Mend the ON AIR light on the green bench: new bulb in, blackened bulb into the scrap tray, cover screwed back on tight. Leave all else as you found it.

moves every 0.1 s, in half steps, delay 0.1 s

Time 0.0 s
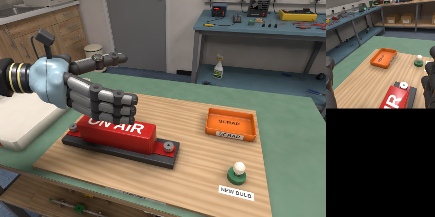C537 R479558343595519524520520404152t500408676i530590678m500590678r470590678e351452295

hold
Ri500503499r500503499
Ri500513494r500513494
Ri500520490r500520490
Ri500527483r500527483
Ri500521485r500521485
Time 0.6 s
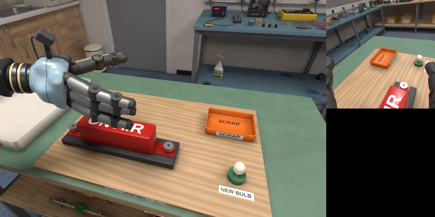C537 R479558343595519524520520404152t500408676i530606671m500590678r470606671e351452295

Ri500514489r500514489
Ri500507494r500507494
hold
hold
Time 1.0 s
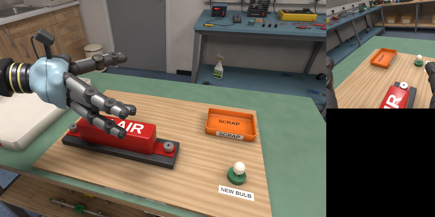C537 R479558343595519524520520404152t500407676i530624658m500590678r470624658e351452295

R506498498513504509500t500504500m500497500
R515496496533508522500t500507500m500493500
R523494492548514531500t500510500m500490500
R526494489553516534500t500510499m500490499
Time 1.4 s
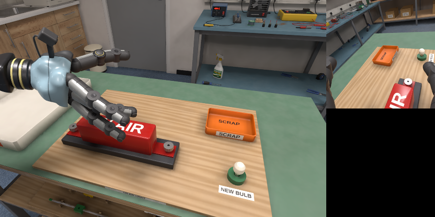C537 R481557343594525524514536408148t500413676i530624657m500584679r470624657e355449293

R523496492551518534500t500509499m500490499
R525496491551520534500t500508500m500490500
R525496493548522533500t500507500m500490500
R523496492548524533500t500506500m500489500
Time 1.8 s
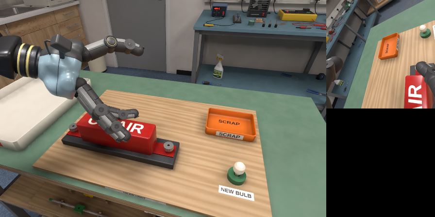C537 R486557341589539522489568427124t500424676i530625657m500571678r470625657e369437285

R523496492546526533500t500507500m500489500
R525496491546528533500t500507500m500489500
R525498493544530534500t500508499m500489500
R523500494544532532500t500509500m500489500
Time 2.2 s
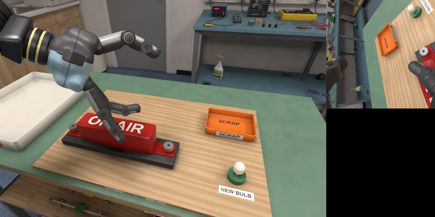C537 R490557340583552521460581458103t500431676i530625657m500558678r470625657e382430277

R523502492542534532500t500509500m500489500
R523506494542536532500t500509500m500488500
R521508494541536530500t500509500m500488500
R521510494539538531500t500509500m500488500
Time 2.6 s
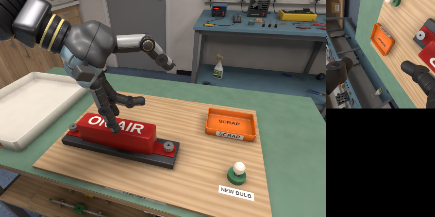C537 R495558338575564519436576496079t500441676i530625657m500544678r470625657e391426271

R519512493537540529500t500509500m500489500
R519514493535542530500t500510500m500490500
R517516495533544530500t500511500m500495500
R515516496533546530500t500511500m500496500
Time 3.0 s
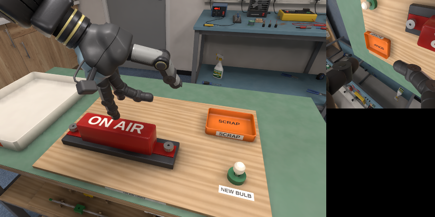C537 R498561337565574516426558535056t500452676i530625657m500531678r470625657e397425270

R513518494531546529500t500512500m500498500
R511518495531548529500t500512500
R512520497529548530500t500504499i500499501m500493498r500499501
R512520497526550528500t500515495i500494505m500475491r500494505
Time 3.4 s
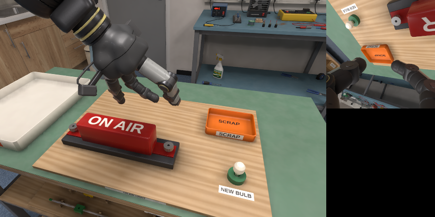C537 R501565336554583513435531569040t500465676i530625657m500528678r470625657e406424270

R510522497524552529500t500503500i500501500m500501501r500501500
R506520498522552527500t500505500i500501500m500500501r500501500
R508522498520554528500t500498502i500503497m500514504r500503497
R506522498519554526500i500501499r500501499
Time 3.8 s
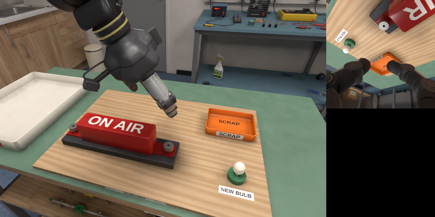C537 R503569336542590510462507592027t500471675i530625657m500521677r470625657e414425271

R506524498517556526500i500501499r500501499
R506522498515556525500i500504496r500504496
R506522500513556525500
R504522501511556524500
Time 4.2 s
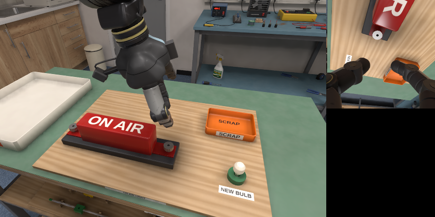C537 R504574336528596507502492600035t500469676i530622659m500528678r470622659e421427275

R506522498509558525500
R506522498506558523500
R506522500504558522500
R504524501502560522500
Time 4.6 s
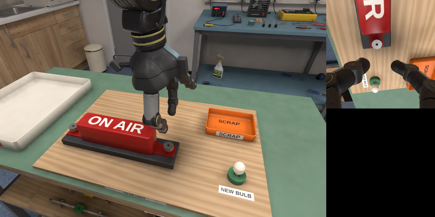C537 R504579335514599503544491590035t500469676i530622660m500528678r470622660e427431280

R504524499501556520500
R506522498500550516500
R503522497499534513500e515522531
R504522499500516506500e511516524
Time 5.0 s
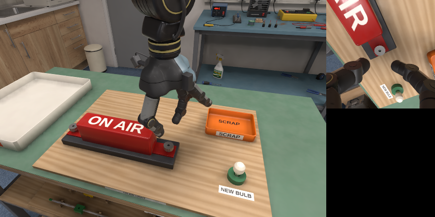C537 R505583335502600500575499566035t500469676i530622660m500528678r470622660e432435287

R502518499
hold
R500502500
hold
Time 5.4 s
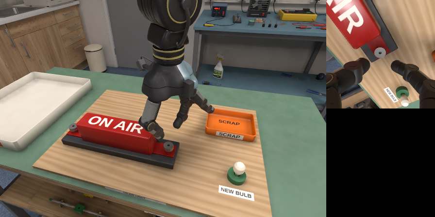C537 R505586335500600500577500563035t500469676i530622660m500528678r470622660e434438291

Ri500503497r500503497
R499514498i500504496r500504496
R499538498
R498558499
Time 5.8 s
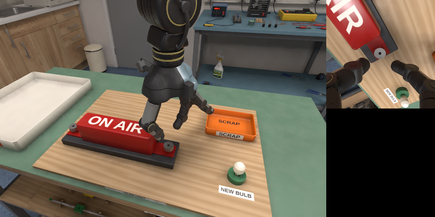C537 R505588335500600500577500564035t500469676i530621660m500528678r470621660e434438291

R498562501
R499554498
R500542500i500503497r500503497
R499528498500502500500t500504500m500497500
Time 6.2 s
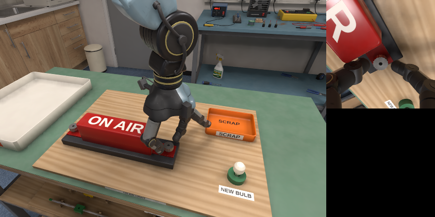C537 R505600335500600500577500564035t500469676i530621660m500528678r470621660e438443297

Rt500505500m500496500
Rt500505500m500496500
Rt500505500m500496500
R500502500500472500500m500496500
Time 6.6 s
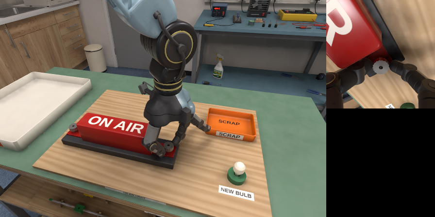C537 R505602335500600500578500563028t500474676i530620661m500525678r470620661e440445298

R500500500500428500500t500501500m500499500
R500500500500398500500t500509497i500502498m500487496r500502498
R500500500500390500500t500517493i500498501m500475489r500499501
R500500500500390500500t500522490i500495504m500467484r500495504
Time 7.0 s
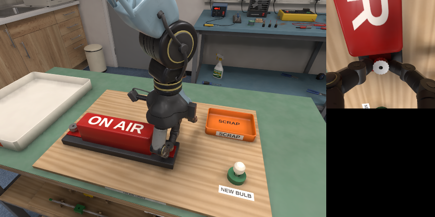C537 R505603335500600500536500593022t500477676i530619662m500522677r470619662e444443294

R500500500500390500500t500520491i500496503m500470486r500494504
R500498500500416500500t500509497i500501499m500485495r500498501
R500498500500456500500t500499501i500506496m500500501r500503497
Rm500501500r500502499
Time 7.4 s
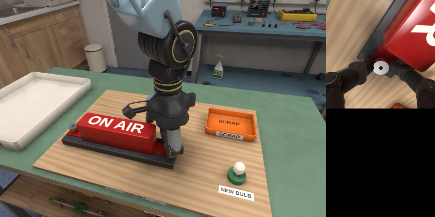C537 R505603335500600500470500596021t500477675i530612668m500521677r470614665e452442288

R500500500501502502500t500499500m500501500
R500500500501532502500t500499499i500502499m500501499e485502514
R500500500500572500500t500498500i500501499m500501500r500502498
R498500501499600498500t500497500i500499501m500502500
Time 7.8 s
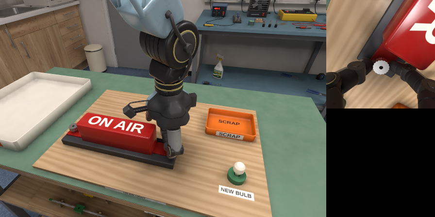C537 R505602335499600500482500598025t500475675i530619662m500524677r470616664e451442288

R498500501500610500500t500498500i500501500
R500500500500612500500m500501500
R500500500500610500500i500506495m500502501r500508494
R500500500500584500500t500504500i500508493m500498501r500510492
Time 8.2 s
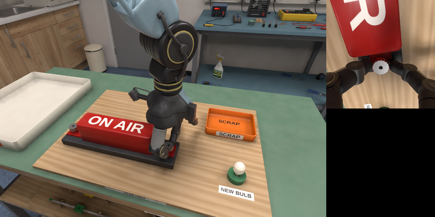C537 R505602335500600500557500582029t500473676i530617663m500525677r470615665e444443295

R500500500500544500500m500497501
Rm500496500
R500502500500496500500t500502499i500501499m500496499
R500502500500468500500t500511496i500498502m500483494r500497502
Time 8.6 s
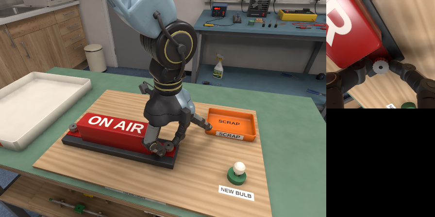C537 R505602335500600500579500562026t500475676i530624658m500524678r470624658e440445298

R500502500500428500500t500519492i500494505m500471487r500493506
R500500500500398500500t500522490i500491507m500467484r500493506
R500498500500388500500t500522491i500491507r500492506
R500498500500390500500i500492506m500468485r500492506e533494468
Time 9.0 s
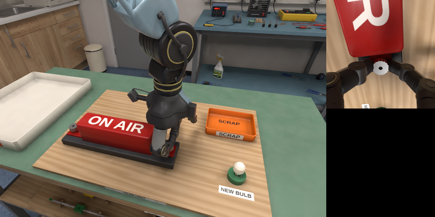C537 R505603335500600500536500593020t500477675i530616664m500520677r470618663e444443294

R500498500500390500500t500521492i500493505m500469486r500493505
R500498500500416500500t500510497i500499501m500485495r500499501
R500498500500456500500t500500499i500504497m500500501r500505497
Rt500499500m500500499
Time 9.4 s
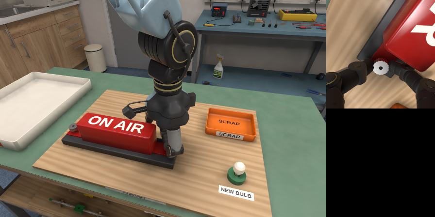C537 R505603335500600500470500595021t500477675i530611668m500521677r470612667e451442288

R500500500500502500500i500503497m500500499
R502500499500532500500t500500499i500505496m500501499
R500500500500572500500t500499500i500505496m500501500
R498500501500602500500t500498500m500501500
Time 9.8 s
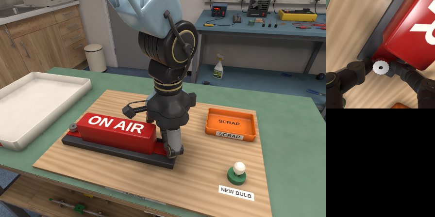C537 R505602335500600500482500598025t500475675i530612668m500524677r470616664e451442288

R498500501500610500500i500505496
R500500500500610500500
R500500500500610500500t500498501i500512490m500502501r500508493
R500500500500584500500t500502501i500512490m500498501
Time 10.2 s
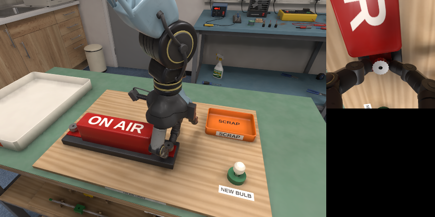C537 R505602335500600500557500582027t500473675i530613667m500524677r470617664e444443294

R500500500500544500500t500503501m500497501r500507494
Rt500504500m500496500
R500500500500498500500t500506498i500503497m500491497r500499501
R498500501500468500500t500514494i500499501m500479491r500495504e507498496
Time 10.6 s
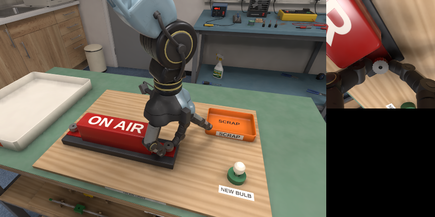C537 R505602335500600500578500562025t500475676i530621660m500523678r470625657e440444298

R500500500500426500500t500522490i500495504m500468484r500492507
R500500500500398500500t500519492i500493506m500471487r500492506
R499498498500390500500t500520492i500492506m500468485r500492506
R500498500500390500500i500493505r500492506
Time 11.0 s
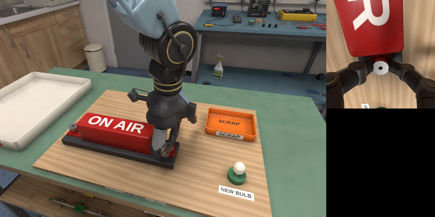C537 R505603335500600500536500593020t500477675i530615665m500521677r470616664e444443295

R500498500500390500500t500519492m500469486r500493505
R500498500500416500500t500509497i500502499m500485495r500498501
R500498500500456500500t500499500i500506496m500500501r500504497
Rm500501500
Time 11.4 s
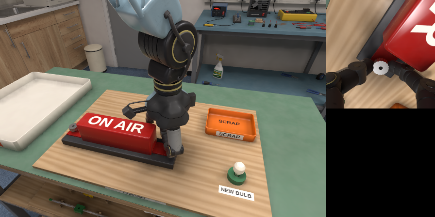C537 R505603335500600500470500595021t500477675i530609670m500521677r470610669e452442288

hold
Rt500500499m500500499
Rt500499499m500501499
Rt500498500
R500500500500528500500m500501500
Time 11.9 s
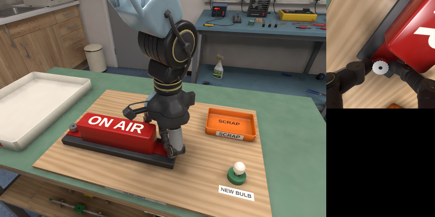C537 R505602335500600500468500595026t500474675i530613667m500523677r470614666e452442287

R500500500500570500500
R500500500500600500500i500505496m500502501r500504497e462508535
R500500500500608500500t500498501i500507494m500502501r500507494
R498500501500608500500i500506495m500502501r500508494
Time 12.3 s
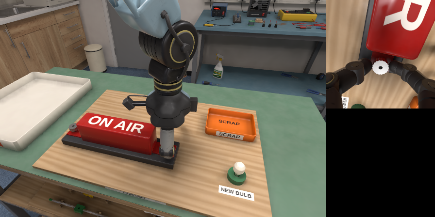C537 R505602335500600500519500598028t500473675i530614666m500525677r470616664e448443291

R498500499500606500500
R499500498500588500500t500502500i500509492m500498500r500504496
R500500500500550500500t500504500i500509492m500499500
Rt500504500m500499499r500502498
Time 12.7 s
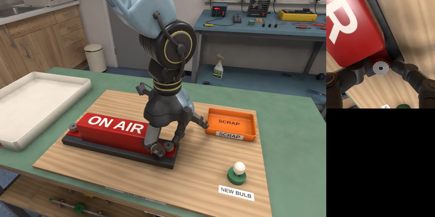C537 R505602335500600500577500564031t500473676i530618663m500527678r470623658e440444297

R500500500t500503499i500506495m500493498r500501499
R500500500500476500500t500512496i500502498m500479493r500496503
R500500500500436500500t500520492i500497502m500467486r500493506
R500500500500402500500t500523490i500492506m500463483r500492506
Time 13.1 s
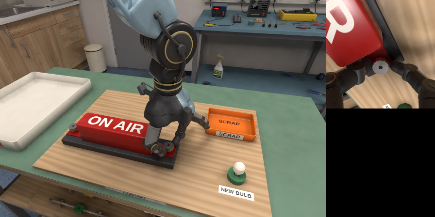C537 R505602335500600500571500571028t500475675i530621661m500526678r470622659e440444298

R498498499500390500500t500520491i500493505r500492506
R499498498500388500500t500521492i500496503m500469486r500492506e533492468
R499498498500390500500i500499500r500492505
R500498500500408500500t500511496m500482493r500498502
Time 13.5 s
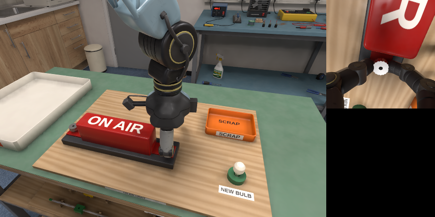C537 R505603335500600500501500600019t500478674i530607671m500520676r470612666e448443291

R502498499500448500500t500501500m500498500r500504497
Rt500499500m500501500
R500498500i500506496
R500500500500524500500t500499499m500500499
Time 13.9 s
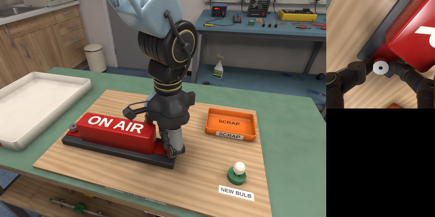C537 R505602335500600500469500595023t500476675i530603673m500522677r470614665e452442287

R500500500500564500500m500500499
R498500501500596500500t500499499
R500500500500610500500
R500500500500612500500
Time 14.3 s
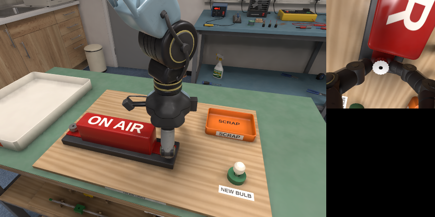C537 R505602335500600500517500599026t500474674i530605672m500524676r470615664e448442291

R500500500501610502500
R498500501501590502500t500499502i500519485m500501502r500510493
R500500500500552500500t500501502m500504502
Rt500500501m500498500r500506495
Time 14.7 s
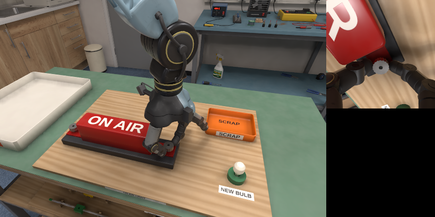C537 R505602335500600501576500565027t500474675i530612667m500525677r470621660e441444297

Rt500512496i500506495m500481493r500498502
R500500500500476500500t500520492i500499501m500469487r500494505
R500500500500434500500t500522490i500495504m500468485r500492506e516496483
R499498498500402500500t500522491i500493505m500468486r500491507
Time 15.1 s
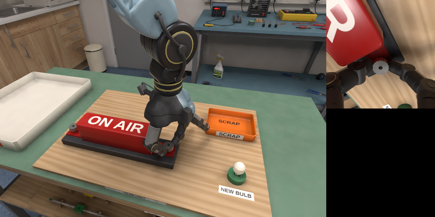C537 R505603335500600500571500571022t500476675i530618663m500521676r470619662e441444297

R500498500500390500500i500493505r500492506
R500498500500390500500i500494504r500492505
R500498500500390500500i500493504m500468485
R499498498500408500500t500512496i500497502m500481493r500499500
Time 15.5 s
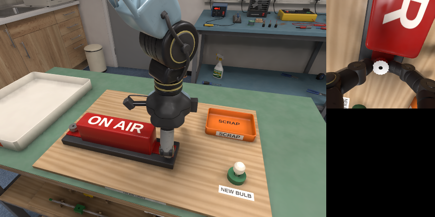C537 R505603335500600500501500600021t500477675i530610669m500521677r470608670e447443291

R500498500500448500500t500501500i500503498m500498500r500504497
Rt500499500i500505497m500501500r500503498
Rr500504498
R499500498500524500500t500500499r500502499
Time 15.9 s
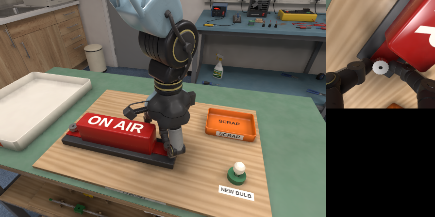C537 R505602335500600500468500595025t500475675i530611668m500523677r470610668e452442287

R499500498500564500500t500499500m500500499
R498500501500596500500t500499500
R498500501500610500500
R500500500500612500500
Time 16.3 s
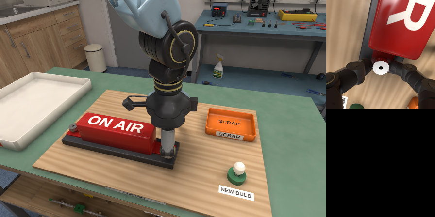C537 R505602335500600500516500599026t500474675i530612668m500524676r470611667e448443290

R500500500498610501500i500502498m500501501r500503498e458512542
R500500500498590501500t500501501i500513489m500504502r500513489
R498500501500552500500t500503501
Rm500502501
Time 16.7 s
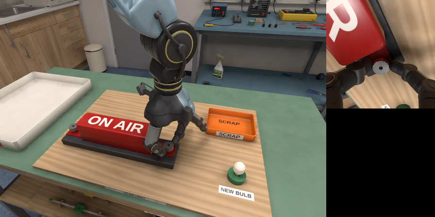C537 R505602335500600500576500565029t500474675i530618662m500526678r470619662e440445298

R500500500500500500500t500506498i500501499m500487497r500501499
R501500502500476500500t500515494i500494505m500473490r500496504
R501500502500436500500t500512495i500493506m500480493r500494505
R500500500500402500500t500512496i500492506m500483494r500493506
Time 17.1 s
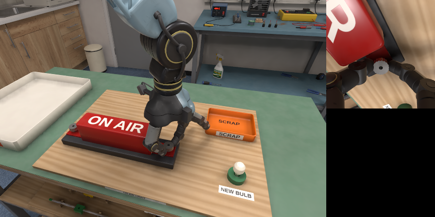C537 R505602335500600500571500570020t500477675i530620660m500521677r470621660e440445298

R500498500500390500500i500492506m500482493r500492506
R500498500500390500500t500513496i500492505m500480493r500492506
R500498500500390500500t500514495i500493505m500479492r500492505
R500498500500408500500t500508497i500498501m500488496r500498501e528494474
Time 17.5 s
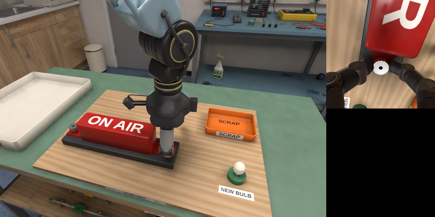C537 R505602335500600500501500600020t500478675i530611667m500521677r470612667e448443291

R500500500500448500500t500501500i500504498m500499500r500504497
R500500500500482500500t500499500i500505497m500501500r500506496
hold
Rt500499500i500501499m500501500
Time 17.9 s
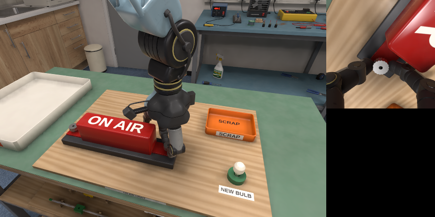C537 R505602335500600500468500595023t500476676i530613666m500523677r470614665e452442287

hold
Rt500497499m500502499
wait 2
R500500500500544500500t500498501i500505496m500501501r500505497
R500500500500588500500t500498501i500508494m500502501r500507495
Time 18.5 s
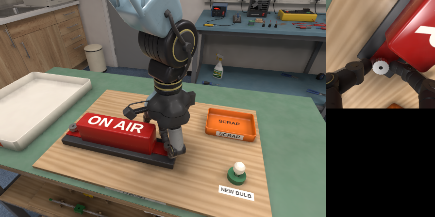C537 R505602335500600500470500595029t500473675i530614665m500525677r470615664e452442287

R498500501500610500500i500508494r500507495
R498500501500608500500i500506495r500504496
R499500498500606500500e458510538
R500500500500604500500t500501500i500502498r500503497
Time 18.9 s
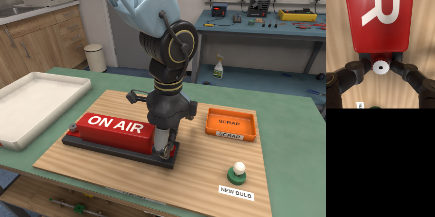C537 R505602335500600500545500590031t500472676i530623658m500526677r470621660e445443293

R498498501500574500500t500504500m500497500
R500498500500534500500
Rt500504500m500496500
R500500500500494500500t500503500m500496500
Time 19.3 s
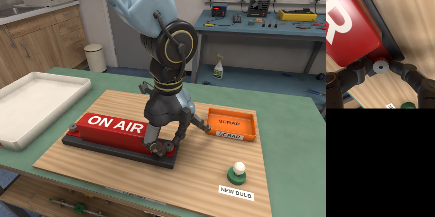C537 R505602335500600500578500562027t500474676i530625657m500524678r470621660e439445298

R500500500500460500500m500497499r500503497
R500500500500420500500t500511496i500495504m500484494r500501499
R500500500500396500500t500519492i500493506m500471487r500497502
R500500500500390500500t500522491i500492506m500467485r500494505
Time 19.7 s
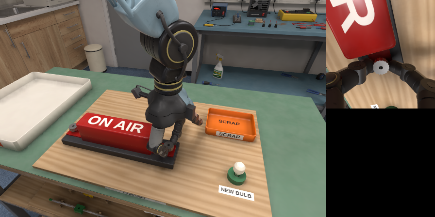C537 R505602335500600500550500586021t500477675i530622659m500522677r470620661e442444296

R500498500500388500500i500492506r500493505
R500498500500392500500t500519493m500472488
R500498500502424499500t500508497i500501500m500488496r500501499
R500498500500464500500t500499500i500505497m500500501r500504497
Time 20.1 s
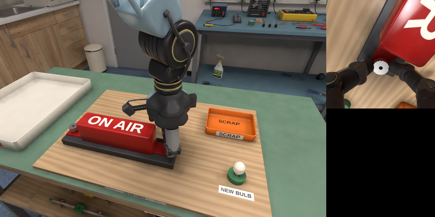C537 R505602335500600500476500597020t500478675i530614665m500521677r470611668e450442289

R500498500500492500500m500501500
R500500500500506500500t500499500
R500500500500540500500m500500499
R500500500500580500500t500498499m500502499e468504529
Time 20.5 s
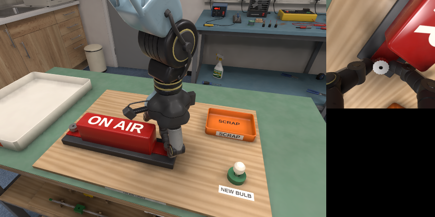C537 R505602335500600500472500596024t500476675i530619662m500523677r470615665e452442287

R500500500500604500500
R498500501500610500500t500498500
R500500500500610500500t500499500m500499500
R500500500500608500500t500498501i500505495m500503501r500510492
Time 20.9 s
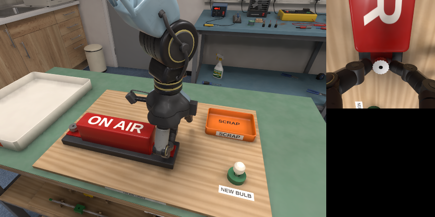C537 R505602335500600500543500590028t500474675i530619662m500525676r470615665e445443293

R500500500500576500500t500502501m500499502
R500500500500536500500t500503501m500498501
Rm500496501
R500500500500494500500t500501500m500498500
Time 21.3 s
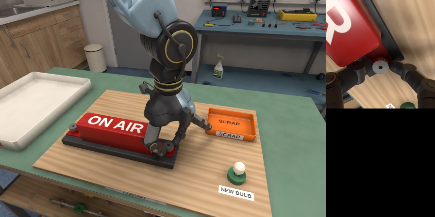C537 R505602335500600500578500562026t500474676i530619662m500524678r470624658e440445298

R500500500500460500500t500507497i500503497m500489496r500499501
R500500500500420500500t500516494i500500499m500476490r500496504e523492477
R499498498500396500500t500522490i500497503m500466483r500492507
R500498500500390500500i500495504m500467484r500491507
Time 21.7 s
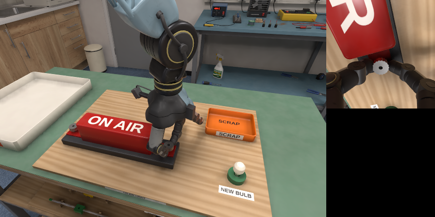C537 R505602335500600500550500586022t500476675i530616664m500521677r470621660e442444296

R500498500500390500500t500522491i500495504m500467484r500492506
R500498500500392500500t500519493m500471488r500494504
R500498500500422500500t500508498i500500499m500487496r500501500
R500496500500464500500t500499500i500504497m500500501r500505497
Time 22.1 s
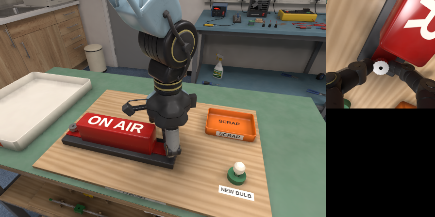C537 R505602335500600500476500597021t500477675i530611668m500521677r470612667e450442289

R500498500m500500499
R500500500500506500500t500500499i500502499m500500499
R499500498500540500500t500500499i500500501m500500499
R500498500500580500500t500498500m500501500
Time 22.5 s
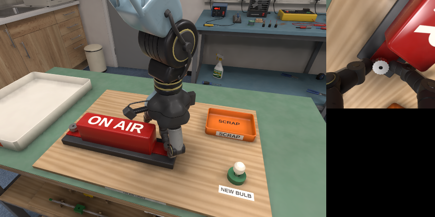C537 R505602335500600500472500596025t500475675i530615665m500523677r470616665e452442287

R498500501500604500500t500498500m500501500
R500500500500610500500t500499500i500501499e459508540
R499500498500610500500t500499500i500504497m500501500r500503497
R498500501500608500500t500499501i500512490m500500501r500509492
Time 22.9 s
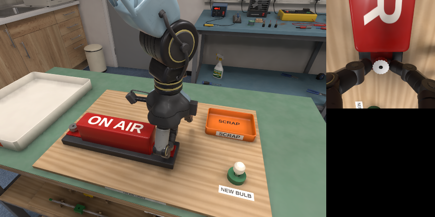C537 R505602335500600500543500590028t500474675i530613667m500524677r470616665e445443293

R500500500500576500500t500502501m500497501
R500500500500536500500t500503501m500496501
R500500500t500501500m500499499
R500500500500494500500t500507498i500499501m500488496r500503497
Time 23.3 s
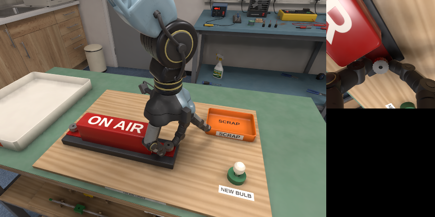C537 R505602335500600500578500562025t500475676i530624657m500523679r470621661e440444298

R500500500500460500500t500515495i500495504m500475490r500499501
R499500498500420500500t500522491i500491507m500465484r500495504
R499498498500396500500i500492506m500468485r500493505
R499498498500390500500t500519493i500492506m500470487r500492506
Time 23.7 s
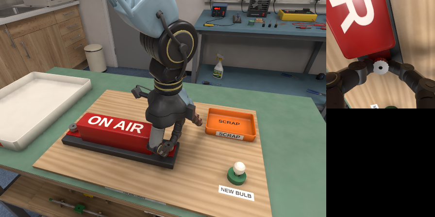C537 R505602335500600500551500586020t500477675i530618663m500520677r470617664e443444296

R499498498500388500500t500517493i500492505m500472488r500492505
R500498500500392500500t500514495i500494504m500477491r500494504e531494469
R500498500500424500500t500506498i500501500m500490497r500500499
R500498500500464500500t500499500i500506496m500499500r500505497
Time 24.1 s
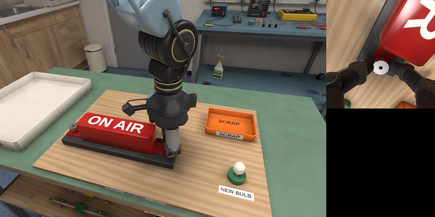C537 R505602335500600500476500597020t500477675i530610668m500521678r470608670e450442289

Rm500500499
Rt500499500i500502498m500500499r500503498
R500500500500500500500m500500499
Rt500498500m500501500
Rt500497500m500503500
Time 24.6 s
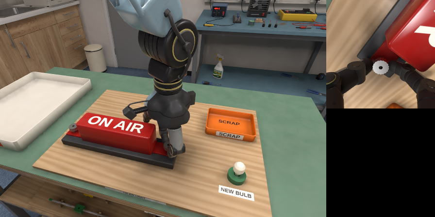C537 R505602335500600500468500595024t500475676i530615665m500523678r470613667e451442287

Rt500497499m500503500
R500500500500504500500t500498500i500502499r500502498
R500500500500536500500i500506496r500507495
R500500500500578500500i500507495m500501500r500509493
R498500501500604500500t500499500i500505495r500507494
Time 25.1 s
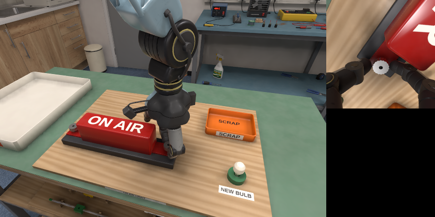C537 R505602335500600500477500597030t500472675i530618663m500526678r470616664e451442288

R498500501500608500500i500503497r500504496
R499500498500606500500i500504496r500505496
R500500500500606500500i500505496r500505495
R500500500500582500500t500503500m500497500
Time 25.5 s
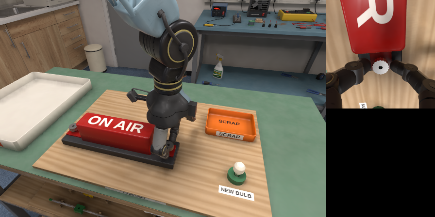C537 R505602335500600500549500587032t500471675i530620661m500527678r470621661e444443294

R500500500500542500500t500504500m500496500
hold
R500500500500498500500t500504500m500496500
R498500501500468500500t500504499i500499500m500493498r500499501e505498495
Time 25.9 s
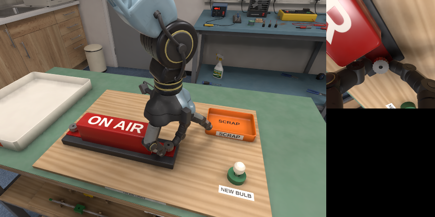C537 R505602335500600500578500562026t500474675i530624657m500524678r470624657e440444298

R500500500500426500500t500512495i500496503m500480492r500496504
R500500500500398500500t500520492i500493506m500468485r500493506
R500498500500390500500t500521491i500492506m500467484r500492506
R499498498500390500500t500521492i500492506m500467485r500492506
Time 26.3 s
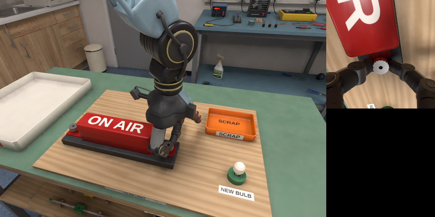C537 R505602335500600500545500589021t500477675i530621660m500521677r470621660e444443294

R499498498500390500500t500520492i500493505m500469486r500493505
R499498498500416500500t500510497i500500501m500484495r500499501
R500498500500456500500t500499500i500505497m500499500r500504497
Rm500500499
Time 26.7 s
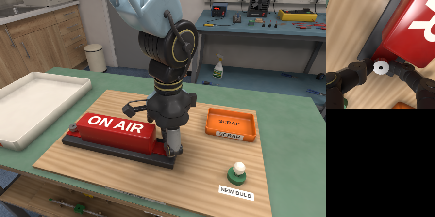C537 R505602335500600500474500596021t500477675i530613666m500521677r470613666e451442287

R500498500500502500500t500499499m500500499
R499500498500532500500m500500499
R498500499500574500500t500499500m500501500
R498500501500602500500t500498500
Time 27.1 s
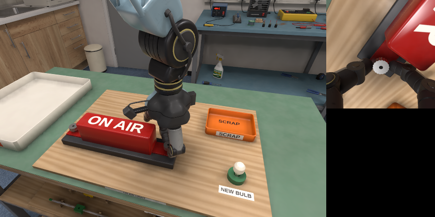C537 R505602335500600500475500597025t500475675i530618663m500524677r470617663e451442287

R500500500500610500500e459508540
R500500500500610500500t500499500
R498500501500610500500t500498501i500507494m500502501r500506496
R500500500500584500500t500501501r500507494
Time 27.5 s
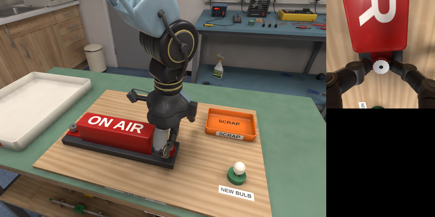C537 R505602335500600500548500587028t500474675i530618663m500525677r470617663e443443295

R502500499500544500500t500502501
Rt500503501
R500500500500498500500t500500501m500498499r500501499
R498498501500468500500t500506498i500498501m500488496r500498502
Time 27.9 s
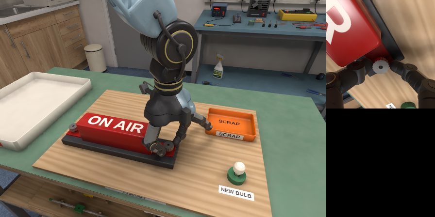C537 R505602335500600500579500562028t500475676i530624657m500526678r470624657e440444298

R500498500500426500500t500514494i500495504m500475491r500496504
R500500500500398500500t500522490i500493506m500467485r500492506
R499498498500390500500t500521491i500492506m500468485r500492506
R499498498500388500500t500521491i500492506m500468485r500492506e532492466
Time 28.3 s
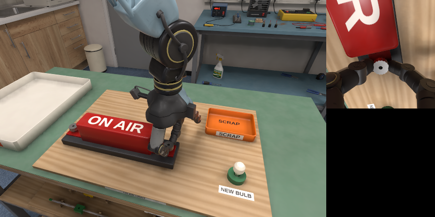C537 R505602335500600500545500589020t500477675i530620661m500520676r470620661e444443294

R499498498500390500500t500520492i500493505m500469486r500493505
R500498500500416500500t500509497i500500501m500485495r500498501
R500498500500456500500t500499500i500505497m500499500r500504497
Rm500501500
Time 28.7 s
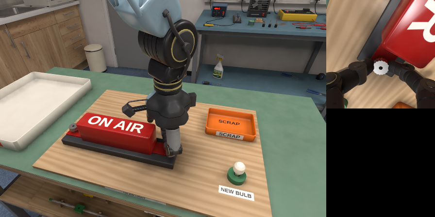C537 R505602335500600500474500596020t500478675i530613667m500521677r470611667e451442288

R500500500500502500500t500499500
R501500498500532500500i500501499
R500500500500572500500t500499500m500501500
R498500501500602500500t500498500i500502498
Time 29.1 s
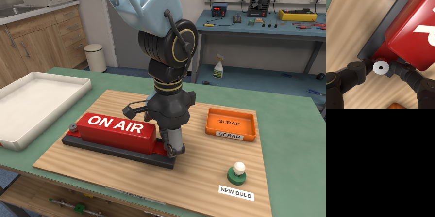C537 R505602335500600500475500597024t500476675i530617664m500523677r470616663e451442288

R500500500500610500500i500504497m500500499
R500500500500610500500t500499499
R500500500500610500500t500499501i500507494m500502501r500504497
R498500501500584500500t500502501i500507493m500499502r500508494
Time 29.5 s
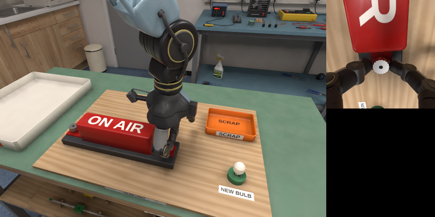C537 R505602335500600500548500588027t500474675i530617663m500524676r470617663e444443294

R500500500500544500500t500503501
Rt500504500m500496500
R500500500500498500500t500505498i500504496m500492497r500499500
R500500500500468500500t500514495i500501499m500479492r500496503e507498494
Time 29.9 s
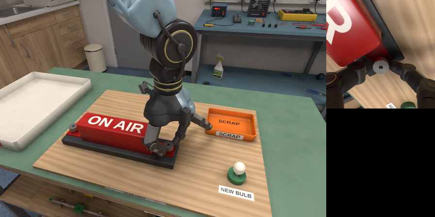C537 R505602335500600500578500562025t500475676i530619662m500524678r470625657e440444298

R500500500500426500500t500521491i500498502m500468485r500493506
R500498500500398500500t500522491i500495504m500466484r500492506
R500498500500390500500t500523491i500494504m500466484r500492506
R500498500500390500500i500494504r500492506
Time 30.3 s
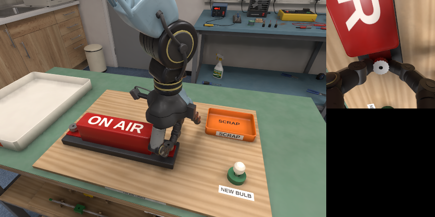C537 R505602335500600500545500589021t500477675i530616665m500521677r470618663e444443294

R500498500500390500500t500521492i500495503m500469486r500493505
R500498500500416500500t500510496i500500501m500484494r500498501
R500498500500456500500t500499500i500503498m500499500r500504497
Rm500500499
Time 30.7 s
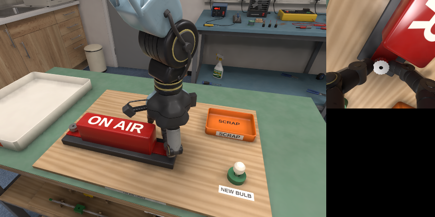C537 R505602335500600500474500596021t500477675i530610669m500522677r470609669e451442287

Rt500499500m500500499
Rm500500499
Rt500499500m500501500
Rt500497499m500502500
R500498500500526500500
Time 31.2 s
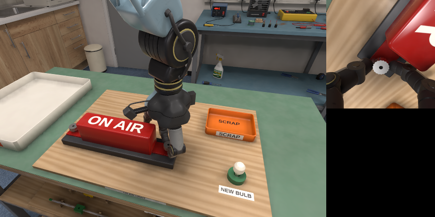C537 R505602335500600500468500595026t500475676i530613667m500524677r470614665e452442287

R500500500500568500500t500498500
R498500501500596500500i500506495r500505496e462506535
R498500501500606500500t500499501i500509493m500501501r500507494
R498500501500606500500i500509493r500508494
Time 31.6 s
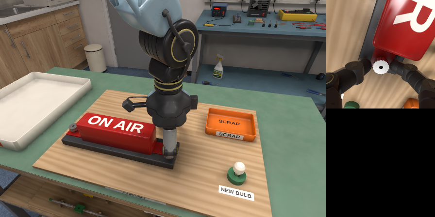C537 R505602335500600500508500600030t500472675i530614666m500526677r470615664e448442291

R499500498500606500500i500506495r500506496
R499500498500592500500t500502500i500504496m500498500r500503497
R500500500500554500500t500505500i500502498m500495500
R500500500500518500500m500495500
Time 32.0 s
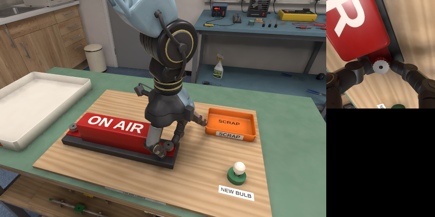C537 R505602335500600500572500569031t500472676i530622660m500526678r470623658e440444297

Rt500501500m500498500
R500498500500480500500t500507498i500501499m500488496r500503497
R500500500500440500500t500515494i500498502m500475489r500501500
R499500498500406500500t500522491i500494505m500465483r500497503
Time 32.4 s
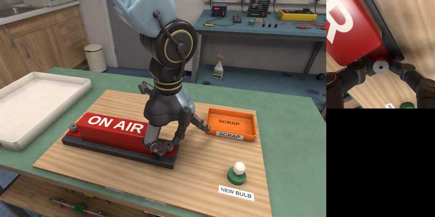C537 R505602335500600500575500566023t500476676i530622660m500522678r470619662e440444297

R499498498500390500500i500492506m500468485r500494505
R499498498500388500500i500491507m500468485r500492506e533492468
R499498498500390500500i500492505r500493505
R499498498500406500500t500512496i500497502m500480493r500499501
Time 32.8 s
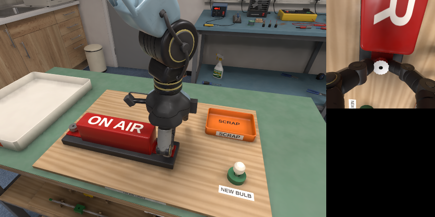C537 R505602335500600500513500599019t500478675i530614666m500521677r470613667e447442291

R499498498500444500500t500502499i500503497m500496499r500506496
R500498500500480500500t500499500i500506496m500500499r500508494
Rt500499500m500500499
R500500500500520500500t500499500
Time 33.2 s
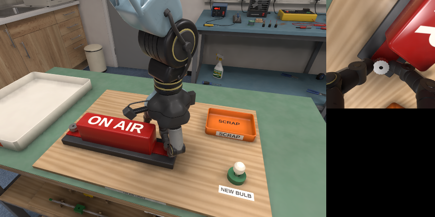C537 R505602335500600500468500595022t500477675i530613666m500522678r470613667e451442287

R500500500500560500500m500501500
R498500501500596500500t500497500m500502500
R498500501500610500500t500497500
R500500500500610500500
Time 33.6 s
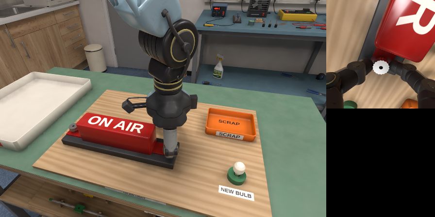C537 R505602335500600500505500600027t500475675i530615665m500525678r470616664e448442290

R500500500500610500500i500503498m500501500r500503498
R500500500500594500500t500501501i500509492m500499501r500509492
R498500501500556500500t500503501m500496501r500508493
R500498500500520500500t500504500
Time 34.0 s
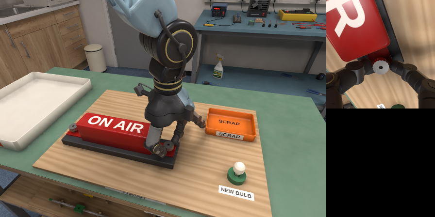C537 R505602335500600500572500569029t500473675i530618663m500525678r470619662e440444297

Rt500502500m500496499
R500500500500480500500t500509497i500503498m500485494r500496503
R499500498500438500500t500517493i500499501m500473488r500493506e517496485
R499498498500404500500t500521491i500494504m500469485r500492506
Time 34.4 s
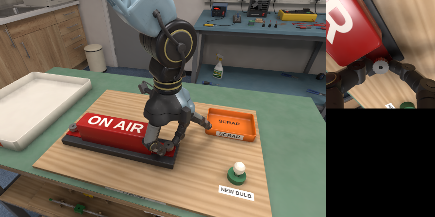C537 R505602335500600500576500566024t500475676i530620661m500523678r470623658e440444297

R499498498500392500500i500491507m500468485r500492506
R500498500500390500500t500522491i500492506m500466484r500492506
R500498500500390500500i500492505r500492505
R500496500500404500500t500513496i500497502m500479492r500497502
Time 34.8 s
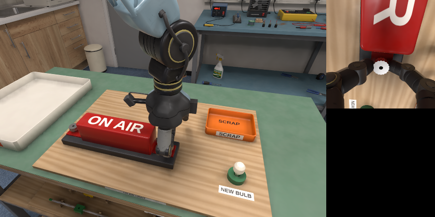C537 R505602335500600500513500599021t500477675i530613667m500521677r470614666e447443291

R499496498500444500500t500502499i500503498m500496499r500503498
R499498498500480500500t500499500i500506496m500501500r500506496
R500498500500500500500
R500500500500520500500t500500499m500500499
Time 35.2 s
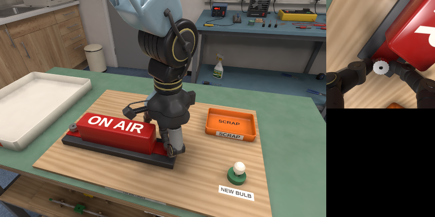C537 R505602335500600500468500595024t500476675i530612667m500523678r470613666e451442287

R500500500500560500500t500499499m500500499
R498500501500594500500t500498500m500502500
R498500501500608500500m500502500
R500500500500610500500t500498500i500503498r500503498
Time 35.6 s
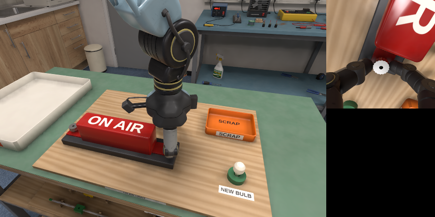C537 R505602335500600500505500600026t500475675i530614666m500524677r470615665e448442290

R500500500498610501500t500498500i500505496r500504497e460512542
R500500500501596502500t500501501i500509492m500498501r500509493
R498500501500556500500t500503501m500496501
R501498498500520500500i500507494
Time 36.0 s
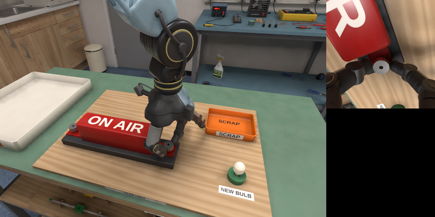C537 R505602335500600500572500569029t500473675i530618663m500526678r470620661e441444297

R500500500500500500500t500501500m500497499
R500500500500480500500t500507497i500503498m500487495r500498502
R500500500500440500500t500514494i500496503m500477490r500494505
R500498500500406500500t500521492i500492507m500468485r500491508
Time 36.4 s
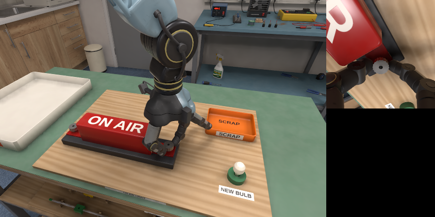C537 R505602335500600500575500566023t500476675i530623658m500522678r470624657e440444297

R500498500500390500500t500520492i500492506m500467485r500492506e530490467
R498498499500388500500t500521491i500492506m500467484r500492506
R498498499500390500500i500492506r500492506
R499498498500406500500t500513496i500497502m500479492r500497502
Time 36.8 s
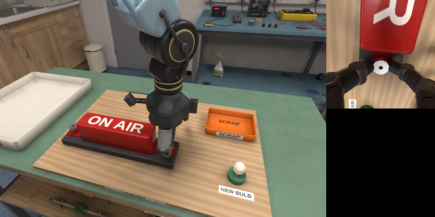C537 R505602335500600500513500599019t500478675i530614666m500521677r470614665e447443291

R499498498500444500500t500502499i500503498m500496499r500503498
R498498499500478500500t500499500i500505496m500501500r500505496
hold
R500498500t500499500
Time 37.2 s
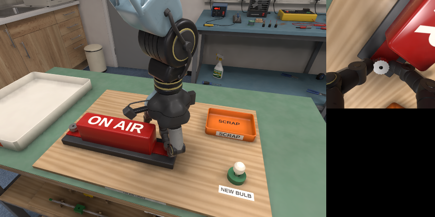C537 R505602335500600500468500595022t500477675i530614666m500522678r470614666e451442287

Rt500499500m500500499
Rt500497500m500502500
R500500500500516500500m500502500
R500500500500556500500m500501500
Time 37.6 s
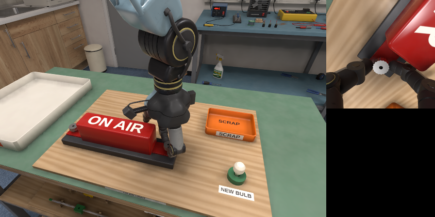C537 R505602335500600500469500595026t500474675i530615665m500524677r470615664e451442287

R498500501500590500500i500504497m500501500r500504497
R498500501500604500500t500499500i500505496m500501500r500505496
R500500500500606500500i500505496r500505496
R500500500500608500500t500498501i500505496r500504496e461510540
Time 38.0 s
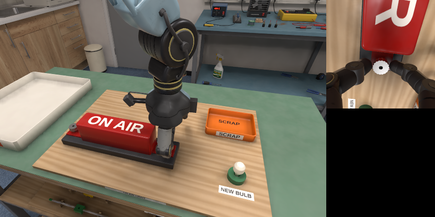C537 R505602335500600500530500595029t500473675i530619662m500525678r470619662e446442291

R500500500500600500500t500500501i500505496m500499501r500505496
R498500501500566500500t500503501m500496501
R500500500500528500500t500504500
R500500500500504500500t500501500m500499500
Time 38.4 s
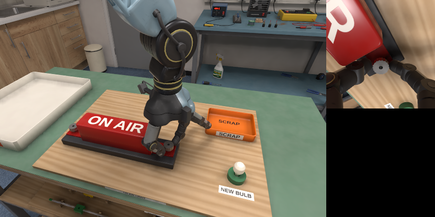C537 R505602335500600500578500563027t500473676i530625657m500524679r470625657e440444298

R500500500500488500500t500505498i500499501m500490496r500498501
R499500498500452500500t500513495i500495504m500478491r500495504
R499500498500414500500t500521491i500492507m500467484r500493506
R499498498500394500500t500521491i500492506m500466484r500492506
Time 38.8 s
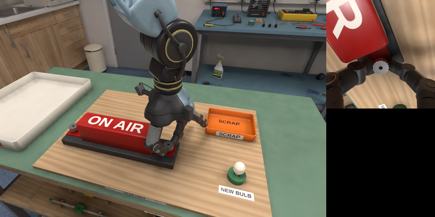C537 R505602335500600500563500577022t500476675i530621660m500522678r470621660e441444297

R500498500500388500500t500521492i500492506m500466484r500492506
R500498500500388500500i500492506r500492506
R499498498500396500500t500516494i500495503m500474489r500495503e529494469
R499498498500432500500t500505498i500501499m500491497r500501499
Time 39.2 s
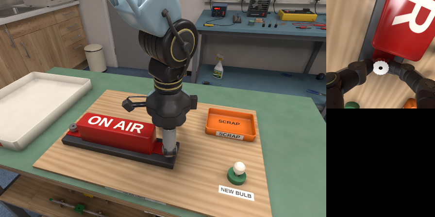C537 R505602335500600500489500599021t500477675i530612667m500521677r470612667e449442290

R500498500500470500500t500499500i500505496m500500501r500505497
R500498500500496500500m500500499
R500498500500510500500t500499500i500503498m500500499
R500500500500548500500m500500499r500500499
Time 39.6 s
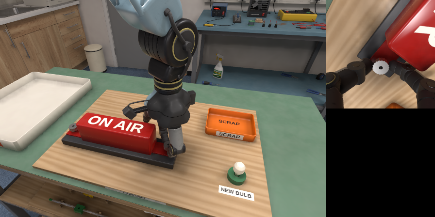C537 R505602335500600500469500595025t500475675i530615665m500524678r470616664e451442287

R500500500500586500500t500498500m500501500r500499500
R500500500500608500500
R500500500500610500500t500499500r500499500
R500500500500610500500t500499500i500503498m500502500
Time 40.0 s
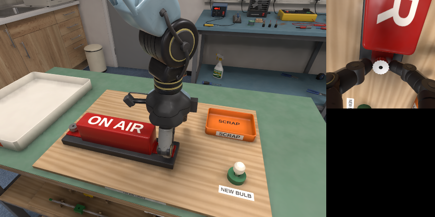C537 R505602335500600500528500596028t500473675i530616664m500524678r470610669e446442291

R498500501500604500500t500500501i500509493m500499501r500515488
R498500501500568500500t500503501m500496501
R500500500500528500500m500496500r500515488
Rt500503499i500502498m500495498
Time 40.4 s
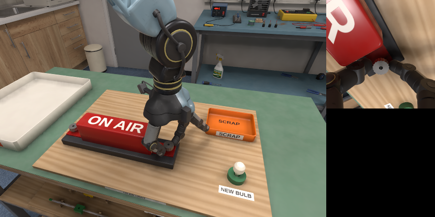C537 R505602335500600500578500563026t500474676i530622659m500523679r470620662e440444297

R500500500500490500500t500509497i500499501m500485495r500501499
R499500498500452500500t500516494i500495504m500476490r500495504e510496489
R499498498500414500500t500520492i500492506m500470486r500491507
R499498498500394500500t500518493i500491507m500471487r500492506
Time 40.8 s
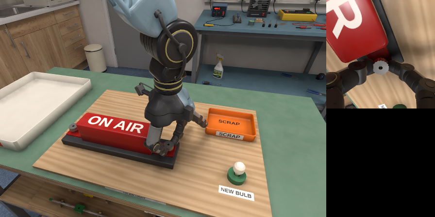C537 R505602335500600500563500578020t500477675i530619662m500521677r470620661e441444297

R500498500500388500500i500492506r500492506
R500498500500388500500t500516494i500492505m500473489r500492505
R500498500500396500500t500512496i500495503m500480493r500495503
R499498498500432500500t500504499i500502499m500493498r500502499
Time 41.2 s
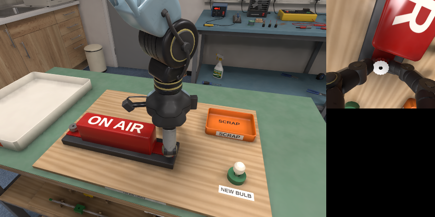C537 R505602335500600500489500599020t500478675i530608670m500521678r470610668e448442290

R500498500500472500500t500499500i500506496m500500499r500506496
Rm500500499
R500500500500510500500t500499500m500500499
R502500499500548500500m500501500
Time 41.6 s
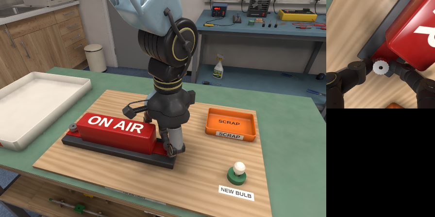C537 R505602335500600500469500595024t500476676i530610669m500523678r470614665e451442287

R500500500500586500500t500497500i500503498m500502500
R498500501500608500500t500496500i500503498m500503500
R498500501500612500500i500504497m500502500
R500500500500610500500i500505496m500502500r500505497e457510541
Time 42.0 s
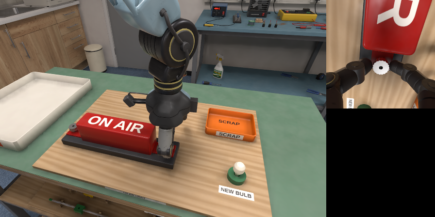C537 R505602335500600500528500596029t500473676i530610669m500525678r470615665e447442291

R500500500500602500500t500502500i500514488m500499500r500510492
R500500500500568500500t500504500m500496500
R500500500500530500500t500504500
R500500500500504500500t500504500m500496500
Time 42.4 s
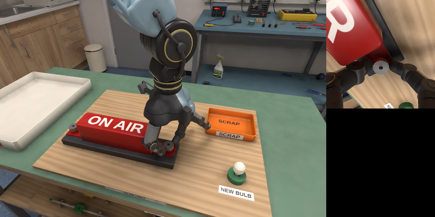C537 R505602335500600500578500563026t500474676i530617663m500524678r470623658e439444298

R500500500500490500500t500506498i500506495m500492497r500499501
R499498498500452500500t500514495i500502498m500479492r500494505
R499498498500414500500t500521491i500497502m500467485r500493506
R500498500500392500500t500521491i500492506m500467485r500492506
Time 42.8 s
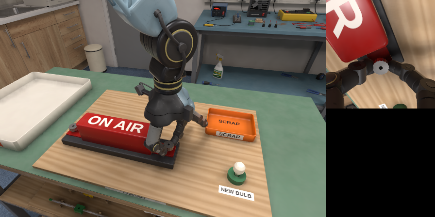C537 R505602335500600500563500578021t500477675i530620661m500521677r470621660e441444297

R500500500500390500500t500522491i500492506m500467484r500492506
R500500500500390500500i500492506r500492506
R502498499500396500500t500521491i500492505r500492505
R502494499500434500500i500492505m500467485r500492505
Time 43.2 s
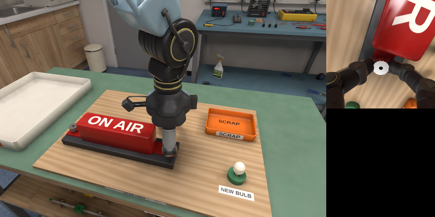C537 R505602335500600500489500599019t500478675i530611668m500521677r470612667e448442290

R500490500500474500500i500492505m500468485r500492505
Ri500492504r500492505
hold
hold
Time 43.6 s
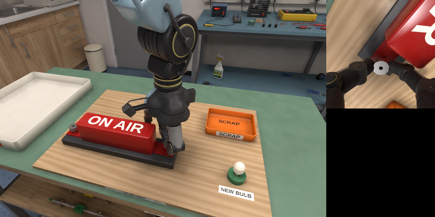C537 R505600335500600500469500595019t500478675i530600674m500521677r470602673e451441286

Rt500520492i500496502r500498501
R500496500
R500486500
R501474504500502500500
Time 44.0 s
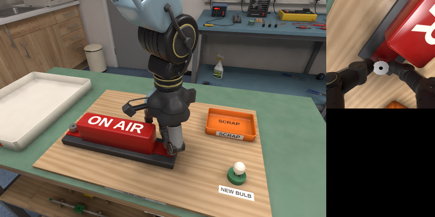C537 R505600335500600500470500595019t500478675i530596676m500521677r470599675e451441286

R506468521500506500500
R514472544500512500500e486504518
R522486573500520500500
R526502590500526500500
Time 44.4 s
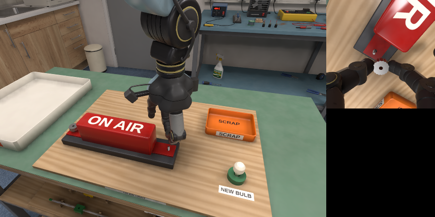C537 R507594341500600500475500597019t500478675i530595676m500521677r470599675e449440286

R527518594500528500500
R525532584500528500500
R515546554500524500500
R506554523502518499500
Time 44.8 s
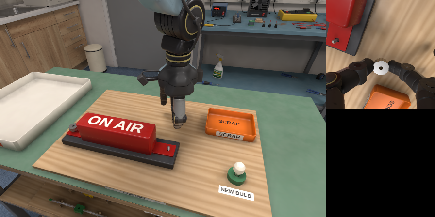C537 R512599359500600499495501600019t500478675i530595676m500521677r470599675e450450299

R501548502502510499500
R499536498502506499500
R500526500
R500518500t500515494i500499500m500476490r500499500
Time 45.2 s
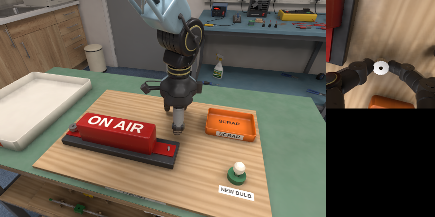C537 R512608360499600500503500600019t500478675i530595676m500521677r470599675e453456305

R499510498t500505498m500491497
Rt500499500i500501500m500500501r500501500
Ri500501500m500501500r500501500
Rt500499500
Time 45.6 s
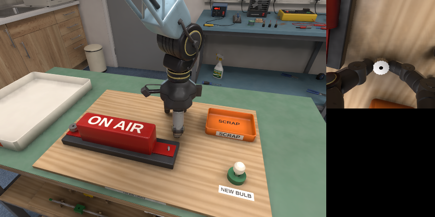C537 R512610360500600500503500600023t500476675i530596676m500522678r470599675e454457306

hold
Rt500497500m500502500
Rt500493500i500509495m500506500r500508495
Rt500492501i500517490m500507500r500514491
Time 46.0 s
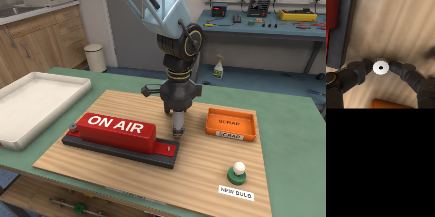C537 R512610360500600500503500600026t500475675i530596676m500524678r470599675e454457306

Rt500492501i500518489m500505500r500519487
Rt500493501i500516489r500515489
R500496500i500513490r500511491
R500476500i500509493r500507494
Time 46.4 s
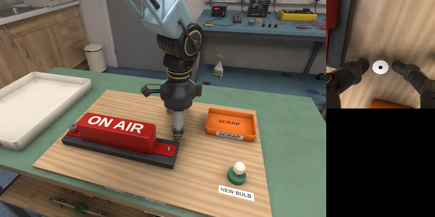C537 R512610360500600500503500600039t500467676i530616664m500530678r470619662e454457306

R500450500t500500501i500506495
R498420499500508500500t500502500
R492400500500516500500t500503500
R471396501500524500500r500501499e438448469
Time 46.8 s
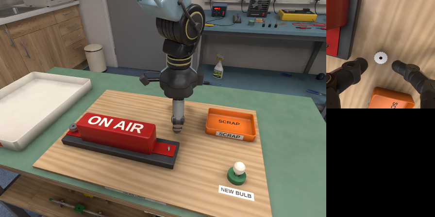C537 R512598360500600500506500600040t500466676i530624657m500530678r470624658e451452302

R444406500500528500500
R412438503498530501500
R393470502498530501500
R383492504498530501500
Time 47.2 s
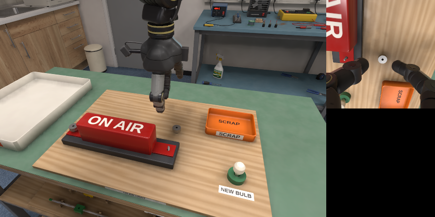C537 R499581360500600501526499597039t500468676i530624657m500530678r470624657e437442295

R381498503498530501500
R381500503498528501500
R381502503500528500500
R381500503500530500500
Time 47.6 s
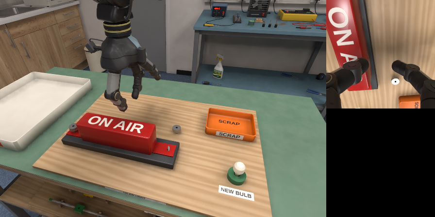C537 R475581361500600500546500589039t500468676i530624657m500530678r470624657e423436292

R380500501501530502500
R381500503499530502500
R383502503499530502500
R387512495498528501500
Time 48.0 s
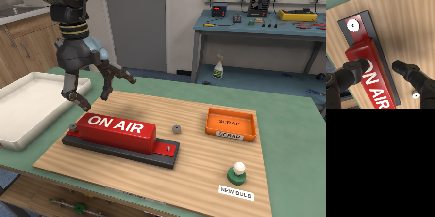C537 R450581361500600500564500577039t500468676i530624657m500530678r470624657e410433288

R399526486500526500500
R434540478500520500500e464504505
R469544475501514502500e481508513
R491532484e495506512
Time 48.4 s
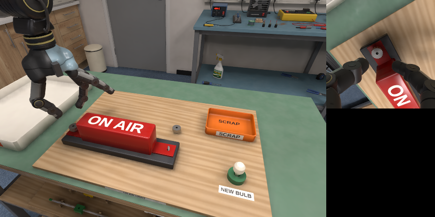C537 R433587358501600500576499565039t500468676i530624657m500530678r470625657e400432287

Re503502503
hold
hold
R500518500t500502500m500499501
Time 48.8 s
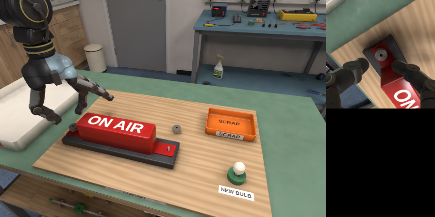C537 R432590356500600500577500564039t500468676i530624657m500530678r470625657e400433288

R500538500t500504499m500497499r500500501
R500550500t500510497i500495504m500486496r500496503
R502546499t500503499i500501500m500497499r500500501
R502538499t500498501m500503502
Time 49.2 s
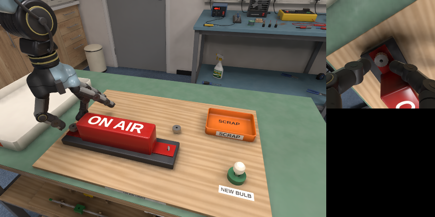C537 R432597357500600500577500564026t500473675i530622659m500522676r470622659e400436293

R500530500t500499501m500504502
R500516500500502500500t500503501i500501499m500502501
R500504500500504500500
R500500500500502500500t500504500
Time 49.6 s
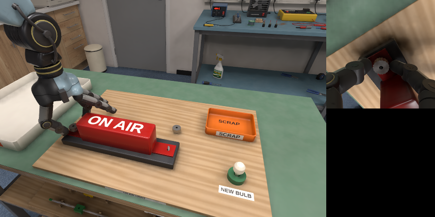C537 R432602357500600500578500563029t500473676i530624657m500526678r470624657e401438297

R500500500500490500500t500502499i500499501m500495499r500499501
R500500500500454500500t500509497i500495504m500484495r500495505
R502500499500416500500t500517493i500493506m500472489r500493506
R502500499500394500500t500521491i500492506m500467485r500493506
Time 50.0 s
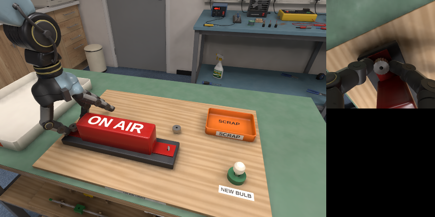C537 R432602357500600500563500578021t500477675i530622659m500522677r470622659e403438297

R502498499500388500500i500492506r500492506
R500498500500388500500t500521491i500492506r500492506
R500498500500396500500t500516494i500495503m500476490r500495503
R500498500501432502500t500506498i500501499m500492497r500502499
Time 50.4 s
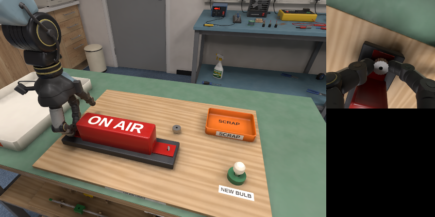C537 R432603357500600500489500599019t500478675i530612666m500521676r470613667e412437295

R500498500501472502500t500499500i500505496m500501500r500506496
hold
R500500500500510500500t500499500
R500500500500548500500m500500499
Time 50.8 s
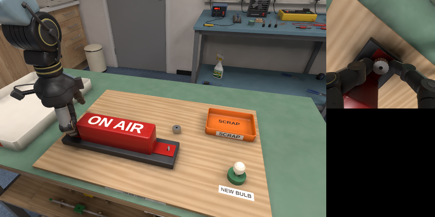C537 R432602357500600500469500595024t500476675i530615664m500523677r470617664e417437294

R500500500500588500500t500499500m500501500
R498500501500608500500t500498500m500501500
R500500500500610500500t500499499m500501500
R500500500500610500500e445506513
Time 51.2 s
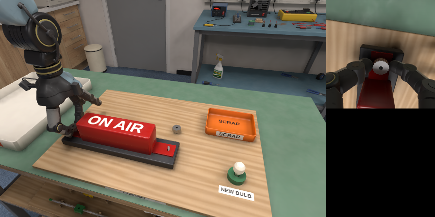C537 R432602357500600500529500596027t500474675i530616663m500524677r470617664e411437295

R500500500500604500500t500500501i500509494m500501501r500507493
R498500501500568500500t500502501m500498501
R500500500500528500500
Rt500503501m500496501
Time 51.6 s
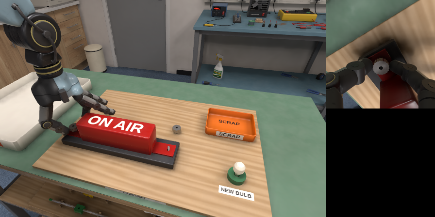C537 R432602357500600500578500563027t500475675i530624658m500524678r470619662e402438297

R499500498500490500500t500503499i500501499m500494498r500505496
R499500498500452500500t500512496i500498502m500481493r500502498
R502500499500414500500t500520491i500494505m500469485r500498502
R502500499500392500500t500521491i500491507m500466484r500493505
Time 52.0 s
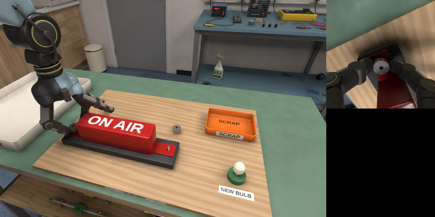C537 R432602357500600500563500577023t500477675i530621660m500523678r470619662e403438297

R500498500500388500500t500522491i500491507m500465484r500493505
R500498500500388500500i500494504r500493505
R502498499500396500500t500517494i500499501m500474489r500495503
R500498500500432500500t500506498i500503498m500491497r500501500
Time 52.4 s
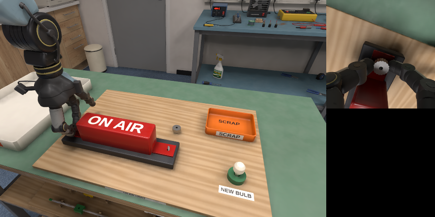C537 R432602356500600500489500599021t500477675i530608670m500522677r470611668e413437295

R500498500500472500500t500499500i500506496m500501500r500504497
hold
R500500500500510500500
R500500500500548500500t500500499m500500499
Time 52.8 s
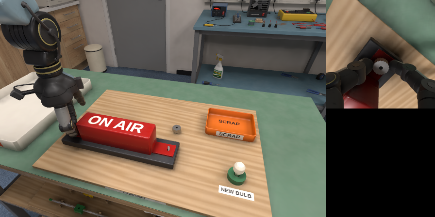C537 R432602356500600500469500595026t500475675i530613667m500524678r470613666e416437294

R500500500500586500500t500498500m500502500
R498500501500606500500m500502500
R500500500500610500500t500498500i500501499m500501500r500502499e447506512
R500500500500612500500t500498500i500506495m500501500r500506496
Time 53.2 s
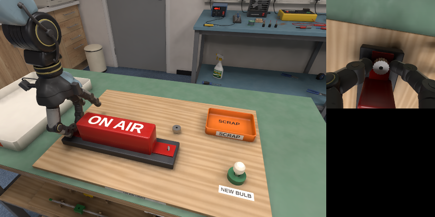C537 R432602357500600500528500596028t500474675i530613667m500526677r470614665e411437295

R500500500500604500500t500500501i500512490m500500501r500510492
R500500500500568500500t500503501m500497501
R500500500500528500500m500496500
Rt500501500m500499500
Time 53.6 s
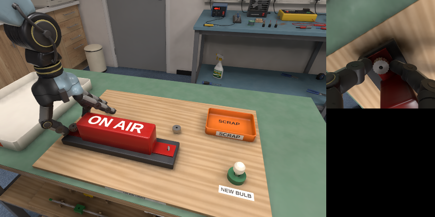C537 R432602357500600500578500563027t500474676i530623659m500525678r470623659e402438297

R500500500500490500500t500506498i500499500m500491497r500500499
R500500500500452500500t500515495i500496503m500478492r500497503
R500500500500414500500t500522491i500493506m500466485r500494505
R501498498500392500500t500522491i500492506m500466484r500493506
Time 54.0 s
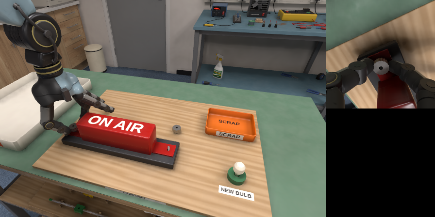C537 R432602357500600500563500577020t500478675i530621660m500521677r470620661e403438297

R500498500500388500500t500520492i500492506m500469486r500492506
R500498500500390500500t500518493i500492506m500472488r500492506
R500498500500398500500t500513495i500495503m500480492r500496503
R500498500500432500500t500505499i500501499m500493498r500502499
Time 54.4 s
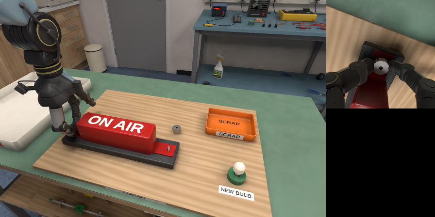C537 R432602357500600500490500599019t500478675i530612667m500521677r470611668e413437295

R500498500500470500500t500499500i500505497m500500501r500505496
Rm500501500r500504497
hold
Rt500500499i500500499m500500499
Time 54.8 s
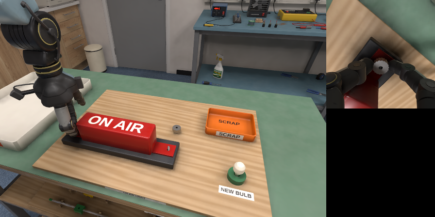C537 R432602357500600500468500595024t500476676i530616664m500523678r470613667e416437294

Rt500498499i500499500m500502499
Rt500497499m500503499
Rt500497500i500499500m500503500
R500500500500506500500i500500499r500503497
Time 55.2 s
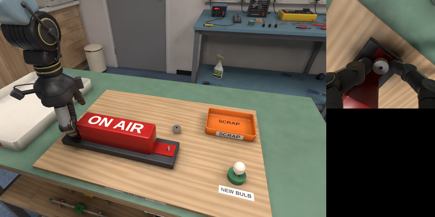C537 R432602357500600500468500595028t500474675i530610669m500525677r470615666e416437294

R500500500500544500500t500498501i500511491r500506495
R500500500500586500500i500516488r500505496
R500500500500608500500e449504510
R500500500500612500500t500499500i500508494r500505496
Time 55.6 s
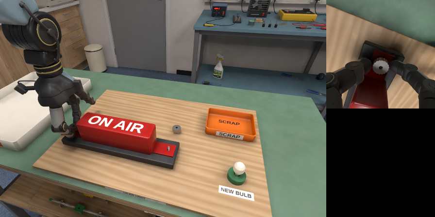C537 R432602357500600500508500600031t500472676i530616664m500526677r470617664e413437295

R500500500500612500500i500505496m500501501r500505496
R500500500500604500500t500502500i500504496m500500501r500506495
R500500500500568500500t500505500m500496500
R499500498500528500500m500495500
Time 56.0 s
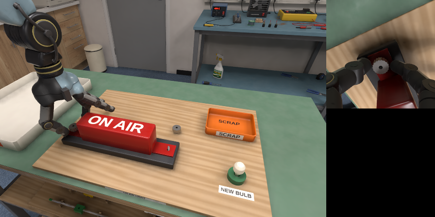C537 R432602357500600500574500567031t500472676i530622660m500527678r470623659e403438297

Rt500504500m500495500
R500500500500490500500t500506498i500503497m500490497r500499500
R500500500500452500500t500514495i500499500m500477491r500496503
R500500500500414500500t500522491i500496503m500466484r500493506
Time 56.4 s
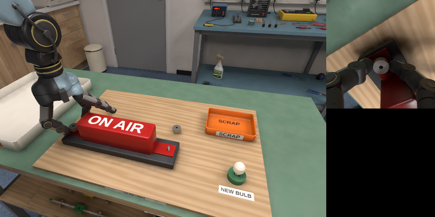C537 R432602357500600500575500567024t500476676i530620661m500523678r470623658e402438297

R502500499500394500500t500520491i500494504r500492506
R500498500500388500500t500521491i500496503m500467484r500492506
R500498500500388500500t500520492i500498502m500468485r500492506
R500498500500396500500t500515494m500476490r500495503
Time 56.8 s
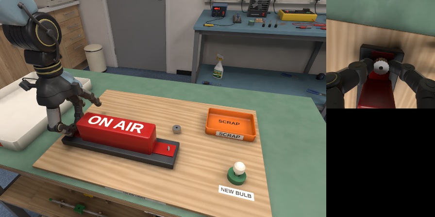C537 R432602357500600500508500600020t500478675i530609670m500521677r470614665e410437296

R502498499500432500500t500505499m500492498r500501499
R502498499501472502500t500499500i500501499m500501500r500505497
hold
R500500500500512500500t500499500i500499501m500501500
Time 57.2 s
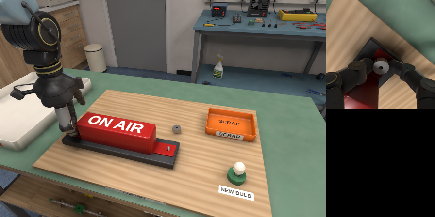C537 R432602356500600500468500595024t500476676i530609669m500523678r470616665e417437294

R500500500500548500500i500501500r500500499
R498500501500586500500t500497500m500502500r500502498e457502509
R500500500500606500500t500497499r500500499
R498500501500610500500m500502499
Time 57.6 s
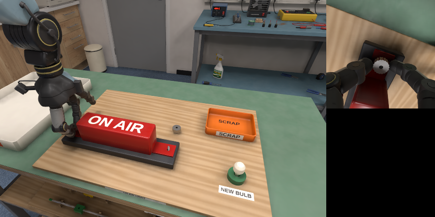C537 R433602357500600500509500600028t500474676i530609670m500525678r470617663e413437295

R500500500500612500500t500498500i500507495m500501500r500502498
R500500500500604500500t500500501i500516487m500499500r500509493
R500500500500568500500t500503501m500496501
R500500500500528500500
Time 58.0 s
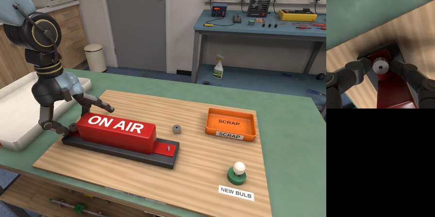C537 R432602357500600500574500567030t500472675i530617664m500525678r470622659e403438297

Rt500504500m500496500
R500500500500490500500t500506498i500504497m500491497r500499501
R499500498500452500500t500514495i500500499m500479491r500494505
R499500498500414500500t500521491i500495504m500467484r500493506
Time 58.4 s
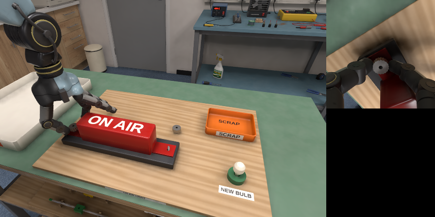C537 R432602357500600500575500566023t500476675i530622659m500522678r470624658e402438297

R500498500500392500500i500492506r500492506
R500498500500388500500i500492506r500492506
R500498500500388500500t500519492i500492506m500467485r500492506
R500498500500398500500t500515495i500495503m500475490r500495503
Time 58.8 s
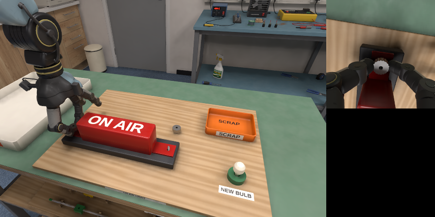C537 R432602357500600500509500600020t500478675i530614666m500521677r470614665e411437295

R500498500500432500500t500505498i500501499m500491497r500501499
R500498500500472500500t500499500i500505496m500501500r500505496
hold
R499500498500510500500i500503498
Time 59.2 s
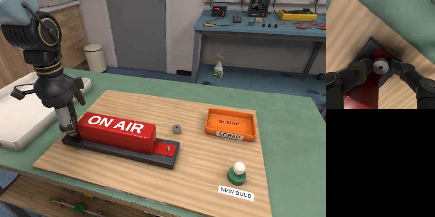C537 R432602357500600500468500595023t500476675i530614665m500523678r470614665e417437294

R499500498500548500500t500500499m500500499e474502505
R500500500500586500500t500498500m500502500
R498500501500606500500t500497500
R500500500500610500500m500502500
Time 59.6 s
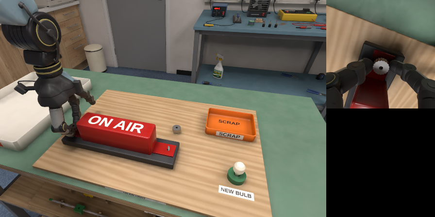C537 R432602357500600500509500600026t500475675i530616664m500524678r470616664e412437295

R500500500500610500500m500501500
R500498500500604500500t500500501i500509493m500499500r500509493
R500498500500568500500t500503501m500496500
R500500500500530500500
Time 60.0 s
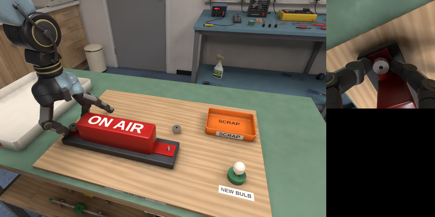C537 R432602357500600500574500567028t500473675i530621660m500525678r470620660e403438297

R500502500500504500500t500499500m500499500
R500500500500490500500t500505498i500499501m500491497r500498502
R499500498500452500500t500514494i500495504m500478491r500493506
R500500500500414500500t500522491i500492507m500466484e531494494
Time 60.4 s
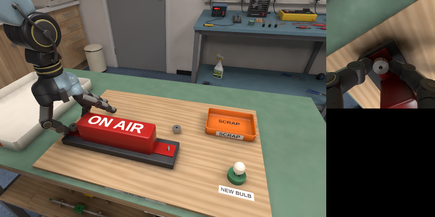C537 R432602357500600500575500566023t500476675i530624658m500522677r470623658e402438297

R502500499500392500500i500492506r500492506
R500498500500388500500t500520492i500492506m500467485r500492506
R499498498500390500500t500521492i500492506r500492506
R499498498500396500500t500516494i500495503m500475489r500495503
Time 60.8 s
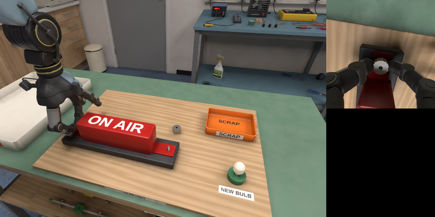C537 R432602357500600500509500600020t500477674i530614666m500520677r470613666e410437296

R500498500500432500500t500505498i500501499m500491497r500502499
R500498500500470500500t500499500i500505496m500499500r500505496
Rm500500499
Rt500499500i500503498m500500499
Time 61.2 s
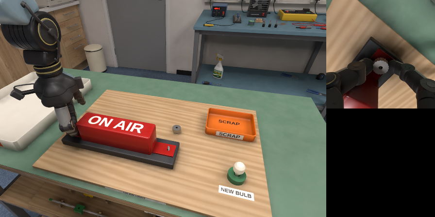C537 R432602357500600500468500595023t500476675i530614666m500522677r470614666e416437294

Rm500500499r500500499
Rt500498500m500501500r500500499
R500500500500508500500m500501500r500500499
R502500499500544500500m500501500
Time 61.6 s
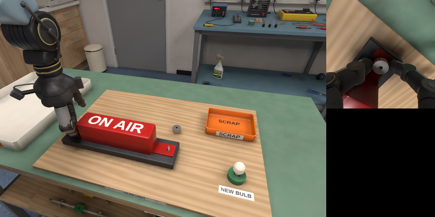C537 R432602357500600500468500595026t500474675i530616664m500523677r470606671e416437294

R500500500500586500500t500500499r500505496
R500500500500608500500r500508495
R499500498500612500500
R500500500500612500500t500499500i500503498m500501500r500512491
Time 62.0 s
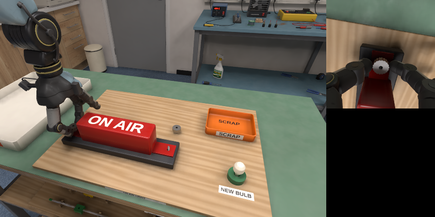C537 R433602357500600500527500596027t500474674i530616664m500524677r470607671e410437295

R498500501500606500500t500498502i500509492m500501501r500516487
R498500501500570500500t500501502i500508493m500497501e465506507
R500500500500528500500t500502501m500497501
R502500499t500504500m500496500
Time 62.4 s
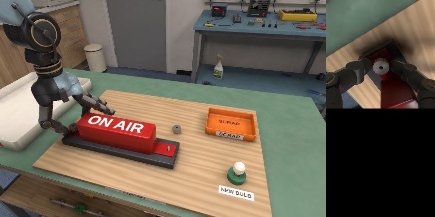C537 R432602357500600500578500563028t500473676i530621661m500524678r470619662e402438297

R502500499500490500500t500504499i500503497m500494498r500504496
R499500498500452500500t500511496i500499500m500482493r500500499
R499500498500414500500t500518492i500496503m500471487r500496503
R502500499500392500500t500519492i500494505m500469486r500494504
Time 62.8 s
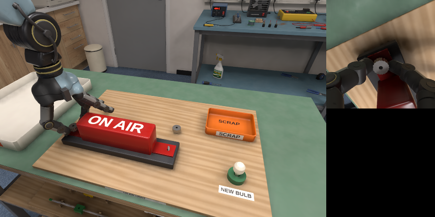C537 R432602357500600500563500578022t500477675i530618663m500522677r470617663e403438297

R502498499500388500500t500519492i500495504m500467485r500495504
R500498500500388500500t500521492i500496503m500466484r500497502
R500498500500398500500t500516494i500498502m500474489
R502498499500432500500t500505498i500501500m500491497r500501499
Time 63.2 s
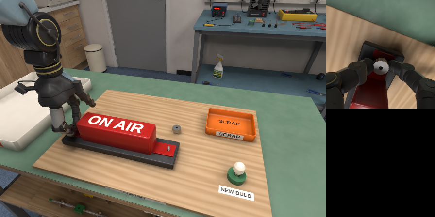C537 R432602357500600500489500599020t500477675i530611668m500521677r470609670e412437295

R500498500500470500500t500499500i500502498m500501500r500501500
R500498500500496500500r500499501
R500500500501512502500i500501499r500499501
R500500500501548502500t500500499i500498502m500500499r500501500
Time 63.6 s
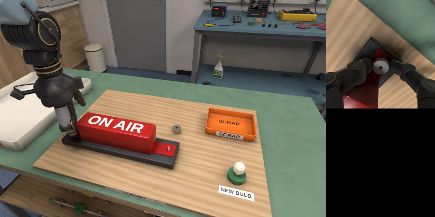C537 R432602357500600500469500595024t500475675i530612667m500523678r470610669e416437294

R499500498500586500500t500498500m500502500
R498500499498606501500i500500501m500502500e445504513
R500500500498610501500t500498500i500502499r500499501
R502500501500610500500t500499500r500497502
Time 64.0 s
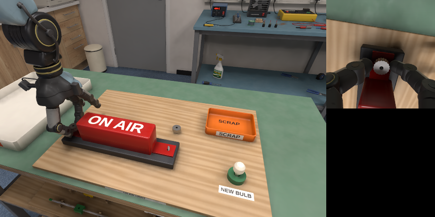C537 R432602356500600500528500596028t500474675i530611668m500525677r470610668e410437295

R500500500500604500500t500500501i500514489m500500501r500514489
R498500499500568500500t500503501m500496501
R500500500500528500500r500513489
Rt500500501m500498499
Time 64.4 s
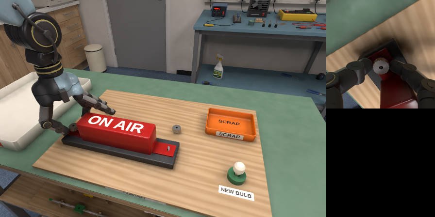C537 R432602357500600500578500563026t500475676i530621660m500524678r470622660e402438297

R500500500499490498500t500506498i500501499m500489496r500500499
R500500500499452498500t500515494i500497502m500477490r500498501
R500500500500414500500t500522490i500494505m500467484r500496504
R499498498500394500500t500521491i500492506r500495504
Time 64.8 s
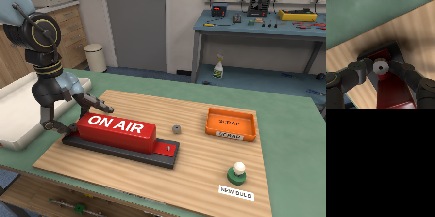C537 R432602357500600500563500578021t500477675i530618663m500521677r470617664e402438297

R499498498500390500500t500522491i500494504m500467485r500495504
R500496500500388500500i500496503r500494504
R502496499501396502500t500516494m500474490r500497502
R500498500501432502500t500505498i500504497m500491497r500502499
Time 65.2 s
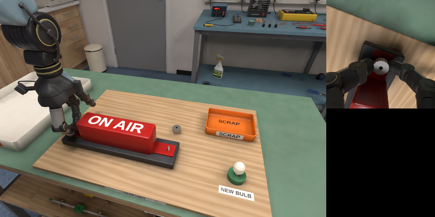C537 R432602357500600500489500599020t500478675i530607671m500521677r470609670e412437295

R500498500500472500500t500499500m500500499r500506495
Rm500500499r500506496
R500498500500510500500m500500499
R500498500500548500500t500500499m500501500
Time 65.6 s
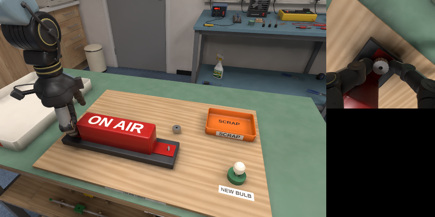C537 R432602357500600500469500595024t500476675i530607671m500523677r470613666e416437294

R500500500500586500500t500498500m500502500
R498500499498606501500
R500500500500610500500t500498500
R500500500500610500500i500507495r500502498e445506513
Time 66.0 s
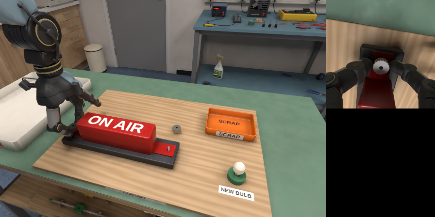C537 R432602356500600500528500596027t500474675i530607671m500525677r470614666e411437295

R500500500500604500500t500500501i500518486m500500501r500511491
R500500500500568500500t500503501m500497501
R500500500500530500500i500513489
R499500498500504500500t500501500m500499500
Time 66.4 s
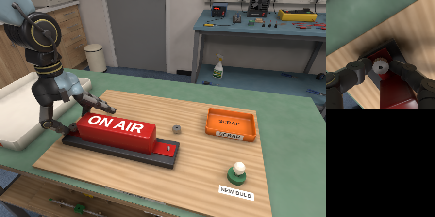C537 R433602357500600500578500563026t500474676i530622660m500524678r470623659e401438297

R500500500500490500500t500509497i500500499m500487495r500499500
R500500500500452500500t500517493i500497502m500474489r500496503
R500500500500414500500t500523490i500495504m500465483r500493506
R500498500500392500500i500494504r500493505
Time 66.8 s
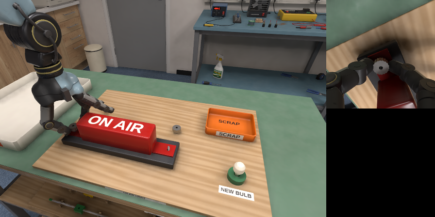C537 R432602357500600500563500577021t500477675i530616664m500521677r470617663e403438297

R500498500500388500500i500496503r500495504
R500498500500390500500i500497502r500495503
R500498500500396500500t500516494m500474489r500496503
R500498500500432500500t500506498i500502499m500491497r500500499
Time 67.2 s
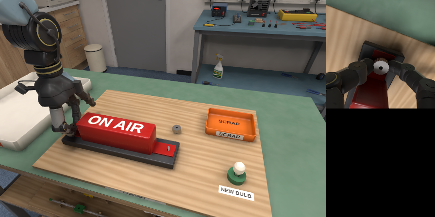C537 R432602357500600500490500599020t500477675i530607671m500521677r470610669e412437295

R500498500500470500500t500499500m500500501r500503498
Rm500501500
hold
Rt500500499m500500499
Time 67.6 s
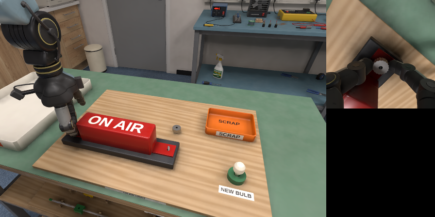C537 R432602357500600500468500595025t500475675i530609669m500523678r470613667e416437294

Rt500498499m500502499
R500500500500508500500
R499500498500546500500t500498500
R499500498500586500500i500504497r500503498
R500500500500608500500t500498501i500509493m500501501r500507494
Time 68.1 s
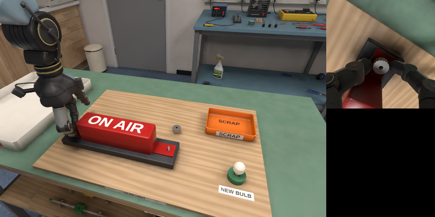C537 R432602356500600500488500599028t500473675i530610669m500525677r470613667e415437295

R500498500500612500500i500510492m500501501r500508494e449506510
R500498500500612500500i500510492m500501501r500508493
R498500501500604500500t500500501i500508493m500500501r500506494
R500500500500568500500t500504500m500496500
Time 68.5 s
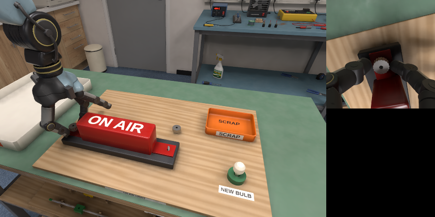C537 R432602356500600500563500578031t500472675i530622660m500526678r470622660e405438296

R500500500500528500500t500504500m500495500
Rt500505500m500495500
R500500500500490500500t500505498i500502498m500492497r500500501
R500500500500452500500t500513495i500499501m500479491r500498503
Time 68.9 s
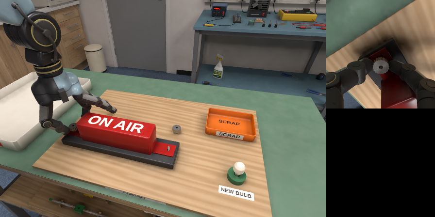C537 R432602357500600500578500563024t500475676i530622660m500523678r470624657e401438297

R500500500500414500500t500520491i500495504m500468484r500493506
R501498498500394500500t500520491i500492506m500467484r500493506
R501498498500388500500t500521492i500492506m500467485r500492506
R500498500500388500500i500492506r500492506
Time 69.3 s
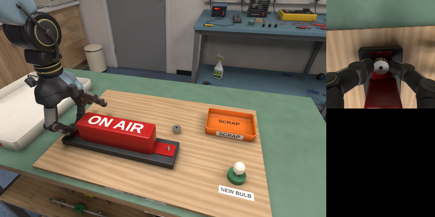C537 R432602357500600500529500596020t500478674i530615665m500521677r470619662e408437296

R500498500500396500500t500515494i500495503m500474489r500495504
R500498500500432500500t500505498i500501499m500491497r500502499
R500498500501472502500t500500499i500505496m500501500r500505496
Rt500499500
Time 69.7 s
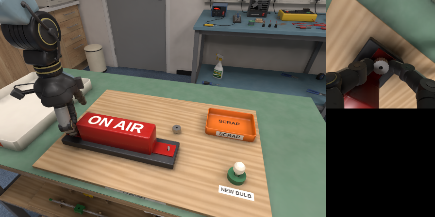C537 R432602357500600500469500595021t500477675i530611668m500522677r470616665e416437294

R500498500500510500500i500503498r500503497e488500501
R500500500500548500500t500499500m500500499r500502498
R499500498500588500500m500501499r500502498
R499500498500608500500t500499499r500502498
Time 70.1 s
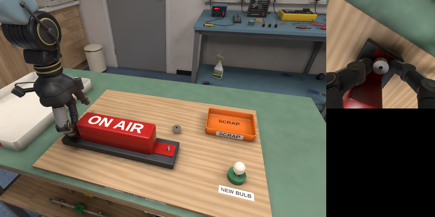C537 R432602357500600500489500599025t500475675i530615665m500524677r470613667e414437294

R500500500500610500500r500506495
R500500500500610500500
R500500500500604500500t500498501i500510492m500501501r500514488
R500500500500568500500t500501502m500498502r500513489
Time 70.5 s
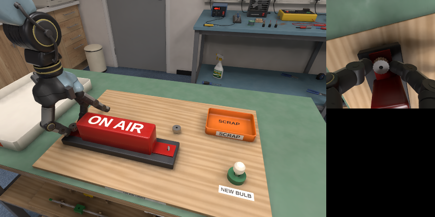C537 R433602356500600500563500578027t500474674i530615665m500524677r470612667e405438296

R500500500500528500500m500498501
Rt500503501m500496500
R500500500500490500500t500504499i500501499m500493498r500505496
R498500501500452500500t500512495i500498502m500480492r500501499
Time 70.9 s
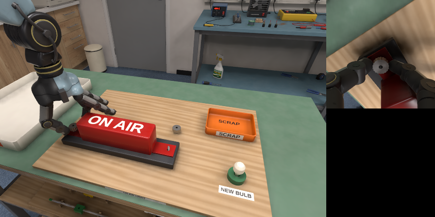C537 R433602356500600500578500563025t500475676i530624658m500523678r470620661e402438297

R500500500500412500500t500520491i500494505m500468485r500497503
R500498500500392500500t500521491i500491507m500465484r500492506
R500498500500390500500t500521491i500491507m500466484r500492506
R500498500500390500500i500494504r500492506
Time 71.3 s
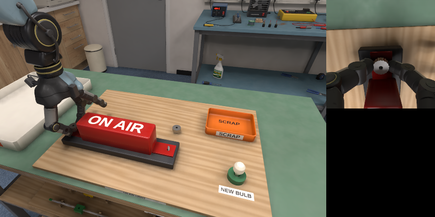C537 R432602357500600500528500596020t500477675i530613666m500521677r470616664e408437296

R499496498500396500500t500516494i500499501m500474489r500495503e537496490
R499498498500432500500t500506498i500503498m500491497r500501499
R499498498500472500500t500499500i500506496m500500501r500505496
Rm500501500
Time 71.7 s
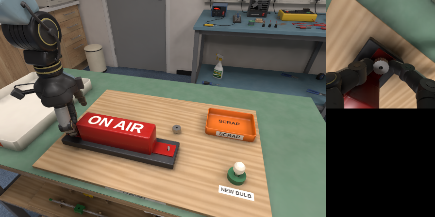C537 R433602357500600500469500595022t500477675i530610669m500522677r470612667e415437294

R500498500500510500500t500499500r500503498
R500500500500548500500m500500499
R500500500500586500500t500498500m500501499
R500500500500606500500
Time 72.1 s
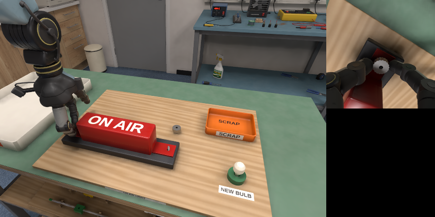C537 R433602356500600500489500599025t500475675i530613667m500524678r470616664e414437294

R500500500500610500500
R500500500500610500500
R500500500500604500500t500500501i500512490m500500501r500509493
R500500500500568500500t500503501m500497501
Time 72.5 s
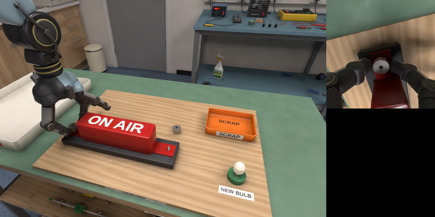C537 R433602356500600500563500578028t500474675i530613667m500525677r470617664e405438296

R500500500500528500500
Rt500501500m500499500
R500500500500490500500t500509497i500499501m500486495r500499501
R500500500500452500500t500517493i500495505m500474489r500495504
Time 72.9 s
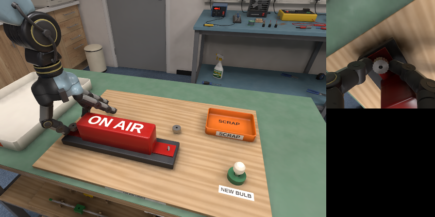C537 R433602356500600500578500563025t500475676i530624657m500523678r470624658e401438297

R500500500500414500500t500522491i500491508m500467485r500492507
R500498500500394500500t500520492i500492507m500469486r500492507
R499498498500390500500i500492506r500492506
R499498498500388500500i500492506m500471487r500492505e541496489
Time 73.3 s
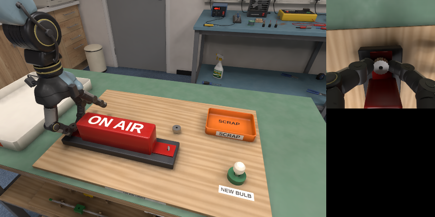C537 R432602357500600500529500596020t500478675i530616664m500521677r470616665e408437296

R500498500500396500500t500514495i500497502m500478491r500497502
R500498500500432500500t500505499i500504497m500492498r500505496
R500498500500472500500t500499500i500507495m500500501r500509494
R499498498500494500500m500501500r500509494
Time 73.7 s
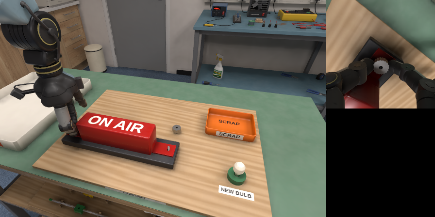C537 R433602357500600500469500595021t500477676i530610669m500522678r470607671e415437294

Rt500499499
Rm500500499
R500500500t500497500m500502499
Rt500497500m500502499
R500500500498508501500
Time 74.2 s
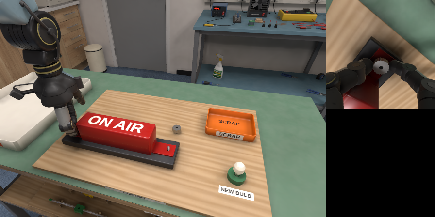C537 R432602356500600500468500595026t500475675i530616665m500524677r470615665e415436294

R500500500500544500500t500498500i500503497m500501500r500504497
R500500500500584500500i500506495m500501501r500506495
R500500500500608500500t500498501i500505496m500501501r500507494
R500500500500612500500r500505495
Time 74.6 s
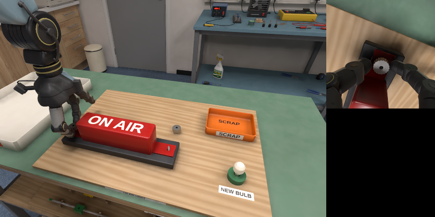C537 R432602356500600500507500600030t500472675i530617664m500526678r470619662e412437295

R500500500500612500500i500505495r500505496
R500498500500604500500t500502500i500505495m500498500r500505495
R500500500500570500500t500505500i500504496m500495500
R500500500500530500500t500505500m500495500
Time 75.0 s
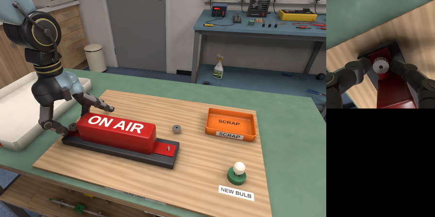C537 R433602357500600500574500567030t500472676i530620661m500526678r470621661e403438297

R500500500500504500500t500502499m500497499r500504496
R500500500500488500500t500509497i500502498m500486495r500502498
R500500500500452500500t500517493i500499501m500473488r500499501
R500500500500414500500t500523491i500495504m500466484r500496503
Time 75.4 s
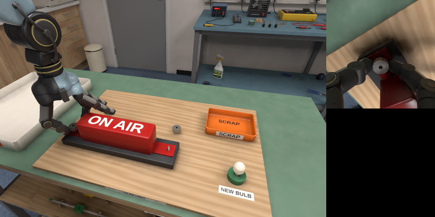C537 R433602357500600500574500567022t500476675i530619662m500522677r470619662e402438297

R500498500500394500500t500521491i500494505r500494504
R500498500500390500500t500522491i500493505m500467484r500494505
R500498500500390500500i500494504r500497502e541494489
R499498498500396500500t500516494i500498501m500474489
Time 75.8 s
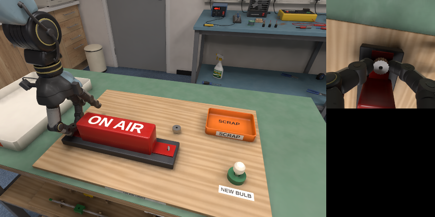C537 R433602357500600500509500600020t500477675i530610669m500521677r470609669e410437295

R500498500500430500500t500506498i500504497m500491497
R500498500501470502500t500499500i500508494m500500501r500500501
R500498500501496502500m500501500r500499501
R499500498500512500500t500499500i500507495r500501500
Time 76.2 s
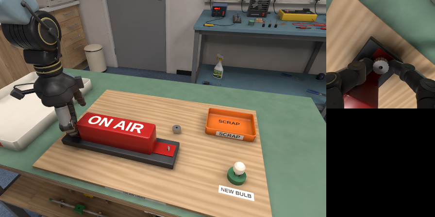C537 R432602357500600500468500595024t500475675i530608671m500522678r470610669e416437294

R499500498500548500500m500500499
R500500500500586500500t500498499m500502499
R500500500500606500500
R500500500500610500500t500498500
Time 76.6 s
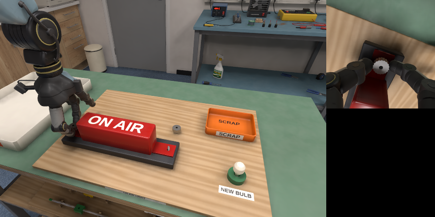C537 R433602357500600500509500600027t500474675i530611668m500524677r470609670e413437294

R500500500500610500500
R500500500500604500500t500499501i500514489m500501501r500515487
R500500500500568500500t500503501m500498501
R500500500500530500500m500497501r500513489
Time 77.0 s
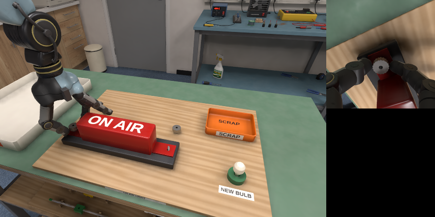C537 R432602357500600500574500567030t500473675i530617664m500526677r470614666e403438297

R502500499500504500500t500504500m500496500
R500500500500490500500m500496499
R500500500500452500500t500510496i500499500m500484494r500502498e512498497
R500500500500414500500t500519493i500496504m500472488r500498501
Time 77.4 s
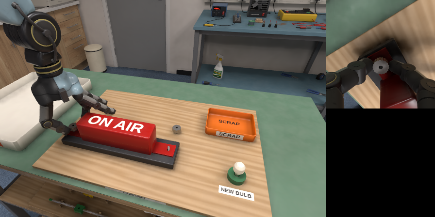C537 R432602357500600500575500567024t500476676i530622659m500523678r470620661e402438297

R500498500500392500500t500522491i500493506m500467484r500495504
R500498500500388500500i500493505r500494504
R500498500500390500500t500521491i500493505m500467485r500496503
R500498500500398500500t500516494i500496503m500475490
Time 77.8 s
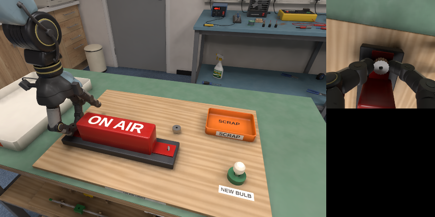C537 R432602357500600500509500600019t500478675i530614666m500521677r470610669e409437295

R500498500500432500500t500505498i500502498m500491497r500504497
R500498500500470500500t500499500i500505497m500501500
R500498500500496500500r500504497
R500498500500510500500r500504497
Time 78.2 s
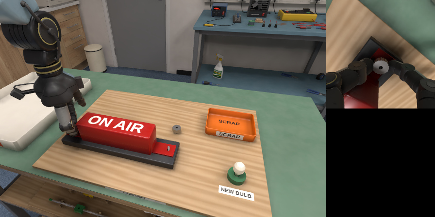C537 R432602357500600500468500595023t500476675i530614665m500522678r470609670e416437294

R499500498500548500500t500500499m500500499
R500500500500586500500t500497500m500502500
R500500500500608500500m500503500
R500500500500610500500
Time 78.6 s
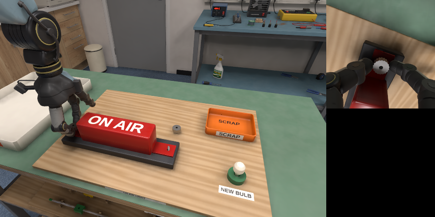C537 R432602357500600500509500600027t500474675i530616664m500525677r470609670e412437295

R500500500500610500500t500498500i500501499m500501500r500506496
R500500500500604500500t500500501i500509493m500499501r500516487
R500500500500568500500t500504501m500496501
R499500498500528500500
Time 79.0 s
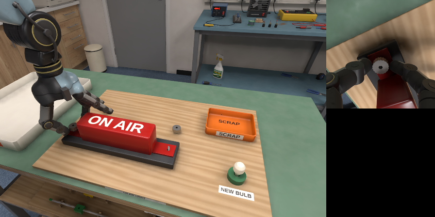C537 R433602357500600500575500567029t500473676i530621661m500526678r470617664e403438297

Rt500502499m500496499
R500500500500490500500t500510496i500497503m500484494r500502498
R500500500500452500500t500518493i500493506m500472488r500497502
R500500500500414500500t500520492i500493506m500469486r500493505
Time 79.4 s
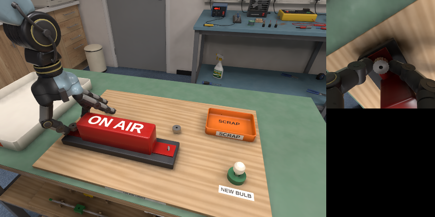C537 R433602356500600500575500567023t500476675i530623659m500522678r470620661e402438297

R500498500500392500500t500521491i500492506m500467484r500493505
R500498500500388500500t500521491i500492506r500496503e541494491
R500498500500390500500t500520492i500492506m500468485r500499501
R500498500500398500500t500515494i500495503m500475490
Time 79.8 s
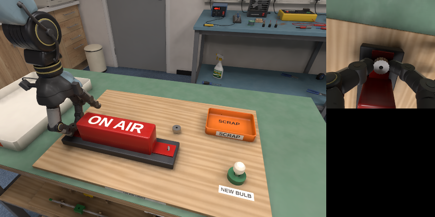C537 R433602356500600500509500600021t500477675i530613667m500522677r470607671e410437295

R500498500500432500500t500505498i500501499m500491497
R500498500500470500500t500499500i500505496m500500501
Rm500501500
hold
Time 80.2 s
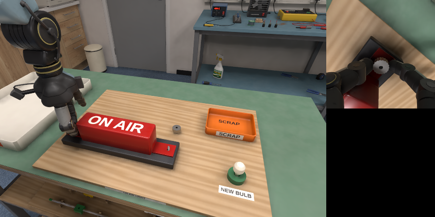C537 R433602357501600500468500595024t500475675i530613666m500523678r470609670e415437294

Rt500500499m500500499
Rt500498499m500502499
Rt500497499
R500500500500506500500t500497500
R500500500501544502500i500503498r500504497
R499500498501586502500t500499501i500506495m500501501r500508494
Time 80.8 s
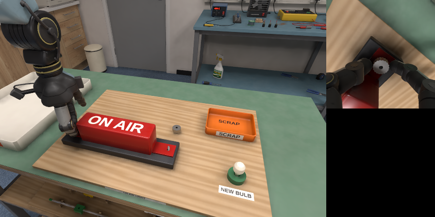C537 R433602357500600500470500595030t500473675i530615665m500526677r470609670e415436294

R499500498500608500500t500499501i500507494r500507495
R498500501498612501500i500506495r500512491
R499500502500612500500
R501500502500604500500t500501500i500503498m500498500r500509492
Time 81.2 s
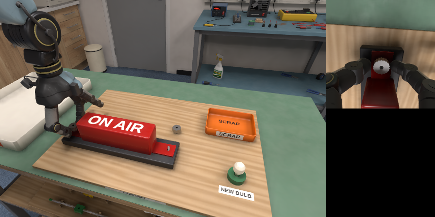C537 R432602356500600500537500593032t500471676i530622659m500527678r470616665e408437296

R499498498500568500500t500505500m500495500
R499498498500530500500m500495500
Rt500504500m500496500
R500500500500490500500m500495498
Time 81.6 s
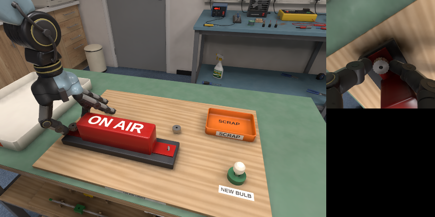C537 R432602356500600500578500562026t500474676i530625657m500523678r470621660e402438297

R500500500499452498500t500508497i500497503m500484494r500501499
R500500500500412500500t500516494i500493506m500472488r500497502
R499500498500392500500t500519491i500492507m500469485r500494505
R499498498500388500500t500518492i500492506m500470486r500493505e541494491
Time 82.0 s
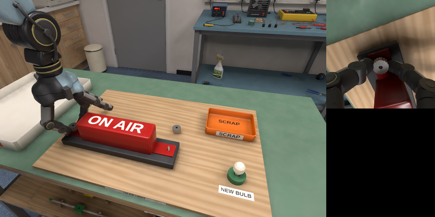C537 R432602357500600500555500583020t500477675i530622660m500521677r470618662e405437296

R499498498500390500500t500518493i500492506m500469487r500495503
R500498500500396500500t500514495i500495503m500476491r500497502
R500498500500430500500t500505499i500502499m500492498r500502499
R499498498500470500500t500500499i500506496m500500499r500504498
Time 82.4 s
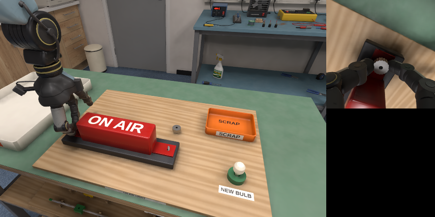C537 R432602357500600500481500598020t500478675i530612667m500521678r470610668e414436294

Rt500500499m500501500
R500500500498510501500t500499499
R500500500498548501500t500499500m500500499
R500500500500586500500t500497500m500502499
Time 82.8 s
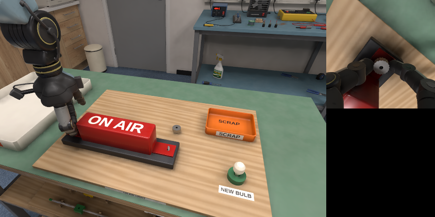C537 R432602356500600500470500595024t500476675i530618663m500523678r470612667e415436294

R500500500500608500500
R500500500500612500500t500498500
R500500500500610500500
R500500500500602500500t500499501i500507494m500500501r500513489
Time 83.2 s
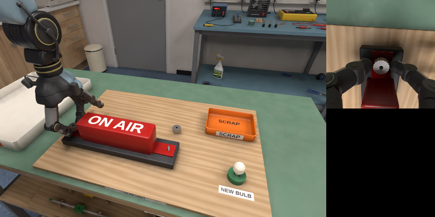C537 R432602356500600500538500593028t500473675i530618663m500525677r470612667e408437296

R500500500500568500500t500502501m500497501
R500500500500530500500
R499500498500504500500t500504500m500496500
R499500498500488500500t500503499m500494498r500503497
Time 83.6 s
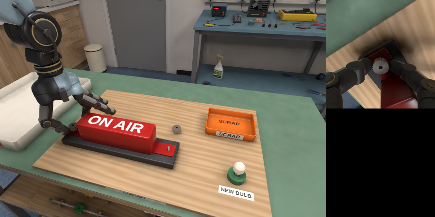C537 R433602357500600500578500562027t500474676i530624658m500524678r470621660e402438297

R500500500500452500500t500511496i500497503m500480492r500499500
R500500500500414500500t500519492i500493506m500468485r500496503
R500498500500394500500t500521491i500491508m500465483r500494505e536494488
R500498500502390499500i500492506r500495504
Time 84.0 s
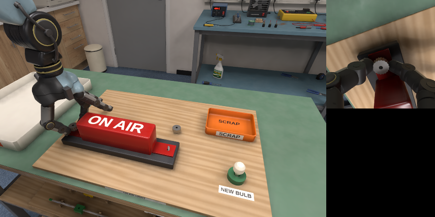C537 R433602356500600500555500583022t500477675i530622660m500522677r470616664e406437296

R500498500502390499500t500521492i500492506r500496503
R500496500500396500500i500494505m500466484r500496502
R500494500500432500500r500497502
R500492500i500499500r500498501
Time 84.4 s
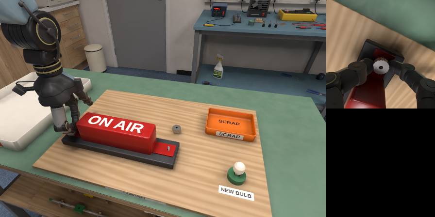C537 R433602357500600500481500598021t500477675i530609670m500522677r470610669e414437294

R499492498i500498501r500495503
Ri500495503
Ri500494503r500495503
hold
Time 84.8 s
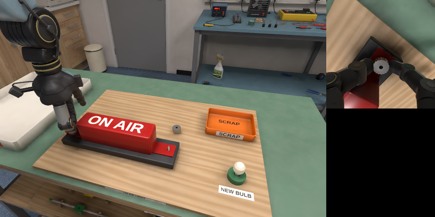C537 R432600356500600500470500595021t500477675i530606671m500522677r470605672e415436293

R500498500i500496502r500497501
R500486500i500495502r500498501
R501474504i500495502r500498501
R506468521500506500500i500496502r500496502
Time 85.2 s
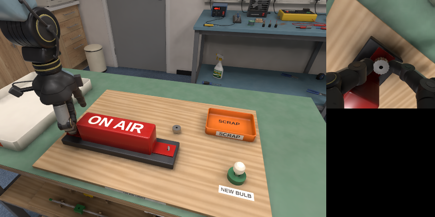C537 R432600357500600500470500595021t500477675i530600674m500521677r470601674e415435292

R514472544498512501500i500497501r500497501
R524486572498520501500
R528500590500526500500r500498501
R529518594500528500500r500497501
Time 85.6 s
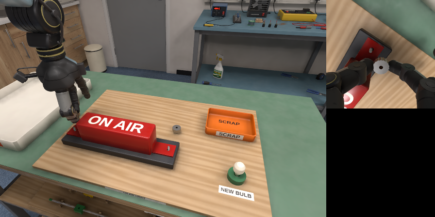C537 R435594365500600500477500597021t500477675i530595676m500521677r470598675e415436293

R524532583500528500500
R516546554502524499500
R508554523502518499500
R501548504502512499500
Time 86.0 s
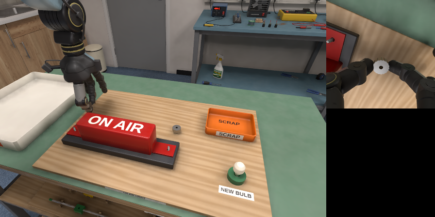C537 R440600381500600499497501600021t500477675i530594676m500521677r470595676e416446307

R500536500
R499526498502502499500
R499518498t500516494m500474489
R500510500t500505498m500491497
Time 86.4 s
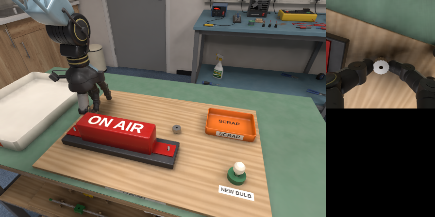C537 R440608382500600500502500600021t500477675i530594676m500521677r470595676e416450312

Rt500499500m500500501
Rm500501500
hold
Rt500500499
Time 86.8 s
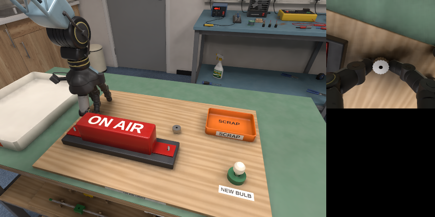C537 R440610382500600500502500600025t500475675i530594676m500523678r470595676e416451312

Rt500497500m500502500
Rt500494500i500510495m500505500r500510495
Rt500493501i500517491m500507500r500517491
Rt500496501i500517491m500507500r500517490
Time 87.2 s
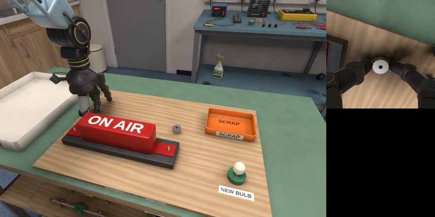C537 R440610382500600500502500600029t500472675i530596675m500525678r470597675e416451312

Ri500516490r500516489
R500498500i500514490m500501500r500514490
R500480500i500510492m500499500r500511492
R500454500t500496500i500506495m500501500r500506495
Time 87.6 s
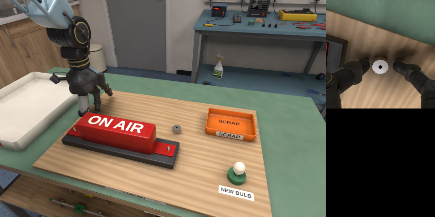C537 R440610382500600500502500600039t500469676i530618663m500531678r470618662e416451312

R499424498503502505500t500493500i500503497m500505500
R501406498507504512500t500490500m500509500r500502498
R507396494512506520500t500489500m500511500e531446423
R513394488515508525500t500488500i500504497m500511500e538446417
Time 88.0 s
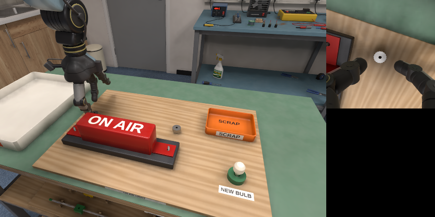C537 R440596382496600503504498600049t500463676i530622659m500535678r470622659e418444303

R525402470516508529500t500489500m500510500e541450414
R543416451516508529500i500503497e543456414
R558444431515508531500t500496500i500501499e537468428
R567468420515508531500e530480449
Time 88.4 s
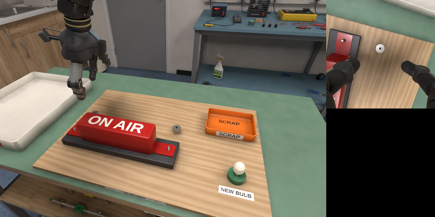C537 R444576376479597514510488599073t500451676i530625657m500547678r470623659e425433286

R571488417514508529500e538490463
R571496419514508527500
R569500419512508528500
R567500420512506528500
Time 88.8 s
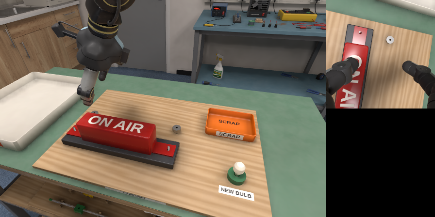C537 R457572360462589526519481596075t500450676i530625656m500548678r470623659e433430277

R556502431511506524500
R544502447507504519500
R525502469503502512500
hold
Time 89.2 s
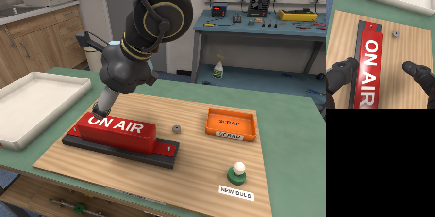C537 R469572347449579534527477594075t500450676i530625656m500548678r470623659e444432272

R501500498
hold
R500502500
R498522501
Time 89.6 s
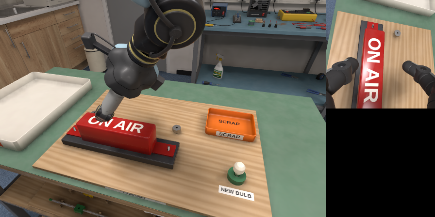C537 R470571345447578534527477593075t500450676i530625656m500548678r470623659e446432272

R498548501
R498574501
R498586501
R498580501
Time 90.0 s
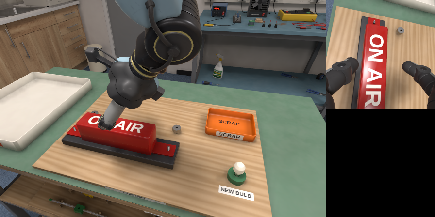C537 R470580345447578534527478594075t500450676i530625656m500549678r470623659e450436277

R500564500
R500546500e519524524
R499534498t500501500m500499500r500502498e512518520
R498518501t500505500m500495500
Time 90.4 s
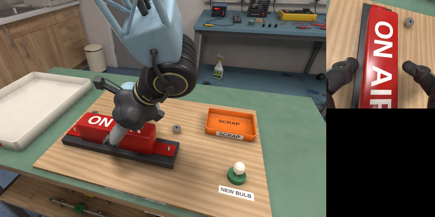C537 R470594345447578534527478594075t500450676i530625656m500549678r470623659e457443283

Rt500508500m500492500
R500500500t500511500m500490500
Rt500511500m500489500
Rt500503500i500499501m500496500r500502498
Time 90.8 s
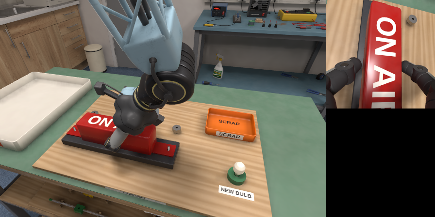C537 R470596345447578534527477593062t500456676i530625656m500541678r470622659e458444285

Rt500504499i500495505m500492499r500499500
Rt500508498i500493506m500485497r500496503
Rt500510498i500493506m500483496r500493505
Rt500513497i500492506m500481495r500494504
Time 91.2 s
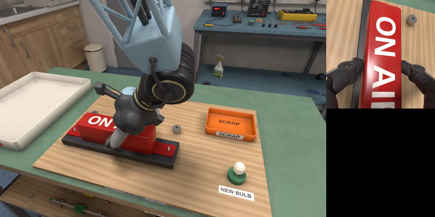C537 R470597345447578534527477593055t500460676i530621660m500538678r470617663e458444285

Ri500492506m500481496r500496502
Ri500492506
Ri500492505r500502499
Ri500492505
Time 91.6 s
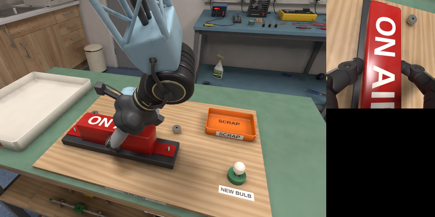C537 R470597345447578534527478594054t500460676i530612667m500538678r470605672e458444285

R500494500
R500486500i500493504
R500474500
R500466500
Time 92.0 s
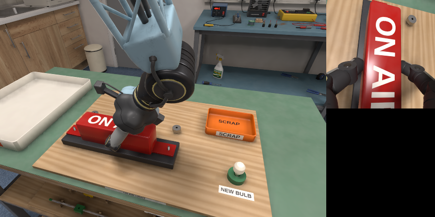C537 R470596345447578534527477593054t500460676i530604672m500538678r470608671e457443284

R500446500
R500424500i500498501
R506416521
R513426548
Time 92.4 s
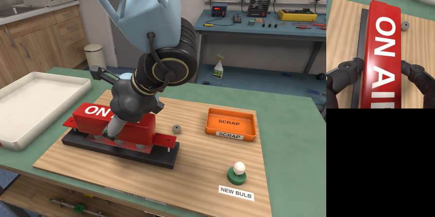C537 R470585345448578534527477593054t500460676i530600675m500538678r470608670e452438279

R524456581
R530482597
R533500607
R533504609e522546565
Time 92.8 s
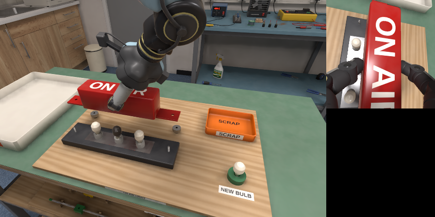C537 R474575359448578534527478594054t500460676i530599675m500538678r470608670e450438281

R532506610
R529514606
R524546581
R514580546
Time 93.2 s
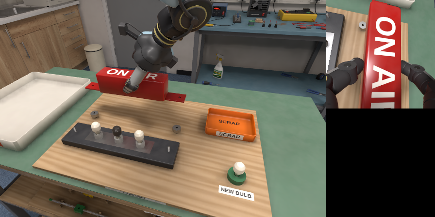C537 R480576382447578533527478594054t500460676i530599675m500538678r470608670e455448295

R507596517
R503588503
R502570499
R499552498e513526517
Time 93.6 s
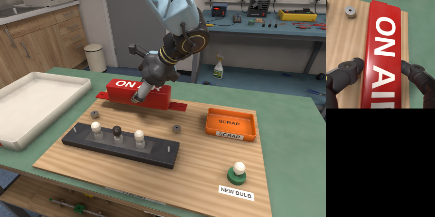C537 R482593388447578534527478594054t500460676i530599675m500538678r470608670e462460303

R499536498e506518513
R499524498
R500514500
hold
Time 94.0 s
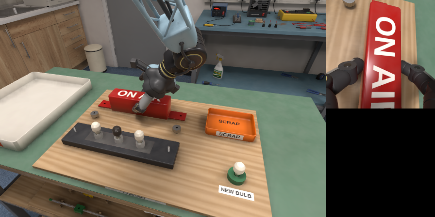C537 R482602388447578534527477594054t500460676i530599675m500538678r470608670e464464306

hold
Rt500510498i500499500m500484496
Rt500504499m500493499
Rt500499500i500501500m500500501
Ri500501500m500501500
Rt500499500
R500496500t500499500m500500499
R500478500t500498500m500502500
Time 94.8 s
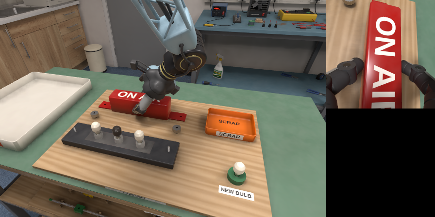C537 R482603388447578534527477593058t500459676i530599675m500540678r470608670e464464306

R500456500t500501500i500526482m500497500r500516487
R499428498496500493500t500507499i500522485m500490498r500514489
R496412493490502486500t500511498i500509494m500483496r500508494
R483406476484502477500t500513498m500483496r500498501
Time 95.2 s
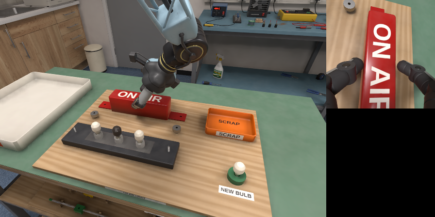C537 R482595388449579534527478594054t500459675i530618663m500537678r470616664e461460304

R472416451478504473500t500499501i500508493m500503502r500507494
R462442429475504469500t500499501m500505503r500508493
R456470412475504469500t500501502m500503503e394432458
R452492405475502467500t500504500i500505495m500494499r500501499
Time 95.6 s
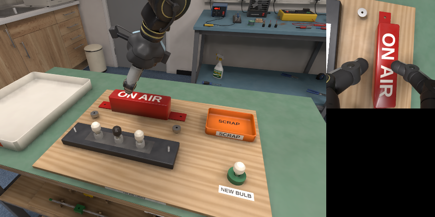C537 R478578379465590524527485595041t500466675i530618663m500530677r470622659e442443295

R451500403477502467500t500500501i500504496m500500501r500501499
R454502407477502469500t500502500m500500501r500502498
R458502414478502471500t500501500i500503497m500502501r500503497
R469502438484502477500
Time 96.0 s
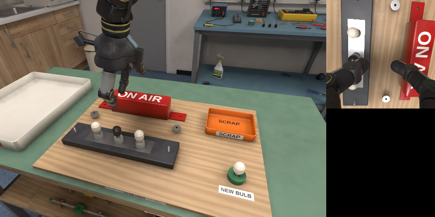C537 R469578359486598511527494596037t500468676i530620661m500528678r470622659e424433285

Ri500503497r500504497
R498502492495500497500i500503497
Ri500503497r500502498
hold
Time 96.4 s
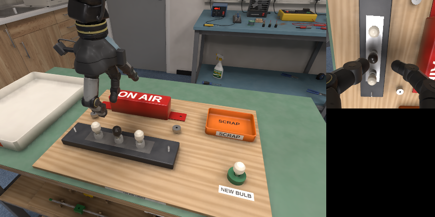C537 R466578351495600504528498596037t500469676i530617663m500529678r470624658e417430282

R499500498500502500500i500505496
R503506495498528501500
R506514492496566501500i500506495
R505522488494592502500i500505496
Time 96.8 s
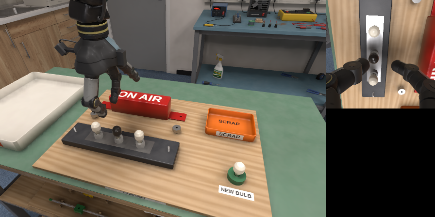C537 R466578351495600503534499594037t500469676i530619662m500529678r470625657e416430282

R507524488494600502500i500504496
R507524486496602499500
R507524488496604499500e464518535
R505526488496604499500e461522540
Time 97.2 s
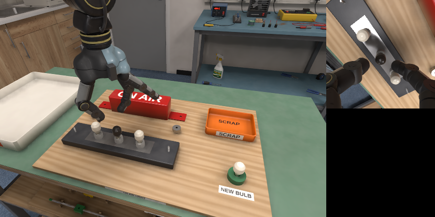C537 R467583348497600502586502551037t500469676i530623658m500529678r470625657e411432288

R504526491496604499500e460524542
R504526493496604499500e460528542
R502528493498606499500e458532544
R501530496498606499500
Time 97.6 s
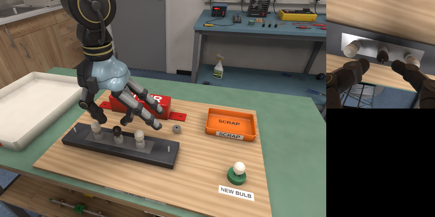C537 R468588346498600501598502478037t500469676i530624657m500529678r470625657e403437296

R501528498498604499500
R502528499498582499500
R500530500499546498500
R500524500500516500500t500503500m500496500
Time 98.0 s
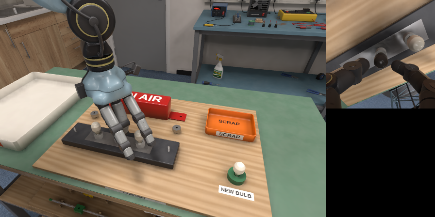C537 R468594345500600500560500420037t500469676i530624657m500529678r470625657e395445305

R500512500500506500500t500507500m500492500
Rt500510500m500489500
Rt500510500m500494499
R500500500500498500500t500505500m500499499
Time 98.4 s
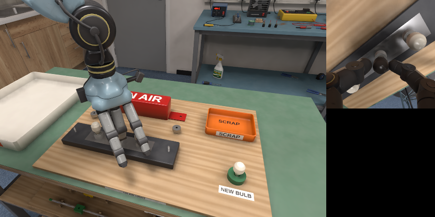C537 R468597346500600500553500415025t500474676i530624657m500522679r470625657e395447308

R500500500500496500500t500501499m500494498
R499500498500476500500t500505497i500495505m500486495r500495505
R501500498500438500500t500509496i500493506m500480493r500493506
R502498499500408500500t500511496i500493506m500480493r500493506
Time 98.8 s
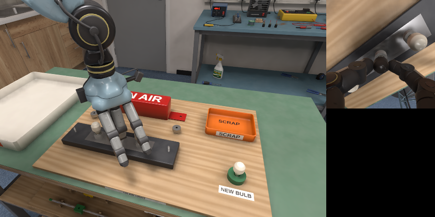C537 R468597345500600500558500419021t500477676i530624658m500521678r470624658e396446307

R502498501500396500500i500492506r500492506e541476475
R501498504502394499500i500492506m500482493r500492506
R500496506502392499500i500492506r500492506
R499496504500392500500i500492505r500492505
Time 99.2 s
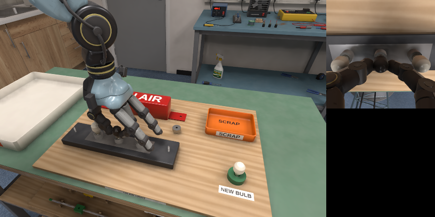C537 R469597345500600500597500474019t500478675i530614666m500520678r470614666e404442302

R497498505500392500500i500492505r500492505
R497498505501394502500
R497496505501394502500t500509497i500493504r500494503
R495496505501392502500
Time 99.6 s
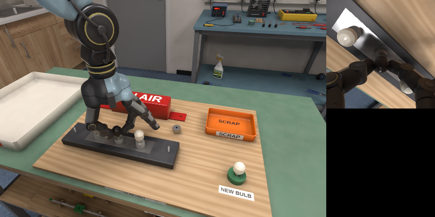C537 R469597345500600500588500548019t500478675i530605672m500520678r470605672e414438297

R493496504500392500500r500495502e535490476
R494496502500394500500i500497501r500495502e533490477
R494498500501394502500r500495502
R494498500501392502500i500498501r500496502
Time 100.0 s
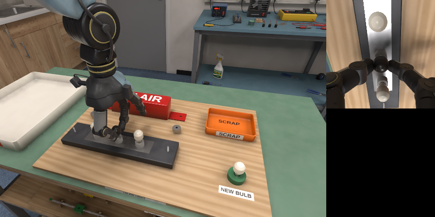C537 R469597346501600500531500595019t500478675i530599675m500520678r470598675e422436292

R495496497501392502500i500497501
R495496497500392500500
R495498495498394501500
R497496495498394501500e530498482
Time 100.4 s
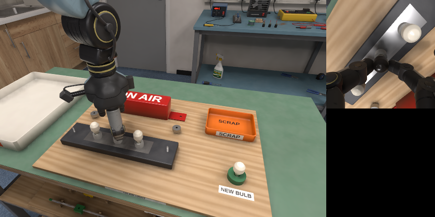C537 R469597346500600501456500590019t500478675i530595676m500520678r470595676e431435288

R497496495498394501500
R498498494500392500500
R500498494500392500500
R502498493498394501500
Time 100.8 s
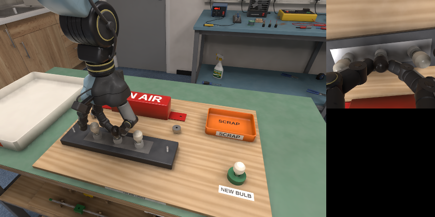C537 R468597346500600500406500535019t500478675i530595676m500520678r470594676e437435284

R502496493498394501500
R503496495500394500500
R505496495500394500500
R505496497500392500500e534504479
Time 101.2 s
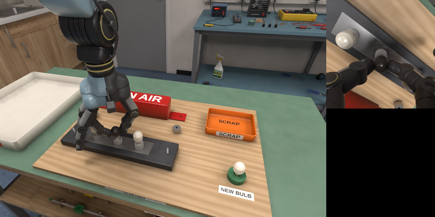C537 R468597346500600500408500461019t500478675i530595676m500520678r470594676e446435280

R506496498500402500500
R506496498500440500500
hold
hold
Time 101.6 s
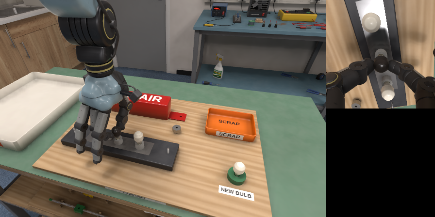C537 R468597345500600500449500414019t500478675i530595676m500520678r470594676e452436276

R504496501502500499500m500482493
R504498501502498499500t500504498m500491497
Rt500499500m500499500e511500493
R504498499499500498500m500501500
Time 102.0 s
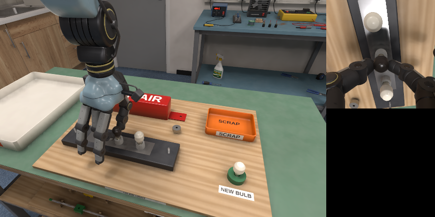C537 R468597345499600500451500413019t500478675i530595676m500521678r470594676e452436276

R504498499499510498500t500499500e509502495
R502500499500546500500t500499500m500500499
R502500499500584500500t500498500m500500499
R500500500500604500500t500494500i500504498m500505499r500504498
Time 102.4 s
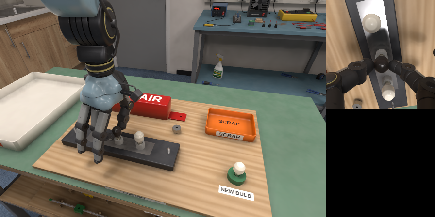C537 R468597345500600500441500419024t500476675i530595676m500523679r470594676e453436275

R498498501500608500500i500515492r500516491
R500500500500608500500t500496500i500517491r500520489
R500500500500608500500i500516490m500501500r500519488
R498500501500608500500i500515489r500515489
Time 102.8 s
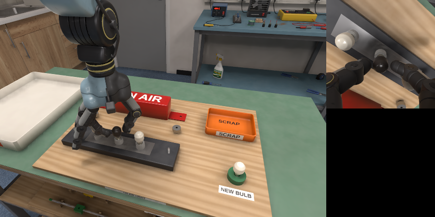C537 R469596345500600500402500482033t500471676i530607670m500528678r470608669e446435279

R500498500500608500500i500512491m500499500r500510492
R500500500500608500500i500508493e457498524
R500500500500608500500i500504497r500503497
R500500500500608500500
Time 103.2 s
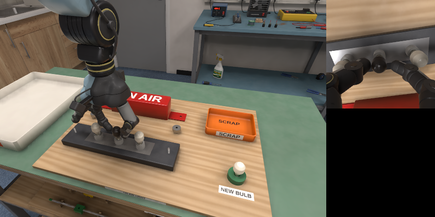C537 R469596346500600500418500557033t500471676i530623659m500527678r470623658e437434283

R499500498500608500500
R500500500500608500500r500504497
R498500501500608500500
R500500500500608500500r500503497
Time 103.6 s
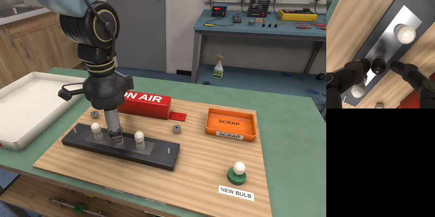C537 R469597345500600500481500598033t500471676i530625657m500527678r470622659e430435288

R499500498500606500500
R500500500500606500500
R498500501500608500500e455510525
R498500501500608500500
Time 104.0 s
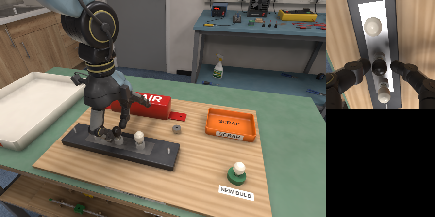C537 R469596345500600500555500584033t500471676i530625657m500527678r470625657e422436292

R500500500500608500500
R502500499500608500500
R500500500500608500500
R498500501500606500500e450518530
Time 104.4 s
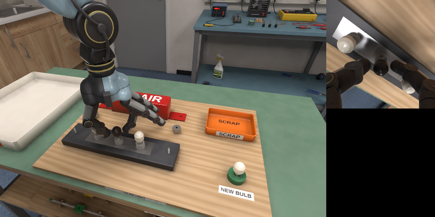C537 R469596345500600500598500520033t500471676i530625657m500527678r470625657e413438296

R498500501500606500500
R500500500500606500500
R500500500500604500500
R500500500498602501500
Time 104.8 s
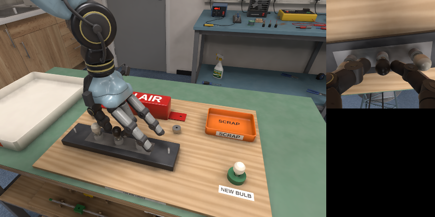C537 R468596346500600500585500447033t500471676i530625657m500527678r470625657e403442302

R500502500498602501500
R500502500500602500500
R500500500500602500500
R500500500500602500500e448538531
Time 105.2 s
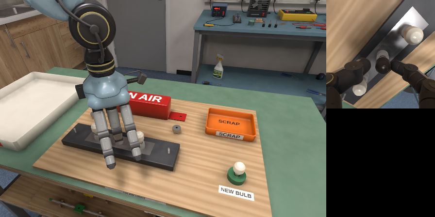C537 R468597345500600500526500404033t500471676i530625657m500527678r470625657e394447308

R500502500500600500500
R500500500500576500500
R500498500500538500500
R502500499
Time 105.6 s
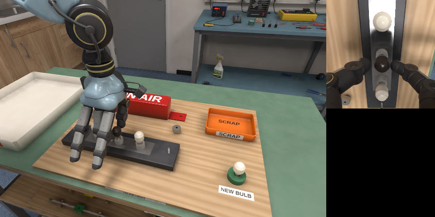C537 R468596346500600500461500408033t500471676i530625657m500527678r470625657e384454313

hold
hold
R500500500500502500500t500503500m500497500
R500500500500504500500t500506500m500494500
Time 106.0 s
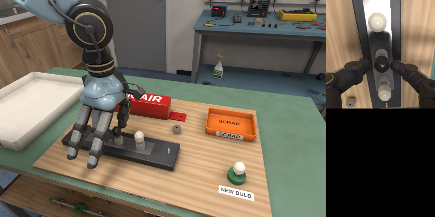C537 R468596345500600500456500410033t500471676i530625657m500527678r470625657e384454314

Rt500509500m500491500
Rt500501500m500497500r500499501
R500500500500498500500t500503498i500497502m500493497r500495504
R500500500500490500500t500505497i500493506m500487495r500493506
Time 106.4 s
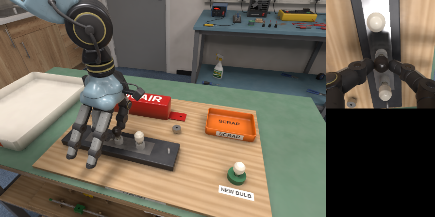C537 R468596345500600500455500411023t500476676i530624657m500523678r470625657e384455314

R500500500500458500500t500507498i500493506m500486495r500493506
R502498501500424500500t500507497i500492506m500485494r500492506
R502498501500402500500t500507498i500492506r500492506
R502498501500396500500t500508498i500492506m500483494r500492506
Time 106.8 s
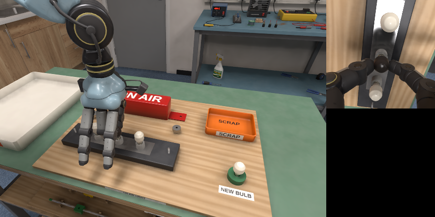C537 R468597345500600500489500401020t500478674i530615665m500521677r470615665e387452311

R503498503502396499500i500492505r500492505e545470473
R503498503502396499500i500492505r500492505
R503498505502396499500i500493504r500492505
R503498505500394500500i500493504r500492505
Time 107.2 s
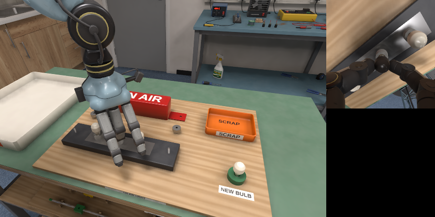C537 R468597345500600500559500419019t500480675i530606671m500522678r470606671e397445306

R504498507502394499500i500494503r500494503
R502498508502392499500
R502498508502390499500i500496502
R500500508500390500500i500496502r500497501
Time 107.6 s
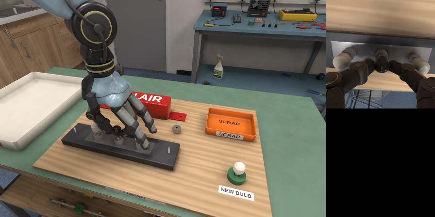C537 R469596344500600500598500482019t500479675i530599674m500522678r470598675e407440300

R500500508500390500500
R498500509502390501500
R499498504502390501500
R497498503500390500500
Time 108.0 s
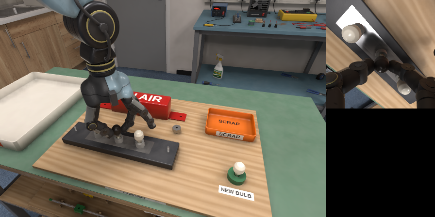C537 R469596345500600500583500556019t500479675i530596676m500521678r470596676e416437295

R497498503500390500500
R494498502500390500500e534492479
R494498502501390502500
R494498500500388500500
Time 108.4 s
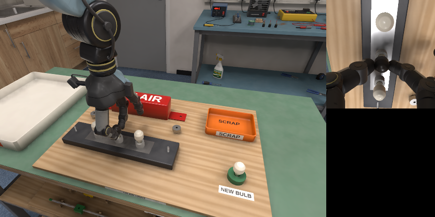C537 R469596346501600500521500598019t500479675i530596676m500522678r470596676e425435290

R493498498500388500500
R493498498500390500500
R493498498498390501500
R497498497498390501500
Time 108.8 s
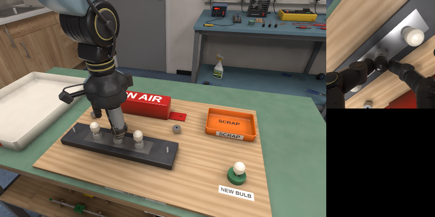C537 R469596346501600500446500584019t500478675i530596676m500521678r470596676e432434286

R497498497499390502500
R499498496501390502500e536500478
R498498494500390500500
R500498494500390500500
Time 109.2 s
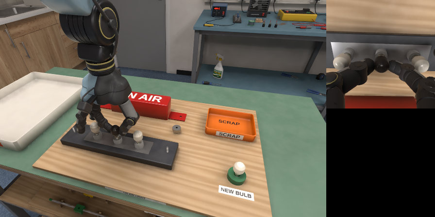C537 R468596346500600500402500521019t500479675i530596676m500521678r470596676e440435282

R502498493498390501500
R502498493498390501500
R503498495500390500500
R505498495500392500500
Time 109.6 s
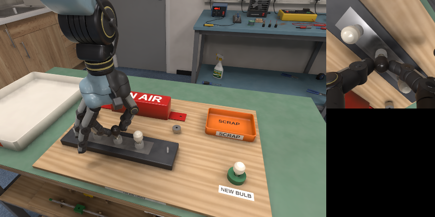C537 R468596346500600500415500447019t500478675i530596676m500521678r470596676e447435278

R505498495500414500500
R507498496500454500500
hold
hold
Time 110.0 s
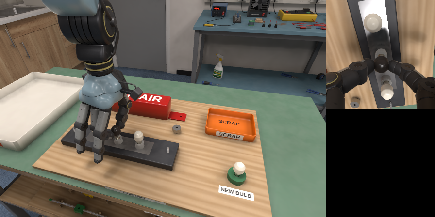C537 R468596346500600500451500413019t500479675i530596676m500521678r470596676e454436275

R506498498500500500500t500506498i500499500m500487496r500499500
R506498498500498500500t500502499m500495498
Rt500499500i500501500m500501500r500501500
R505498497500508500500i500501500r500501500
R505498497500546500500t500499500
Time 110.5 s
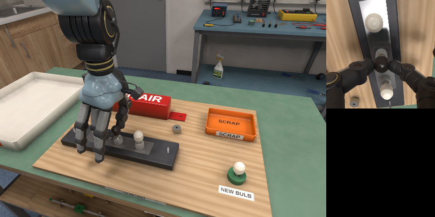C537 R468596346500600500451500413022t500478675i530595676m500523678r470595676e454437274

R502500499500584500500t500499500m500500499
R498500501500604500500t500497500m500502500
R498500501500608500500t500496500m500503500
R500500500498610501500m500503500e453494525
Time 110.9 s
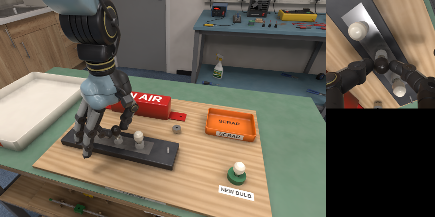C537 R468596345500600500416500446025t500476675i530596676m500525678r470596676e449435276

R500500500498608501500t500497500i500511494m500502500r500511494
R500500500500608500500i500517490r500517490
R499500498499608498500t500498500i500516490r500519488
R500500500498608501500i500515489r500517488
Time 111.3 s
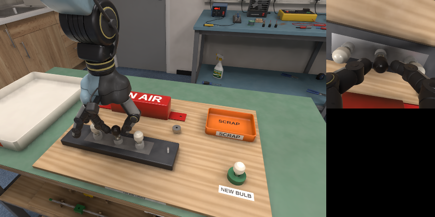C537 R468596346500600500402500521031t500472675i530605671m500527678r470605671e441434281

R499500502498608501500i500513490
R500500500500608500500i500510492r500508494
R499500498500608500500
R499500498500608500500r500502498
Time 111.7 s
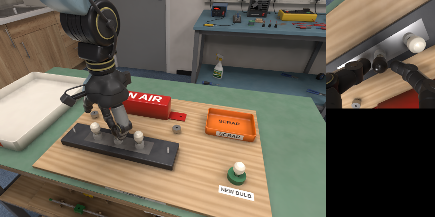C537 R469596346500600500445500584033t500471675i530622659m500527678r470622659e433434285

R500500500500608500500
R500500500500606500500i500501499r500501499
R500500500500606500500r500504496e455506527
R500500500498608501500
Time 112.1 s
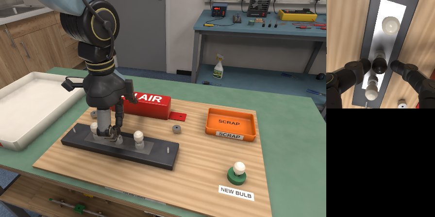C537 R468596345500600500520500598033t500471675i530624657m500527678r470621660e426435289

R498498501498608501500
R500500500500608500500r500504496
R500500500499608498500
R500500500499608498500
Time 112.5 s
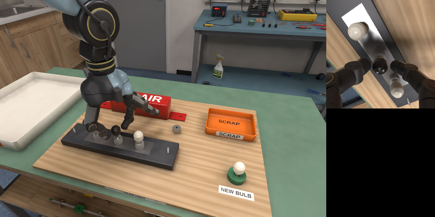C537 R469596345499600500583500556033t500471675i530624657m500527678r470622660e417437294

R499500502500606500500
R500500500500604500500
R500500500500604500500
R500500500500602500500e450522530
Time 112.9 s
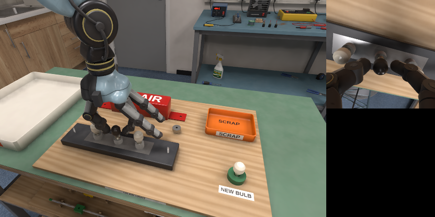C537 R469596345500600500599500483033t500471675i530625657m500527678r470622660e408439299

R499502498500602500500
R500502500500602500500
R498500501498602501500
R500500500498602501500
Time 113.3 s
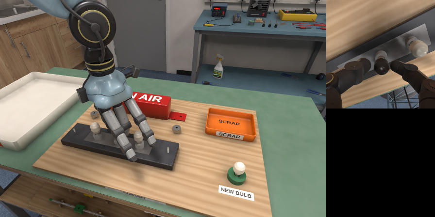C537 R468596345500600500561500421033t500471675i530625657m500527678r470622660e398444304

R501500502500602500500
R500500500500602500500
R500500500500600500500
R500502500500580500500
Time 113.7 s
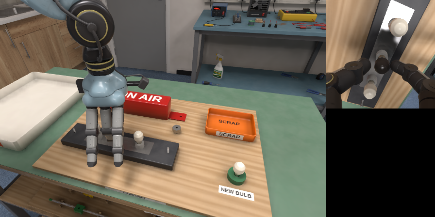C537 R468595345500600500492500400033t500471675i530625657m500527678r470622660e389450310

R500502500500544500500
hold
hold
hold
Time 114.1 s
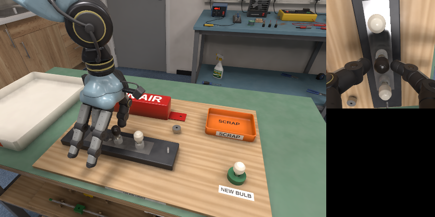C537 R468596346500600501456500410033t500471675i530625657m500527678r470622660e384454313

R499500498498500501500t500502500m500497500r500503497e493506504
R501500498498502501500t500506500m500493500e491508506
R500500500500502500500t500509500m500490500
Rt500504501m500495500
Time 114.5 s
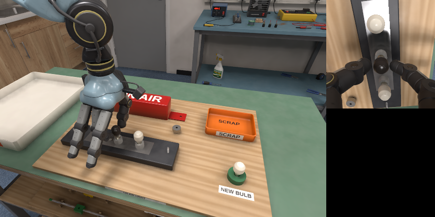C537 R468596345500600500455500410028t500473675i530625657m500525678r470621660e383455314

R500498500500498500500t500504500m500500499
R501500502500490500500t500503499i500499501m500492497r500503497
R500500500500458500500t500507497i500494505m500485495r500499500
R502498499500424500500t500510496i500493506m500479493r500495504
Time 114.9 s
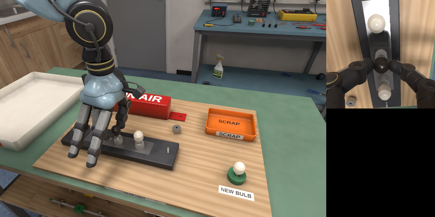C537 R468596346500600500457500409023t500477676i530624657m500523678r470621661e384454313

R502498499500402500500i500492506r500494505
R502498501502396499500t500510496i500492506r500495504
R502498501502396499500i500492506r500496503
R502498501502396499500i500492505
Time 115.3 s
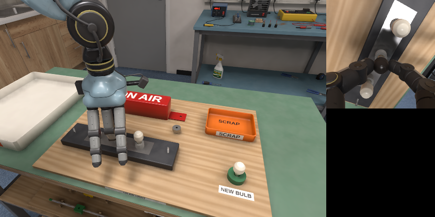C537 R468596345500600500518500402020t500478675i530615664m500521678r470613667e392448308

R501498504500396500500i500492505r500497502
R503496503500396500500i500492505
R503498503502396499500i500492505e541480475
R501498504502396499500i500492504r500499500
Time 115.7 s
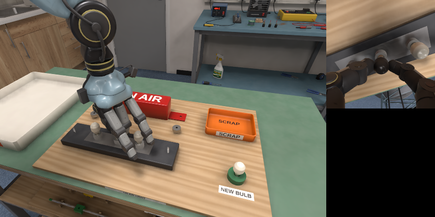C537 R468596345500600499580500440020t500478675i530606670m500521678r470608670e402442302

R501496504502396499500i500492504r500499501
R501498504500396500500i500494503r500497502
R501498504500396500500r500496502
R499498504500396500500t500511496r500499501
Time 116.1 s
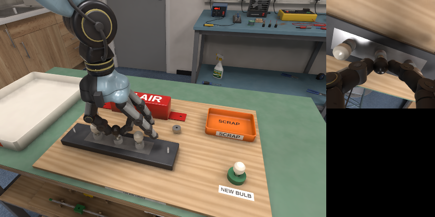C537 R469596345500600500600500510020t500477675i530596675m500520678r470607671e411438297

R499496504501394502500r500499500
R499496504501394502500
R499498504501396502500r500501499
R499498502500396500500
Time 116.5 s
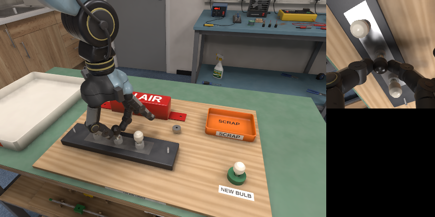C537 R469596345500600500566500575020t500477676i530595676m500520678r470602674e419436292

R499498502500396500500
R499496502500396500500
R499496502501396502500
R498498501501396502500
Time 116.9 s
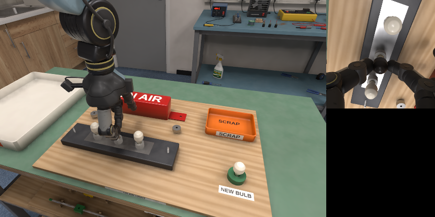C537 R469595345501600500498500600020t500477676i530595676m500520678r470602674e427435288

R500498500500396500500e530496482
R500496500500396500500
R500498500500396500500
R500498500500396500500
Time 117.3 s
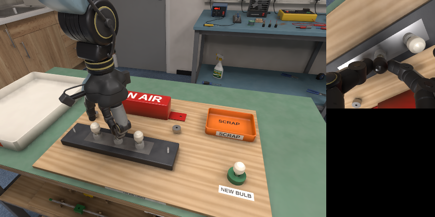C537 R468595346500600500430500572020t500476676i530595676m500520678r470602674e434434284

R500496500500396500500
R500496500500422500500
R502492499500462500500
R500492500
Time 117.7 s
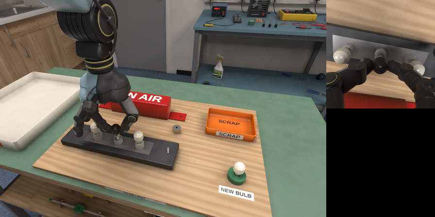C537 R468595346500600500401500511020t500477675i530595676m500520678r470602674e441434280

hold
hold
hold
R500496500
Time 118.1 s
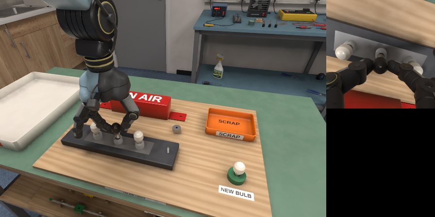C537 R469594346500600500400500507020t500477675i530595676m500520678r470602674e441434279

R500484500
R500468500
R506446500
R517432502502506499500
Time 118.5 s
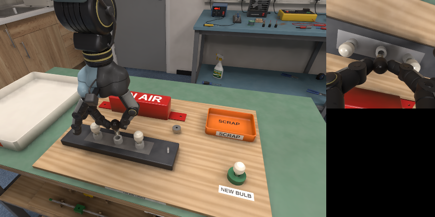C537 R469589346501600500400501507020t500477675i530595676m500520678r470602674e440432277

R543438505510538497500
R566456507517574495500
R584476511522594498500
R590490513525596500500
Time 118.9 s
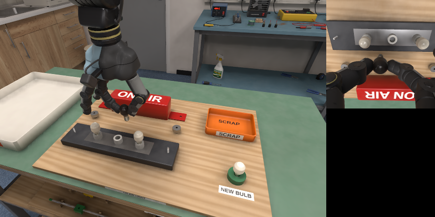C537 R479578347504600508409500541020t500477675i530595676m500520678r470602674e436428270

R595498514528596503500
R595502514530596504500
R594502512533594508500
R592502512534592512500
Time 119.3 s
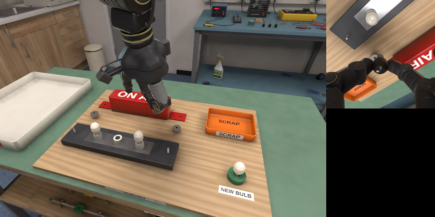C537 R498578350511597522456485588020t500477675i530595676m500520678r470602674e438429270

R592500512538592517500e532512504
R594502512538592519500t500512496m500484494
R594502512541588522500
R592502511542586524500
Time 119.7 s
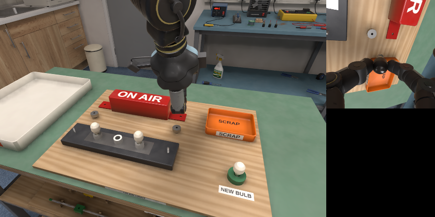C537 R517578354519591536521460589020t500477675i530595676m500520678r470602674e445432272

R585502508540576526500
R573502511538566525500
R565502510533556524500
R552504507526544520500e558520468
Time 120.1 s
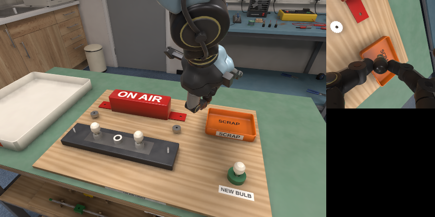C537 R534578356525584548568449552020t500477675i530595676m500520678r470602674e458435268

R537506507521532515500e547518475
R529508507520528513500e543518476
R532508504520528513500e545518473
R533508506518526514500
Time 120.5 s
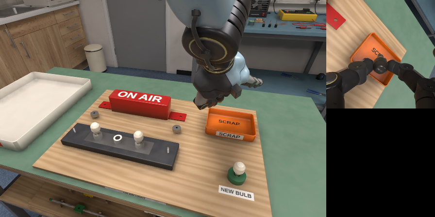C537 R542580357528580554584453526020t500477675i530595676m500520678r470602674e468439263

R531510506516524514500e545522473
R526514503516524514500e533520491
R521518503516522514500e514514515
R520518505518522512500e501512535
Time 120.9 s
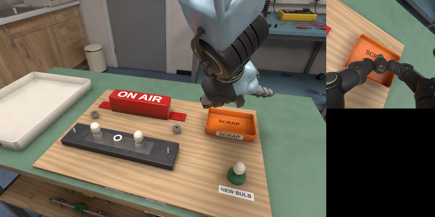C537 R548582358530576557591460506020t500477675i530595676m500520678r470602674e476443259

R522518504518522512500e496512540
R523516502516522512500e501514533
R523520502516522514500
R528532503517524516500
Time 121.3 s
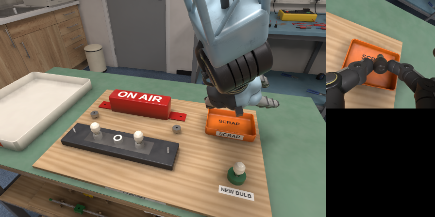C537 R552586359532572561594469487020t500477675i530595676m500520678r470602674e477446266

R530538502517522516500
R519526503511514510500
R506510500
hold
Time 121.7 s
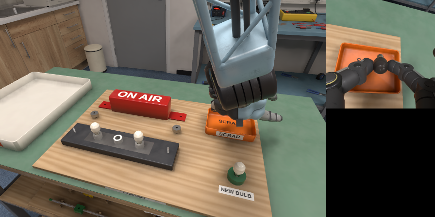C537 R557592360533570564594480473020t500477675i530595676m500520678r470602674e482451269

hold
R500522500
R498542501
R498554501
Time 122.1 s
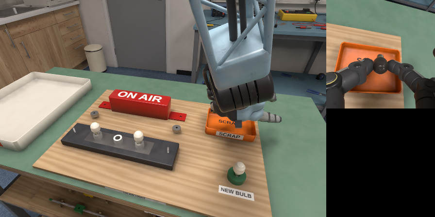C537 R557595360534570563594479473020t500477675i530595676m500520678r470602674e481452271

R500552500e515530531
R499542498502502499500e515526525
R498534501e512520520
R498522501
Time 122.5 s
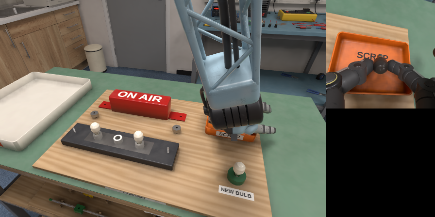C537 R557605360534569564594480472020t500477675i530595676m500520678r470602674e485458277

R500516500t500509497m500488496r500504497
R500510500t500503499m500496499r500502499
Rt500499500m500500501r500501500
Rm500501500
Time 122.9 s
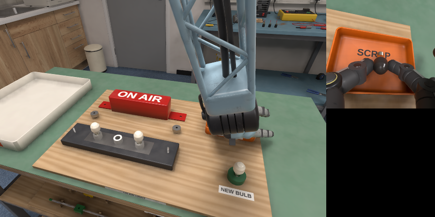C537 R557608360534569564594480472021t500477675i530595676m500521679r470602674e486460279

R500498500t500499500
Rt500499500m500500499r500499500
Rt500496500i500505497m500503499r500504498
Rt500492500i500513493m500508499r500510493
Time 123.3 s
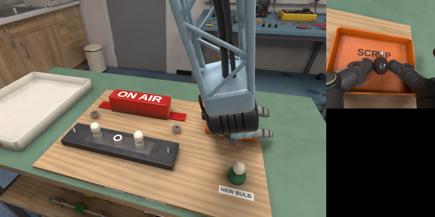C537 R556608360534569564594480472024t500475676i530595676m500523679r470602674e486460280

Rt500492500i500519489r500515490
Rt500496500i500520488m500505500r500513491
Ri500514490m500501500r500512491
R500496500i500511491r500509492
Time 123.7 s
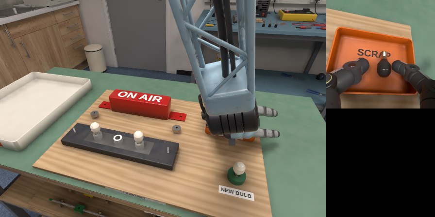C537 R557607360534569564594480472038t500468676i530616664m500530678r470617663e486460279

R500478500t500503499i500505495m500495499r500505495
R500458500498498499500t500501500i500504496m500499500r500503497
R498446499490490494500t500504499i500501499m500495499r500501500
R497446497481480491500t500500501i500502499m500501501r500501499
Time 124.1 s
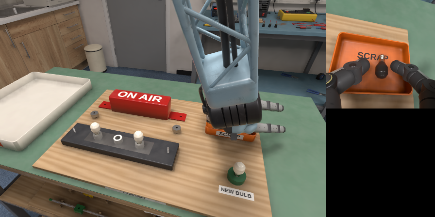C537 R556602360534569563594478473034t500469675i530623658m500527678r470624658e484458278

R499448496476476488500e500470438
R500460494481480491500r500501499
R500478492486486493500r500505496
R500488492490488494500m500501500e512496466
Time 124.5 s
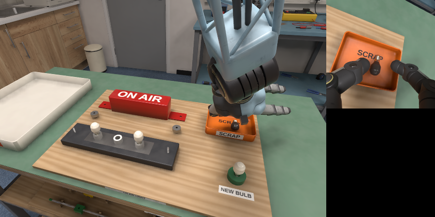C537 R556593359531576558595469491035t500469676i530625657m500528678r470622660e483452267

R498490492491488496500r500502498e503494481
R497490490491488496500e493492496
R498490492490488494500e477488516
R496490493490488494500e468486529
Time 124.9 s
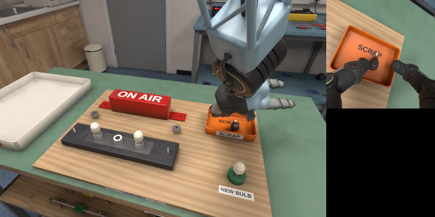C537 R556591357529578555594465501036t500469676i530625657m500528678r470625656e484450263

R496490493491488496500e467486532
R497490490489490497500e470488529
R498492492488490495500
R496490493488488495500
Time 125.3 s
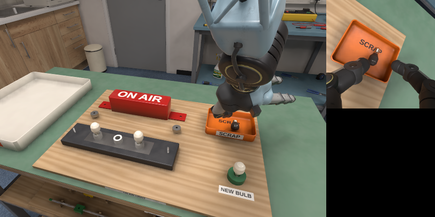C537 R556589355527581552592462510036t500469676i530625657m500529678r470625656e478448268

R494490479483478492500
R492490461472462489500
R487494445463448485500
R485498436457438485500
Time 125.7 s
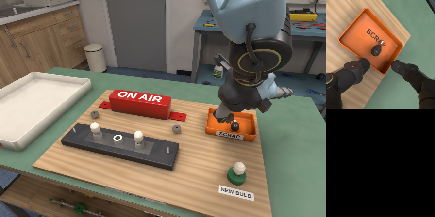C537 R554587349523586545585460535036t500469676i530625657m500529678r470625656e471445273

R485502429453430488500
R486502425452424492500
R484506426455422495500
R484506424459420501500
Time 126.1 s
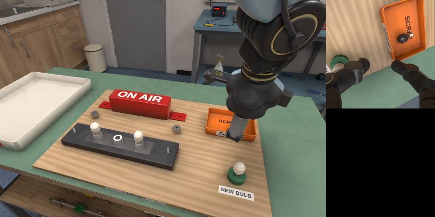C537 R551587335513596525551472581036t500469676i530625657m500529678r470625656e465444278

R484506426462420504500
R487504435467428507500
R488504447473442509500
R494502469483466507500
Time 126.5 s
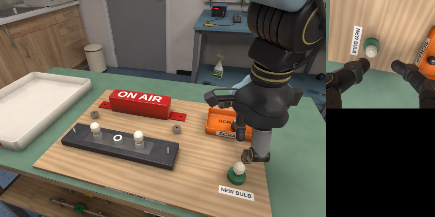C537 R548588320503600505502495600036t500469676i530625657m500529678r470625656e466444277

hold
hold
hold
R500526500
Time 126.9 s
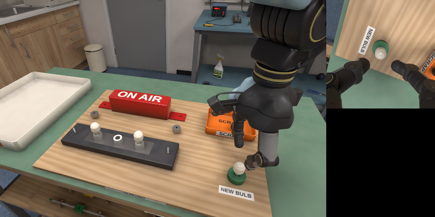C537 R547588317500600500492500600036t500469676i530625657m500529678r470625656e467445278

R500550500
R500560500
R500550500
R498538499
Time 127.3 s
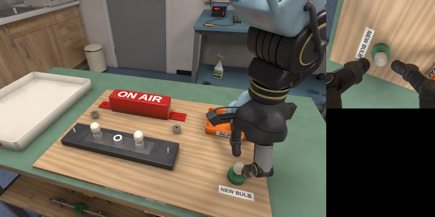C537 R547598317500600500492500600036t500469676i530625657m500529678r470625656e471449280

R498528501t500503500m500497500
R500516500500498500500t500506500m500494500
Rt500509500m500491500
Rt500506500m500494500
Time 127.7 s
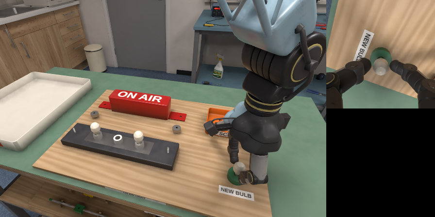C537 R547603317500600500492500600029t500473676i530625657m500525678r470625656e473451282

Rt500506500m500494500
Rt500503499m500495498r500499501
Rt500507497i500497503m500488495r500494505
Rt500511495i500493506m500482492r500493506
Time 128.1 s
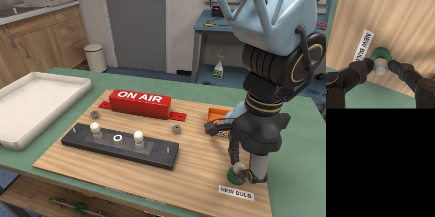C537 R547603317500600500491500600022t500477677i530625657m500522679r470625657e474451281

Ri500491508m500482493r500493506
Rt500512496i500492506m500482493r500492506
Ri500492506r500492506
R500498500i500493505r500492506
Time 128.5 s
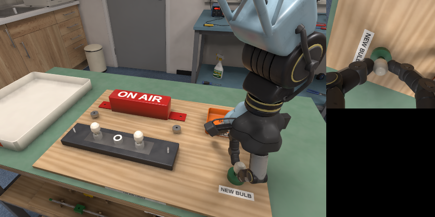C537 R547603317500600500491500600020t500478676i530613667m500521678r470615665e474451281

R500486500r500492505
R500468500r500492505
R500446500500494500500i500501499r500493504
R498430501500482500500r500493504
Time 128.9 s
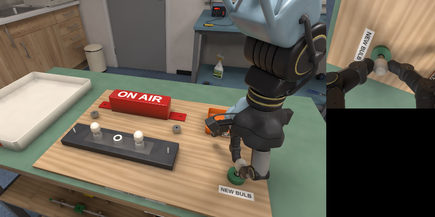C537 R547599317500600500491500600020t500478676i530606672m500521678r470605671e472450281

R490412503500456500500
R477406506500434500500
R445430519500422500500r500497501e455458462
R415462531500420500500e452464476
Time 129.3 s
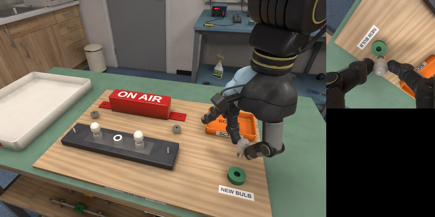C537 R544581318501600500458500591020t500478676i530603674m500521678r470600674e466442273

R397488540498420501500r500497501
R395496541498420501500r500497501
R395502541501420502500
R395500541501420502500
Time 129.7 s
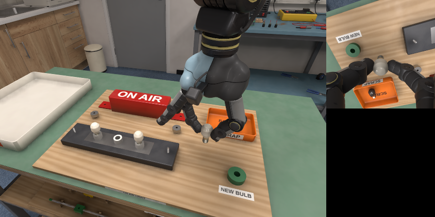C537 R523578326501600500415501552020t500478676i530603674m500521678r470596676e457435268

R394500539500420500500
R394498539500420500500
R394500539499420502500
R396500538501422502500
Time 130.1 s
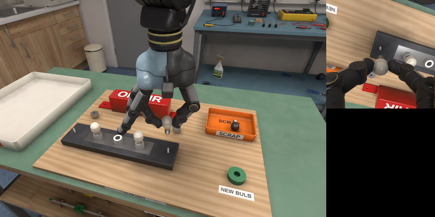C537 R502578333501600500400501497020t500478676i530603674m500521678r470595676e450431266

R394500539501422502500
R394500539500420500500
R398508538500422500500
R408518535501426502500
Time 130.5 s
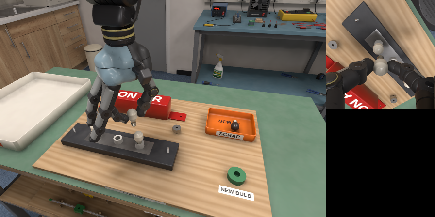C537 R480578341501600500418501443020t500478676i530603674m500521678r470595676e445429265

R438534523501438502500
R468546513501452502500
R489548505501472502500
R499536502501486502500
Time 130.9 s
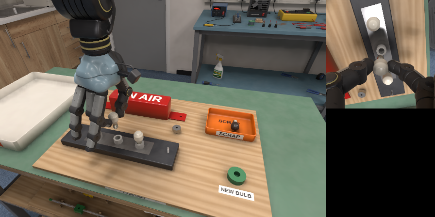C537 R468586346500600500448500415020t500478676i530603674m500521678r470595676e447431269

R499518498500496500500
R501506498
hold
hold
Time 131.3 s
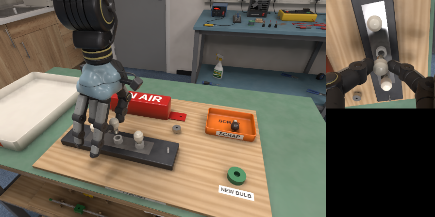C537 R468590346500600500450500413020t500478676i530603674m500521678r470595676e450433272

hold
R499510498
R501520496
R501524496e520510507
R499518498e521510503
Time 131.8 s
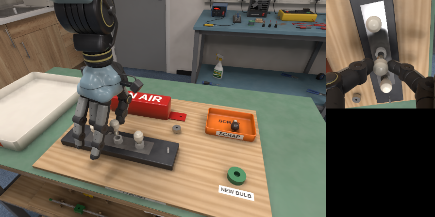C537 R469592345500600500450500413020t500478676i530603674m500521678r470595676e450434273

R500514500
R499512502
R500508500
R500506500500508500500
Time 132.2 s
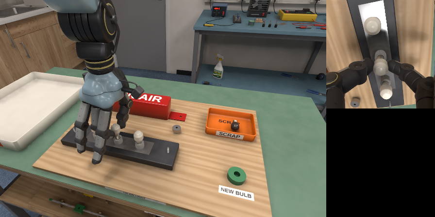C537 R468595345500600500450500413020t500478676i530603674m500521678r470595676e454436274

R500504500500542500500
R500502500500582500500
R500502500500604500500
R500502500500610500500
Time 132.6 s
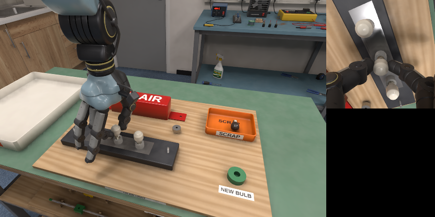C537 R469596345500600500428500431020t500478676i530603674m500521678r470595676e451436276

R500502500500610500500
R500502500500610500500
R501502502500610500500
R501502502500610500500
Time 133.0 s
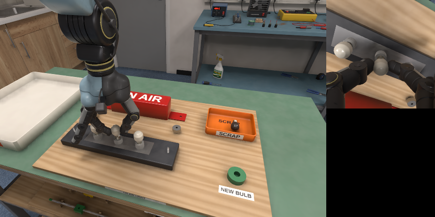C537 R468596345500600500400500501020t500478676i530603674m500521678r470595676e443434279

R501502502500610500500
R501502502500610500500
R502502501500610500500e457502526
R502502501500608500500
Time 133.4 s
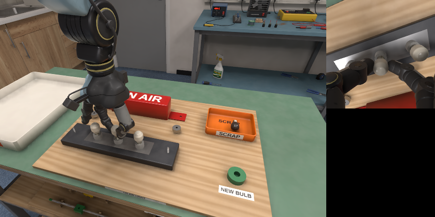C537 R468596345500600500430500571019t500478676i530603674m500521678r470595676e436434283

R502502501500608500500
R502502499500610500500
R502502499500610500500
R502502499498610501500
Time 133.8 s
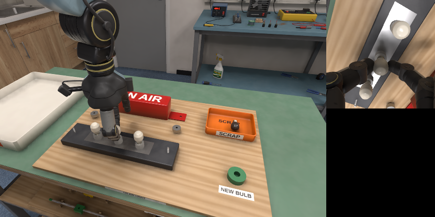C537 R468596345500600500500500600019t500478676i530603674m500521678r470595676e428435288

R502502499498610501500
R502502499500610500500
R502502499499610498500
R501502498500610500500e452514529
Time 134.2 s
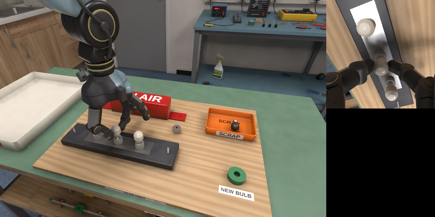C537 R468596345500600500570500571019t500478676i530603674m500521678r470595676e420436292

R501502498500608500500
R501502498500608500500
R501502498498610501500
R501502498498610501500
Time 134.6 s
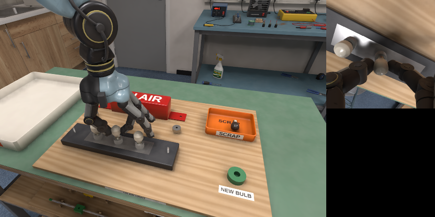C537 R468596345500600501600500502019t500478676i530603674m500521678r470595676e411438297

R499502498500606500500
R499502498500604500500
R499504498498604501500
R499504498498604501500
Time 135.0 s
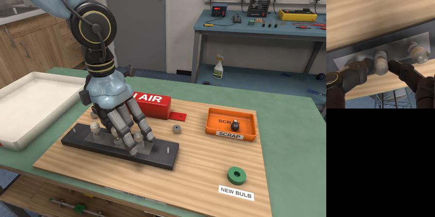C537 R469596345500600501574501432019t500478676i530603674m500521678r470595676e402442303

R498502499500604500500e447532533
R498502499500604500500
R498504499498602501500
R498504499498600501500
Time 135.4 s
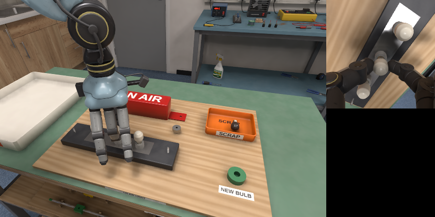C537 R469596345500600500508500400020t500478676i530603674m500521678r470595676e391448309

R498502499500578500500
R498502501500540500500
hold
hold
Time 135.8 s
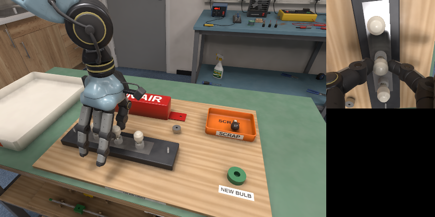C537 R469596345500600500456500410019t500478676i530603674m500521678r470595676e385454313

R498502501500500500500t500508497i500504497m500486495
R498502501500502500500t500503499i500502499m500495499
Rt500499500i500501500m500501500
R498502501500490500500
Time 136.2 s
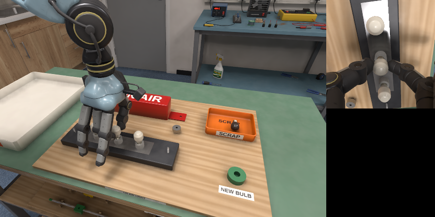C537 R469596345500600500455500411020t500477676i530602674m500521678r470595676e384454313

R498502501500458500500t500499500
R499502498500424500500t500499500i500499500m500501500
R501500498500402500500t500497500i500504498m500503500r500505497e543468474
R502500499500396500500t500495500i500510493m500505500r500513493
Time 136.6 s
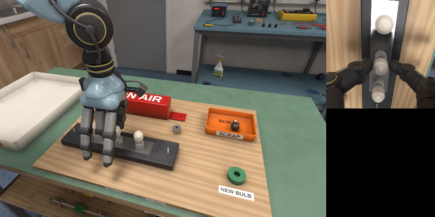C537 R468597345500600500481500402024t500475676i530602674m500523678r470595676e388451311

R498500501500396500500t500494500i500515490m500504500r500517491
R500498500500398500500t500497500i500513491m500502500r500516491
R500498500500398500500i500512491r500514490
R500498500500398500500r500512491
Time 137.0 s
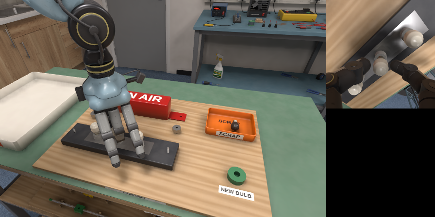C537 R468597345500600500552500415034t500470676i530616664m500527678r470612667e398445306

R500500500500396500500i500505495
R502498499501394502500i500503497r500505496
R500500500501392502500
R500500500500392500500e541486475
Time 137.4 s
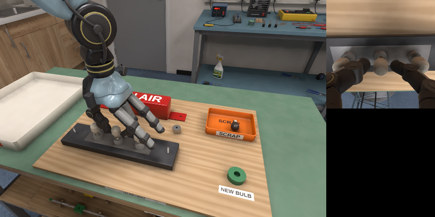C537 R468597345500600500596500473034t500470676i530623658m500527678r470624658e408440300

R499500498500394500500i500501499
R500498500500394500500
R502498499500392500500
R500500500500392500500
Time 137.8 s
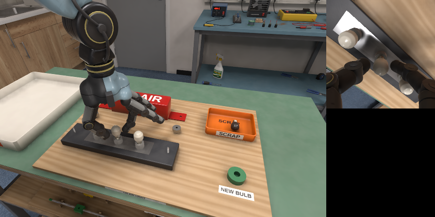C537 R468597345500600500588500548034t500470676i530624657m500527678r470625657e416437295

R499500498500392500500
R502500499501392502500
R502500499501392502500
R500500500500394500500e535496482
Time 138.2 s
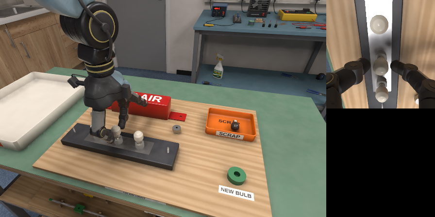C537 R468597345500600500528500596034t500470676i530624657m500527678r470625657e425435290

R499500498500394500500
R500498500500392500500
R502500499500392500500
R500500500500392500500
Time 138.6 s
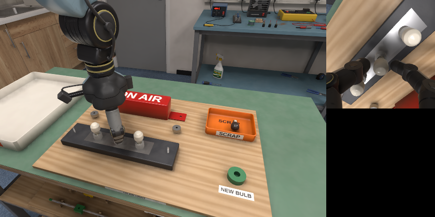C537 R468597345500600500453500588034t500470676i530624657m500527678r470625657e433434286

R498500501500392500500
R500500500500392500500
R502500499500394500500e535502482
R500500500500394500500
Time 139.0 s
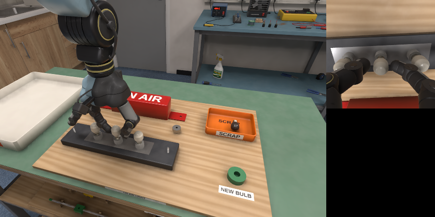C537 R468596345501600500405500530034t500470676i530624657m500527678r470625657e441434281

R500500500500392500500
R502500499500392500500
R502500499500392500500
R500500500500392500500
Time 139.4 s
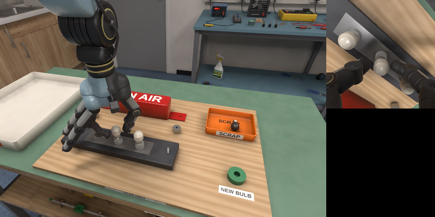C537 R469597345500600500411501455034t500470676i530624657m500527678r470625657e448435278

R499500498500416500500
R500500500500458500500
hold
hold
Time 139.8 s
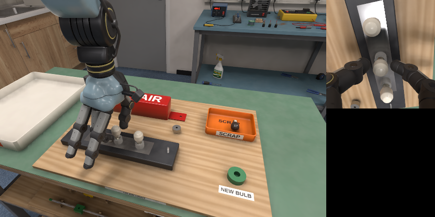C537 R469597345500600500450500413034t500470676i530624657m500527678r470625657e455437274

hold
R500498500500498500500t500504500m500496500
Rt500508500m500493500
Rt500506500m500495500
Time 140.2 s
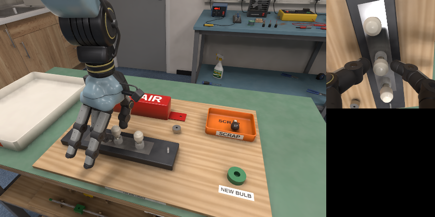C537 R469596345500600500451500413032t500471676i530624657m500526678r470625657e455437274

R500498500t500506500m500494500
Rt500506500m500499500
R498498501500510500500t500504498i500499501m500493497r500499501
R498498501500546500500t500508496i500494505m500486494r500496504e478496510
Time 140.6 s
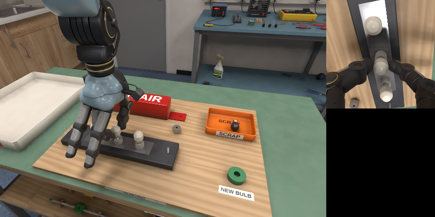C537 R468596345500600500451500413022t500477677i530624657m500522679r470625657e455437274

R498500501501584502500t500511495i500493506m500480492r500491507
R498498501500604500500i500492506m500482493r500491507
R500498500500608500500i500492506r500492506
R501498502500608500500t500511496i500492506r500492506
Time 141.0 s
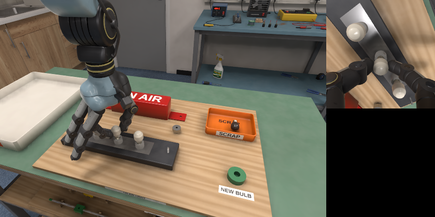C537 R468596345500600500415500447020t500478676i530618662m500521678r470617664e450436277

R501498502500608500500i500492505r500492505e456494522
R499498502500608500500i500492505r500492505
R499498502500608500500i500492505r500492505
R501498502500608500500i500492505r500492505
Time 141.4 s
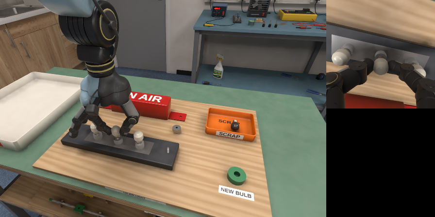C537 R468596345500600500402500521020t500478676i530608669m500521678r470607670e441435281

R501498502500608500500i500492504r500494503
R501498502500608500500i500493504r500497501
R501498502500608500500i500494503r500498501
R501498502500608500500r500497501
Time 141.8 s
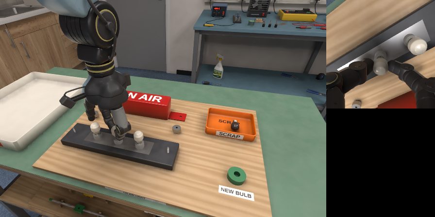C537 R468597345500600500445500584020t500478676i530599675m500520678r470599675e434434285

R501498502500608500500e455502525
R500498500500608500500
R501498502500608500500r500498501
R500498500500608500500
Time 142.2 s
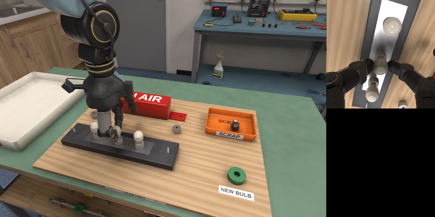C537 R468597345500600500520500598020t500477676i530595676m500520678r470596676e426435290

R500498500500608500500
R500498500498608501500
R500498500498608501500
R500498500500608500500
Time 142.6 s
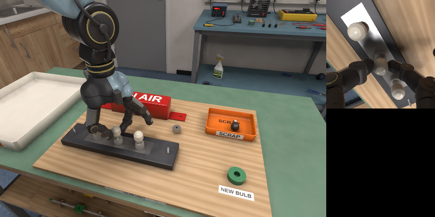C537 R468597345500600500583500556020t500477676i530595676m500520678r470595676e418437294

R500498500499608498500
R498500501500608500500
R498500501500606500500e448520529
R500498500500606500500
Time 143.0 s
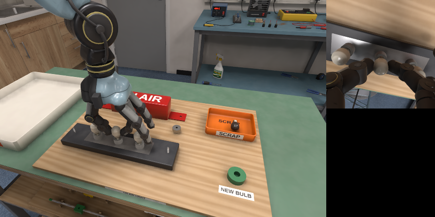C537 R468597345500600500598500482020t500478676i530595676m500521678r470595677e409439299

R498500501498604501500
R500500500498602501500
R498500501500602500500
R498500501500604500500
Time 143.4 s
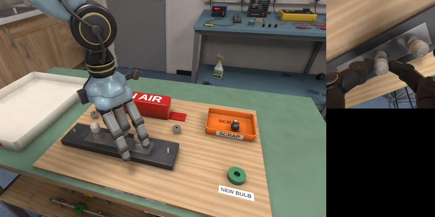C537 R469597345500600500560500420020t500478676i530595676m500521678r470595677e399444305

R498500501500604500500
R498500501500600500500
R498500501500598500500e448538531
R498500501500578500500
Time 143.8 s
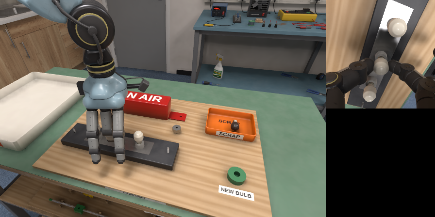C537 R469597345500600500490500400020t500478675i530595676m500521678r470595677e389450310

R498500501500540500500
hold
hold
hold
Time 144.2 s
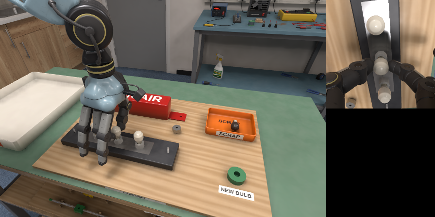C537 R469597345500600500456501410020t500478676i530595676m500521678r470595677e384454314

R498500501498500501500t500505498m500491497
R498500501498502501500t500499500m500499500
R498500501500500500500m500501500
R498500501500490500500
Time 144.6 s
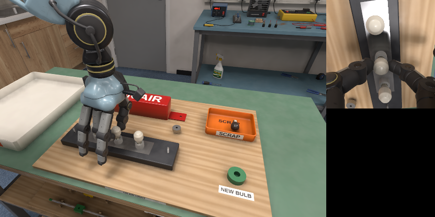C537 R469597345500600500455500411022t500477676i530595676m500522678r470595677e384455314

R500500500500456500500t500499500m500500499
R500500500500422500500t500499500m500501500
R501498498500404500500t500495500i500502499m500504500r500502499
R501498498500398500500t500495500i500515492m500504500r500516492
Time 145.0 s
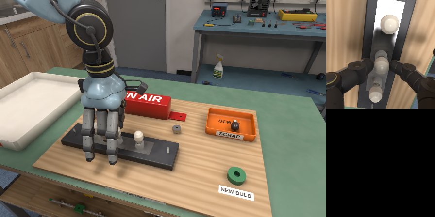C537 R468597345500600500490500400025t500476676i530595676m500524678r470595677e387452312

R500500500500396500500i500520488r500522487
R500500500501396502500i500520487m500501500r500520486
R500500500501398502500i500515489r500514489
R500498500500398500500i500510492r500510492e543478474
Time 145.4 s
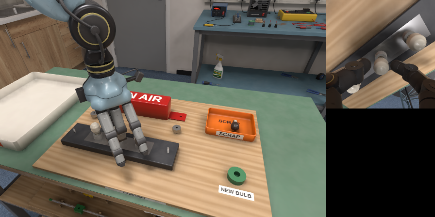C537 R468597345500600500560500420033t500471676i530616664m500527678r470616664e398445305

R500498500500396500500i500506495
R500498500502394499500
R502500499500394500500i500502498r500501499
R499500498500392500500
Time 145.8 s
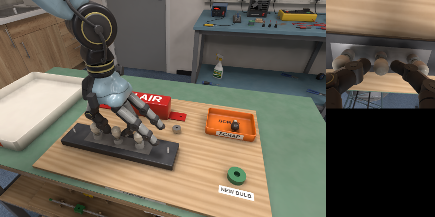C537 R468597345500600500598500483033t500471676i530623658m500527678r470624658e407440300

R498500501500392500500
R500498500501392502500
R501498498501394502500
R500500500500394500500e536492480
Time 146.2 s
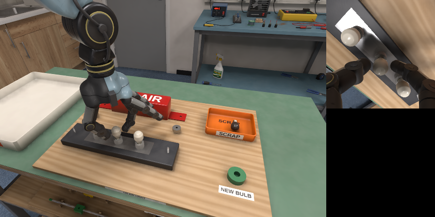C537 R468597345500600500582500557033t500471676i530624657m500527678r470624657e417437295

R500500500500392500500
R500500500500392500500
R502500499500392500500
R501498498500392500500
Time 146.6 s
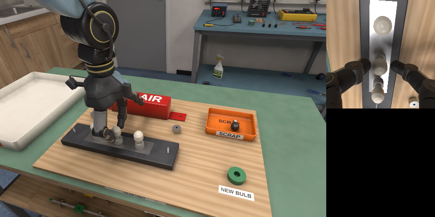C537 R468597345500600500519500598033t500471676i530624657m500527678r470624657e425435290

R500500500500392500500
R502500499500394500500
R500500500500394500500
R500500500501392502500
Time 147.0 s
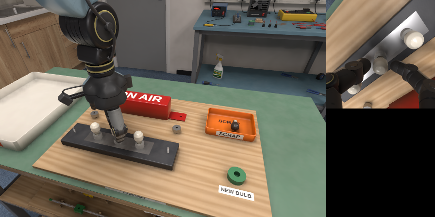C537 R468597345501600500445500584033t500471676i530624657m500527678r470624657e433435286

R500500500501392502500e535500482
R502500499500392500500
R500500500500392500500
R499500498500392500500
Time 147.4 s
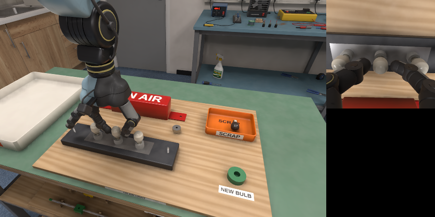C537 R468597345500600500402500521033t500471676i530624657m500527678r470624657e440435282

R502500499500394500500
R500498500500394500500
R500500500500392500500
R500500500500392500500
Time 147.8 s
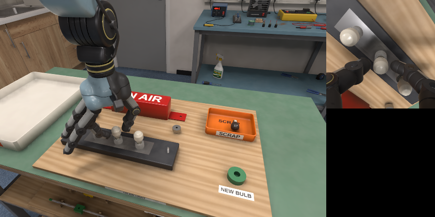C537 R468597345500600500416500447033t500471676i530624657m500527678r470624657e448436278

R500500500500416500500
R500500500500458500500
hold
R500500500500500500500
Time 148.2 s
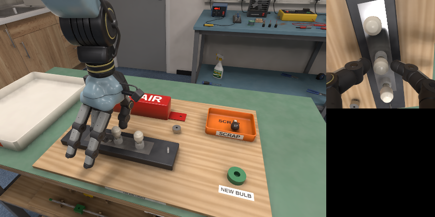C537 R468597345500600500451500413033t500471676i530624657m500527678r470624657e455437275

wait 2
R500500500500500500500t500503500m500497500
R500500500500498500500t500507500m500493500
Rm500490500
Rm500495500
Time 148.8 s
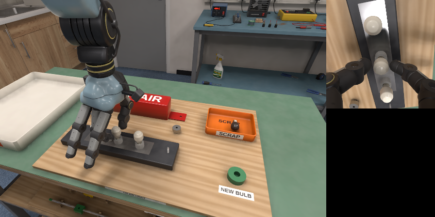C537 R468597345500600500451500413028t500473676i530624657m500525678r470624657e455437275

Rt500502500m500501500
R500500500500510500500t500504498i500499502m500493497r500499501
R500500500500546500500t500508497i500495504m500485495r500493506
R500500500500582500500t500511496i500493506m500480493
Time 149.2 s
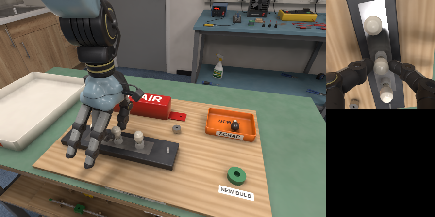C537 R468597345500600500449500414022t500477676i530624657m500522678r470624657e455437275

R498500501500602500500i500492506r500492506
R500500500500606500500t500511496i500492506r500492506
R501498502500606500500i500492506r500492506
R501498502500606500500i500492505r500492505e454494523
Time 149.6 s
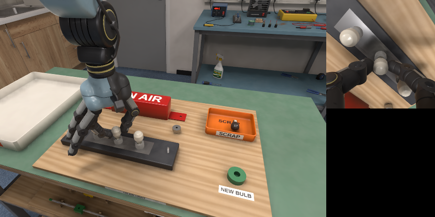C537 R468597345500600500407500463020t500477675i530616664m500520678r470615665e448436278

R501498502500608500500i500492505r500492505
R501498502500608500500i500492505r500492505
R501500502500606500500i500492505r500492505
R501498502499606498500i500492504r500492504
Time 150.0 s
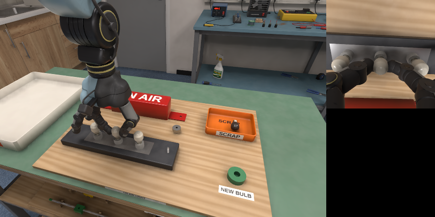C537 R468597345499600500408499538020t500477675i530606670m500521678r470605671e440435283

R501498502499606498500i500492504
R501500502500606500500
R500498500500606500500i500496502r500497501
R500498500500606500500
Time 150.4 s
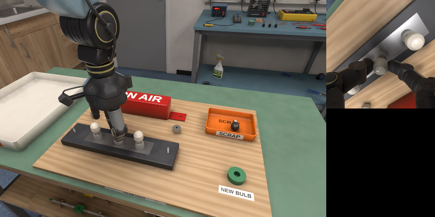C537 R468597345500600500459500591020t500477675i530597675m500520678r470597675e433435286

R500500500500606500500
R500498500500606500500
R500498500500606500500e453508525
R500500500500606500500
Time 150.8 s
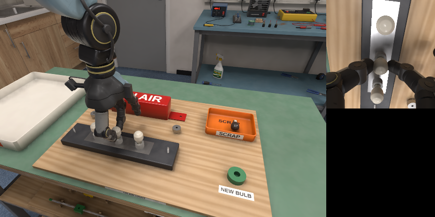C537 R468597345500600500534500594020t500477675i530595676m500520678r470595676e425435290

R500500500498606501500
R500498500498608501500
R500500500498608499500
R499500498499608498500
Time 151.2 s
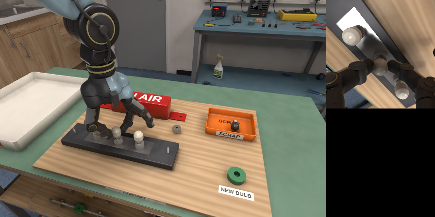C537 R468597345499600500589501545020t500477675i530595676m500520678r470595676e416437295

R500500500500606500500
R499500496500600500500t500508497m500487495
R499500496500566500500t500503499m500495498
R498502501500528500500t500499500m500501500
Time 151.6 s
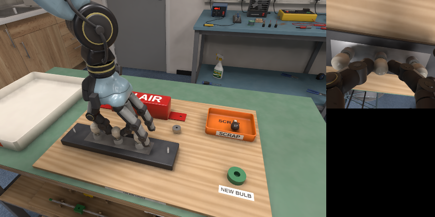C537 R469597345500600500596500472020t500477675i530595676m500520678r470595676e407440300

R499502496
R499500496
Rt500499500m500500499
Rt500497500m500502500
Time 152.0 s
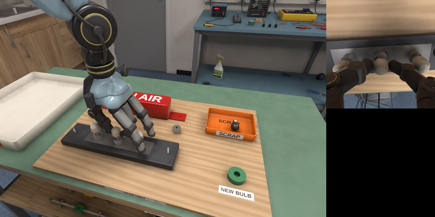C537 R468597345500600500592500460024t500476676i530595676m500523678r470595676e406441301

Rt500492500i500510495m500506500r500510495
Rt500493500i500517491m500507500r500519489
Rt500496500i500517490m500504500r500520488
R500496500i500516489m500501500r500518488
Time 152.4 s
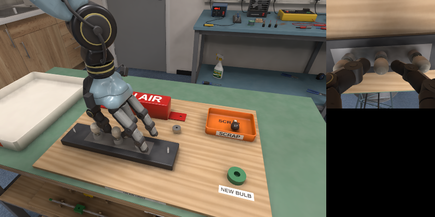C537 R468597345500600500592500460036t500470676i530607670m500529678r470608669e406441301

R500478500i500514490r500511492
R500458500500498500500t500498500i500510492m500501500r500507494
R503438505503484505500t500495500i500506495m500505500
R506430515507468511500t500491500m500509500r500503498
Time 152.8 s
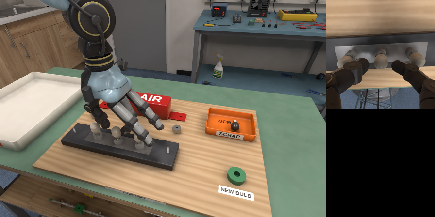C537 R468591345500600501592500462038t500468676i530622659m500530678r470622659e405439298

R514438529512450515500t500489500m500511500
R517456541517440516500t500488500m500511500e556490479
R520472553521434517500t500488500m500511500
R521482556525434516500t500491500m500508500r500501499
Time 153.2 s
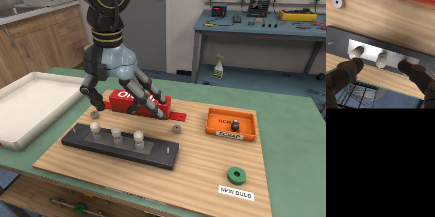C537 R471580352488599508599512498062t500457676i530624657m500542678r470623658e413434290

R522490558529434515500
R523496562532432512500r500502498
R524500566536432511500
R526500566538434510500
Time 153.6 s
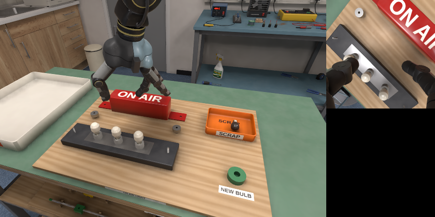C537 R475578365473595517587516547074t500450676i530624657m500548678r470623659e427437292

R525500564541436508500
R524500566545436506500
R524502566549436505500e579544518
R523502562549442504500
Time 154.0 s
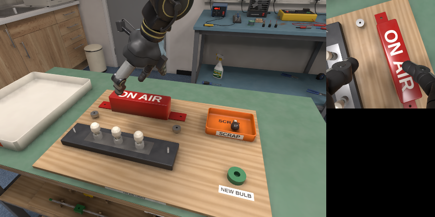C537 R479577378457586527554500584075t500450676i530624657m500548678r470623659e443444295

R519502555544452503500
R512500536529470500500
hold
R499502504504500501500
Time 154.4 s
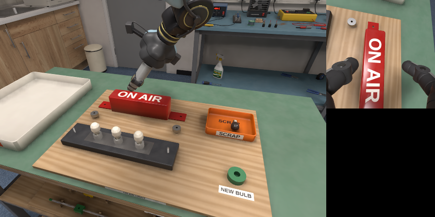C537 R482577388448578533527478594075t500450676i530624657m500548678r470623659e456452298

hold
hold
R499526498
R498554499
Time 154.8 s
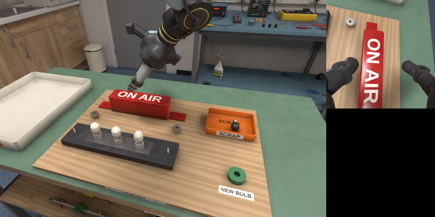C537 R482578388448578535528477593075t500450676i530624657m500548678r470623659e457452298

R500582500
R502588499500498500500
R499578498
R500560500
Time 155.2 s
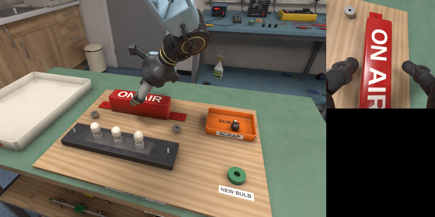C537 R482594388447578534527478594075t500450676i530624657m500548678r470623659e462459302

R500542500
R500530500t500502500m500498500r500502498
R500518500t500505500m500495500
Rt500509500m500491500
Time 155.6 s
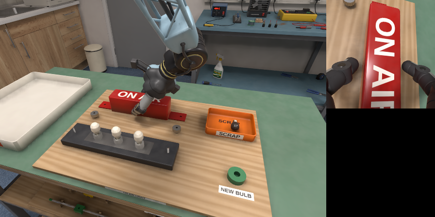C537 R482602388447578534527478594074t500450676i530624657m500547678r470622659e465464305

Rt500511500m500489500
Rt500507500m500494500
Ri500499501m500495499r500502498
Rt500506499i500494505m500489498r500499501
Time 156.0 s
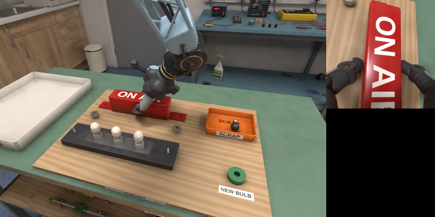C537 R482603388447578534527478594057t500459676i530624657m500539679r470622660e465465306

Rt500510498i500493506m500482496r500495504
Ri500492506m500483496r500492506
Rt500513497i500492506m500481495r500491506
Ri500492506r500492506
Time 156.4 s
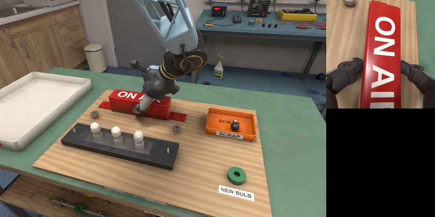C537 R482603388447578534527478594054t500459676i530616664m500537678r470615665e465465306

Ri500492505r500492505
Ri500492505r500492505
R500496500i500492505r500495503
R499480498i500492505r500494503e487490499
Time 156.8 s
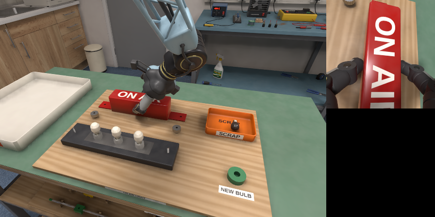C537 R482603388447578534527478594054t500460676i530607670m500537678r470605672e465465306

R499460498i500492504
R500434500
R499414498i500496502r500496502
R498400492i500496501r500496502
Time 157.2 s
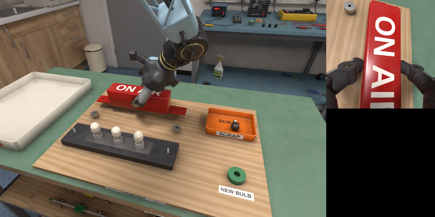C537 R482593388447578534527477594054t500460676i530598675m500537678r470600674e462461304

R492400479
R485428446
R477462413
R470484394r500498501e472448443
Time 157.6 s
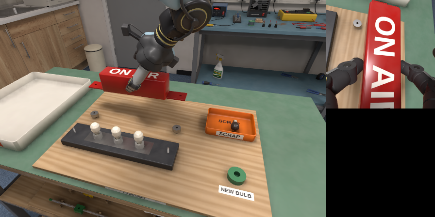C537 R480577380448578534527477594054t500460676i530594676m500537678r470597676e456449294

R469492392
R467496391498500501500
R469502392
R472518404
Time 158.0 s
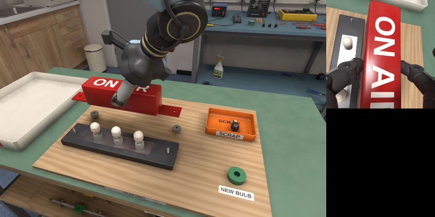C537 R474575358448578535528477593054t500460676i530594676m500537678r470595676e451439282

R477540421
R488556454
R495558483
R499550498
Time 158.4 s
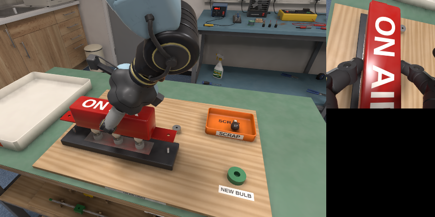C537 R470583345448578535528477593054t500460676i530594676m500537678r470595677e451436277

R500538500
R499518498
R500506500
hold
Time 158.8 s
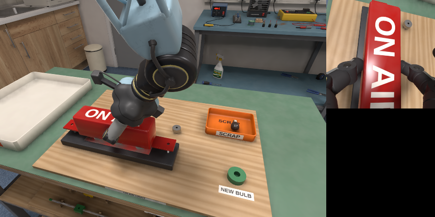C537 R470590345447578534528478593054t500460676i530594676m500537678r470595677e456440281

hold
R501502502
R501508502
R501510502498500501500
R500512500
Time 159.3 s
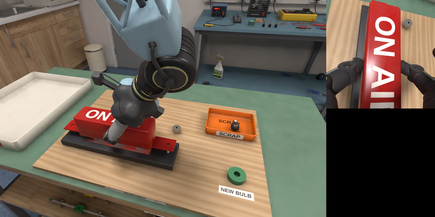C537 R470591345447578534528478594054t500460676i530594676m500537678r470595677e456440281

R500512500
R500514500
R500520500
R500524500e506512515
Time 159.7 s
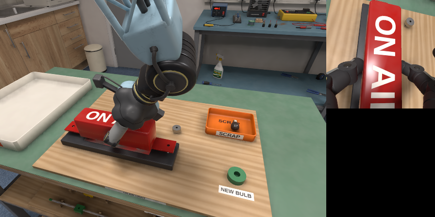C537 R470593345447578533528479594053t500461675i530594676m500537678r470595677e457442282

R501524502
R501520502
hold
hold
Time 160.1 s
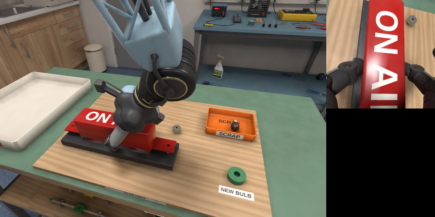C537 R470596345447578533528479594053t500461675i530594676m500537677r470595677e458443284

hold
R501500502
R500492500
R499492498494500502500
R499492496488502503500
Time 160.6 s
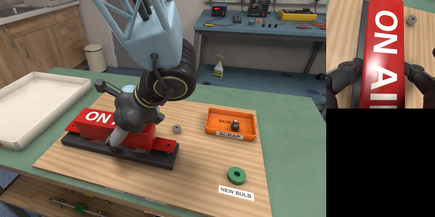C537 R470595345447578533528479594053t500460675i530594676m500537677r470595677e458443284

hold
hold
R501500498
hold
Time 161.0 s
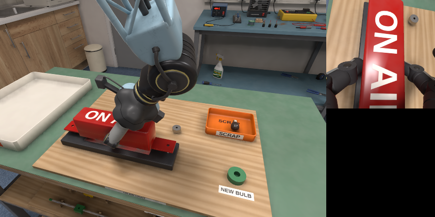C537 R470594344446579529529484594053t500460675i530594676m500537677r470595677e456443285

R500500500
R500500500499498502500
R501500502497498503500
R501504502
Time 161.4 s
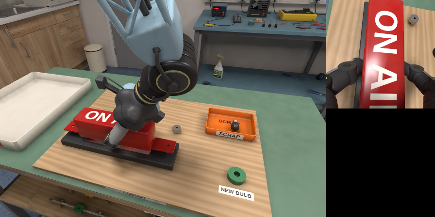C537 R470594344446579529528485595053t500460675i530594676m500537677r470595677e457443285

R500506500
R500508500501500502500
R500510500
R500510500
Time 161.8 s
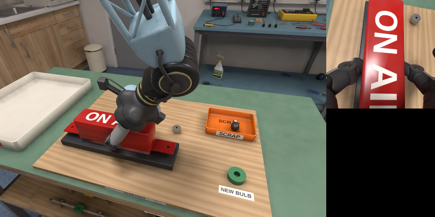C537 R470596344445579528528486595053t500460675i530594676m500537677r470595677e458445287

R500512500
R500512500
R500514500
R499510498
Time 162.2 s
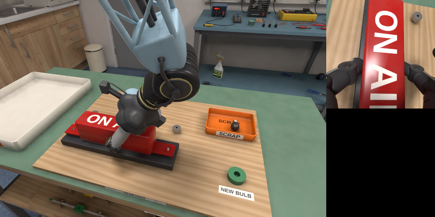C537 R470599345444578528528486595053t500460675i530594676m500537677r470595677e459446288

R500508500
hold
hold
hold
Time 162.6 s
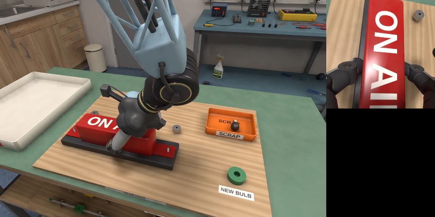C537 R470600345444578528528486595053t500460675i530594676m500537677r470595677e460447289

Rt500506499m500491498
Rt500499500m500499500
Rm500501500
Rt500499500
Rt500499500
R500498500t500499500i500502499m500501500r500502499
R500476500t500495500i500506498m500505500r500505497
R500448500499500498500t500490500i500517491m500510500r500516491
R502418499499498496500t500492500i500520489m500508500r500518489
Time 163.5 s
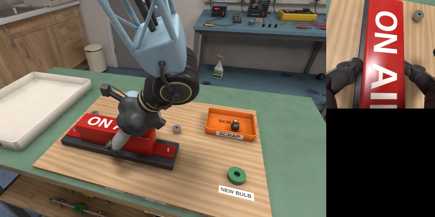C537 R470599345444578528528486595059t500458675i530596675m500540678r470597676e460446288

R507406504498498492500t500502500i500523484m500497500r500523484
R537418513493494481500i500515489m500493500r500515489
R564440524490492472500t500501500i500509493m500499500r500510492
R584472535489490466500t500502500m500499500
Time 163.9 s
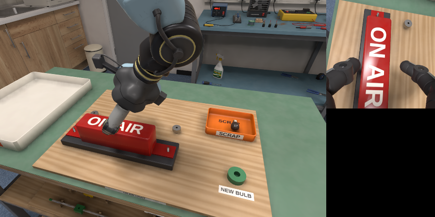C537 R473582345450583526526486596065t500454675i530621660m500543678r470621660e449437280

R595496537487490466500t500502500m500497500r500501499e483514538
R599508538487490466500t500507500i500498502m500489499r500497502e491524550
R597512538486490464500t500502500i500501499m500499500r500500499
R597518536486488464500r500501499
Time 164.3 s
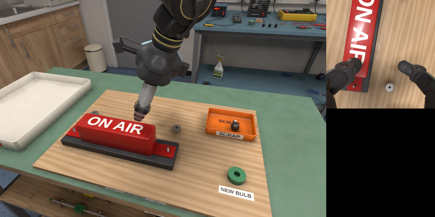C537 R492579352469594515516489598059t500457675i530623658m500539678r470623658e445439286

R590530536486488464500
R567556527485490467500i500502498
R540574518487490468500
R519576507492492477500
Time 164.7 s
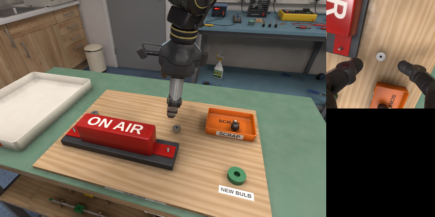C537 R510585359490599504507497600059t500457675i530623659m500540678r470625657e445446298

R507562502
R502538499499500496500i500503497
hold
hold
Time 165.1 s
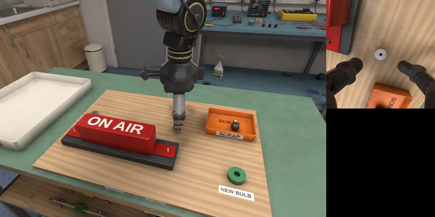C537 R513597360500600500503500600060t500457675i530623659m500540678r470624657e445452305

hold
R501524498t500501500i500502498m500499500
R499546498t500505500m500495500
R499554498t500508500m500492500
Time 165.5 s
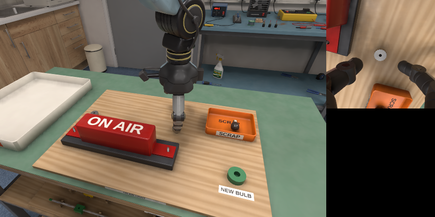C537 R512598360500600500503500600060t500457675i530622659m500540678r470624657e445452306

R500544500t500506500m500495500
R499532498i500502498m500494499r500499501e504518515
R499524498t500500501i500503497m500499500r500501500
R500512500t500503500m500497500
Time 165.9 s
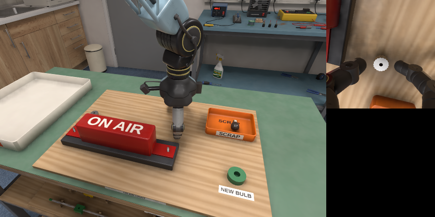C537 R512608360500600500503500600047t500464675i530621660m500534678r470624657e447457309

R500502500500498500500t500507500m500494501
R500500500t500510500m500491501
Rt500511500m500489500
Rt500512500m500488500
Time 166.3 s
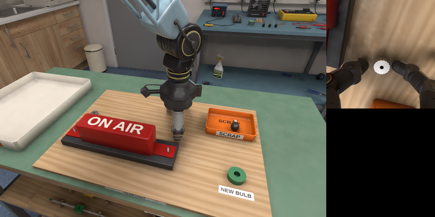C537 R512609360500600500503500600036t500469676i530621661m500528678r470624658e448458310

R500500500500502500500t500503499m500494498r500500499
Rt500507497i500501499m500489495r500497502
Rt500511495i500496503m500481491r500494505
R500500500t500512495i500493505m500481492r500493505
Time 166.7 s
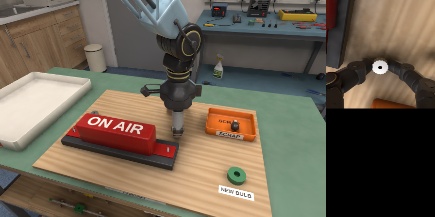C537 R512610360500600500503500600022t500475676i530620661m500521678r470620661e447458310

Rt500513496i500493505m500481493r500494504
R500498500t500513496i500496503r500496503
R500484500r500499500
R500466500500498500500i500501499r500501499
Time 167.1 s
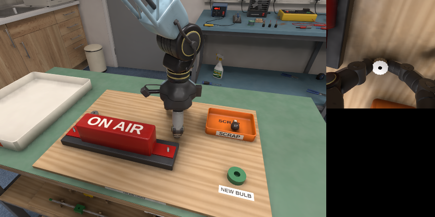C537 R512610360500600500503500600020t500476675i530607671m500520677r470607671e447458310

R499442496500494500500
R497430490500490500500
R489426468500482500500
R482436443500474500500
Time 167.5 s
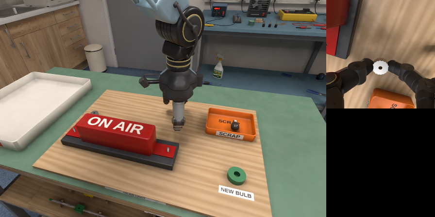C537 R512599359500600500500500600020t500477675i530604673m500520677r470603673e445452305

R477460421500472500500
R475484414498474501500
R475500424498478501500
R480502439498482501500
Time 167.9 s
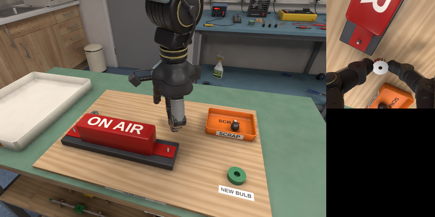C537 R508591345500600501481500598020t500477675i530604673m500520677r470603673e442441292

R486502456498488501500
R491500467498492501500
R495500483
R498500494500498500500
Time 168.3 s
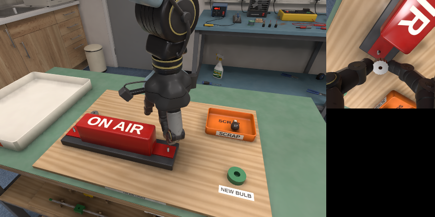C537 R505591335500600500471500596020t500477675i530603673m500520677r470603673e442437286

R500500500
hold
hold
hold
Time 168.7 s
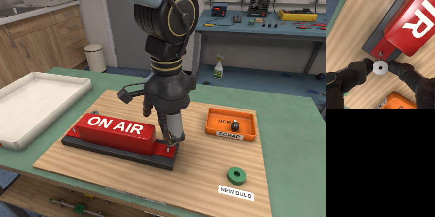C537 R505591334500600500470500595020t500477675i530603673m500520677r470603673e442437285

R500512500
R500524500
R500532500
R500530500e510514520
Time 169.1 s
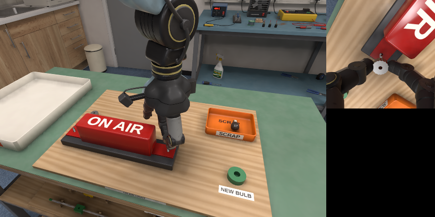C537 R505594334500600500470500596020t500477675i530603673m500520677r470603673e443438287

R498526501e507512517
R498520501e507510511
R500514500e506508507
R500510500e505504505
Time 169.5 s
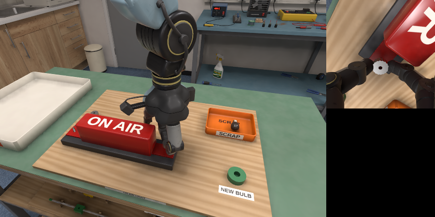C537 R505599334500600500470500596020t500477675i530603673m500520677r470603673e444441290

Re503502503
hold
hold
R500504500t500515495m500476490
R500508500t500520492m500468485
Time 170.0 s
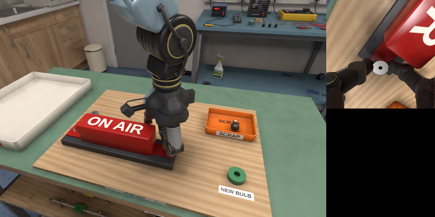C537 R504600334500600500470500596020t500477675i530603673m500520677r470603673e445441291

R500510500t500521491m500467484r500505497
R500508500500508500500t500522491m500466484
R500506500500544500500i500504497
R500502500501584502500
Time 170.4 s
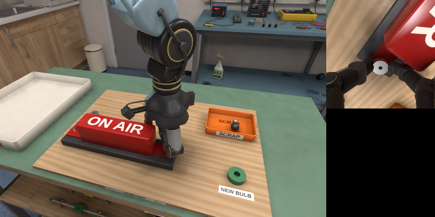C537 R505602334500600500472500596019t500477675i530603673m500520677r470606672e446442292

R500502500500606500500e462512537
R499502498500610500500
R498502499500610500500
R500502500500604500500t500517493i500506497m500472488
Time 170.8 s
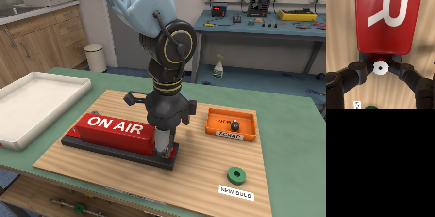C537 R505602334500600500538500593019t500477675i530602674m500520677r470608670e439444298

R498502501498570501500t500507498i500502499m500489496e471514531
R498502501498532501500t500499500i500499500m500499500
R500502500500506500500m500500499
R499502498500492500500t500499500i500498501m500500499
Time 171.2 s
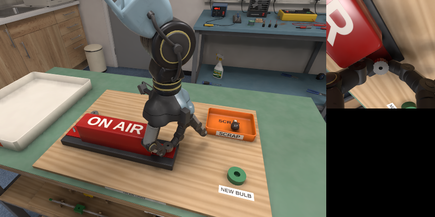C537 R505602334500600500579500562021t500477675i530603673m500521678r470608670e434446303

R499502498500458500500t500499500m500500499
R500500500500420500500t500497500i500505498m500502500r500503498
R500500500500398500500t500496500m500503501
R500500500500392500500t500497500i500502499m500503501e534488466
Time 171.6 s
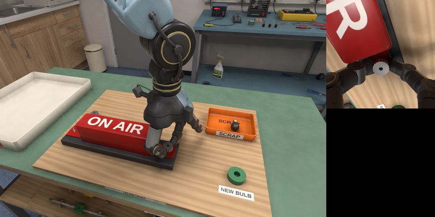C537 R505602334500600500558500581026t500475675i530603673m500523677r470609670e437445300

R500500500500390500500t500499500i500501500m500502500
R502498499500392500500i500515488m500500501r500514489
R501498498500424500500t500504500i500519485m500496500
R499498498500464500500r500511490
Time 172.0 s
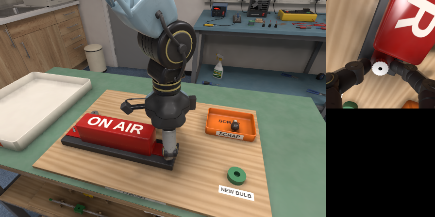C537 R505602334500600500485500599031t500472675i530608670m500526678r470613667e445443293

Rt500504501m500495500
R499498498500506500500t500501500m500496499
R501498498500540500500t500510496i500502498m500483493r500502499
R502500499500580500500t500518492i500498502m500470486r500498501e472506528
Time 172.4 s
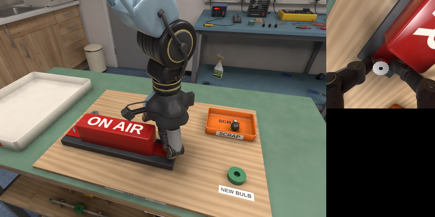C537 R505602334500600500470500595025t500475676i530620661m500524679r470620661e446442291

R500500500500604500500t500520491i500494505m500465483r500494504
R500498500500612500500t500520492i500493505m500465484r500492506
R501498498500610500500i500493505r500492506e458514538
R501498498500606500500t500518493i500495503m500469486r500493504
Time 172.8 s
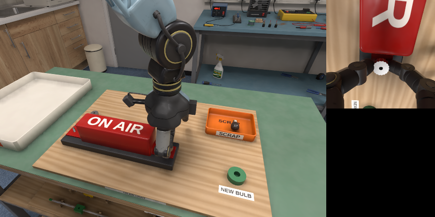C537 R505602334500600500534500594020t500478674i530615665m500521677r470615665e440444297

R501498498500578500500t500508497i500501500m500486495r500499500
R501498498500538500500t500499500i500504497m500501500r500505496
hold
R499500498500498500500i500503498
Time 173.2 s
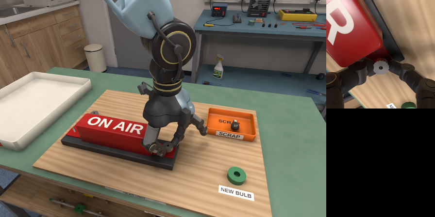C537 R505602334500600500578500562022t500477675i530612667m500522678r470611667e434446302

R500500500500466500500t500499500m500500499
R500500500500426500500t500498500m500501500
R502498499500400500500
R500500500500392500500t500498500m500501500e533488468
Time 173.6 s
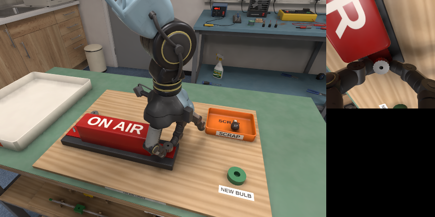C537 R505602334500600500561500579026t500475675i530616665m500524678r470614665e437445300

R500500500500390500500t500500499m500500499
R498500501500390500500t500498501i500503498m500501500r500508494
R502498499500416500500t500501501i500509492m500497500r500510492
R499500498500458500500t500502502m500497501
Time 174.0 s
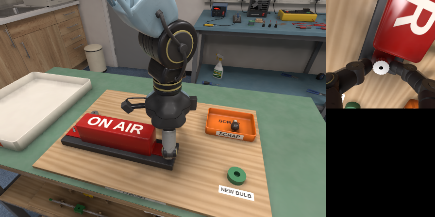C537 R505602334500600500488500599028t500474675i530616664m500525677r470616663e444443293

Rt500503501m500501501
R498500499500502500500t500501500m500496499r500501499
R500500500500530500500t500508497i500502498m500485495r500497503
R500500500500572500500t500515493i500498502m500474489r500494505
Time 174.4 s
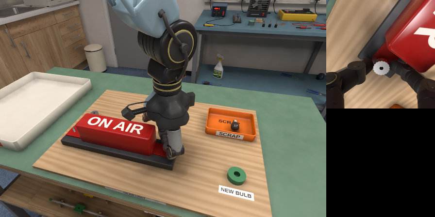C537 R505602334500600500470500595026t500475676i530620661m500525678r470624657e446442291

R500500500500602500500t500515494i500494504m500474489r500492506
R500498500500610500500t500516493i500493505m500472487r500492506e459512540
R502498499500610500500t500518493i500493505m500469486r500492506
R502498499500608500500t500519492i500492505m500468485r500492505
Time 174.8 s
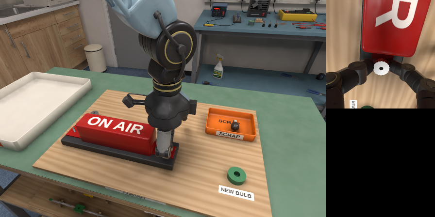C537 R504602334500600500531500595021t500478675i530614666m500522677r470616663e440444297

R501498498500584500500t500510497i500498502m500483494r500498501
R501498498500546500500t500500499i500504497m500501500r500505497
Rt500499500r500506496
Rm500501500
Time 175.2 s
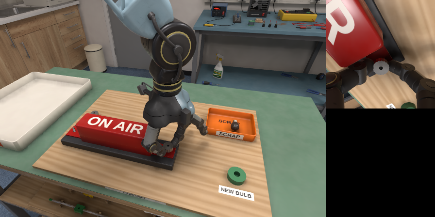C537 R505602334500600500578500562022t500477675i530612668m500522678r470612666e434446302

Rt500499500i500500499
Ri500500499m500501500
Rt500498500i500500499m500502500
R500500500500478500500
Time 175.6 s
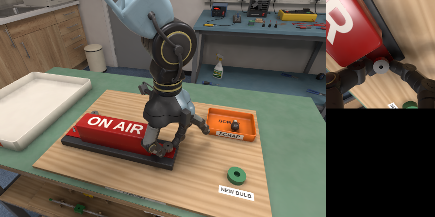C537 R505602334500600500579500562026t500475675i530605672m500524678r470616664e434446302

R500500500500436500500i500505496r500501499
R500498500500404500500t500498500i500515489r500505497e528488472
R500498500500394500500t500498500i500516489m500501500r500506496
R498500501500394500500t500498501r500506496
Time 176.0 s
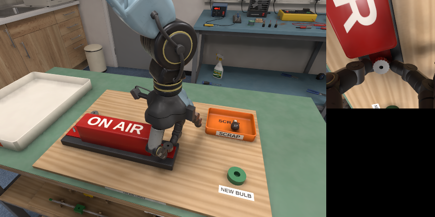C537 R505602334500600500550500587029t500474675i530604673m500526678r470618662e438444299

R500500500500394500500t500498501i500509493r500503497
R501500498500406500500t500501500i500510491m500498500r500502498
R500500500500442500500t500505500m500496500
R500500500500478500500m500496500
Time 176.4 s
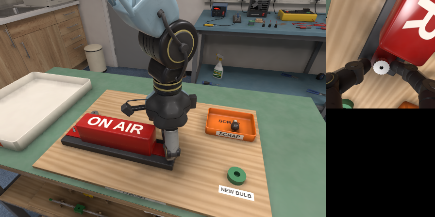C537 R505602334500600500479500598031t500472676i530617664m500526678r470621660e445442292

Rt500504500m500499500
R498500501500516500500t500502499i500505496m500494498r500503497
R498500501500556500500t500509496i500502498m500482493r500500499
R498500501500592500500t500518493i500498502m500470487r500497503
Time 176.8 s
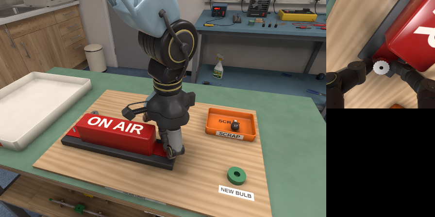C537 R505602334500600500472500596025t500476676i530620661m500524678r470621661e446442292

R500500500500610500500t500520491i500493505m500468485r500494504e458512538
R500498500500610500500t500521491i500493505m500467485r500494504
R500498500500608500500i500493505r500493505
R500498500500598500500t500515495m500476491
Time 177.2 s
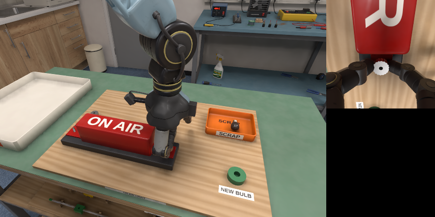C537 R504602334500600500542500591019t500478674i530614666m500521677r470613666e439445298

R499498498500562500500t500504499i500501499m500493498r500501499
R499498498500524500500t500499500i500504497m500500499r500504497
R499500498500502500500m500500499
R500500500500488500500t500499499m500500499
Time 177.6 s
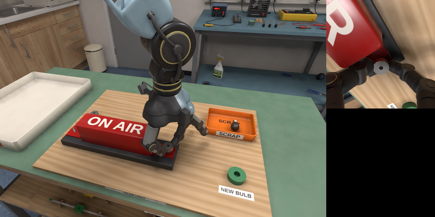C537 R504602334500600500579500562022t500477675i530612667m500522677r470612667e434446302

R500500500500450500500
R502498499500414500500t500498500m500501500e525488477
R502498499499398498500t500498500
R500500500499394498500
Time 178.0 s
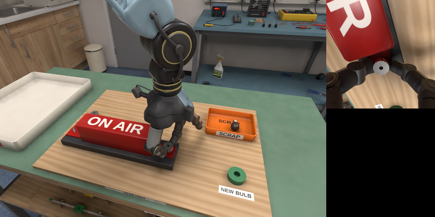C537 R505602334500600500555500583026t500475674i530614665m500524677r470614666e437445300

R499500498500392500500
R502498499500396500500t500498501i500510491m500501501r500511491
R500500500500428500500t500502501m500497501
R498500501500468500500i500508493m500501501r500508493
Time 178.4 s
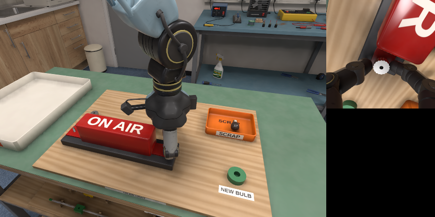C537 R505602334500600500483500598028t500474675i530616664m500525677r470617664e445442293

Rt500503501
R500500500500508500500t500502499i500501500m500494498
R500500500500544500500t500510496i500497503m500480493r500495504
R500500500500584500500t500519492i500493506m500468486r500493506
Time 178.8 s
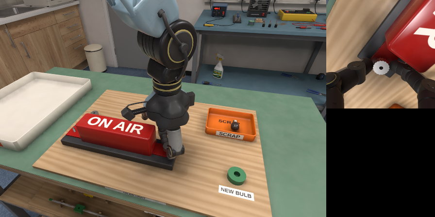C537 R505602334500600500470500595026t500475676i530625657m500525678r470624657e446442291

R500500500500606500500t500521491i500493506m500466484r500492506e460512538
R500500500500610500500t500522491i500492506m500466484r500492506
R500498500500610500500i500492506r500492506
R500498500500604500500t500518493m500471487r500494504
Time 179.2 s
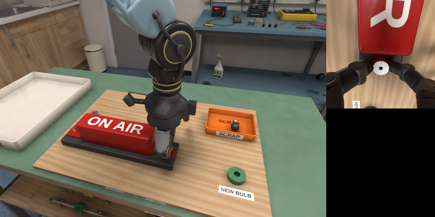C537 R505602334500600500536500593021t500477675i530617663m500521677r470616664e439444298

R500498500500572500500t500508498i500501500m500487496r500500499
R499498498500534500500t500499500i500505496m500500501r500505496
Rm500501500
R499500498500496500500
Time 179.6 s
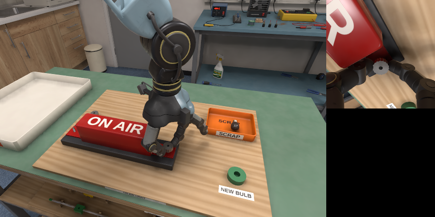C537 R505602334500600500578500562023t500476675i530615665m500523678r470613666e434446302

R500500500500462500500t500499500m500500499
R500500500500424500500t500498499m500501499e523492479
R502500499500398500500
R500500500500390500500t500499500
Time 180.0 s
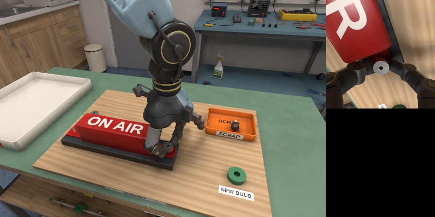C537 R505602334500600500560500580026t500475675i530617663m500524677r470616663e437445300

R500498500500390500500t500498501i500503498m500501501r500504498
R500498500500392500500t500497502i500507494m500501501r500509493
R500500500500420500500t500501501m500498501
R500500500500460500500t500504500m500495500r500503497
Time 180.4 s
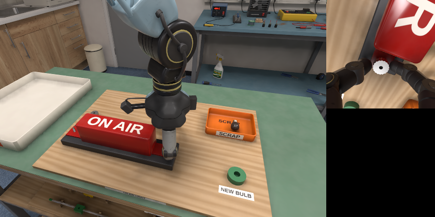C537 R505602334500600500486500599030t500472675i530621660m500526678r470622660e445443293

R500500500t500505500
R500500500500504500500t500504499i500500501m500494498
R499500498500536500500t500510497i500496504m500484494r500500499
R499500498500576500500t500518493i500493506m500472487r500497503e470506529
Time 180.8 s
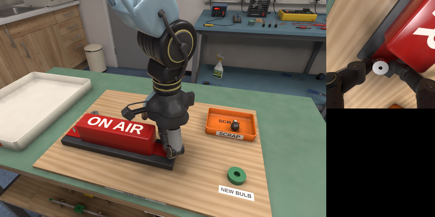C537 R505602334500600500469500595024t500475676i530624657m500522678r470621660e446442291

R500500500500604500500t500520491i500493506m500467484r500494505
R500500500500612500500t500519492i500492506m500467485r500493505
R500498500500610500500i500492506m500468486r500493505
R500498500500606500500t500518493i500493505m500470487r500495504
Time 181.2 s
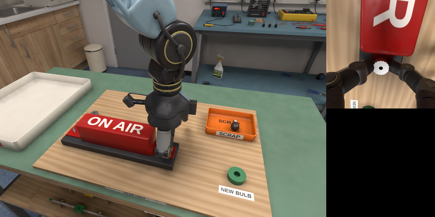C537 R505602334500600500533500594019t500478675i530617664m500521677r470615665e440444297

R500498500500580500500t500509497i500499501m500485495r500501500e467514532
R499498498500542500500t500500499i500505496m500500499r500504497
Rt500499500i500505496m500501500
hold
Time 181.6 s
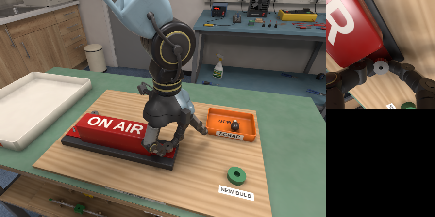C537 R505602334500600500578500562021t500477675i530613666m500522678r470612667e434446303

R500500500t500499500
Rt500499500m500500499
Rt500497500m500502500
Rm500502499
R500500500500474500500
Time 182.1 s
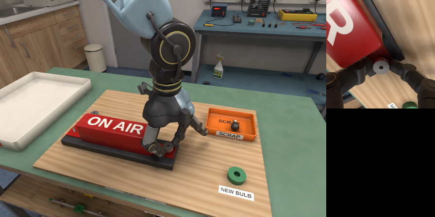C537 R505602334500600500578500562027t500475675i530616664m500524678r470611668e434446303

R500500500500434500500t500498500i500504497m500501500r500506496
R502498499500404500500i500506495m500501501r500505496
R502498499500394500500t500498501i500506495m500501501r500505496
R500500500500392500500i500505496m500501501r500508493
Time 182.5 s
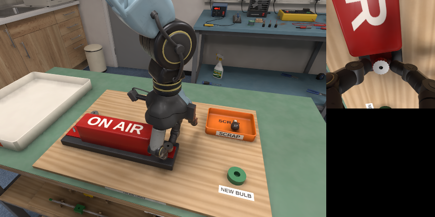C537 R505602334500600500540500592030t500472675i530620660m500526678r470615665e438444299

R500500500500394500500r500508493
R500500500500410500500t500502500m500498500r500507494e526494474
R500500500500446500500t500505500m500495500
R500500500500480500500t500505500m500495500
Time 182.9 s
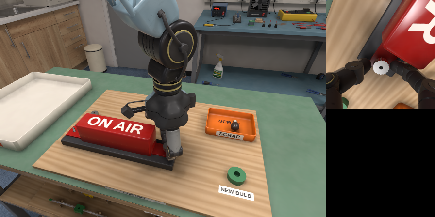C537 R505602334500600500472500596030t500472676i530625657m500526678r470624658e445442292

R500500500500500500500t500502499m500497499
R500500500500520500500t500509497i500498502m500485495r500496503
R500500500500560500500t500517493i500494505m500473488r500493506
R499500498500594500500t500523490i500492507m500465483r500493506
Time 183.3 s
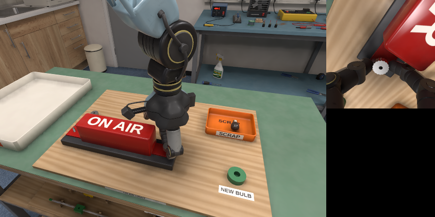C537 R505602334500600500478500598023t500476675i530624658m500522678r470622659e446442292

R499498498500610500500t500522491i500492506r500492506
R499498498500610500500t500522491i500492506r500492506e458512538
R500498500500608500500i500492506m500466484r500492506
R500498500500594500500t500514495i500497503m500477491r500497502
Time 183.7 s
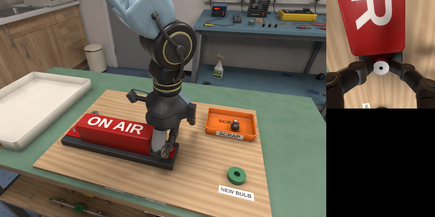C537 R505602334500600500552500585021t500477675i530613666m500521677r470613666e439444298

R500498500500558500500t500503499i500502498m500494498r500502498
R500498500500522500500t500499500i500504497m500501500r500505496
R500498500500502500500i500505496
R500498500500484500500t500499500i500504497
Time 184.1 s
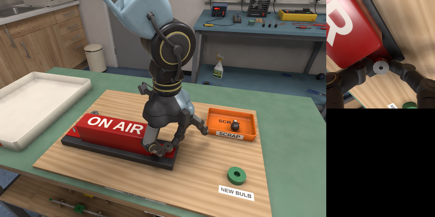C537 R505602334500600500579500562025t500476675i530611668m500524678r470614665e434446303

R500500500500446500500i500505496m500500499
R499500498500412500500t500498500m500502500
R501500498500394500500m500502500e533488468
R500500500500390500500i500505496r500502498
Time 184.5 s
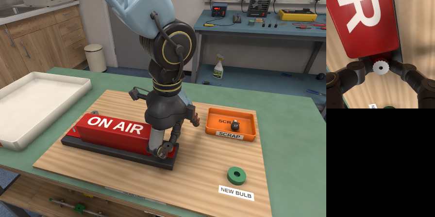C537 R505602334500600500546500589027t500474675i530613667m500525677r470615664e438445299

R501498502500390500500t500499500i500505496r500504497
R502498499500400500500t500501501i500511490m500499501r500509493
R501500498500436500500t500504501m500496501
R498500501500474500500m500496500
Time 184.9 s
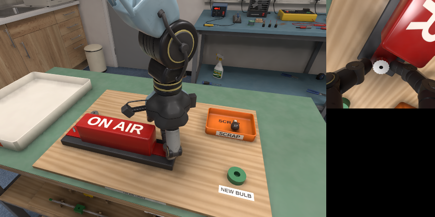C537 R505602334500600500474500596028t500473676i530617664m500525678r470622659e445443292

R498500501t500503499i500507494m500495498r500501499
R500500500500514500500t500509496i500503497m500485494r500496503
R500500500500552500500t500513494i500497502m500480492r500493506
R500500500500590500500t500516494i500493506m500475490r500492506
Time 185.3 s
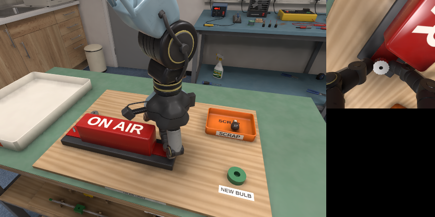C537 R505602334500600500475500597021t500477675i530619662m500522677r470622659e446442292

R499498498500608500500t500520492i500494504m500470486r500492506e460510538
R500498500500610500500t500521491i500496503m500468485r500492506
R500498500500608500500i500496503r500492505
R500498500500600500500t500516494i500496503m500476490r500495503
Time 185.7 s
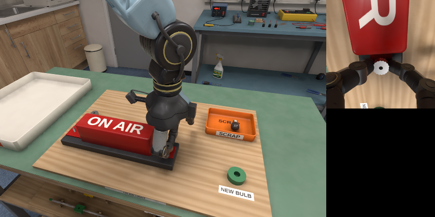C537 R505602334500600500549500587019t500478675i530611668m500521677r470612667e439444298

R500498500500566500500t500505498i500499500m500491497r500502499
R500498500500528500500t500499500i500502498m500501500r500506496
R500498500500504500500i500505497
R500500500500490500500i500503498
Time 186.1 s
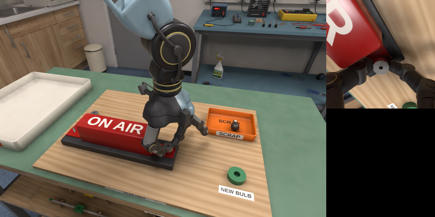C537 R505602334500600500579500562023t500476675i530606672m500523677r470613666e434446303

R500500500500454500500t500499500m500500499
R500500500500418500500t500497500i500504497m500502500e523490477
R501498498500396500500i500504497m500503500
R500500500500390500500t500498499i500503497
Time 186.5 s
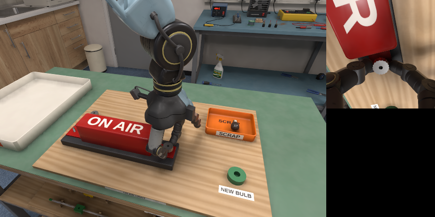C537 R505602334500600500549500587027t500474676i530607671m500524677r470614665e437445300

R500500500500390500500t500499500i500507495m500501500r500502499
R500498500500394500500t500500501i500518486m500500501r500510492
R500498500500428500500t500503501m500497501
R499500498500468500500t500504500i500513489m500496500r500507494
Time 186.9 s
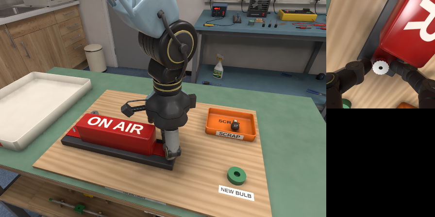C537 R505602334500600500475500597030t500473676i530616665m500526678r470620661e445443293

Rt500501500m500498500
R500500500500508500500t500506498i500501499m500491497r500499501
R500500500500544500500t500514495i500498501m500478491r500494505
R500500500500584500500t500522491i500495504m500466484r500493506
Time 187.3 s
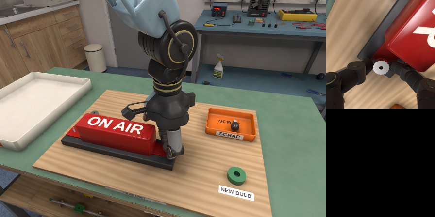C537 R505602334500600500473500596024t500476675i530621660m500523678r470623658e446442292

R500500500500606500500t500522491i500493505m500466484r500492506e458510538
R500498500500610500500t500522490i500495504r500492506
R500498500500608500500t500522491i500497502m500466484r500492506
R500498500500604500500t500519492m500471487r500494504
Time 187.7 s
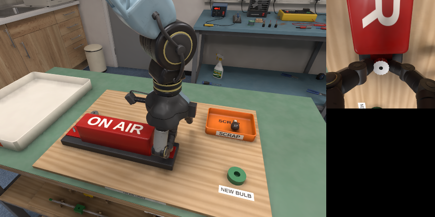C537 R505602334500600500545500589020t500477675i530610669m500521677r470614666e439444298

R500498500500574500500t500508497m500487496r500500499
R500498500500534500500t500499500m500500501r500505496
R500498500500508500500m500501500
Ri500501500
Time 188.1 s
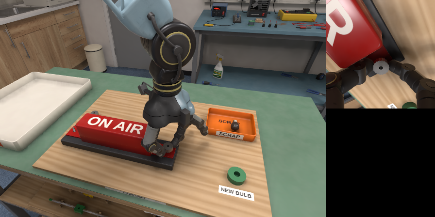C537 R505602334500600500579500562024t500476675i530610669m500523678r470613665e434446303

Rt500500499m500500499
Rt500498499m500501499
R500500500500498500500t500498500m500502500
R500500500500466500500t500498500m500502500
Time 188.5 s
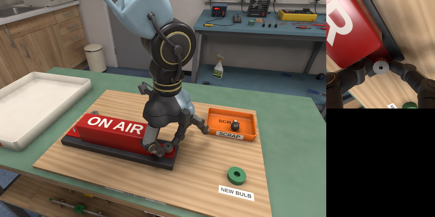C537 R505602334500600500579500562027t500474675i530609670m500524677r470615664e434446303

R499500498500424500500i500504497m500501500r500502499
R501500498500400500500t500498500i500508494m500501500r500505496e531488469
R501500498500394500500t500498501i500510492r500507495
R499500502500394500500i500508494r500506495
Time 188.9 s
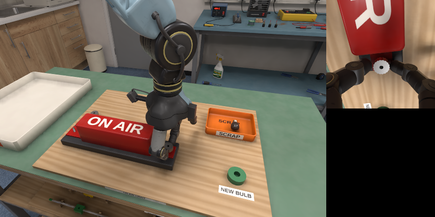C537 R505602334500600500536500593030t500472675i530611668m500526677r470618662e439445299

R500498500500392500500m500501501r500504497
R500498500500414500500t500503500i500511490m500498500r500501499
R500500500500454500500t500505500m500496500
Rt500505500m500495500r500502498
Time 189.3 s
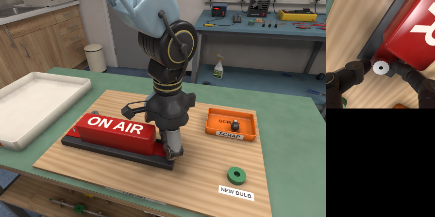C537 R505602334500600500471500596030t500473676i530618663m500526678r470623659e446443292

R500500500500502500500t500501500m500499500
R499500498500528500500t500506498i500505496m500491497r500501499
R500500500500568500500t500515495i500501499m500478491r500498502
R498500501500600500500t500522491i500497502m500466484r500494505e462508537
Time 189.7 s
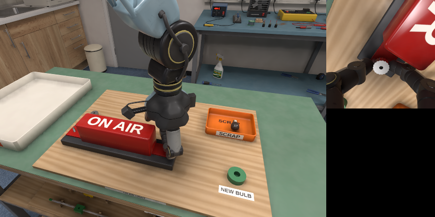C537 R505602334500600500481500598022t500477675i530620661m500522677r470622660e446443292

R500500500500610500500i500493506r500492506
R500500500500610500500t500522491i500494505m500467485r500492506
R500498500500608500500t500521491i500496503m500468485r500494504
R500498500500588500500t500512496i500499501m500481493r500501499
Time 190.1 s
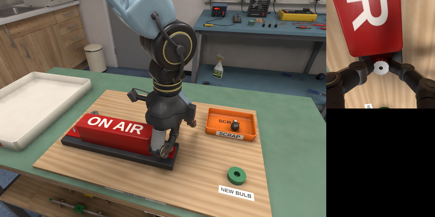C537 R505602334500600500555500583019t500478675i530612668m500521677r470609669e438445299

R500500500500548500500t500501500i500502498m500498500r500506496
R501498498500516500500t500499500i500503498m500501500r500508494
R499500498500500500500
R500500500500478500500t500499499m500500499e501500498
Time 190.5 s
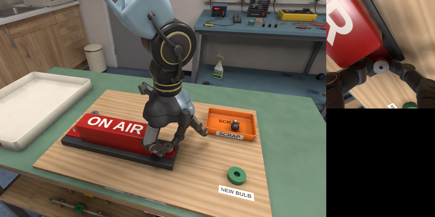C537 R505602334500600500579500562023t500476675i530610669m500523678r470610669e434446303

R500500500500438500500m500500499
R500500500500406500500t500497500m500502500
R502500499499392498500t500497500m500502500
R502500499500390500500
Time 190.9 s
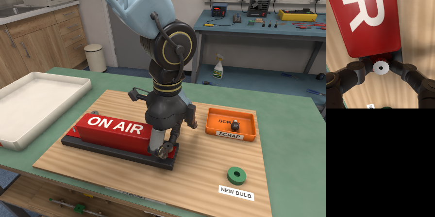C537 R505602334500600500542500591027t500474675i530613667m500525677r470609670e438445299

R500498500500390500500t500498500i500503498r500508494
R502498499500406500500t500501501i500512490m500499501r500516487
R499500498500444500500t500503501m500497501
Rm500496501
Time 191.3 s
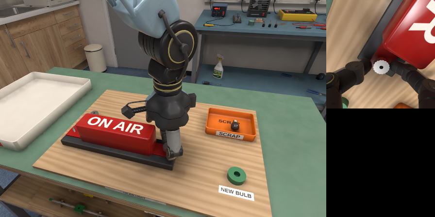C537 R505602334500600500472500596029t500473675i530619662m500525678r470616664e446443292

R498500501t500501500m500498500
R500500500500520500500t500507497i500499501m500487495r500502498e489502511
R500500500500560500500t500516494i500495504m500474489r500498502
R498500501500596500500t500522490i500491508m500466483r500494505
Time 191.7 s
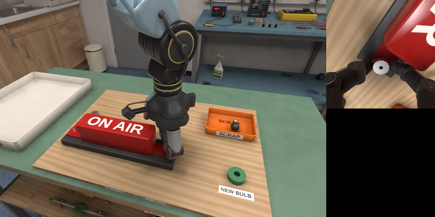C537 R505602334500600500478500598023t500476675i530624658m500522678r470620661e446442292

R499500498500610500500t500521491i500492506m500468484r500493506
R499498498500610500500t500522491i500492506m500466484r500492506e458514538
R500498500500608500500i500492506r500494505
R500498500500594500500t500514495i500496503m500477491r500499501
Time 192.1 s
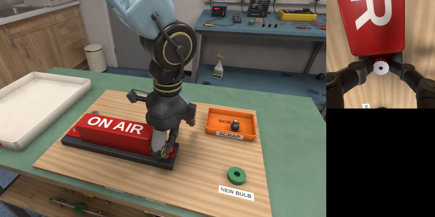C537 R505602334500600500552500585021t500477675i530613666m500521677r470611668e439445299

R500498500500556500500t500503499i500502498m500494498r500504497
R499498498500522500500t500499500i500505496m500501500
R499498498500502500500
R500500500500484500500t500499500
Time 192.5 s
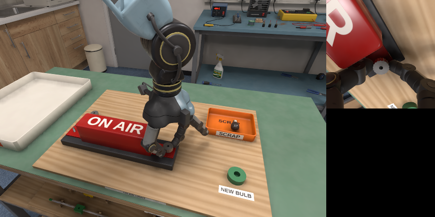C537 R505602334500600500579500562025t500475675i530614666m500524678r470613666e434446303

R500500500500446500500m500500499
R502500499500412500500t500498500
R502498499500394500500m500501500e533488468
R500500500500390500500i500501499r500502499
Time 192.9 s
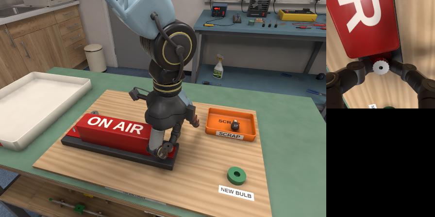C537 R505602334500600500545500589027t500474675i530615665m500524677r470614666e438445299

R498500501500390500500i500503498r500503498
R501498498500400500500t500500501i500509493m500500501r500510491
R501498498500436500500t500503501m500497501r500509492
R498500501500474500500m500496501
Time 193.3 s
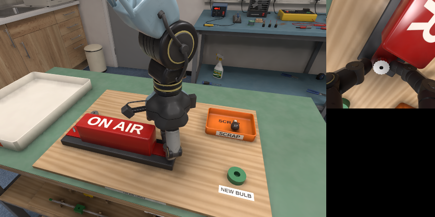C537 R505602334500600500473500596028t500473676i530622660m500525678r470620661e445443293

R498502501500498500500t500502500m500496499r500502498
R500500500500514500500t500509496i500498502m500485494r500496504
R500500500500552500500t500515493i500494505m500476489r500493506
R500500500500588500500t500516493i500491508m500474488r500493506
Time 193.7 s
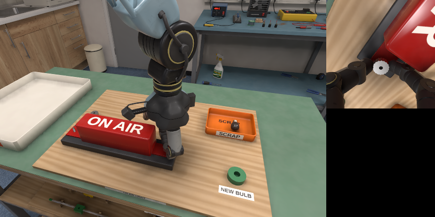C537 R505602334500600500475500597021t500477675i530623659m500521677r470623659e446443292

R500498500500608500500t500518493i500492507m500470486r500490508e459510540
R500498500500612500500t500519492i500492506m500469485r500494505
R500498500500608500500t500520492i500493505m500467485r500495503
R499498498500600500500t500516494i500497502m500475489r500498501
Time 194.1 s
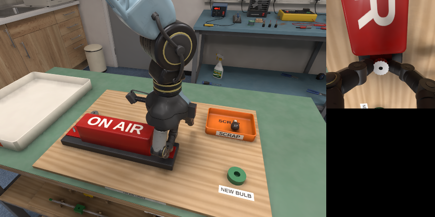C537 R505602334500600500549500587019t500478675i530611668m500521677r470611668e439445299

R500498500500566500500t500505498i500504497m500491497r500502499
R500498500500528500500t500499500i500508494m500501500r500502499
Rr500502499
Rt500499500r500501499
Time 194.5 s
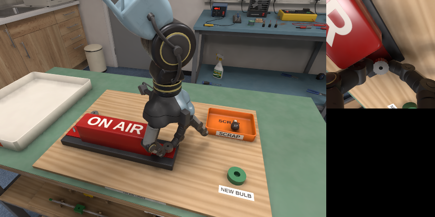C537 R505602334500600501579500561023t500476675i530610669m500522677r470612668e434446303

Rm500500499
Rt500498500m500502500
R499500498498494501500m500502500
R499500498500458500500
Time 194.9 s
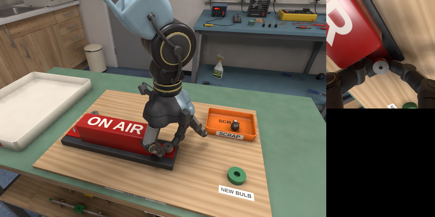C537 R505602334500600500578500562026t500475675i530610669m500524677r470608670e434446303

R500500500500418500500t500498500i500507495r500507495
R502498499500396500500m500501500e530486467
R500500500500394500500t500499500i500507495r500507495
R498500501500394500500i500505496r500506495
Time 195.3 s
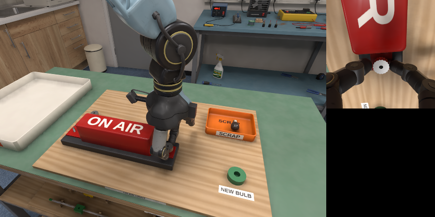C537 R505602334500600500532500595029t500473675i530616665m500525677r470612667e439445299

R502498499500394500500t500499501i500508493m500501501r500511490
R502498499500422500500t500502501m500501501
R500500500500462500500t500503501
Rt500504500
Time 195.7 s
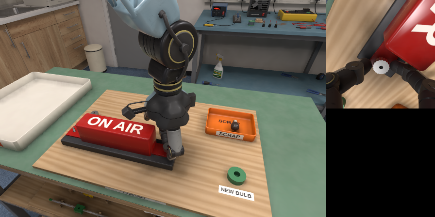C537 R505602334500600500470500595030t500473676i530623658m500527678r470618663e446443292

R498500501500504500500t500503499m500493498r500506495
R500500500500536500500t500510496i500496503m500481494r500503498
R498500501500576500500t500518493i500493506m500470488r500498501
R500500500500604500500t500522491i500492506m500466485r500493506e462510537
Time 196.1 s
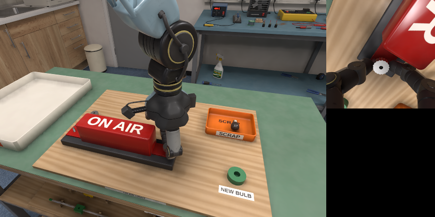C537 R505602334500600500484500599023t500476675i530622659m500522677r470621660e445443292

R499500498500612500500i500492506m500468485r500492506
R499500498500610500500t500522491i500492506m500467485r500492506
R499500498500606500500t500521491i500493505m500468486r500493505
R500500500500580500500t500510496i500499501m500484494r500499501e467514530
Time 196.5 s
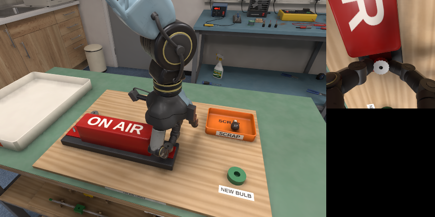C537 R505602334500600500559500581021t500477675i530612667m500522677r470612667e438445299

R500498500500540500500t500499500i500504497m500499500r500505497
Ri500505496m500501500
R500500500500498500500t500499500
R500500500500470500500
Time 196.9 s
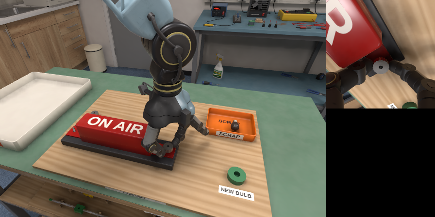C537 R505602334500600500578500562025t500475675i530614665m500524678r470614666e434447303

R500500500500432500500t500499500m500501500
R501500498500404500500t500498500
R500500500499392498500m500501500
R500500500500390500500t500498500i500504497m500501500r500505496
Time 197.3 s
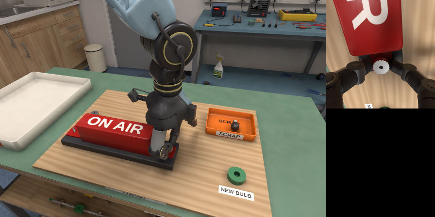C537 R505602334500600500539500592027t500474675i530615664m500525678r470614666e438445299

R500498500500390500500e535488468
R502498499500412500500t500503500i500509493r500511491
R498500501500452500500t500504500m500501500
hold
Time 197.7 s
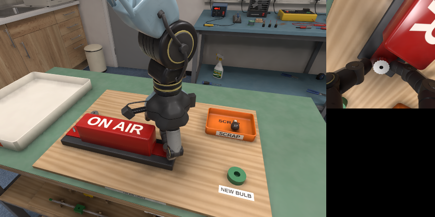C537 R505602334500600500471500596028t500474675i530622659m500525678r470619662e445442293

Ri500500499m500495499r500503497
R500500500500528500500t500508497i500496503m500484495r500499501
R500500500500568500500t500516494i500493506m500473490r500495504
R500500500500600500500t500521491i500492506m500468485r500493506
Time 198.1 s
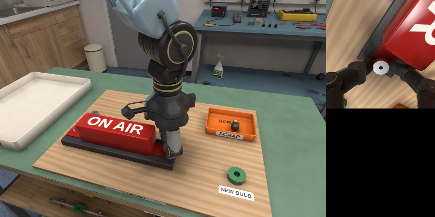C537 R505602334500600500481500598021t500477675i530622659m500522677r470621660e445443293

R499500498500610500500i500492506r500491507
R499500498500610500500t500521491i500492506m500468485r500492506e457514539
R500498500500608500500i500492505r500493505
R500498500500588500500t500512496i500497502m500481493r500499501
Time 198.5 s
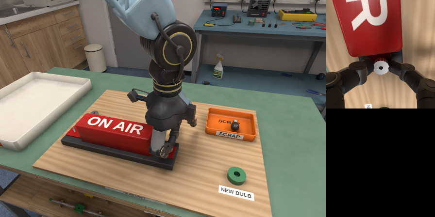C537 R505602334500600500555500583019t500478675i530612666m500521676r470612668e438445299

R500498500500548500500t500501500i500504497m500498500r500504497
R500500500500516500500t500499500m500501500
R499500498500500500500
R499500498500478500500t500499499m500500499
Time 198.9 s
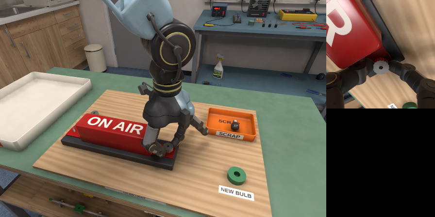C537 R505602334500600500579500562023t500476675i530614665m500523677r470614666e434447303

R502500499500438500500
R502500499500406500500t500498500m500501500
R500500500500394500500t500498500m500501500
R500500500500390500500e533488468
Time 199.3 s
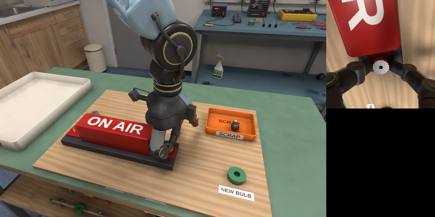C537 R505602334500600500542500591026t500475675i530615665m500524677r470615665e438445299

R500498500500390500500
R500498500500406500500t500500501i500510492m500500501r500510492
R500500500500444500500t500502501m500498501
Rt500503501m500497501
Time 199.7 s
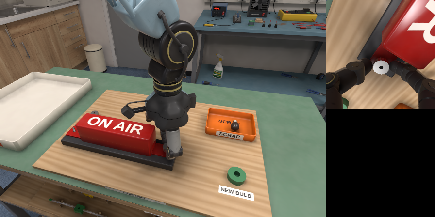C537 R505602334500600500473500596028t500474675i530620661m500525678r470620661e445443293

Rt500500501m500501500
R499500498500520500500t500506498i500499502m500490497r500501499
R499500498500560500500t500515494i500495504m500477491r500497502
R500500500500594500500t500522490i500493506m500466484r500493506
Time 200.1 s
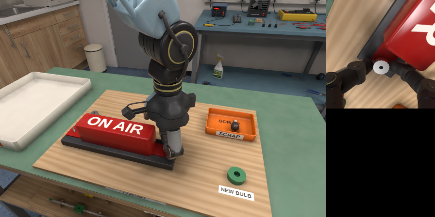C537 R505602334500600500478500598024t500476676i530624658m500523678r470622659e446443292

R500500500500610500500i500492506r500492506
R500500500500610500500t500522491i500492506m500467484r500494505e457514541
R498498501500608500500i500492506m500467485r500495504
R500498500500594500500t500514495i500497502m500478491
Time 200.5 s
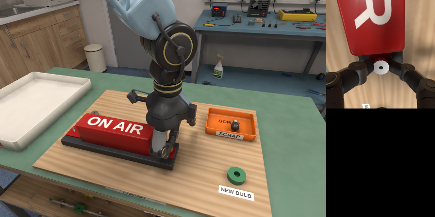C537 R505603334500600500552500585020t500478675i530614665m500521677r470612667e439445299

R500498500500558500500t500503499i500503498m500494499r500501499
R500498500500522500500t500499500i500505496m500501500r500503498
hold
Rt500499499
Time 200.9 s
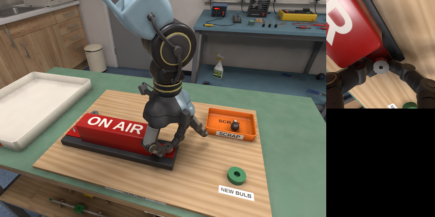C537 R505602334500600500579500562023t500476675i530615664m500523677r470611669e434447303

Rm500500499
Rt500498500m500501500r500501499
R500500500500488500500m500501500
R500500500500450500500t500499500
R500500500499412498500
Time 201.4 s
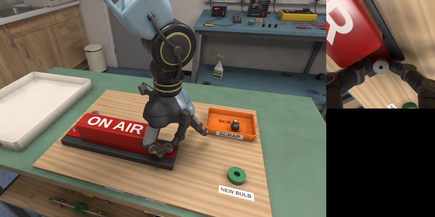C537 R505602334500600500577500564026t500475675i530616663m500524677r470611668e434446303

R502500499499394498500
R499500498500392500500e535488468
R500500500500392500500t500499500i500503498m500501500r500508494
R500498500500404500500t500500501i500508494m500502501r500515488
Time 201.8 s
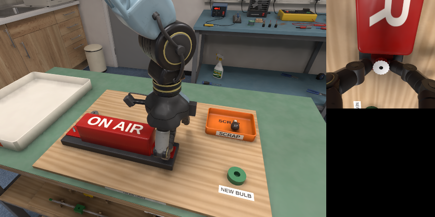C537 R505603334500600500519500598027t500474675i530616663m500525677r470610669e441444296

R500498500500442500500t500502501
R500500500500478500500
R500502500500498500500t500500501m500499500
R500500500500516500500t500505498i500498502m500489497r500499500
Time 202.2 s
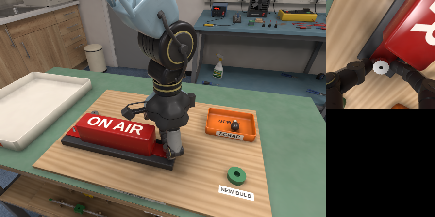C537 R505602334500600500473500596028t500475675i530624658m500526678r470624658e445442292

R500500500500552500500t500513495i500494505m500477492r500496504
R498500501500586500500t500522491i500493506m500467485r500493506
R498500501500602500500t500522491i500492506m500467485r500492506
R499500498501602502500t500522491i500492506r500492506e460514538
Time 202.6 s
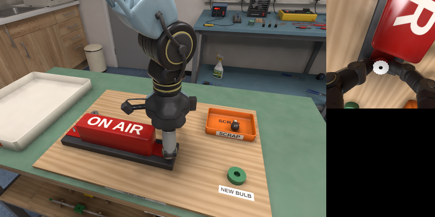C537 R505602334500600500505500600022t500477675i530619662m500521677r470621661e443443295

R500500500501602502500i500492506r500492506
R500500500500590500500t500514495i500497502m500478492r500497503
R500498500498556501500t500503499i500503498m500494499r500502499
Rt500499500i500505496m500500501r500504497
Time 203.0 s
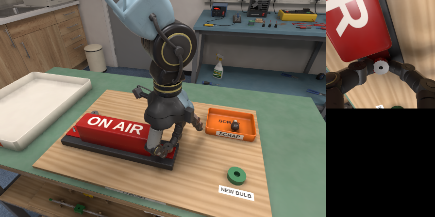C537 R505603334500600500569500572021t500477675i530611668m500521677r470612667e435446302

R500500500m500500499
R499500498500484500500t500500499m500500499r500504497
R499502498500448500500t500500499m500500499r500505496
R500500500500416500500t500498500m500501500
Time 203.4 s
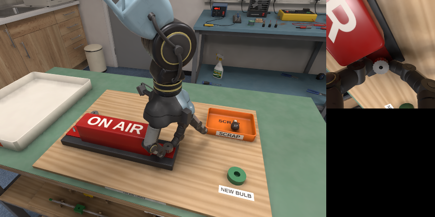C537 R505602334500600500573500568025t500475675i530616664m500524677r470614666e434447303

R500500500500400500500t500498500m500501500r500502498
R500500500500398500500r500502498
R500500500502398499500r500503498
R502498499502410499500t500500501i500509493m500502501r500510492
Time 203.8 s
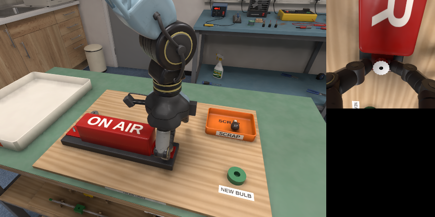C537 R504603334500600499517501599028t500474675i530616664m500525677r470615665e441444296

R499498498500444500500t500502501e515496486
R500500500500478500500t500503501
R499500502500498500500t500499500m500499500
R500500500500516500500t500506498i500499501m500489497r500501499
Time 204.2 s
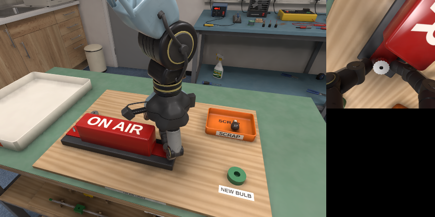C537 R505602334500600500473500596028t500475676i530624658m500526678r470622659e445443292

R500502500500552500500t500514495i500495504m500476492r500497502
R500502500500586500500t500522491i500492507m500467485r500494505
R499500498500600500500i500492506m500469485r500492506
R500500500500602500500t500522491i500492506m500468485r500494504
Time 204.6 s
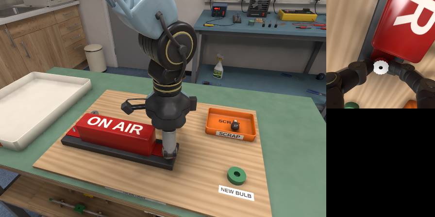C537 R505603334500600500505500600020t500478675i530620661m500521677r470617664e443443295

R500500500500602500500i500492506r500496503e461516540
R500500500500592500500t500514495i500497503m500478492r500501499
R500500500500556500500t500503499i500502498m500495499r500505497
R500500500500522500500t500499500i500504497m500500499
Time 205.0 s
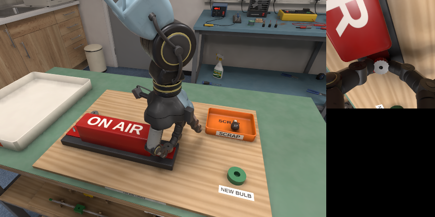C537 R505602334500600500569500572019t500478675i530612668m500521677r470608671e435446302

R500500500500502500500i500505496m500500499
R500500500500484500500t500499500i500505496m500500499
R500500500500448500500t500499500i500505496m500501500r500503498
R500500500500416500500t500498500i500503497m500501500
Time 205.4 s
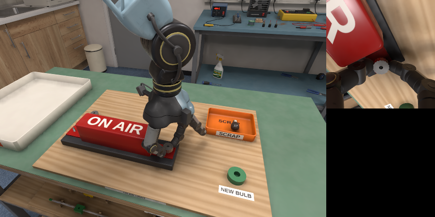C537 R505602334500600500573500568024t500476675i530613667m500523677r470610669e435446303

R502500499500400500500
R500500500500398500500t500498500e533490468
R500500500500398500500t500499499i500503498
R500498500500410500500t500500501i500514488m500500501r500513489
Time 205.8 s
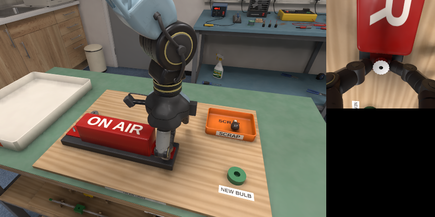C537 R505603334500600500517500599027t500474675i530610668m500524677r470612668e441444296

R501498498500444500500t500502501m500498501
R499500498500478500500m500502501
R498502501500498500500t500499500m500499500
R500502500500516500500t500506497i500504496m500488496r500502498
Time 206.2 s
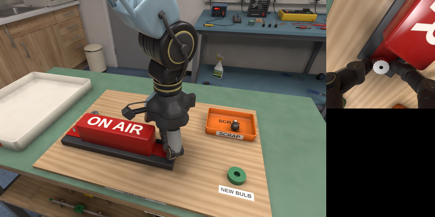C537 R505602334500600500473500596026t500475676i530618662m500524678r470621661e446443292

R500502500500552500500t500515494i500501499m500475490r500498501
R500500500500586500500t500523491i500497502m500466484r500494504
R499500498500600500500i500495504m500468485r500493505e462510537
R499498498500602500500i500495504r500496503
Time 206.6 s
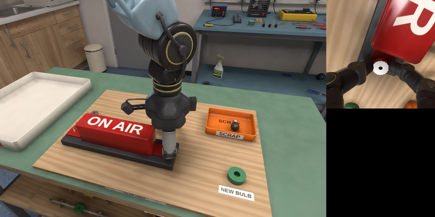C537 R505603334500600500505500600020t500477674i530615665m500521676r470615665e443444295

R500498500500602500500i500497502m500468485r500499501
R500500500500592500500t500513495i500499501m500478491
R500498500500556500500t500503499i500501499m500495499
R497500503500522500500t500501499i500502499m500500501
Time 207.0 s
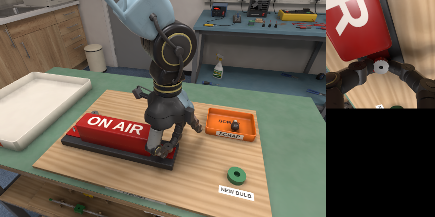C537 R505603334500600500569500573021t500477675i530610669m500521677r470609670e436446302

R497500503t500501499m500500499
Rt500501499m500500499
Rt500500499m500500499
Rt500499500m500501500
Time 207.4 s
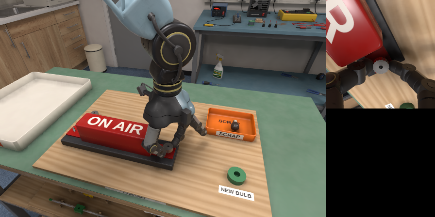C537 R505602334500600500576500565024t500476675i530611668m500523677r470609669e434447303

R498494501500500500500
R498472501t500499500
R496448501500498500500t500497500m500502500
R488422507500490500500i500501499r500501499
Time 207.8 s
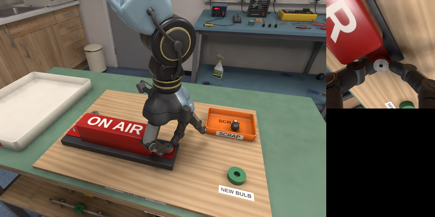C537 R504599334500600500576500565026t500475675i530611668m500524677r470610669e433445302

R471418522500482500500t500496501i500507495m500503501r500508494e453462463
R445434542500476500500t500496501i500510492m500503501r500511491e447470471
R422462558498472501500i500510492m500503501r500510492e448482485
R410484568498470501500i500507494r500505496e453490496
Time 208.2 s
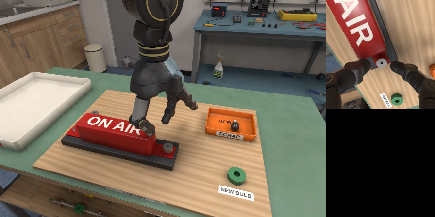C537 R496585340500600501566499575034t500471675i530619662m500528678r470614666e425438295

R407496569500468500500r500505496e457496503
R407500569500468500500t500499500i500502498r500505496
R409500568500470500500r500505496
R409500568501470502500i500503497r500505496
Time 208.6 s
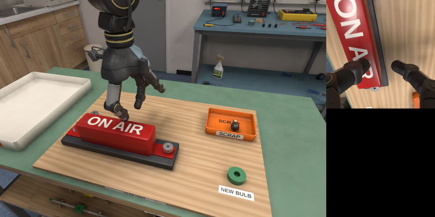C537 R478583354501600500548500588036t500469675i530622659m500529678r470617664e416437294

R409500568501470502500r500505496
R407500569501470502500r500505495
R407500569500470500500
R409504568500470500500r500504496
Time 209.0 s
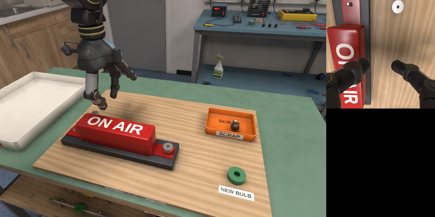C537 R459583368500600500528500596036t500469675i530622659m500529678r470621660e409438296

R414514565502472499500r500503497e467518525
R428536555501472502500r500503497e474526536
R443554542501476502500
R473562522501484502500r500503497
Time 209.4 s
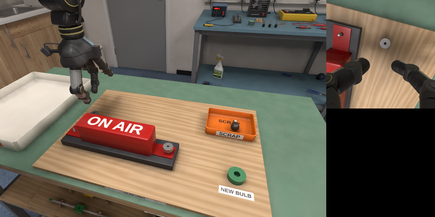C537 R442588380500600499508501600036t500469675i530622659m500529678r470619662e402442302

R492554508r500503497
R502530499r500506495
R502510499502500499500r500507494
Rr500507493
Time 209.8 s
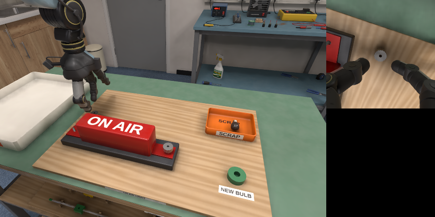C537 R440597382500600499503501600036t500469675i530622659m500529678r470620661e402447308

Rr500503497
Rr500502498
Rr500503497
R500516500r500504496
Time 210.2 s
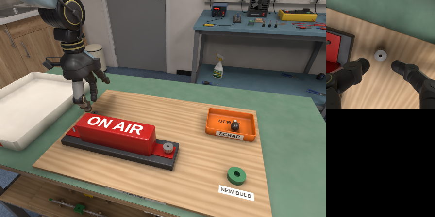C537 R440597382500600500503500600036t500469675i530622659m500529678r470622660e402447308

R500538500r500504496
R502550499
R501546498r500503497
R501536498
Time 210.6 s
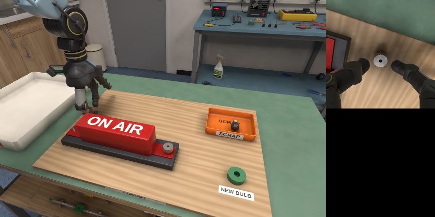C537 R440605382500600500503500600036t500469675i530622659m500529678r470622660e403450312

R499528498i500503497m500499500
R500516500t500503500m500496500
Rt500507500m500493500
Rt500510500i500503497m500490500
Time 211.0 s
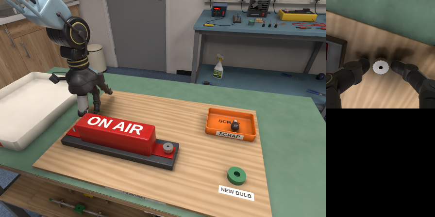C537 R440609382500600500503500600033t500470675i530622660m500527678r470621661e404453315

R500500500t500501500m500499499
Rt500503499i500502498m500493498r500503498
Rt500508497i500499501m500485494r500499501
Rt500513495i500495504m500478492r500495504
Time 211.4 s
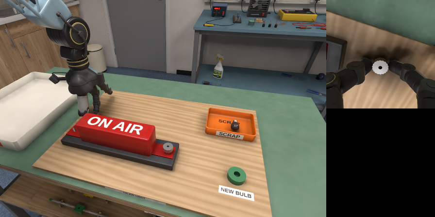C537 R440609382500600500503500600024t500474675i530621661m500522678r470622660e404453315

Ri500492506m500480492r500492506
Rt500514496i500492506r500492506
Ri500492506r500492506
Rt500513496i500492505r500492505
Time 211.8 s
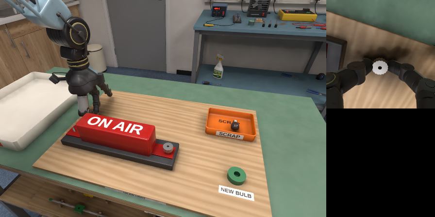C537 R440610382500600500503500600022t500476675i530612667m500520677r470613666e404453315

R500488500i500495503r500492505
R500472500
R499450498500496500500i500496502r500494504
R498432494500492500500
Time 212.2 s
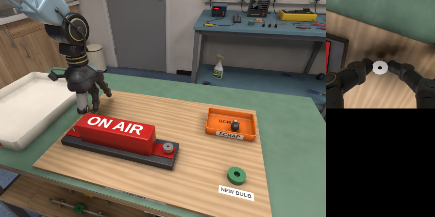C537 R440606382500600500503500600021t500476675i530606671m500520677r470605672e404451313

R493426475500484500500i500495503r500496502
R485430450500476500500i500495502r500500499
R476452426500472500500r500500499e493448429
R473478414498474501500i500497501r500498501
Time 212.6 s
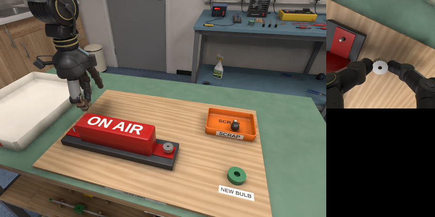C537 R438592375500600501490499599021t500476675i530599674m500520677r470601674e404442302

R474498420498476501500i500496502r500495502
R480502435498480501500
R485502452498486501500
R488500464498490501500r500498501
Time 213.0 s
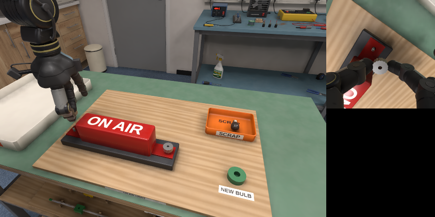C537 R433591359500600500474500596021t500476675i530595676m500520677r470596676e404434291

R492500479
R497500490500498500500
hold
hold
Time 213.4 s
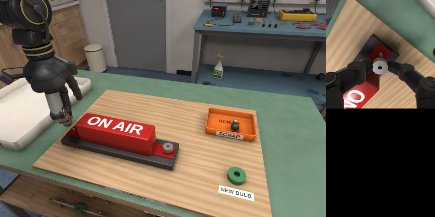C537 R432591356500600500470500596021t500476675i530595677m500520677r470595676e404432287

R501510502
R501520504
R501530504
R501530502
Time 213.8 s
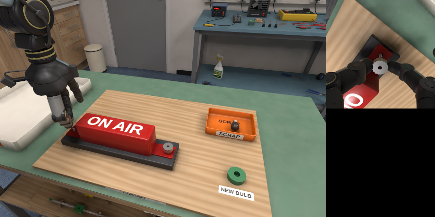C537 R432594356500600500471500596021t500476675i530595677m500520677r470595676e404433289

R502526499
R502520499
R500514500
R500510500
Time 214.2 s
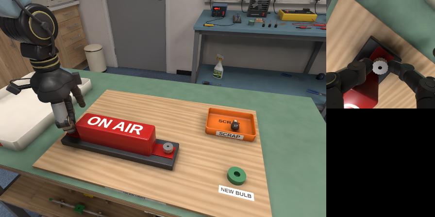C537 R432599356500600500471500596021t500476675i530595677m500520677r470595676e405436293

hold
hold
hold
R500504500t500520492i500501499m500472488r500501500
R500510500t500522491m500468486
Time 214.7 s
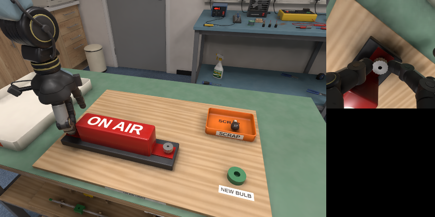C537 R432600356500600500471500596021t500476675i530595677m500520677r470595676e405436294

R500512500t500523490i500500499m500467485
R500510500500506500500t500522491r500499500
R500504500500544500500
R500502500500584500500i500500501e458508511
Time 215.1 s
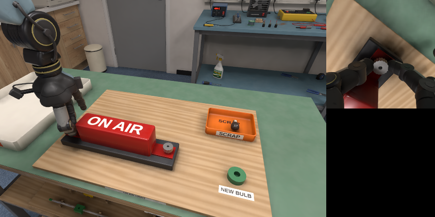C537 R432602356500600500472500596020t500477675i530595676m500520677r470595676e405437296

R498502501500608500500
R498502501500612500500
R500502500500612500500
R500502500498604501500t500516493m500474489
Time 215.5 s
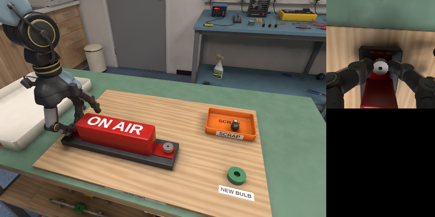C537 R432602356500600500538500592020t500477675i530595676m500520677r470595676e396439298

R500502500498570501500t500506498m500491497
R500502500500530500500t500499500m500500501
Rm500501500
R500502500500490500500t500499500
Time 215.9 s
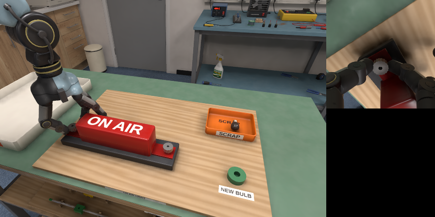C537 R432602356500600500579500562022t500476675i530595677m500521678r470595676e390441299

R500500500500452500500t500499500m500500499e514496496
R500500500500414500500t500497500m500502500
R500498500500392500500t500497500
R502500499500388500500t500497500
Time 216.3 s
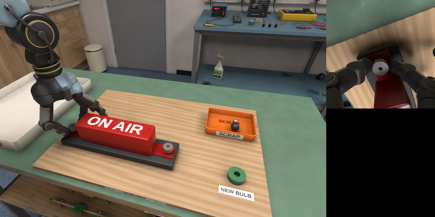C537 R432602356500600500556500583026t500474675i530595677m500524678r470595676e393440299

R502500499500390500500t500499500i500511494m500502500r500511494
R500498500500398500500t500500501i500530480m500499500r500530481
R500498500500432500500t500503501m500496500
R501498498500470500500
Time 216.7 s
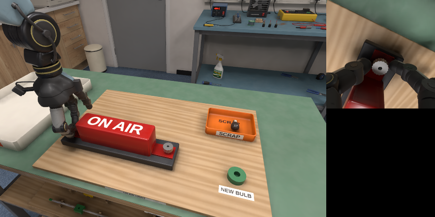C537 R432602356500600500482500598030t500472675i530607670m500525678r470607670e404438296

R499500498500496500500t500505500
R499498498500512500500t500504499i500501499m500493498r500501499
R499500498500548500500t500512495i500495505m500480492r500497502
R499500498500586500500t500520492i500493506m500468485r500493506
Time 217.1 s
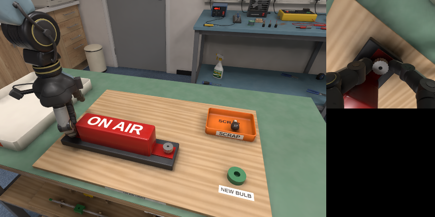C537 R432602356500600500472500596024t500475676i530624657m500522678r470624658e405437296

R500500500500606500500t500519492i500492506r500492506e447510512
R499498498500612500500t500519492i500490508m500468485r500492506
R499498498500612500500i500494504r500492506
R499498498500604500500t500514495i500499501m500476490r500495503
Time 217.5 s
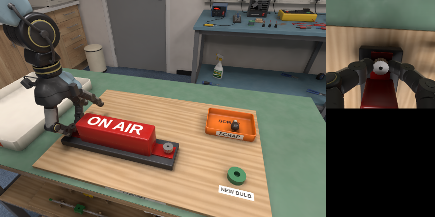C537 R432602356500600500538500592020t500477675i530612668m500521677r470615665e396439298

R499498498500568500500t500505499i500502499m500491498r500501499
R499498498500528500500t500499500i500504498m500500501r500505497
Rm500500499
R500500500498490501500t500499500m500500499
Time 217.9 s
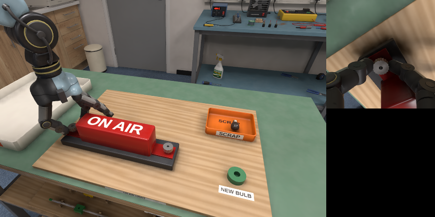C537 R432602356500600500579500562023t500476675i530612668m500522679r470614665e390441299

R500500500498452501500t500499500i500499501m500500499
R502500499500414500500t500497500i500497502m500501500r500502499e535490493
R502498499502394499500i500498502m500502500r500502498
R499500498500390500500i500501500r500501499
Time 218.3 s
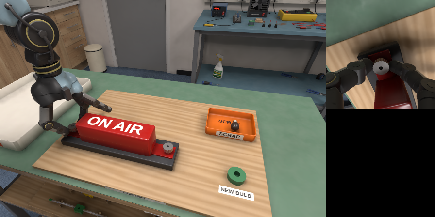C537 R432602356500600500556500583026t500475675i530612668m500524678r470617664e393440298

R500498500500388500500i500503498r500499500
R502498499500396500500t500501500i500513489m500498500r500507494
R500500500500432500500t500504500m500495500
R500500500500472500500
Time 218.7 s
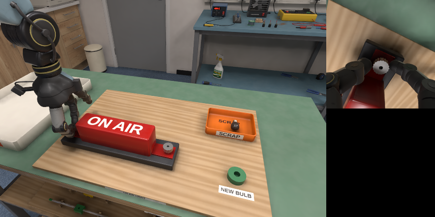C537 R432602356500600500482500598029t500473675i530614666m500525678r470618662e404437296

Rt500499501m500499500
R500500500500510500500t500504498i500504497m500490496r500498501
R500500500500548500500t500514495i500499500m500477490r500494505
R500500500500586500500t500522491i500495504m500465483r500493506e459508509
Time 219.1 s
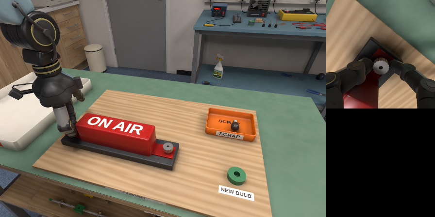C537 R432602356500600500471500596025t500475676i530621660m500523678r470624658e405437296

R499500498500608500500i500492506r500492506
R499498498500612500500t500521491i500492506m500466484r500492506
R499498498500610500500i500492506r500492506
R499498498500602500500t500516494i500495503m500474489r500495503e447514512
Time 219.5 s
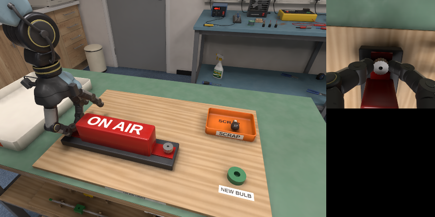C537 R432602356500600500539500592020t500478675i530614666m500521677r470614665e396439298

R499498498500568500500t500505498i500501499m500491497r500501499
R499498498500530500500t500499500i500505496m500499500r500505496
Rm500500499
Rt500499500i500503498m500500499r500503498
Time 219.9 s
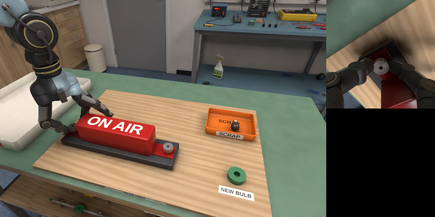C537 R432602356500600500579500562022t500477675i530612667m500522678r470612666e389441299

R500500500t500499500
Rt500497500m500501500
R500500500500494500500
R500500500500458500500m500501500
R500500500500418500500t500500499
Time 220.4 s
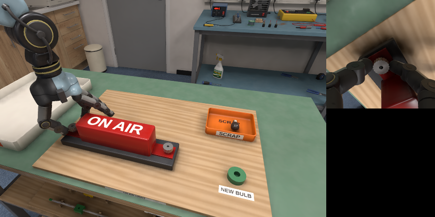C537 R432602356500600500578500563027t500474675i530615665m500524677r470615664e389441299

R502498499500396500500t500501500
R502500499500394500500
R500500500500392500500t500499500i500502498r500502499e545492490
R500500500500392500500t500498501i500510492m500501501r500509493
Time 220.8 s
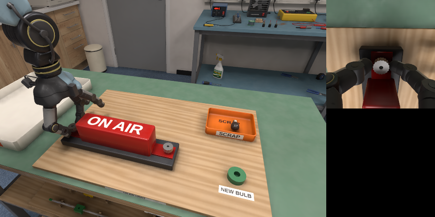C537 R432602356500600500524500597027t500474675i530615665m500525677r470615664e399438297

R500498500500424500500t500502501m500497501
R502498499500464500500r500506495
Rt500504501m500496500
R498500501500506500500t500503499i500499500m500493497r500499500
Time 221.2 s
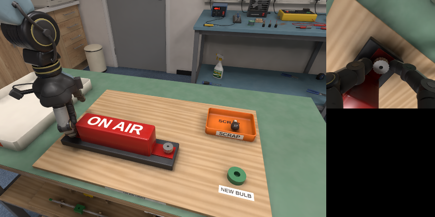C537 R432602356500600500469500595026t500474676i530625657m500524678r470624658e405437296

R500500500500540500500t500511496i500496503m500480492r500496503
R500502500501580502500t500519492i500493506m500469486r500493506
R500500500500606500500t500520491i500492506m500468485r500492506
R499500498500612500500i500492506r500492506e445512513
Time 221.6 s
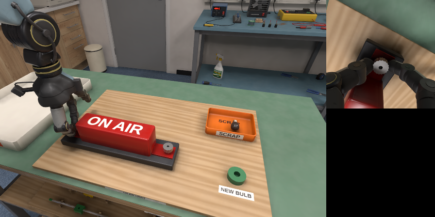C537 R432602356500600500496500600021t500477675i530621660m500521677r470621660e402438297

R500500500500610500500i500492506r500492506
R500498500500608500500t500516493i500494504m500473488r500494504
R500498500500576500500t500507498i500499500m500488496r500499500
R500498500500536500500t500499500i500504497m500500501r500504497
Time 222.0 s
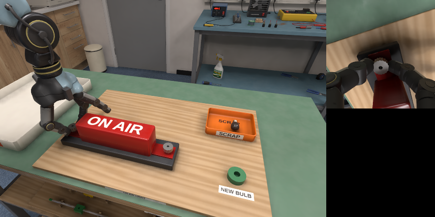C537 R432602356500600500568500573020t500477675i530611667m500521677r470611667e392440299

Rm500501500
R500500500500494500500
R500500500500460500500t500500499m500500499
R500500500500420500500t500498500m500501500e531492494
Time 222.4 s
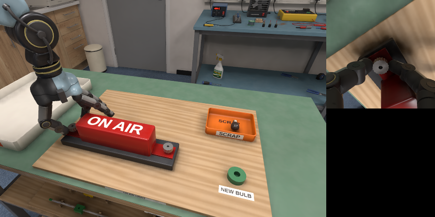C537 R432602356500600500578500562025t500475675i530615665m500523678r470615665e390441299

R502500499500396500500t500497500m500502500
R499500498500390500500
R500498500500390500500t500499500
R502498499500392500500t500499501i500510492m500499500r500510492
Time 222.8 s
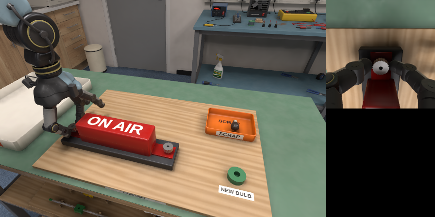C537 R432602356500600500524500597028t500473675i530615664m500525678r470615665e398439297

R500500500500424500500t500503501m500496500
R500500500500464500500i500507494
Rt500504500
R500500500500506500500t500503499i500499501m500494498r500499500
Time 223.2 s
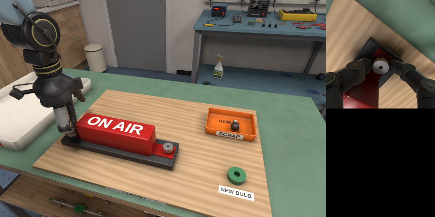C537 R432602356500600500470500595026t500474676i530624657m500523678r470624658e405437296

R500500500500540500500t500509496i500494505m500484494r500493506
R500500500500580500500t500515494i500493506m500475490r500493506
R499500498500604500500t500518493i500492506m500471487r500492506e449510512
R499500498500610500500t500519492i500492506m500469485r500492506
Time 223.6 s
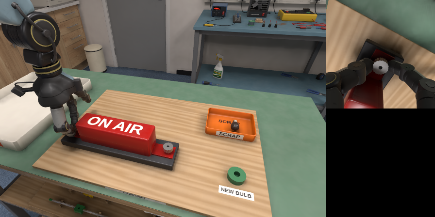C537 R432602356500600500496500600021t500476675i530620661m500520677r470619661e402438297

R499500498500610500500t500520492i500492506m500469485r500492506
R499498498500608500500t500516493i500494504m500473487r500494504
R500498500500578500500t500507498i500500499m500488496r500500499
R500498500500536500500t500499500i500505496m500500501r500505496
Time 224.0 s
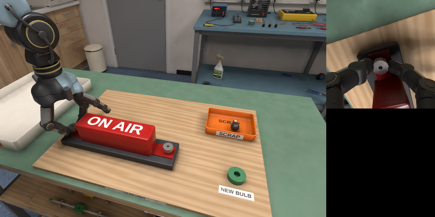C537 R432602356500600500568500573020t500477675i530611668m500520677r470610668e392440299

Rm500501500
R500500500500494500500t500499500
R500500500498460501500m500500499e512498499
R500500500500420500500t500498500m500501500
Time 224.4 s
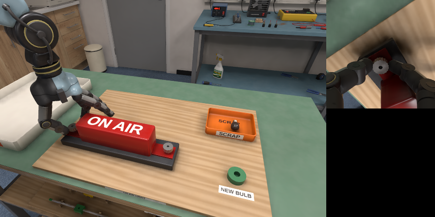C537 R432602356500600500578500562024t500475675i530615664m500523678r470615665e390441299

R500500500500396500500t500497500m500502500
R501500498500390500500m500501499
R502500499500390500500
R500498500500392500500t500500501i500509493m500500501r500510493e545490490
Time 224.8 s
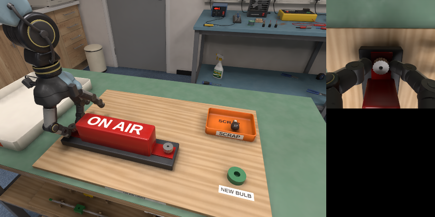C537 R432602356500600500524500597028t500473675i530615664m500524677r470615664e398439297

R500498500500424500500t500504501m500497501
R500500500500464500500
Rt500501500m500498500
R500500500500506500500t500508497i500498502m500486495r500499500
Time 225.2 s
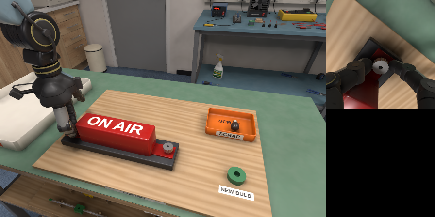C537 R432602356500600500470500595025t500474676i530624658m500523678r470623658e405437296

R500500500500540500500t500517493i500493506m500473489r500496503
R500500500500580500500t500522491m500466484r500493506
R500500500501606502500i500492506m500468485r500494505
R499498498501612502500i500492506r500495504e447512512
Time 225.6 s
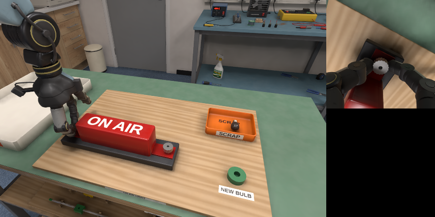C537 R432602356500600500496500600021t500477675i530619662m500521677r470616665e402438297

R499498498500610500500t500520492i500492506m500470486r500495503
R499498498498606499500t500517494i500494504m500474489
R500498500498576501500t500507498i500500499m500489497r500502499
R500500500500536500500t500499500i500505496m500499500r500507495
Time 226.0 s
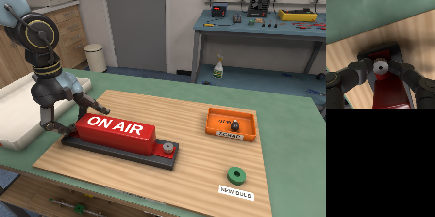C537 R432602356500600500568500573020t500477675i530610668m500521677r470606671e391441299

Rm500500499
R499500498500500500500t500500499m500500499
Rt500500499m500500499
Rt500498500m500501500
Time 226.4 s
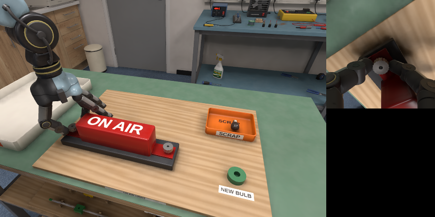C537 R432602356500600500579500561025t500475675i530615665m500523678r470609670e389441300

R500500500500498500500t500496500m500502500
R500500500500466500500t500497500m500502500
R500500500500424500500t500499500
R502498499500400500500i500504497r500507495
R502498499500394500500t500499500i500507495m500501500r500506496
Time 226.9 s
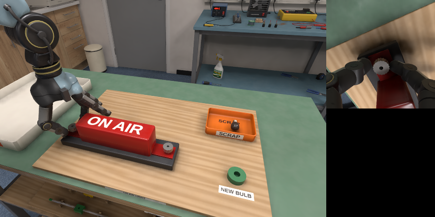C537 R432602356500600500561500579030t500472675i530615665m500525678r470609670e392440299

R500498500500392500500i500507494r500511491e546490488
R500500500500390500500i500506495r500509492
R500500500500416500500t500503500m500497500r500510492
R500500500500456500500m500496500
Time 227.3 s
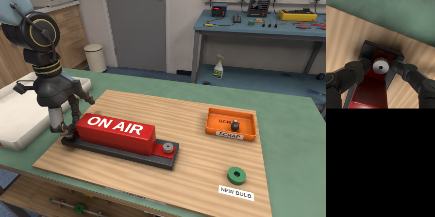C537 R432602356500600500488500599032t500471675i530622659m500526678r470618662e402438297

Rt500504500i500501499m500496500
R500500500500502500500t500504500m500496500
R500500500501532502500t500501500m500497499
R500500500501574502500t500509497i500495504m500484494r500496504
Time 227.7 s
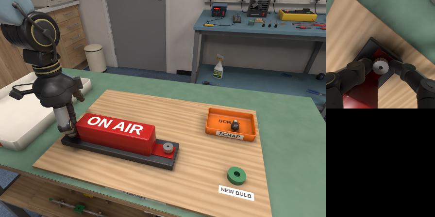C537 R432602356500600500470500595025t500475675i530624657m500523678r470625657e405437296

R500500500500602500500t500517493i500493506m500471487r500493506e451510511
R500500500500610500500t500521491i500492506m500467484r500493506
R499500498500610500500i500492506m500469485r500492506
R499498498500610500500t500520492i500493505m500469486r500493505
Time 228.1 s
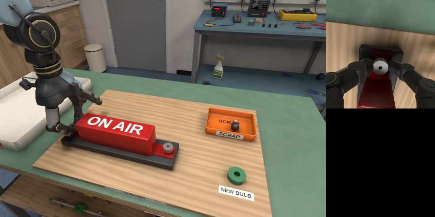C537 R432602356500600500531500595020t500477675i530618662m500520677r470619662e397439298

R499498498498584501500t500510497i500499501m500484495r500499501
R499498498498544501500t500499500i500504497m500499500r500505497e471508508
Ri500505496m500500499
R500500500500498500500t500499500
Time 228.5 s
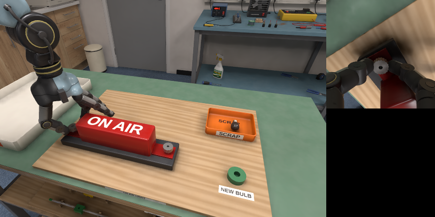C537 R432602356500600500579500562021t500477675i530615665m500521678r470617664e389441300

R500500500500468500500m500500499
R500500500500426500500t500498500
R500500500500398500500t500497500m500501500
R502500499500390500500
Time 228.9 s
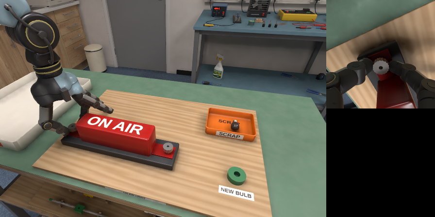C537 R432602356500600500562500578025t500475675i530618662m500523677r470618663e392440299

R500500500500390500500
R500498500502390499500t500498501i500505497m500502501r500505496
R500498500500416500500t500502501i500507495m500499501r500507494e532494489
R502500499500456500500t500503501m500497501
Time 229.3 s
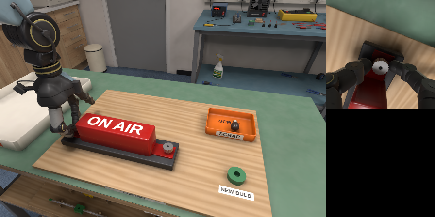C537 R432602356500600500488500599028t500472675i530620661m500524677r470618663e403438297

R500500500t500504500m500496500
R500500500500502500500t500502499m500496499
R500500500500532500500t500510496i500497503m500483493r500498502
R500500500500574500500t500519492i500493506m500470486r500494505
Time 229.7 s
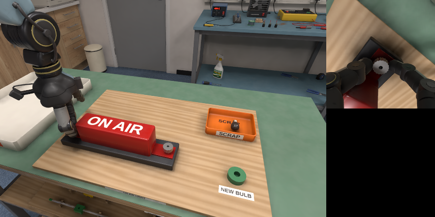C537 R432602356500600500469500595025t500475676i530625657m500523678r470624657e405438296

R499500498500602500500t500522491i500491508m500466484r500490508
R499498498500610500500t500522491i500492506e447510512
R499498498500610500500i500492506r500492506
R500498500500610500500t500520492i500493505m500468485r500493505
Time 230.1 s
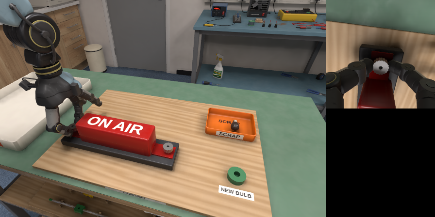C537 R432602356500600500531500595021t500477675i530616664m500521677r470616664e397439298

R500498500500584500500t500510497i500499501m500484495r500498501
R500498500500544500500t500499500i500504497m500500501r500504497
Rm500501500
R500500500500498500500
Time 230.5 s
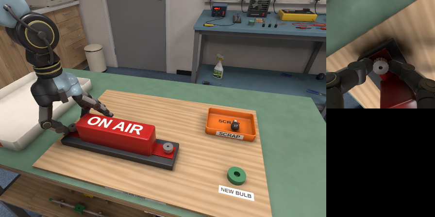C537 R432602356500600500579500562023t500476675i530613667m500522678r470612667e390441300

R500500500500468500500t500500499m500500499e510498497
R500500500500428500500t500499499m500501499
R500498500500398500500t500498500
R502498499500390500500m500501500
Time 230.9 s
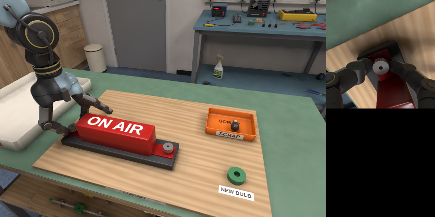C537 R432602356500600500562500578026t500474675i530616664m500524677r470615665e392440299

R500500500500390500500i500504497m500502501r500504497
R500500500500390500500t500498501i500509493r500509492
R500500500500416500500t500502501m500498501e533494493
R502498499500458500500t500503501m500496500
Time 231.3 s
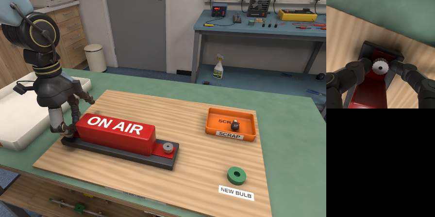C537 R432602356500600500488500599029t500473675i530620661m500526678r470619662e403438297

R500500500t500504500m500495500
Rt500503499i500502498m500494498r500501500
R500500500501530502500t500511496i500499501m500483494r500497503
R500500500501572502500t500519492i500495504m500471487r500493506
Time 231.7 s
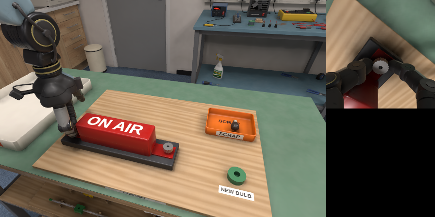C537 R432602356500600500470500595023t500475676i530623659m500522678r470625657e405438296

R499500498500602500500t500521491i500492506m500468485r500493506
R499500498500612500500t500520492i500491507r500492506e443512513
R499498498500612500500i500492506m500471487r500492506
R500498500498610501500t500517494i500493505m500472488r500493505
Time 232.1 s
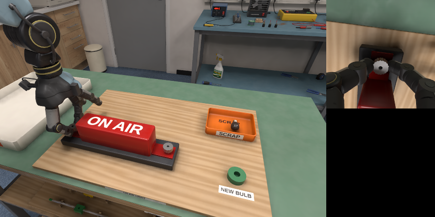C537 R432602356500600500531500595019t500477675i530615665m500520677r470617663e397439298

R500498500498584501500t500508497i500499501m500486495r500499501
R500498500500542500500t500500499i500505497m500499500r500505496
R499498498500512500500t500499500m500501500
Rr500504497
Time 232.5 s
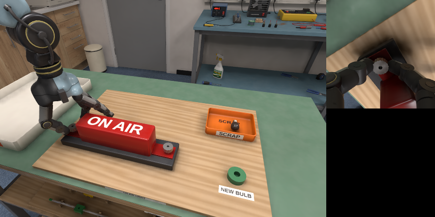C537 R432602356500600500578500562021t500476675i530612667m500521678r470613666e389441300

R500500500t500499500i500504497m500500499
Rm500500499
Rt500497500m500502500
Ri500501499m500502500
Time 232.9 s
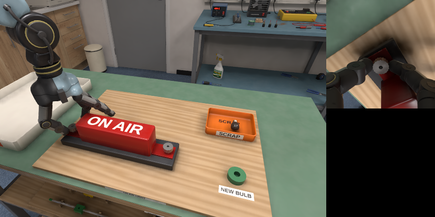C537 R432602356500600500579500561025t500475675i530615665m500523677r470618663e389441300

R500500500500474500500
R500500500500432500500i500502498m500502500r500503498
R500500500502402499500t500499500i500506495r500505496
R502498499502392499500i500507494m500502500r500505496e546488488
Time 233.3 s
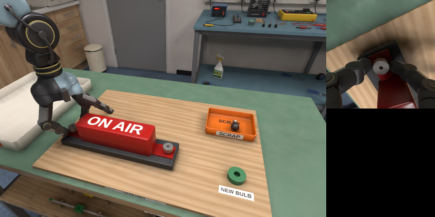C537 R432602356500600500564500577029t500473675i530616664m500525678r470619662e392440299

R500500500500390500500t500499501r500503497
R500500500500388500500i500503497r500503497
R502500499500410500500t500502500i500502498m500497500
R502498499500452500500t500505500m500496500r500503497
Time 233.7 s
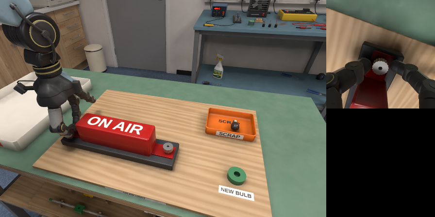C537 R432602356500600500491500600032t500472676i530623658m500527678r470622660e402438297

Rt500505500
R498500501t500504500m500496500
R500500500500528500500t500504498i500500501m500494498r500503497
R500502500500568500500t500512495i500495505m500481493r500500499
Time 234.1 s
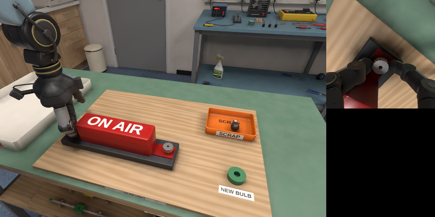C537 R432602356500600500470500595025t500475676i530624657m500524678r470621661e405437296

R498502501500600500500t500520491i500493506m500469486r500497503
R500500500500610500500t500522491i500491508m500469485r500494504e445512513
R499500498500612500500t500522491i500491507m500468485r500494504
R498498501500610500500i500493505r500493505
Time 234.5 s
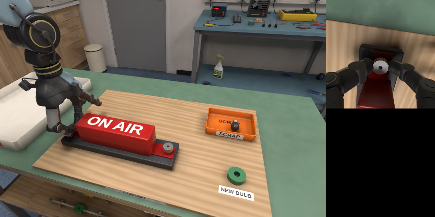C537 R432602356500600500529500596020t500477675i530617664m500520677r470616665e397439298

R500498500500588500500t500511496i500499501m500483494r500499501
R500500500500548500500t500499500i500504497m500499500r500504498
Rm500501500
R500500500500498500500t500499500
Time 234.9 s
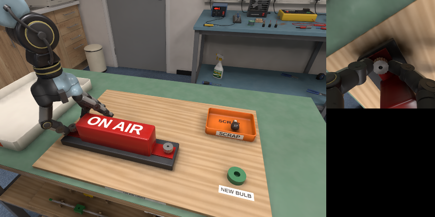C537 R432602356500600500579500562021t500476675i530613667m500521677r470613667e389441300

R500500500500472500500
R500500500500432500500t500499500m500500499
R500500500500400500500t500498500m500501500e541488491
R500498500500390500500
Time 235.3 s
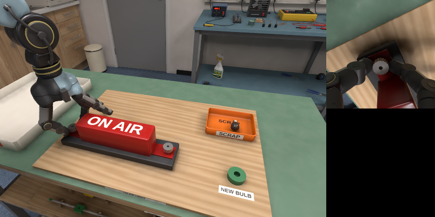C537 R432602356500600500564500577025t500475675i530616665m500523677r470614666e392440299

R500498500500390500500
R502498499500390500500t500499500i500503498m500501500r500503497
R502500499500412500500t500502501i500509492m500499501r500511491
R500500500500452500500t500503501m500497501
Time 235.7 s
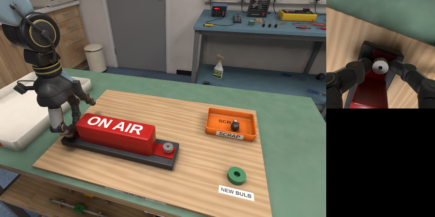C537 R432602356500600500490500600027t500473675i530617664m500524677r470614666e402438297

Rt500504501
R500500500500502500500t500503499i500504496m500495498r500504496
R500500500500528500500t500512495i500501499m500481492r500499501
R500502500500568500500t500519491i500496503m500470486r500495505
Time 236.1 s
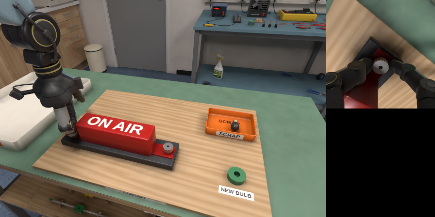C537 R432602356500600500470500595025t500475676i530621661m500523678r470623659e405437296

R500500500500598500500t500520491i500494505m500469485r500492506e453510511
R500498500500610500500t500520491i500493505m500468485r500491506
R500498500500612500500t500522491i500495503m500467485r500492506
R500498500500612500500i500496502r500492505
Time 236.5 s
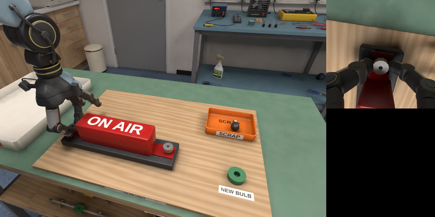C537 R432602356500600500529500596021t500477675i530613667m500521677r470614666e397439298

R500498500500588500500t500511496i500501500m500483494r500498501e453512511
R500498500500546500500t500500499m500500501r500504497
Rt500499500m500501500
Ri500501499
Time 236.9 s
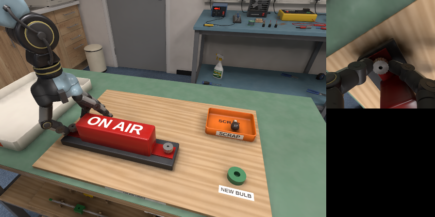C537 R432602356500600500578500562022t500476675i530611668m500522678r470609669e389441300

R500500500500474500500t500500499m500500499
R500500500500432500500m500500499
R502500499500400500500t500498500m500501500
R502500499500390500500
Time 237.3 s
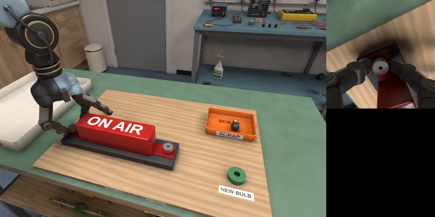C537 R432602356500600500564500577025t500475675i530612667m500523677r470613666e392440299

R500500500500390500500m500501500e547490489
R500498500500390500500
R500498500500412500500t500501501i500513490m500498501r500512491
R500500500500452500500t500503501m500497501
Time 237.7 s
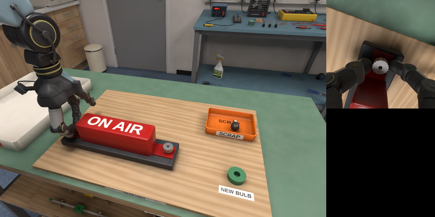C537 R432602356500600500490500600027t500473675i530612667m500524677r470613666e402438297

Rm500497501
Rt500503499m500494498
R500500500500528500500t500504498i500499500m500493497r500500499
R500500500500570500500t500507498i500498502m500490497r500498501
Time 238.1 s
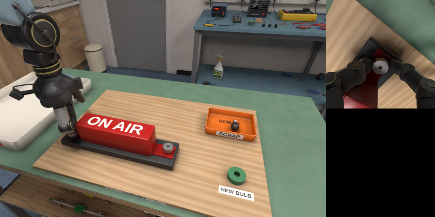C537 R432602356500600500470500595024t500475676i530623659m500522678r470622659e405438296

R499500498500600500500i500497503m500490497r500497502
R499500498500610500500t500507498i500498501m500489497r500499501e449512512
R499500498501610502500t500507498i500498501m500488496
R500500500500610500500t500508498i500498502m500486496r500502498
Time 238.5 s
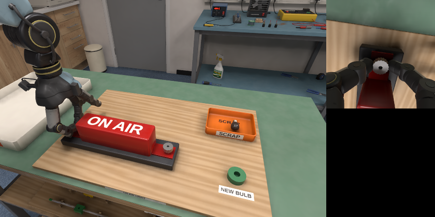C537 R432602356500600500530500596021t500476675i530618663m500521678r470615665e397439298

R500500500500588500500t500504499i500500501m500493498r500500499e454514512
R498500501500548500500t500500499i500501500m500501500r500498501
R500500500500516500500t500499500r500499501
Rr500501500
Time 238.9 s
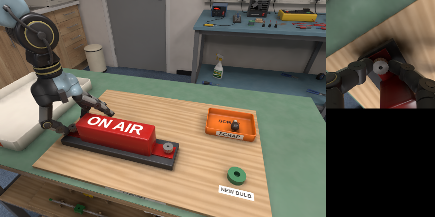C537 R432602356500600500579500562022t500476675i530618663m500522678r470615664e389441300

Rt500499500m500501500r500500501
Rt500498500r500498501
Rt500496500m500504500r500499501
Rr500499501
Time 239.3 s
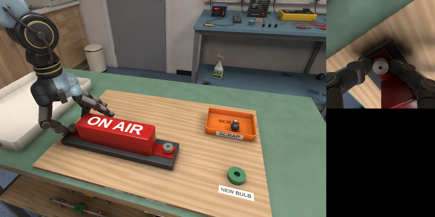C537 R432602356500600500579500561026t500474676i530618663m500523678r470614666e388441300

Rt500499500m500504500
R499500498500476500500r500499500
R500500500500436500500
R502500499500406500500m500501500r500501499
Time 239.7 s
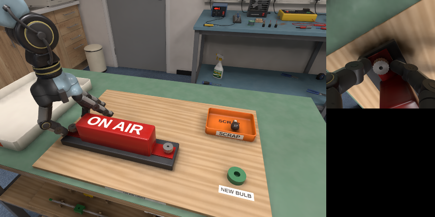C537 R432602356500600500572500570031t500472676i530618663m500527678r470612667e389441300

R502500499500394500500
R500500500500392500500t500499500i500503497r500507495e547490489
R500498500500390500500i500505496r500506496
R500498500500406500500t500502500i500506494m500498500r500513489
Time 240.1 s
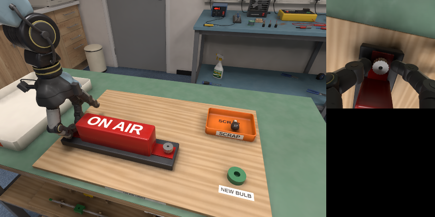C537 R432602356500600500504500600032t500472676i530619662m500527678r470613667e399439298

R502500499500444500500t500504500m500496500
R500500500m500496500r500508493
Rt500504500i500502499m500496500
R499500498500520500500t500502499m500497499
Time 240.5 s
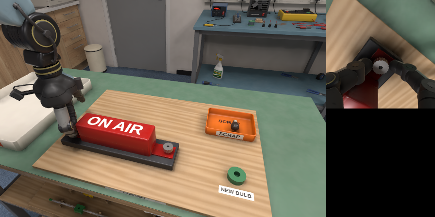C537 R432602356500600500470500595026t500474676i530624657m500524678r470624657e405438296

R500500500500560500500t500510496i500496504m500484494r500495504
R498500501500594500500t500518493i500493506m500472488r500493506
R498500501500610500500t500522491i500490508m500467484r500493506e447512512
R499500498501612502500i500491507m500469485r500492506
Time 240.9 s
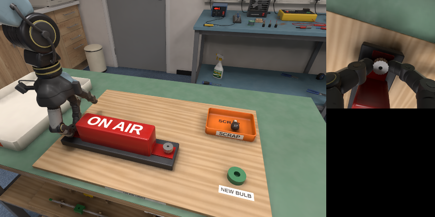C537 R432602356500600500516500599020t500477675i530618663m500521677r470620661e400438297

R499500498500610500500t500522491i500494504m500468485r500492506
R500498500500594500500t500513495i500501500m500480492r500497502e449514512
R500498500500556500500t500502499i500505496m500496499r500504497
R500500500500520500500t500499500i500507495m500499500
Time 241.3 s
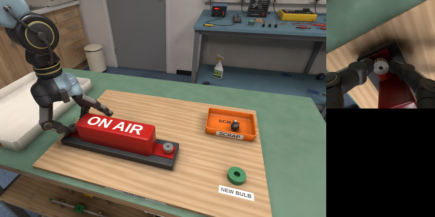C537 R432602356500600500577500564020t500477675i530609669m500521677r470613666e390441300

R500500500500500500500t500499500i500503498m500500499
R500500500500480500500t500499500i500502499m500500499
R500500500500440500500t500499500m500500499r500501499
R502500499500406500500t500498500m500501500
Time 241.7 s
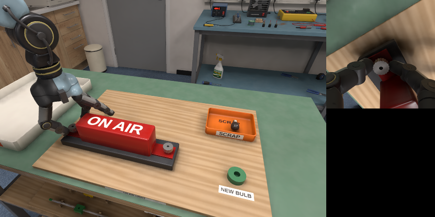C537 R432602356500600500573500569025t500475675i530614666m500524677r470618663e389441300

R502498499500390500500t500498500
R500498500500388500500
R500498500500390500500i500505496r500502498e544490488
R500500500500406500500t500501501i500511490m500500501r500507495
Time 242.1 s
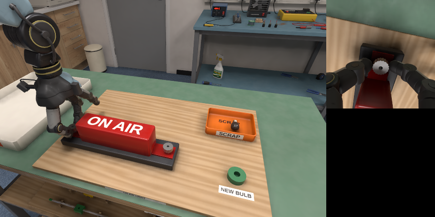C537 R432602356500600500504500600027t500473675i530613666m500524677r470618662e400439298

R500500500500444500500t500503501m500498501
R502500499m500497501
Rt500501500m500498500
R500500500500520500500t500510497i500503497m500486495r500496503
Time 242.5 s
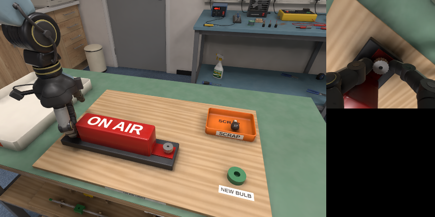C537 R432602356500600500469500595025t500475676i530619662m500523678r470624657e405438296

R500500500500560500500t500517493i500499500m500475489r500493506
R500500500500596500500t500521491i500496503m500469485r500492506
R500500500500610500500t500521491i500495503m500468485r500492506
R500500500500610500500t500522491i500497502m500467485r500492506e445512513
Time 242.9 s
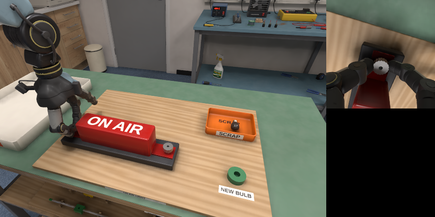C537 R432602356500600500516500599020t500477675i530612667m500521677r470617663e400438297

R500498500500610500500i500499501r500492505
R500498500500594500500t500513495m500479492r500497502
R500498500500556500500t500502499m500496499r500503498
R500498500500520500500t500499500m500501500r500506496
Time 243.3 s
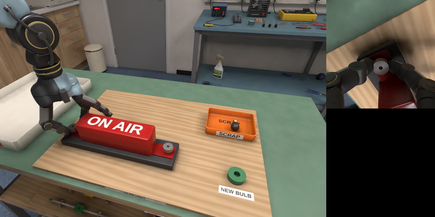C537 R432602356500600500577500564021t500477675i530608670m500521677r470610668e390441300

R499500498500502500500
R500500500500480500500t500499500
R500500500500440500500m500500499
R500500500500406500500t500498500m500502500e539488492
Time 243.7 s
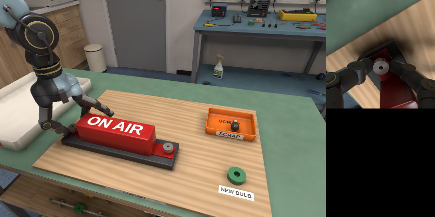C537 R432602356500600500573500569025t500475675i530609670m500523677r470615665e390441300

R501500498500390500500m500502500
R499500498500388500500
R502498499500390500500
R502498499500406500500t500502501i500516487m500502501r500510492
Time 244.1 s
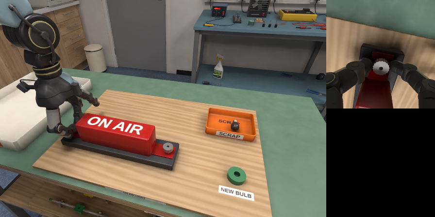C537 R432602356500600500504500600028t500474675i530609670m500525677r470615664e399439298

R500500500500444500500t500501500i500515487m500499500
Rt500507498i500510492m500489497r500504497
Rt500502500i500506495m500499500r500502498
R500500500500520500500m500500501
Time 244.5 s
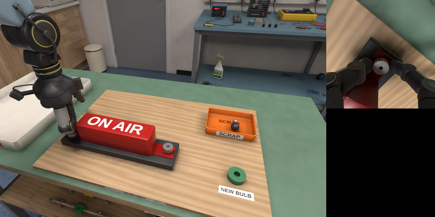C537 R432602356500600500469500595024t500475675i530620661m500523677r470623658e405437296

R500500500500560500500t500510497i500501499m500487496r500498502e469506506
R500500500500594500500t500518493i500496503m500473489r500493505
R498500501500610500500t500522490i500492507m500468484r500492506
R500500500500612500500i500492506m500469486r500492506
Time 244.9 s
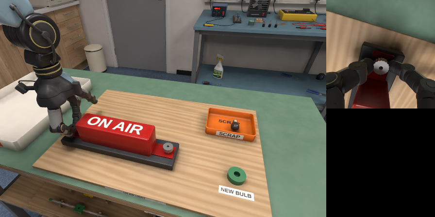C537 R432602356500600500516500599020t500478675i530618663m500521677r470619661e400438297

R500498500500610500500t500522491i500494504m500468485r500492505e445514513
R500498500500594500500t500513495i500498501m500480492r500496502
R500498500500556500500t500502499i500503498m500496499r500503498
R500498500500520500500t500499500i500502499m500501500r500506496
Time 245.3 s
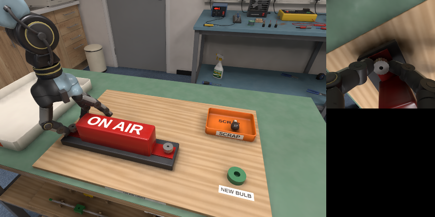C537 R432602356500600500577500564020t500478675i530611667m500521677r470611666e390441300

Ri500502499
R500500500500500500500t500499500i500501499
Rm500500499
Rt500498500m500501500
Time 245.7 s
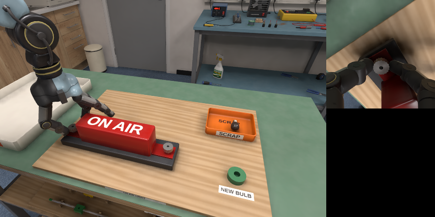C537 R432602356500600500579500561024t500476675i530614666m500523677r470617663e389441300

R500500500500484500500t500498500i500503498m500502500
R500500500500444500500m500501500
R502500499500410500500
R502498499500392500500t500499500i500504497r500502499e546488488
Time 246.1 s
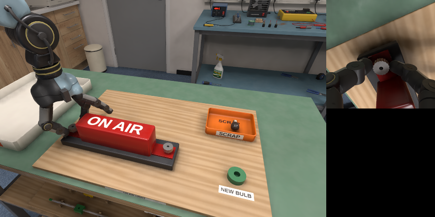C537 R432603356500600500561500579027t500474675i530614666m500525677r470617663e391441300

R500498500500388500500
R498500501500388500500t500499500i500504497r500502498
R502500499500402500500t500501500i500508493m500500501r500506495
R502500499500440500500t500504500m500498501
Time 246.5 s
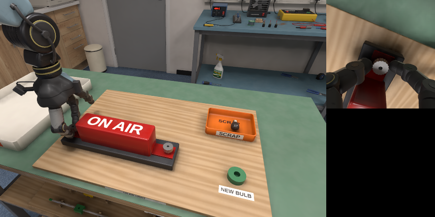C537 R432602356500600500487500599028t500473675i530618663m500525677r470619661e401438297

R500498500500478500500
Rt500500501i500504496m500496501
R500500500501516502500t500504499i500503498m500492498r500499501
R500502500501556502500t500513495i500499501m500479492r500494505
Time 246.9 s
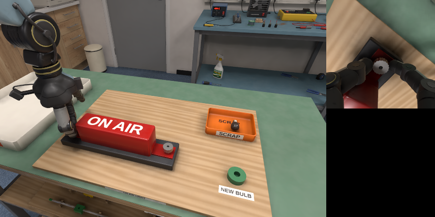C537 R432602356500600500470500595025t500474676i530621660m500523678r470624657e405438296

R499502498500592500500t500522491i500495504m500468485r500493506e456510512
R499500498500608500500t500522490i500492506m500468484r500492506
R500500500500612500500t500523491i500492506m500466484r500492506
R502500499498612501500i500492506r500492506
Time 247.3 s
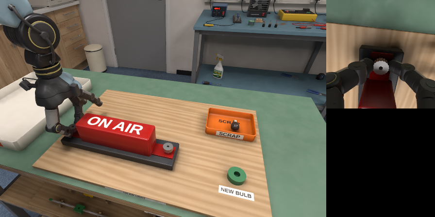C537 R432602356500600500533500594021t500477675i530616664m500522677r470616663e398439298

R500500500498598501500t500515495i500496503m500477491r500496503e445516513
R500500500500560500500t500504499i500502499m500494499r500503498
Rt500499500i500505496m500501500r500505496
Ri500504497
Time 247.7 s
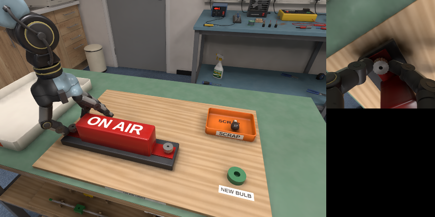C537 R432602356500600500579500562023t500476675i530614666m500522678r470613666e389442300

R500500500500484500500t500500499i500503498
R500500500500444500500t500500499i500505496m500501500
R502500499500408500500t500498499m500502500
R502500499500392500500i500500499
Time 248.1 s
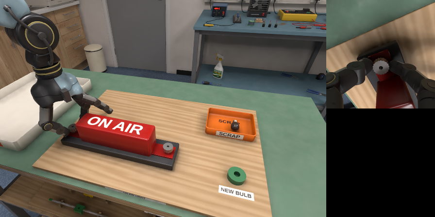C537 R432602356500600500561500579026t500475675i530617664m500524677r470616664e391441299

R500500500500390500500i500499501
R500500500500390500500t500499501i500502498m500501500r500503498
R500498500500402500500i500508493m500499500r500509493
R500500500500440500500t500502501m500501500r500508494
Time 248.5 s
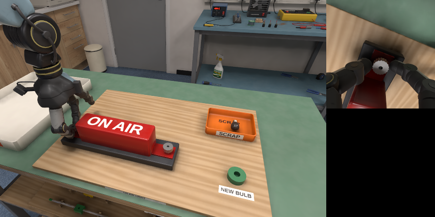C537 R432602356500600500487500599030t500473675i530618663m500526678r470618662e402438297

R499500498500476500500t500503500
R500500500500498500500t500504500
R500500500500518500500t500504499i500504496m500492498r500499501e485502504
R500500500500556500500t500512496i500500499m500480494r500495504
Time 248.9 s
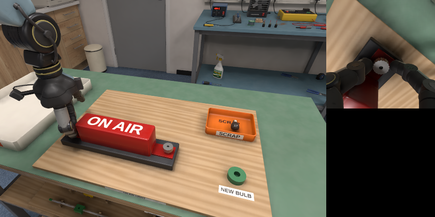C537 R432602356500600500471500596028t500475676i530620661m500526677r470625657e406438296

R498500501500592500500t500517493i500496503m500473489r500491508
R500500500500608500500t500517493i500494504m500473489
R500500500500610500500t500519492i500495503m500471487r500492506
R500500500500610500500i500498502r500492506e443514513
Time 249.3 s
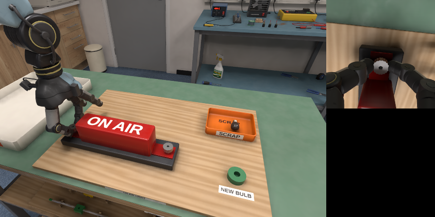C537 R432603356500600500533500594020t500477675i530610669m500520676r470617664e398439298

R500500500500598500500t500513495m500481492r500496503
R499500498500560500500t500503499i500504497m500495499r500503498
R500498500500524500500t500499500m500501500r500505496
R500500500500502500500i500501500
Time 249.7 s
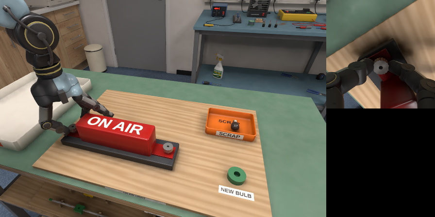C537 R432602356500600500579500562021t500477675i530609669m500522677r470614666e389441300

R500500500500484500500t500499500i500498502
R502500499500444500500i500498501m500500499
R502500499500408500500t500498500i500501500m500501500r500504497
R500500500500392500500i500501499
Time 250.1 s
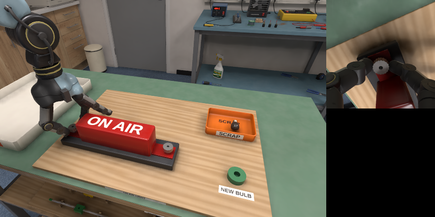C537 R432603356500600500561500579025t500475675i530608670m500523676r470612667e391441300

R500500500500390500500i500500501e544488488
R500498500500390500500i500500499
R500498500500402500500t500500501i500517486m500503501r500510492
R500500500500440500500t500503501
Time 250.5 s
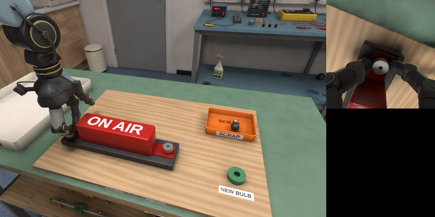C537 R432602356500600500487500599028t500474675i530609669m500525677r470616665e401438297

R500500500500476500500
R500500500500498500500t500502499i500504497m500495499
R500500500500516500500t500510496i500496504m500483495r500499500
R500500500500556500500t500518492i500493506m500471488r500496504
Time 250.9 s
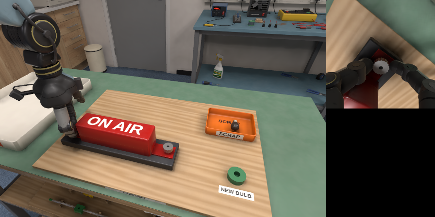C537 R432602356500600500470500596026t500475676i530625657m500524677r470622659e405438296

R500500500500592500500t500522491i500492507m500468486r500493506
R499500498500610500500t500522491i500492506m500468486r500493505e447510512
R500498500500612500500i500492506r500493505
R500498500500610500500i500492506r500493505
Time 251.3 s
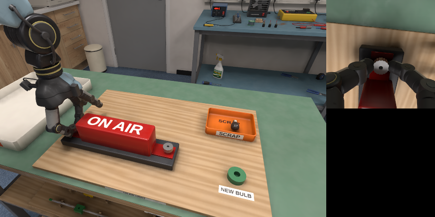C537 R432603356500600500534500594020t500478675i530615665m500521676r470613666e398439298

R500500500500598500500t500514495i500497502m500479492r500497502
R500500500500560500500t500503499i500502498m500495499r500502499
R500500500500524500500t500499500i500504497m500501500r500504497
Ri500505496
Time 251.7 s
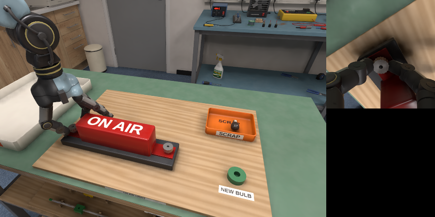C537 R432602356500600500579500562021t500477675i530608670m500522677r470611668e389441300

R500500500i500505496m500501499
Rt500499500i500505496
Rt500498500i500505496m500501500
Re488504503
Re474510505
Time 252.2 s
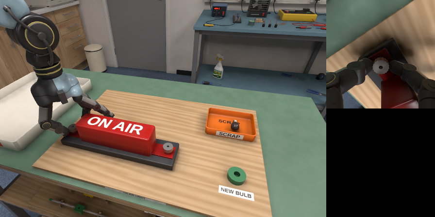C537 R432602356500600500579500561026t500475675i530609670m500524677r470613666e389441300

Rt500499500r500503498e465514507
Rt500498500i500513490m500502501r500507494e461516510
R500500500r500508494e459516511
Rt500498501i500509493m500502501r500507494e459518511
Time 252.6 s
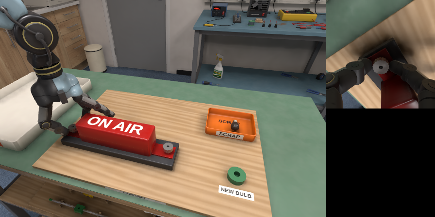C537 R432602356500600500579500561028t500473675i530613666m500525677r470617663e383444301

Ri500505496e457522509
Ri500505496m500502501e456524512
Re456526512
Ri500504496e456526512
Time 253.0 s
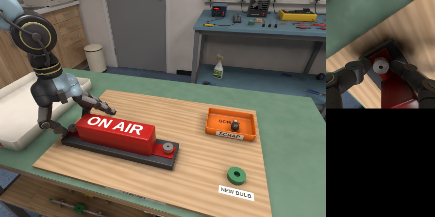C537 R432602356500600500579500561031t500471676i530620661m500526678r470623658e374448303

Re454530512
Ri500503497e452532515
Ri500503497m500502500e452536515
Ri500503497e452538515
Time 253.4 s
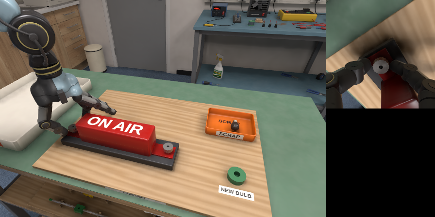C537 R432602356500600500579500561032t500471676i530620661m500526678r470623658e365453305

Re454540512
R500488500t500496500i500503497m500505501
R500468500t500493500i500506495m500510501r500501499
R502442499502502499500t500490500i500507494m500511500
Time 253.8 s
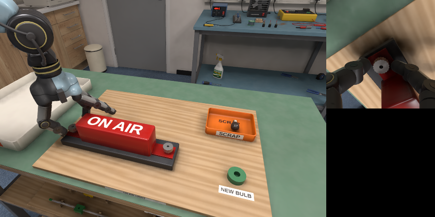C537 R432601356500600500579500561037t500470676i530618663m500530678r470623658e356460307

R501426498506504498500t500488500i500507493m500510500
R499424498518512497500t500488500i500503497m500509500r500501499
R499432496530522496500t500490500i500502498m500507500
R498440494538528496500e512426399
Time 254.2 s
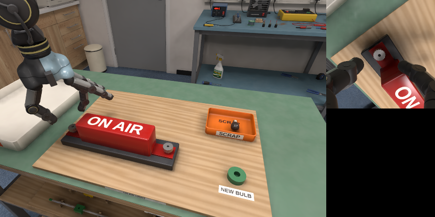C537 R432586356502600509583494556061t500457676i530621660m500542678r470624657e356450296

R498442494543530497500i500505496e523426392
R498442494544528501500e522436397
R500444494542526501500i500502498e510452406
R499450496538524502500e515460415
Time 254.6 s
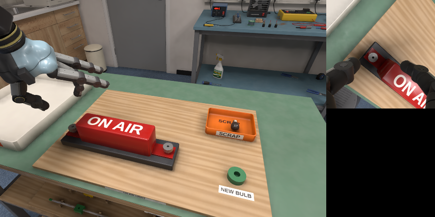C537 R432574356507593537592480534069t500453676i530625657m500545678r470625657e360436275

R499456498534520503500e534458420
R501464498528516505500e540464433
R501478498518510504500e525478460
Re507492486
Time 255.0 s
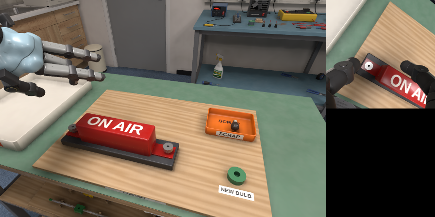C537 R432566355511583555596477516069t500453676i530625657m500545678r470625657e366428259

hold
hold
hold
hold
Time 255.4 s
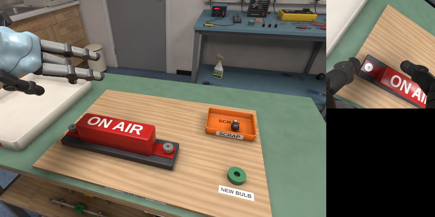C537 R432565355511582556596476515069t500453676i530625657m500545678r470625657e367427258

hold
hold
hold
hold
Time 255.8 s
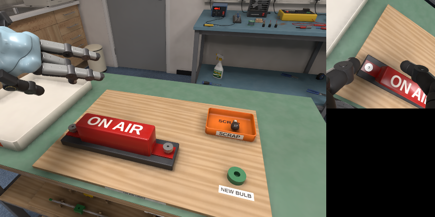C537 R432565355511582556596476515069t500453676i530625657m500545678r470625657e367427258

hold
hold
hold
hold
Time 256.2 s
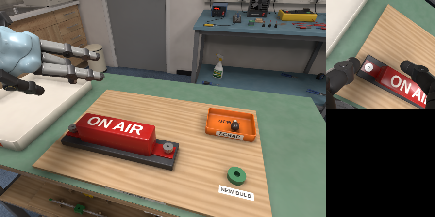C537 R432565355511582556596476515069t500453676i530625657m500545678r470625657e367427258

done
